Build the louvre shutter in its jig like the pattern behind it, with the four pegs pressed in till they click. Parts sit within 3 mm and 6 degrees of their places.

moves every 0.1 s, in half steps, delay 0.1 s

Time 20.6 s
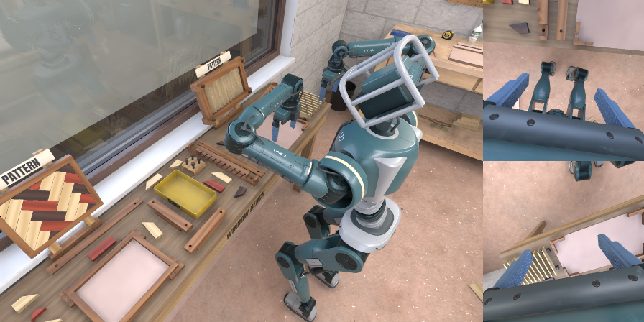C544 R608677546499600500431499427110e681614531 L548681477500600499569500573110e503636418

hold
B501499500
B503496501
B506491503
B509486504
B513482505
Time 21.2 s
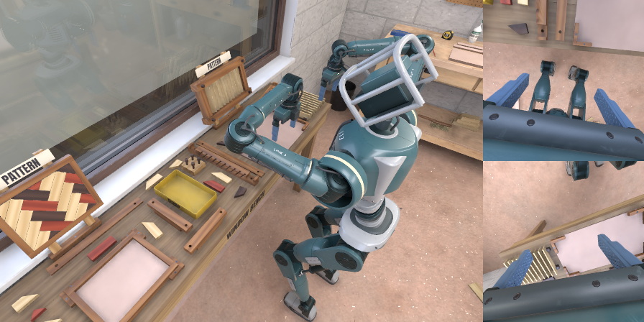C544 R607677549499600500432499427110e681614535 L549681479500600500568500573110e504636422

B515478507
B518475508
B520472508
B522469509
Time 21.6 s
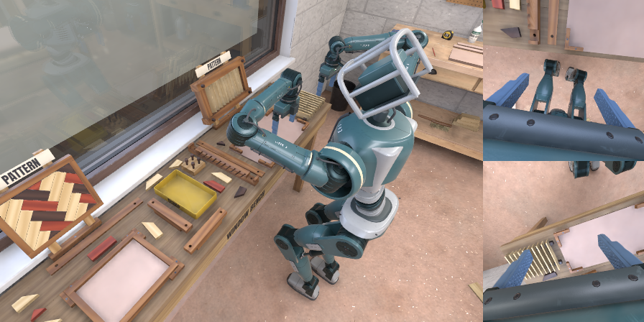C544 R607677561499600500433499426110e680614550 L549681490500600499567500575110e506636432

B523467510
B524465511
B525464511
B526463511
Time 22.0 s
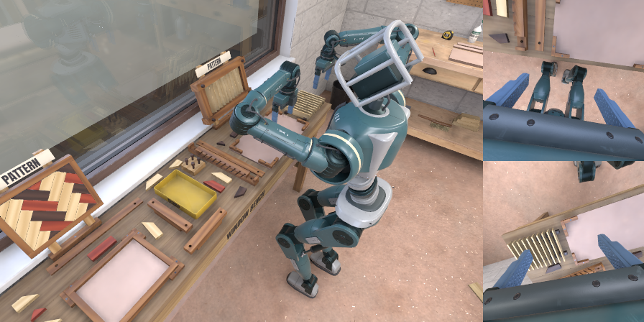C544 R605677578499600500436499424110e679614570 L550681506500600499564500577110e508636447

B526463511
B526464511
B526464511
B524466510
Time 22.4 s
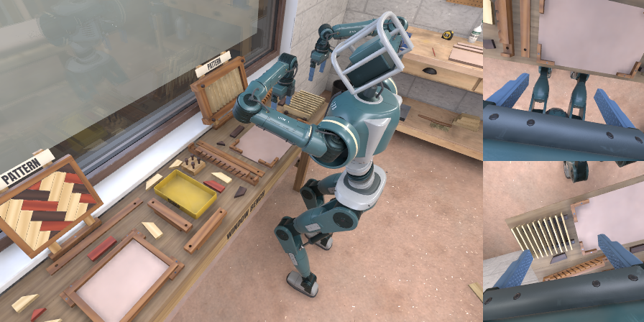C544 R602677597499600500438499421110e676614592 L550681523500600499562500579110e510636463

B522468510
B521470509
B519473508
B516477507
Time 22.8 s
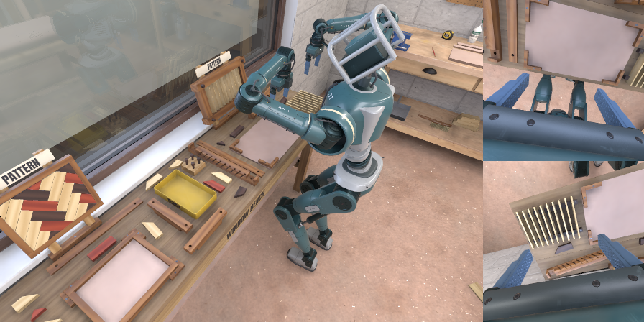C544 R600677614499600500441499420110e674614609 L549681538500600499559501580110e511636476

B514480506
B511484505
B508489503
B505493502
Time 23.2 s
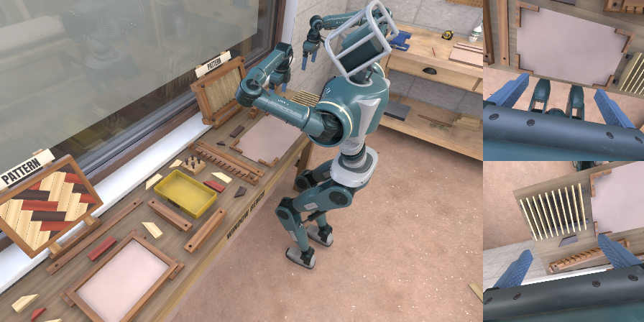C544 R598677623499600500442499419110e673614617 L549681546500600499558501581110e512636482

hold
hold
hold
hold
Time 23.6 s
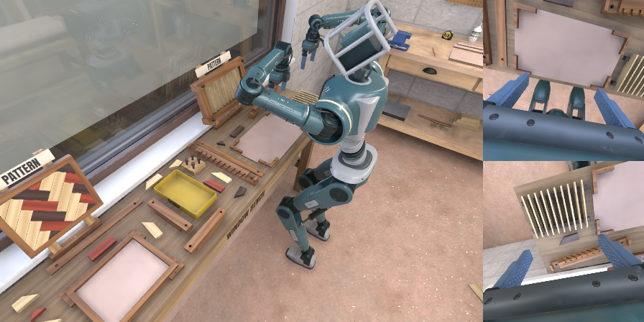C544 R598677624499600500442499418110e672614619 L549681548500600499558500582110e512636483

R503500506500504500500
R506498513499508502500
R511498520500514504500
R518498529499518506500
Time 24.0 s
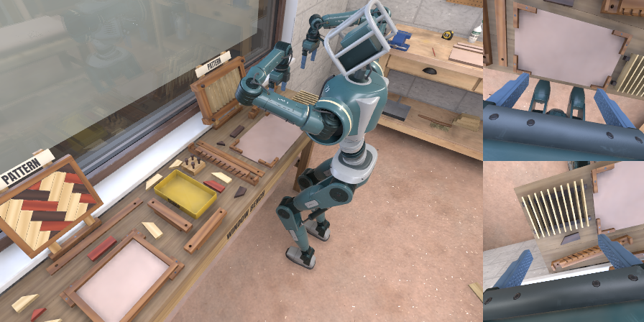C544 R598677626499600499440499420110e673615620 L549681548500600499558500582110e512636483

R524500535498524508500e537522501
R528502539497530510500e540526498
R530506543494532510500e542534499
R533512547491534511500
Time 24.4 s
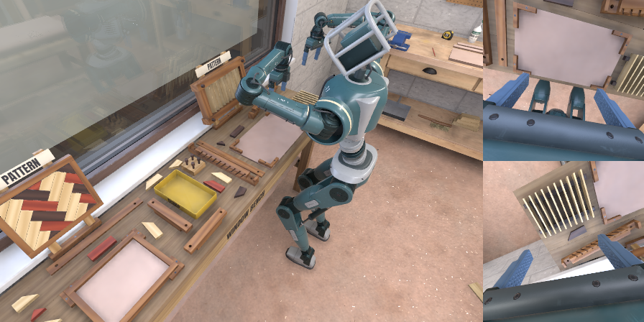C544 R604677634491600498425492435110e683622620 L549681548500600499558500582110e512636483

R534520545491538511500
R533528542489538510500
R528536539485538510500
R519546534482538511500e528574512
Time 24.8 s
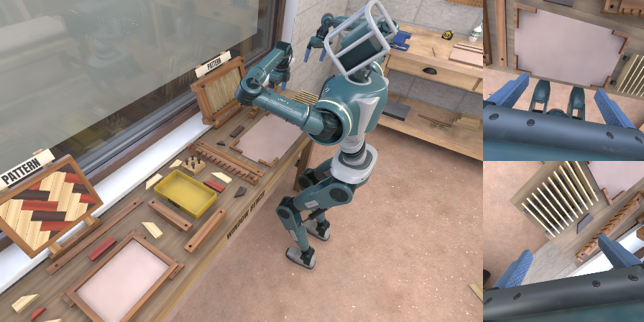C544 R610681643483598494412482456110e690631621 L549681548500600499558500582110e512636483

R510554527481536510500e515584518
R498562520478532506500e505584519
R484564512479528504500e492580521
R471566502478524501500e478578526
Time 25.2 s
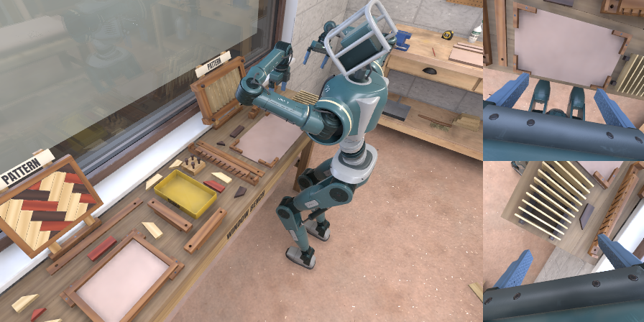C544 R612693649473595485406471485110e694648624 L549681548500600499558500582110e512636483

R456564493479518500500e466578526
R444562486481516496500e451574529
R433556480483512493500e439558529
R425546475489506491500e430542529
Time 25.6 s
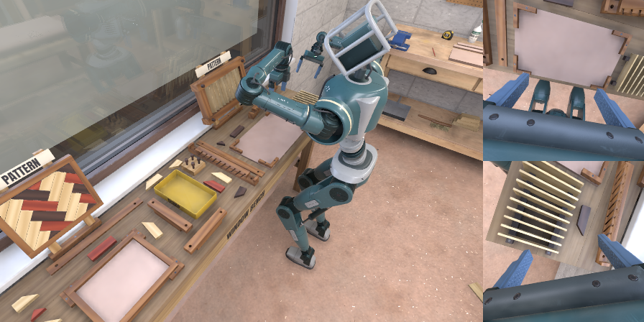C544 R603707648471592474404471504110e687665630 L549681548500600499558500582110e512636483

R419538472493504489500e421530528
R422530471496502486500e419518524
R423522469501500487500e418506522
R428514472508500486500e421498516
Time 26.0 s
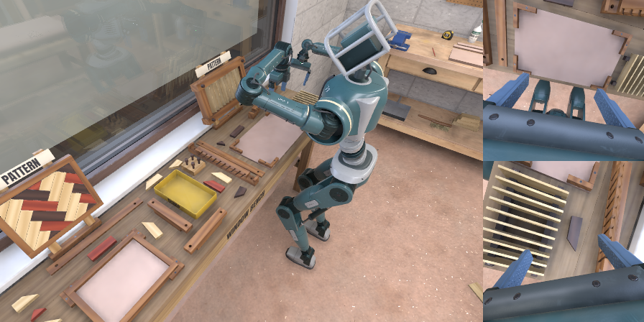C544 R586716641478592469402480509110e669673636 L549681548500600499558501582110e512636483

R432506477513500486500e423488513
R438500480515498486500e421480509
R446494485517500487500e430474505
R455492490518500489500e436472502
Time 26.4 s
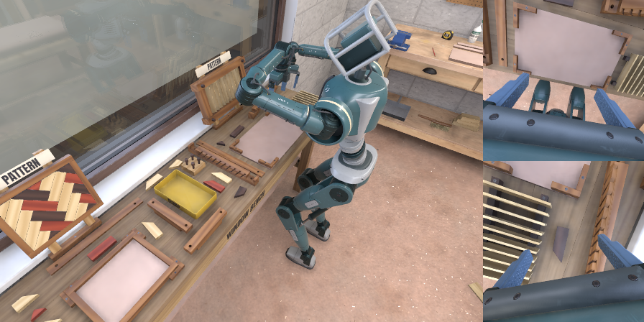C544 R569718635490597478401492507110e648669639 L549681548500600499558500582110e512636483

R462490494518500489500e447468499
R467488497518502492500e453468498
R472486500517502494500e463470497
R478488501515502495500e468480495
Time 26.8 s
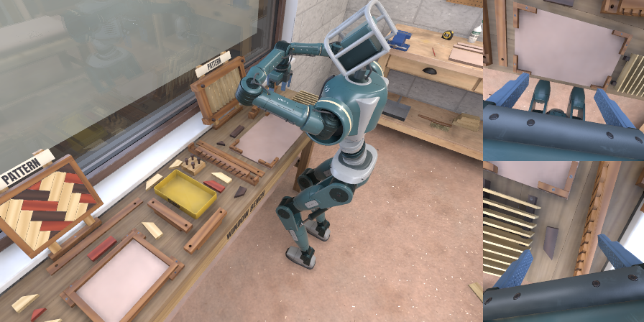C544 R561715634497600492400498507110e637662638 L549681548500600499558500582110e512636483

R485490503512502495500e476484498
R489492503508500498500e486488496
Re494492499
hold
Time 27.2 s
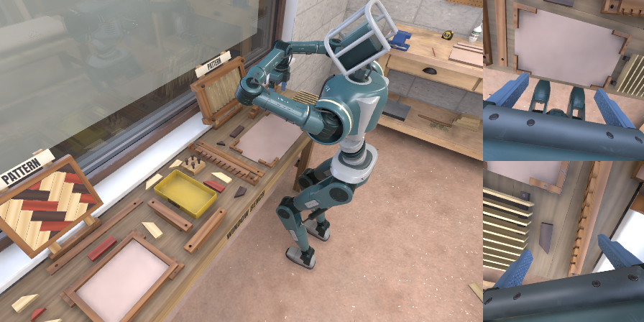C544 R558713635500600499400500508110e634660638 L549681548500600499558500582110e512636483

R500500500500500500500
R500500500
hold
R496502500500502500460 L498502496500500500460
R485512503500512500460 L488506484500500500460
R468528507500522500460 L477510468500500500460
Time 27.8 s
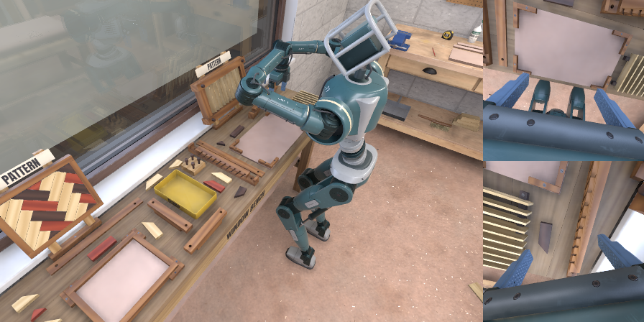C544 R558713635500600500400500508106e633659637 L548681547500600499558500582107e512636483

R451546509500534500460 L462518450500500500460
R443560511500540500460 L450524434500500500460
R450562510499536502467 L444526426500500500466
R463556508499526502500 L446524427
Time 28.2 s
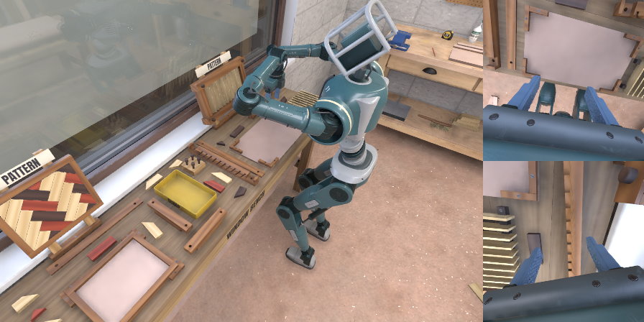C544 R547724637500600499406500535065e621665633 L539685535500600500558500582066e508642465

R479544504502516501500 L446524427e505526404
R490530501 L445526424e514524401
R497514501 L445526424e519526407
R499504502500500500500 L447524428
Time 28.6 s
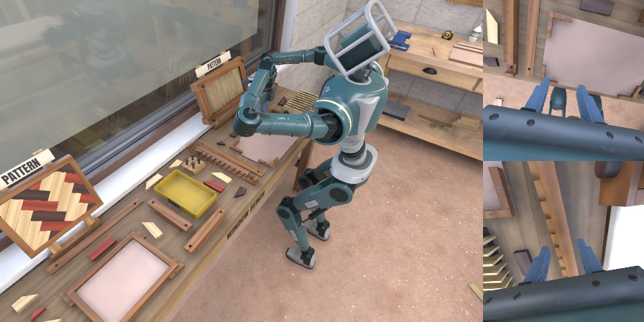C544 R543733638500600500410500544046e618668632 L528691518501600500558500581046e511649444

L452522435
L461518447499500502500
L473512463
L482508476
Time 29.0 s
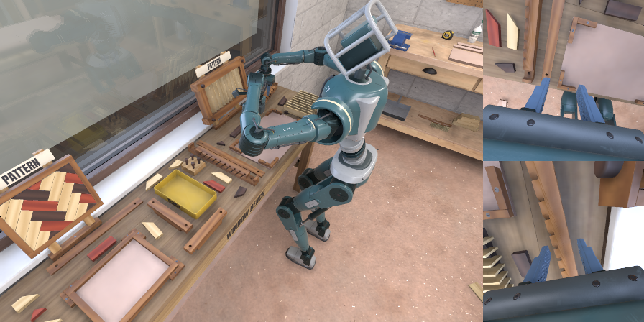C544 R543733638500600500410500544046e617668632 L518695505500600500558500581046e516653430

hold
hold
L500500500
hold
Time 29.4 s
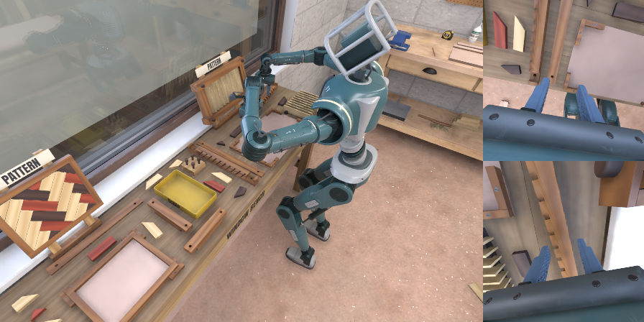C544 R543733638500600500410500544046e617668632 L517696503500600500558500581046e517654429

R502502501 L500500500
R507514504499500502500
R512528507
R510538506
R503538502
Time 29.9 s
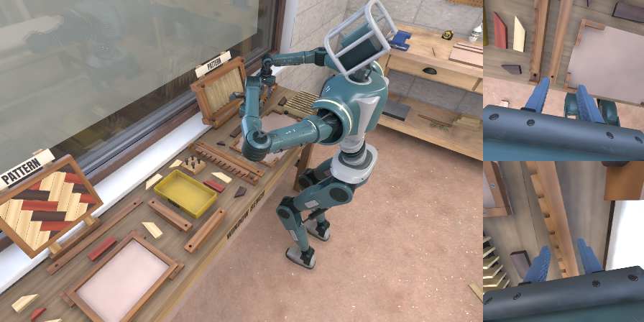C544 R544736639499600499410499544046e619670632 L517696503500600500558500581046e517654429

R500532500
R500524500
R500512500
R500504500
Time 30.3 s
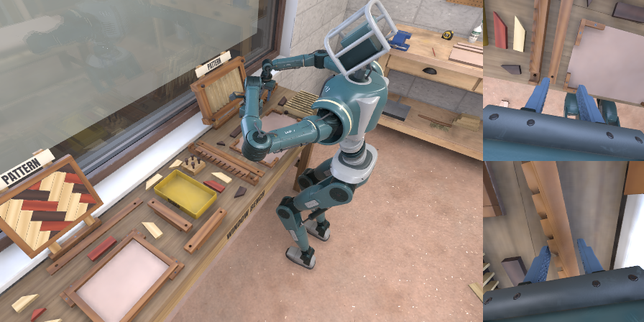C544 R545743639499600499410499544046e619673631 L517696503500600500558500581046e517654429

hold
R500500500500500500460
R500500500500500500460
R500500500500500500460
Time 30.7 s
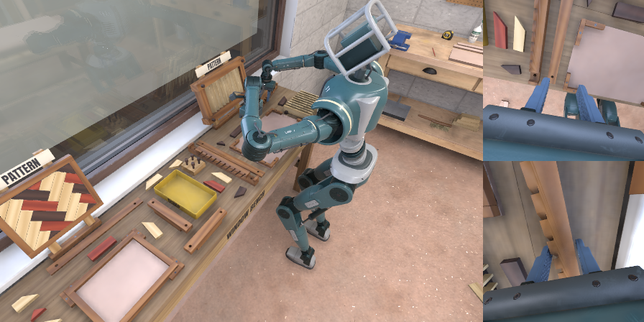C544 R545744639499600499410499544034e619673631 L517696503500600500558500581046e517654429

hold
hold
hold
R500478500 L487500483
R500452500 L475500464
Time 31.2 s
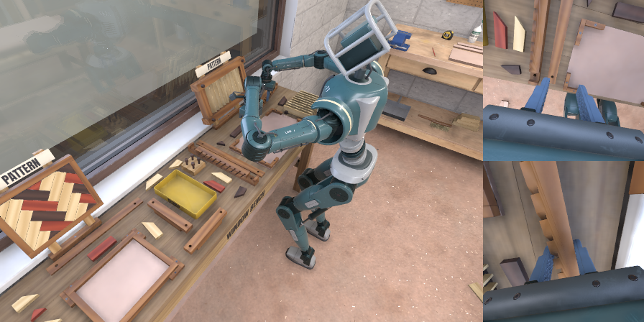C544 R545742639499600499410500544034e619673632 L516696502500600499558501581046e518654428

R500422493 L463500448
R501404482 L459500444
R503404463 L467500453
R505414440 L478500466
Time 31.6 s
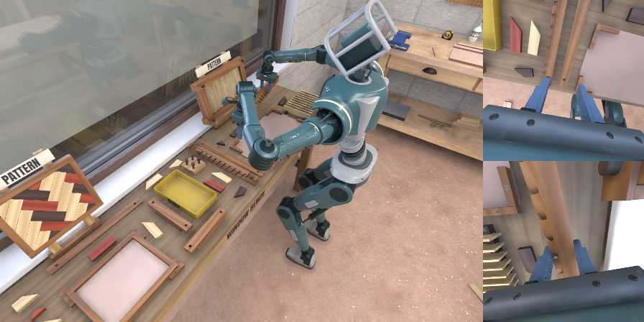C544 R545724635499600499410499544034e621665633 L508696491500600500558500581046e524656419

R508440419 L488500484
R509460406498496499500
R510472399498486499500e492482498 Le499502502
R513476399498474499500
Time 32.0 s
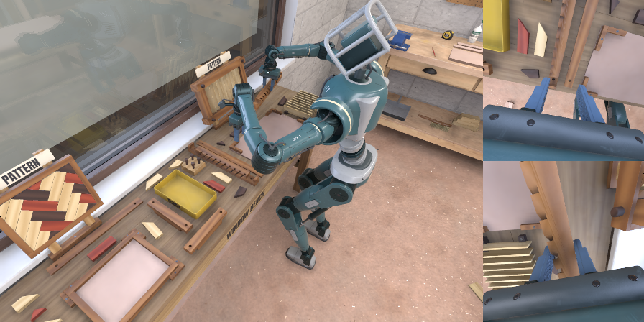C544 R547714615499600499408500540034e621660634 L506696489500600500558500581046e525657418

R514482413498462499500
R513486431498454499500
R510490448498452499500
R509492457499452502500
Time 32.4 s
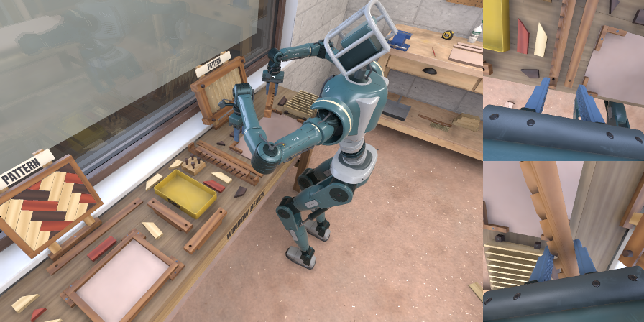C544 R550711599500600498400500508034e618658632 L506696489500600500558500581046e525657418

R512492460499452502500
R511492462498452499500
R511492462498452499500
R511492462500454500500
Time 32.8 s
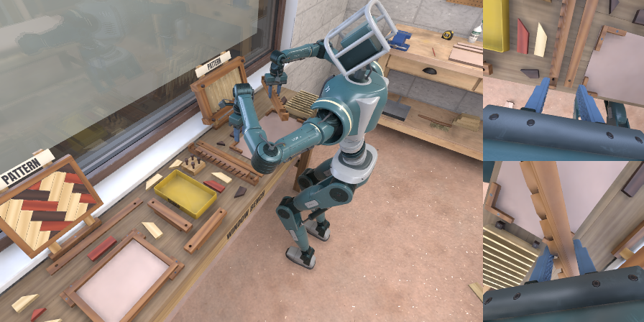C544 R552709591501600498404500472034e616658631 L506696489500600500558500581046e525657418

R512490460500454500500
R511490462498454499500
R511492462498454499500
R511492462497452501500
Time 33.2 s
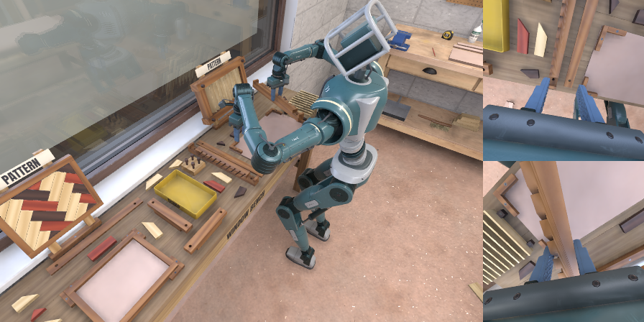C544 R555708582502600498420500440034e613658630 L506696489500600500558500581046e525657418

R511492462499452502500e486492492
R511492462500454500500e483490490
R511492462500454500500
R511492462498452499500
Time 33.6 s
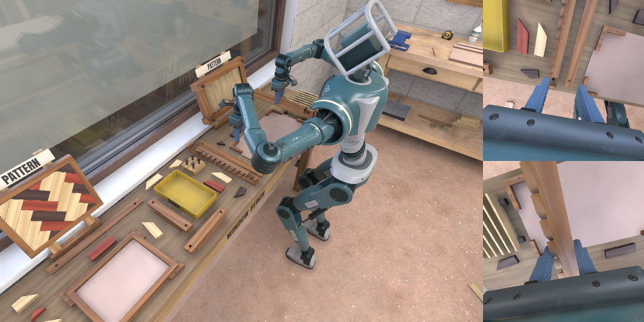C544 R557706575502600498444499417034e611657628 L506696489500600500558500581046e525657418

R511492462498454499500
R511490462500454500500
R511490462500452500500
R509492464500452500500
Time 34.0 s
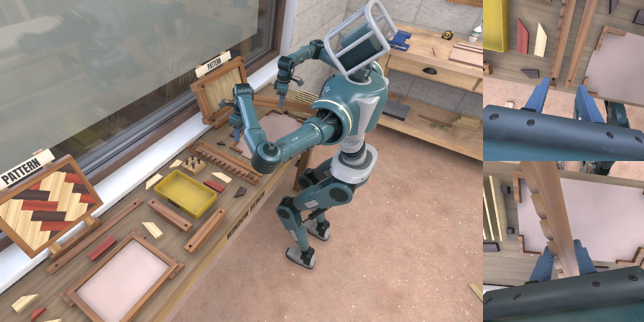C544 R560705565503600498482499402034e605657625 L506696489500600500558500581046e525657418

R509492464500454500500
R511492462500454500500
R511492462501452498500
R511492462501452498500
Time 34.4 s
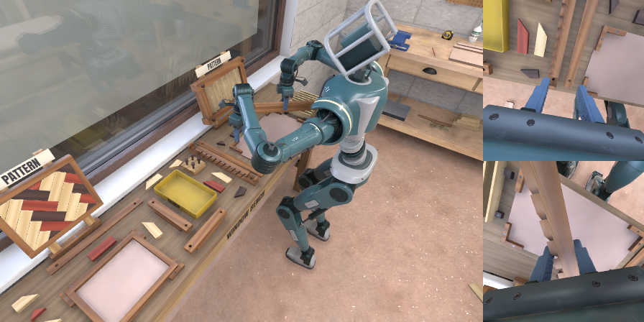C544 R562703557504600500519499402034e600656621 L506696489500600500558500581046e525657418

R509490464500454500500
R511492462498454499500
R511494462498454499500
R509500464500454500500
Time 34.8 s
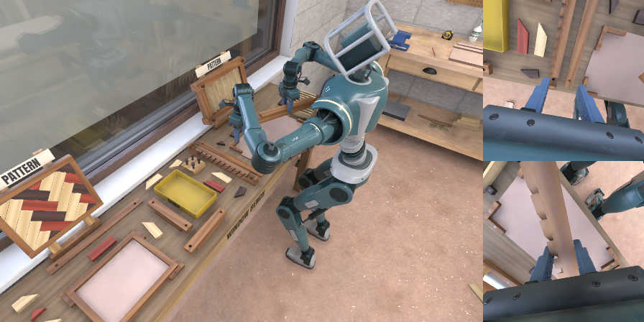C544 R565702549504600501553499415034e595656616 L506696489500600500558500581046e525657418

R511522465500454500500e477506475
R510550467500456500500
R506578474500466500500
R506594482500478500500
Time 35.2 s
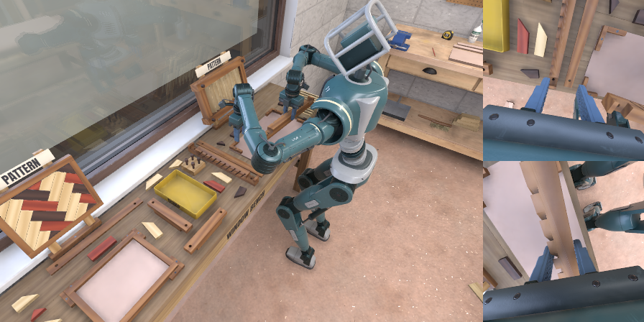C544 R566712542503600503577499436034e590661611 L506696489500600500558500581046e525657418

R503594490500488500500
R502580497500494500500
R501558498
R500536500
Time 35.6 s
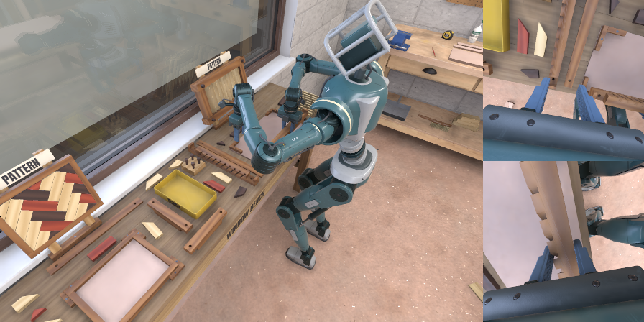C544 R567731541503600503581499441034e590671610 L506696489500600500558500581046e525657418

R500518500
hold
hold
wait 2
R501506498
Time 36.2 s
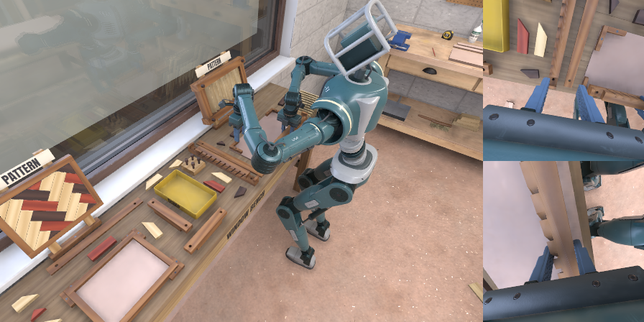C544 R567733541503600503581499441034e590672610 L506696489500600500558500581046e525657418

R499516497
R499520497
R501516498
R498508496
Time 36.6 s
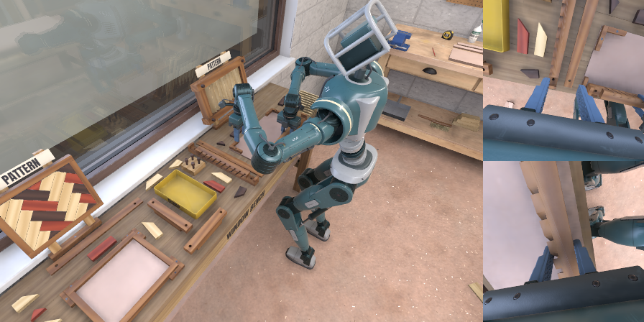C544 R567737540503600503581499441034e590674609 L506696489500600500558500581046e525657418

R494504494
R496506495496498502500
R500512496492498507500
R503512495493500505500
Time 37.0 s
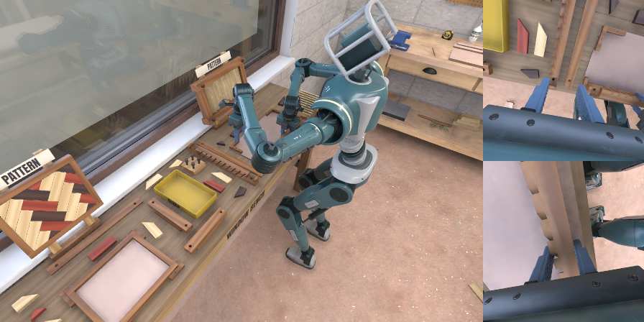C544 R566738540503600502581499442034e590675609 L506696489500600500558500581046e525657418

R506510494
R506508494
R502508497
hold
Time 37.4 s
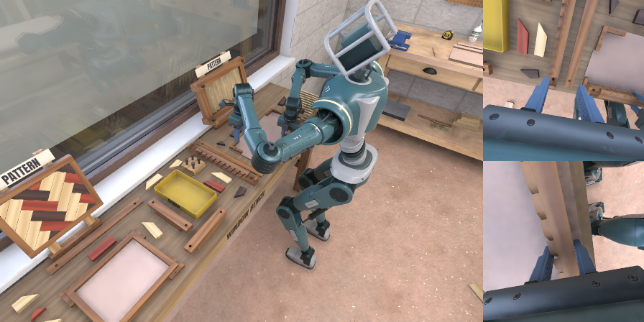C544 R568741539501600500581499442034e591677610 L506696489500600500558500581046e525657418

hold
hold
R500502500497500501510
R500502500497500501509
hold
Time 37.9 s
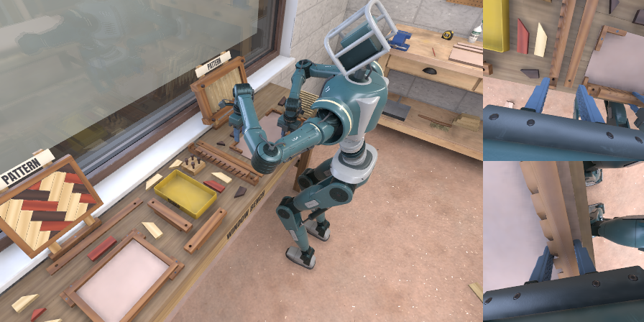C544 R568742539501600500582499442040e592677610 L506696489500600500558500581046e525657418

hold
hold
hold
R501476498 L488512505
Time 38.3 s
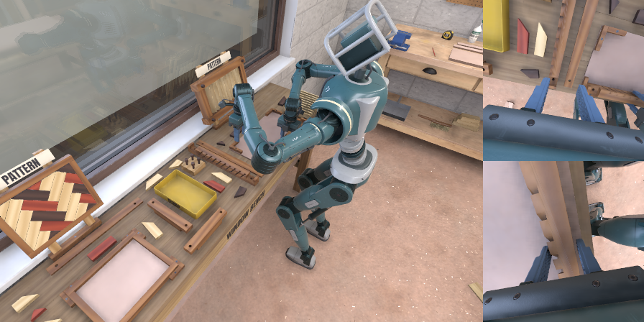C544 R568742539501600499581499442043e592677610 L506696489500600500558500581046e525657418

R500454500500504500500 L472526512
R502444513500526500500 L457542519
R508444526500552500472 L445556523
R512460535501568498500 L441566526e480504530
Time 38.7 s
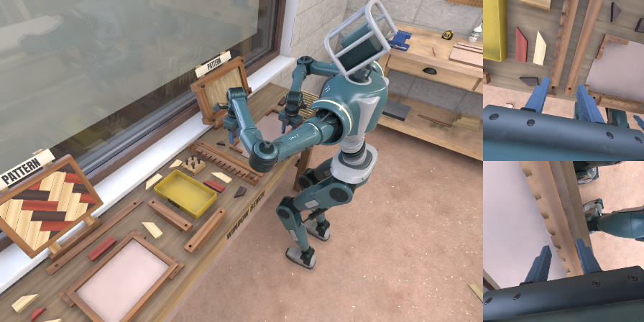C544 R568730542500600499568499427038e593672613 L498705492500600499558500581046e522658422

R513476538501574498500 L442572524
R515486539501576498500 L448576521
R514488540500578500500 L459582518
R513490538500578500500 L472576512
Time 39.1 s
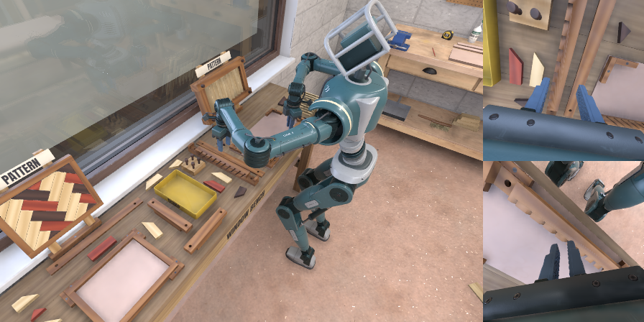C544 R571726550500600498517498402015e600671620 L487722497500600499558500581046e517661429

R513490538501578498500 L483566506
R515490539501578498500 L491548504
R515490539501578498500 L497532501
R515488539501578498500 L500516500
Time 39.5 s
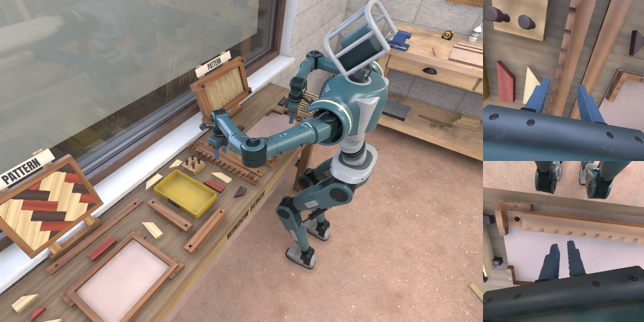C544 R574724558500600499466499406015e606671625 L484733497500600499558501581046e516664431

R513488538500576500500
R513490538500576500500
R512490539501578498500
R513490538501578498500 L500500500
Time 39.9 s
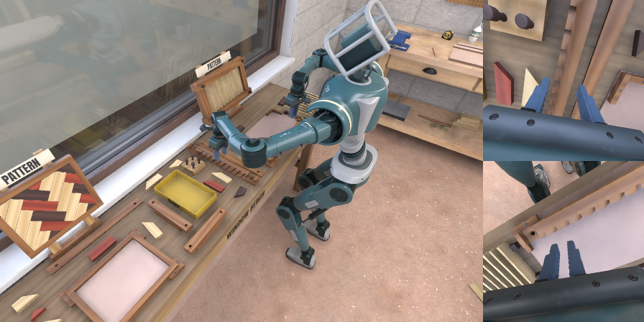C544 R577721567500600498415499447015e617670631 L484734497500600499558501581046e516664431

R515490539501578498500
R515488539500578500500
R513488538500578500500
R513490538501578498500
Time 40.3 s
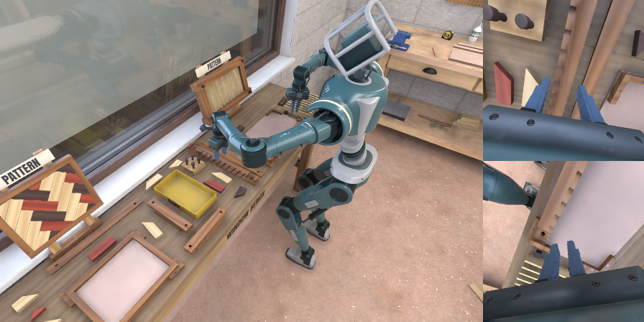C544 R580719576500600498400500504015e627670635 L484734497500600499558501581046e516664431

R513490538501576498500
R515490539500576500500e546484513
R514488540500578500500e545486510
R512488539500578500500e541494505
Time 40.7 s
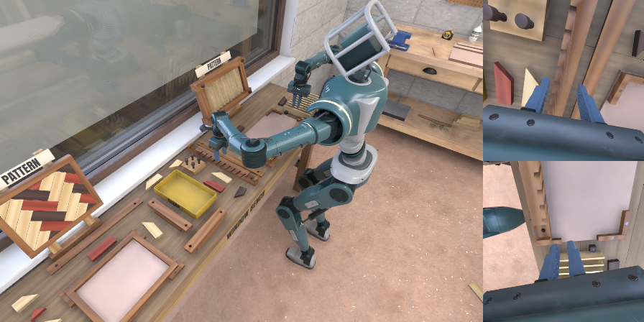C544 R583716584500600498419501559015e637668638 L484734497500600499558501581046e516665431

R513490538501578498500e540492507
R513490538501576498500
R512488539500578500500
R515488539500578500500
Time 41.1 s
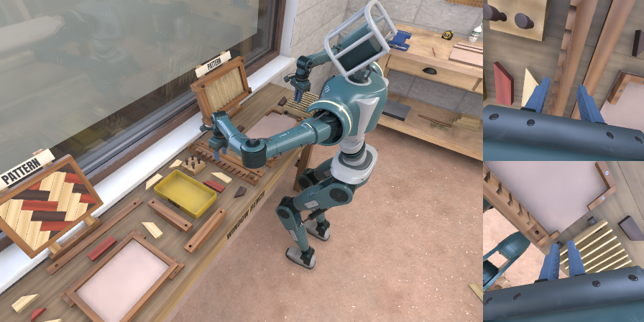C544 R585714592500600498458501591015e643666639 L484734497500600499558501581046e516665431

R515490539498578499500
R513490538499576497500
R513490538501576498500
R511490537500572500500
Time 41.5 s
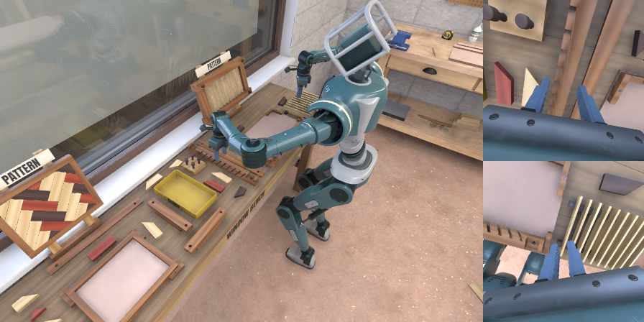C544 R588712600500600498516502599015e652665639 L484734497500600499558501581046e516665431

R510490531500562500500
R507494523501546498500
R505496515501530498500e510492499
R502498508500514500500e505492499
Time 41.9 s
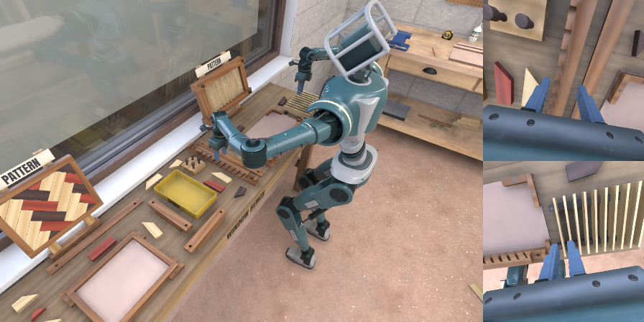C544 R590710607500600498557502582015e658664639 L484734497500600499558501581046e516664431

hold
hold
hold
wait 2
L484500512
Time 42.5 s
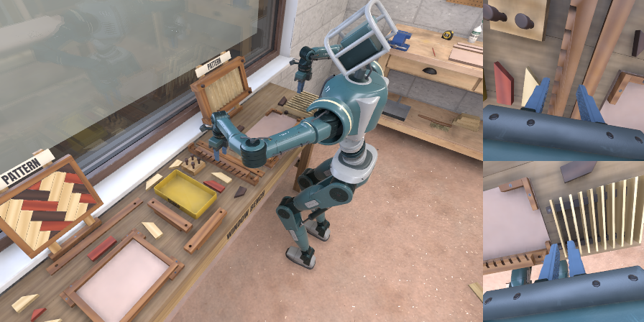C544 R590710607499600498558502581015e659664639 L484734497500600499558501581046e516664431

L471500522
R500500500 L470500524
L476498518
L485498510
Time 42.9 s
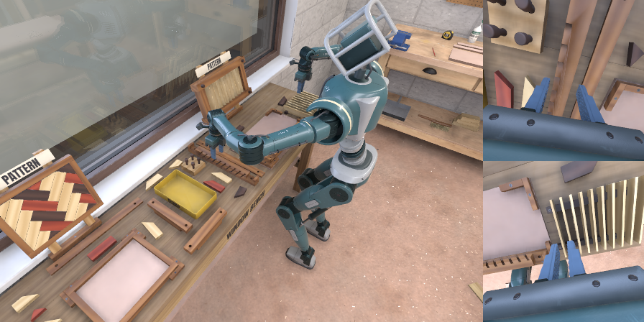C544 R590710607499600498558502582015e659664639 L479734501500600499558501581046e513665437

hold
hold
hold
L506514494
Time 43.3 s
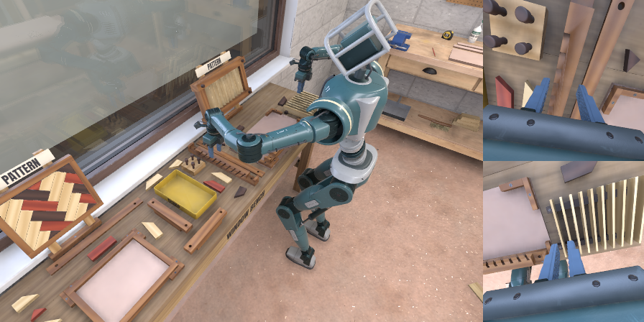C544 R590710607499600498558502582015e659664639 L478734502500600499558501581046e513665438

L512530491
L510538492
L505540496
L500534500
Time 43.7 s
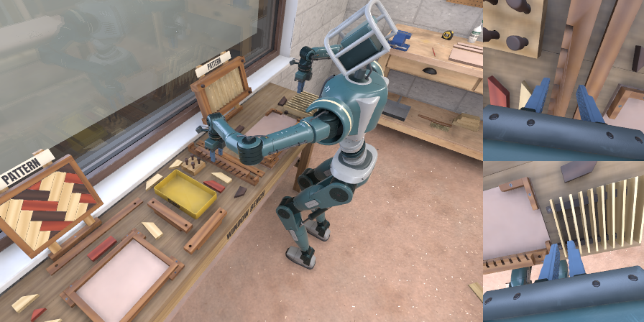C544 R590710607499600498558502582015e659664639 L479741501500600499558501581046e513667437

L500526500
L500514500
hold
hold
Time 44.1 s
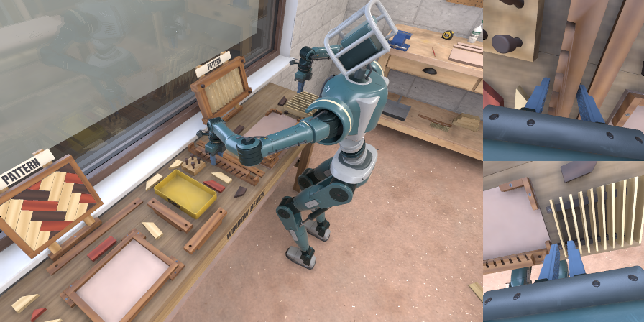C544 R590710607499600498558502582015e659664639 L479745501500600499558501581046e513668437

L500500500500500500460
L500500500500500500460
L500500500500500500460
hold
hold
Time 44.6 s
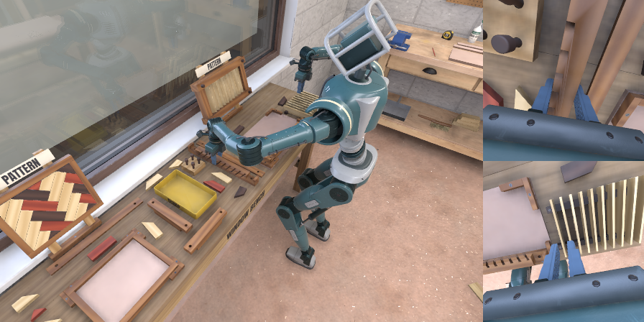C544 R590710607499600498558502582015e659664639 L479745501500600499558501581034e513668437

hold
L500478500
L502454504500498500500
L513432517501488498500
L529424533499476497500e493474512
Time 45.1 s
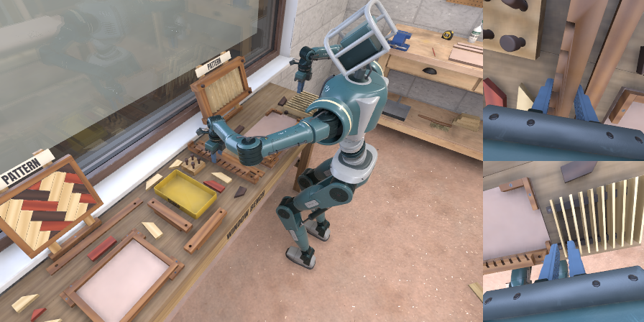C544 R590710607499600498558502582015e659664639 L480739501500600500557500582034e513666437

L543440553499464497500e489474523
L553468563501456498500
L557486568501454498500
L558490571499452497500
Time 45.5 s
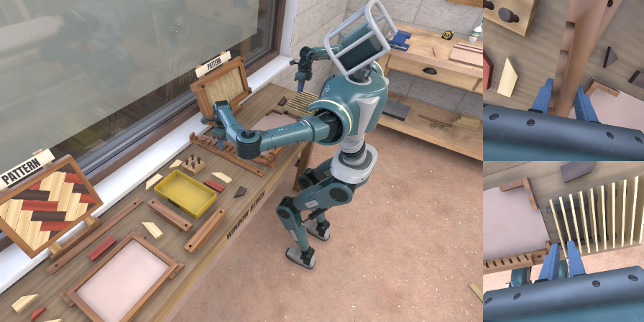C544 R590710607499600498558502582015e659664639 L488729511501600500535500594034e511663441

L557494568499452497500
L558496571501452498500
L557496568501454498500
L559496569502452497500
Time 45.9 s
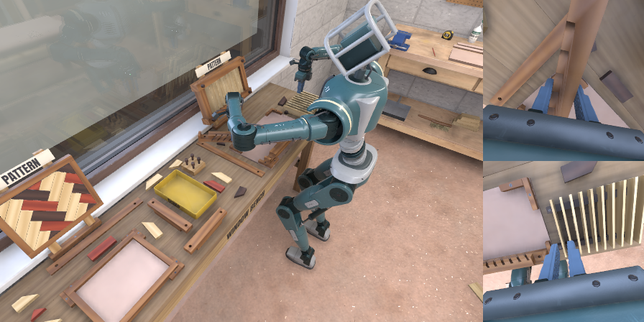C544 R590710607499600498558502582015e659664639 L502727529502600500494500600034e507664456

L557496568502452497500
L557494568501452498500
L556494570501452498500e500494572
L556494570501452498500e504500569
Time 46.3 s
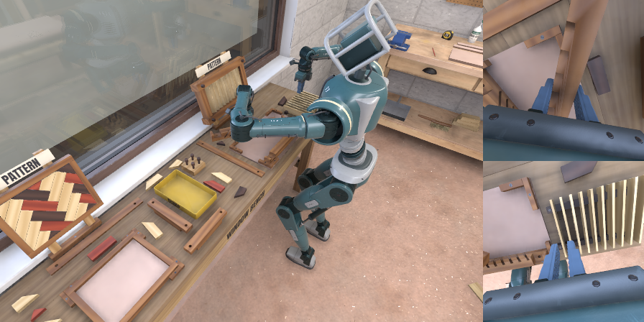C544 R590710607499600498558502582015e659664639 L515727544502600501458500591034e506664471

L557498568501452498500e508504574
L558502567502452497500
L552510562502456497500
L543520553501464498500
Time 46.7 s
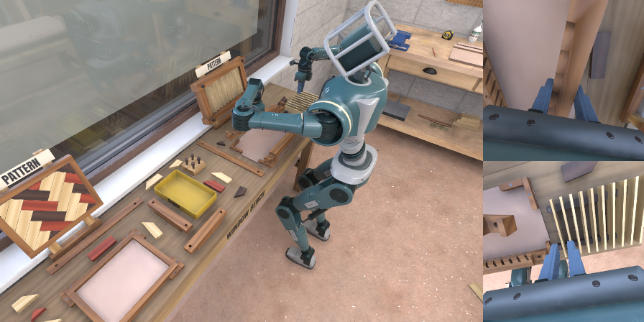C544 R590710607499600498558502582015e659664639 L527727559502600503428500570034e509665487

L529528533501478498500
L514526515501490498500
L504516505
L502504501502498501500
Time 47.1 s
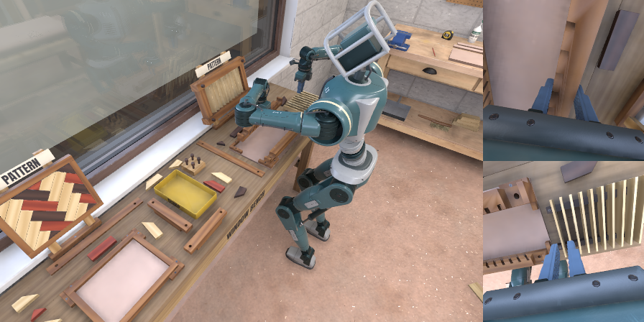C544 R590710607499600498558502582015e659664639 L532733565503600503419501558034e511669492

hold
hold
L490496489501500498500
L483494478
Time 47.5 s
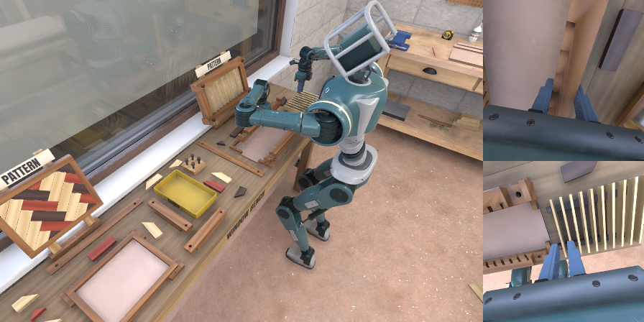C544 R590710607499600498558502582015e659664639 L532733565502600503419500558034e510668491

L478498474501500498500
L481504477501500498500
L489504487
L496500495
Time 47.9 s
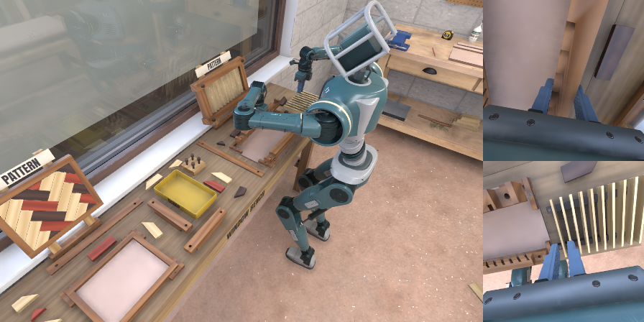C544 R590710607499600498558502582015e659664639 L528733560503600504418500558034e509669486

hold
L500498500
L500500500
L500512500
L501522498
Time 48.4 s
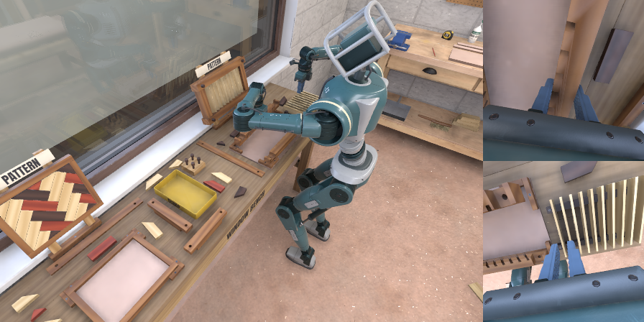C544 R590710607499600498558502582015e659664639 L528735560503600504418500558034e509669486

L501522498
L500516500
L498508496
L495504493
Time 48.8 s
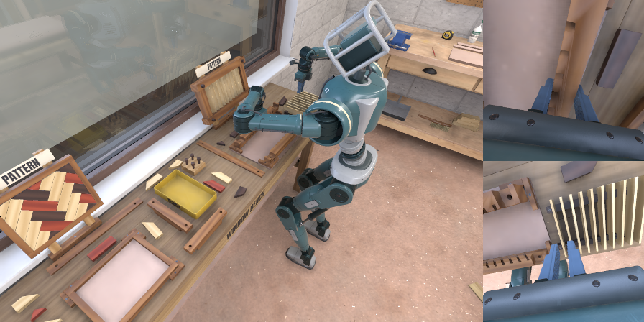C544 R590710607499600498558502582015e659664639 L527739560503600504418500558034e509671485

L496506495496500502500
L498510499493500505500
L498510503495500504500
L496508507
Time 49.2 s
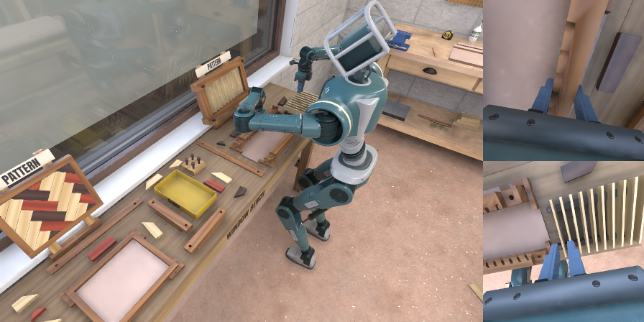C544 R590710607499600498558502582015e659664639 L527741559501600500418500558034e509672487

L497508505
L499508502
hold
hold
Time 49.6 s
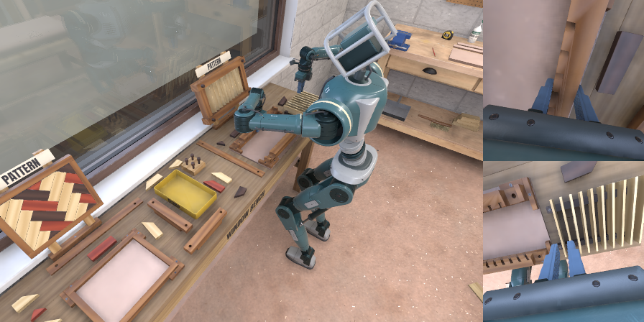C544 R590710607499600498558502582015e659664639 L526742560500600500419500558034e510673488

hold
L499502502501500498510
L499502502501500498509
hold
hold
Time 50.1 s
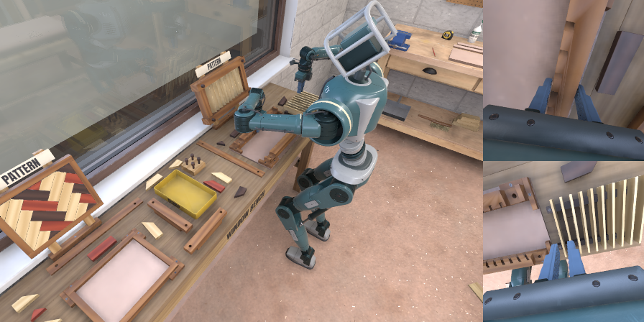C544 R590710607499600498558502582015e659664639 L526743560501600500419501558043e510673488

hold
hold
R494514499 L501476498
R489530496 L499452495
R489550496 L489438471
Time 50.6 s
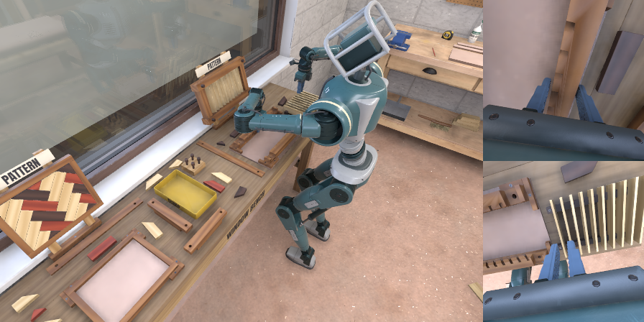C544 R589711607499600498558502582015e658665639 L526741560501600500419501558043e510672488

R490564497 L481438438499500502505
R492564498 L473448415
R496556500 L469462403
R498542499 L468472396
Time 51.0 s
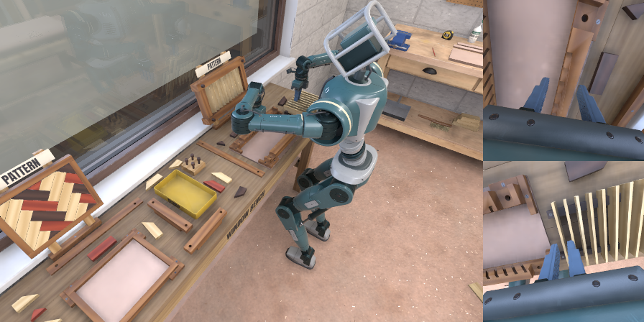C544 R587725606499600498558502582015e656671638 L522727545500600501418500558048e506664469

R500526500 L468476396
R500512500 L466476395e515482391
L466474395
L467474398
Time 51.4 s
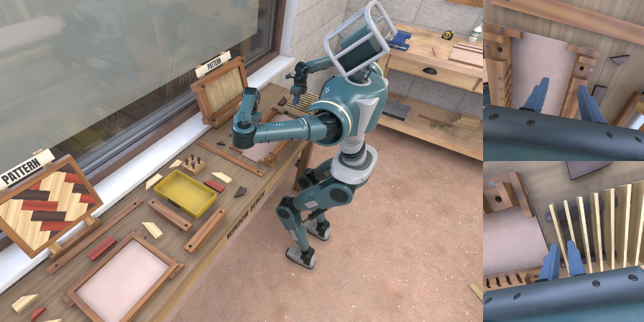C544 R587730606499600498558502582015e656672638 L515721522500600501418500558048e510661444

L467476398
L469476399
L470476397
R500500500 L470478404
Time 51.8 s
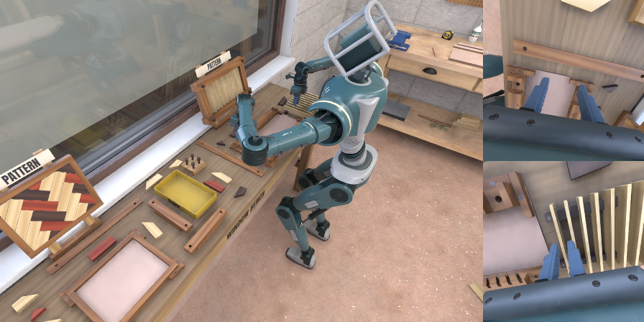C544 R587730606499600498558502582015e656672638 L508716500501600501419500558048e521660423

L473480415497498501500
L481486438
R500500500501500498500 L488490461
L494496483
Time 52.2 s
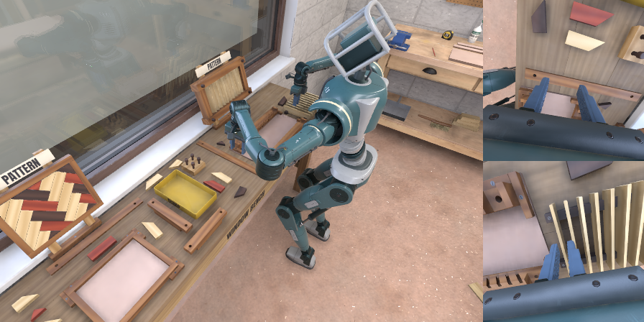C544 R587730606499600498558502582015e656672638 L503712483501600500418500557048e530661413

L497498494
hold
hold
R498506499504500498500
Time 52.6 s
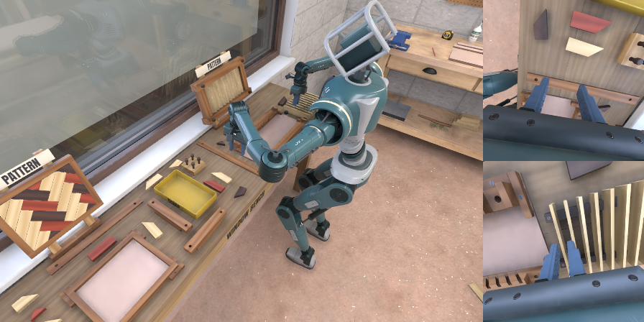C544 R587730606500600499558501582015e656672638 L503711482501600500418501557048e530661412

R497512498510500494500
R496518495515500490500
R496524495517500487500
R497530498516498488500
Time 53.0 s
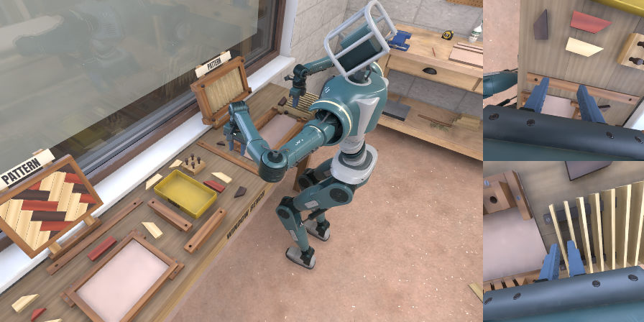C544 R586733605505600507558491581015e648674638 L503711482500600500418501557048e530661412

R500532500512498491500
R502530501
R502524504
hold
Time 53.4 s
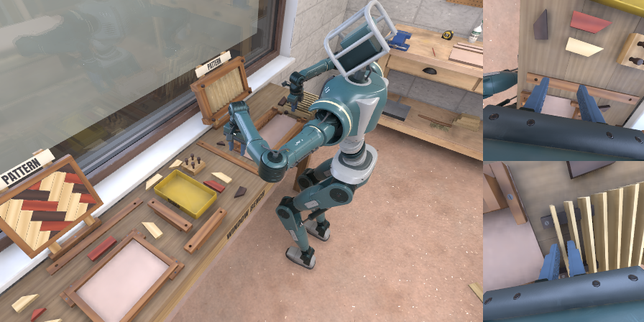C544 R586740605511598514556482581015e644677637 L503711482500600500418501557048e530661412

R500504500
hold
R500500500500500500485
hold
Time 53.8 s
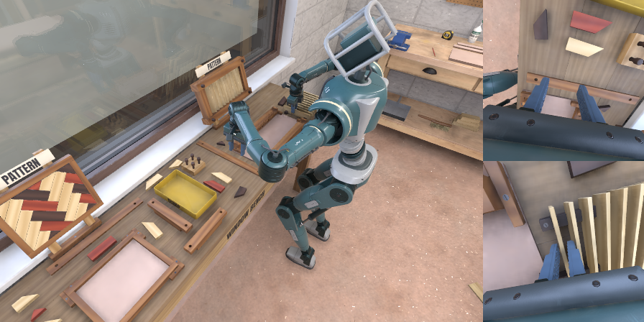C544 R586741606511598514556482581013e644677637 L503711482500600500418501557048e530661412

hold
hold
hold
hold
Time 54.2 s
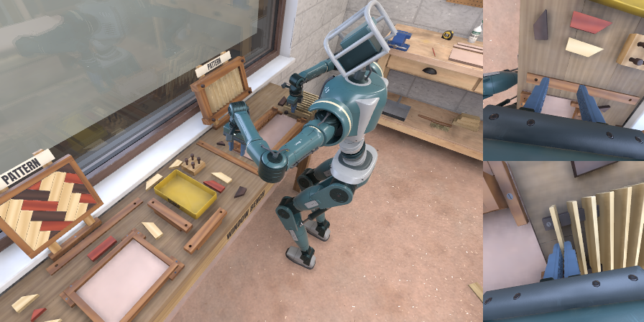C544 R586741605510599513556484581005e644678637 L503711482501600500418501557048e530661412

hold
hold
R502476504
R498452496501500498500
R478436474496500502500e473476503
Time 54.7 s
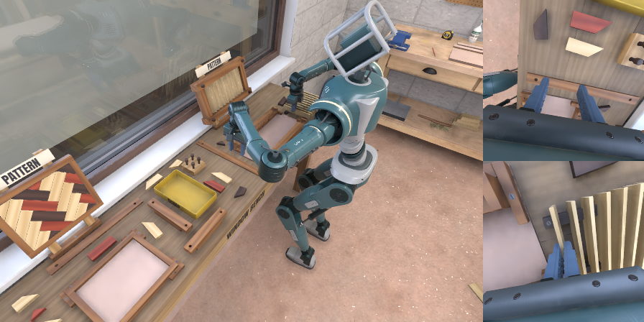C544 R586736604510599513556483581005e644676638 L503711482500600500418501557048e530661412

R457434447488500509500e454474499
R439448425479500513500e446490494
R430470413472500516500
R423488409471500518500
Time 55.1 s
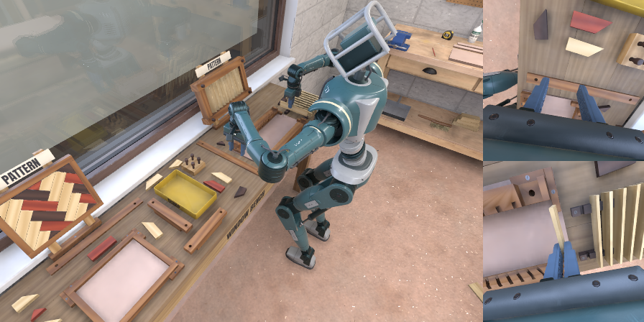C544 R574725589501600499557500582005e632674636 L503711482500600499418501557048e530661412

R422498408470500520500
R423500406470500520500
R424500407470500520500
R423500406469500521500
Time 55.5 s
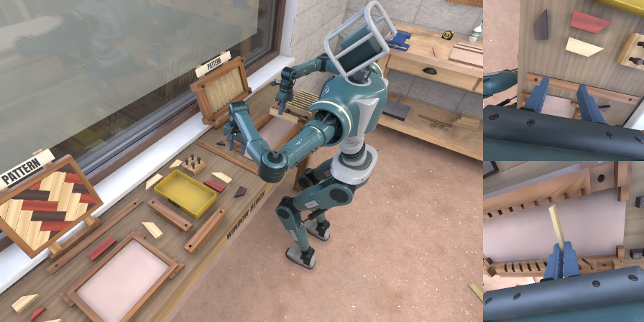C544 R557725569488597477555526579005e620680631 L503711482500600500418501557048e530661412

R423500409469500521500
R422500408469500521500
R423502409472500521500
R430506418473500519500
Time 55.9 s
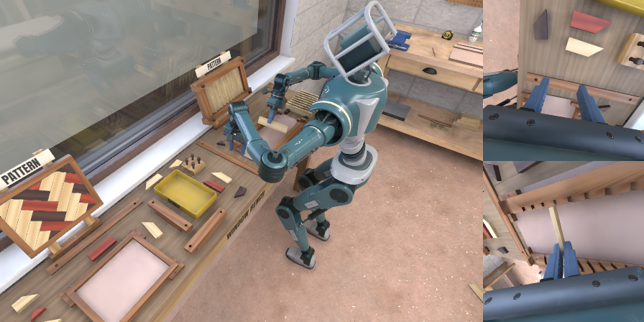C544 R541725548475586456549550571005e610689622 L503711482500600500418501557048e530661412

R439510430477500516500e473534463
R457514451483500513500e483524474
R477518473490500508500
R490512489
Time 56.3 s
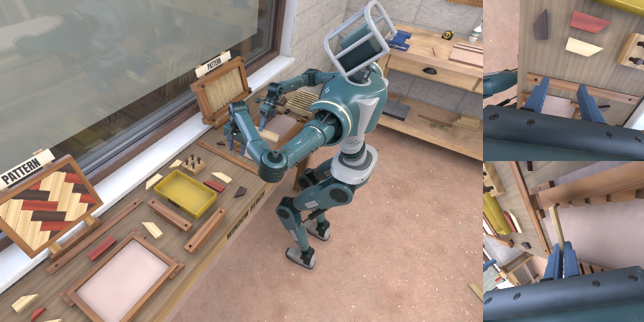C544 R531727537468577445544564563005e605694616 L503711482500600500418501557048e530661412

R497504498
hold
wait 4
R501502503
hold
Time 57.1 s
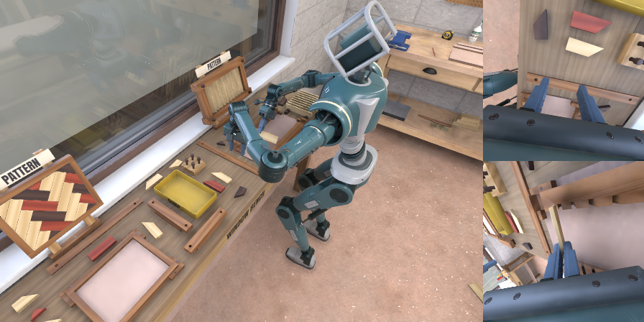C544 R531728536467577445544564563005e605695616 L503711482500600500418501557048e530661412

R500500500
hold
hold
R502510497
R501518494
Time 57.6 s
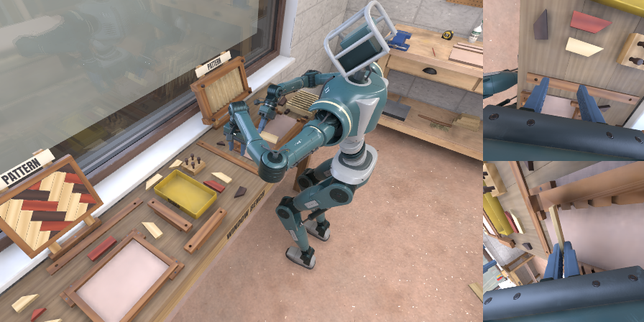C544 R531728537467577445544564563005e605695616 L503711482500600500418501557048e530661412

R500518496497500501500
R499512497
R497508501500500500500
R496506500
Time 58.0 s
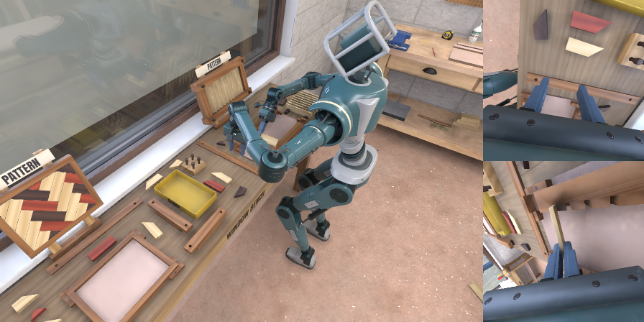C544 R531732536467576444544565562005e606697615 L503711482500600500418501557048e530661412

R493510496502502501500
R491516492502504504500
R489524487504506505500
R487528483504506505500
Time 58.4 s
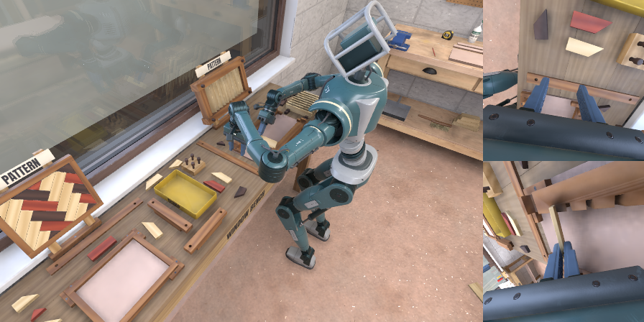C544 R529735533464576446544565562005e605699613 L503711482500600500418501557048e530661412

R485530482
R487528483
R492516490
R497506498
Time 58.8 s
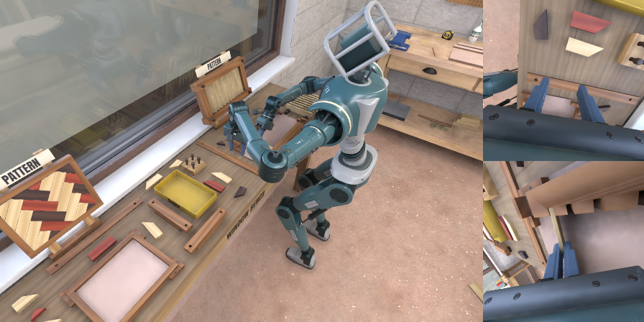C544 R527740530463576447544565562005e603701609 L503711482500600500418501557048e530661412

hold
hold
R498502499500500500510
hold
hold
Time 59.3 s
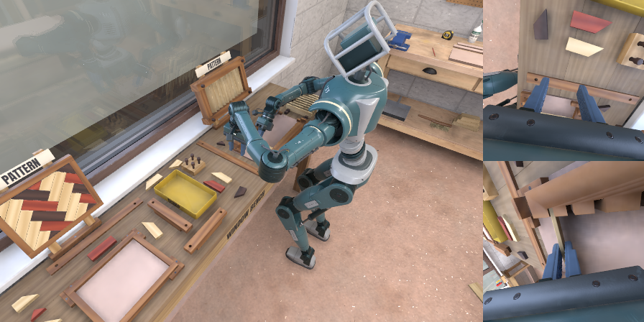C544 R527740530463576447544565562015e603701609 L503711482500600500418501557048e530661412

R500500500
hold
hold
R510482511
R522462526
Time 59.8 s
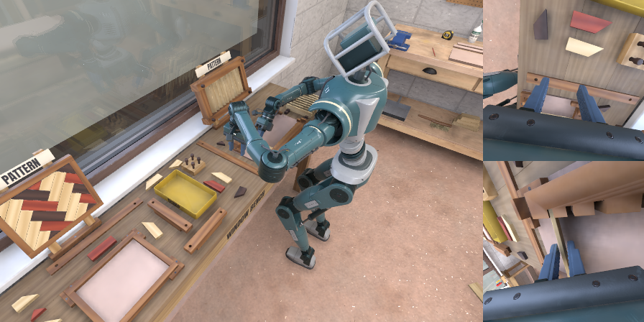C544 R527739531463576447544565562015e604701610 L503711482501600500418501557048e530661412

R535450548504500498500
R550448566507500495500
R561460577512500491500
R569474584516500488500
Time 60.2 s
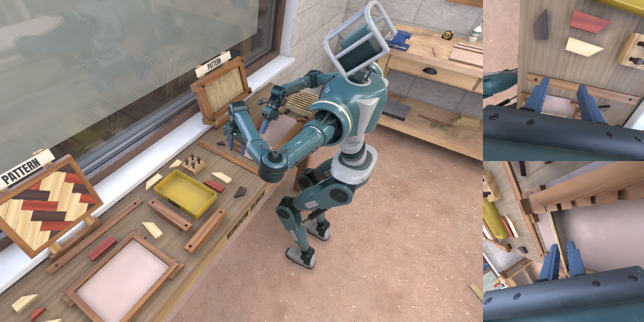C544 R535729542464579450545561565015e609696618 L503711482501600500418501557048e530661412

R571486588517498487500
R575494590518498485500e562458545
R573500589521500484500
R573502589522500483500
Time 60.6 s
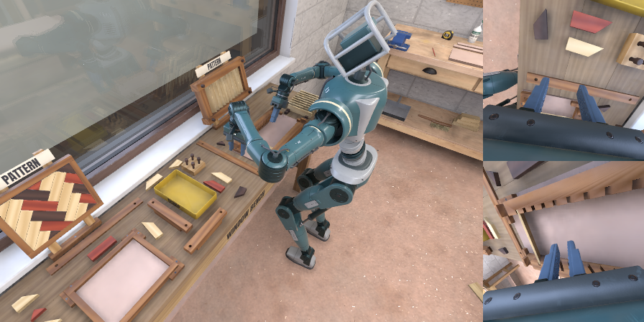C544 R553727564473589464551545573015e626685631 L503711482500600500418501557048e530661412

R575504590521500484500
R576502593521500484500
R575502590521498484500
R573500589522498483500
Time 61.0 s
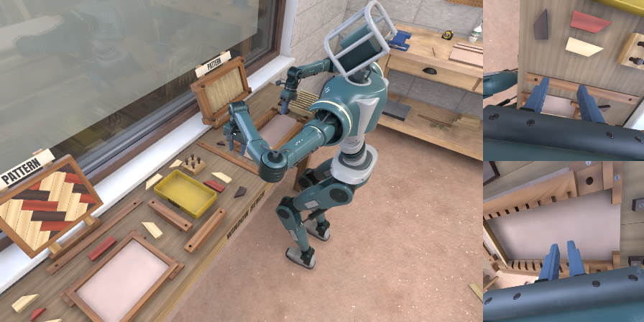C544 R569727584484596478555527579015e641679637 L503711482501600500418501557048e530661412

R572502591522500483500
R573502589521500484500
R568506581518500485500
R558510571517500487500
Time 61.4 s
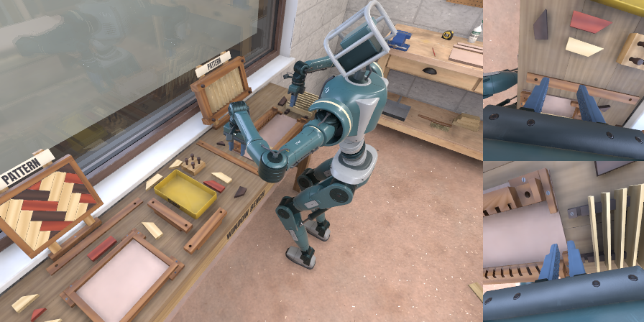C544 R583727601494599491557511581015e652675638 L503711482501600500418501557048e530661412

R540516551512500491500
R523518527507500495500
R511512513
hold
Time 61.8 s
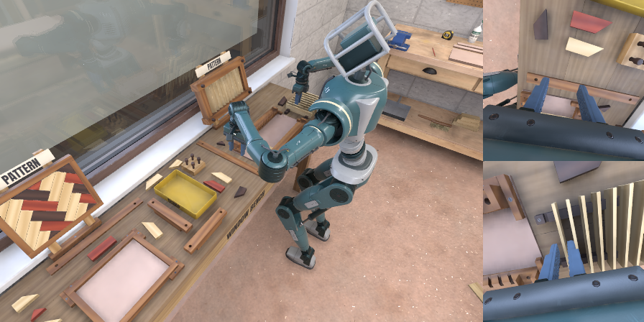C544 R591730610499600499557501582015e661673638 L503711482500600500418501557048e530661412

hold
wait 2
Re499492502
R498500499
hold
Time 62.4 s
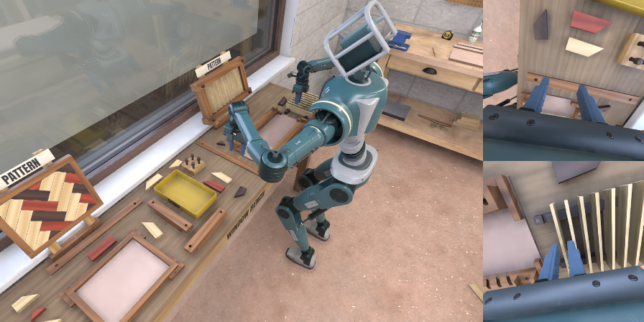C544 R590731611499600499557501582015e661672638 L503711482501600500418501557048e530661412

hold
hold
R498504499505500496500
R497510498508500493500
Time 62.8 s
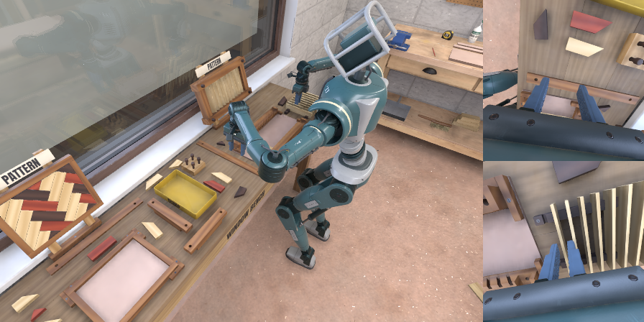C544 R590731611501600501557499582015e660672638 L503711482500600500418501557048e530661412

R496518495513500489500
R498524496517500487500
R497528498516500488500
R499532502511500493500
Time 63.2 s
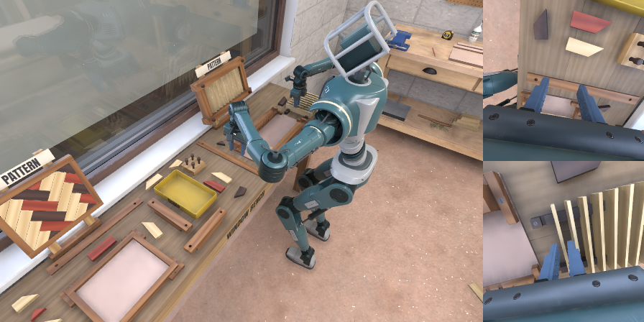C544 R590735610508599510557487581015e653675638 L503711482500600500418501557048e530661412

R501530503506500497500
R502522504
R502512501
R502504501
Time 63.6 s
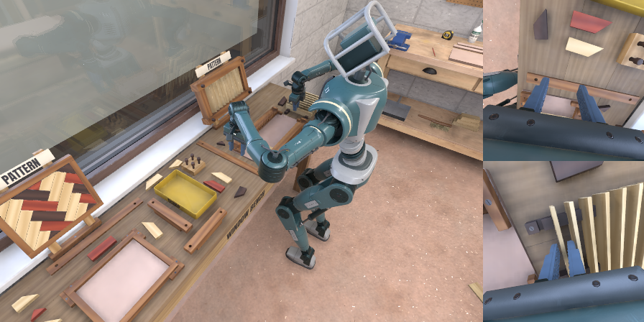C544 R590741610510598515556482581015e650678638 L503711482500600500418501557048e530661412

hold
R500500500500500500485
hold
hold
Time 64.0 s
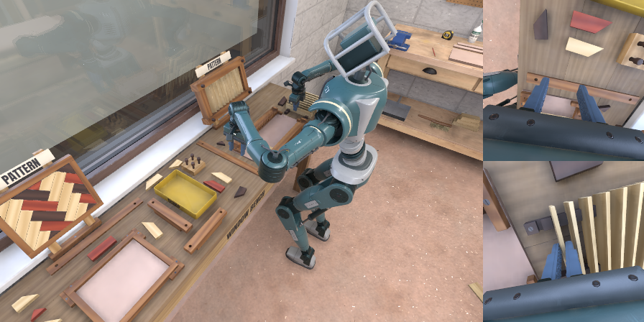C544 R589741610510599514556483581006e650678638 L503711482500600500418501557048e530661412

R503500506501500498500
hold
hold
R501478503
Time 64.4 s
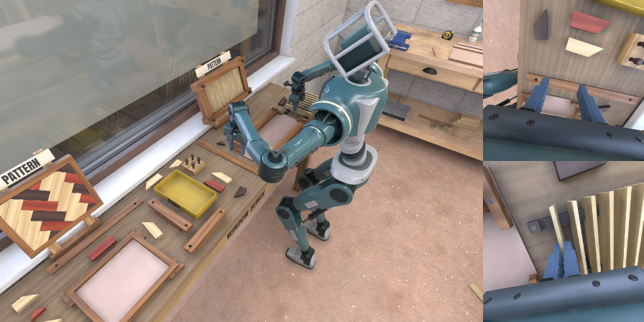C544 R589741610509599513556484581005e650678637 L503711482501600500418501557048e530661412

R496454495501500498500
R478434474496500502500
R459432448486500508500
R441450426479500513500
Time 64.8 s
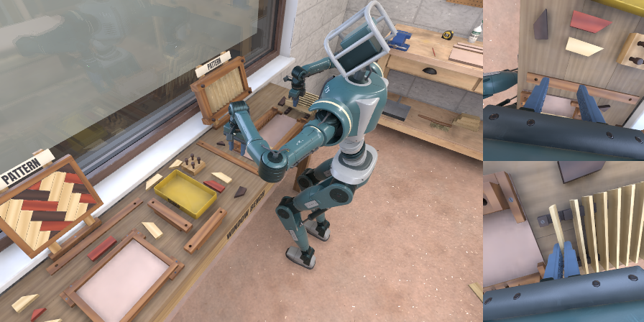C544 R586730606508599511557486581005e648676638 L503711482500600500418501557048e530661412

R429470415474500517500
R426488408471500518500e442512489
R424496407470500520500
R424500407469498521500
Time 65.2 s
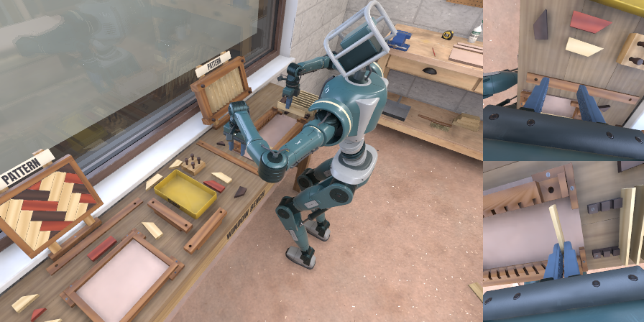C544 R569724584494599489557513582005e632678635 L503711482500600500418501557048e530661412

R423502409469500521500
R423500409470500520500
R424500407470500520500
R423500409469500521500
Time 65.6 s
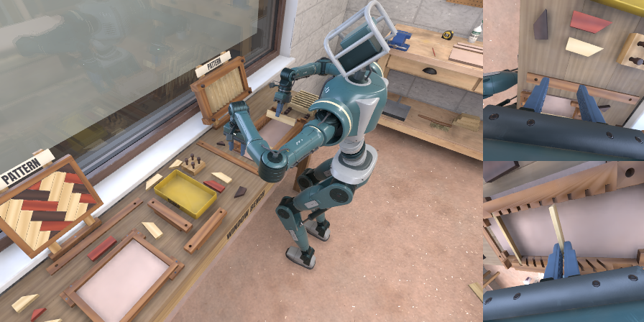C544 R553724564481592466553538576005e621685629 L503711482500600500418501557048e530661412

R425500410469500521500
R432504419473500519500
R441510431477500516500
R457514451483500513500
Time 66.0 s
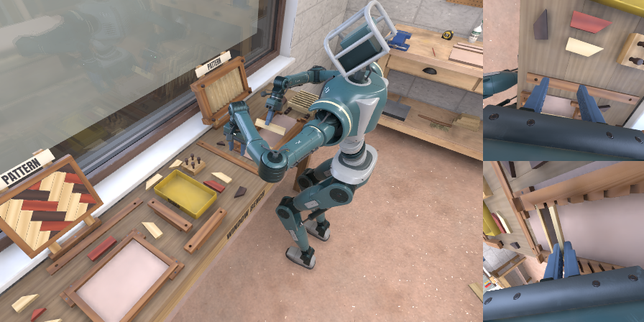C544 R540725547471581450547558567005e614692623 L503711482500600500418501557048e530661412

R475516471490500508500
R491512488
R497506498
hold
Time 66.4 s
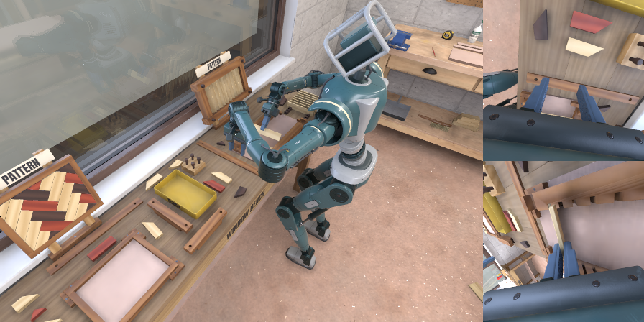C544 R535727541467577445544564563005e611697618 L503711482500600500418501557048e530661412

hold
hold
hold
R502500501
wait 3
R501512498498500499500
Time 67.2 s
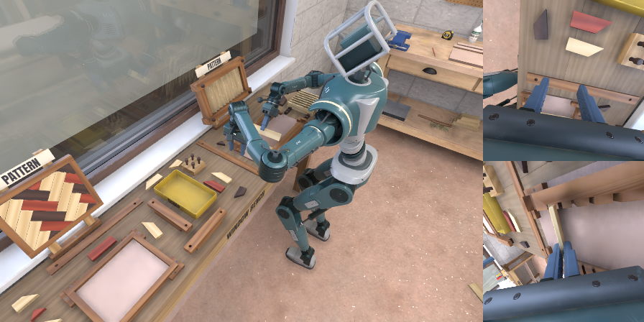C544 R535728542467577445544564563005e611697619 L503711482500600500418501557048e530661412

R503522499
R501520498
R498512499
R496508500
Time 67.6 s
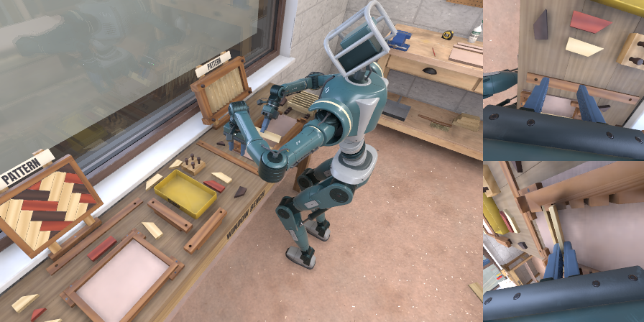C544 R535731541467576444544565563005e612699618 L503711482500600500418501557048e530661412

R496508500500502500500
R495512497502504501500
R493516492502504504500
R489524487504504505500
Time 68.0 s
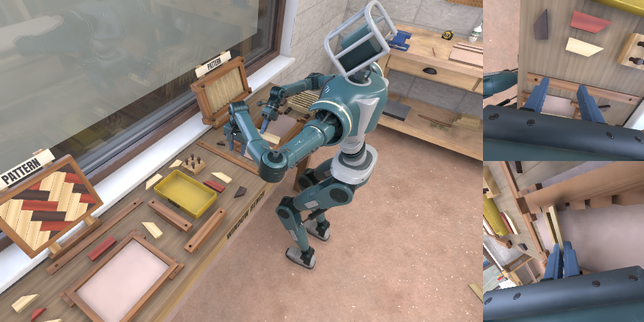C544 R534733540465576445544565562005e612700617 L503711482500600500418501557048e530661412

R487530483505504503500
R488532481e486506485
R488528484
R493518492
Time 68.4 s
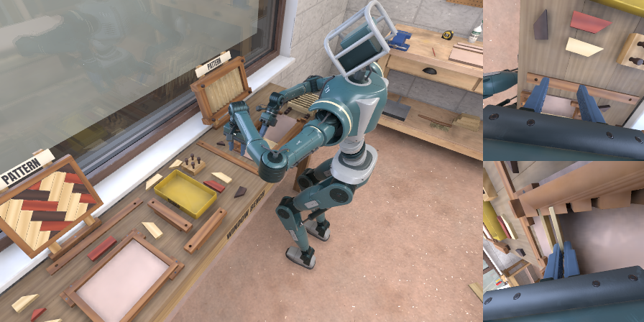C544 R532739536463576447544565563005e610702614 L503711482500600500418501557048e530661412

hold
R500504500
hold
R500504500500500500510
hold
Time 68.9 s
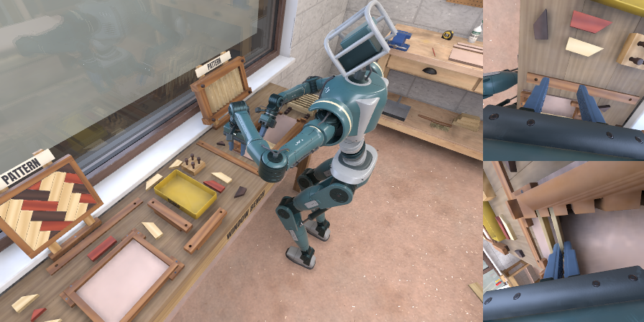C544 R531740536463576447544565563008e609703613 L503711482500600500418501557048e530661412

hold
hold
hold
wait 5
R507482511
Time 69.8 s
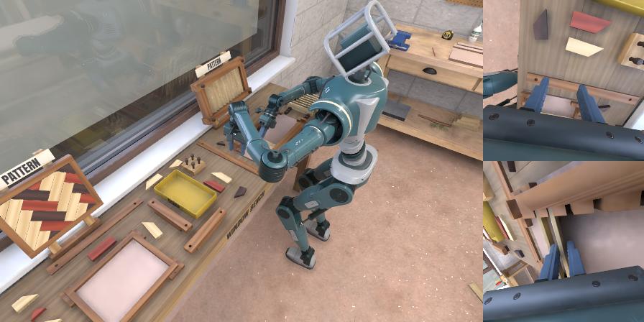C544 R531740535463576447544565563015e609703613 L503711482500600500418501557048e530661412

R520464525
R536450546504500498500
R549450563507500495500
R560460576512500491500
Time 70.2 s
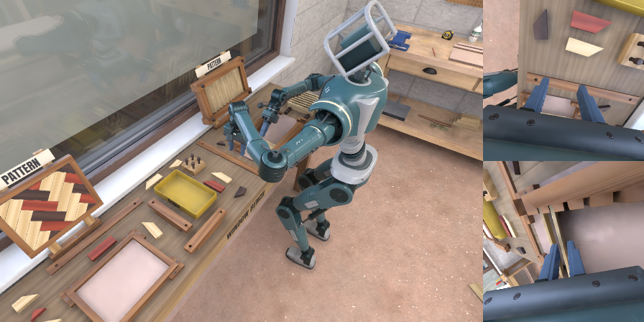C544 R536732543463578449544563564015e615697621 L503711482501600500418501557048e530661412

R567474583516500488500
R571486588517500487500
R573496589518500485500
R572500591521498484500
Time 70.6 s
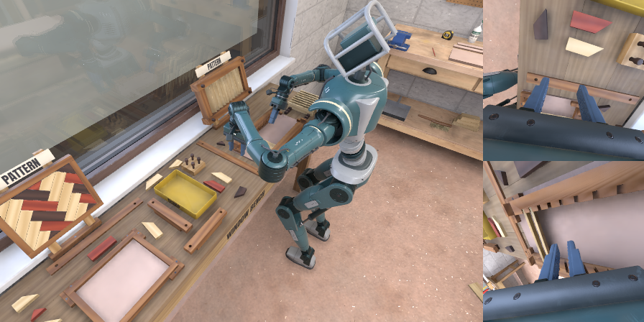C544 R551727562470586458549551570015e629689631 L503711482501600500418501557048e530661412

R572502591521498484500
R575502590521500484500e567458525
R575502590522500483500
R573502589522500483500
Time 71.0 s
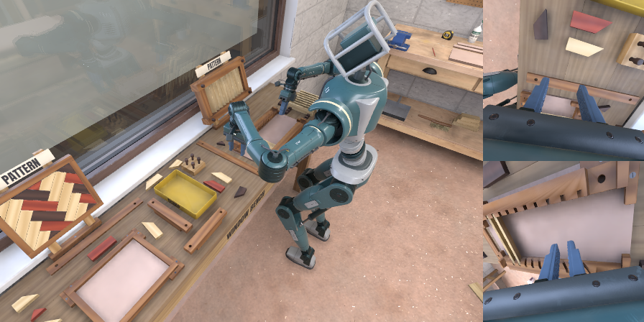C544 R567727581480594472554534577015e644681637 L503711482501600500418501557048e530661412

R573502589521500484500
R573502589521498484500
R572502591521500484500
R566506582520500486500
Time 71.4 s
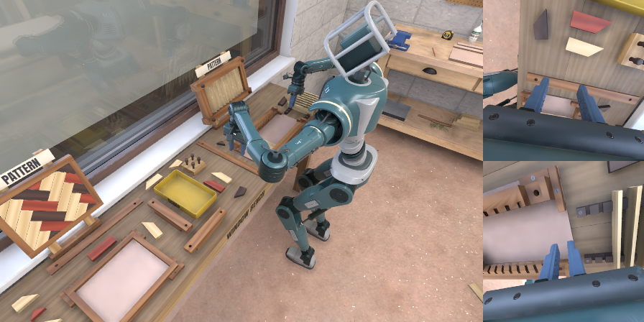C544 R583727601491599488556515581015e659675638 L503711482501600500418501557048e530661412

R556510570517500487500
R539514548512500491500
R524518530507500495500
R511512513
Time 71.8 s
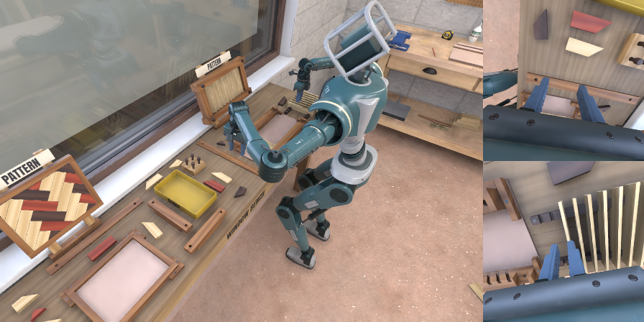C544 R593730615499600499557502582015e667673637 L503711482500600500418501557048e530661412

R502504504501500498500
hold
hold
R498504499504500498500
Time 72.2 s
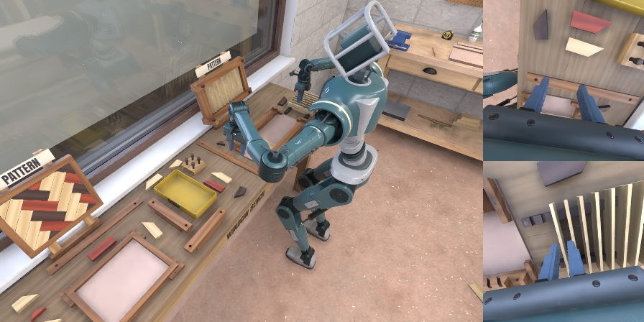C544 R594731616500600499557501582015e667673637 L503711482500600500418501557048e530661412

R498510496510500494500
R496518495515500490500
R496524495518500485500
R498528496517500487500
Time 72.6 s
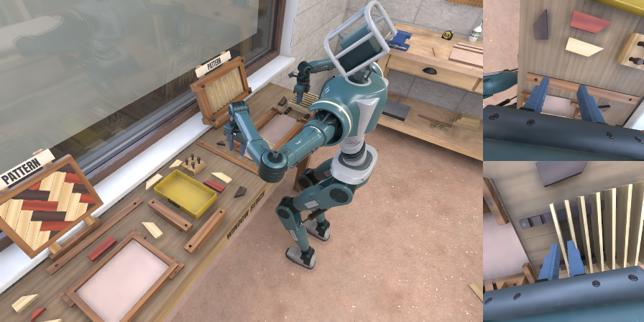C544 R594734615505600508557491582015e660676637 L503711482500600500418501557048e530661412

R499532497512500491500
R502530501
R502524504e500500500
hold
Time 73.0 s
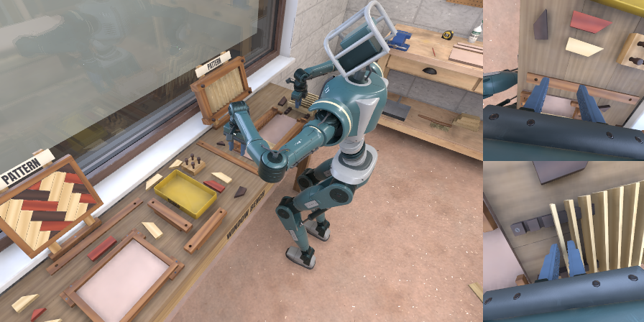C544 R594740615511598515556481581015e656678637 L503711482500600500418501557048e530661412

hold
R500500500
R500500500500500500485
hold
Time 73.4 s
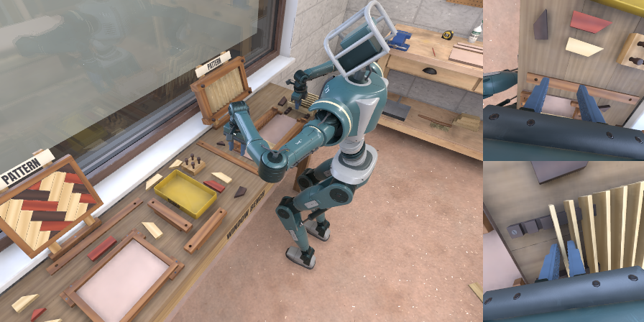C544 R594741615511598515556482581011e656678637 L503711482500600500418501557048e530661412

hold
hold
hold
hold
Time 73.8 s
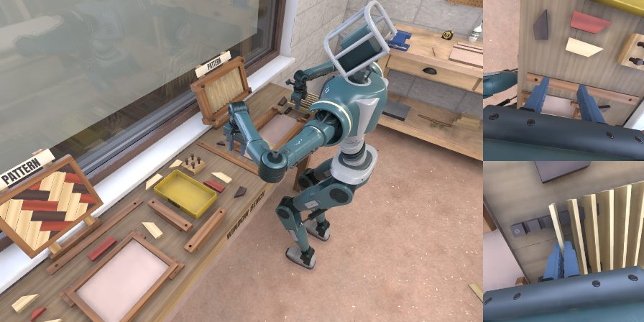C544 R593741614510599514556483581005e656678637 L503711482501600500418501557048e530661412

hold
R501478503
R496454495503500499500
R478436474496500502500
R459434448486500508500
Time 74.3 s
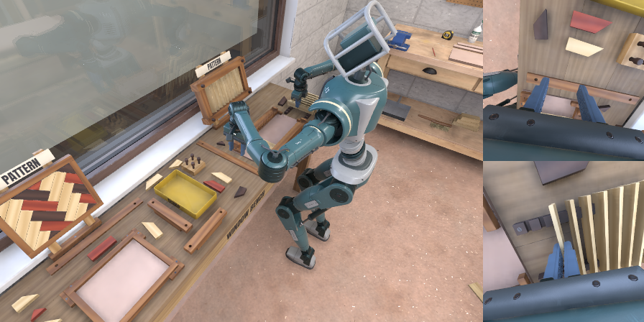C544 R592735613510598514556483581005e654676638 L503711482500600500418501557048e530661412

R442448429479500513500
R433470417474500517500
R425488410471500518500
R423498409470498520500
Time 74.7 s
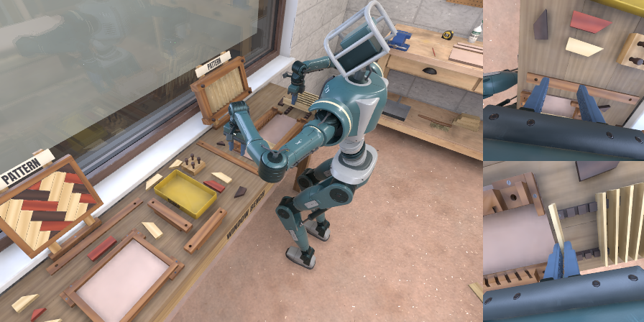C544 R581725599501600500557499582005e645677637 L503711482500600500418501557048e530661412

R425500410469498521500e450522487
R425498410469500521500
R425500410468500519500
R425500410468500519500
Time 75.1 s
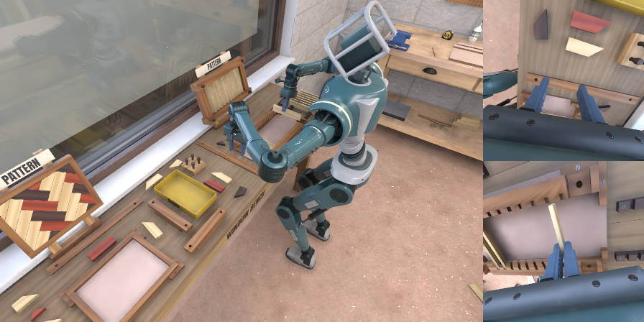C544 R563724576486596475554529579005e630685633 L503711482500600499418501557048e530661412

R425500410469500521500
R426500413469500521500
R431504420473500519500
R441510431477500516500
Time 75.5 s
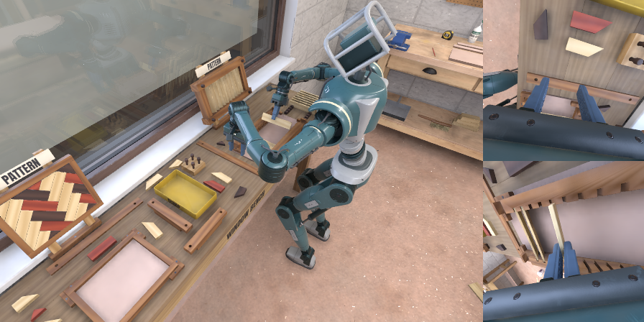C544 R549724559475586456549551571005e622691628 L503711482500600500418501557048e530661412

R460514454483502513500
R476516474490502508500
R488512488495500504500
hold
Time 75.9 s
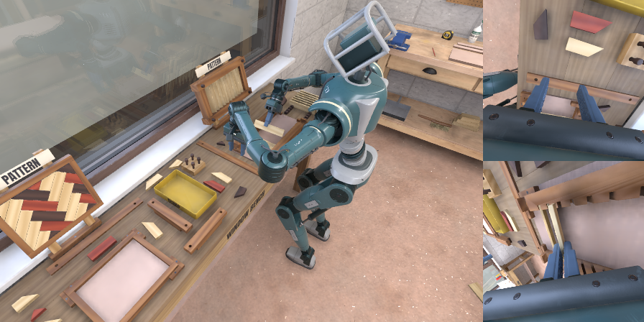C544 R539727548467577445544564563005e617698622 L503711482500600500418501557048e530661412

hold
hold
hold
R505514499
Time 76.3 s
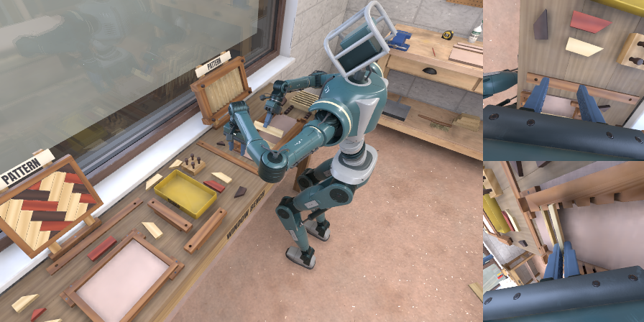C544 R539727547467576444544565562005e617699622 L503711482500600500418501557048e530661412

R506524497499498497500
R504522498
R498512499500500500500
R497508501
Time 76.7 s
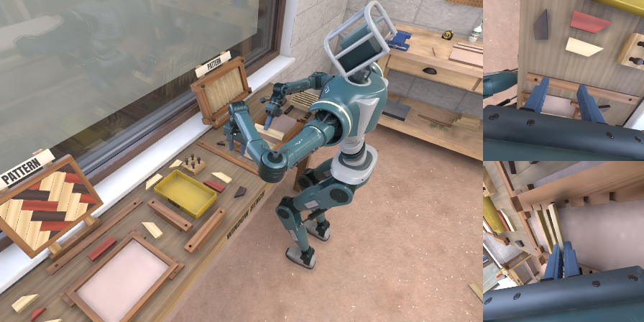C544 R540731547468576444544565563005e618700621 L503711482500600500418501557048e530661412

R496508500
R493512496502502501500
R493516492503504502500
R492524486504506505500
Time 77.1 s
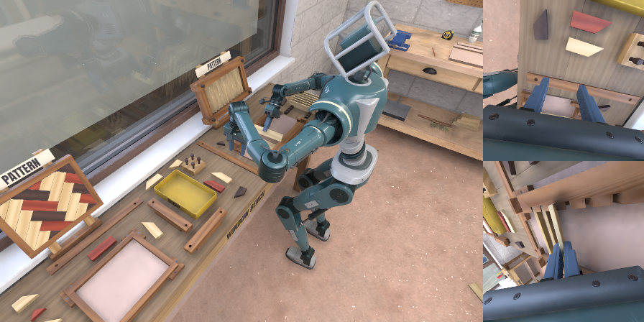C544 R538733546466576444544565562005e618701620 L503711482500600500418501557048e530661412

R488530481504504505500
R488532481
R488530484
R494520490
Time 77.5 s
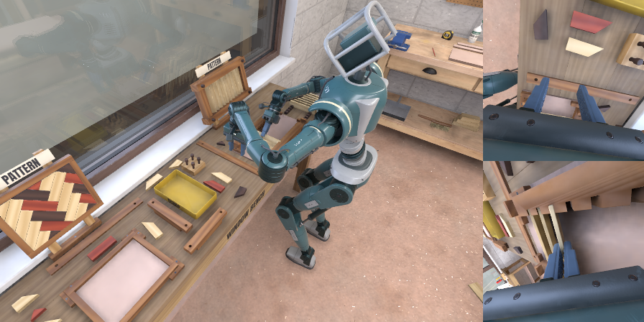C544 R536739541463576446543565562005e616705616 L503711482500600500418501557048e530661412

hold
hold
hold
R500506500501500498510
hold
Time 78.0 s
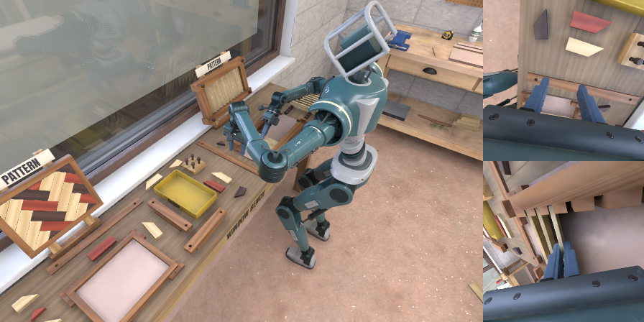C544 R535740541463576446543565562005e615705616 L503711482500600500418501557048e530661412

hold
hold
R500498500
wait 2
R507482511
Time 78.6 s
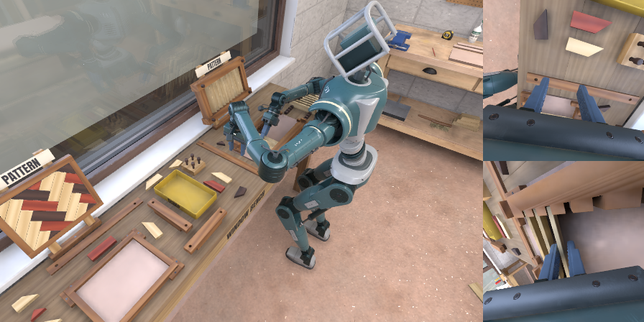C544 R535740541464576446544565563015e615705616 L503711482500600500418501557048e530661412

R519464527
R535452548504500498500
R549450563507500495500
R558458575511500493500
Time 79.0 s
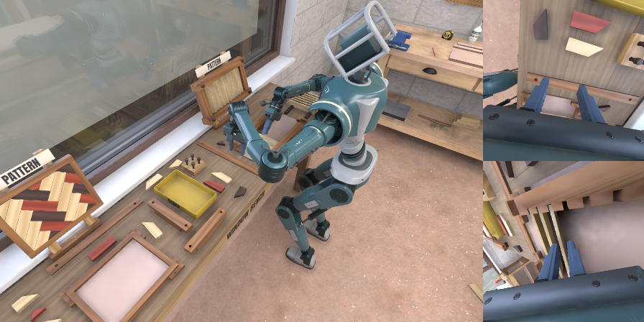C544 R540734547464577447544564563015e619702621 L503711482500600500418501557048e530661412

R566472582515500490500e559452546
R570486587519500488500e562452541
R571496588520500486500e563456535
R571500588521500484500 L500502500
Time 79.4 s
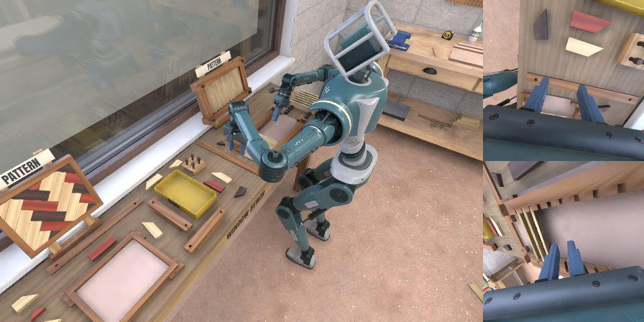C544 R555727567470586458549551570015e635690632 L503711482500600500418501557048e530661412

R572502591521500484500
R572502591521498484500
R574502592522498483500
R571500588522500483500
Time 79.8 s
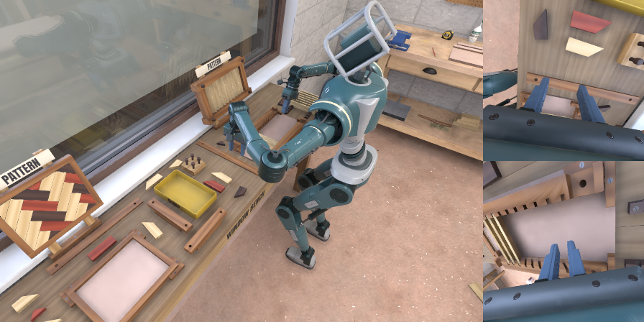C544 R569727584479593470553536576015e647684636 L503712482500600500418501557048e530661412

R571500588521500484500
R571502588521500484500
R570502587522500485500
R564506581520500486500
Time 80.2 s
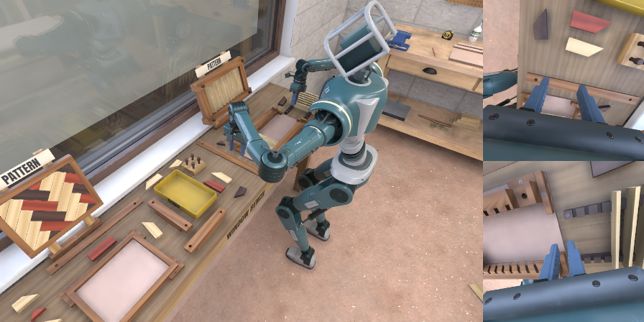C544 R586727607492599488557515581015e664675637 L503712482501600500418501557048e530661412

R555510569516500488500
R541516549512500491500
R523516527507500495500
R509510512
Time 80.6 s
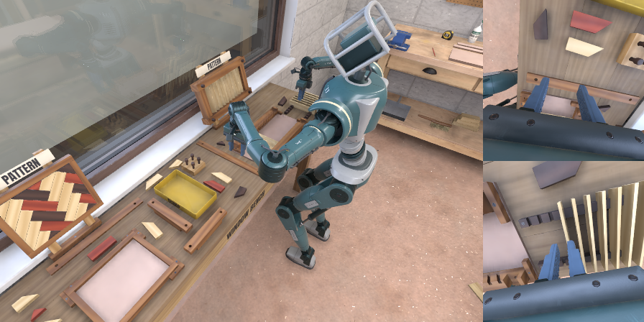C544 R597730620499600499557502582015e672673635 L503712482500600500418501557048e530661412

hold
hold
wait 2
R514500496
R530502492500502500500
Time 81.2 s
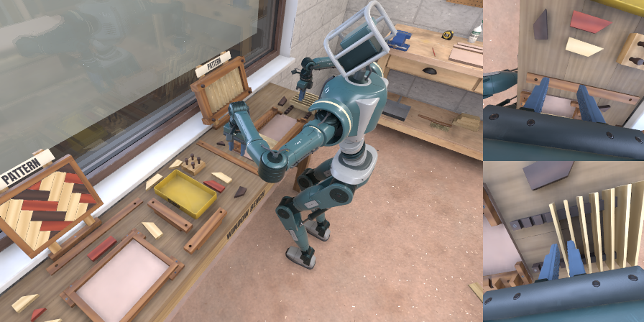C544 R598731621499600499557501582015e673672635 L503712482500600500418501557048e530661412

R543502486
R547502483501502498500
R539500488501502498500
R527500493500502500500
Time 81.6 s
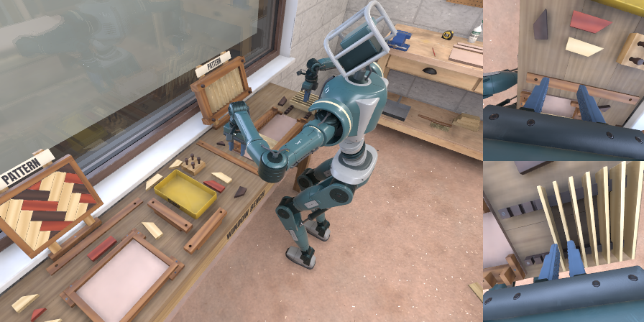C544 R607731618500600500558500581015e682668632 L503712482500600500418501557048e530661412

R515500495
hold
hold
hold
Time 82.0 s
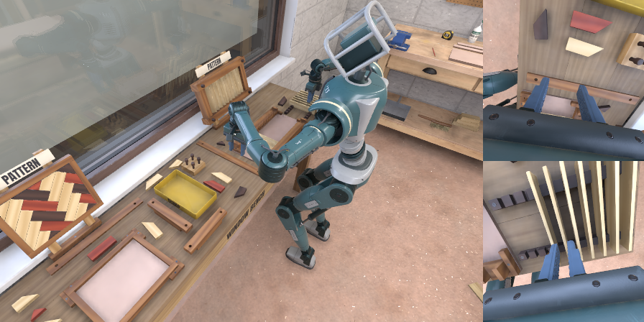C544 R610731617499600500559500581015e684667631 L503712482500600500418501557048e530661412

hold
R484500504
R464500509
R451500513500502500500
R447500511
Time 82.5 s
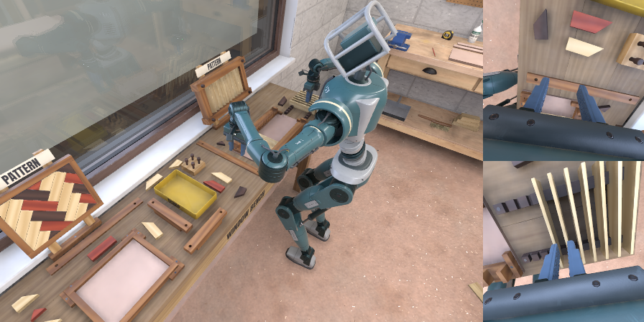C544 R605731618500600500559500581015e677671634 L503712482500600500418501557048e530661412

R456500509e455514513
R468498507e469502510
R485498503e488500505
hold
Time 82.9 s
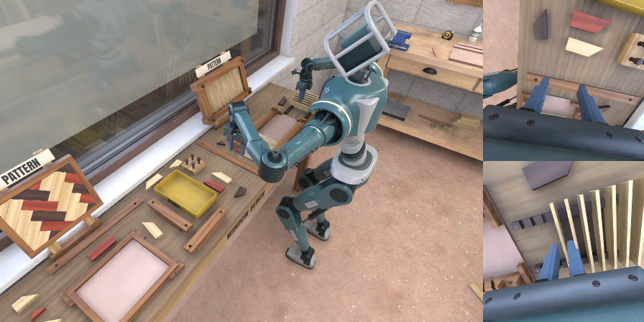C544 R597731620500600500560500580015e670673636 L503712482500600500418501557048e530661412

hold
hold
R509502512504500498500
R520502525508498493500
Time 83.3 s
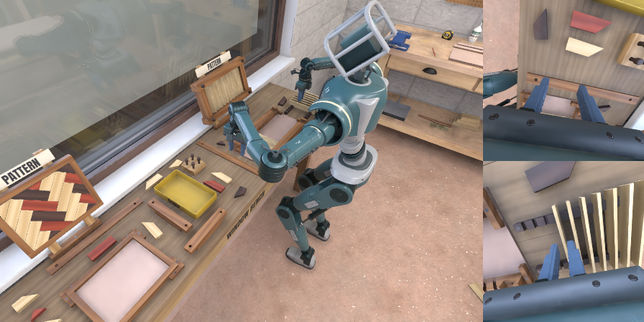C544 R596731620500600500560500580015e670673636 L503712482500600500418501557048e530661412

R528502535512496491500
R532502540512496491500
R528502532510496492500
R519502523507498495500
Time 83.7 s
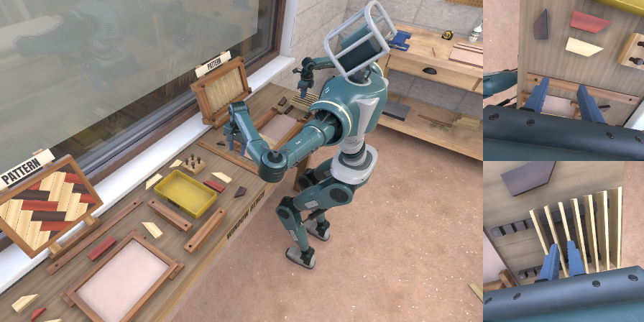C544 R603731629506599510557489582015e674671635 L503712482500600500418501557048e530661412

R508500510504500498500
hold
hold
hold
R497512501
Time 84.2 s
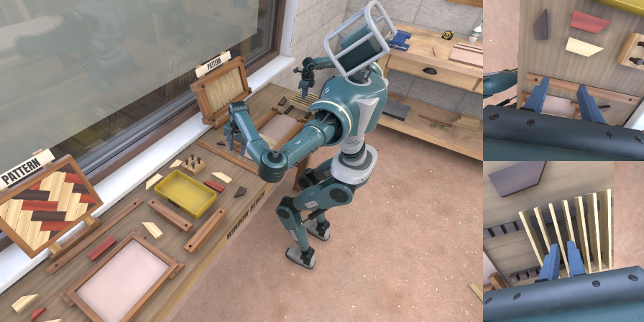C544 R604731630507599511556487581015e674671635 L503712482500600500418501557048e530661412

R494526499503500499500
R496536500
R499538502
R501532503
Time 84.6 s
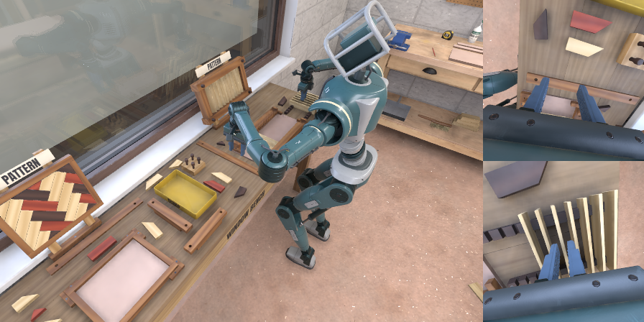C544 R603737630508599512556485581015e673673635 L503712482500600500418501557048e530661412

R501522503
R500512500
hold
hold
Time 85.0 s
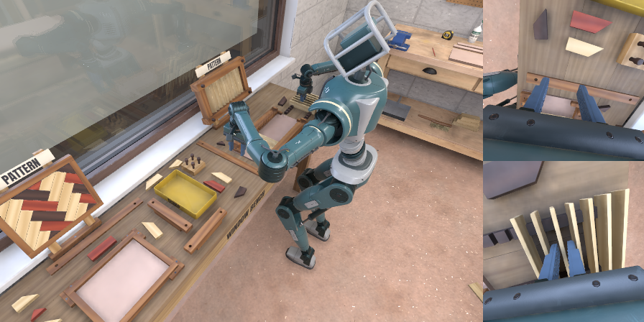C544 R603741630508599512556485581015e673674635 L503712482500600500418501557048e530661412

R500498500500500500485
hold
hold
R502500504
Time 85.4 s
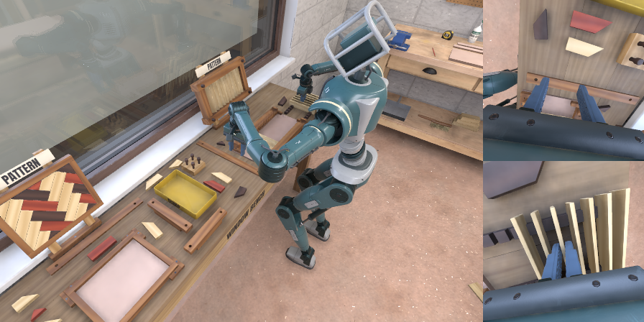C544 R603741630507599512556486581006e672674635 L503712482501600500418501557048e530661412

hold
hold
R502480504
R498454499
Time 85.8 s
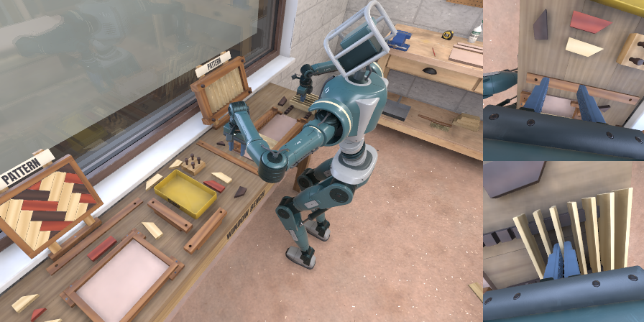C544 R603741629507599511556487581005e673674635 L503712482501600500418501557048e530661412

R493426489500500500500
R482412476496500502500
R469414459491500504500 L500500500
R455428442487498506500
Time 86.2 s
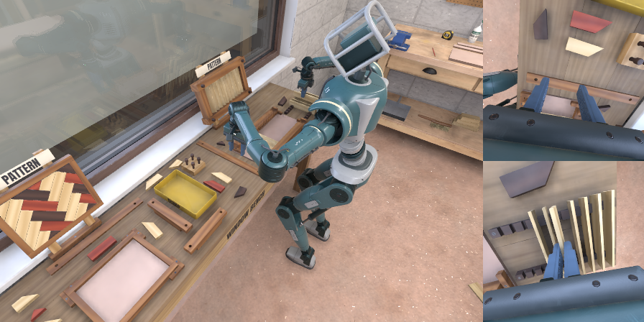C544 R601727627506599511557487581005e672671636 L503712482500600500418501557048e530661412

R444452430482498511500
R435476421479500513500e441506510
R431498416475500515500
R429510412475500515500
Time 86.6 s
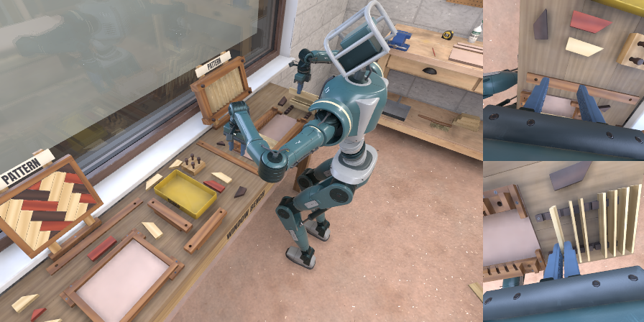C544 R588715610498600496556504582005e657673638 L503711482500600500418501557048e530661412

R430516410475500515500
R429516412474500517500
R429514415474500517500
R429514415477500516500
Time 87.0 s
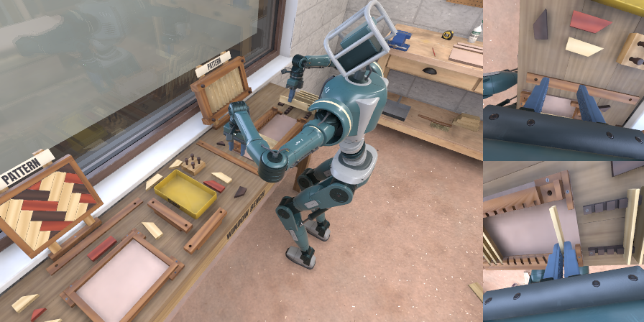C544 R574718592488597479555524580005e647679637 L503712482500600500418501557048e530661412

R430514413477500516500
R431514416474500517500
R430514413474500517500
R431516416477500516500e449538473
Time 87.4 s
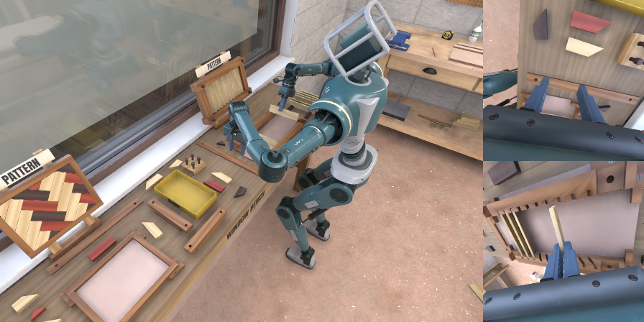C544 R559721573478589461551545574005e634687633 L503712482500600500418501557048e530661412

R438520424478500515500
R448520438481500512500
R464520458488500509500
R479520476494500506500
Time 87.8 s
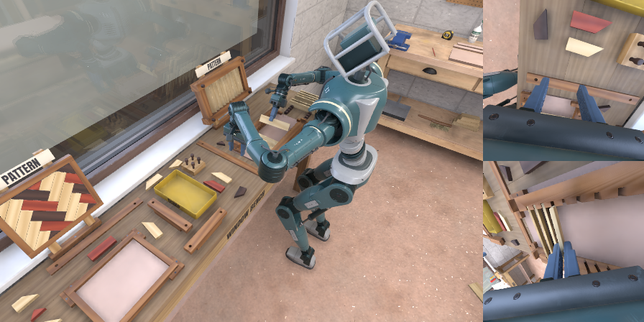C544 R546725556469579447545561565005e624696627 L503712482501600500418501557048e530661412

R492514490
R498506499499500502500
hold
hold
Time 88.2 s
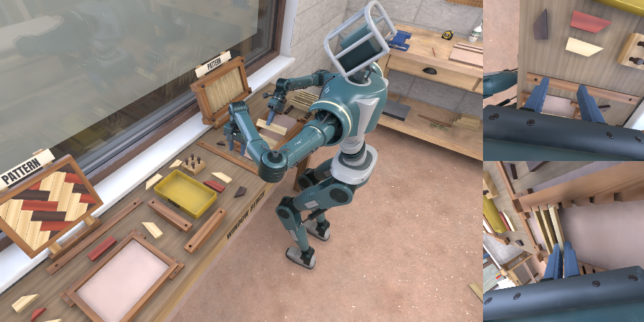C544 R543728553467576445543564563005e623698624 L503712482500600500418501557048e530661412

R500510500
R502520501
R500518500
R497512501
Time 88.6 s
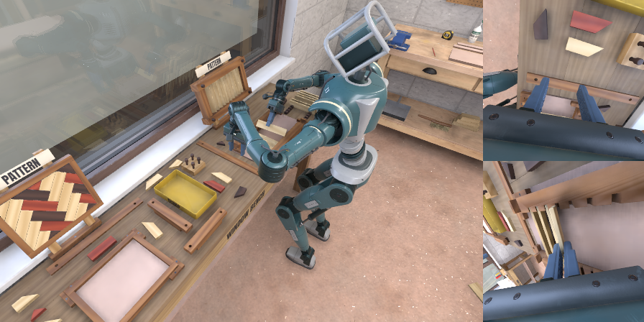C544 R543731553467576445543564563005e624700624 L503712482500600500418501557048e530661412

R496508500
R496508500
R495510497500502500500
R493514492503504502500
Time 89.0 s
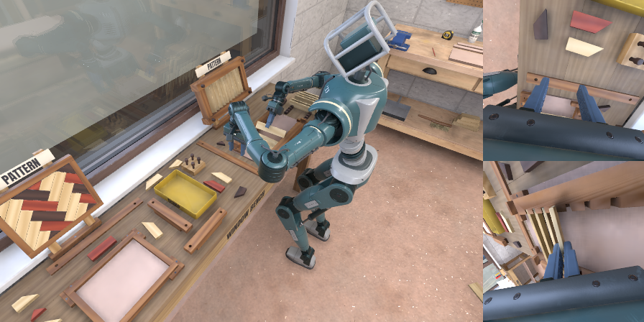C544 R542732553467576444543565563005e624701623 L503712482500600500418501557048e530661412

R490524485504506505500
R488530481504504505500
R488532481
R489528482
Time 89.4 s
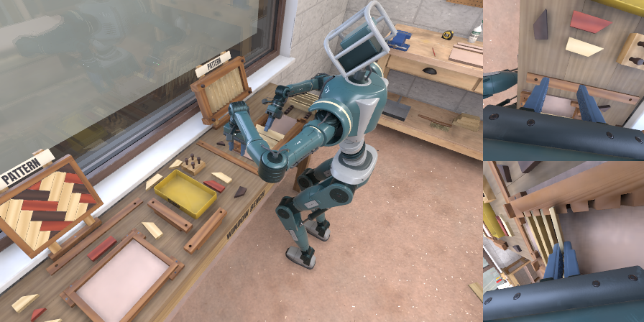C544 R540737549463576447543565562005e622704620 L503712482500600500418501557048e530661412

R494518490
hold
hold
R500504500500500500510
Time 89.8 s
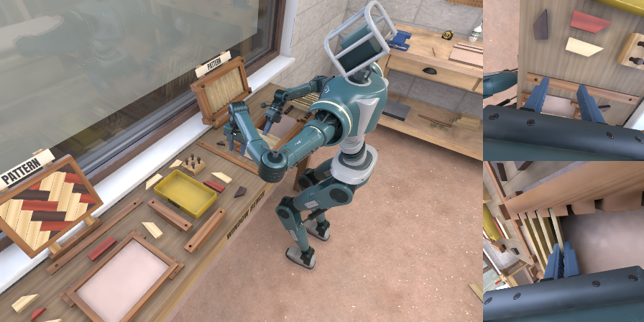C544 R539740547463576447543565563005e621705619 L503712482500600500418501557048e530661412

hold
R499500502
hold
hold
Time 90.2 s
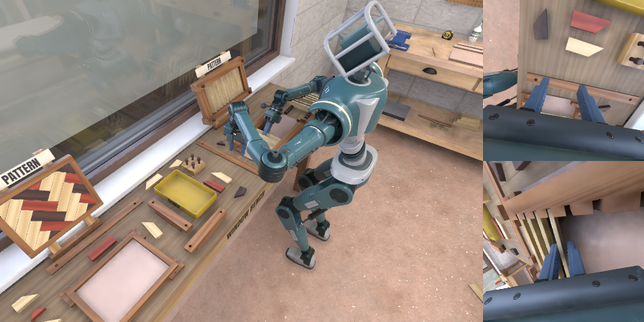C544 R539740547463576447544565563015e621705619 L503712482500600500418501557048e530661412

hold
R508482510
R520464525501500498500
R534452545504500498500
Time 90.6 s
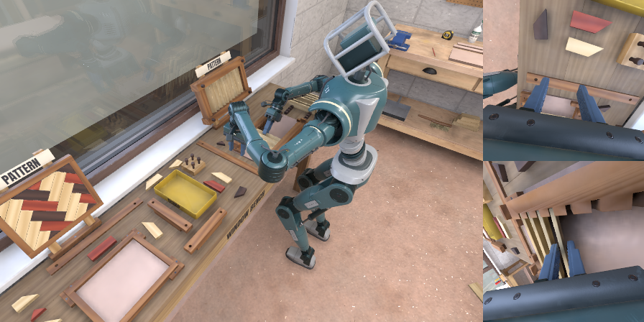C544 R541736550463577447544564563015e623703621 L503712482500600500418501557048e530661412

R547450562507500495500
R559458574511500493500
R567474580513500489500
R571486585517500487500
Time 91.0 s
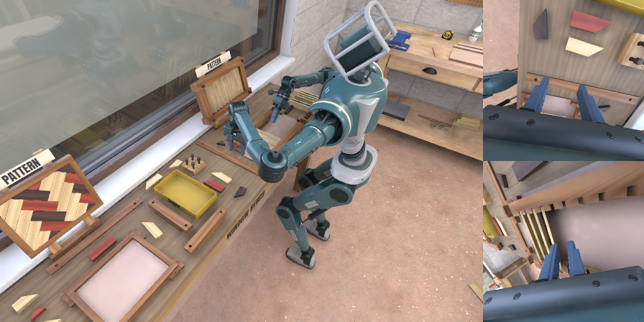C544 R553728566467582454547557567015e634694630 L503712482501600500418501557048e530661412

R572494586521498484500e563452530
R572500586521498484500
R572502586521500484500
R572502586521500484500
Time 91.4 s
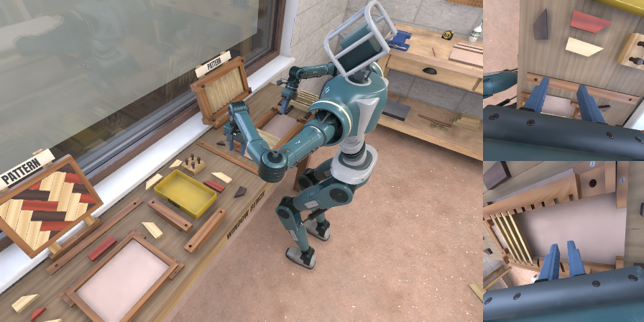C544 R569727585476591467552541575015e649685636 L503712482501600500418501557048e530661412

R571502588521500484500
R571502588521500484500
R572500586521500484500
R572500586522500483500
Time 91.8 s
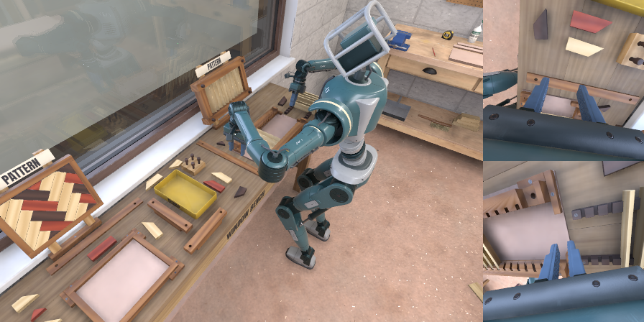C544 R584727604487598482556522580015e664677636 L503712482501600500418501557048e530661412

R569502584521500484500
R565506579520500486500
R557510568517500487500
R539516548512500491500
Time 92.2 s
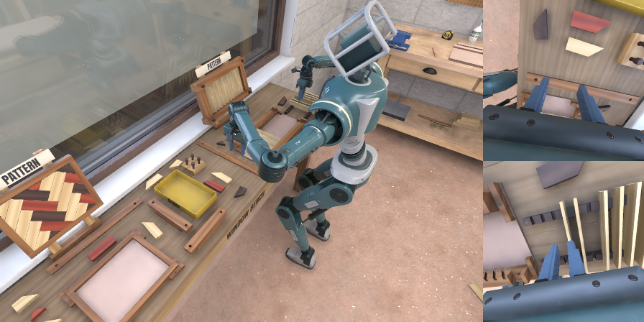C544 R598728622497600497557504582015e675672635 L503712482500600500418501557048e530661412

R523518527507500495500
R511512513
hold
hold
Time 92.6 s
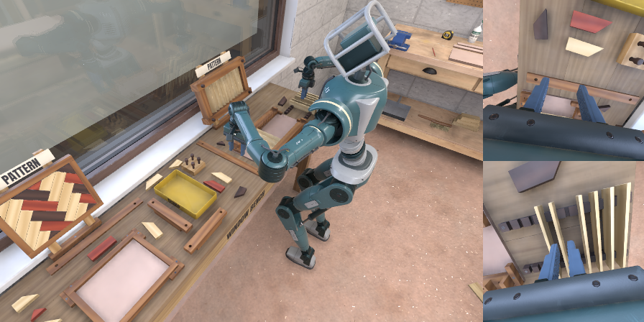C544 R602731626499600500557500582015e677671634 L503712482500600500418501557048e530661412

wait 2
R498504499505500496500
R498510496510500492500
R497518494514500487500
R495522493520500486500
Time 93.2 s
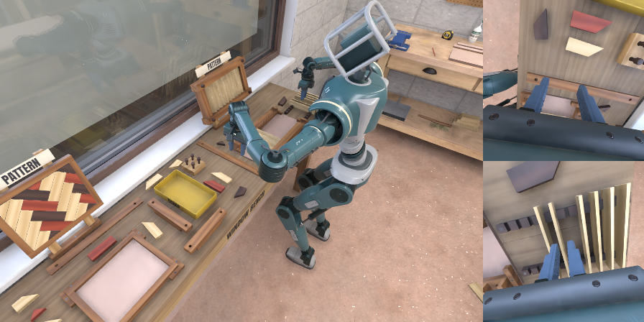C544 R601732625502600504557496582015e674673634 L503712482500600500418501557048e530661412

R496528495518500489500
R498530499512500491500e474510505
R503528502506500494500e487506502
R502524504
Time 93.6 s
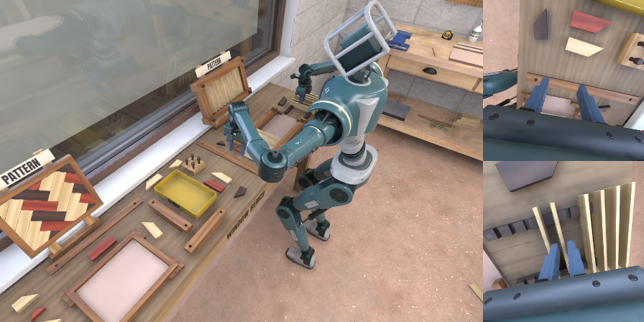C544 R601738624511598516556481581015e667677636 L503712482500600500418501557048e530661412

hold
R500504500
R500500500
R500500500500500500485
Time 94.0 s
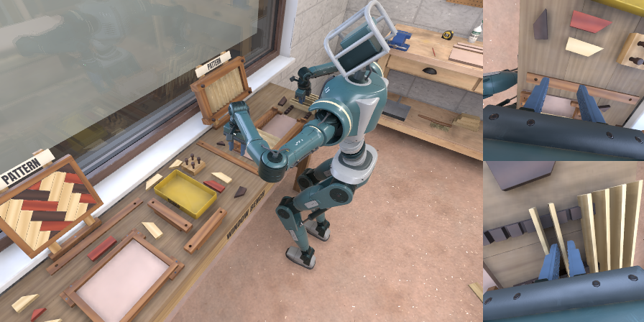C544 R601741625512598516556480580015e667678636 L503712482500600500418501557048e530661412

hold
hold
hold
R505500507503500499500
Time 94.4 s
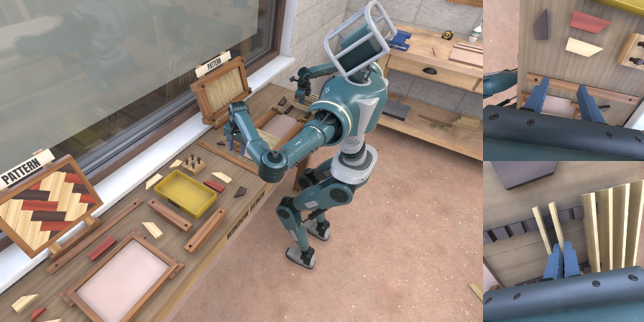C544 R600741624511598515556481581005e667678636 L503712482501600500418501557048e530661412

hold
hold
hold
R502478504
R498456496503500499500
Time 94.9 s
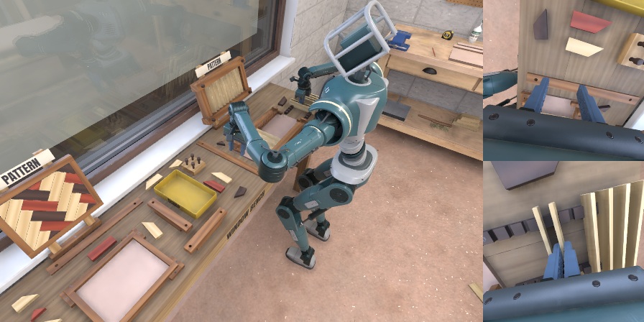C544 R601740624510598515556482581005e667677636 L503712482501600500418501557048e530661412

R479434476496500502500
R454426455490498506500
R441448431480498511500
R433470417472500516500
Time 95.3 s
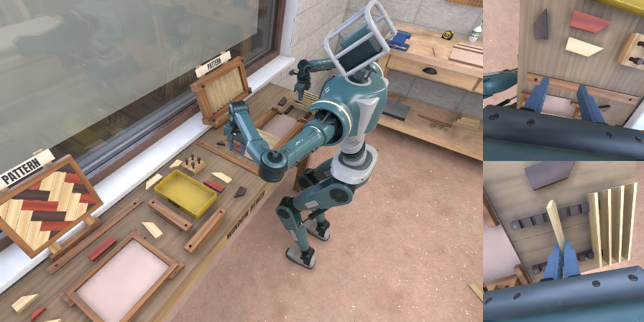C544 R594727617507599511556487582006e663676637 L503712482500600500418501557048e530661412

R429486412468502519500
R425496410469500521500
R424502412469500521500e452524495
R425502410467500520500
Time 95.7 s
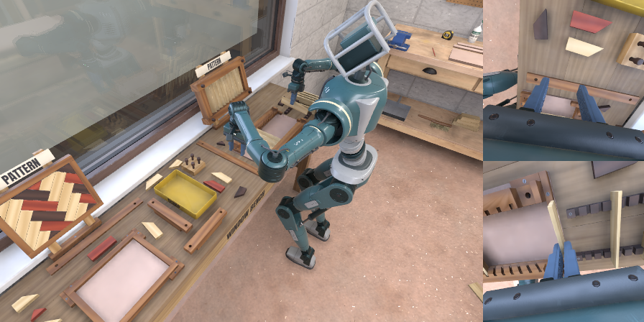C544 R577725594491598484556518581005e648682636 L503712482500600499418501557048e530661412

R424500412467500520500
R424498412469500521500
R426500413469500521500
R428500414469500521500
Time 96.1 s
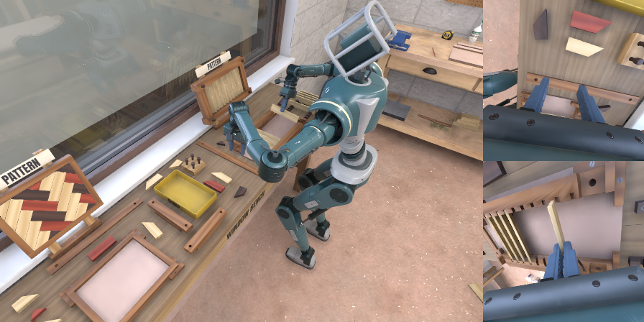C544 R560724575478590462551544574005e637690632 L503712482500600500418501557048e530661412

R434504422471500518500
R443508432475500515500
R458514452483500513500
R476516474490500508500
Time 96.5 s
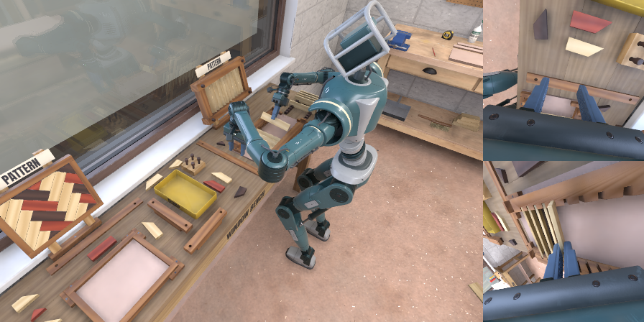C544 R548726560468578446545562564005e630699627 L503712482500600500418501557048e530661412

R492512490
hold
hold
R500500500
hold
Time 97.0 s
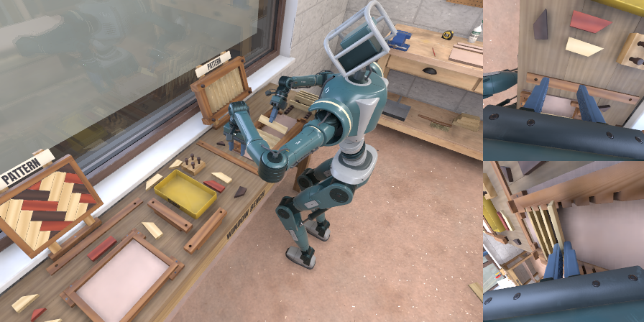C544 R547728559467577445544564563005e629700626 L503712482500600500418501557048e530661412

R500494500497498498500
R503490499496494495500
R504496498495492493500
R504504498493492492500
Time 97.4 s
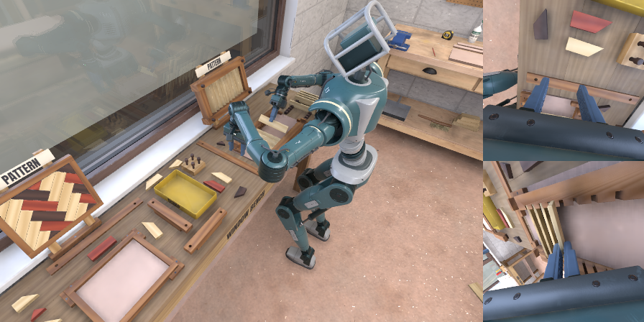C544 R548727558472576442544564563005e628699626 L503712482500600500418501557048e530661412

R504504498492492493500
R503504499494494494500
hold
hold
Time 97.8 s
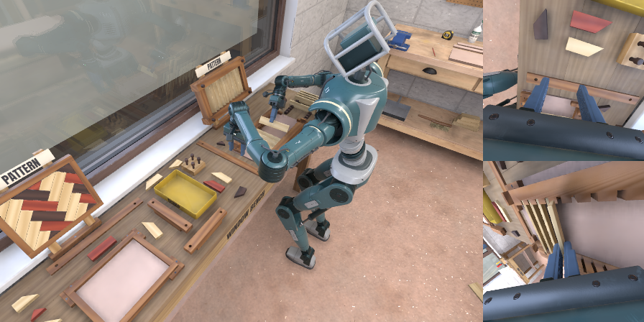C544 R548727558477575438544565562005e627700625 L503712482500600500418501557048e530661412

R501500498
hold
R500500500
hold
R500506500
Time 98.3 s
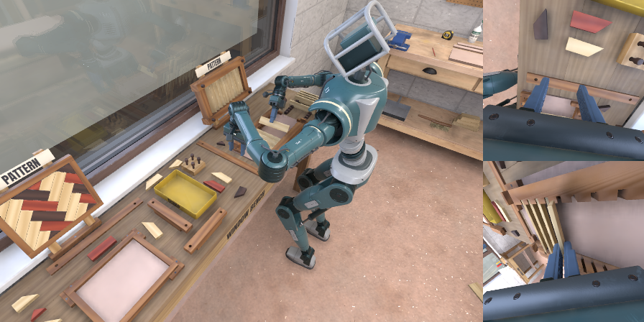C544 R548727558477575438544565562005e627700625 L503712482500600500418501557048e530661412

R500516500502500501500
R500522500
R500516500
R498510499
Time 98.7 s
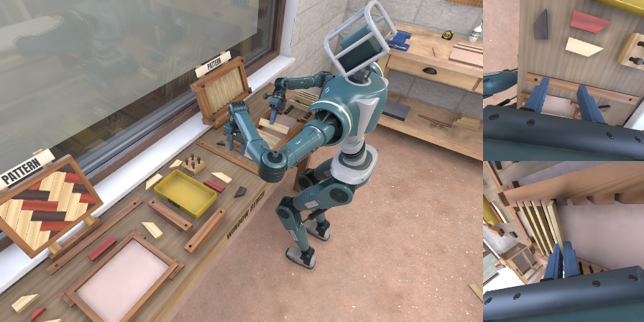C544 R548731558477575438544565563005e628701625 L503712482500600500418501557048e530661412

R496508500
R494508499
R494512494502504501500
R491520488504506505500
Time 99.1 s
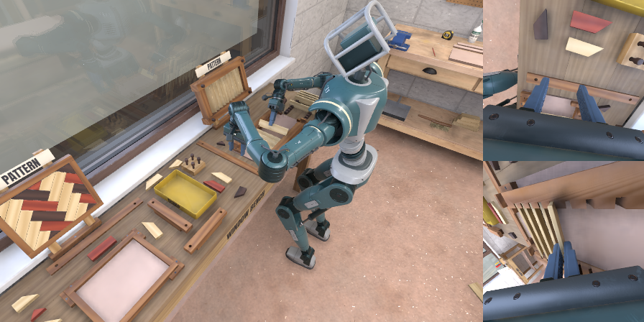C544 R547733557476575438544565562005e627702624 L503712482500600500418501557048e530661412

R488526481504504505500
R486530480503502502500
R488530481502502501500
R490522485
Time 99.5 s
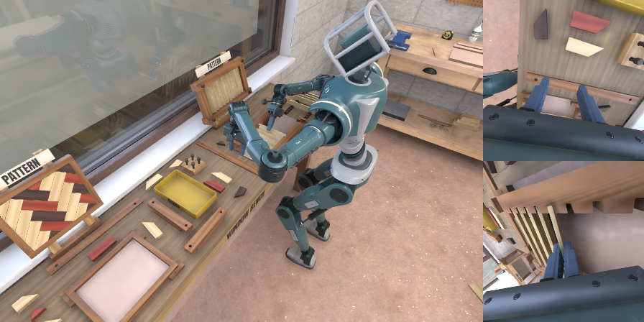C544 R544739553473576441544565562005e625705621 L503712482500600500418501557048e530661412

hold
hold
hold
R498504499500500500510
hold
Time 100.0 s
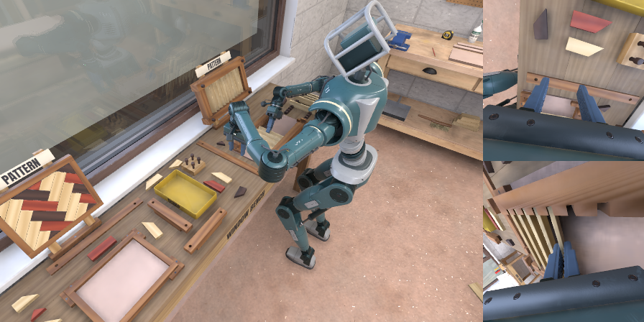C544 R544739552473576441544565562005e625706620 L503712482500600500418501557048e530661412

hold
hold
hold
hold
R506482513
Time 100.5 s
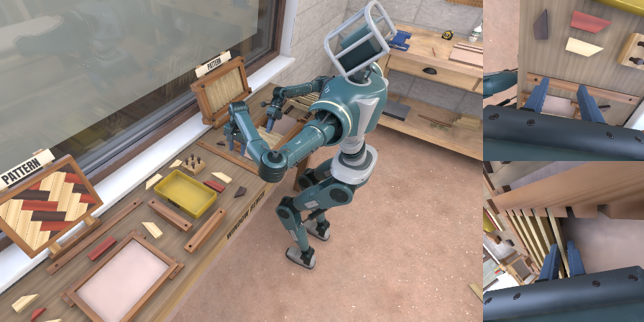C544 R544740552473576441544565562015e625706620 L503712482500600500418501557048e530661412

R516466528502500501500
R529454549505500499500
R541448565507500495500
R552458577511500493500
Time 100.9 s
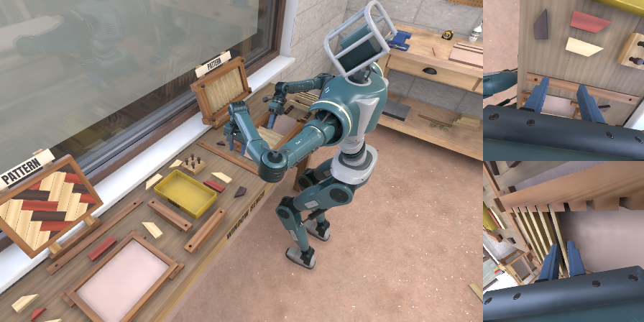C544 R548732560473577443544563564015e631700626 L503712482500600500418501557048e530661412

R563474583517500491500
R568486586519502490500
R571494585522502490500
R572500583523500488500
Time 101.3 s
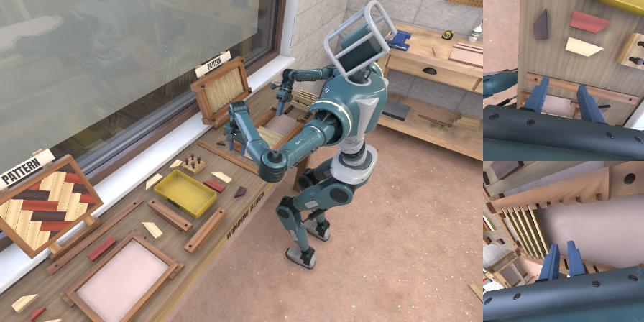C544 R562727579477586454549551571015e645691633 L503712482501600500418501557048e530661412

R572500586523500488500
R574500587523500488500
R572502586524502486500
R571502585524502486500
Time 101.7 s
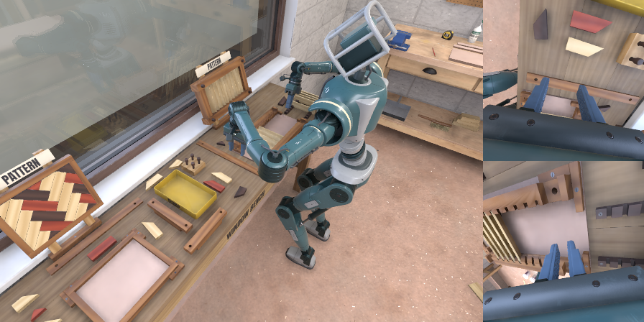C544 R578727598485594470553534578015e660682636 L503712482501600500418501557048e530661412

R572500586523500488500
R572500586523500488500
R573502584523502488500
R566506578520502489500
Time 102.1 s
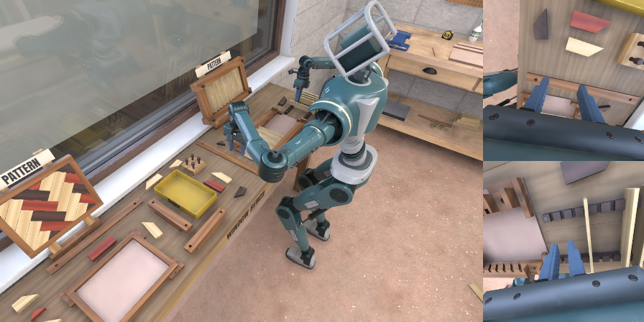C544 R594727617493599487556514582015e674674634 L503712482501600500418501557048e530661412

R557510565518500489500
R538516545513500494500
R522518526509500496500
R509510512
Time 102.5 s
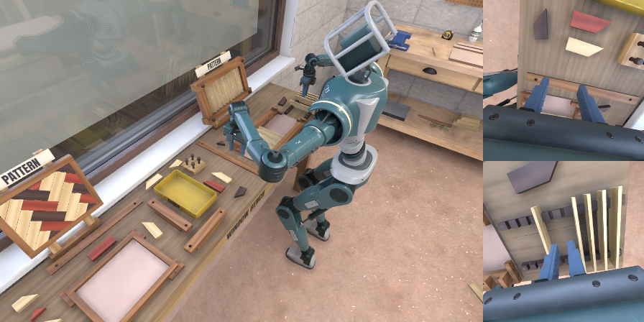C544 R604730629499600499557502582015e680671633 L503712482500600500418501557048e530661412

hold
R500500500
hold
R499500502
R503500511500498500500
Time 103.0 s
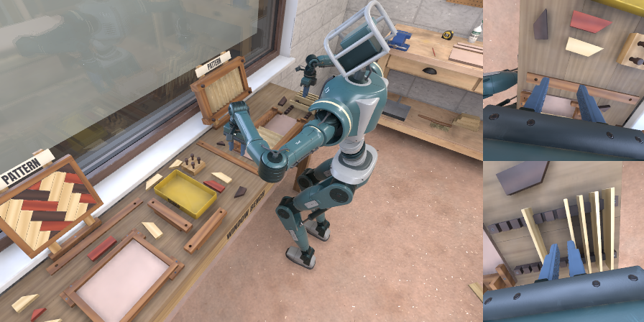C544 R605730630500600500556500583015e680671632 L503712482500600500418501557048e530661412

R507500520500496500500
R510500522500496500500
R508500518
R505500512500498500500
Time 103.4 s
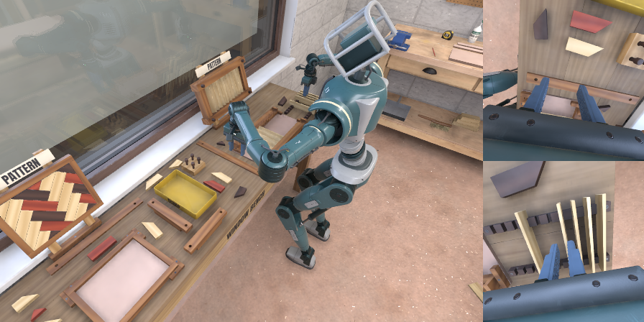C544 R607730635499600500554500584015e682669632 L503712482500600500418501557048e530661412

hold
hold
hold
R499510497507502495500
R498520496514504492500
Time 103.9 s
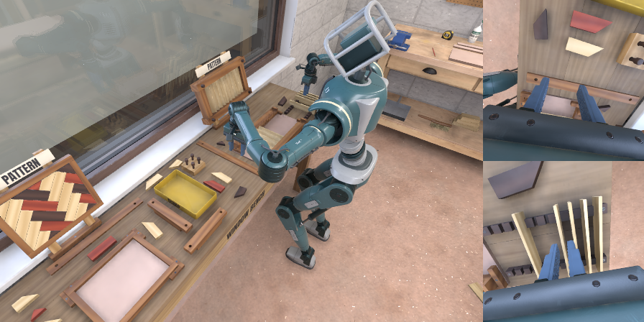C544 R607730635499600500554500584015e682669632 L503712482500600500418501557048e530661412

R498530496516504488500
R498536499517506487500
R501536503512504491500e478516506
R502532504e492506502
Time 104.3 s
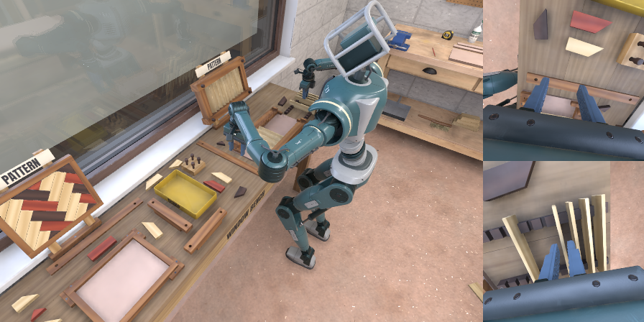C544 R606738635509599512556485581015e676675634 L503712482500600500418501557048e530661412

R501518503
R503508499
hold
R500500500500500500485
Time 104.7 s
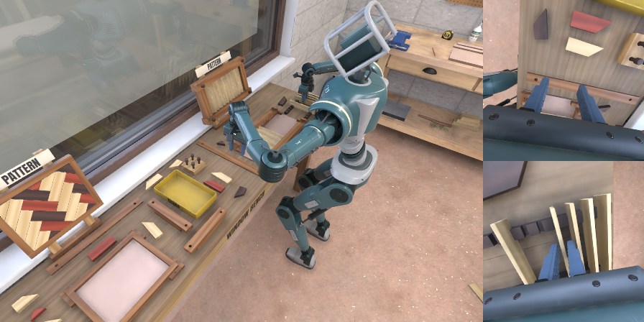C544 R607741635509599513556484581015e676675634 L503712482500600500418501557048e530661412

hold
hold
hold
hold
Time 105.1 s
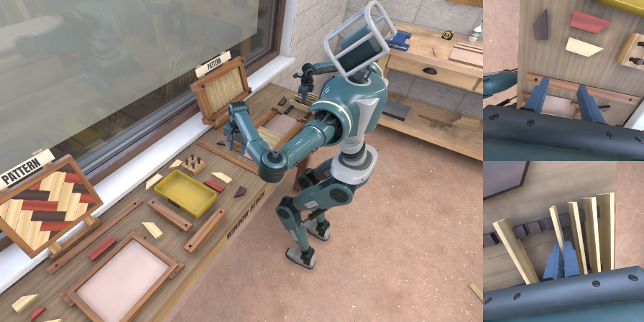C544 R606741634509599513556484581005e676675634 L503712482501600500418501557048e530661412

R503498506503500499500
hold
hold
R502480504
R498458496
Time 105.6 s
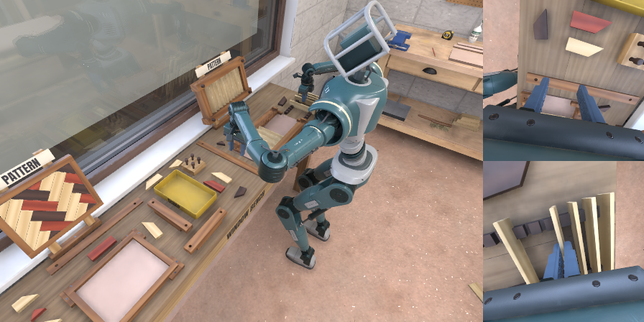C544 R606740634509599513556485581005e676675634 L503712482501600500418501557048e530661412

R484438479497500501500
R467434458490500506500
R450448439482500511500
R440466424478498515500
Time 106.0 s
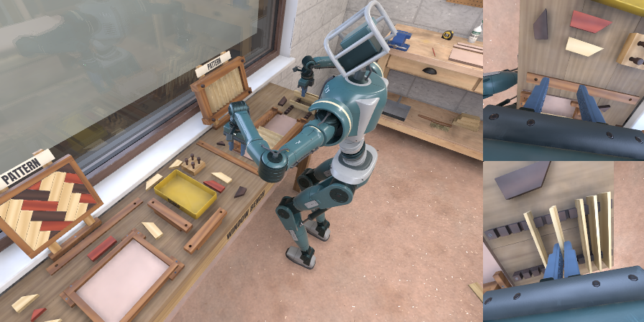C544 R601728628506599509557490582005e674674635 L503712482500600500418501557048e530661412

R434482418475498515500
R431494416472500516500
R429500415472500516500e453524505
R432502414474500517500
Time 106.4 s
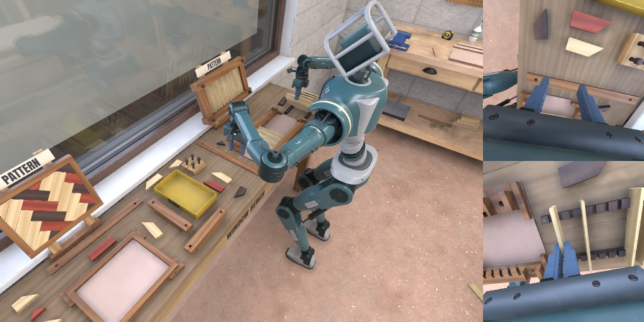C544 R585725607493599486556515582005e660680636 L503712482500600500418501557048e530661412

R434500415474500517500
R432500414474500517500
R431500416474500517500
R433498417474500517500
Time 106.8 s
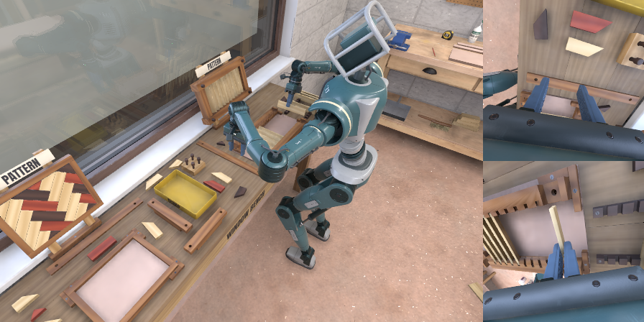C544 R570725588481593467552537577005e649687635 L503712482500600500418501557048e530661412

R433498417473500519500
R433502420474500517500
R440506428478500515500
R452508440480500514500
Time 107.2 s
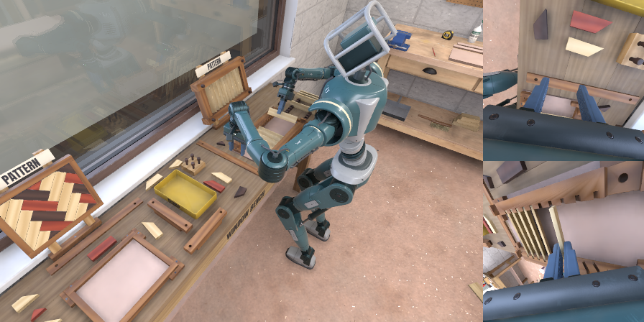C544 R556725570471582450547557567005e638696630 L503712482500600500418501557048e530661412

R467512458485500510500
R481516477493500505500
R492512490
R499502497499500502500
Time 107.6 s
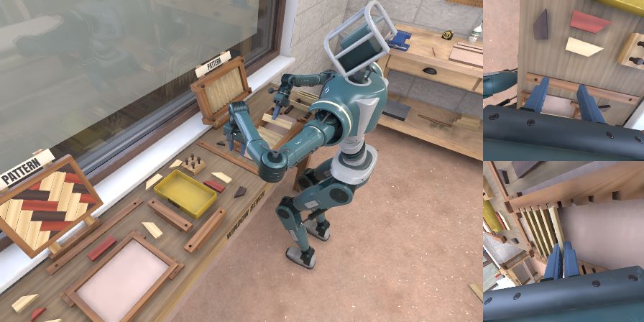C544 R551728564467577445544564563005e635700627 L503712482500600500418501557048e530661412

hold
hold
R499512502
R499522502
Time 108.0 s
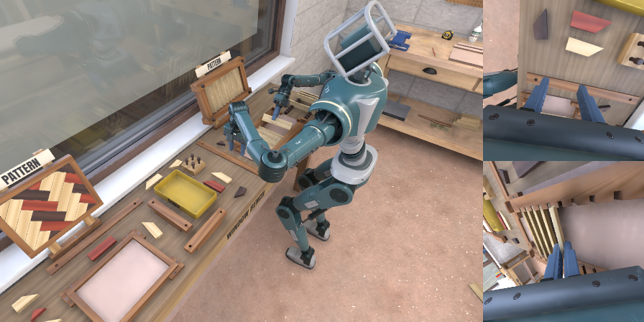C544 R551729564467576445543565563005e636701627 L503712482500600500418501557048e530661412

R499520502
R497512501
R496508500
R494506499
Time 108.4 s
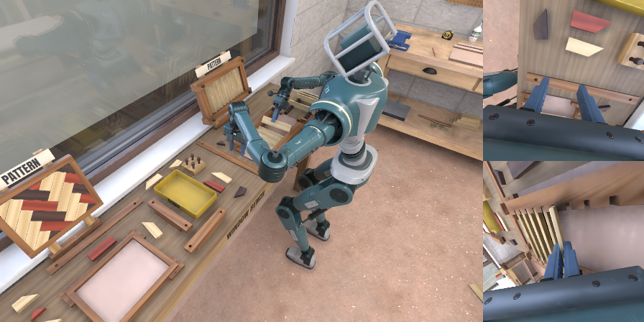C544 R550732564467576444543565563005e636702626 L503712482500600500418501557048e530661412

R496510495502502501500
R493514492502504504500
R490524485502504504500
R488528481503504502500
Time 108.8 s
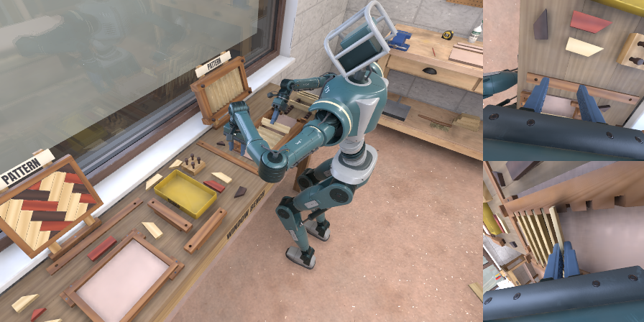C544 R549735562464576446543565562005e636704625 L503712482500600500418501557048e530661412

R488530481503504502500
R489528482
R494516490500500500500
R498506496
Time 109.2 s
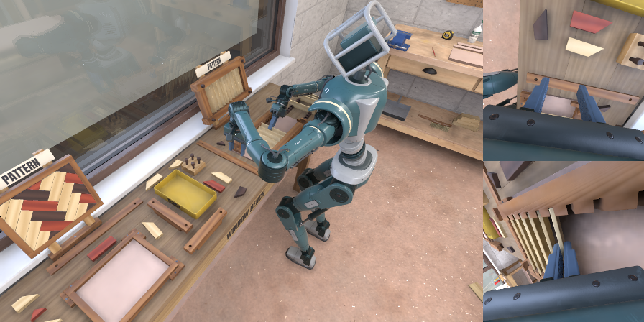C544 R547740558463576447544565563005e634707623 L503712482500600500418501557048e530661412

R500502500
hold
R500502500500500500510
hold
hold
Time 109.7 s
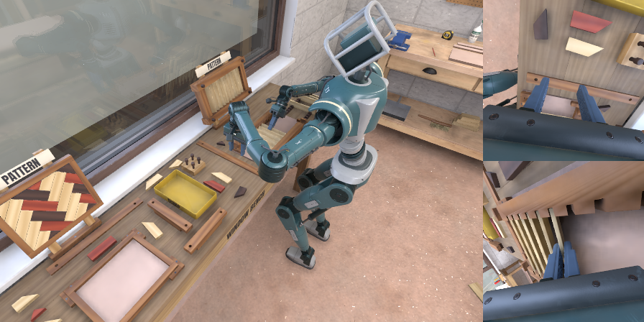C544 R547740559462576447544565563015e634707622 L503712482500600500418501557048e530661412

hold
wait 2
R507484511
R518466524
R534452545504500498500
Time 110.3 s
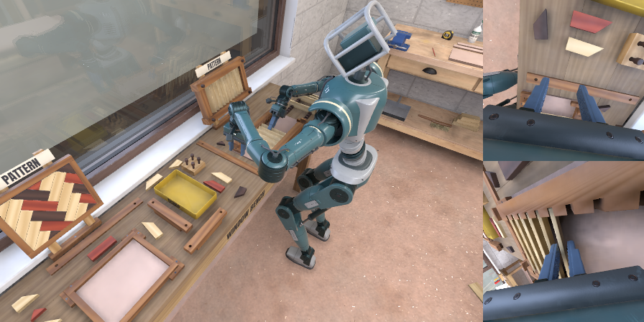C544 R548738560462576447544565563015e636705624 L503712482501600500418501557048e530661412

R547448562506500494500e545450538
R559458574510500492500
R565472579515498490500
R567486583516498488500
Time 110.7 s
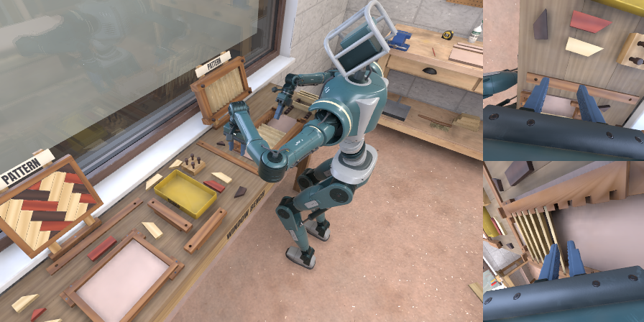C544 R559728574466581452547559566015e647694632 L503712482500600500418501557048e530661412

R569494584517500487500
R571498585520500486500
R571500585521500484500
R571502585521500484500
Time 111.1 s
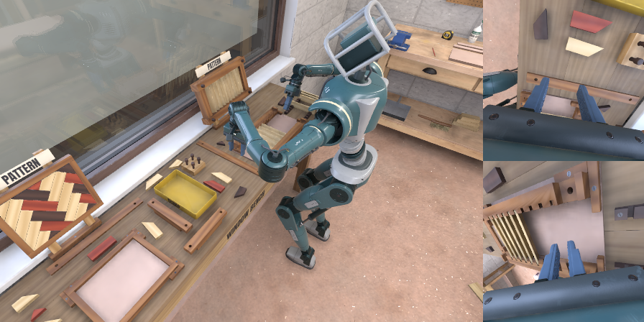C544 R574727593474590464551544574015e661684635 L503712482501600500418501557048e530661412

R571502585520498486500
R571500585520498486500
R571500585518500485500
R571502585518500485500
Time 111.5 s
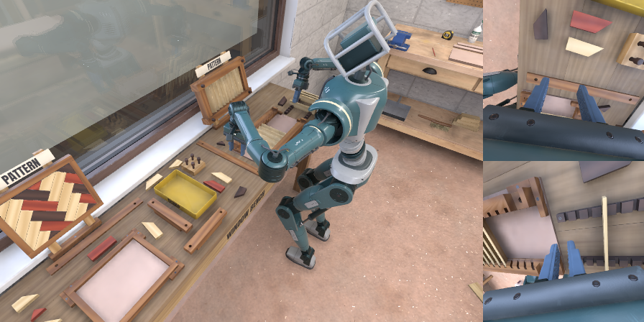C544 R589727612484596478555527579015e674675634 L503712482501600500418501557048e530661412

R571504585520500486500
R563506578520500486500
R554510566516500488500
R537514547511500493500
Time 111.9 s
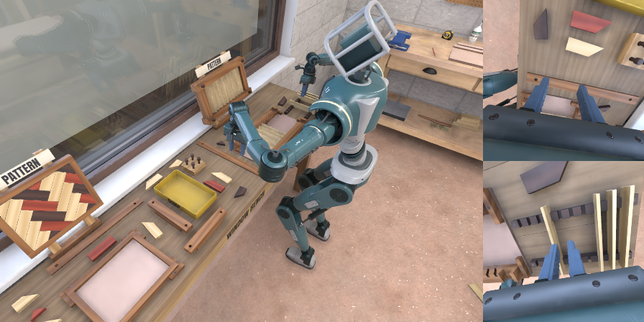C544 R604728630494599492557510582015e683669631 L503712482500600500418501557048e530661412

R522516526507500495500
R509512512
hold
hold
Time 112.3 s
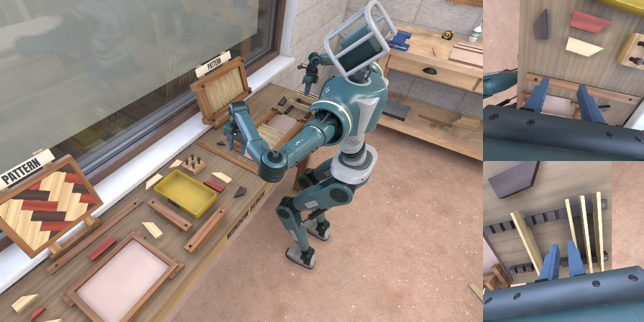C544 R608731635497600496557505582015e684668631 L503712482500600500418501557048e530661412

hold
R496500514503500499500
R493502528505500496500
R494502531505500496500
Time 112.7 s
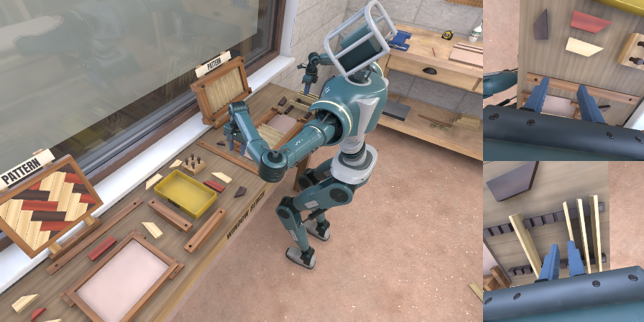C544 R607731638498600498557503582015e683669631 L503712482500600500418501557048e530661412

R495502525504500498500
R498500515
R500500504
hold
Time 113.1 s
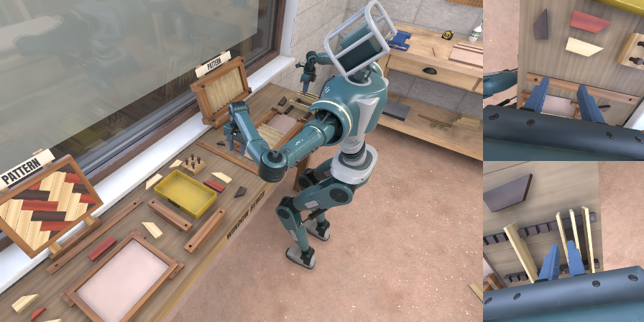C544 R607731642499600500557501582015e682670632 L503712482500600500418501557048e530661412

hold
R507502495
R515502490
R517500487
R513500489
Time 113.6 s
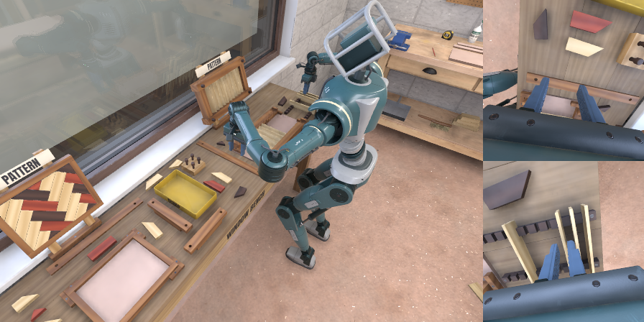C544 R609731641499600500557501582015e684669631 L503712482500600500418501557048e530661412

hold
R503500499
hold
hold
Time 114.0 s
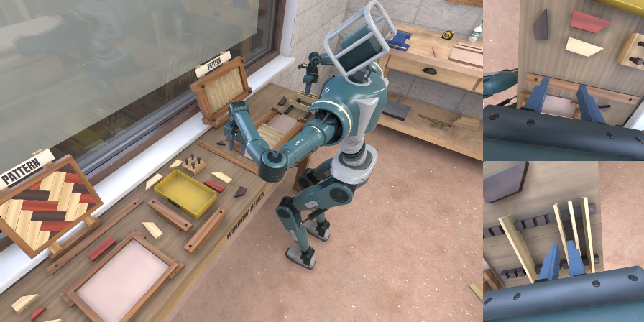C544 R610731640499600500557501582015e685668631 L503712482500600500418501557048e530661412

R500512500
R500526500
R500536500
R502536501
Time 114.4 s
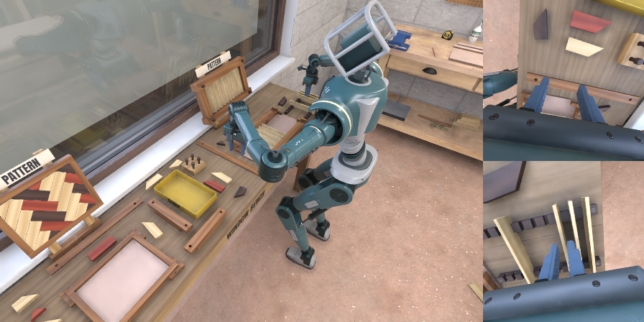C544 R610736640499600500557501582015e684669631 L503712482500600500418501557048e530661412

R500530500
R500522500501500498500
R500512500
R500504500
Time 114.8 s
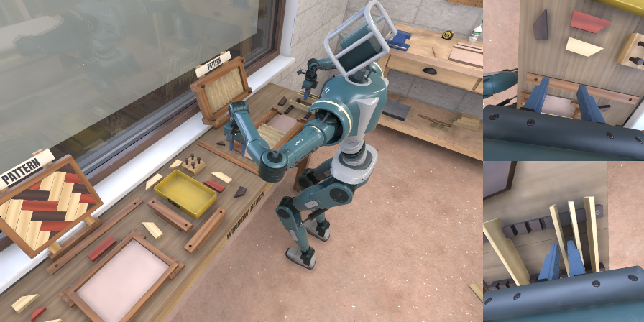C544 R610741640500600500557500582015e684671631 L503712482500600500418501557048e530661412

hold
R500500500500500500485
hold
hold
hold
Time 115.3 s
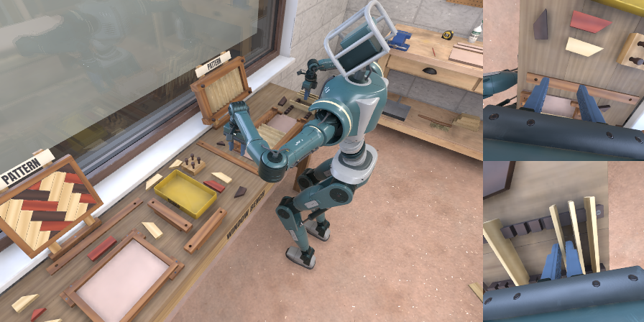C544 R610741640500600500557500582006e684671631 L503712482500600500418501557048e530661412

hold
hold
R500480500
R498458496499500502500
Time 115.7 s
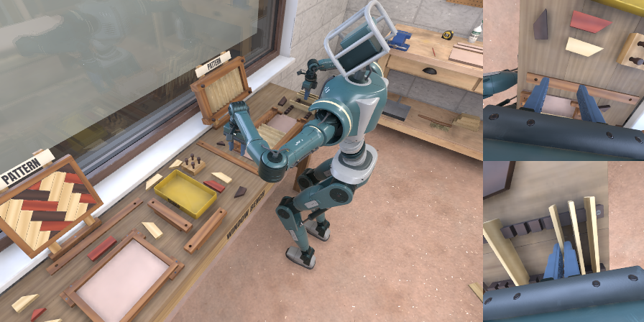C544 R610740640500600500557500582005e684670631 L503712482500600500418501557048e530661412

R481446477495500504500
R461444452489500507500
R446458434483500509500
R439476423480500511500
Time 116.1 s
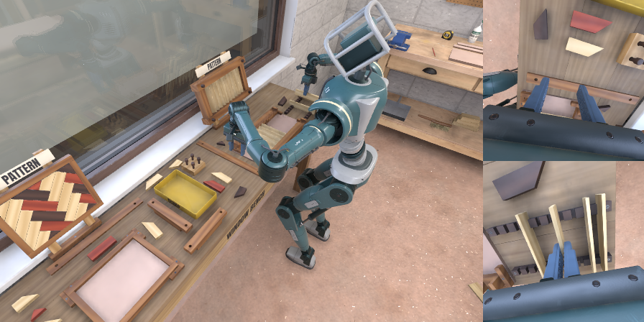C544 R603729630495600493557509582005e681671632 L503712482500600500418501557048e530661412

R433490417479498513500e457524514
R433494417479498513500
R433496417479500513500
R433496417479500513500
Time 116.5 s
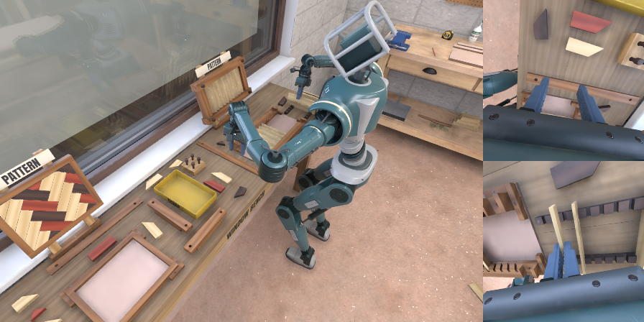C544 R590727614487597479555525580005e674675634 L503712482500600500418501557048e530661412

R433496420480500514500
R433496417480500514500
R433496417479500513500
R433496420479500513500
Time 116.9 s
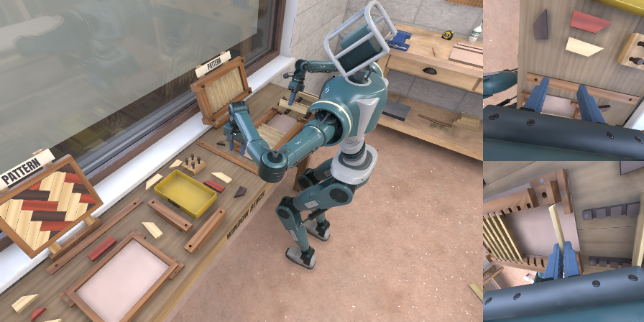C544 R574726594477590462551544574005e658686635 L503712482500600500418501557048e530661412

R433496420479500513500
R435498421479500513500
R442502429481500512500
R452506440485500510500
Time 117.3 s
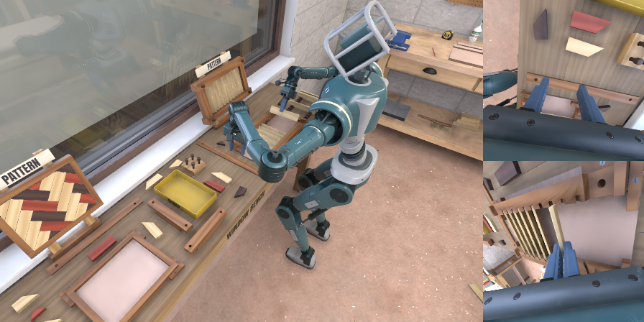C544 R560725576470580449546559566005e646695632 L503712482500600500418501557048e530661412

R469512459490500508500
R481514477495500504500
R492508490
hold
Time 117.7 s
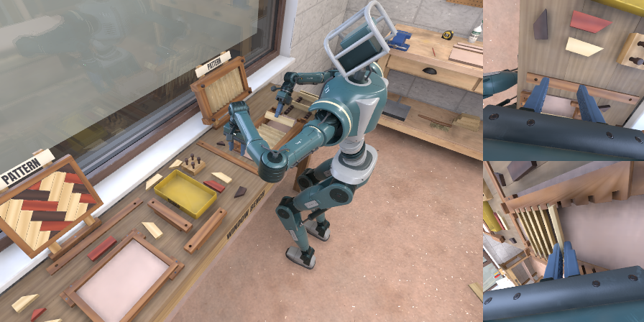C544 R555728570467577445544564563005e641699629 L503712482500600500418501557048e530661412

R500502500499500502500
hold
R502500501500500500500
R501500503
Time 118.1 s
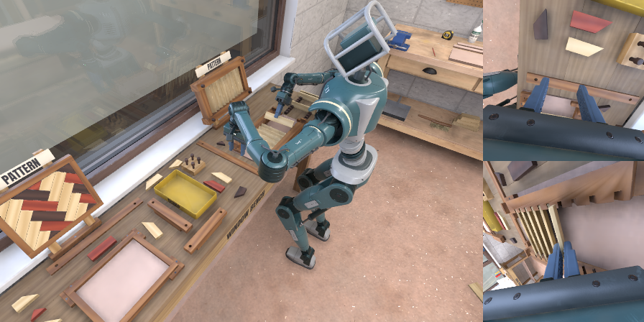C544 R555728570467576445544565563005e642699629 L503712482500600500418501557048e530661412

R501508503
R502518501
R500518500
R497512501
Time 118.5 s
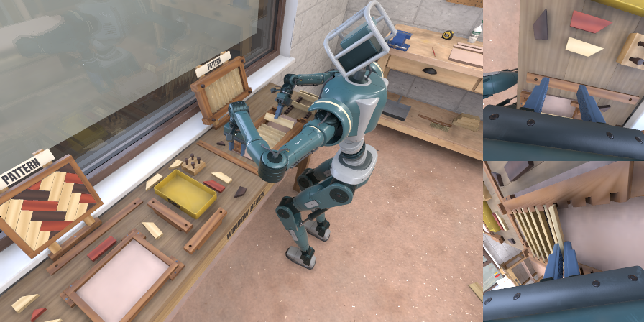C544 R555731570467576445544564563005e643700629 L503712482500600500418501557048e530661412

R496508500
R496508500
R495510497500502500500
R492516490503504502500
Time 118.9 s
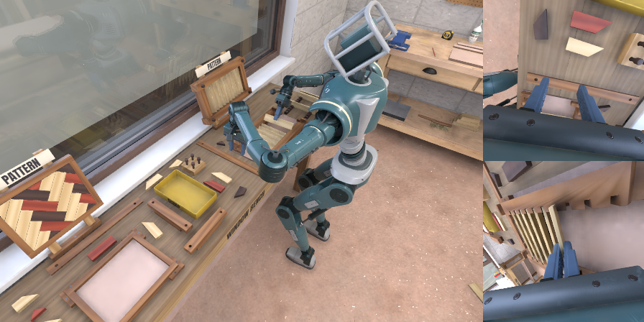C544 R555732570467576444543565563005e642700628 L503711482500600500418501557048e530661412

R490526485504506505500
R488530481504504505500
R488530481
R488528484
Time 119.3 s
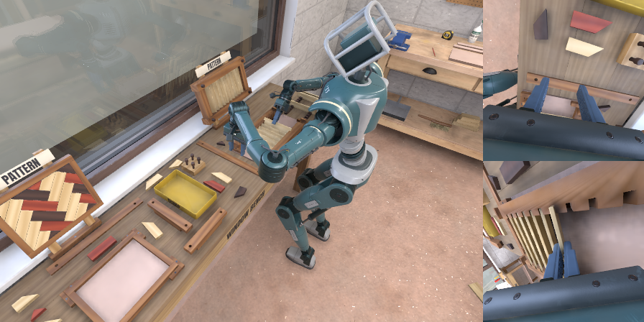C544 R552737566463576447544565563005e641703627 L503712482500600500418501557048e530661412

R493516492
hold
R500502500
hold
R500502500500500500510
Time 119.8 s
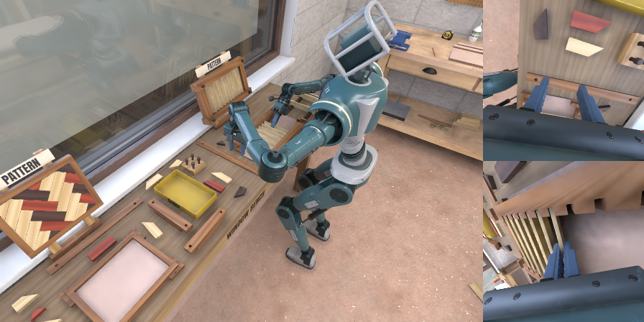C544 R551740564463576447544565563005e639705625 L503712482500600500418501557048e530661412

hold
hold
hold
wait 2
R508484510
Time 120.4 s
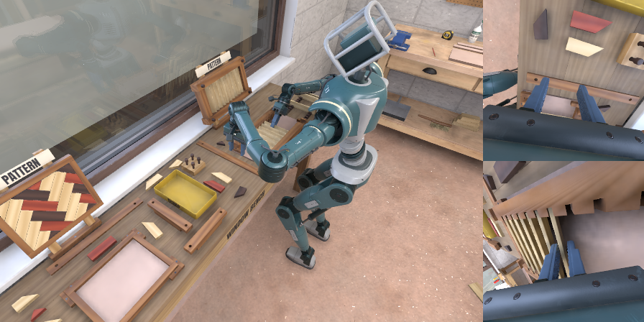C544 R551740564463576447544565563015e639705625 L503712482500600500418501557048e530661412

R518468524
R532454544504500498500
R545448558507500495500
R555458572512500491500e549444531
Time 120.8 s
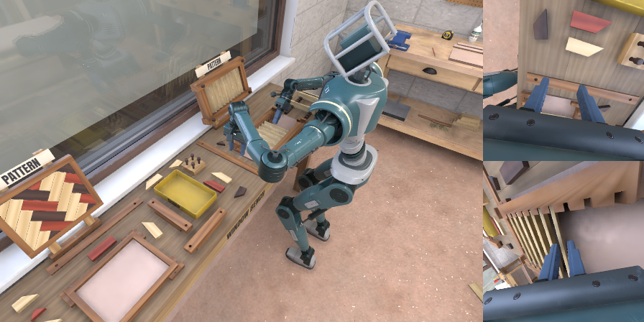C544 R555734570463577448544564563015e644701628 L503712482500600500418501557048e530661412

R562472580517500487500
R566486582521500484500
R567494583523500484500
R571498585524500482500
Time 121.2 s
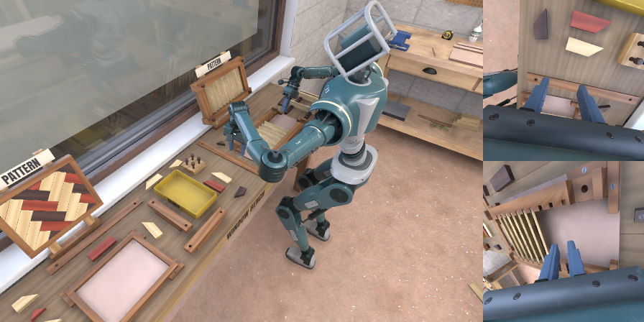C544 R568727586470586458549552570015e655689634 L503712482501600500418501557048e530661412

R571502585524500482500
R568502586524498482500
R568500586524498482500
R570500587524500482500
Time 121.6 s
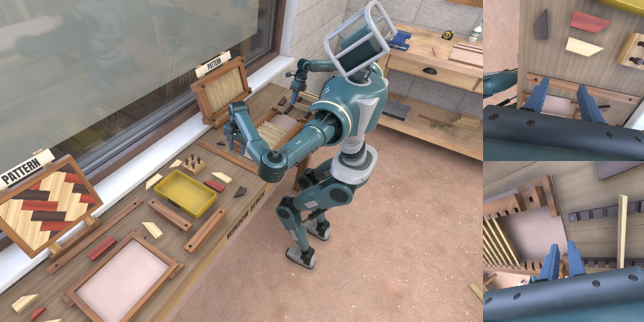C544 R585727608483596477554528579015e669679635 L503712482501600500418501557048e530661412

R570500587524500482500
R569502584524500482500
R569502584524500482500
R562506576523500484500
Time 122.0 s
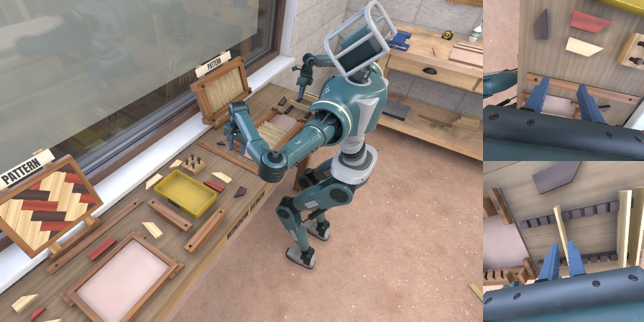C544 R598727625495600493557509582015e676673634 L503712482501600500418501557048e530661412

R551510564520500486500
R535514543513500489500
R520516525507500495500
R509510512504500498500
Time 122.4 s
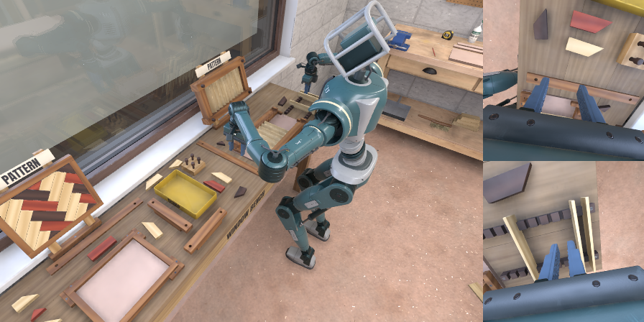C544 R610729639505600508557490582015e682670632 L503712482500600500418501557048e530661412

hold
hold
hold
R507500508500506500500
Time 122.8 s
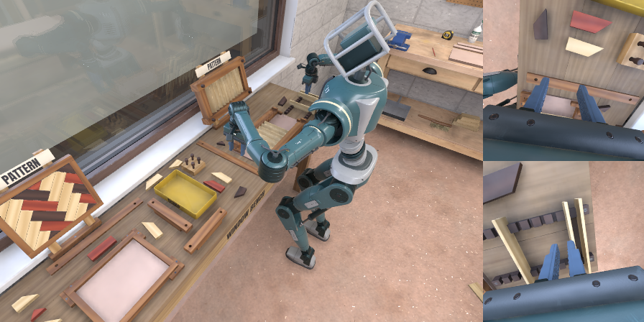C544 R610730640506599509557489582015e682670632 L503712482500600500418501557048e530661412

R514498520502510501500
R522496529501514503500
R526494531501516503500
R520496525502512501500
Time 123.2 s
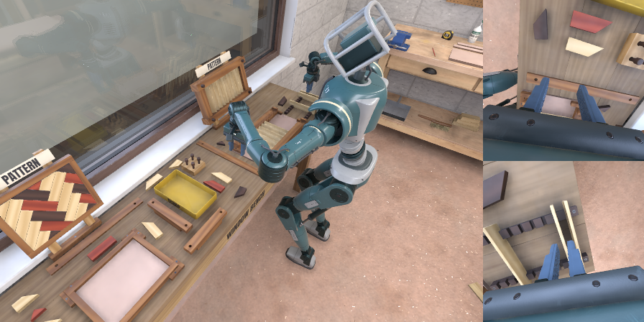C544 R615730646506599509565489576015e686667630 L503712482500600500418501557048e530661412

R513498517500508500500
R507498508500506500500
hold
R500500500
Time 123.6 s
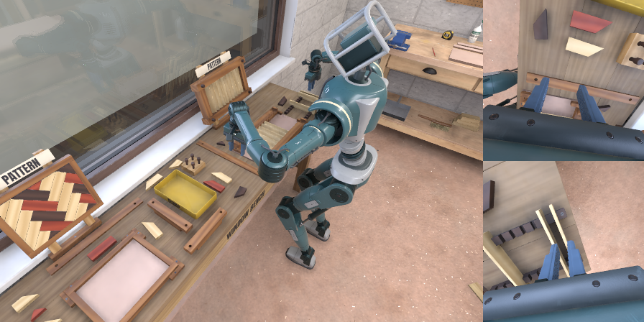C544 R617729648506599509568489573015e687666630 L503712482500600500418501557048e530661412

hold
R498500499500498500500
R496502495496494502500
R492504490493490505500
R491506488490486506500
R489508487490484506500
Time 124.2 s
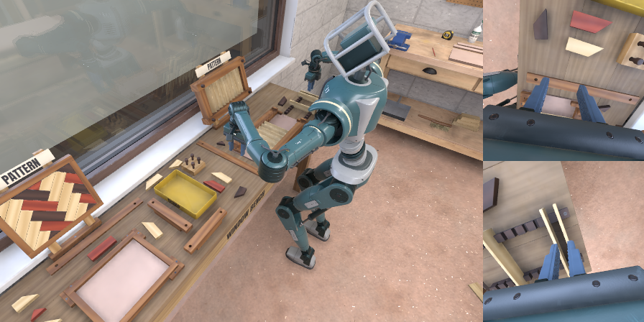C544 R615730647503600506564493577015e687666630 L503712482500600500418501557048e530661412

R490506489493488505500
R493504492495492504500
R496502495496496502500
hold
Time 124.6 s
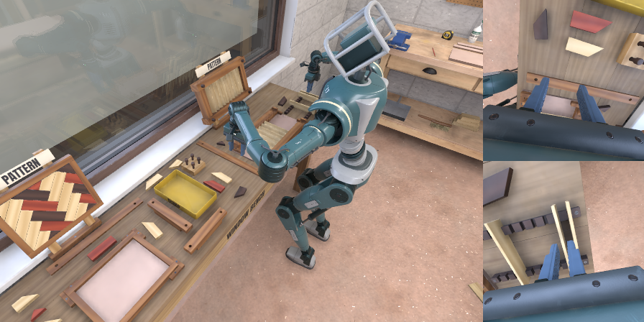C544 R614731645500600501558500582015e687666630 L503712482500600500418501557048e530661412

R500500500
hold
R500502500
R500512500
R502526501
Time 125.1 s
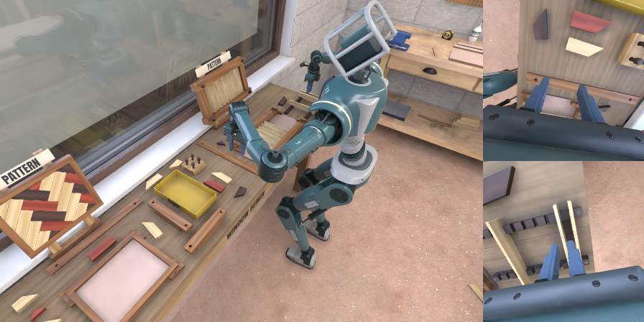C544 R613732645500600500557500582015e687666630 L503712482500600500418501557048e530661412

R503534499
R500536500
R500530500
R500522500
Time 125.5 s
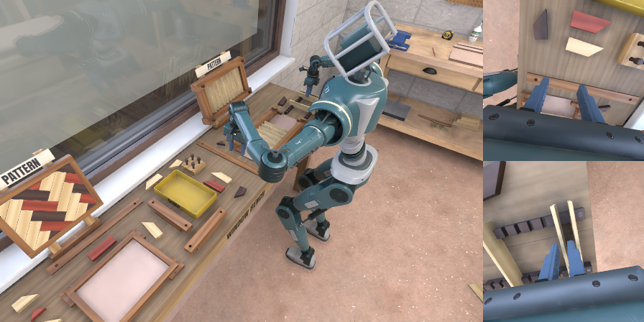C544 R614739645500600500557500582015e686668630 L503712482500600500418501557048e530661412

R500512500
hold
hold
R500500500500498500485
hold
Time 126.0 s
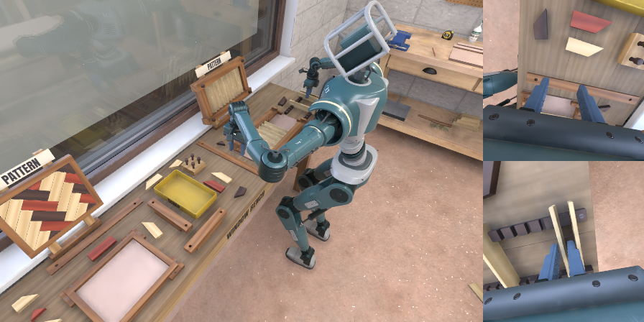C544 R614741645500600500557500582014e686668630 L503712482500600500418501557048e530661412

hold
hold
hold
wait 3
R500476500
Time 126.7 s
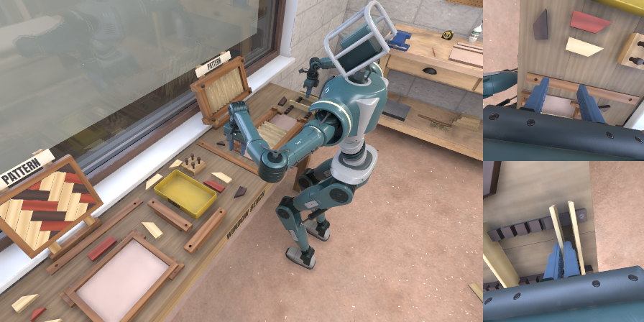C544 R614741645500600500557500582005e686668630 L503712482500600500418501557048e530661412

R495452493499500502500
R474442469493500505500
R453446442486500508500
R437462422480500511500
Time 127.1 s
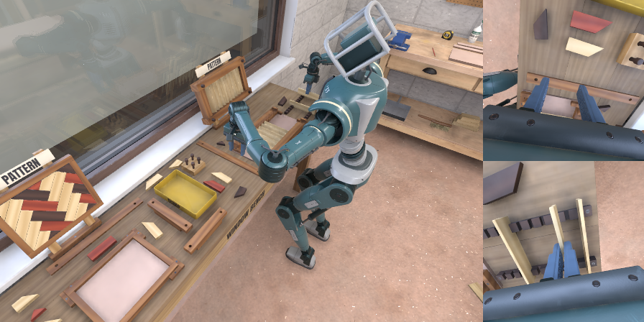C544 R608730638496600495557506582005e685668631 L503712482500600500418501557048e530661412

R430480413476500514500e463520516
R426490408476500514500
R426494408478498515500
R426496408477498516500
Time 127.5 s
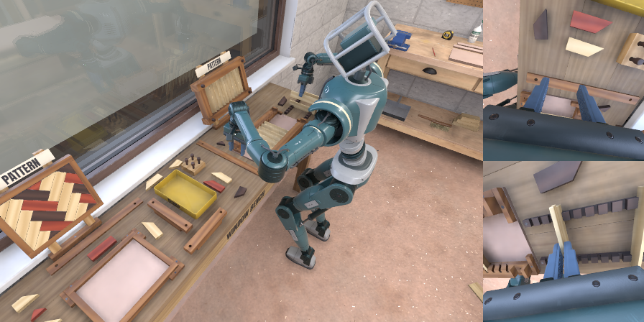C544 R593726618486597478555526580005e676674634 L503712482500600500418501557048e530661412

R426496408476500514500
R426496408476500514500
R425496410478500515500
R427496411478500515500
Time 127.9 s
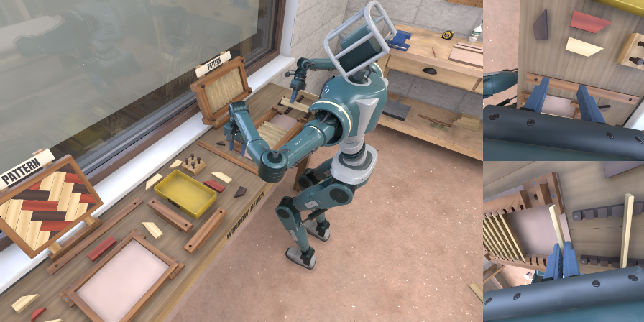C544 R577725598477589461551545573005e663683635 L503712482500600500418501557048e530661412

R429498412478500515500
R434500418478500515500
R442504429481500512500
R459512451488500509500
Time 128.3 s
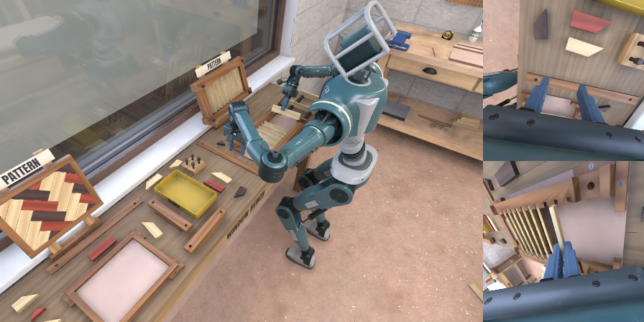C544 R564725581469580448546560566005e653690634 L503712482500600500418501557048e530661412

R477516473493500505500
R491510488496500502500
R498502496
hold
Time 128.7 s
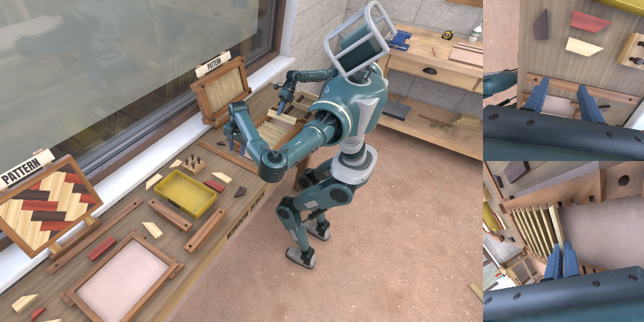C544 R559728576467576445544564563005e648695632 L503712482500600500418501557048e530661412

hold
R502512501
R502522501
R502520501
R499512502
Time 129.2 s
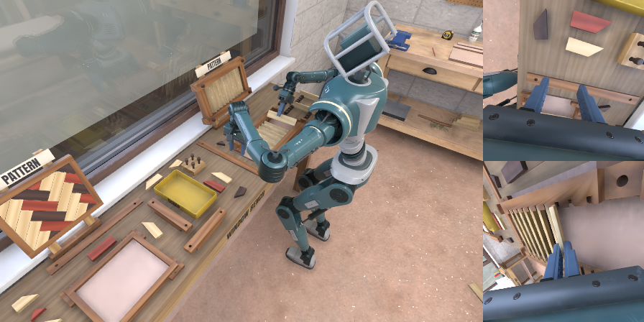C544 R559730576467576445544564563005e648695631 L503712482500600500418501557048e530661412

R496508500
R494508499
R493510496502502501500
R493514492502504504500
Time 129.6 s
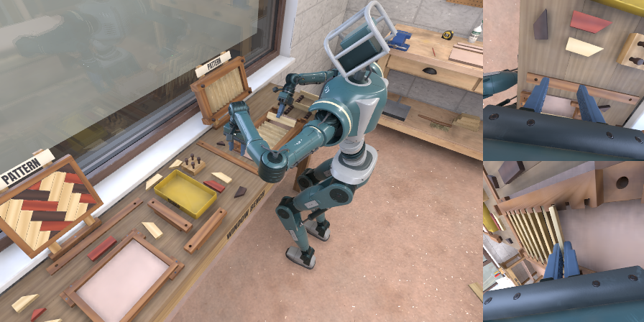C544 R558732575467576444544565562005e648697631 L503712482500600500418501557048e530661412

R492524486504504505500
R489530480505504503500
R489530480
R489526482
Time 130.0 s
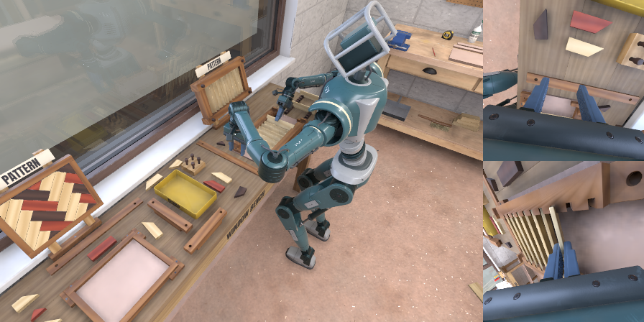C544 R556737572463577448544564563005e646700629 L503712482500600500418501557048e530661412

R494516490500500500500
R498508496
hold
hold
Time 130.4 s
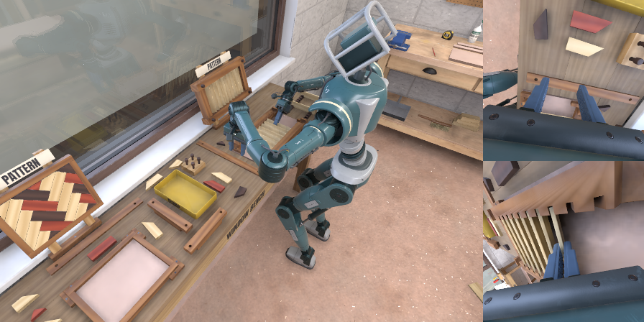C544 R555740570463576447544564563005e645701628 L503711482500600500418501557048e530661412

R500504500500500500510
hold
hold
hold
hold
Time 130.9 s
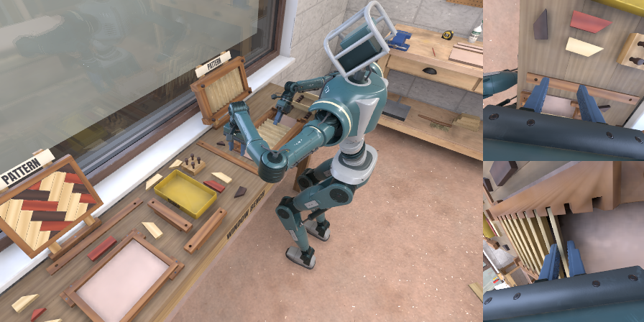C544 R555740570463577447544564563015e645701628 L503712482501600500418501557048e530661412

hold
R507482511
R518464524
R536452546504500498500e537454524
R549450563507500495500
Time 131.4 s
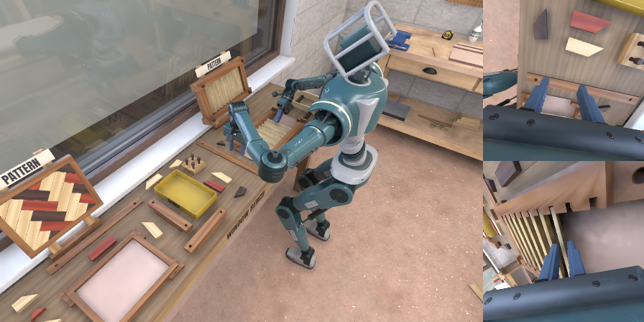C544 R558735574463577448544564563015e650696631 L503712482500600500418501557048e530661412

R557458577511500493500
R566474582513500489500
R568486586517500487500
R570494587520498486500
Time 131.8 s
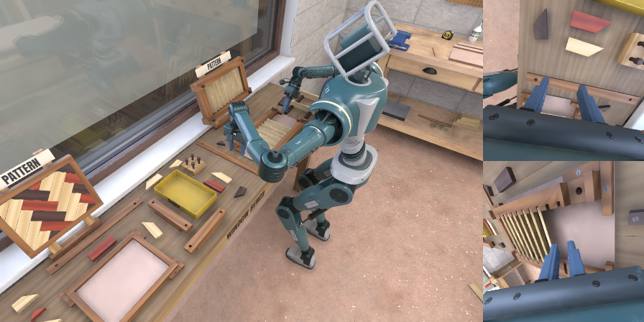C544 R571727591468583455548555568015e664684635 L503712482501600500418501557048e530661412

R570500587521498484500
R571502588521500484500
R571502588521500484500
R572502591521500484500
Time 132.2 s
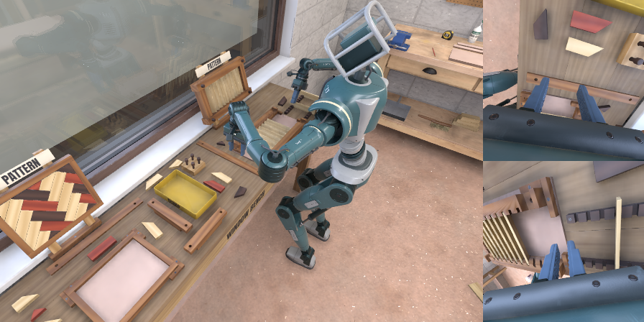C544 R585727608476591467552540575015e673677634 L503712482501600500418501557048e530661412

R570502590521500484500
R570500590521500484500
R570500590522500485500
R570502587522500485500
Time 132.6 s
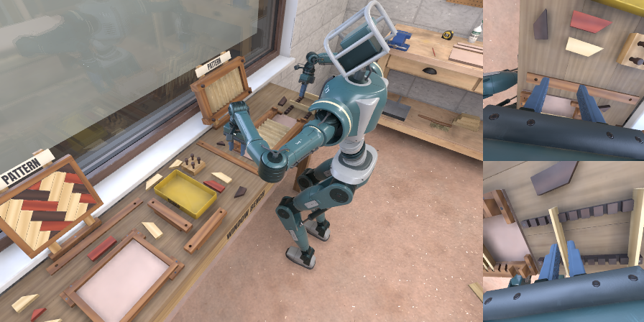C544 R600727628487598482556522580015e682670632 L503712482501600500418501557048e530661412

R565506579520500486500
R556510570517500487500
R539516548512500491500
R522518529507500495500
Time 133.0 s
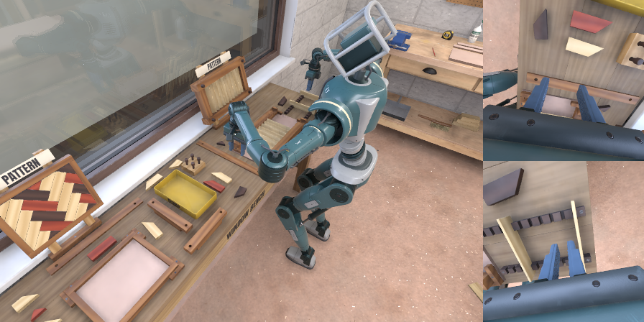C544 R615729647498600498557503582015e689664629 L503712482500600500418501557048e530661412

R509512512
hold
hold
hold
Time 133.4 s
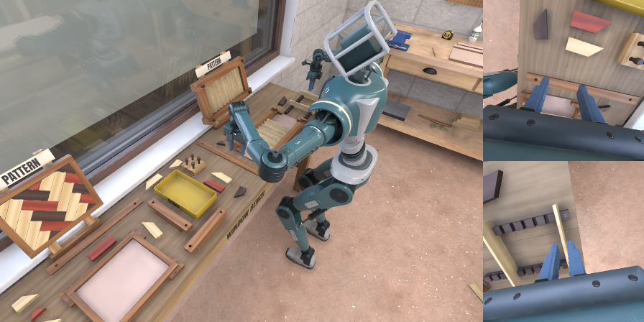C544 R617731650499600500557500582015e689664629 L503712482500600500418501557048e530661412

R498512499
R498526499
R500536500
R500538500
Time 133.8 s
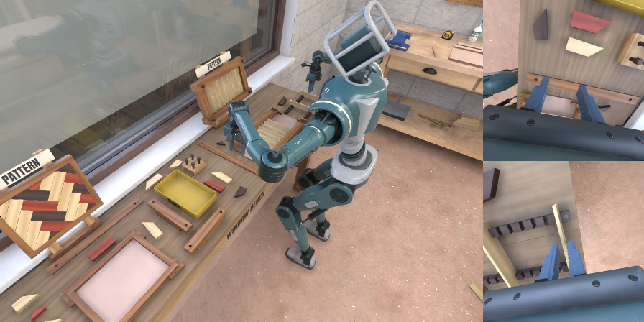C544 R617734650499600500557500582015e689665629 L503712482500600500418501557048e530661412

R501532498
R500522500
R500510500
hold
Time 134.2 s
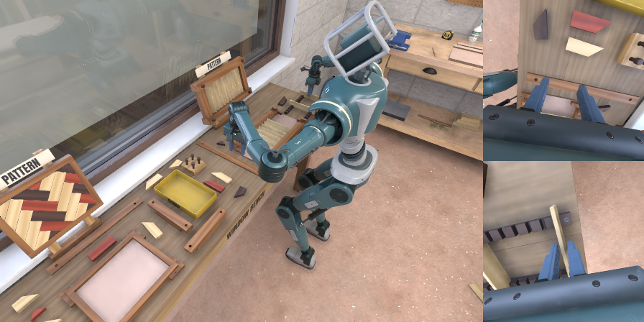C544 R617741650499600500557500582015e688666629 L503712482500600500418501557048e530661412

hold
R500500500501500498485
hold
hold
hold
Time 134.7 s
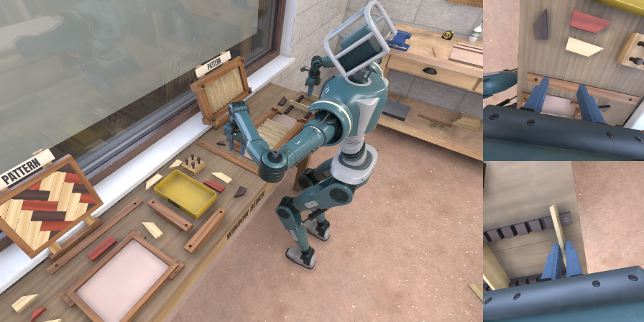C544 R617741649500600501557500582006e688667629 L503712482500600500418501557048e530661412

hold
hold
R498478499
R494454494497500501500
R476442470493500505500
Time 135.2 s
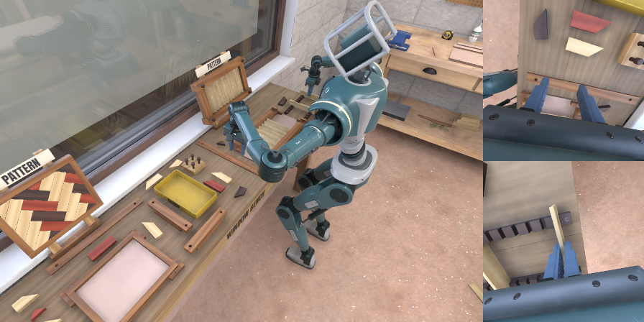C544 R617737649500600501557500582005e688666629 L503712482500600500418501557048e530661412

R455444442485500510500
R439462423480500511500
R429480415477500512500
R427490411478500515500e463524516
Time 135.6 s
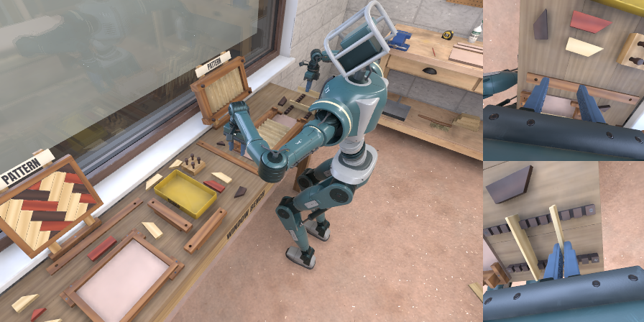C544 R608728638494599491557511582005e686667630 L503712482500600500418501557048e530661412

R426494408477498516500
R428496409476498514500
R427496411476500514500
R427496411478500515500
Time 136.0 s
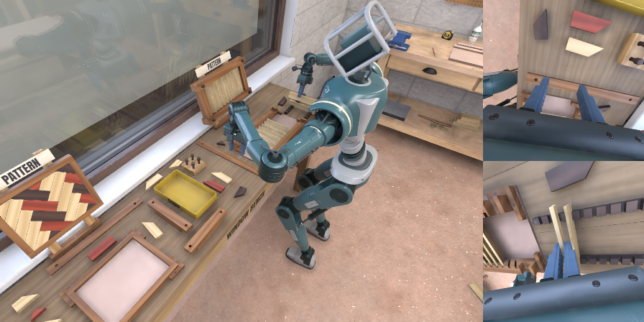C544 R592726618484595473554531578005e677674634 L503712482500600500418501557048e530661412

R427496411477500516500
R429496412477500516500
R429496412478500515500
R434500418479498513500
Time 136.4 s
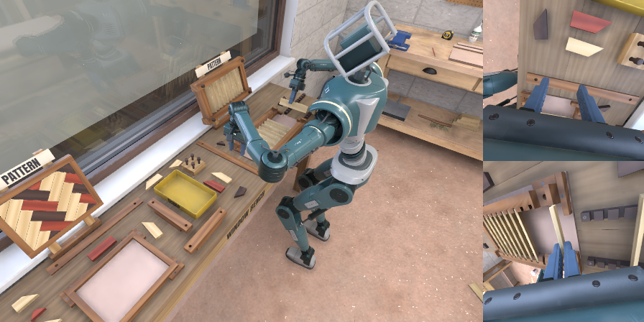C544 R574725596473585455548552570005e661685635 L503712482500600500418501557048e530661412

R444506430481500512500
R461512452486500508500
R477514473493500505500
R489510487
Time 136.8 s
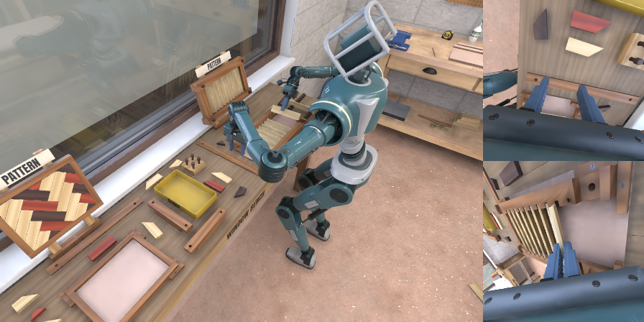C544 R564726583468577446544563564005e654691633 L503712482500600500418501557048e530661412

hold
hold
hold
hold
R502512501
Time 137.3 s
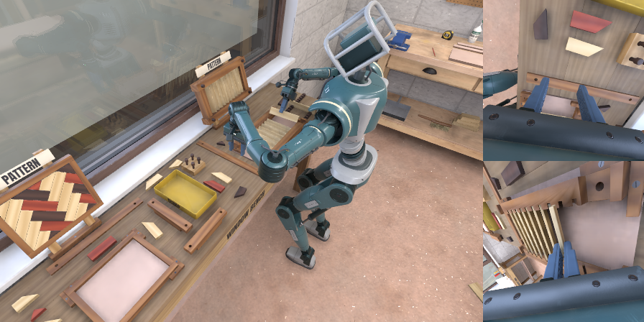C544 R563727581467577445544564563005e653692633 L503712482500600500418501557048e530661412

R502522501
R502522501
R499514502e500498500
R495508501
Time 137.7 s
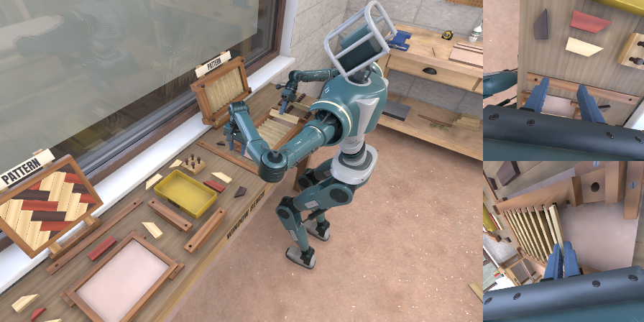C544 R563731581467576445544564563005e654693632 L503712482500600500418501557048e530661412

R493506500
R496510495500502500500
R493516492502504504500
R490524485504506505500
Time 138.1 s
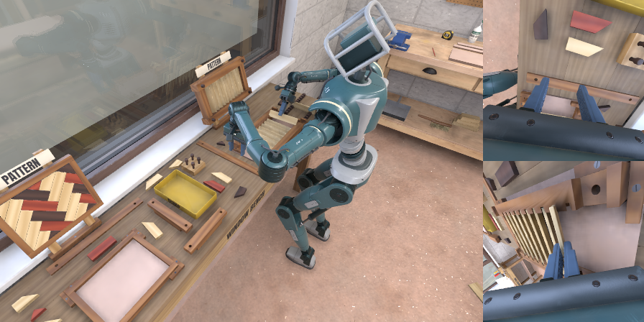C544 R562732581466576445544565562005e653694632 L503712482500600500418501557048e530661412

R489528482505504503500
R488530481502502501500
R489528482
R494516490
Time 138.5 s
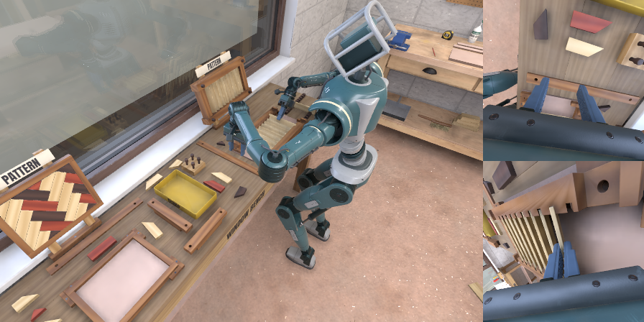C544 R560738577463576447544565563005e652697631 L503712482500600500418501557048e530661412

R499506497
hold
hold
R499506497500500500510
hold
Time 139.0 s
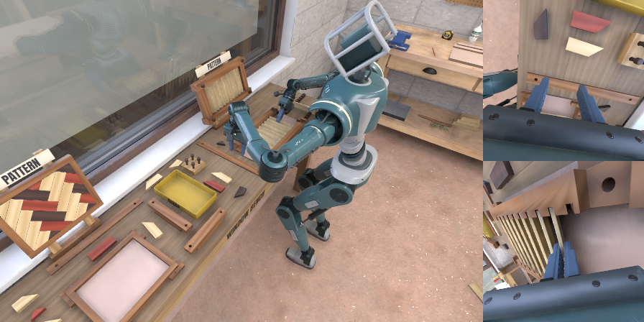C544 R559739576462576447544565562005e651698630 L503712482500600500418501557048e530661412

hold
R500498500
hold
hold
hold
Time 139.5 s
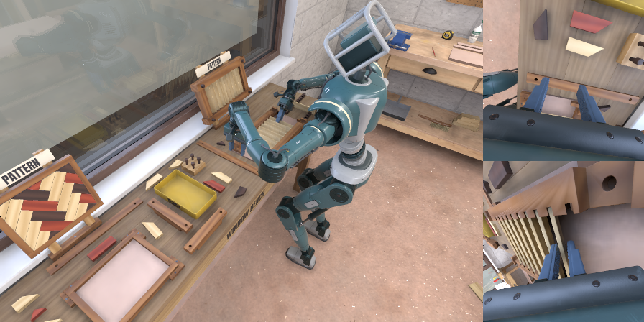C544 R559740575463576447544565562015e651698630 L503712482500600500418501557048e530661412

R507484511
R516468523
R531454539505500496500
R542448555511500493500
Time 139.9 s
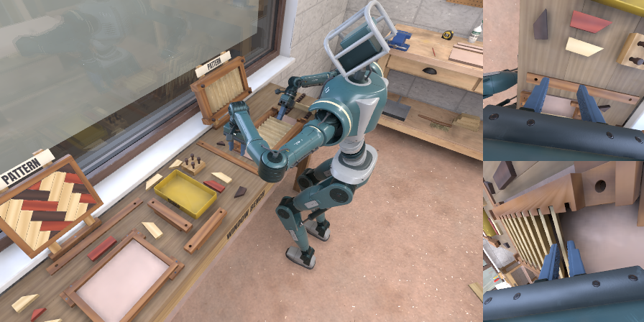C544 R563734580463577448544563563015e655694632 L503712482500600500418501557048e530661412

R554456566516500488500
R561472570523500484500
R560486568527500481500
R555496564528500479500
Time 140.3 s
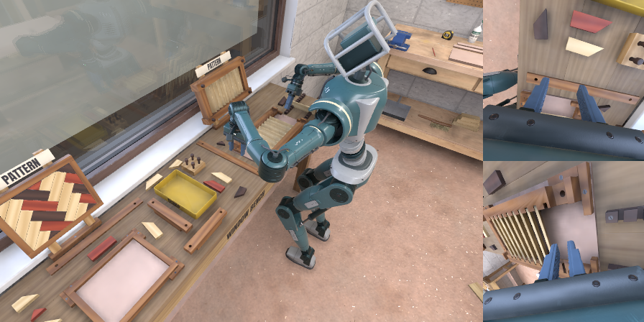C544 R573727594470587460550550571015e662686634 L503712482500600500418501557048e530661412

R554500562526500478500
R555502560526500478500
R554502559528500479500
R552502558528500479500
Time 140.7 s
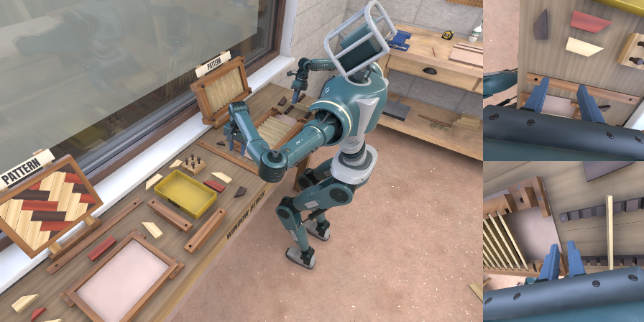C544 R587727609486597482556523580015e668678635 L503712482500600500418501557048e530661412

R548506553525500480500
R540510546521498484500
R528514532516498488500
R517516519508500493500
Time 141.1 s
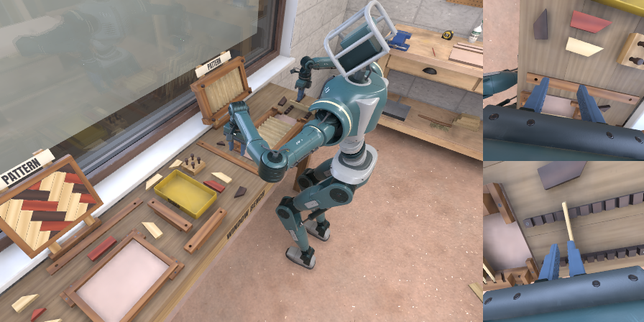C544 R595729618497600497557504582015e670676635 L503712482500600500418501557048e530661412

R508512507504500498500
hold
R500500500
R500500500
R500502500
R500514500
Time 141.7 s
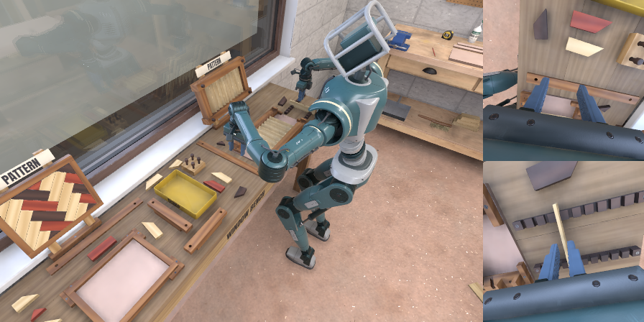C544 R597731620499600500557501582015e671676635 L503712482500600500418501557048e530661412

R497526501
R497534501
R499538502
R500532500
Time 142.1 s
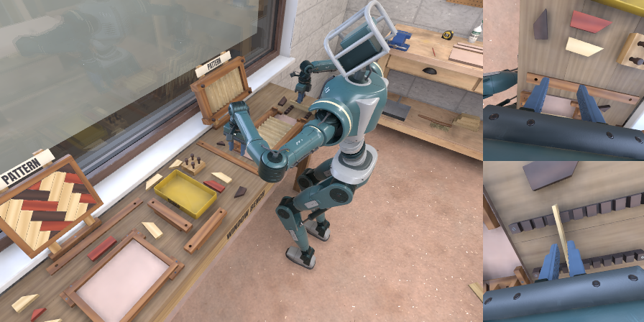C544 R596737620499600500557501582015e671678634 L503712482500600500418501557048e530661412

R500522500
hold
R500504500
hold
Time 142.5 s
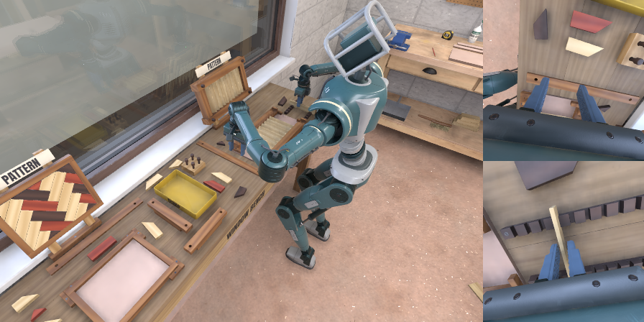C544 R596741620499600499557501582015e671679634 L503712482500600500418501557048e530661412

R500500500501500498485
hold
hold
hold
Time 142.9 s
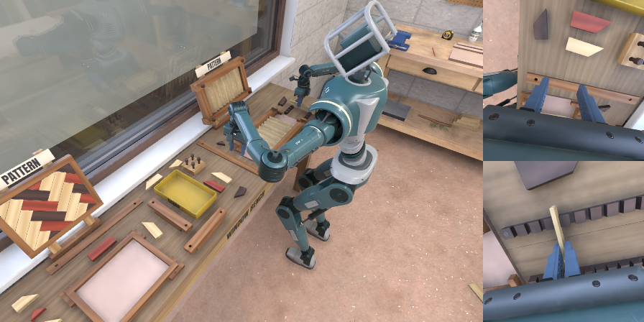C544 R596741620500600500557500582005e670680634 L503712482500600500418501557048e530661412

hold
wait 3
R500478500
R498454496499500502500
R481442477489500507500
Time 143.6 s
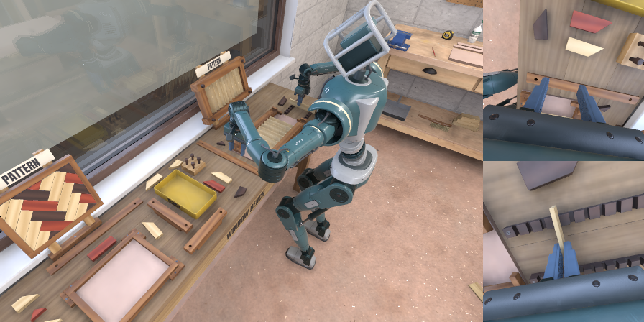C544 R596738620499600500557500582005e670679634 L503712482500600500418501557048e530661412

R461442456478500515500e487488506
R451460446471498518500
R446478441468498519500
R446490438467500520500
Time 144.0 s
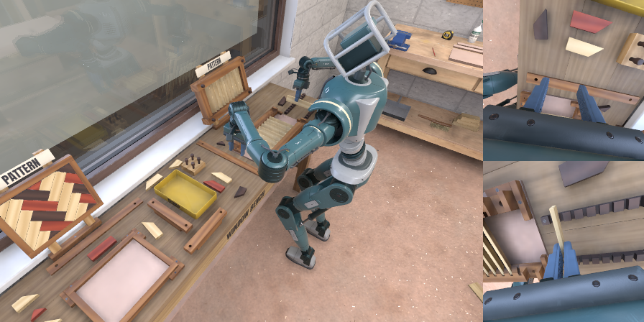C544 R586727609487597480555524580005e667678636 L503712482500600500418501557048e530661412

R446492438467500520500
R446494441468498519500
R445496443468498519500
R451498446470500520500
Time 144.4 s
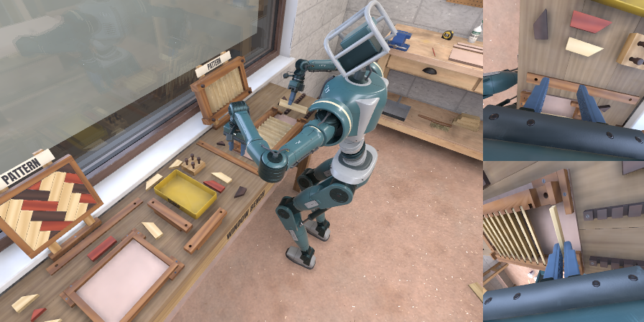C544 R574725595475587457549550571005e662684635 L503712482500600500418501557048e530661412

R458502452474500517500
R469510466484500512500
R482514480489500507500
R492510490
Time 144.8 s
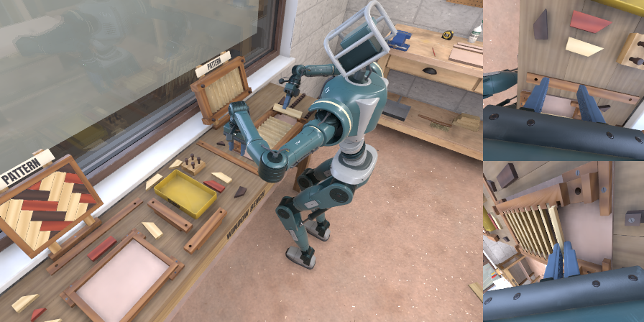C544 R567727588467577445544564563005e659689634 L503712482500600500418501557048e530661412

R498504499
hold
hold
hold
hold
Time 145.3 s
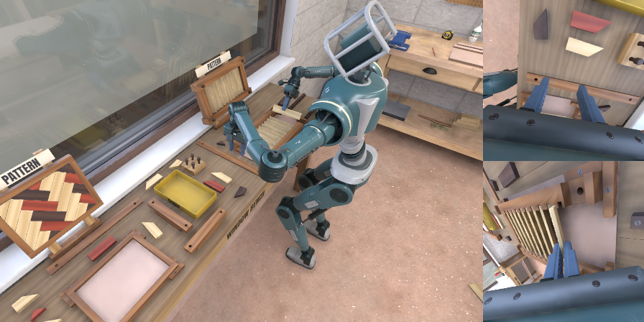C544 R567728587467576445544565563005e659689633 L503712482500600500418501557048e530661412

R500510500
R500520500
R498520499
R498512499
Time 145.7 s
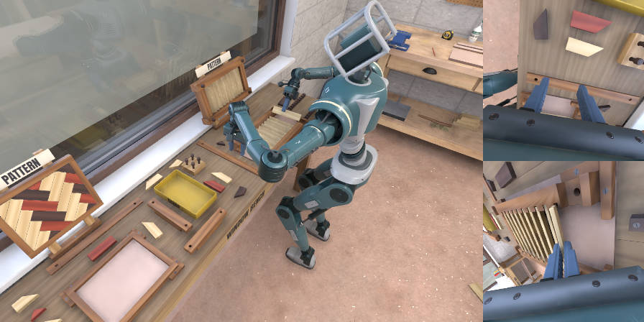C544 R567731587467576445544565563005e659690633 L503712482500600500418501557048e530661412

R497508498
R494508499
R493510496502502501500
R493514492503504502500
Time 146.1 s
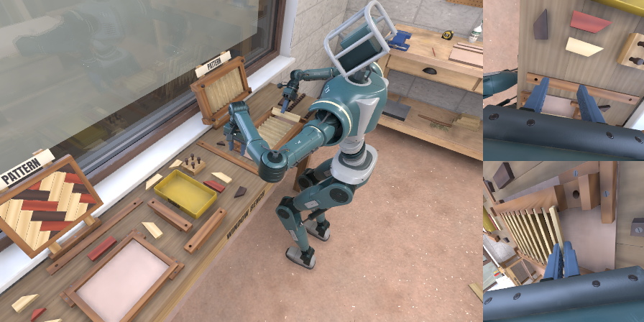C544 R566733587466576445544565563005e658691633 L503712482500600500418501557048e530661412

R492522486504504505500
R489528480502504504500
R489530480
R489526482502502501500
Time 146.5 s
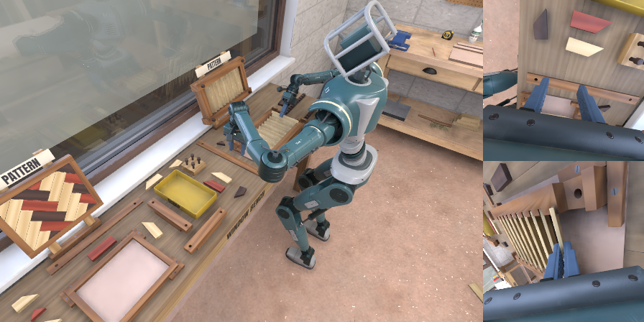C544 R564738583463576447544565563005e657695631 L503712482500600500418501557048e530661412

R493516492
hold
R499504497
hold
R499504497500500500510
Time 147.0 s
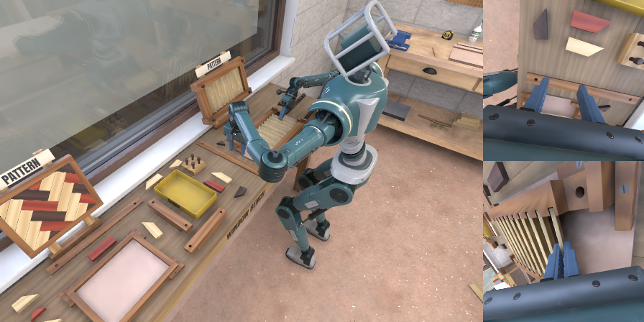C544 R563740582462576448544564563005e656696631 L503712482500600500418501557048e530661412

hold
hold
hold
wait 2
R508482514 L492506479
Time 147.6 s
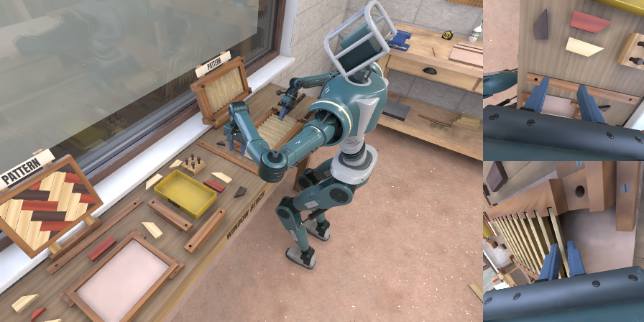C544 R563740581462576448544564563015e656696631 L503712482500600500418501557048e530661412

R519460527 L482512455
R531440541501500498500 L475518428
R540428554 L470522408
R547424562504500498500 L465524401
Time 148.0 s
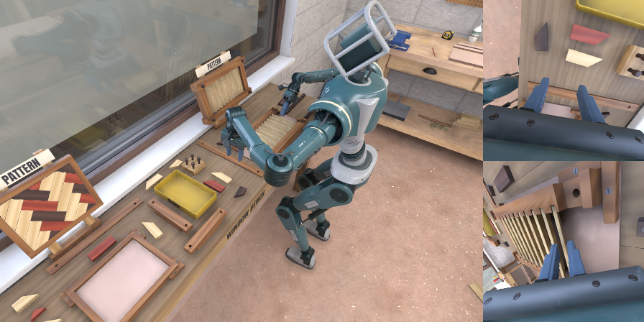C544 R568730588463577448544564563015e664688633 L499715470501600500418501557048e539661405

R552428565507500495533 L464524398e550506466
R556436567510500492500e547440502 L463524400e543508474
R561444575513500489500 L462524399e537508480
R567458580521500484500 L463524400
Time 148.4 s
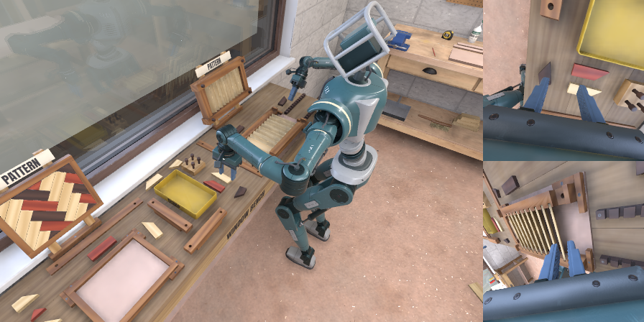C544 R578717601465581452547559566015e672678634 L492719451501600500418501557048e547662400

R573474582525500480500 L463526400
R574488580526500478500 L463526400
R572498579529500478500 L465528401
R570504578532502477500 L468528412
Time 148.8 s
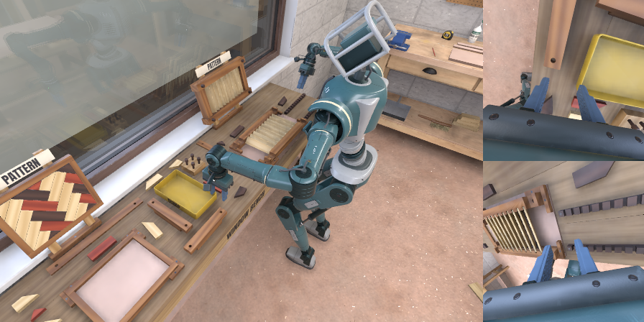C544 R595710621478593470554537575046e683667632 L483726425501600500418501557048e552662397

R570504575532502477500 L472528426
R565502571529500478500 L480528447
R557500561525500480500 L489524471
R543500546518502485500 L495514488
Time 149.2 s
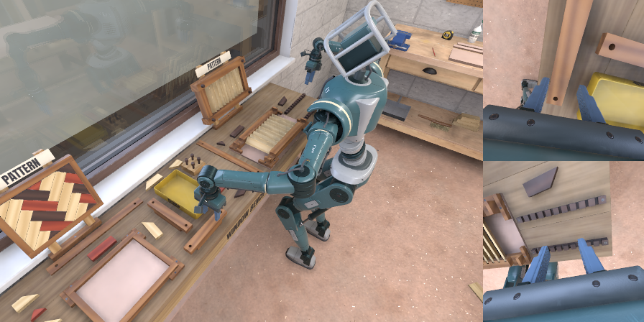C544 R610710637493599492558510580048e688663629 L478732411501600500418501557048e550662398

R529500531512500491500
R514502515507500495500 L499500502
hold
hold
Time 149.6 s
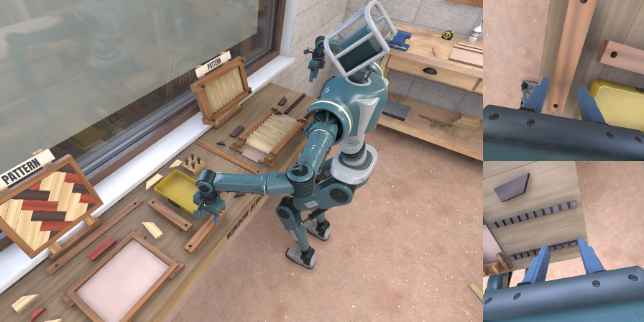C544 R615710643499600500559500581048e689662629 L478733410501600499418501557048e550662398

hold
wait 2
L499500502
hold
hold
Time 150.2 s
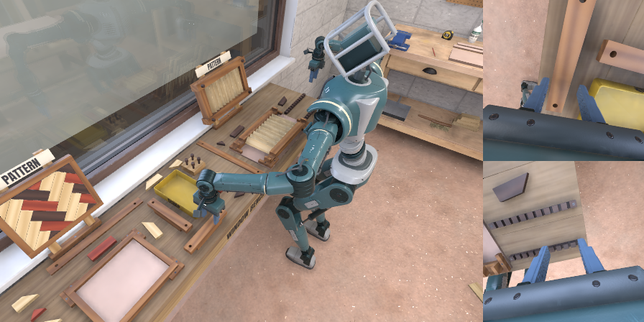C544 R615710643499600500559500581048e689662629 L478733410501600499418501557048e550662398

hold
L503512499500502500500
L504526498
L504534498e495506504
L501536498e493506505
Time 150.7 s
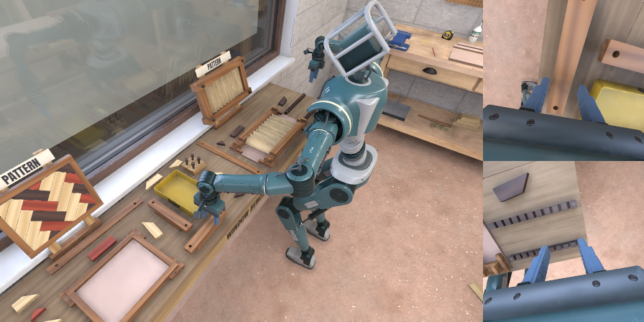C544 R615710643499600500559500581048e689663629 L478737410501600499419501558048e549662398

L500528500e494504506
L501520498
L501510498
hold
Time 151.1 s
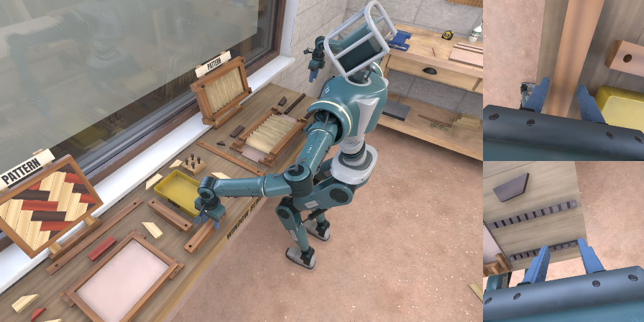C544 R615710643499600500559500581048e689662629 L479742410501600499419501558048e548663399

hold
L500500500500500500460
L500500500500500500460
L500500500500500500460
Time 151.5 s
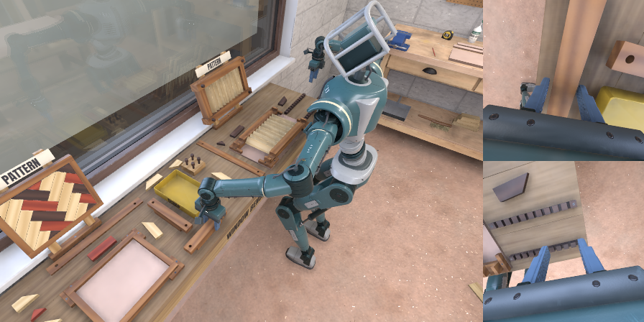C544 R615710643499600500559500581048e689662629 L479742410501600499419501558042e548663399

L499500502500500500463
hold
hold
L500500500
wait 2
L500478500
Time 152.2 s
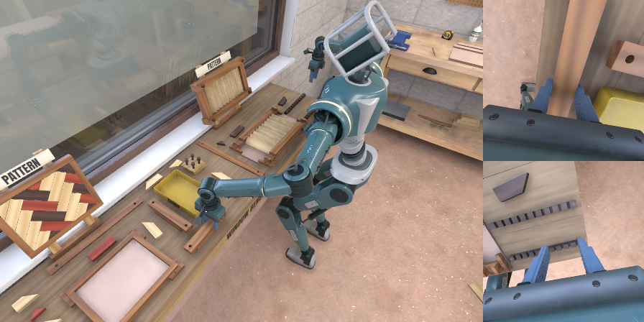C544 R615710643499600500559500581048e689662629 L479742410501600499419501558035e548663399

L501452503500502500500
L513434521500506500500
L528428544497512501500
L541446568497518501500e527504490
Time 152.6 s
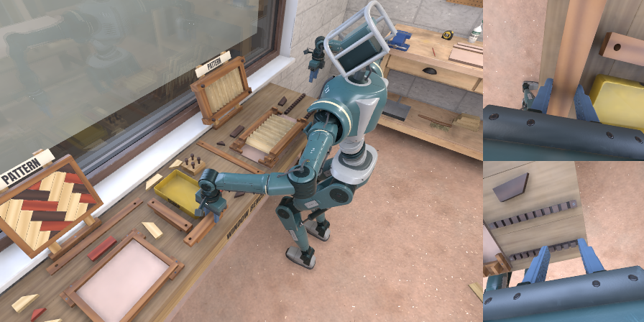C544 R615710643499600500559500581048e689662629 L481730415500600499422501562035e553662397

L551470583498522499500
L555488592498524499500
L557496593497524501500
R500500500 L557498593497526501500
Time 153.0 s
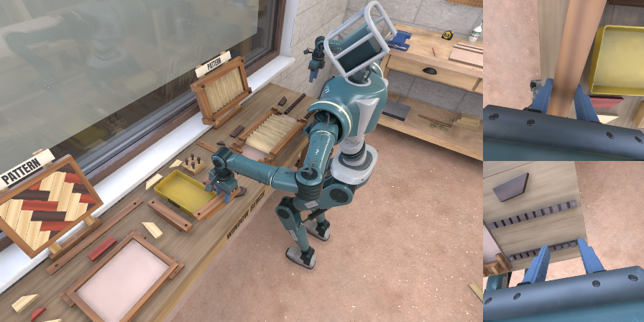C544 R615710643499600500559500581048e689663629 L493726434499600497433502575035e556662396

L557498593498526499500e483502506
L557498596498524499500e472504512
L557498596497524501500e465502517
L557498596497526501500e454500524
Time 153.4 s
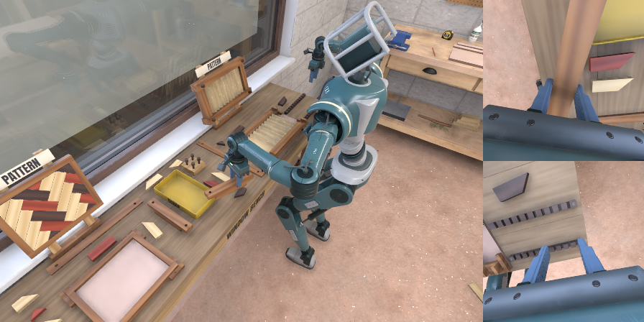C544 R615710643499600500559500581048e689663629 L505725455498600495449503586035e550662398

L556500595498524499500
L556498595498524499500
L556498595497526501500
L557498593497526501500
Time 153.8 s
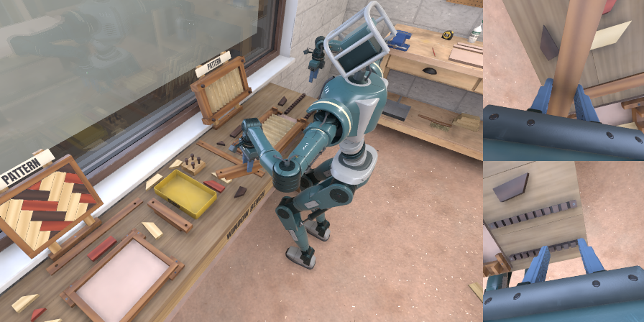C544 R615710643499600500559500581048e689663629 L517725476497600493466505594035e536663407

L556498595500524500500e416498581
L556496595500524500500e418494593
L556496595497524501500e419498610
L557498596497526501500e426498626
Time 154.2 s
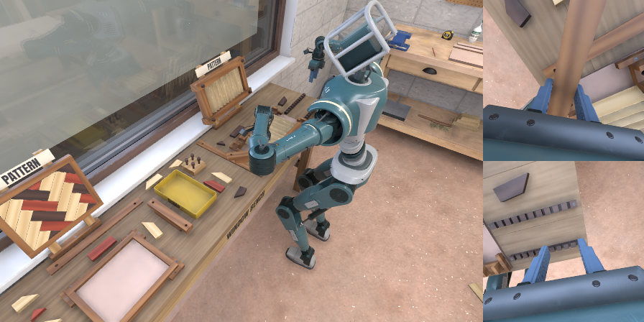C544 R615710643499600500559500581048e689662629 L530724497495600492484507598035e517662428

L557496596500526500500
L557496596500524500500
L558498594498524499500
L557496596498526499500
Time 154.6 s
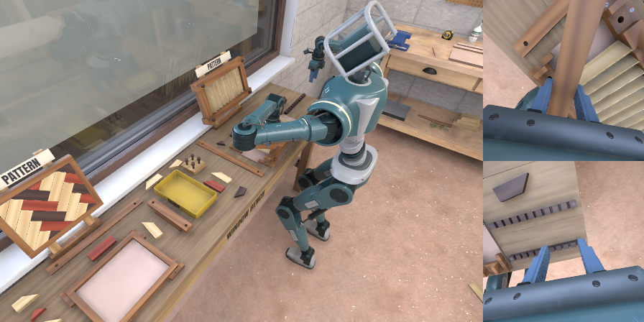C544 R615710643499600500559500581048e689662629 L542724518494599492503509600035e507663458

L557496593497526501500
L557496593499524502500
L557496596500524500500
L557496593498524499500
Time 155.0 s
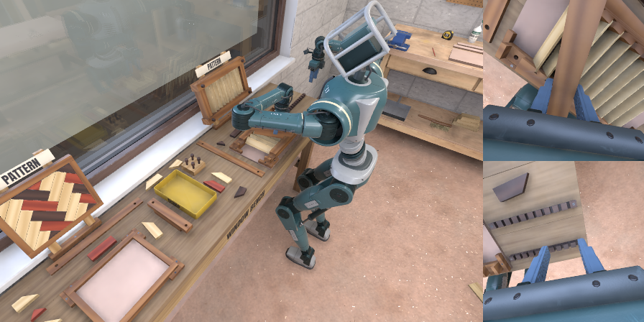C544 R615710643499600500559500581048e689662629 L554723539492599491522510597035e509663488

L558498594497526501500
L558498594499526502500
L557496593500524500500
L554496594500524500500
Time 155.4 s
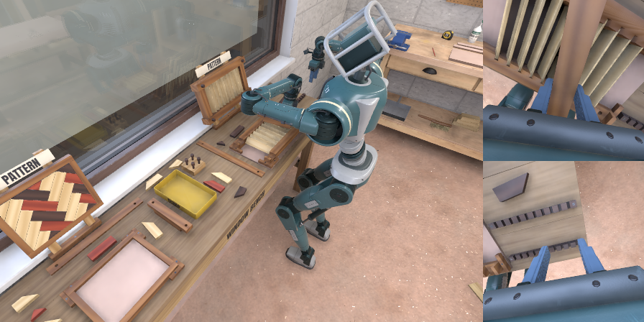C544 R615710643499600500559500581048e689662629 L567723560490599491539513591035e520663511

L554498594500526500500
L550504585499524502500
L544508575499520502500
L530514552500514500500
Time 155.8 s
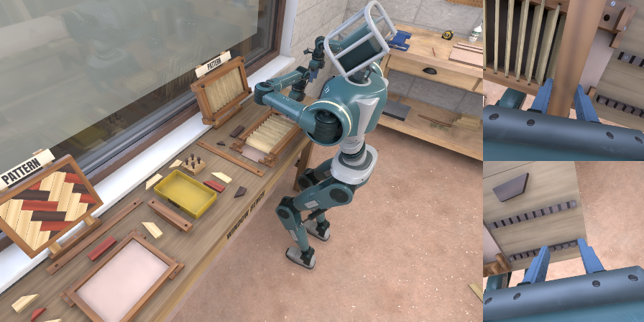C544 R615710643499600500559500581048e689662629 L578724578488599491555514583035e534664528

L514516531500508500500
L504510514
hold
hold
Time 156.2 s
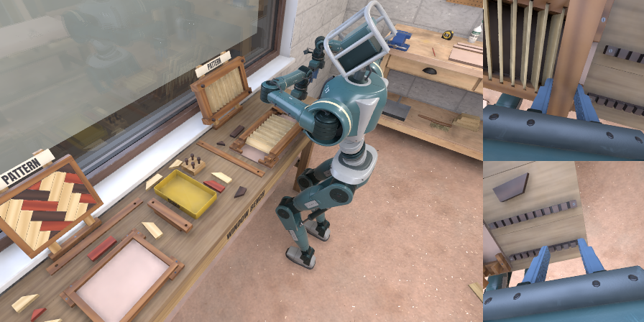C544 R615710643499600500559500581048e689662629 L580726583487599491558514581035e538665531

hold
hold
L499512502
L497524501
L497524501
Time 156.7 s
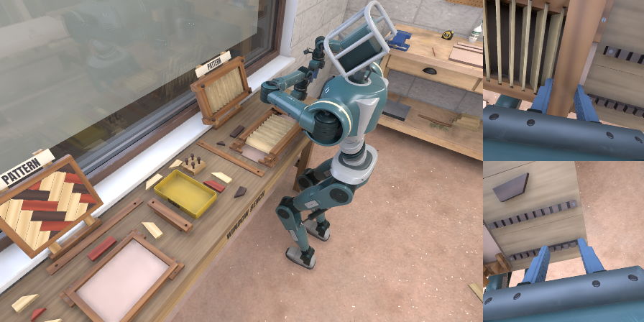C544 R615710643499600500559500581048e689662629 L580729583487599491558514581035e538666531

L500518500
L504512498
L506508497
L505512496499500497500
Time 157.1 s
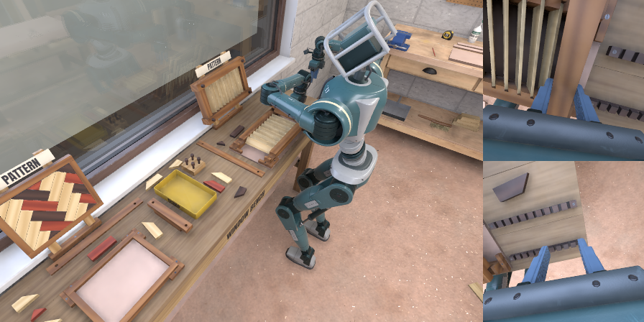C544 R615710643499600500559500581048e689662629 L580732582487599492557514581035e538668531

L501518498496500495500
L501516498494500494500
L503510502496500495500
L505506503
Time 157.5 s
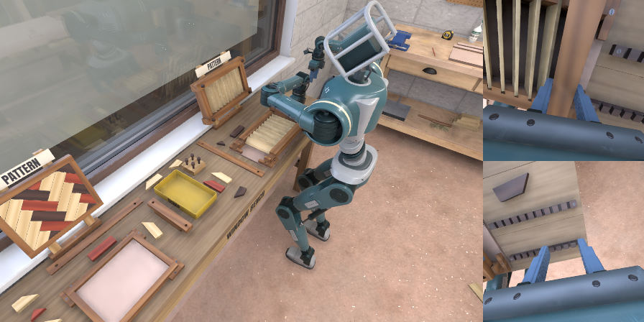C544 R615710643499600500559500581048e689662629 L580735582490599489558515580035e539670530

L504504505502500497500
L504504505511500490500
L502508504520500486500
L502512501516500488500
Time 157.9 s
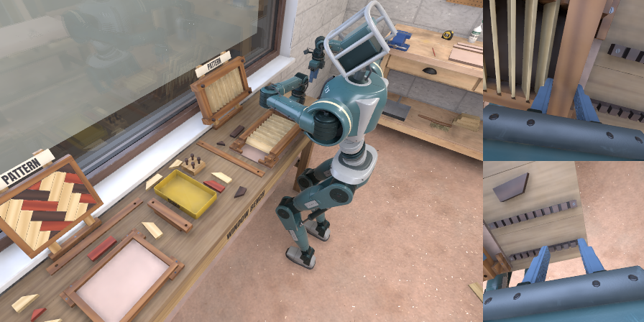C544 R615710643499600500559500581048e689662629 L580736583496600496558506581035e535672528

L500516500510500492500
L499518502
L499516502
L500508500
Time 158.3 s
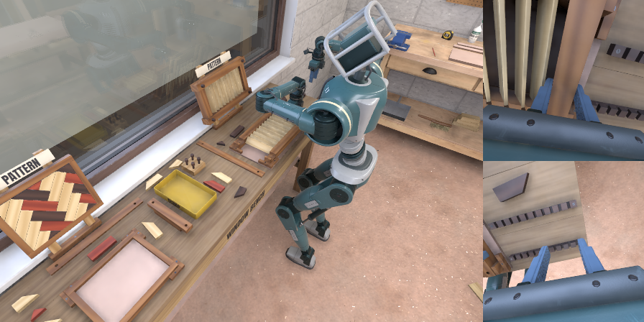C544 R615710643499600500559500581048e689662629 L580740583500600500558500581035e533674525

hold
hold
L500502500502500501510
L500502500502500501505
hold
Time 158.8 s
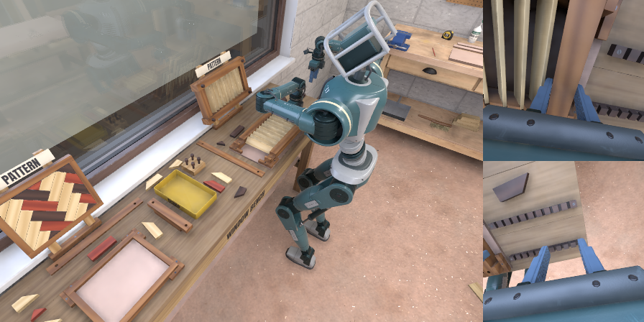C544 R615710643499600500559500581048e689662629 L580740583500600500558500581040e533674525

hold
hold
hold
R484502488 L500486500
R464506474 L498470499
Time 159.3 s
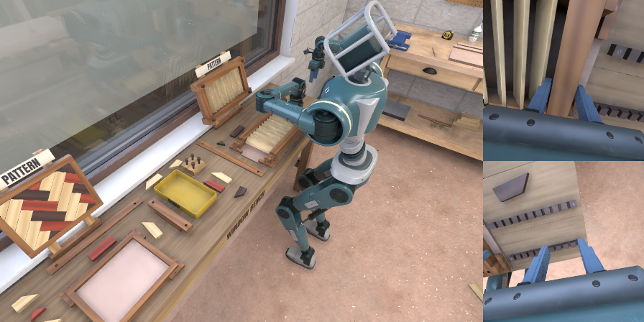C544 R615710642499600500559500580048e689662629 L580740583500600500558500581040e533674525

R444510461 L492460490
R427512450 L482458480500500500520
R419512444e417544528 L464460458
R419514441 L448464435
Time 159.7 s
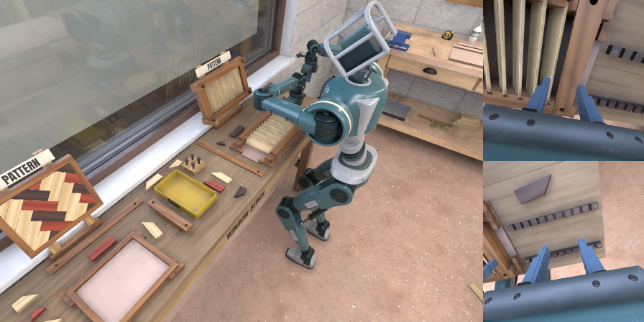C544 R601713633499600500559500581048e678670633 L577731580500600500558500581048e530670523

R416514442 L436470423
R416514442 L433476420
R416514442e404516506 L433478420
R417514440e406496503 L434480418
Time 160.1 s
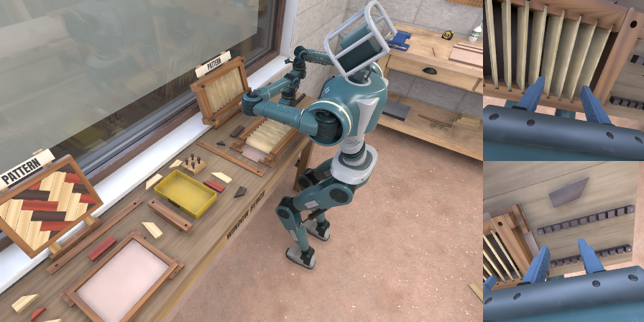C544 R581716618500600500559500581048e652679637 L562724561500600501558500581060e514665502

R419514441e407494497 L435480421
R419514441e405500488 L435480421
R418514443e410496484 L435480421
R419512444e411494478 L433480420
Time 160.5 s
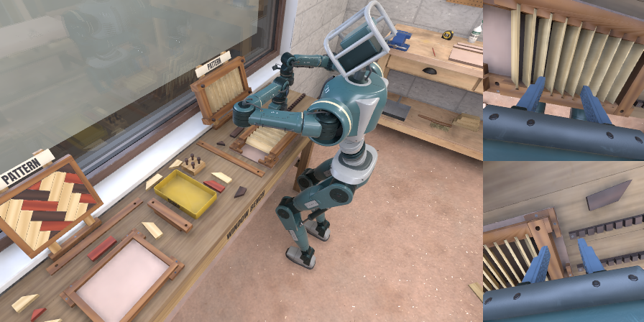C544 R563719605500600500559500581048e631678635 L548720543500600501558499581060e507662479

R426512448 L433480420
R438510455 L435480421
R456508468 L435480421
R470504480 L435480421
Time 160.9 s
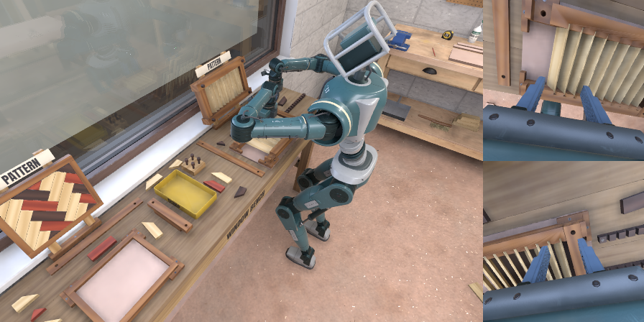C544 R549721595500600500559500581048e616679629 L534715525501600501558499581060e508660454

R484502491 L441480426
L451484437
L463488456
L475492471
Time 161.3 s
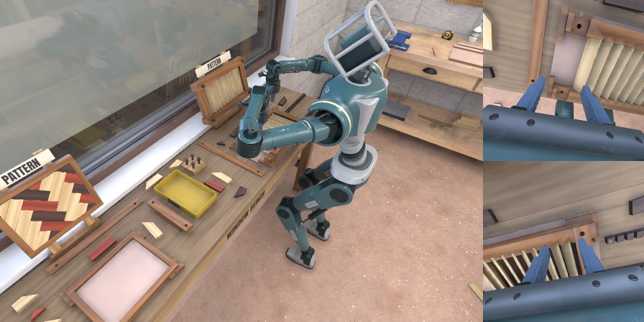C544 R547722594500600500559500581048e614679628 L523712511501600500558499581060e513660437

L487496486e507492483
hold
hold
L500502500
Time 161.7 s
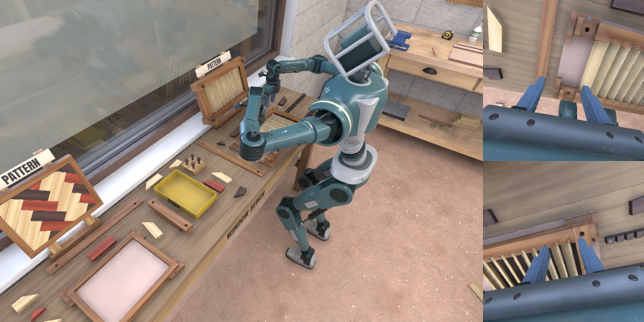C544 R548722594500600500559500581048e614679628 L522711509500600500558500581060e514659435

hold
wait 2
B500501500
B500503500
B500505500
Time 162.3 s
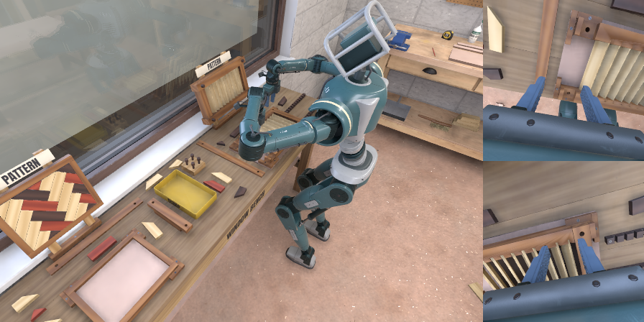C544 R547722594500600500559500581048e614679628 L521711509500600500558500581060e514659435

B500507500
B500509500
B500510500
B500512500
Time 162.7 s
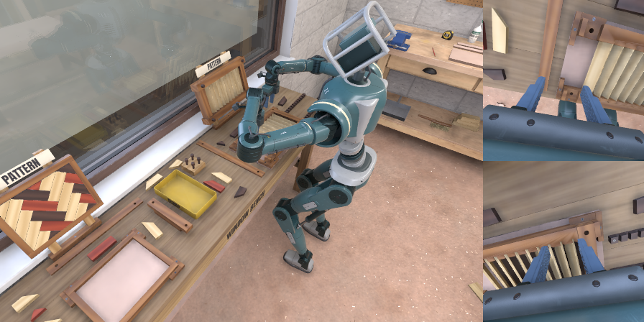C544 R546722591500600500559500581048e612679626 L520711507500600500558500581060e512659432

B500514500
B500515500
B500516500
B500518500
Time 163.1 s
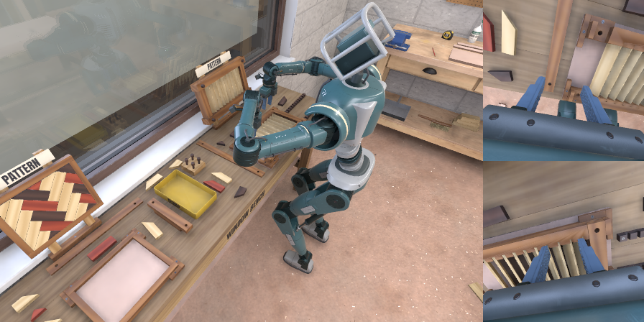C544 R542722586500600500559500581048e609679621 L516711502500600500558500581060e509659427

B500520500
B500522500
B500523500
B500524500
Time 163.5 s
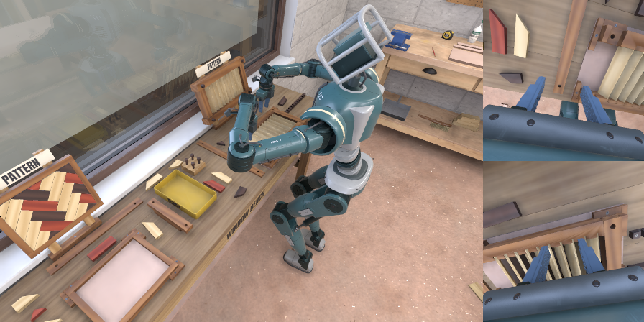C544 R537722579500600500559500581048e604679614 L511711495500600500558500581060e504659420

B500526500
B500527499
B500528499
B500529500
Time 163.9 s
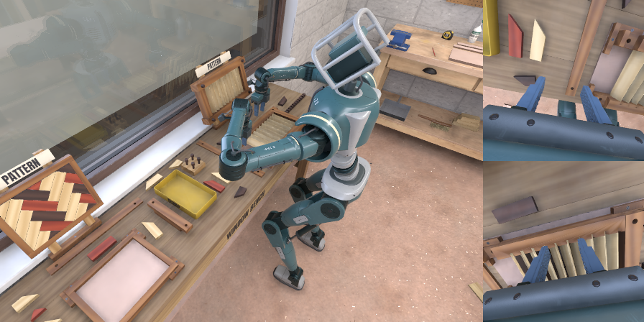C544 R531722570500600500559500581048e597679605 L505711486500600500558500581060e497659411

B500530500
B500532500
B500533500
B500534500
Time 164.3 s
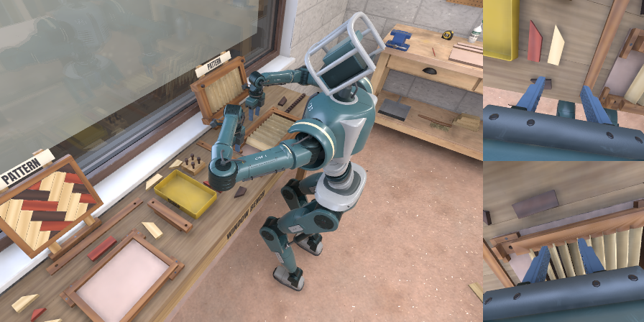C544 R523722559500600500559500581048e590679594 L497711475500600500558500581060e489659400

B500534500
B500536500
B500537500
B500538500
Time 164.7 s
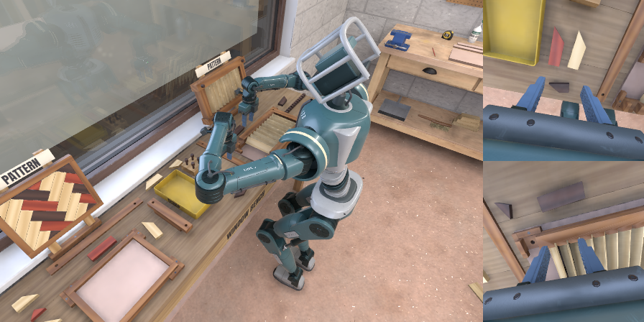C544 R515722547500600500559500581048e581679581 L488711463500600500558500581060e481659388

B500538500
B500538499
B500538499
B500539500
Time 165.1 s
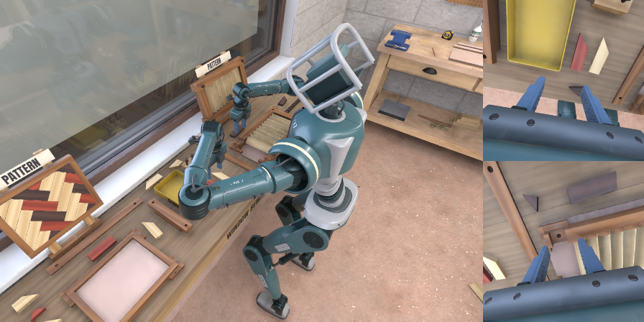C544 R504722532500600500559500580048e569679564 L477711447500600500558500581060e468659371

B500540500
B500540500
B500540500
B500540500
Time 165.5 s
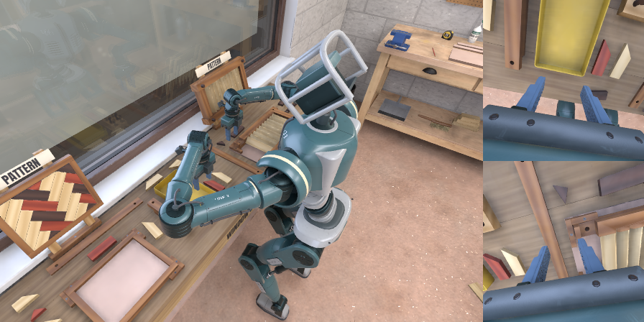C544 R495722519500600500559500580048e561679553 L468711435500600500558500581060e461659360

B499540500
B499540500
B500541499
B500540499
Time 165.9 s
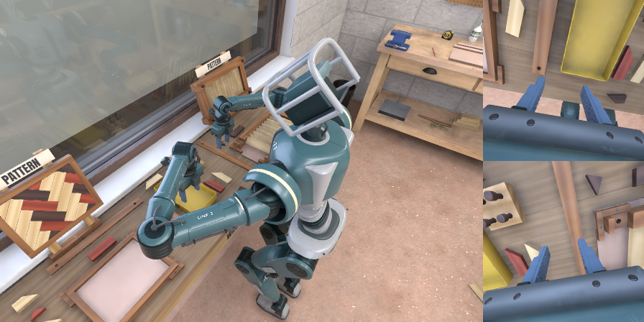C544 R484722503500600500559500580048e549679535 L457711418500600500558500581060e448659342

B500540500
B500540500
B500540500
B500539500
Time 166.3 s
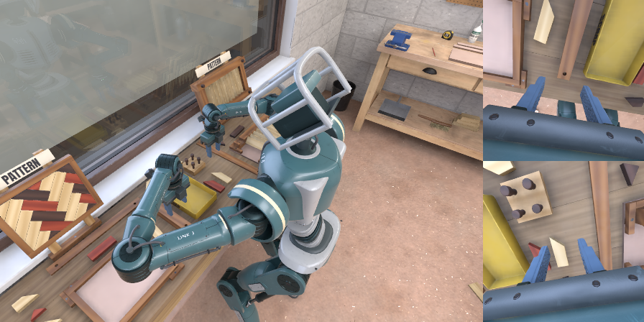C544 R473722488500600500559500580048e538679521 L447711404500600500559500581060e438659328

B500539500
B500538500
B500537500
B500537500
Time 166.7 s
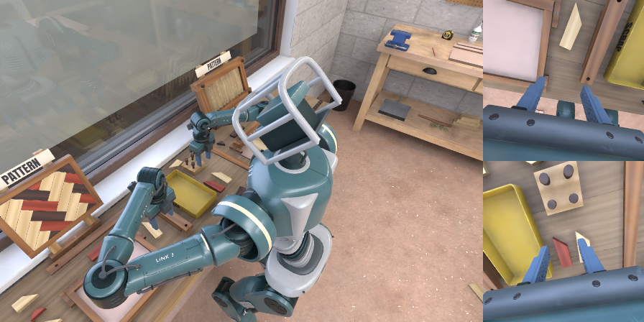C544 R465722476500600500559500580048e531679510 L438711392500600500559500581060e430659317

B500536499
B500535499
B500534500
B500533500
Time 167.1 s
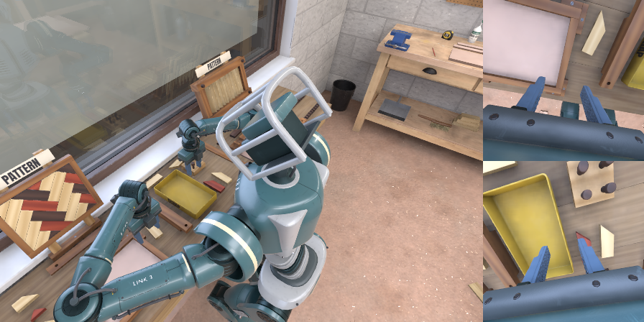C544 R456722463500600500560500580048e522679497 L429711379500600500559500581060e421659305

B500532500
B500531500
B500529500
R500500500 B500529500
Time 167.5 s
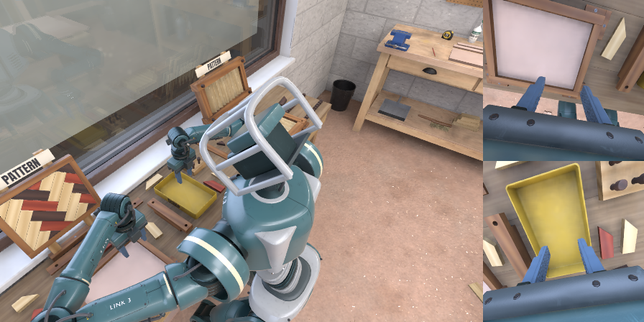C544 R447722452500600500560500580048e514679486 L421712368500600500559500581060e413659293

B500528500
B500526500
B500524500
B500523500
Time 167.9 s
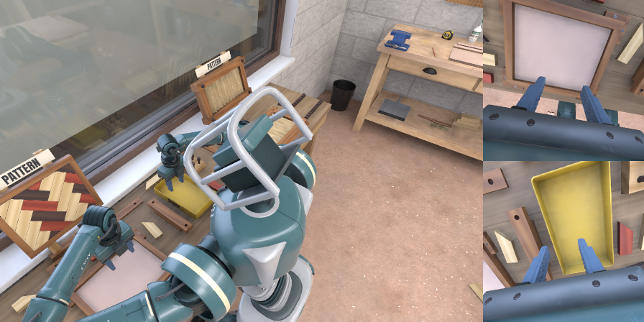C544 R439722441500600500560500580048e505679474 L413711357500600500559500581060e404659281

B500522499
B500521499
B500519500
B500517500
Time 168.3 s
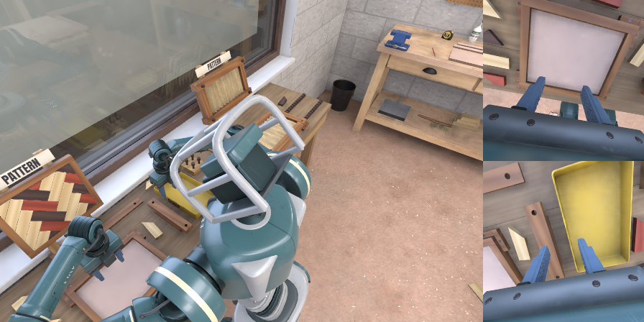C544 R435722434500600500560500580048e501679468 L408711350500600500559500581060e400659275

B500516500
B500514500
B500512500
B500510500
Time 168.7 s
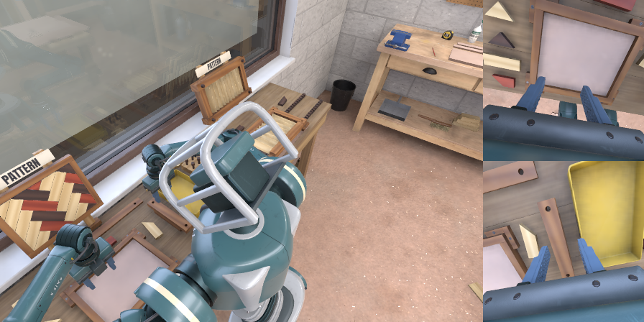C544 R430722428500600500560500580048e496679461 L403712344500600500559500581060e395659268

B500509500
B500507500
B500506500
B500504500
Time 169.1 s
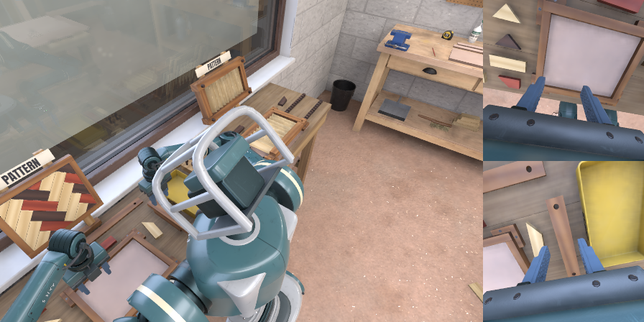C544 R428722425500600500560500580048e495679459 L401712341500600500559500581060e393659266

hold
hold
hold
R503512502
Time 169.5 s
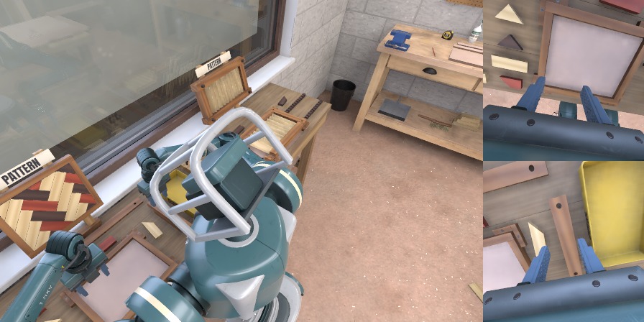C544 R428722424500600500560500580048e494679458 L401711340500600500559500581060e393659266

R507524504
R509536505498498499500
R507540504
R503534502
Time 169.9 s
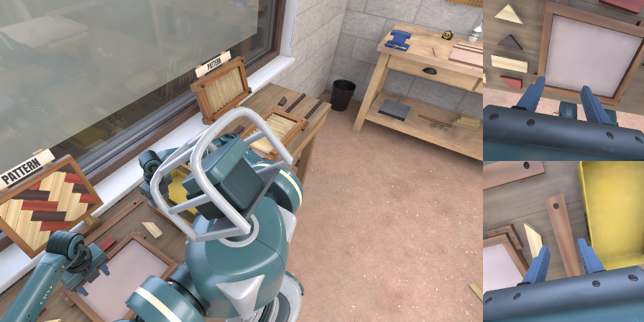C544 R429727425500600500559500581048e496682458 L401711340500600500559500581060e393659266

R500524500
hold
hold
R500500500
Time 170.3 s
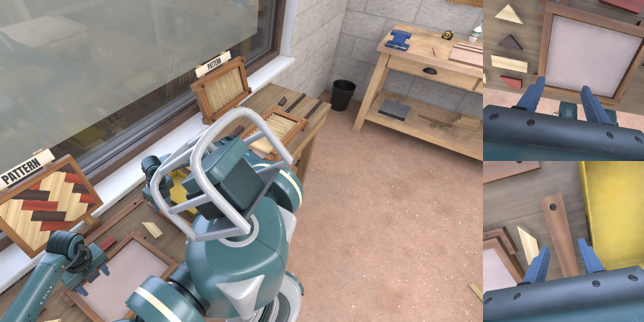C544 R429732425500600500559500581048e497683458 L401711340500600500559500581060e393659266

hold
R500502500
R499512497
R499526497
R499536497
R498536499
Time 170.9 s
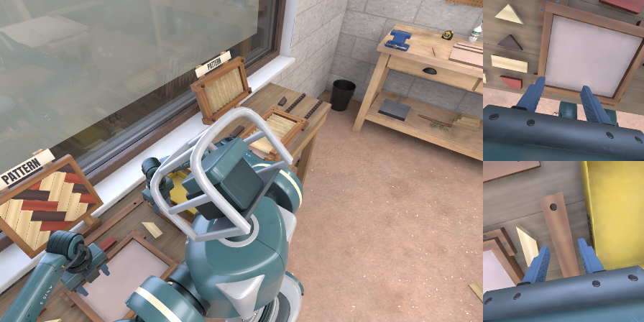C544 R429736425500600500559500581048e497685457 L401711340500600500559500581060e393659266

R498530499501498503500
R500522500
R502512501500500500500
hold
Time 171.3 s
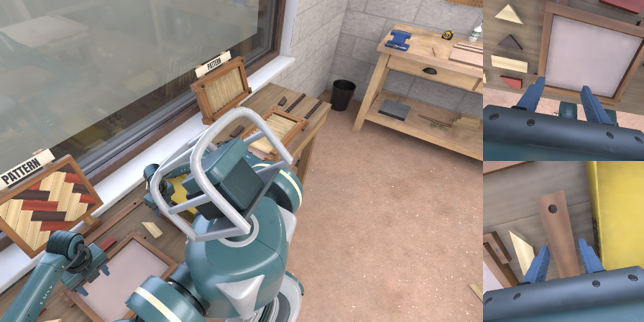C544 R429742425499600500558501581048e498688457 L401711340500600500559500581060e393659266

R500500500
R500500500500500500460
R500500500500500500460
R500500500500500500460
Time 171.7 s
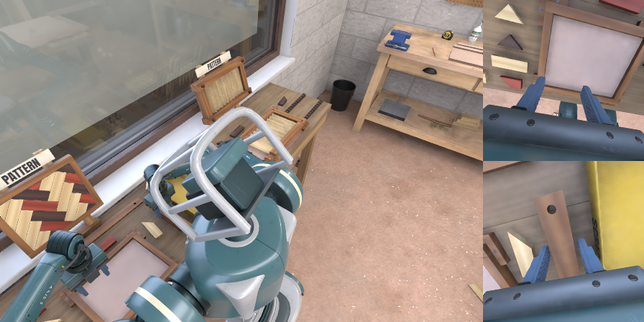C544 R429742425499600500559501581038e498688457 L401711340500600500559500581060e393659266

R500500500500500500462
hold
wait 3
R500478500
R502454504
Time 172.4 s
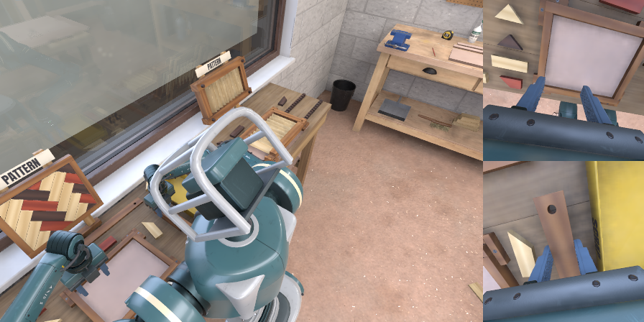C544 R429741425500600500559500581036e498687457 L401711340500600500559500581060e393659266

R514436515
R530428532501500498500
R550444553
R565468568502500497500
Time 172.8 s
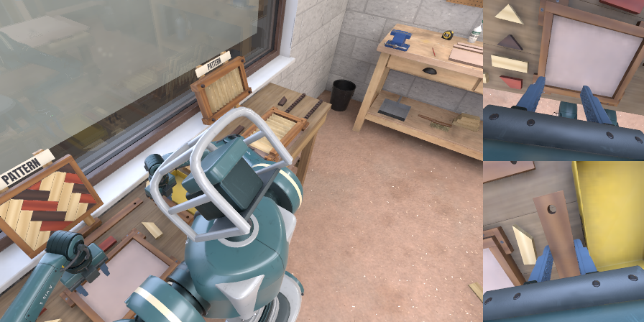C544 R432729428499600500559500581036e501682460 L401711340500600500559500581060e393659266

R571486576502500497500
R571492576502500497500
R574496576502500497500
R573498577502500497500
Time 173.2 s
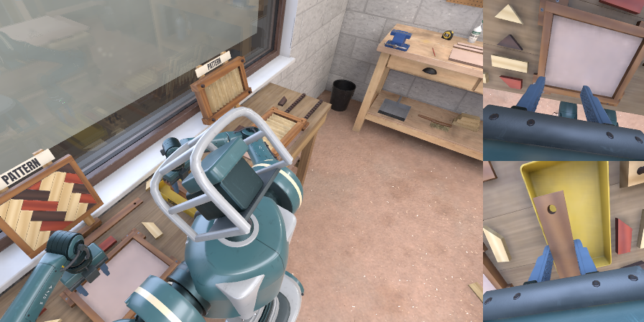C544 R447725444501600502559498581036e518678466 L401711340500600500559500581060e393659265

R573498577502500497500
R571496576502500497500
R571496576503500495500
R571496576
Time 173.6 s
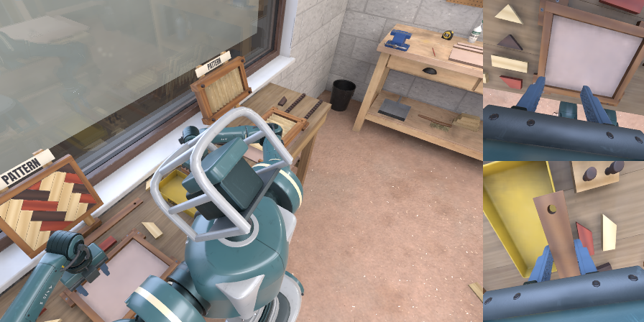C544 R463724462503600503558496581036e536674468 L401711340500600500559500581060e393659265

R573496577502500497500
R574498576502500497500
R572498575502500497500
R573496577502500497500
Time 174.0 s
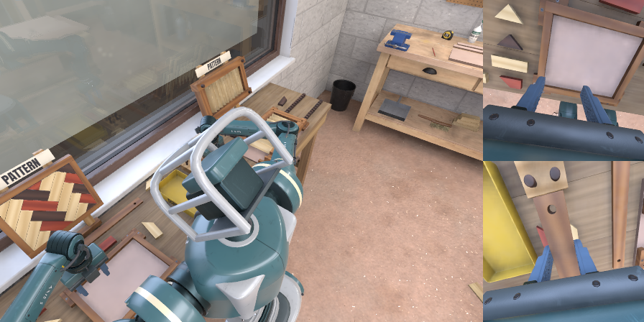C544 R479724479506600505558493581036e550670466 L401711340500600500559500581060e393659265

R573496577502500497500
R570496575502500497500
R571496576502500497500
R571496576502500497500
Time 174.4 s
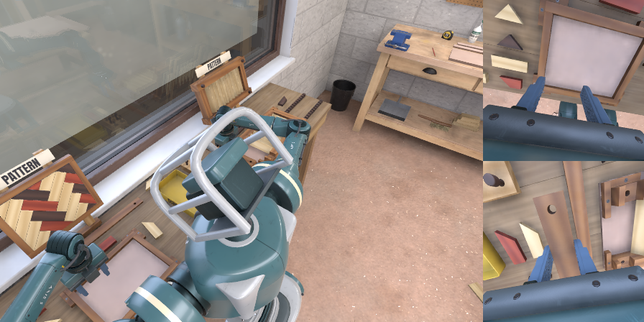C544 R495723496508600506558490581036e560667463 L401711340500600500559500581060e393659265

R573498577502500497500
R571500574502500497500
R563504567502500497500
R555508557
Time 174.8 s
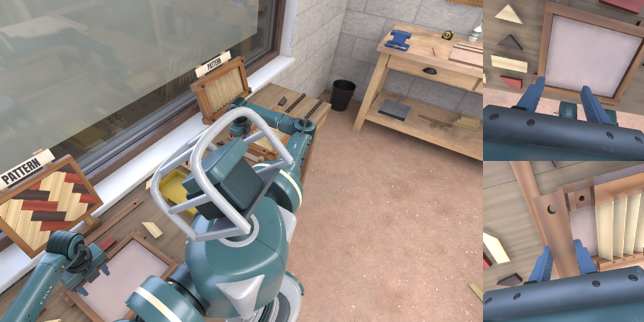C544 R512723515510599507557488581036e563666461 L401711340500600500559500581060e393659265

R537512540504500498500
R521514524
R508508510
hold
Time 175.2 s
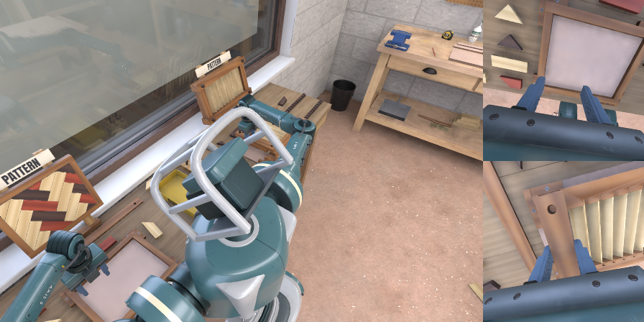C544 R519726523511599509557486581036e563666461 L401711340500600500559500581060e393659265

hold
hold
R500500500
R499506502
R497514501498498499500
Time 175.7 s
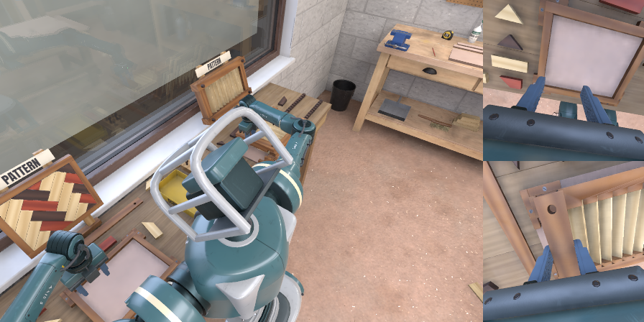C544 R520726523511599509557486581036e563666461 L401711340500600500559500581060e393659266

R496518500
R497518501
R499514502
R495508504
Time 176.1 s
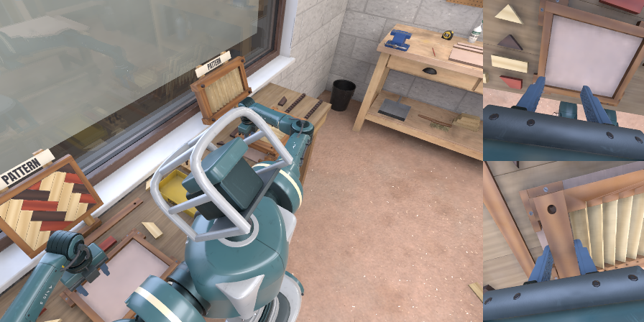C544 R519730523512599509556486581036e562667462 L401711340500600500559500581060e393659266

R494510503502500501500
R497516501504500505500
R498516499505500507500
R498512499504498505500
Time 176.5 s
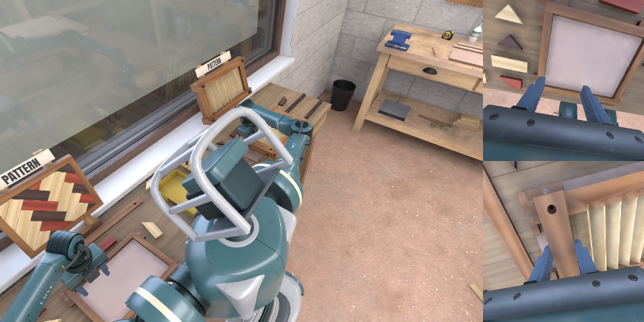C544 R519733523510599510557486581036e562668462 L401711340500600500559500581060e393659266

R497506498
R496504495
R494506494494500506500
R496510495484498512500
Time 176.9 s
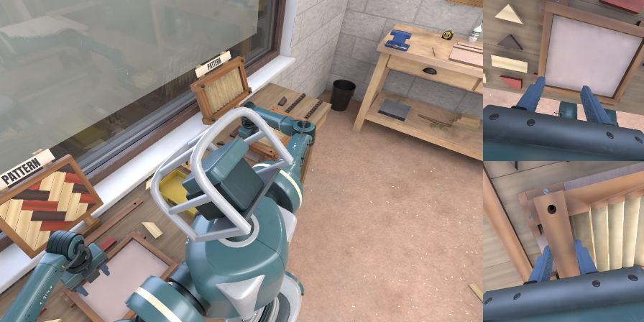C544 R518734523508599512557486581036e564667461 L401711340500600500559500581060e393659266

R498516499481498512500
R500522500486500508500
R498526499492500502500
R497528501496498500500
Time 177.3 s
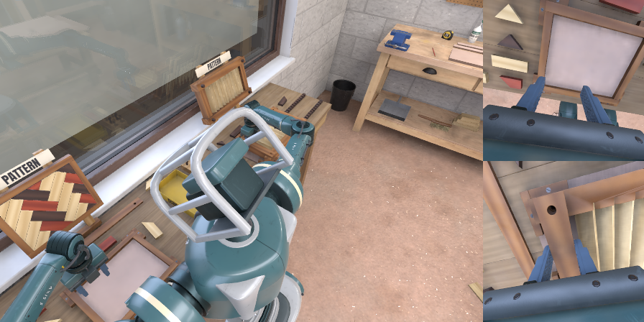C544 R519736523499600502558499581036e562668462 L401711340500600500559500581060e393659266

R497528501
hold
hold
R497512501
R497496501
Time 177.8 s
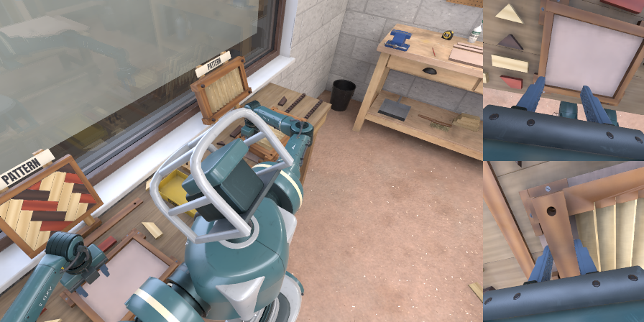C544 R519736523499600501558499582036e562668462 L401712340500600500559499581060e393659265

R498478499
R498460499500500500500
R500450500
R503454499503502499500
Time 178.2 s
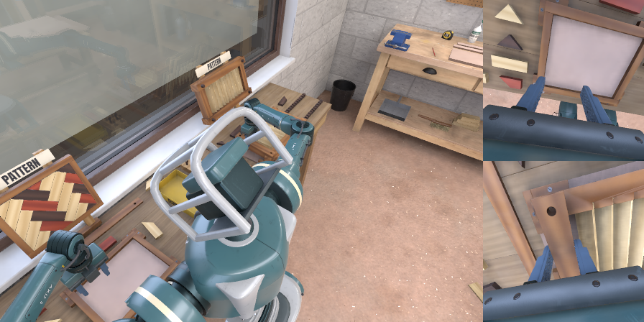C544 R519732523500600501557500582036e563667462 L401711340500600500559500581060e393659265

R503468499503502495500
R502484501505500491500
R499496502506498490500
R499502502507500488500
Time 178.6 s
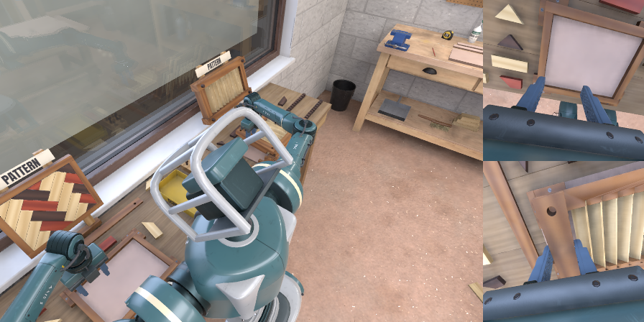C544 R519725523504600504558494581036e563666461 L401711340500600500559500581060e393659266

R500504500507500488500
R500504500506500490500
hold
hold
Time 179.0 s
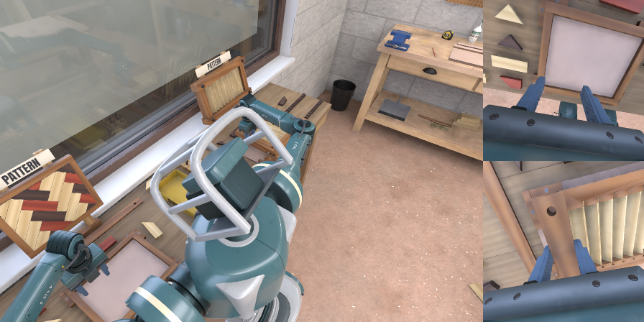C544 R519726523511599509557486581036e563667462 L401711340500600500559500581060e393659266

hold
hold
R501496498498500496500
R501492498494500494500e486498508
R500496500493502492500e482498508
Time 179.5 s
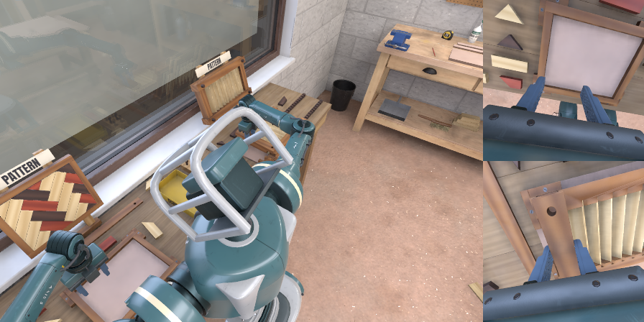C544 R519725523513599508557486581036e561666462 L401711340500600500559500581060e393659266

R500504500494502490500
R500506500495502493500
R500504500496500495500
R500502500498500496500
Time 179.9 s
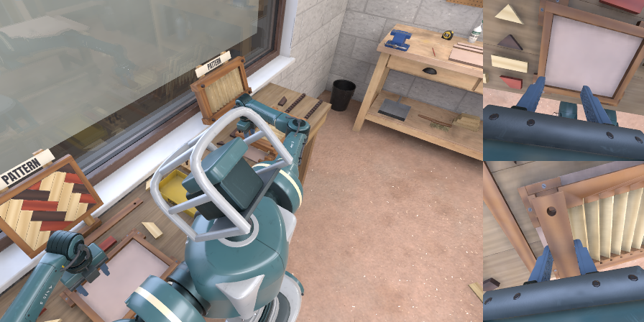C544 R519726523519598503557486581036e557667464 L401711340500600500559500581060e393659266

hold
hold
R500508500
R500518500
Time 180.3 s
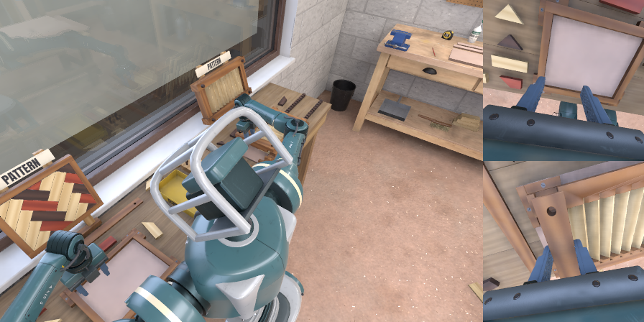C544 R519727523520598503557486581036e557668464 L401711340500600500559500581060e393659266

R500520500
R500516500
R496510502
R494508503502500501500
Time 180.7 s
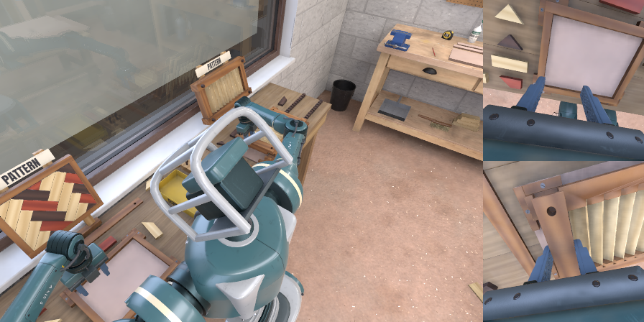C544 R519731523520598503557486581036e556669464 L401711340500600500559500581060e393659266

R495514501503500502500
R500518500504498505500
R498514499503498506500
R498508499502500504500
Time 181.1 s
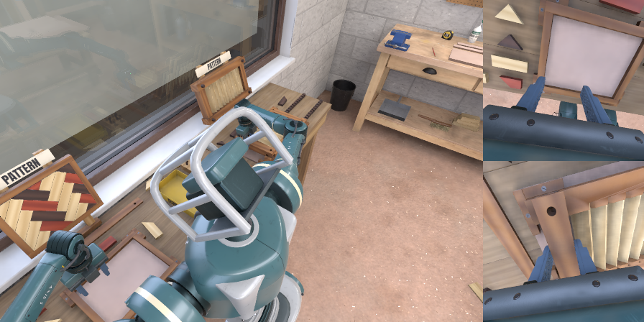C544 R519734523517598505557486581036e558669463 L401711340500600500559500581060e393659266

R498504496
R497504494499500502500
R498504496490500508500
R499508497482500515500
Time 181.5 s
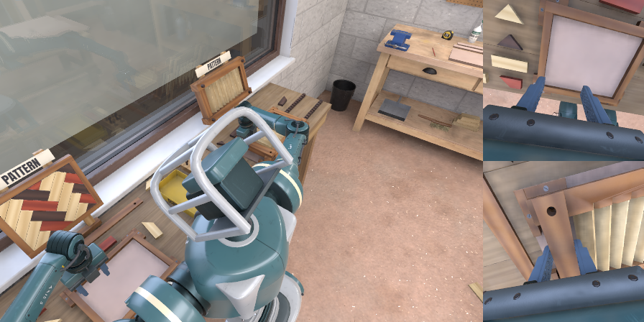C544 R518735523515599505557487581036e558669463 L401711340500600500559500581060e393659266

R500512500484500512500
R502516501492500507500
R502516501496500502500
R503514499
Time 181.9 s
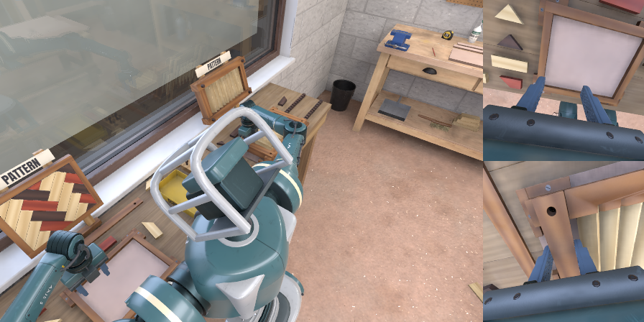C544 R518738523508600496557499582036e556670464 L401711340500600500559500581060e393659265

R502508501
R502502501
hold
hold
R500502500500500500510
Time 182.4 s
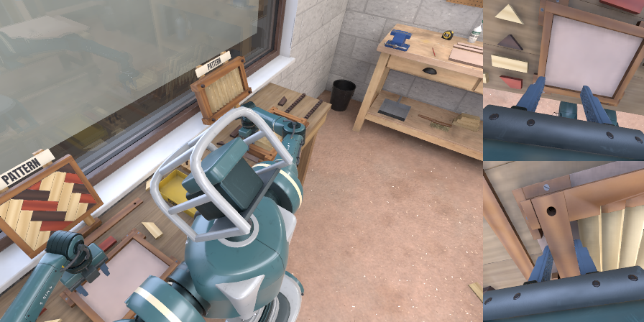C544 R519740523507600495557500582036e556671464 L401711340500600500559500581060e393659265

hold
hold
hold
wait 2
R499478502
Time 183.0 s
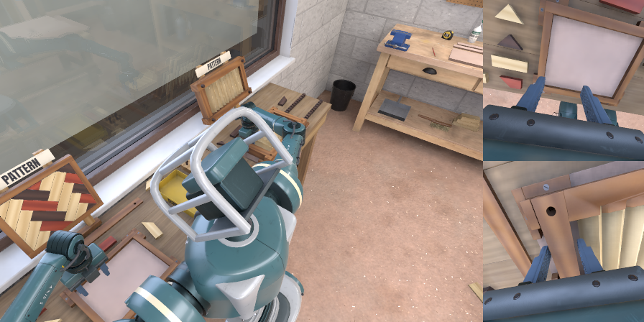C544 R519740523507600495557500582046e556671464 L401711340500600500559500581060e393659266

R494456499500502500500
R473444487500508500500
R448444470503516499496
R428462456503524499500
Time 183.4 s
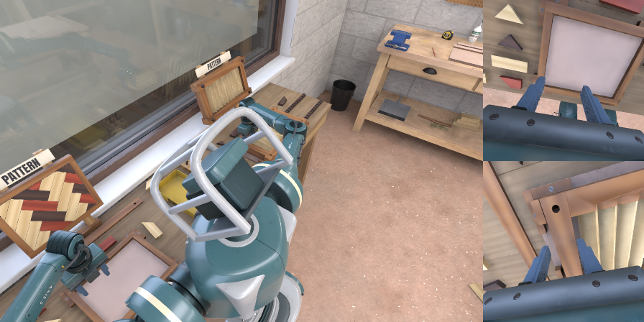C544 R515731521507600495561500580046e556668464 L401711340500600500559500581060e393659266

R418480445502530501500
R414494441500530500500
R416500442500530500500
R414504441502532501500
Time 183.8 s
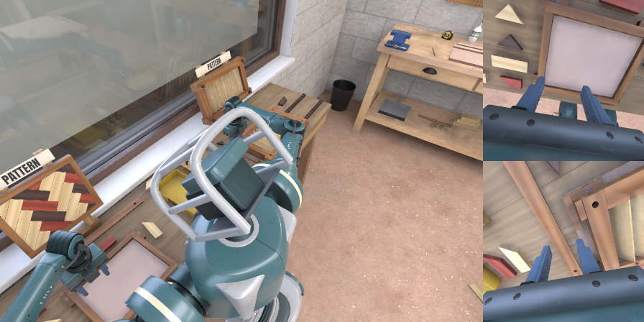C544 R497727509506600495576498565042e552670465 L401711340500600500559500581060e393659266

R412504440502532501500
R414504441502530501500
R416504442502530501500e453506510
R416504442502532501500
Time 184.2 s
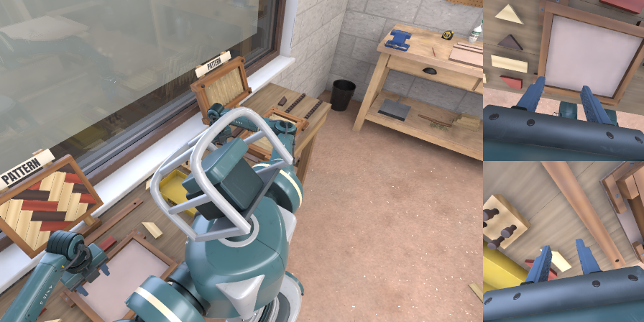C544 R478727495505600495589498545042e543672467 L401711340500600500559500581060e393659266

R414502441502532501500
R414504441502532501500
R414504441502530501500
R412504440502530501500
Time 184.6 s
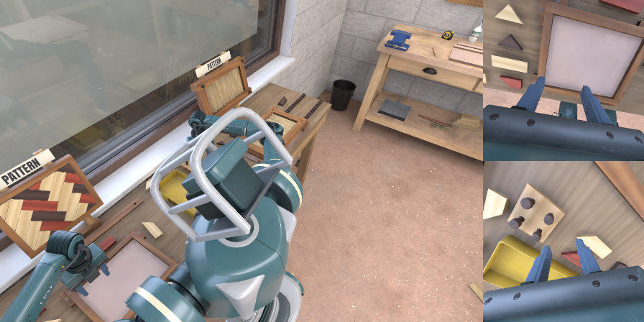C544 R459728482503600496597498523042e529675468 L401711340500600500559500581060e393659266

R416504442502532501500
R416504442502532501500
R416502442502530501500
R414502441502530501500
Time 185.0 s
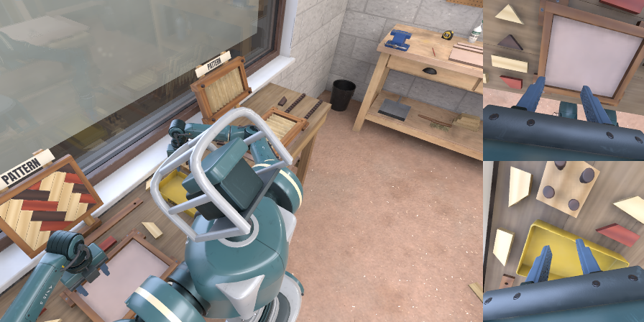C544 R443729470502600497600498502042e517678466 L401711340500600500559500581060e393659266

R416504442502530501500
R416504442502530501500
R414502441502532501500
R414502441502532501500
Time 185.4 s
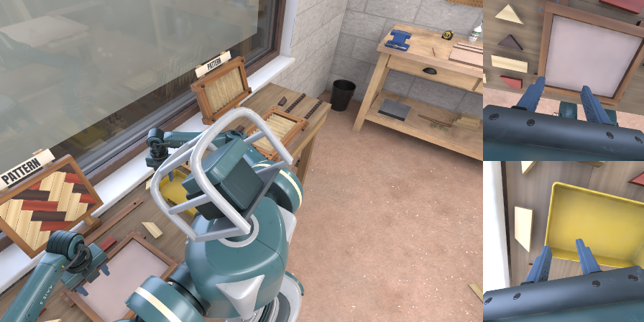C544 R424729457501600498598499479042e499679460 L401711340500600500559500581060e393659266

R416504442502530501500
R414506441503530502500
R414506441503530502500
R423510446502528501500
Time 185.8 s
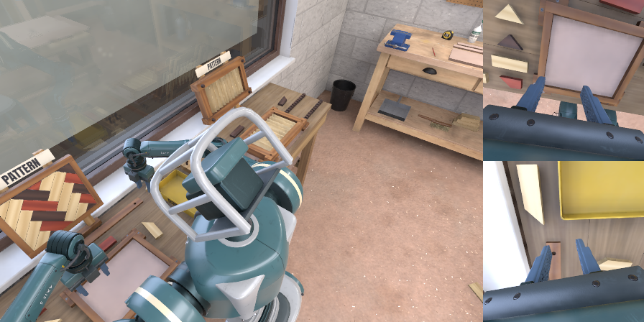C544 R405730444500600499590499457042e480679449 L401711340500600500559500581060e393659266

R438514455502522501500
R457516470502516501500
R473516482501510503500
R488512493
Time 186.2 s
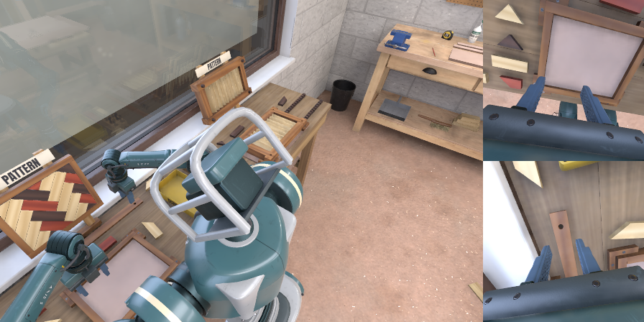C544 R391733433500600500581500441042e466678433 L401711340500600500559500581060e393659266

R497504498500500500500
hold
hold
R500516500
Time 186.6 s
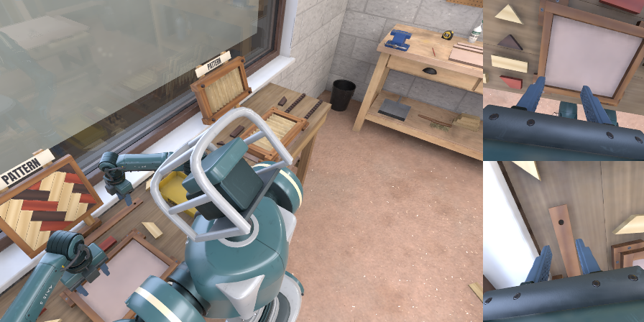C544 R390734433499600501580501440042e466678432 L401711340500600500559500581060e393659266

R501534498
R502548497
R500550496
R501542498
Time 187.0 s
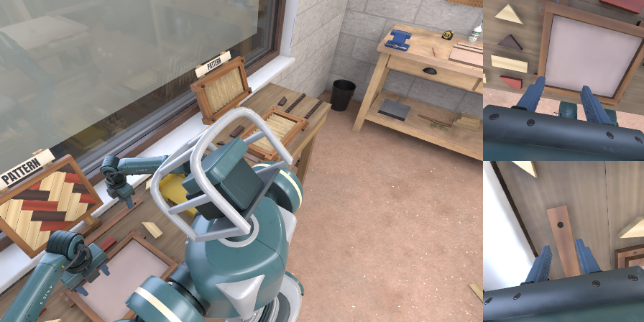C544 R390742432500600500580501440042e465682430 L401711340500600500559500581060e393659266

R500528500
R500516500
hold
hold
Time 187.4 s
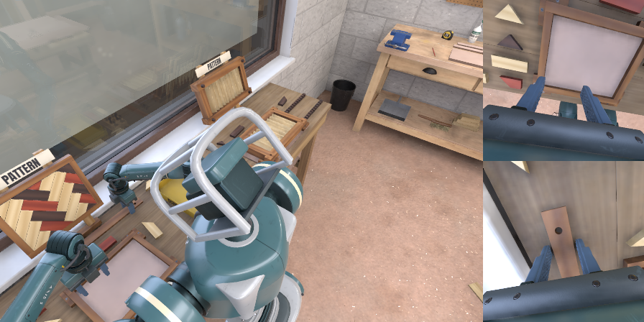C544 R390747432499600500580501440042e465683429 L401711340500600500559500581060e393659266

R500498500500498500460
hold
hold
hold
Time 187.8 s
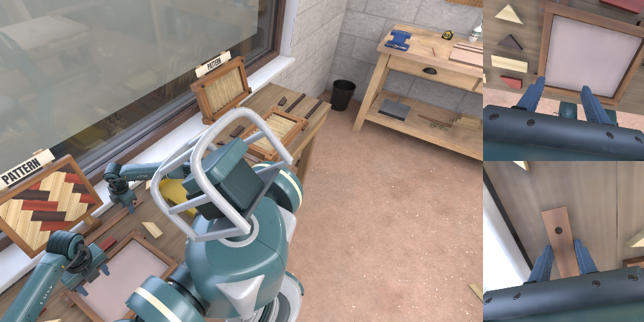C544 R390747432499600501581501441034e465683429 L401711340500600500559500581060e393659266

hold
R500500500
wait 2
R500478500
R503454502
R520434509
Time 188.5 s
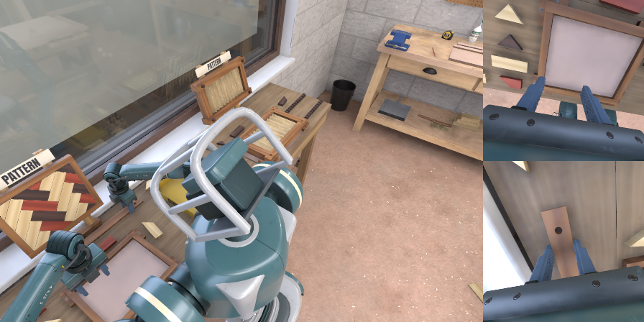C544 R390744432499600501581501441033e466681431 L401712340500600500559500581060e393659266

R542430520
R567442532
R585464540
R597480545
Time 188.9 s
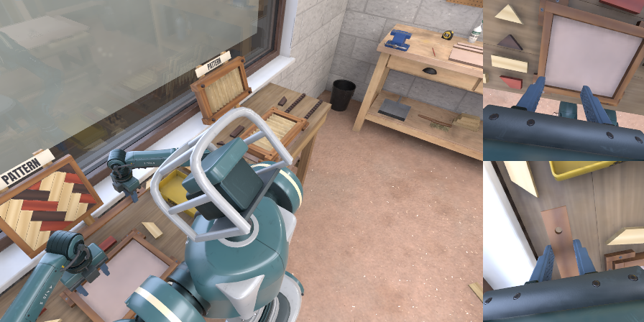C544 R399732436499600501581501441033e474679442 L401711340500600500559500581060e393659265

R598488546
R598490546
R598492546
R597492545
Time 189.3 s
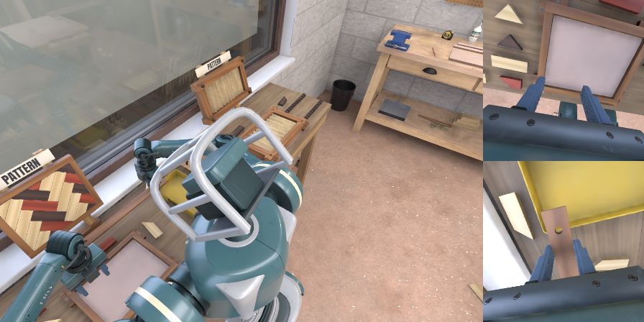C544 R422728447499600501581501441033e499681460 L401711340500600500559500581060e393659265

R598492546
R598492546500500500500
R597494545
R597494545
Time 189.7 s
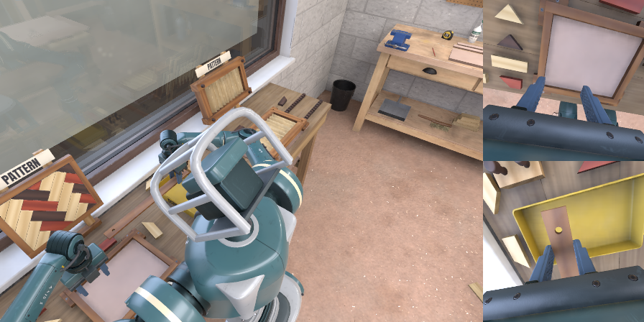C544 R444726457499600501581501441033e521679467 L401711340500600500559500581060e393659265

R596492546
R594490545
R595492544
R595492544
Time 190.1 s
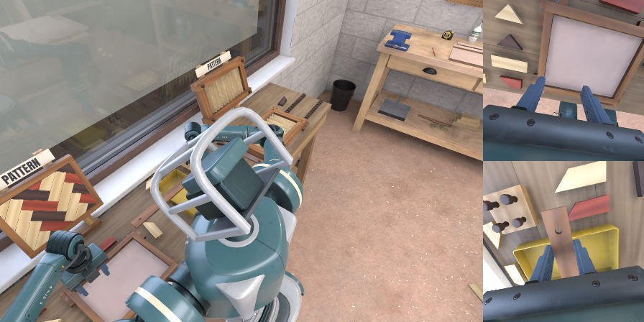C544 R462725467499600501581501441033e538676467 L401711340500600500559500581060e393659265

R595492544500498500500
R597492545
R597490545
R596490546
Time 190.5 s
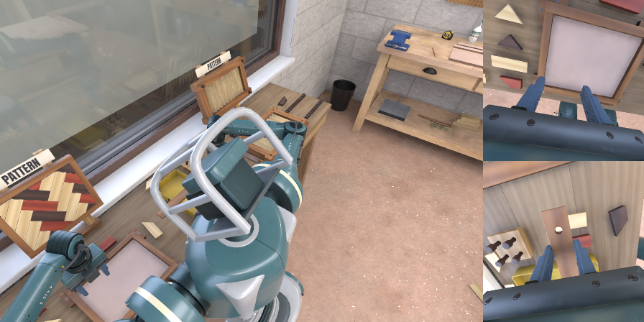C544 R486723478499600501582501442033e563667462 L401711340500600500559500581060e393659265

R596492546
R595492544
R595492544
R595492544
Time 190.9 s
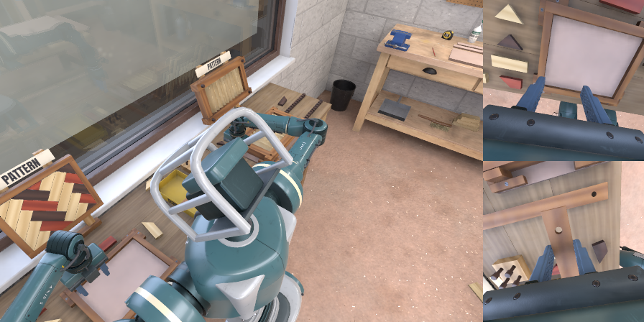C544 R504721487499600501582501442033e573660456 L401711340500600500559500581060e393659265

R597492545
R595492544498500499500e532478470
R592492544e528488472
R587492541
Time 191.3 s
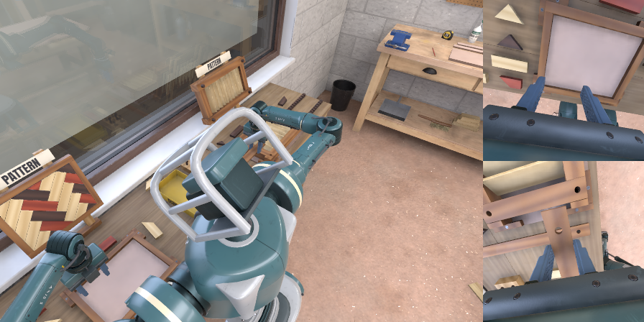C544 R528719498499600500582501442033e584653447 L401711340500600500559500581060e393659265

R575492534
R555494525
R535496516
R516498509
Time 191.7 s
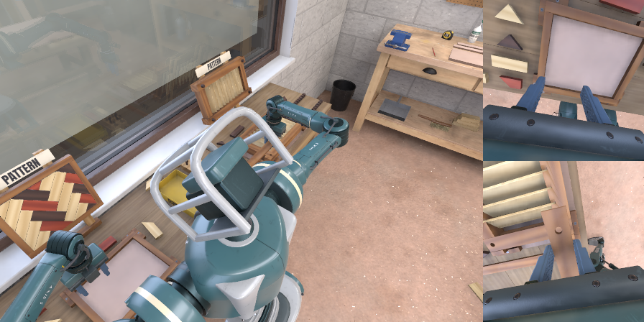C544 R542718505499600500582501442033e586651444 L401711340500600500559500581060e393659265

R505500503
hold
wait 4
R498500499
hold
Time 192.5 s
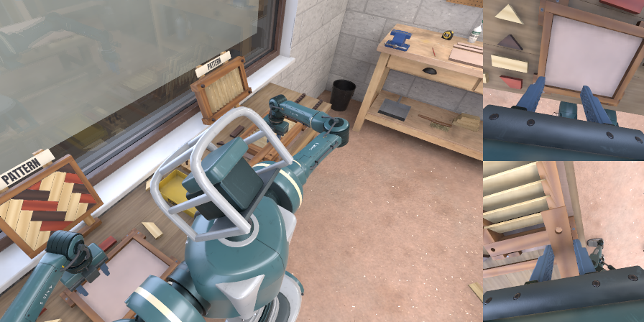C544 R544718506500600500581501442033e586651444 L401711340500600500559500581060e393659266

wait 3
B500497500
B500492500
B500487500
B500484500
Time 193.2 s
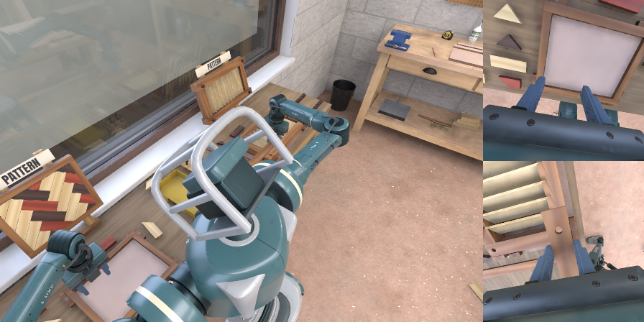C544 R545718508500600501581501442033e588651447 L402712342500600500559500581060e395659268

B500481500
B500477501
B500474501
B499471500
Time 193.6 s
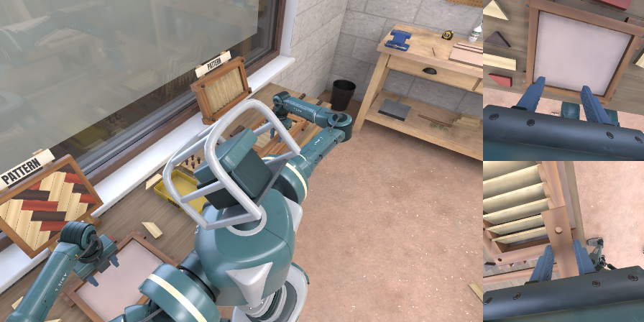C544 R550718515500600501582501442033e593651455 L407712349500600500559500581060e400659276

B499468500
B500467500
R500500500 B500465500
B500464501
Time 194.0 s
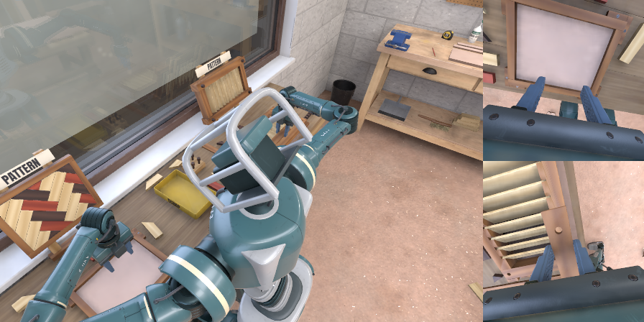C544 R558718526500600500582501442033e602651466 L416711361500600500559500581060e409659287

B500462501
B500462500
B499462500
B499463501
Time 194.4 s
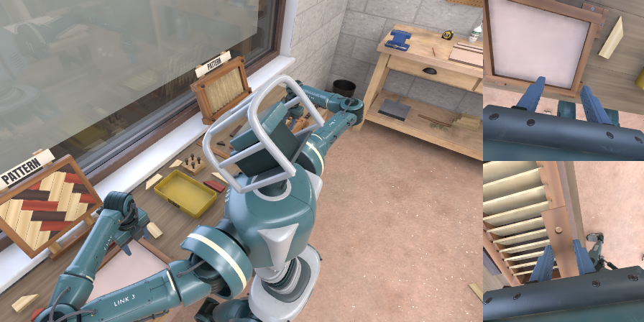C544 R567718538500600500582501442033e609651477 L424711372500600500559500581060e416659297

B500464501
B500465500
B500467500
B500469500
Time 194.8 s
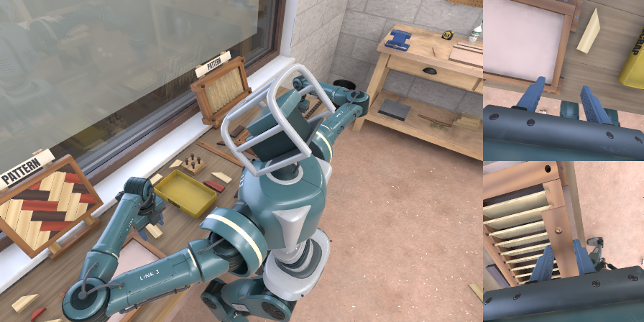C544 R576718551500600500582501442033e618651490 L434711385500600500558500581060e426659310

B500472500
B500475500
B500478501
B499482501
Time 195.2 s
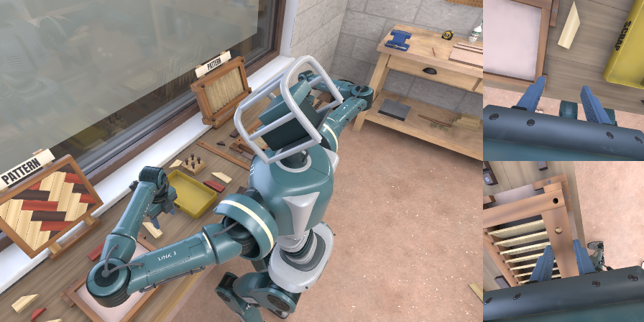C544 R584718563500600500582501442033e627651502 L442711396500600500558500581060e435659322

B499485500
B500489500
B500493500
hold
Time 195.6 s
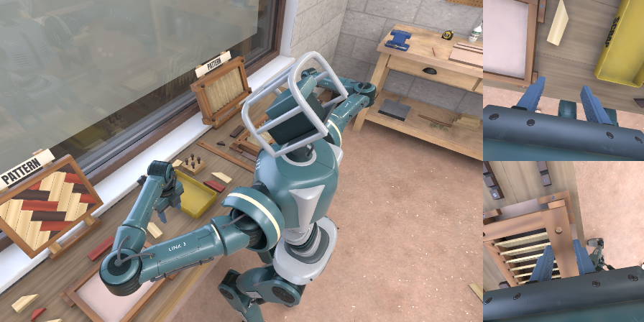C544 R587718568499600500582501443033e630651506 L446711401500600500558500581060e438659326

hold
hold
hold
hold
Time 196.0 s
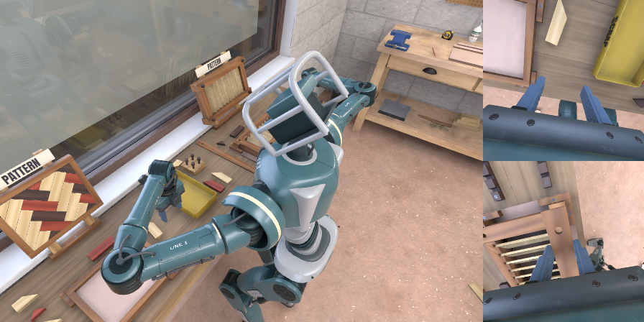C544 R587718568500600500582501443033e630651506 L446711401500600500558500581060e438659326

hold
R502512501
R502524504
R501534503
R502538501
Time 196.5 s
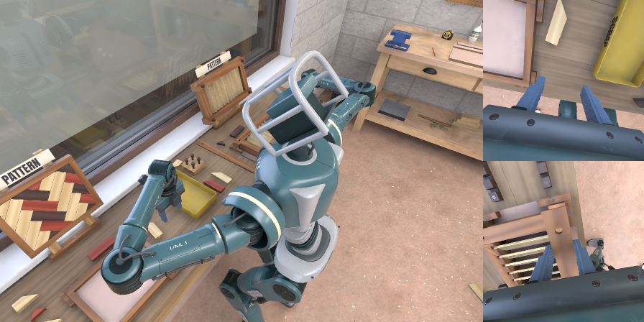C544 R588721568500600500582501443033e630651507 L446711401500600500558500581060e438659326

R500532500
R500522500
R500510500
hold
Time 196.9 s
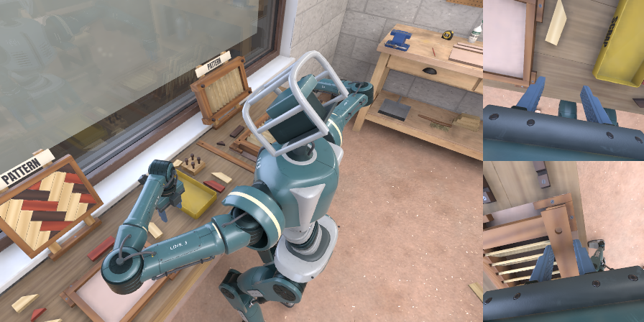C544 R588728568500600500582501443033e629652508 L446711401500600500558500581060e438659326

hold
R499516497
R499530497500498500500
R500532500
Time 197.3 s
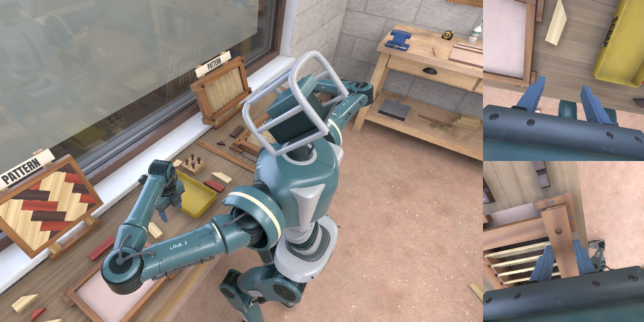C544 R588730568500600500582500443033e628652508 L446711401500600500558500581060e438659326

R500524500
R498518499
R499510502
R500506500
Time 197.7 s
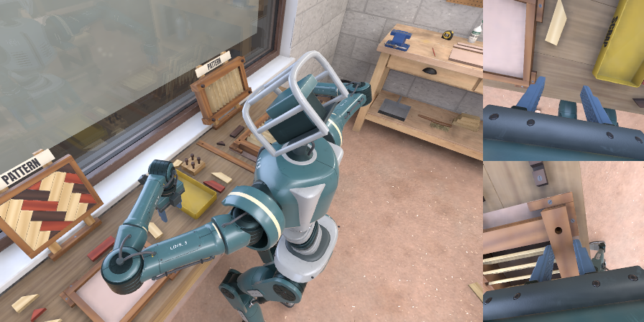C544 R588735568500600500582501443033e627653509 L446711401500600500558500581060e438659326

hold
hold
R500504500500500500510
hold
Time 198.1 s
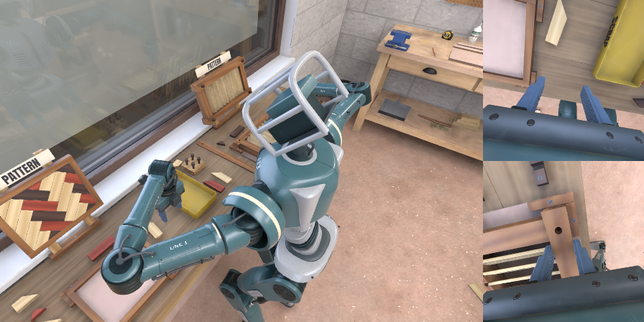C544 R588736568500600500582501443038e627653509 L446712401500600500558500581060e438659326

hold
hold
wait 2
R495480497500498500500
R483462493500494500500
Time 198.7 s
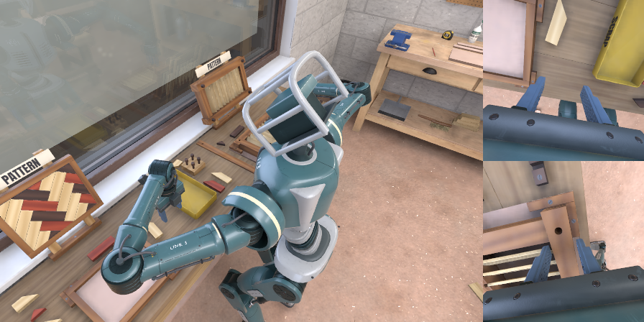C544 R588736568500600500582501443043e627653509 L446711401500600500558500581060e438659326

R451462481500480500500
R418476466500466500500
R401490459500460500500
R400498458500460500500
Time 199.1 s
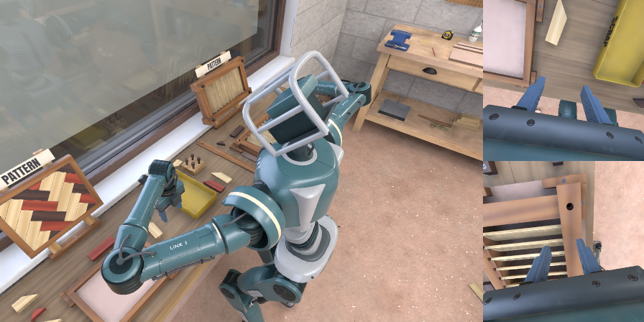C544 R575729562499600501591501459043e625654511 L446711401500600500558500581060e438659326

R399502459500458500500
R397502458500458500500
R400504460500460500500
R399504459500458500500
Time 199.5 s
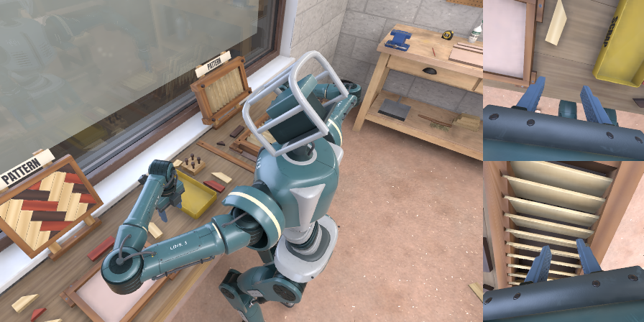C544 R555729554500600501599500486043e619659516 L446711401500600500558500581060e438659326

R400502458500458500500
R398502457500458500500e429534535
R399504459500460500500e422534531
R398502461499460502500e418534526
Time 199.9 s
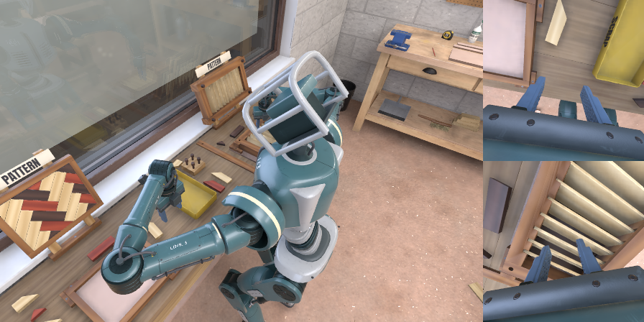C544 R530729543500600501598500522043e601669526 L446712401500600500558500581060e438659326

R400504458499458502500e413530521
R401504459500460500500
R398504457500458500500
R400502460500460500500
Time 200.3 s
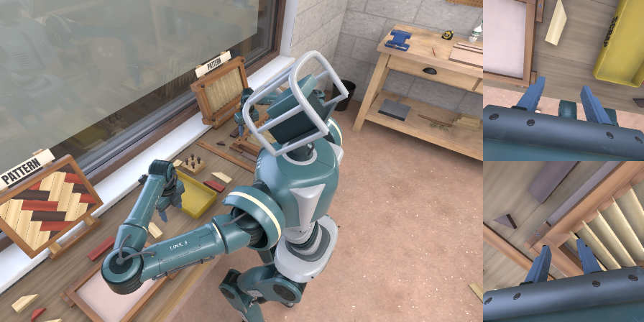C544 R508730534500600500586500551043e581676529 L446712401500600500558500581060e438659326

R398502461500460500500
R396502467502462501500
R394504475499464502500
R395502490499468502500
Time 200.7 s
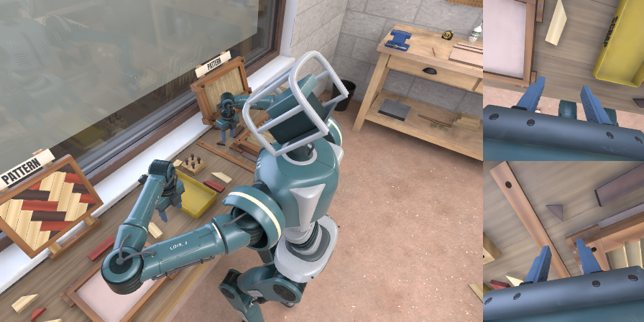C544 R485731526500600500567500574043e558679527 L446711401500600500558500581060e438659326

R409504514502480501500
R424508532502492501500
R451516532
R476522521
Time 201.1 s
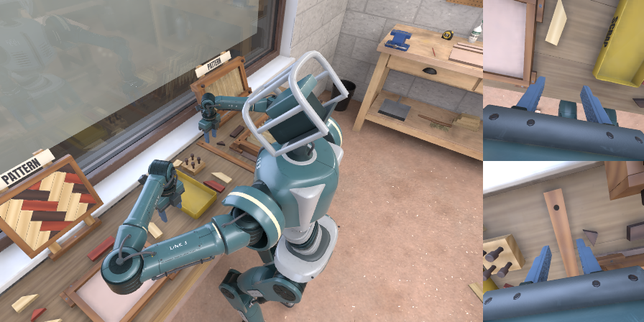C544 R468732528500600500557500582043e543678522 L446711401500600500558500581060e438659326

R491516511
hold
hold
hold
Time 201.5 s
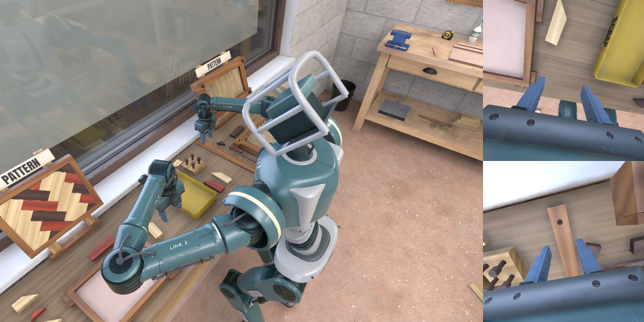C544 R464735531500600501557500582043e539679520 L446711401500600500558500581060e438659326

hold
R500516500
R500532500
R501546498
R502550501
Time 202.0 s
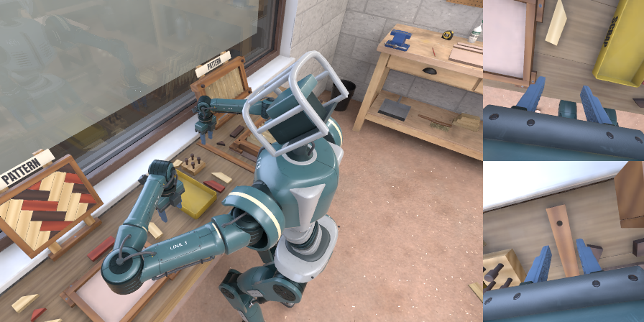C544 R464738531499600501557500582043e539680520 L446711401500600500558500581060e438659326

R502542501
R500528500
hold
R498504499
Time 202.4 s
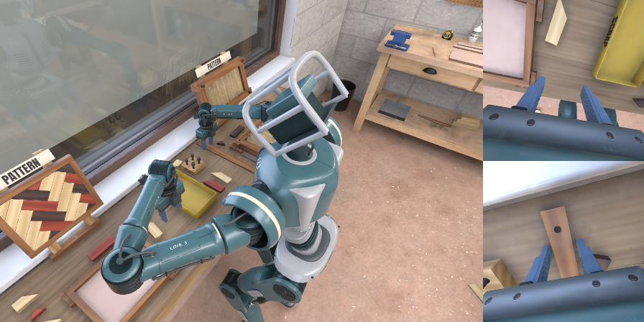C544 R465747531500600501557500582043e539684518 L446711401500600500558500581060e438659326

hold
R500500500500500500460
R500498500500500500460
R500498500500500500462
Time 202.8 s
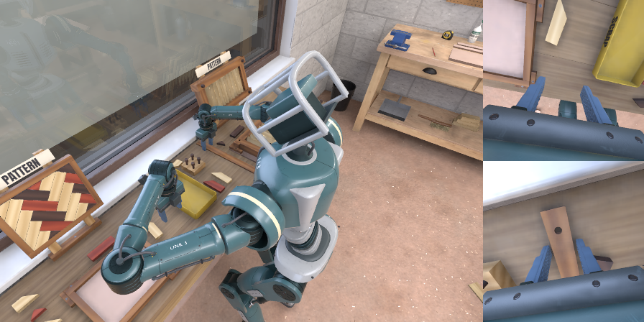C544 R465748531499600501557500582034e539684518 L446711401500600500558500581060e438659326

R500500500
hold
hold
hold
R500478500
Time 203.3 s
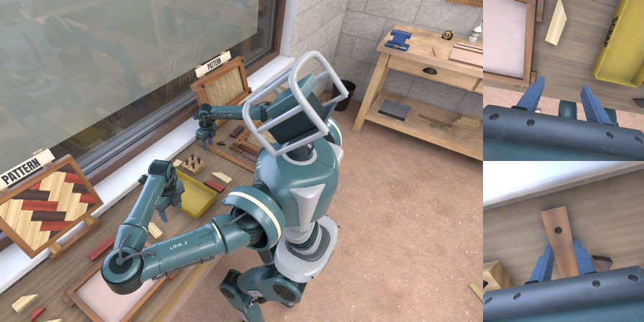C544 R465748531500600501557500582033e539684518 L446711401500600500558500581060e438659326

R502452501500498500500
R509424501500492500500
R520412502498482499500
R534428506498468499500
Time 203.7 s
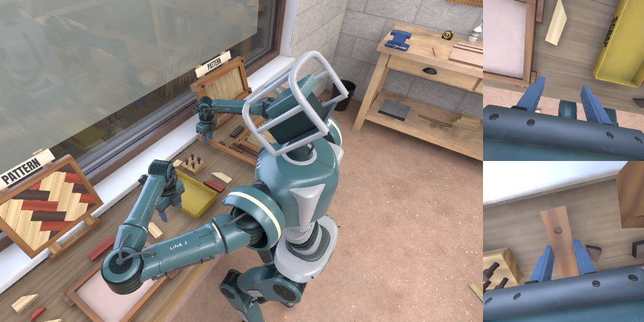C544 R467733531499600501551500586033e542678522 L446711401500600500558500581060e438659326

R544456507500458500500
R549480508500454500500
R550490506499452497500
R550496506499450497500
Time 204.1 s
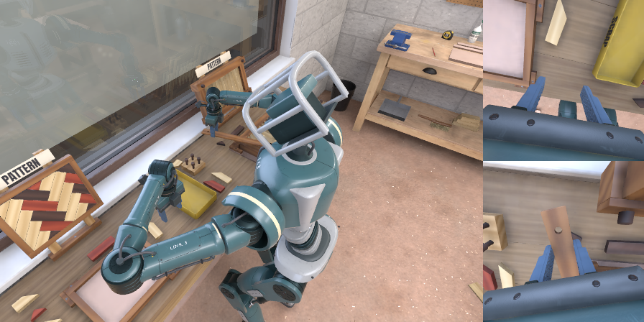C544 R477726533499600501519499598033e552675526 L446711401500600500558500581060e438659326

R550496506498452499500
R551496509500452500500
R549496508500452500500
R549496508499452497500
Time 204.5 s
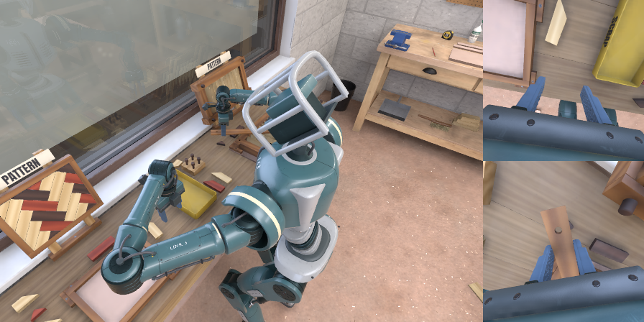C544 R486726534498600501486499599033e561675528 L446711401500600500558500581060e438659326

R549496508499452497500
R550498506501452498500
R550498506500452500500
R549496508498452499500
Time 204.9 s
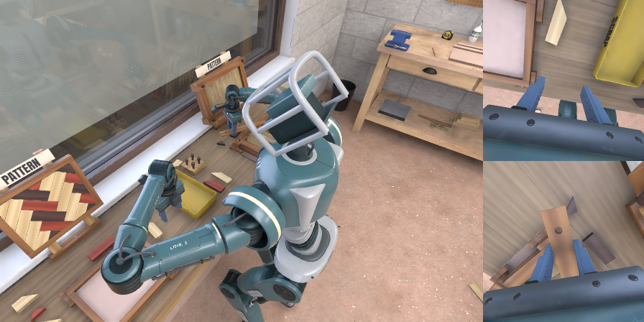C544 R499725536499600500447499585033e574673530 L446711401500600500558500581060e438659326

R549498508499454497500
R544502507501458498500
R538506506500464500500
R527512504500474500500
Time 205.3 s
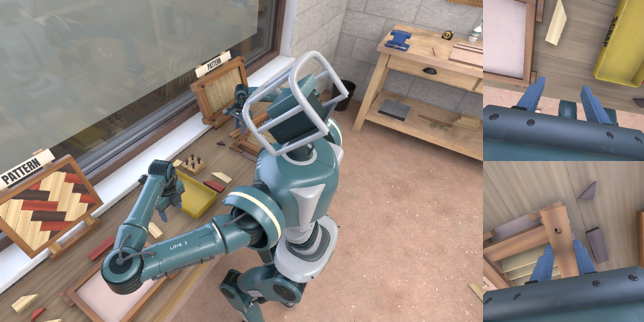C544 R508726538499600500423499564033e584672529 L446711401500600500558500581060e438659326

R518516501501484498500
R507512500501492498500
R502504501
hold
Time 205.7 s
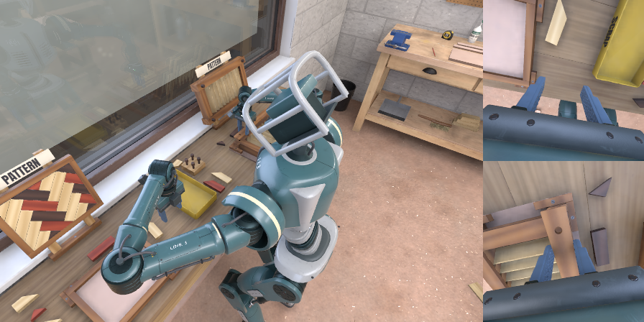C544 R510728538500600500418500557033e586672529 L446711401500600500558500581060e438659326

hold
R499514502
R499528502
R499532502
R499524502502498501500
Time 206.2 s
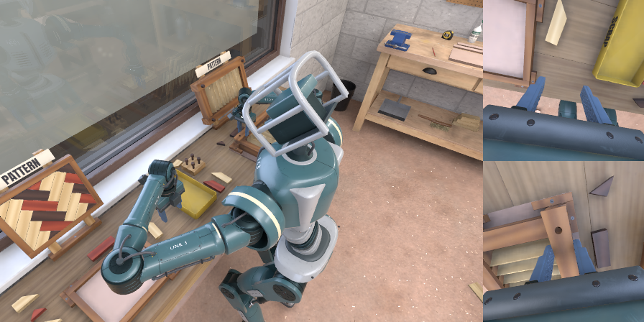C544 R510732538500600500418500557033e585673529 L446711401500600500558500581060e438659326

R500516500
R500512500
R500506500
hold
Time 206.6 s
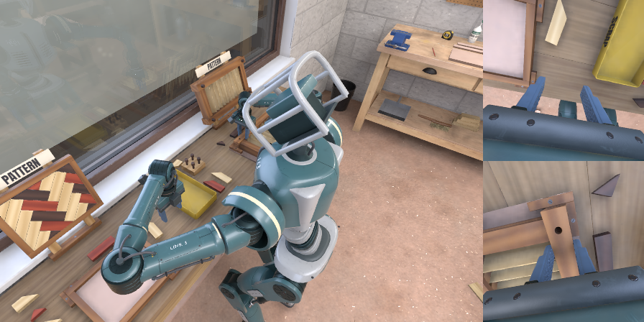C544 R510735538499600500418499557033e585674529 L446711401500600500558500581060e438659326

hold
R500502500500500500510
hold
hold
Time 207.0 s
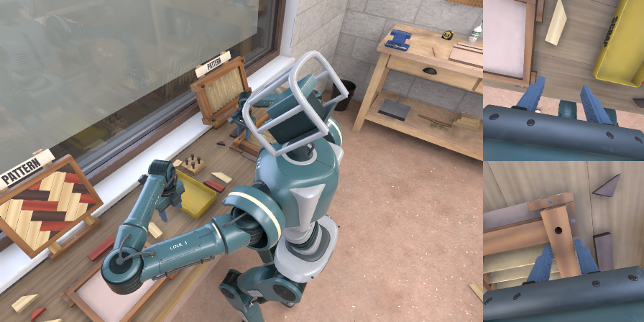C544 R510736538499600500418499557043e585674529 L446711401500600500558500581060e438659326

hold
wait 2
R497480498
R487462490500500500483
R463460469
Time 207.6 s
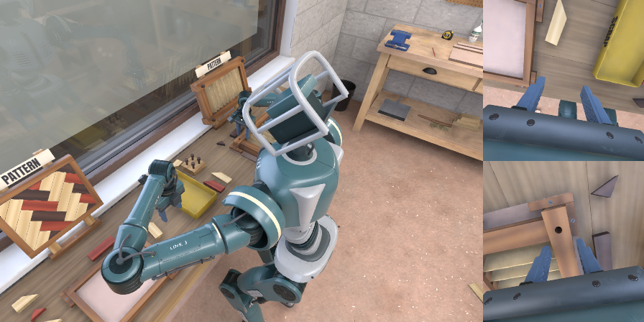C544 R509731537499600500418499557041e584673529 L446711401500600500558500581060e438659326

R439470450
R424478440e426502503
R422486436e419502499
R420492435e413506494
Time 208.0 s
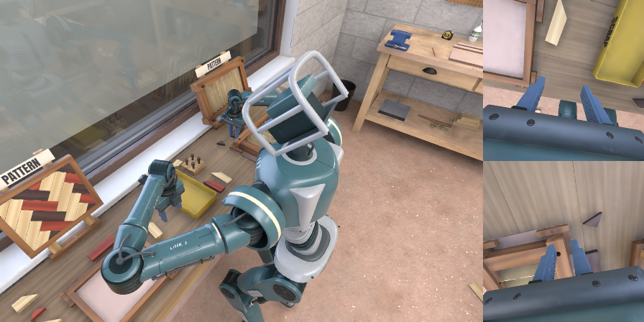C544 R494726525499600500418499557026e570674530 L446711401500600500558500581060e438659326

R419494437e412506488
R420494435
R420492435
R420494435
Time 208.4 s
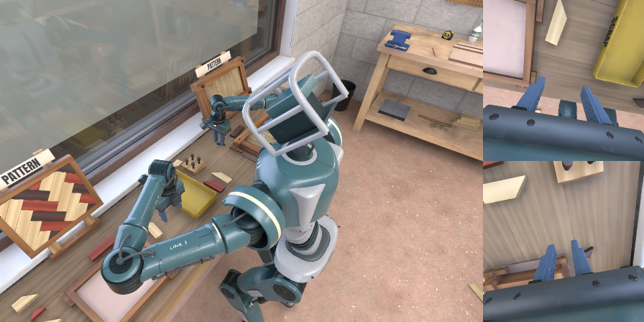C544 R476725510500600500418499557026e550675526 L446711401500600500558500581060e438659326

R421496438
R428500444
R439506450
R459512467
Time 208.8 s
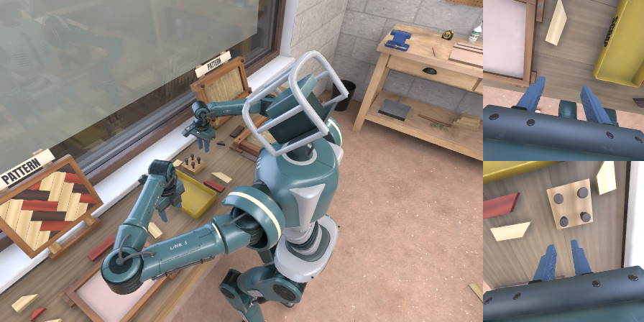C544 R461725497500600500418500557026e534675518 L446711401500600500558500581060e438659326

R474514480
R489510491
R498504496
hold
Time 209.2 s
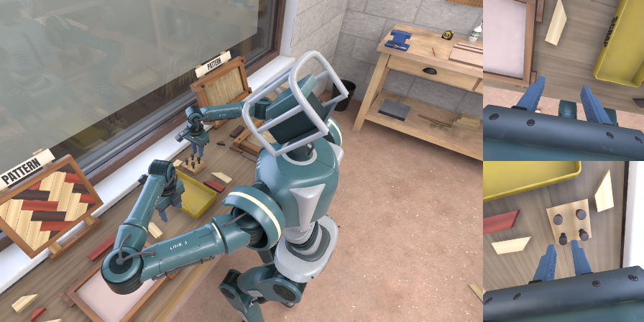C544 R457727495499600500418499557026e530676515 L446711401500600500558500581060e438659326

hold
R502520501
R502538501
R502540501
R500530500
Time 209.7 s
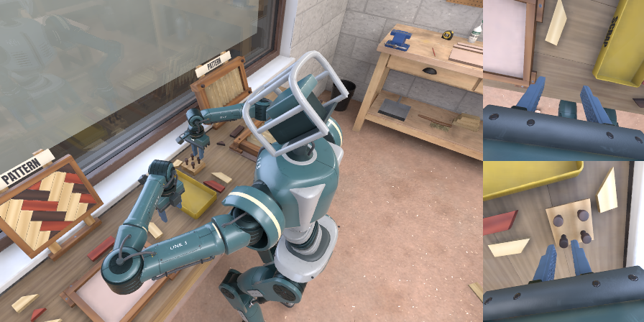C544 R458731495499600500418499557026e531678515 L446711401500600500558500581060e438659326

R500518500
hold
hold
R500500500500502500474
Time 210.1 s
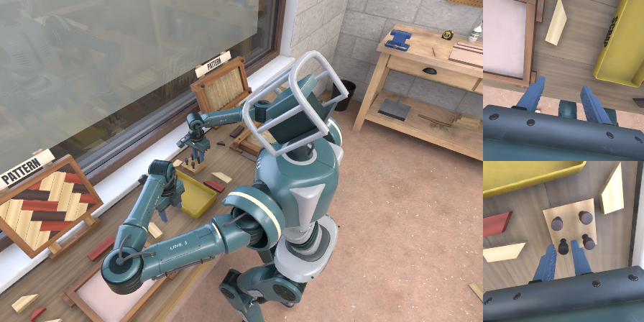C544 R458735495499600500418499557026e531680515 L446711401500600500558500581060e438659326

hold
hold
hold
hold
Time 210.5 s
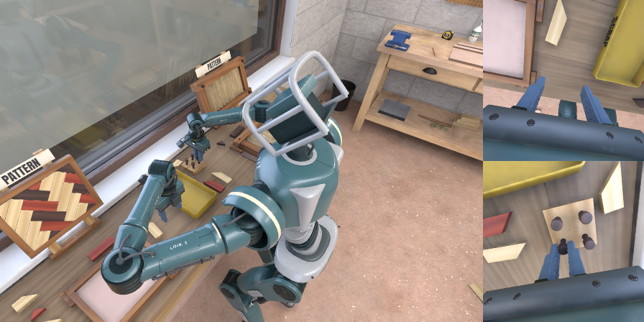C544 R458735495499600500418499557015e531680515 L446711401500600500558500581060e438659326

hold
R500478500
R502456504
R517438519
R536436537
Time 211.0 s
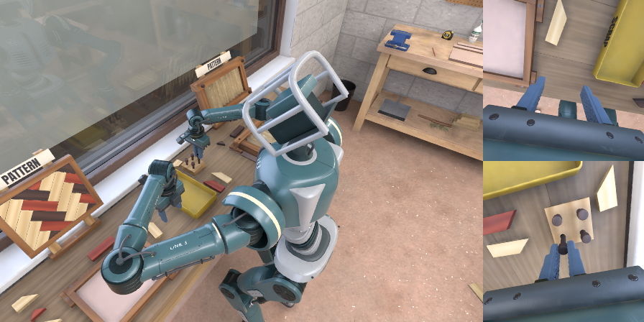C544 R459727497499600501418499557015e532676517 L446712401500600500558500581060e438659326

R555448557
R567472572
R570486575
R570492575
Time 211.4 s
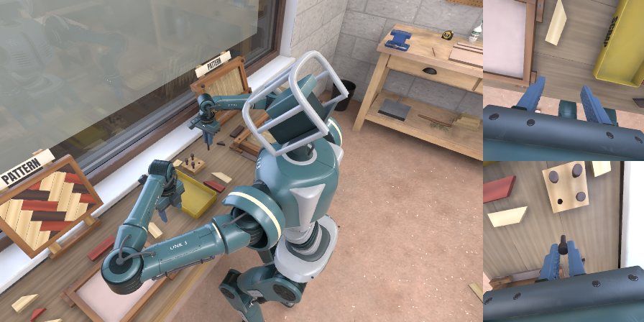C544 R472719511499600500418499557015e547673525 L446711401500600500558500581060e438659326

R573496577
R573496577
R571496576
R572496579
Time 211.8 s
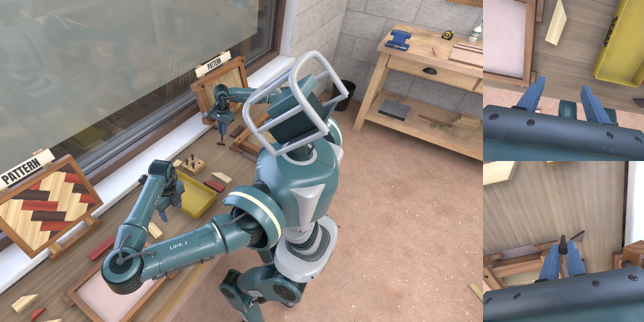C544 R486718526499600500418499557015e560672529 L446711401500600500558500581060e438659326

R571496576
R571496576
R571494576
R570494575
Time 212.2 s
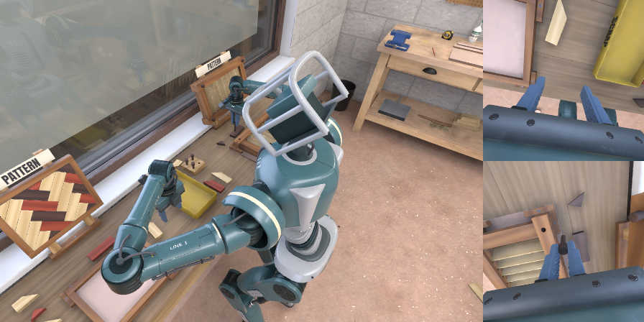C544 R502717543499600500418499557015e575670530 L446711401500600500558500581060e438659326

R570496578
R571496576
R571494576
R571494576
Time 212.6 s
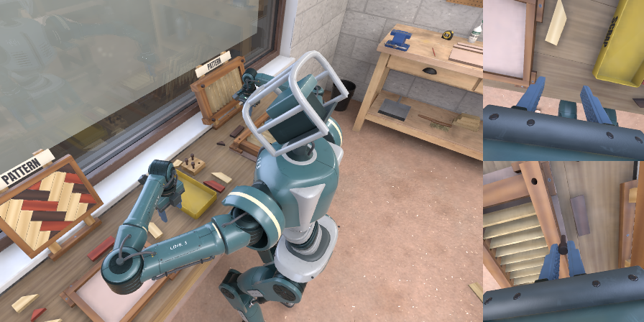C544 R519716562499600500418499557015e587668529 L446711401500600500558500581060e438659326

R571496576
R570496575
R570496578
R570496575
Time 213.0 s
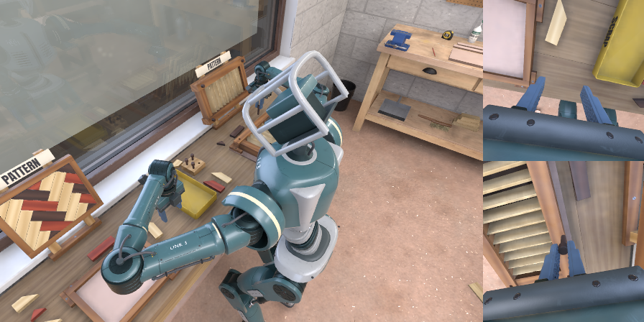C544 R535715580499600500418499557015e591667529 L446711401500600500558500581060e438659326

R570496578
R570498575
R564502570
R553508561
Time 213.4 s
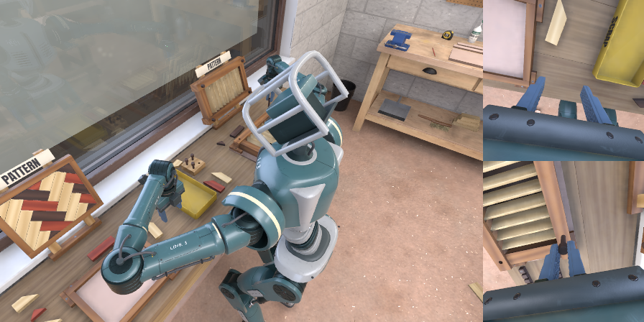C544 R550715596499600500418499558015e586666530 L446711401500600500558500581060e438659326

R536514542
R519516523
R509510512
hold
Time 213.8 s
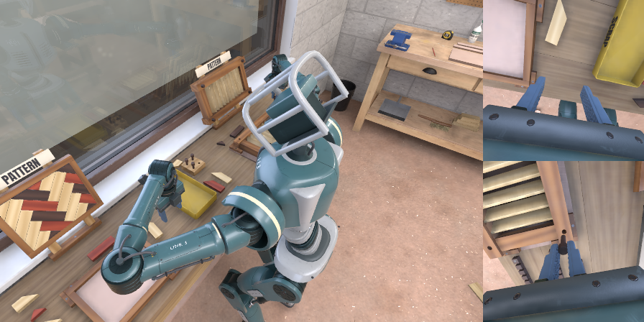C544 R556718602500600501418499557015e579665530 L446711401500600500558500581060e438659326

hold
hold
R495510497
R491520495
R493522496
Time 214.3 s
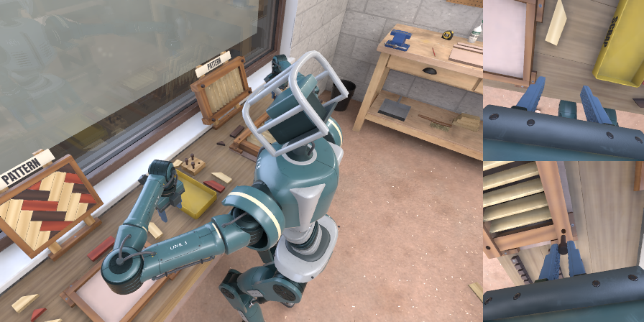C544 R555719602500600501418499557015e580666530 L446711401500600500558500581060e438659326

R498518499
R500516500
R500516500
R500518500
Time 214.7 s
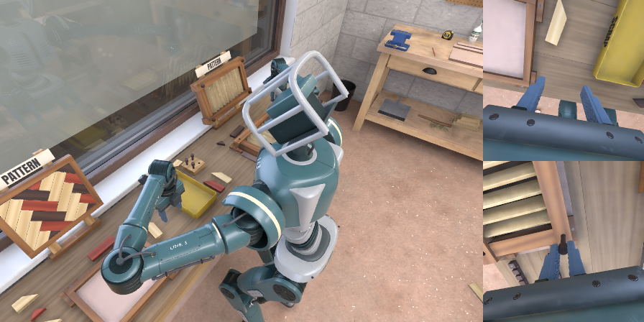C544 R555723602500600501418499557015e580668530 L446711401500600500558500581060e438659326

R501518498
R499520497
R498522499
R498520499
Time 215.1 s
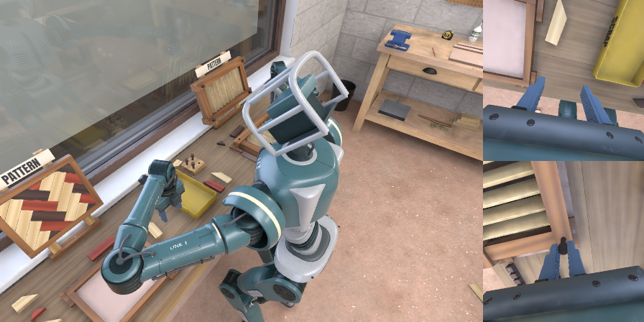C544 R555727601500600501418499557015e580669530 L446711401500600500558500581060e438659326

R500518500
R500516500
R500514500
hold
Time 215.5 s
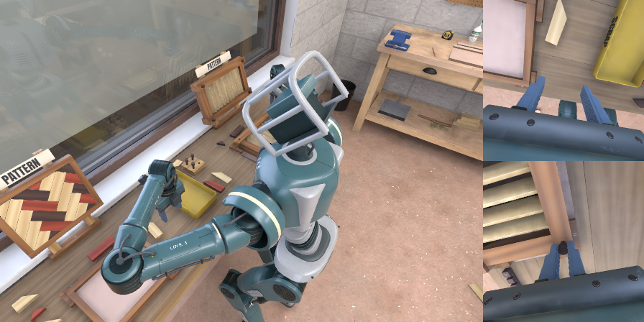C544 R555731601500600501418499557015e579671530 L446711401500600500558500581060e438659326

hold
hold
hold
R498504499500500500510
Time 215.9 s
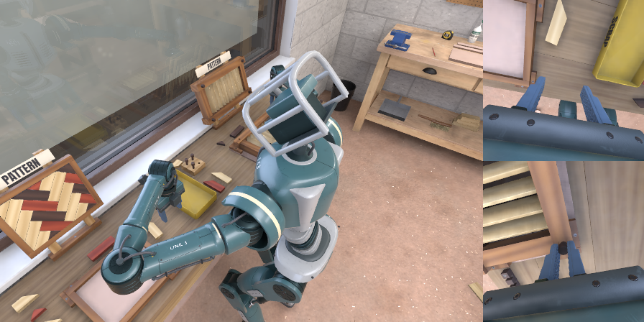C544 R555731601500600501418499557015e579671530 L446711401500600500558500581060e438659326

R498504499500500500508
R500502500
hold
hold
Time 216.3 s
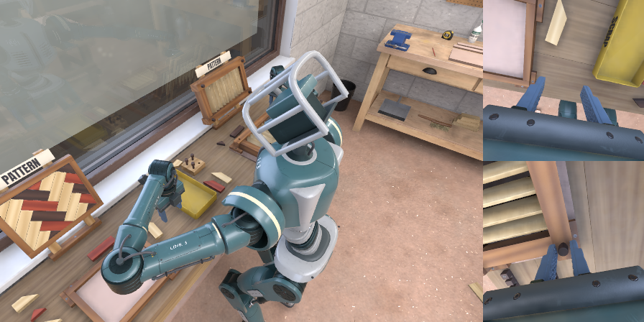C544 R555732601500600501418499557023e579671530 L446711401500600500558500581060e438659326

hold
R500490500
R500482500
R500478500
R500480500
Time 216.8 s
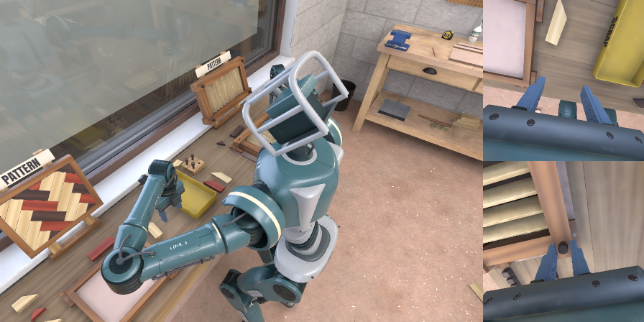C544 R555730601500600501418499557023e580670530 L446711401500600500558500581060e438659326

R500486500
hold
hold
R500502500500500500478
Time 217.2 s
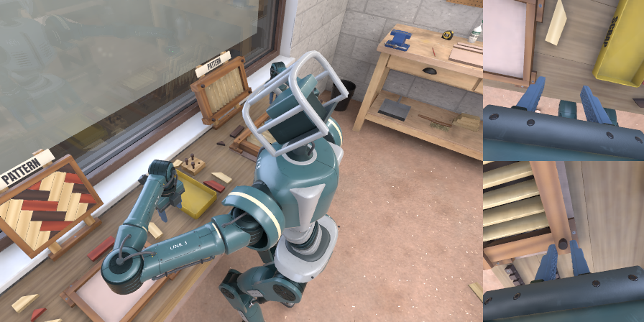C544 R554727601500600501418499557023e580669530 L446711401500600500558500581060e438659326

hold
R500500500
hold
hold
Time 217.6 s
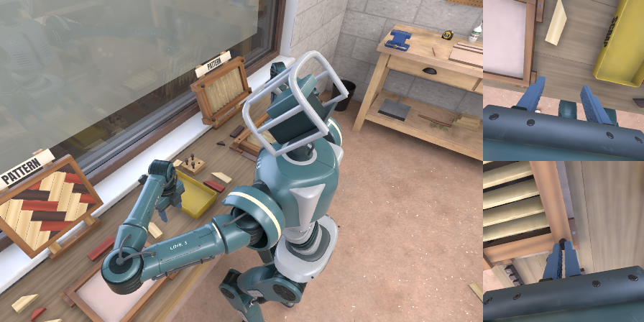C544 R554727601500600501418499557000e580669530 L446711401500600500558500581060e438659326

hold
R500502500
R500510500
R500518500
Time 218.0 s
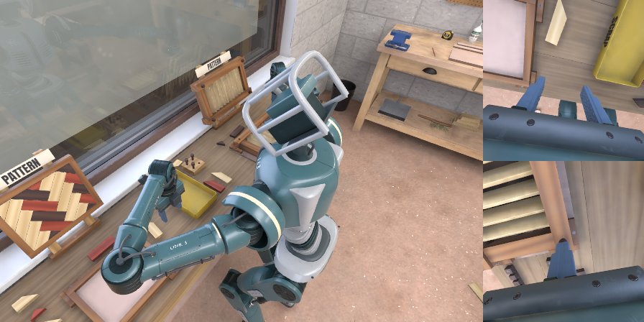C544 R554727601500600501418499557000e580669530 L446711401500600500558500581060e438659326

R500524500
R500530500
R502538501
R502540501
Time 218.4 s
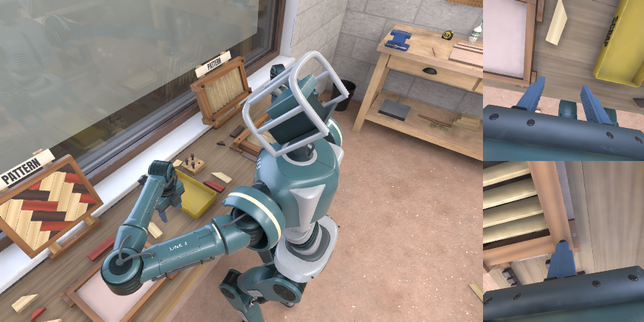C544 R554730601499600502418498558000e580671530 L446711401500600500558500581060e438659326

R502540501
hold
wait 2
R502520501
R497500498
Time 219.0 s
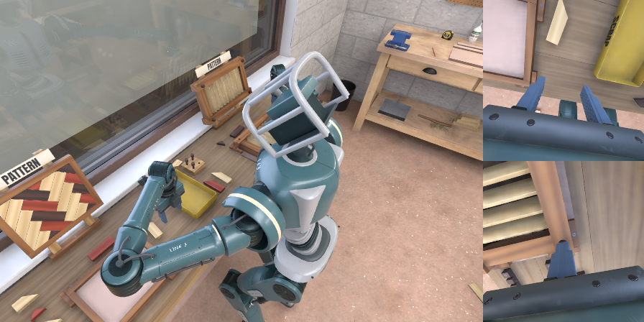C544 R554730601499600502418498558000e579671530 L446712400500600501558499581060e438659326

R477478480
R453460454500498500526
R437466438
R428486433
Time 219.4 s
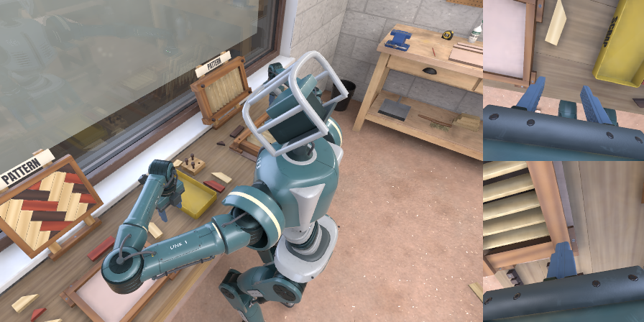C544 R548724595500600501418499557008e587669529 L446711401500600500558500581060e438659326

R424496428e512494500
R424498428
R424498428
R424502428
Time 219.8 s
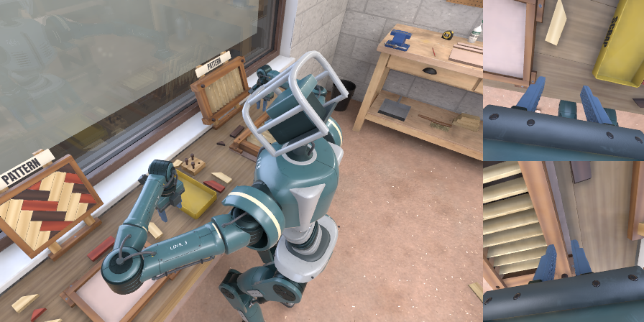C544 R531723579500600501418499557026e588669529 L446711401500600500558500581060e438659326

R425502431
R423500430
R423500430
R425500431
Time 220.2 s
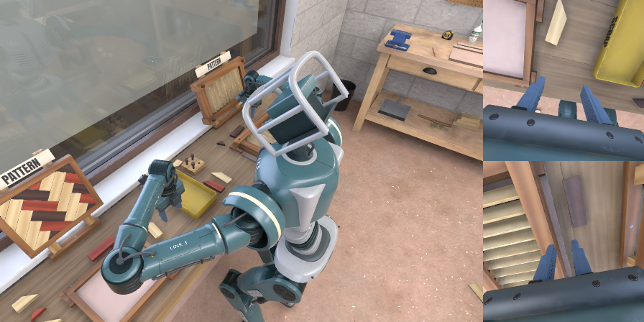C544 R514723563500600501418499557026e581671530 L446711401500600500558500581060e438659326

R425500431
R424500428
R424500428
R425500431
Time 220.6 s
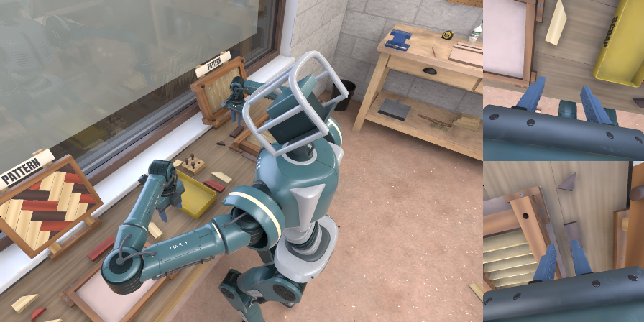C544 R498723547500600501418499557026e570673530 L446711401500600500558500581060e438659326

R423500430
R425500431
R424500428
R426500429
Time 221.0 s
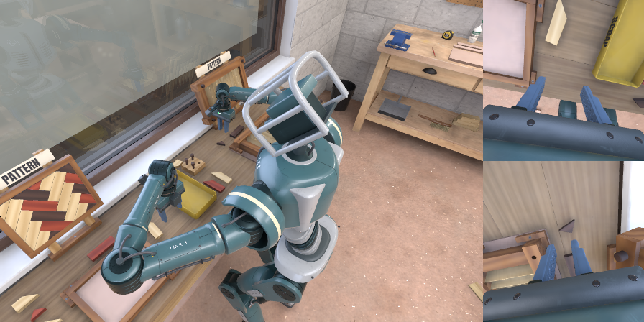C544 R481723531500600501418499557026e554674527 L446711401500600500558500581060e438659326

R425500431
R425500431
R425500431
R425502431
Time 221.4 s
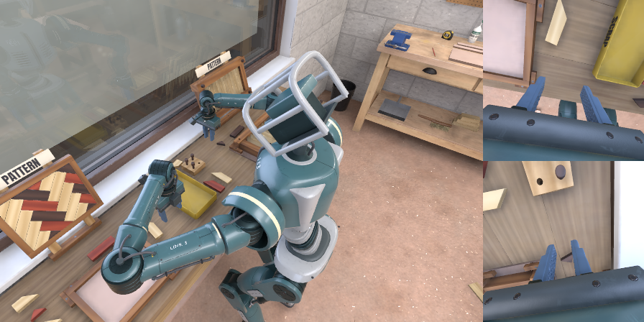C544 R465723516500600501418500557026e538675520 L446711401500600500558500581060e438659326

R432508435
R443512446
R461514463
R477516480
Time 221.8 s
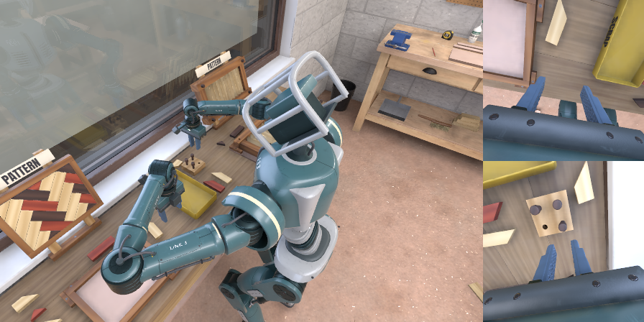C544 R452725503500600501418500557026e527675513 L446711401500600500558500581060e438659326

R491512492
R497504498
hold
hold
R500518500
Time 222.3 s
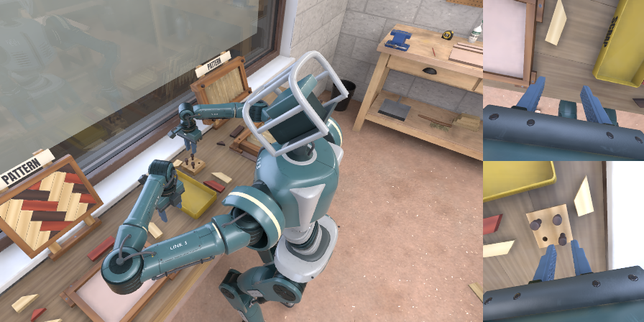C544 R449727501500600501418499557026e524676510 L446711401500600500558500581060e438659326

R503536499
R503540499
R502532501
R500518500
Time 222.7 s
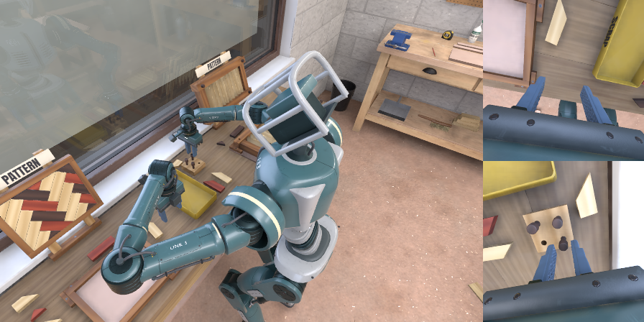C544 R449733501500600501418499557026e524678510 L446711401500600500558500581060e438659326

R500506500
hold
R500500500500500500474
hold
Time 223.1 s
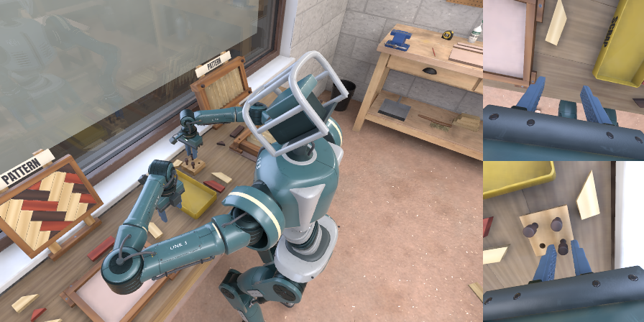C544 R449735501500600501418499557026e524680510 L446711401500600500558500581060e438659326

hold
hold
hold
hold
R500480500
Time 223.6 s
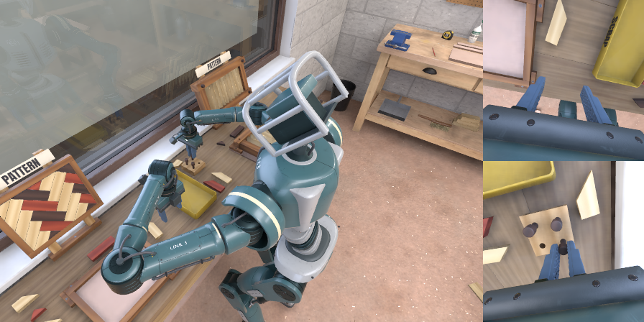C544 R449735501500600501418499557015e524680510 L446711401500600500558500581060e438659326

R505458503
R529444514
R555446530
R575458542
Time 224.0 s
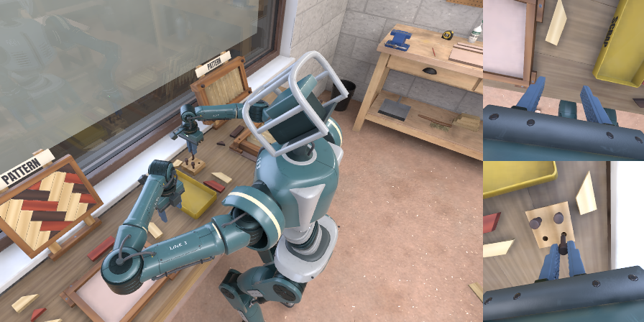C544 R452728502499600501418499557015e527676513 L446712401500600500558500581060e438659326

R586472548498500499500
R590480548
R594484550
R592486549
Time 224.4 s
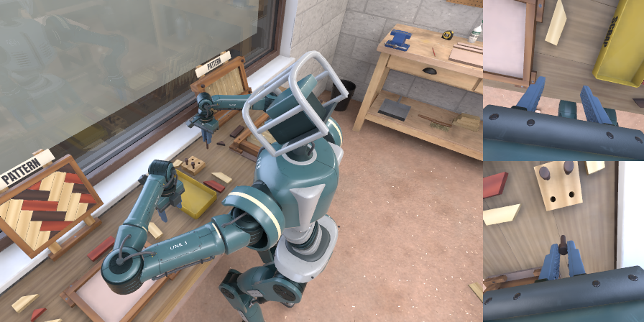C544 R472720513499600500418499557015e549674526 L446711401500600500558500581060e438659326

R590486548
R589484550
R591486551
R582492546
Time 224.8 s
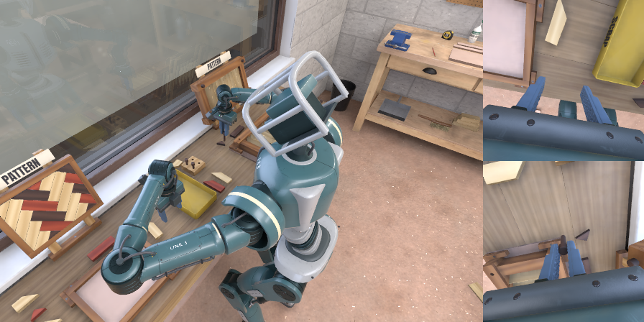C544 R492716524499600500418499557015e570672530 L446711401500600500558500581060e438659326

R571500537
R549508526
R528512516
R512508507
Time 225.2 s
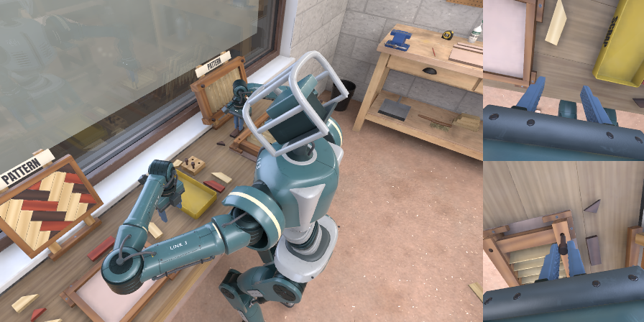C544 R505717532499600500418499557015e581671530 L446711401500600500558500581060e438659326

hold
hold
R498512496
R494522494
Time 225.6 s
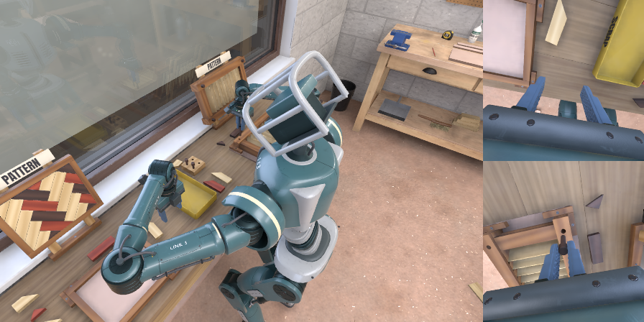C544 R506718532499600500418500557015e582671530 L446711401500600500558500581060e438659326

R496522495502500501500
R498518499
R500516500
R499516502
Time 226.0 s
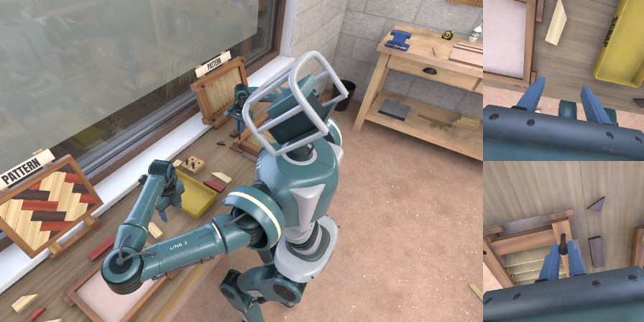C544 R506722531499600501418499557015e581672530 L446711401500600500558500581060e438659326

R499518502
R500520500
R500520500
R500522500
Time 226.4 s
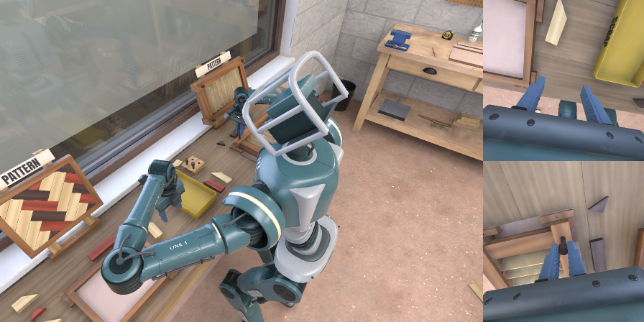C544 R506727532499600501418499557015e581674529 L446711401500600500558500581060e438659326

R500520500
R500516500
R500514500
R500514500
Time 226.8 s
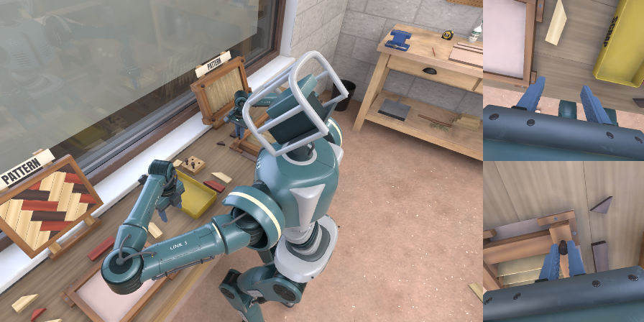C544 R506730532499600501418499557015e582675529 L446711401500600500558500581060e438659326

R500512500
hold
hold
hold
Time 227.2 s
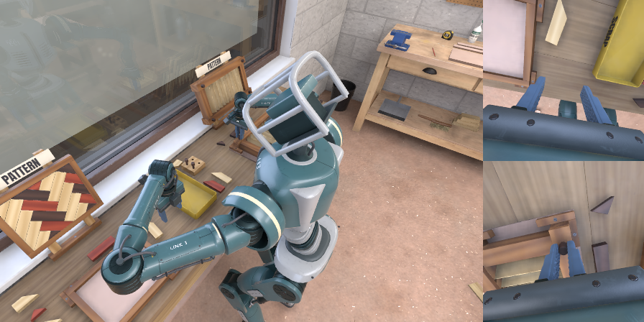C544 R506731532499600501418499557015e581675529 L446711401500600500558500581060e438659326

R500506500500500500510
R500506500500500500508
hold
hold
hold
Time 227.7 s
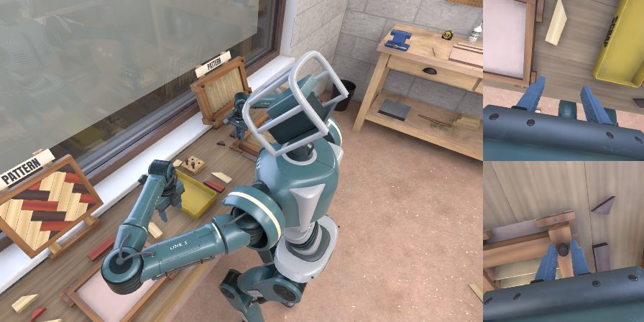C544 R506732532499600501418499557023e581675529 L446711401500600500558500581060e438659326

R500498500
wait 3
R500490500
R500482500
R500478500498500499500
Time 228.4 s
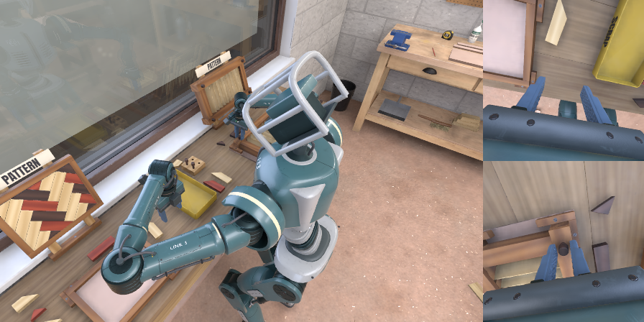C544 R505731532499600501418499557023e581675529 L446711401500600500558500581060e438659326

R500480500
R498488499
hold
hold
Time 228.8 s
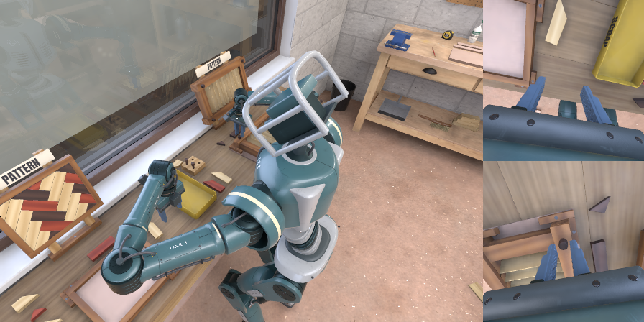C544 R505727532499600500418500557023e581674529 L446711401500600500558500581060e438659326

R500500500500500500478
hold
hold
hold
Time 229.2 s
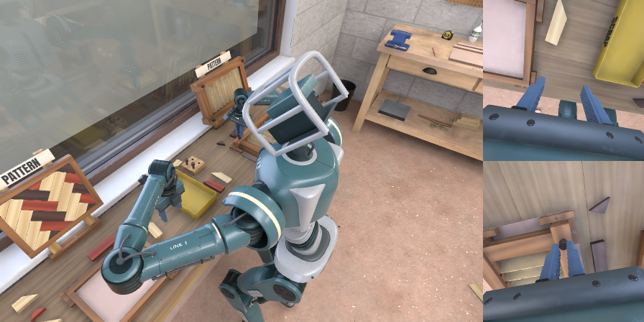C544 R505727531499600500418500557009e581674529 L446711401500600500558500581060e438659326

hold
hold
hold
R500510500
R500520500
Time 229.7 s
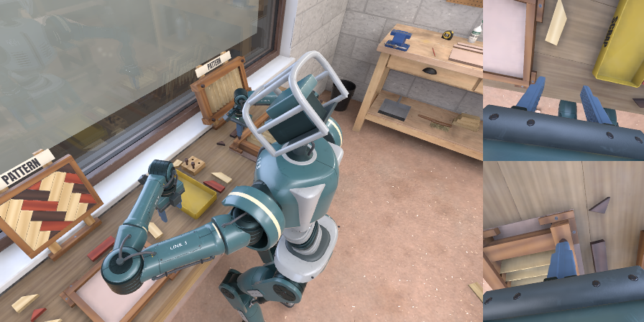C544 R505727531499600500418499557000e581674529 L446711401500600500558500581060e438659326

R500524500
R502532501
R502540501e503504499
R502544501
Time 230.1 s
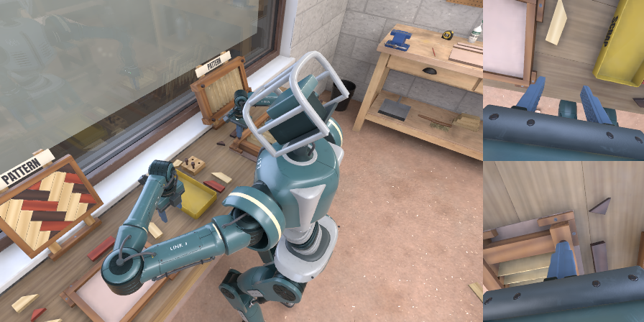C544 R505730531499600500418499557000e581674529 L446711401500600500558500581060e438659326

R503542502
hold
hold
hold
R503520502
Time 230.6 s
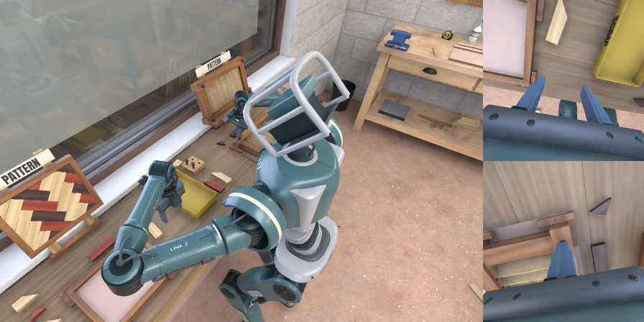C544 R505730531498600501418498557000e581674529 L446712400500600500558500581060e438659326

R499498497
R474476478
R444460453500500500526
R425468438
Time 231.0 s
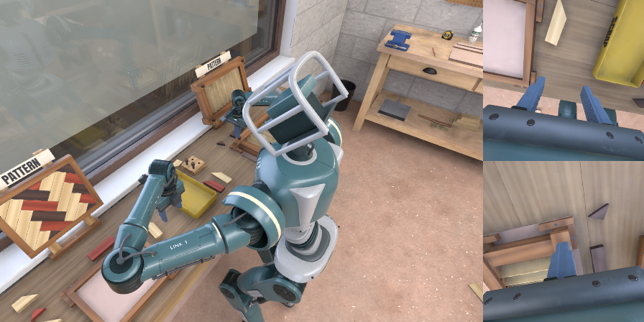C544 R501727528500600500418500557000e578674530 L446711401500600500558500581060e438659326

R418486434
R416496433
R416498430
R416500430
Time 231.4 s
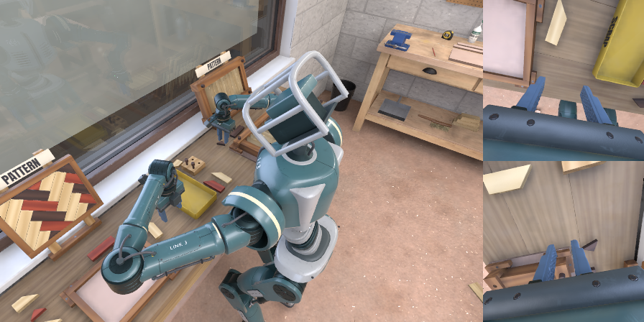C544 R481723511500600500418500557026e555676527 L446711401500600500558500581060e438659326

R415500432
R413500431
R415502432
R423506437501500503500
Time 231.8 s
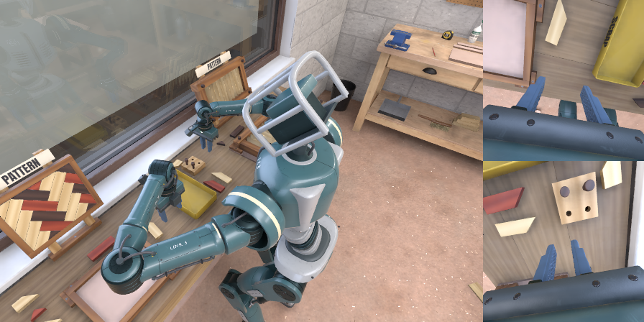C544 R465723498501600500418500557026e539676521 L446711401500600500558500581060e438659326

R434510446
R455514462
R472516477
R487512490
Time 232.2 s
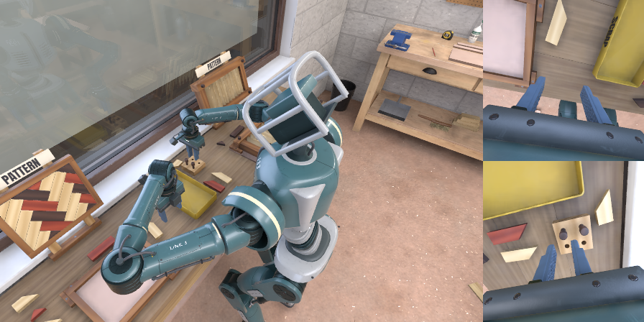C544 R452726487500600500418499557026e524677510 L446711401500600500558500581060e438659326

hold
hold
hold
hold
R502520501
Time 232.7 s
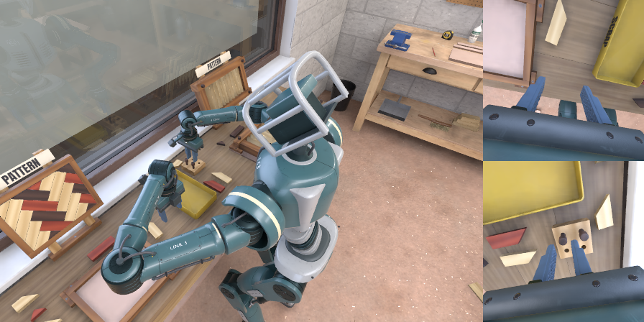C544 R452727487499600500418499557026e524677510 L446711401500600500558500581060e438659326

R502538501
R502540501
R500532500
R501518498
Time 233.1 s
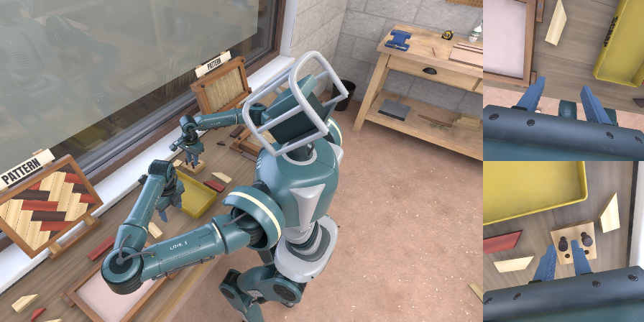C544 R452734487499600500418499557026e524680509 L446711401500600500558500581060e438659326

hold
R500500500
R500500500500500500474
hold
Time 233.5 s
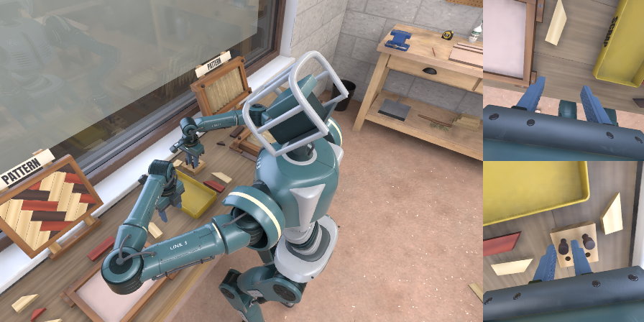C544 R452735487499600500418499557026e524681509 L446711401500600500558500581060e438659326

R500500500
hold
hold
hold
R500480500
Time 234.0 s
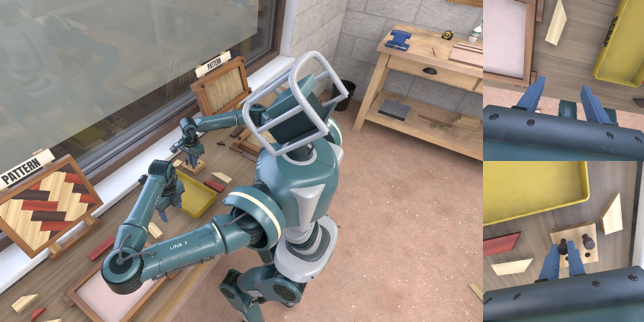C544 R452735487499600500418499557015e524681509 L446711401500600500558500581060e438659326

R504458500
R521440503
R545434510
R570448515
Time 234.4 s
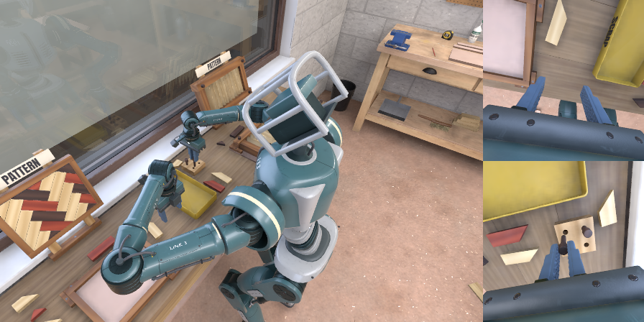C544 R457724488499600500418499557015e528676514 L446711401500600500558500581060e438659326

R587468518
R597484520
R602490520
R603494518
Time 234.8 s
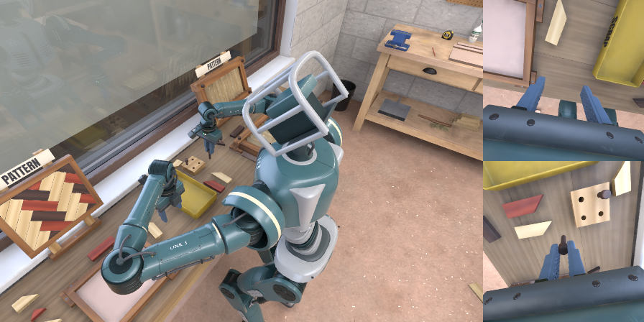C544 R477718492499600500418499557015e545675524 L446711401500600500558500581060e438659326

R600496519
R600496519
R600494519
R600494519
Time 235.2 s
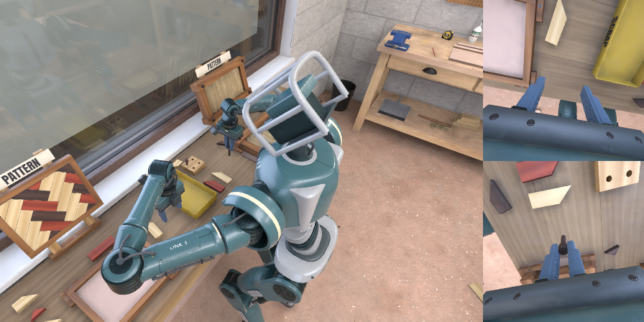C544 R499717496499600500418499557015e566674529 L446711401500600500558500581060e438659326

R600494519
R600494519
R599494521
R598496518
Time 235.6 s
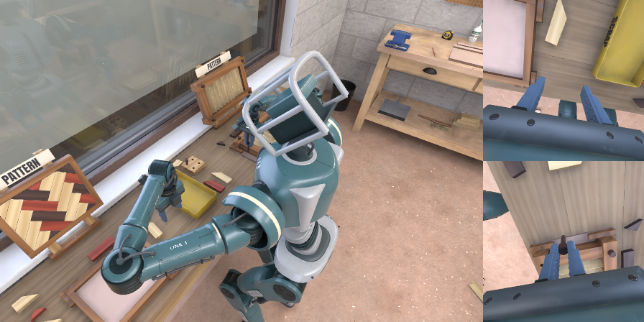C544 R521715501499600500418499557015e591670528 L446711401500600500558500581060e438659326

R596498519
R588502516
R575506514
R552512510
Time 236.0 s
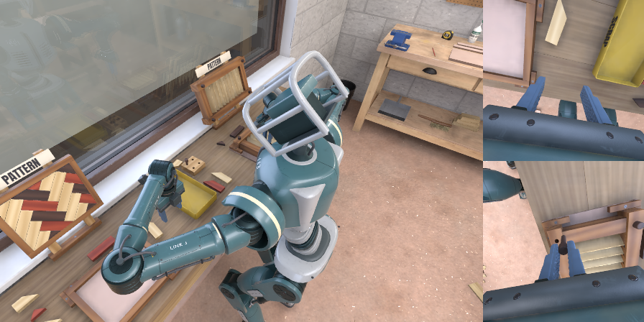C544 R540716505499600500418499557015e615661519 L446711401500600500558500581060e438659326

R529514505
R512510503
hold
hold
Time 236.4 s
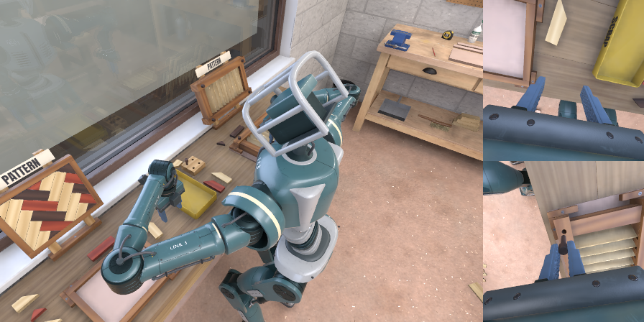C544 R544718505499600500418499557015e619659516 L446711401500600500558500581060e438659326

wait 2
R496510500
R492520498
R494520499
R498518499
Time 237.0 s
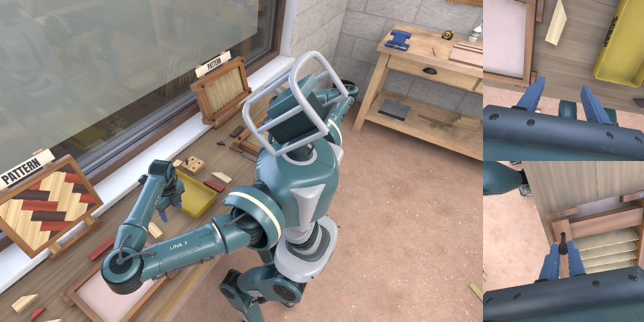C544 R543721505499600500418499557015e618660517 L446711401500600500558500581060e438659326

R500516500
R500516500
R500518500
R500520500
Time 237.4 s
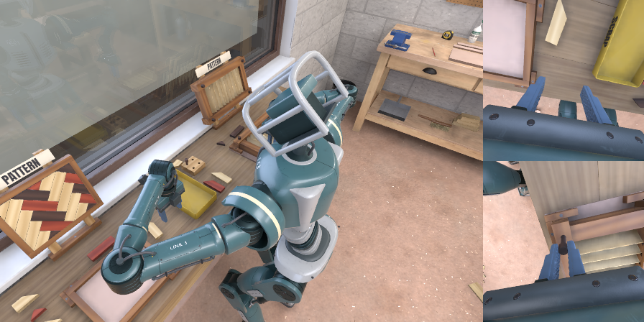C544 R543725505499600500418499557015e617661518 L446711401500600500558500581060e438659326

R500520500
R501522498
R501520498
R501516498
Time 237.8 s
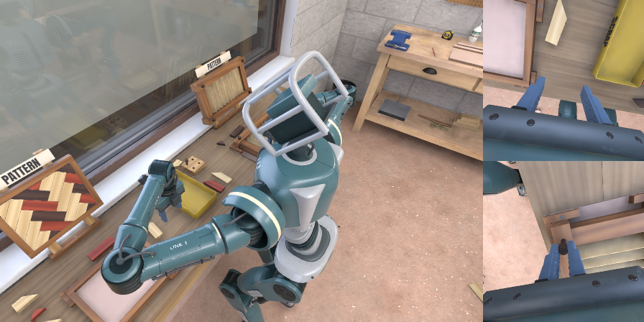C544 R543729505499600500418499557015e617661518 L446711401500600500558500581060e438659326

R500514500
R500514500
hold
hold
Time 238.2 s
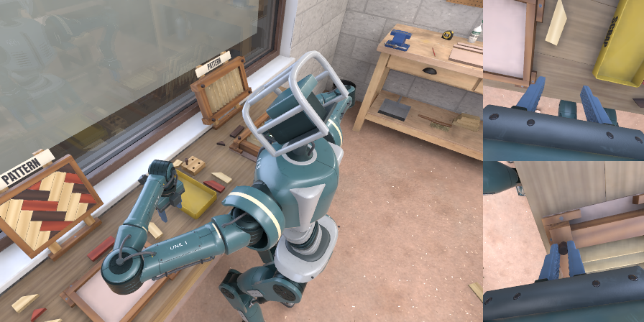C544 R543731505499600500418499557015e616662518 L446711401500600500558500581060e438659326

hold
R500504500498500499510
R500504500498500499508
hold
hold
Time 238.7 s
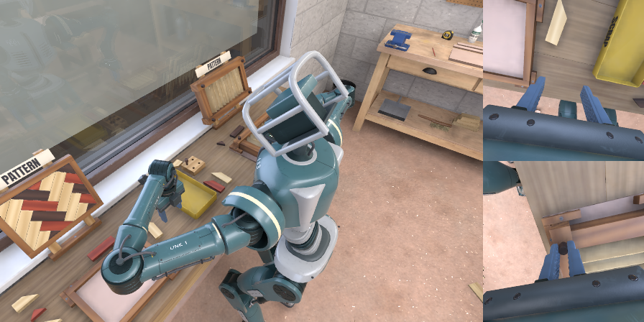C544 R543731505500600500418500557015e616662518 L446711401500600500558500581060e438659326

hold
hold
hold
hold
hold
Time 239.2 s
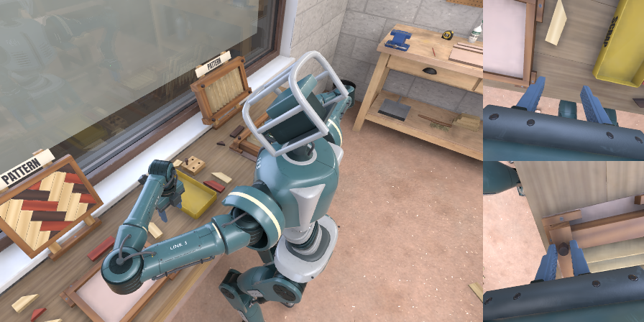C544 R543732505500600499418500557023e616662518 L446711401500600500558500581060e438659326

hold
R500490500
R500480500
R500478500
R499480502
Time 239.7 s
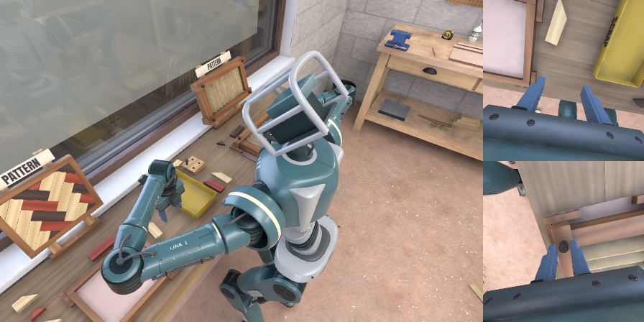C544 R543729505499600500418500557023e617661518 L446711401500600500558500581060e438659326

R500488500
hold
hold
R500500500500500500478
hold
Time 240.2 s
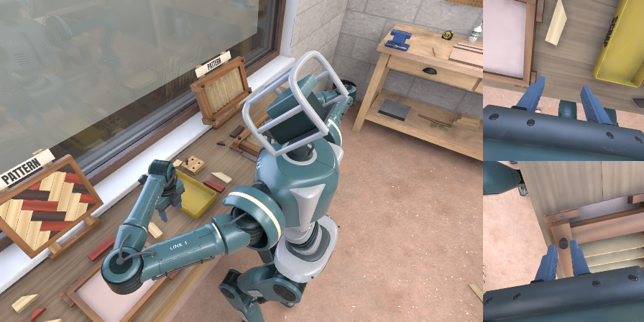C544 R543727505500600499418500557023e617661518 L446711401500600500558500581060e438659326

hold
hold
hold
hold
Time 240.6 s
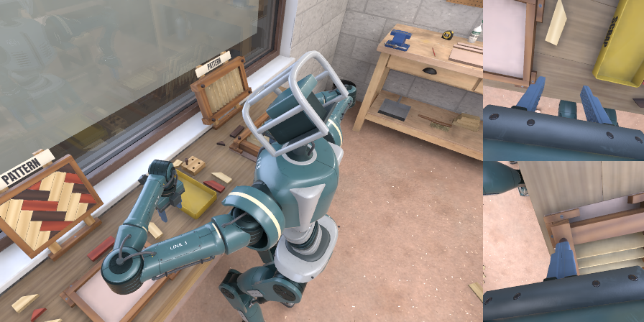C544 R543727505500600499418500557000e617661518 L446711401500600500558500581060e438659326

R500502500
R500510500
R500518500
R500524500
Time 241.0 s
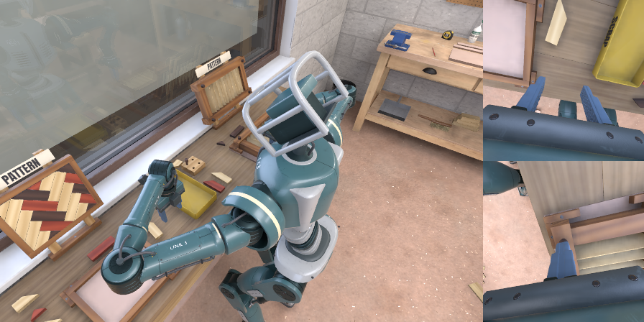C544 R543729505499600500418500557000e617661518 L446711401500600500558500581060e438659326

R500530500
R500536500
R500538500
R502540501
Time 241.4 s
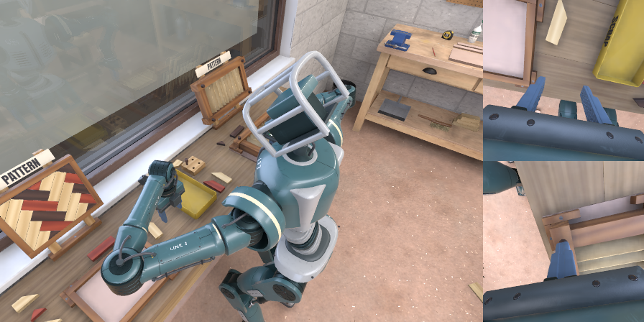C544 R543730505499600501418499557000e616662518 L446711400500600500558499581060e438659326

hold
hold
hold
R500520500
R496500500
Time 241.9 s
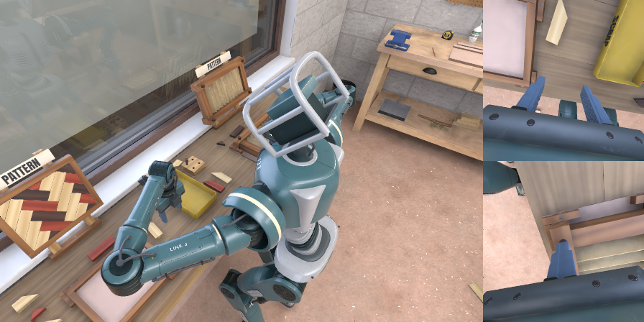C544 R543730505499600500418499557000e616662518 L446712400500600500558499581060e438659326

R467478497
R435462492502500501526
R411468490e402536545
R401484491
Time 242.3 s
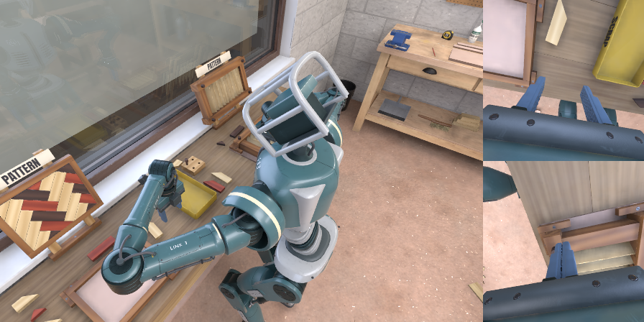C544 R531724504500600500418500557009e603668525 L446711401500600500558500581060e438659326

R395494490
R394498487
R396498488
R398500489
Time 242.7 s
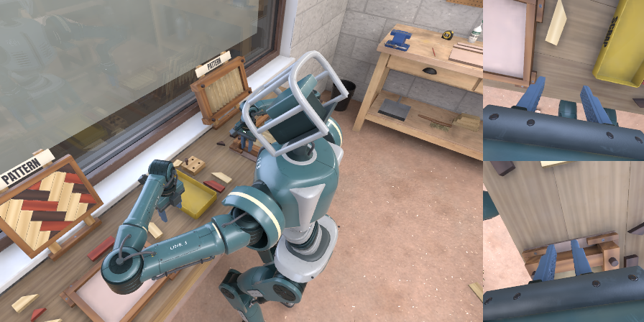C544 R511723501500600500418500557026e583674529 L446711401500600500558500581060e438659326

R398500489
R397500486
R396500488
R395500490
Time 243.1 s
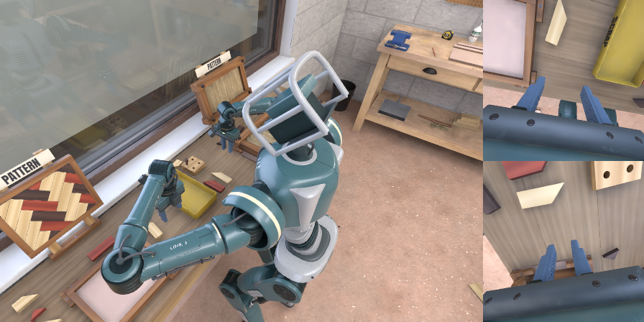C544 R485723498500600500418500557026e554678526 L446711401500600500558500581060e438659326

R398500489
R396500488
R396500488
R398502489
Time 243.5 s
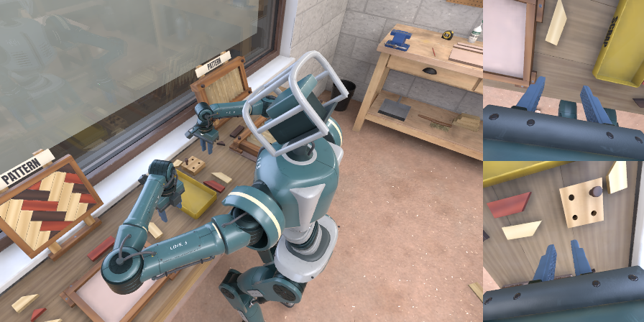C544 R462723495501600500418500557026e533677517 L446711401500600500558500581060e438659326

R406506491
R421512493
R445516496
R467516497
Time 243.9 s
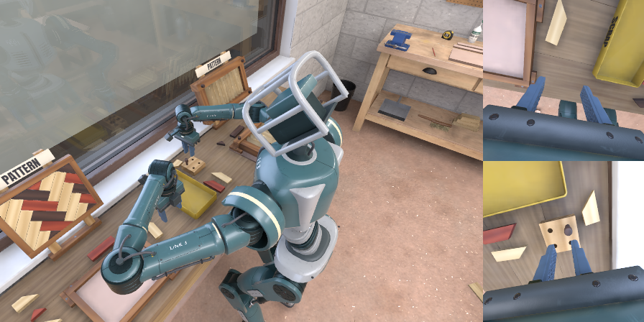C544 R446725493501600500418500557026e521675508 L446711401500600500558500581060e438659326

R486510501
R496506502499500502500
hold
hold
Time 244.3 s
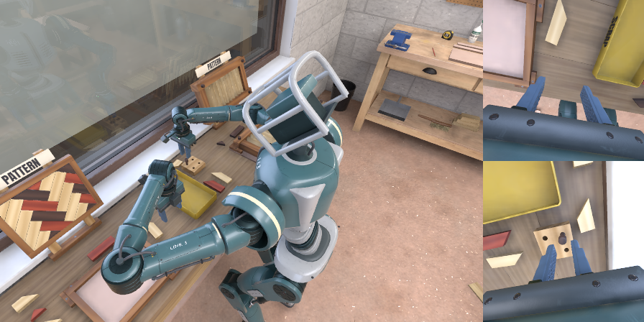C544 R443727493500600500418500557026e518675505 L446711401500600500558500581060e438659326

R501518498
R502536497
R501540498
R498534499
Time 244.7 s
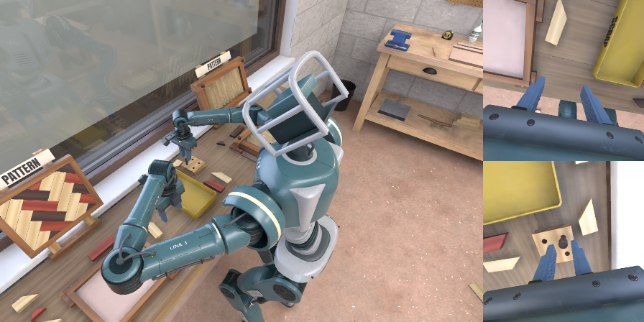C544 R444733492500600500418500557026e518678504 L446711401500600500558500581060e438659326

R500518500
hold
hold
R500500500500500500474
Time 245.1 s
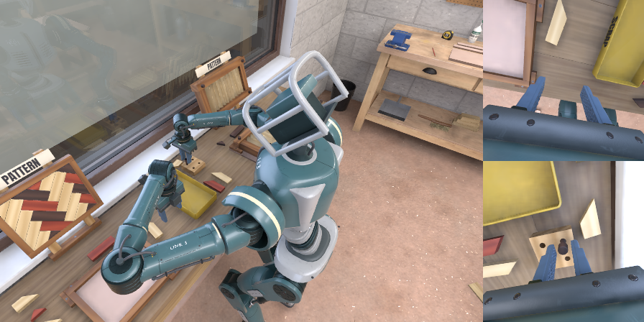C544 R444735493500600500418500557026e518679504 L446711401500600500558500581060e438659326

hold
hold
hold
hold
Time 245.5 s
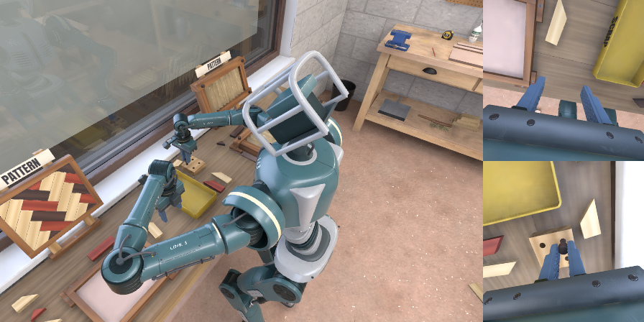C544 R444735493500600500418500557015e518679504 L446711401500600500558500581060e438659326

hold
R501478498
R503454499
R517432510
R536422521
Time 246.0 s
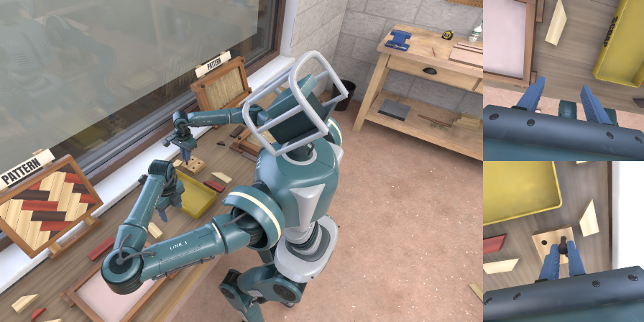C544 R444728492499600500418499557015e520675506 L446711401500600500558500581060e438659326

R562436536
R583462544
R594480550
R597492552
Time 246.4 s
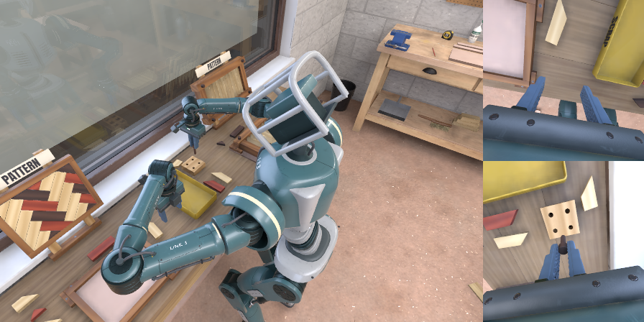C544 R456717499499600500418499557015e530672516 L446711401500600500558500581060e438659326

R597500552
R597500552
R595500551
R595500551
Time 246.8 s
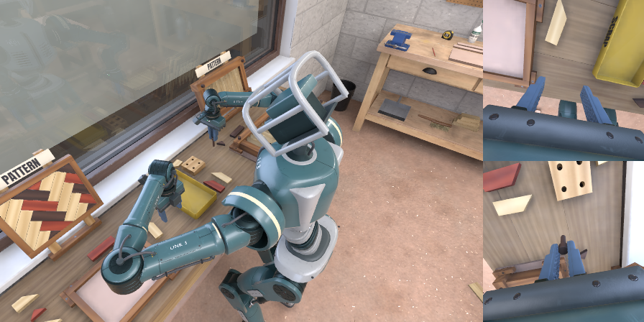C544 R477716511499600500418499557015e551673526 L446711401500600500558500581060e438659326

R594500553
R593498552
R595500551
R595500551
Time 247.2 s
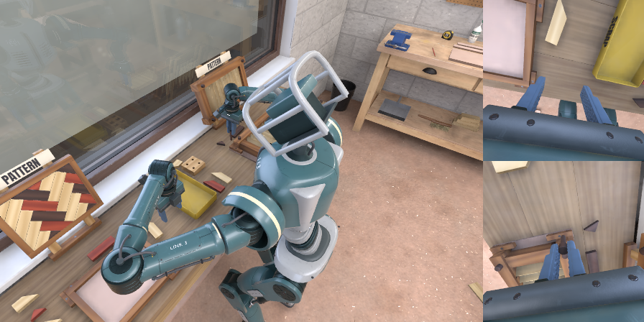C544 R501715524499600500418499557015e578671530 L446711401500600500558500581060e438659326

R594498550
R595498551
R595498551
R595498551
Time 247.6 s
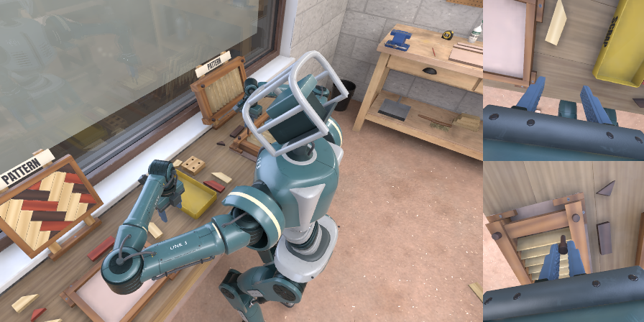C544 R521715535499600500418500557015e599667527 L446711401500600500558500581060e438659326

R595498551
R595500551
R594500553
R593498552
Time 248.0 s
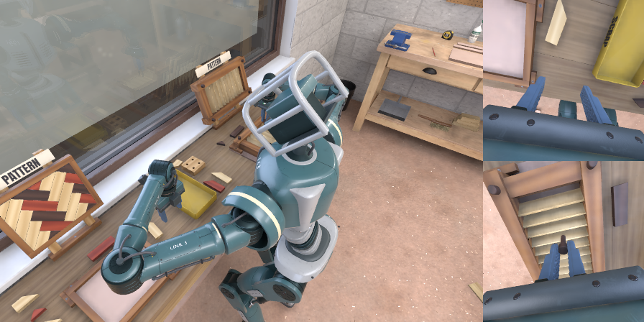C544 R542715547499600500418499557015e615661519 L446711401500600500558500581060e438659326

R594498550
R595498551
R595498551
R595498551e529488475
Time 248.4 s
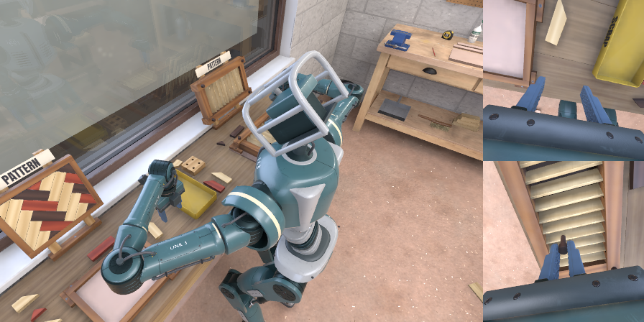C544 R563715558499600500418500557015e624656512 L446711401500600500558500581060e438659326

R594500550e525496477
R591502551
R584506547
R574510541
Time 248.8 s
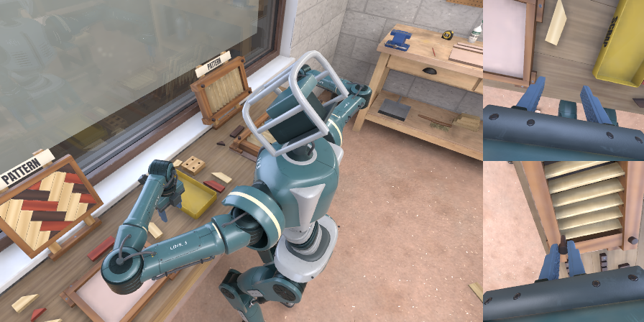C544 R584715570499600500418500557015e628655509 L446711401500600500558500581060e438659326

R551514527
R530516515
R512510507
hold
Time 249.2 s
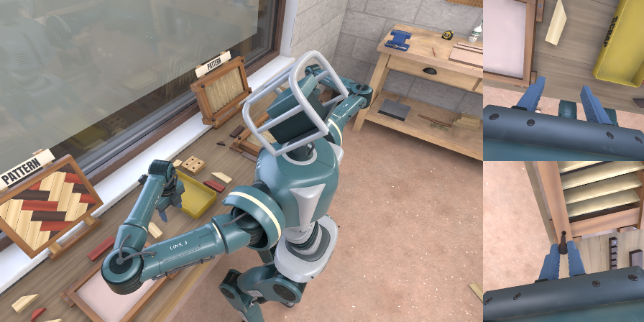C544 R594718575500600500418500557015e628655509 L446711401500600500558500581060e438659326

hold
R496510500
R492520498502500501500
R494522499
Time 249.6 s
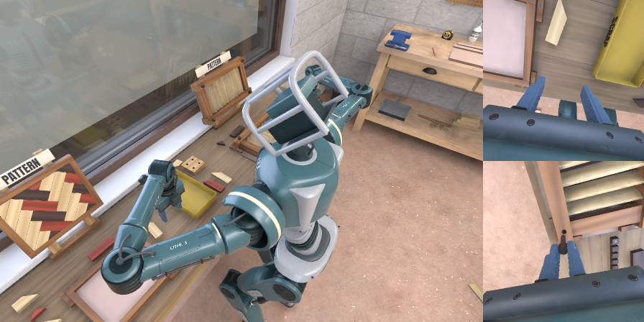C544 R593719575500600500418500557015e628655509 L446711401500600500558500581060e438659326

R498518499
R500516500
R500516500
R500518500
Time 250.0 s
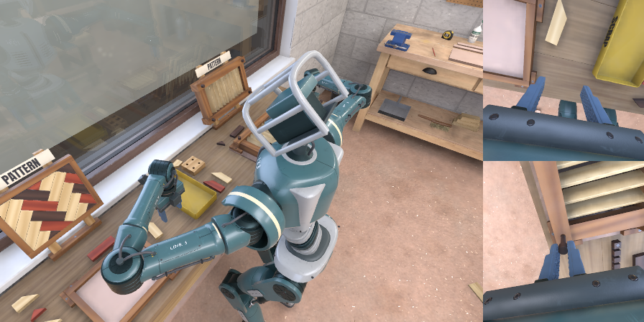C544 R592723575499600501418499557015e628655509 L446711401500600500558500581060e438659326

R500520500
R500520500
R501522498
R501520498
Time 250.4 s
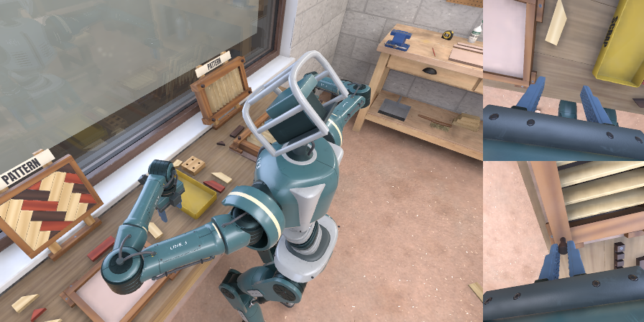C544 R592727575499600501418499557015e627655509 L446711401500600500558500581060e438659326

R501516498
R500516500
R500514500
hold
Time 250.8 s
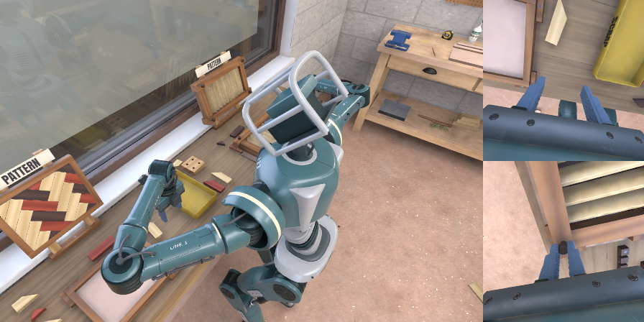C544 R593731575499600501418499557015e627656510 L446711401500600500558500581060e438659326

R500508500
hold
hold
R498506499500500500510
R498506499500500500508
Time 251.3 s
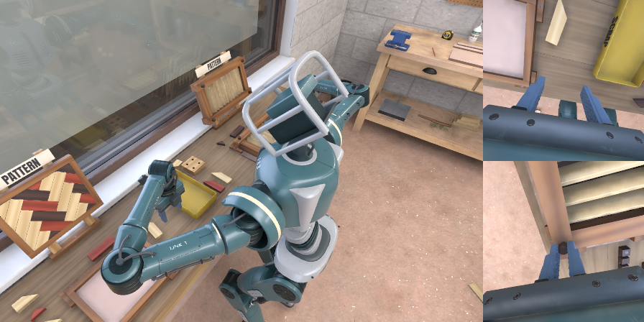C544 R593731575499600501418499557015e627656510 L446712401500600500558500581060e438659326

hold
R500498500
hold
hold
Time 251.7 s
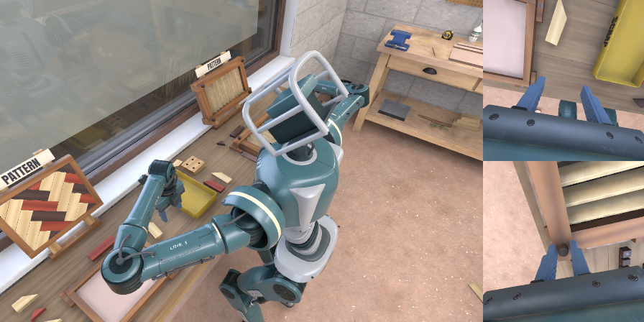C544 R592732575499600501418499557023e627656510 L446711401500600500558500581060e438659326

hold
R500490500
R500482500
R500478500
R500480500498500499500
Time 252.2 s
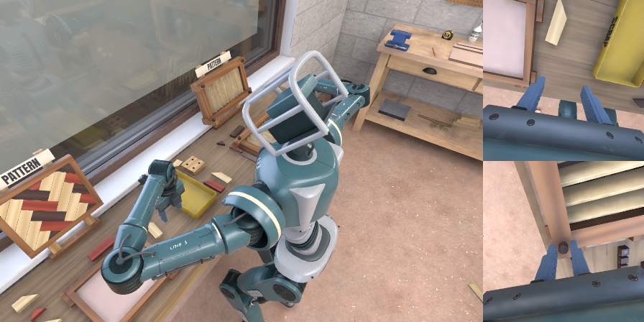C544 R592730575499600501418499557023e627655509 L446711401500600500558500581060e438659326

R500488500
R500496500
hold
R500500500500500500478
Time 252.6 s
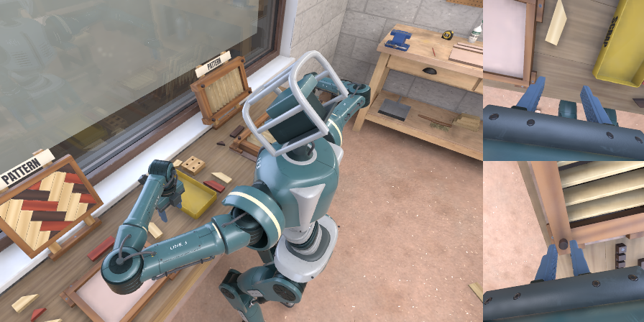C544 R592727575500600501418499557023e627655509 L446711401500600500558500581060e438659326

hold
hold
hold
hold
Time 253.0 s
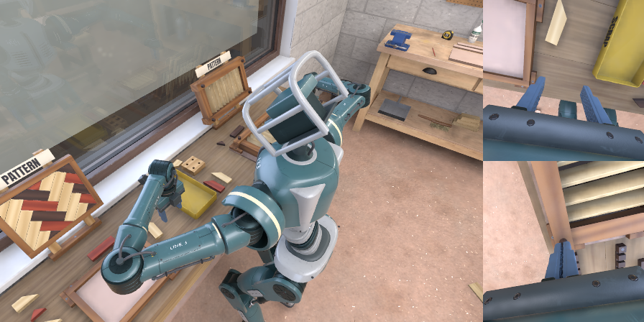C544 R592727575500600501418499557000e627655509 L446711401500600500558500581060e438659326

hold
R500506500
R500514500
R500522500
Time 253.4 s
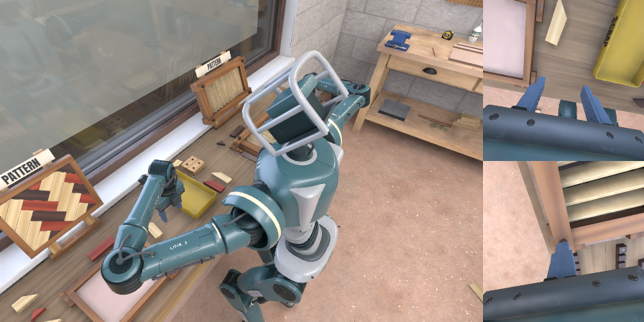C544 R592728575500600501418499557000e627655510 L446711401500600500558500581060e438659326

R500526500
R500536500
R502542501
R503542499
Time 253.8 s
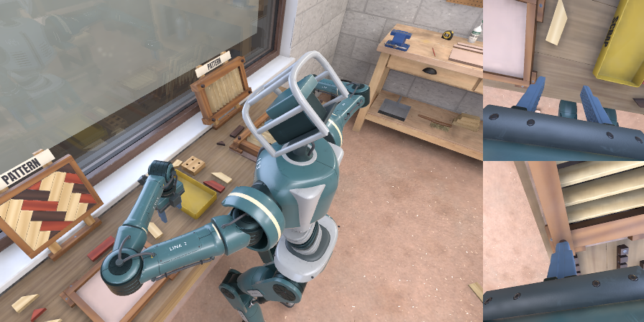C544 R592730575499600502418498557000e627655510 L446712400500600501558499581060e438659326

hold
hold
R503520499
R503494499
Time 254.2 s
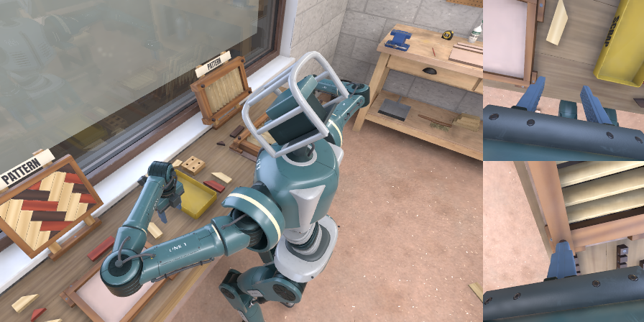C544 R592730575499600501418499557000e627655510 L446712401501600500558499581060e438659326

R500452500e511502490
R500408500
R501390498
R501392498500500500540
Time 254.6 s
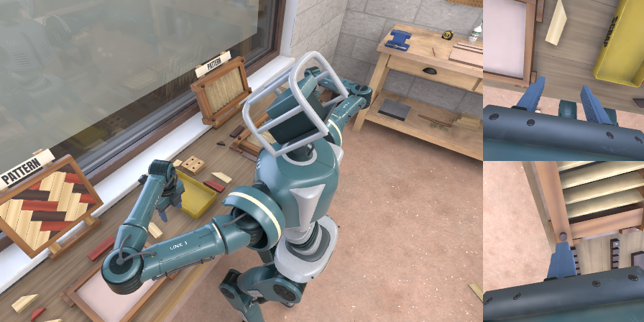C544 R593714575500600501418499557000e629655508 L446711401500600500558500581060e438659326

R500402500500500500540
R500416500500500500540
R500438500500500500540
R500460500498500499539
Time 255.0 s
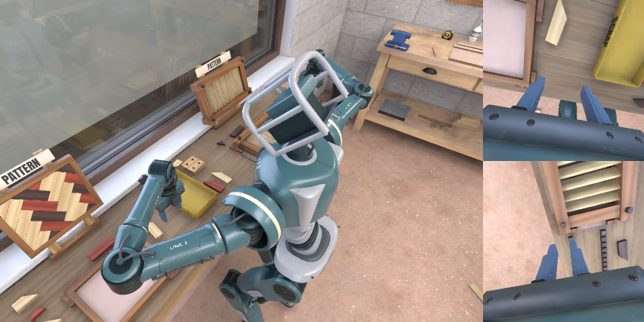C544 R593697575499600501418499557026e628655508 L446711401500600500558500581060e438659326

R500482500
hold
R500500500
hold
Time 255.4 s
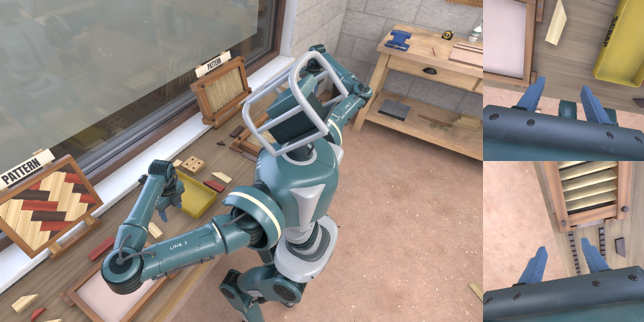C544 R593693575500600500418500557060e627655509 L446711401500600500558500581060e438659326

hold
hold
hold
hold
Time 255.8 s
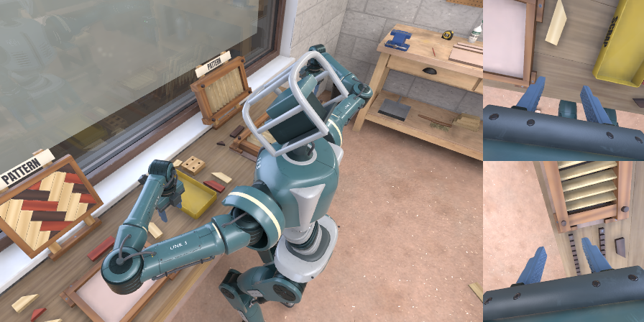C544 R593693575500600500418500557060e627655510 L446711401500600500558500581060e438659326

hold
hold
hold
hold
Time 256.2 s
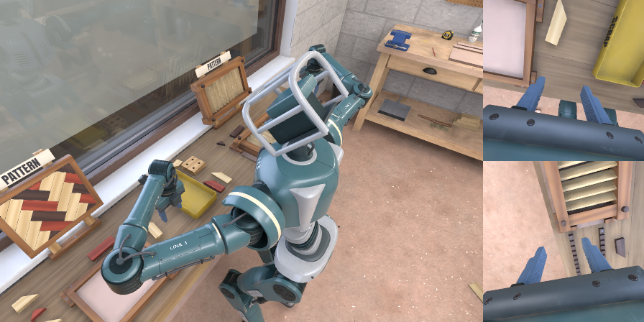C544 R593693575500600500418500557060e627655510 L446711401500600500558500581060e438659326

done
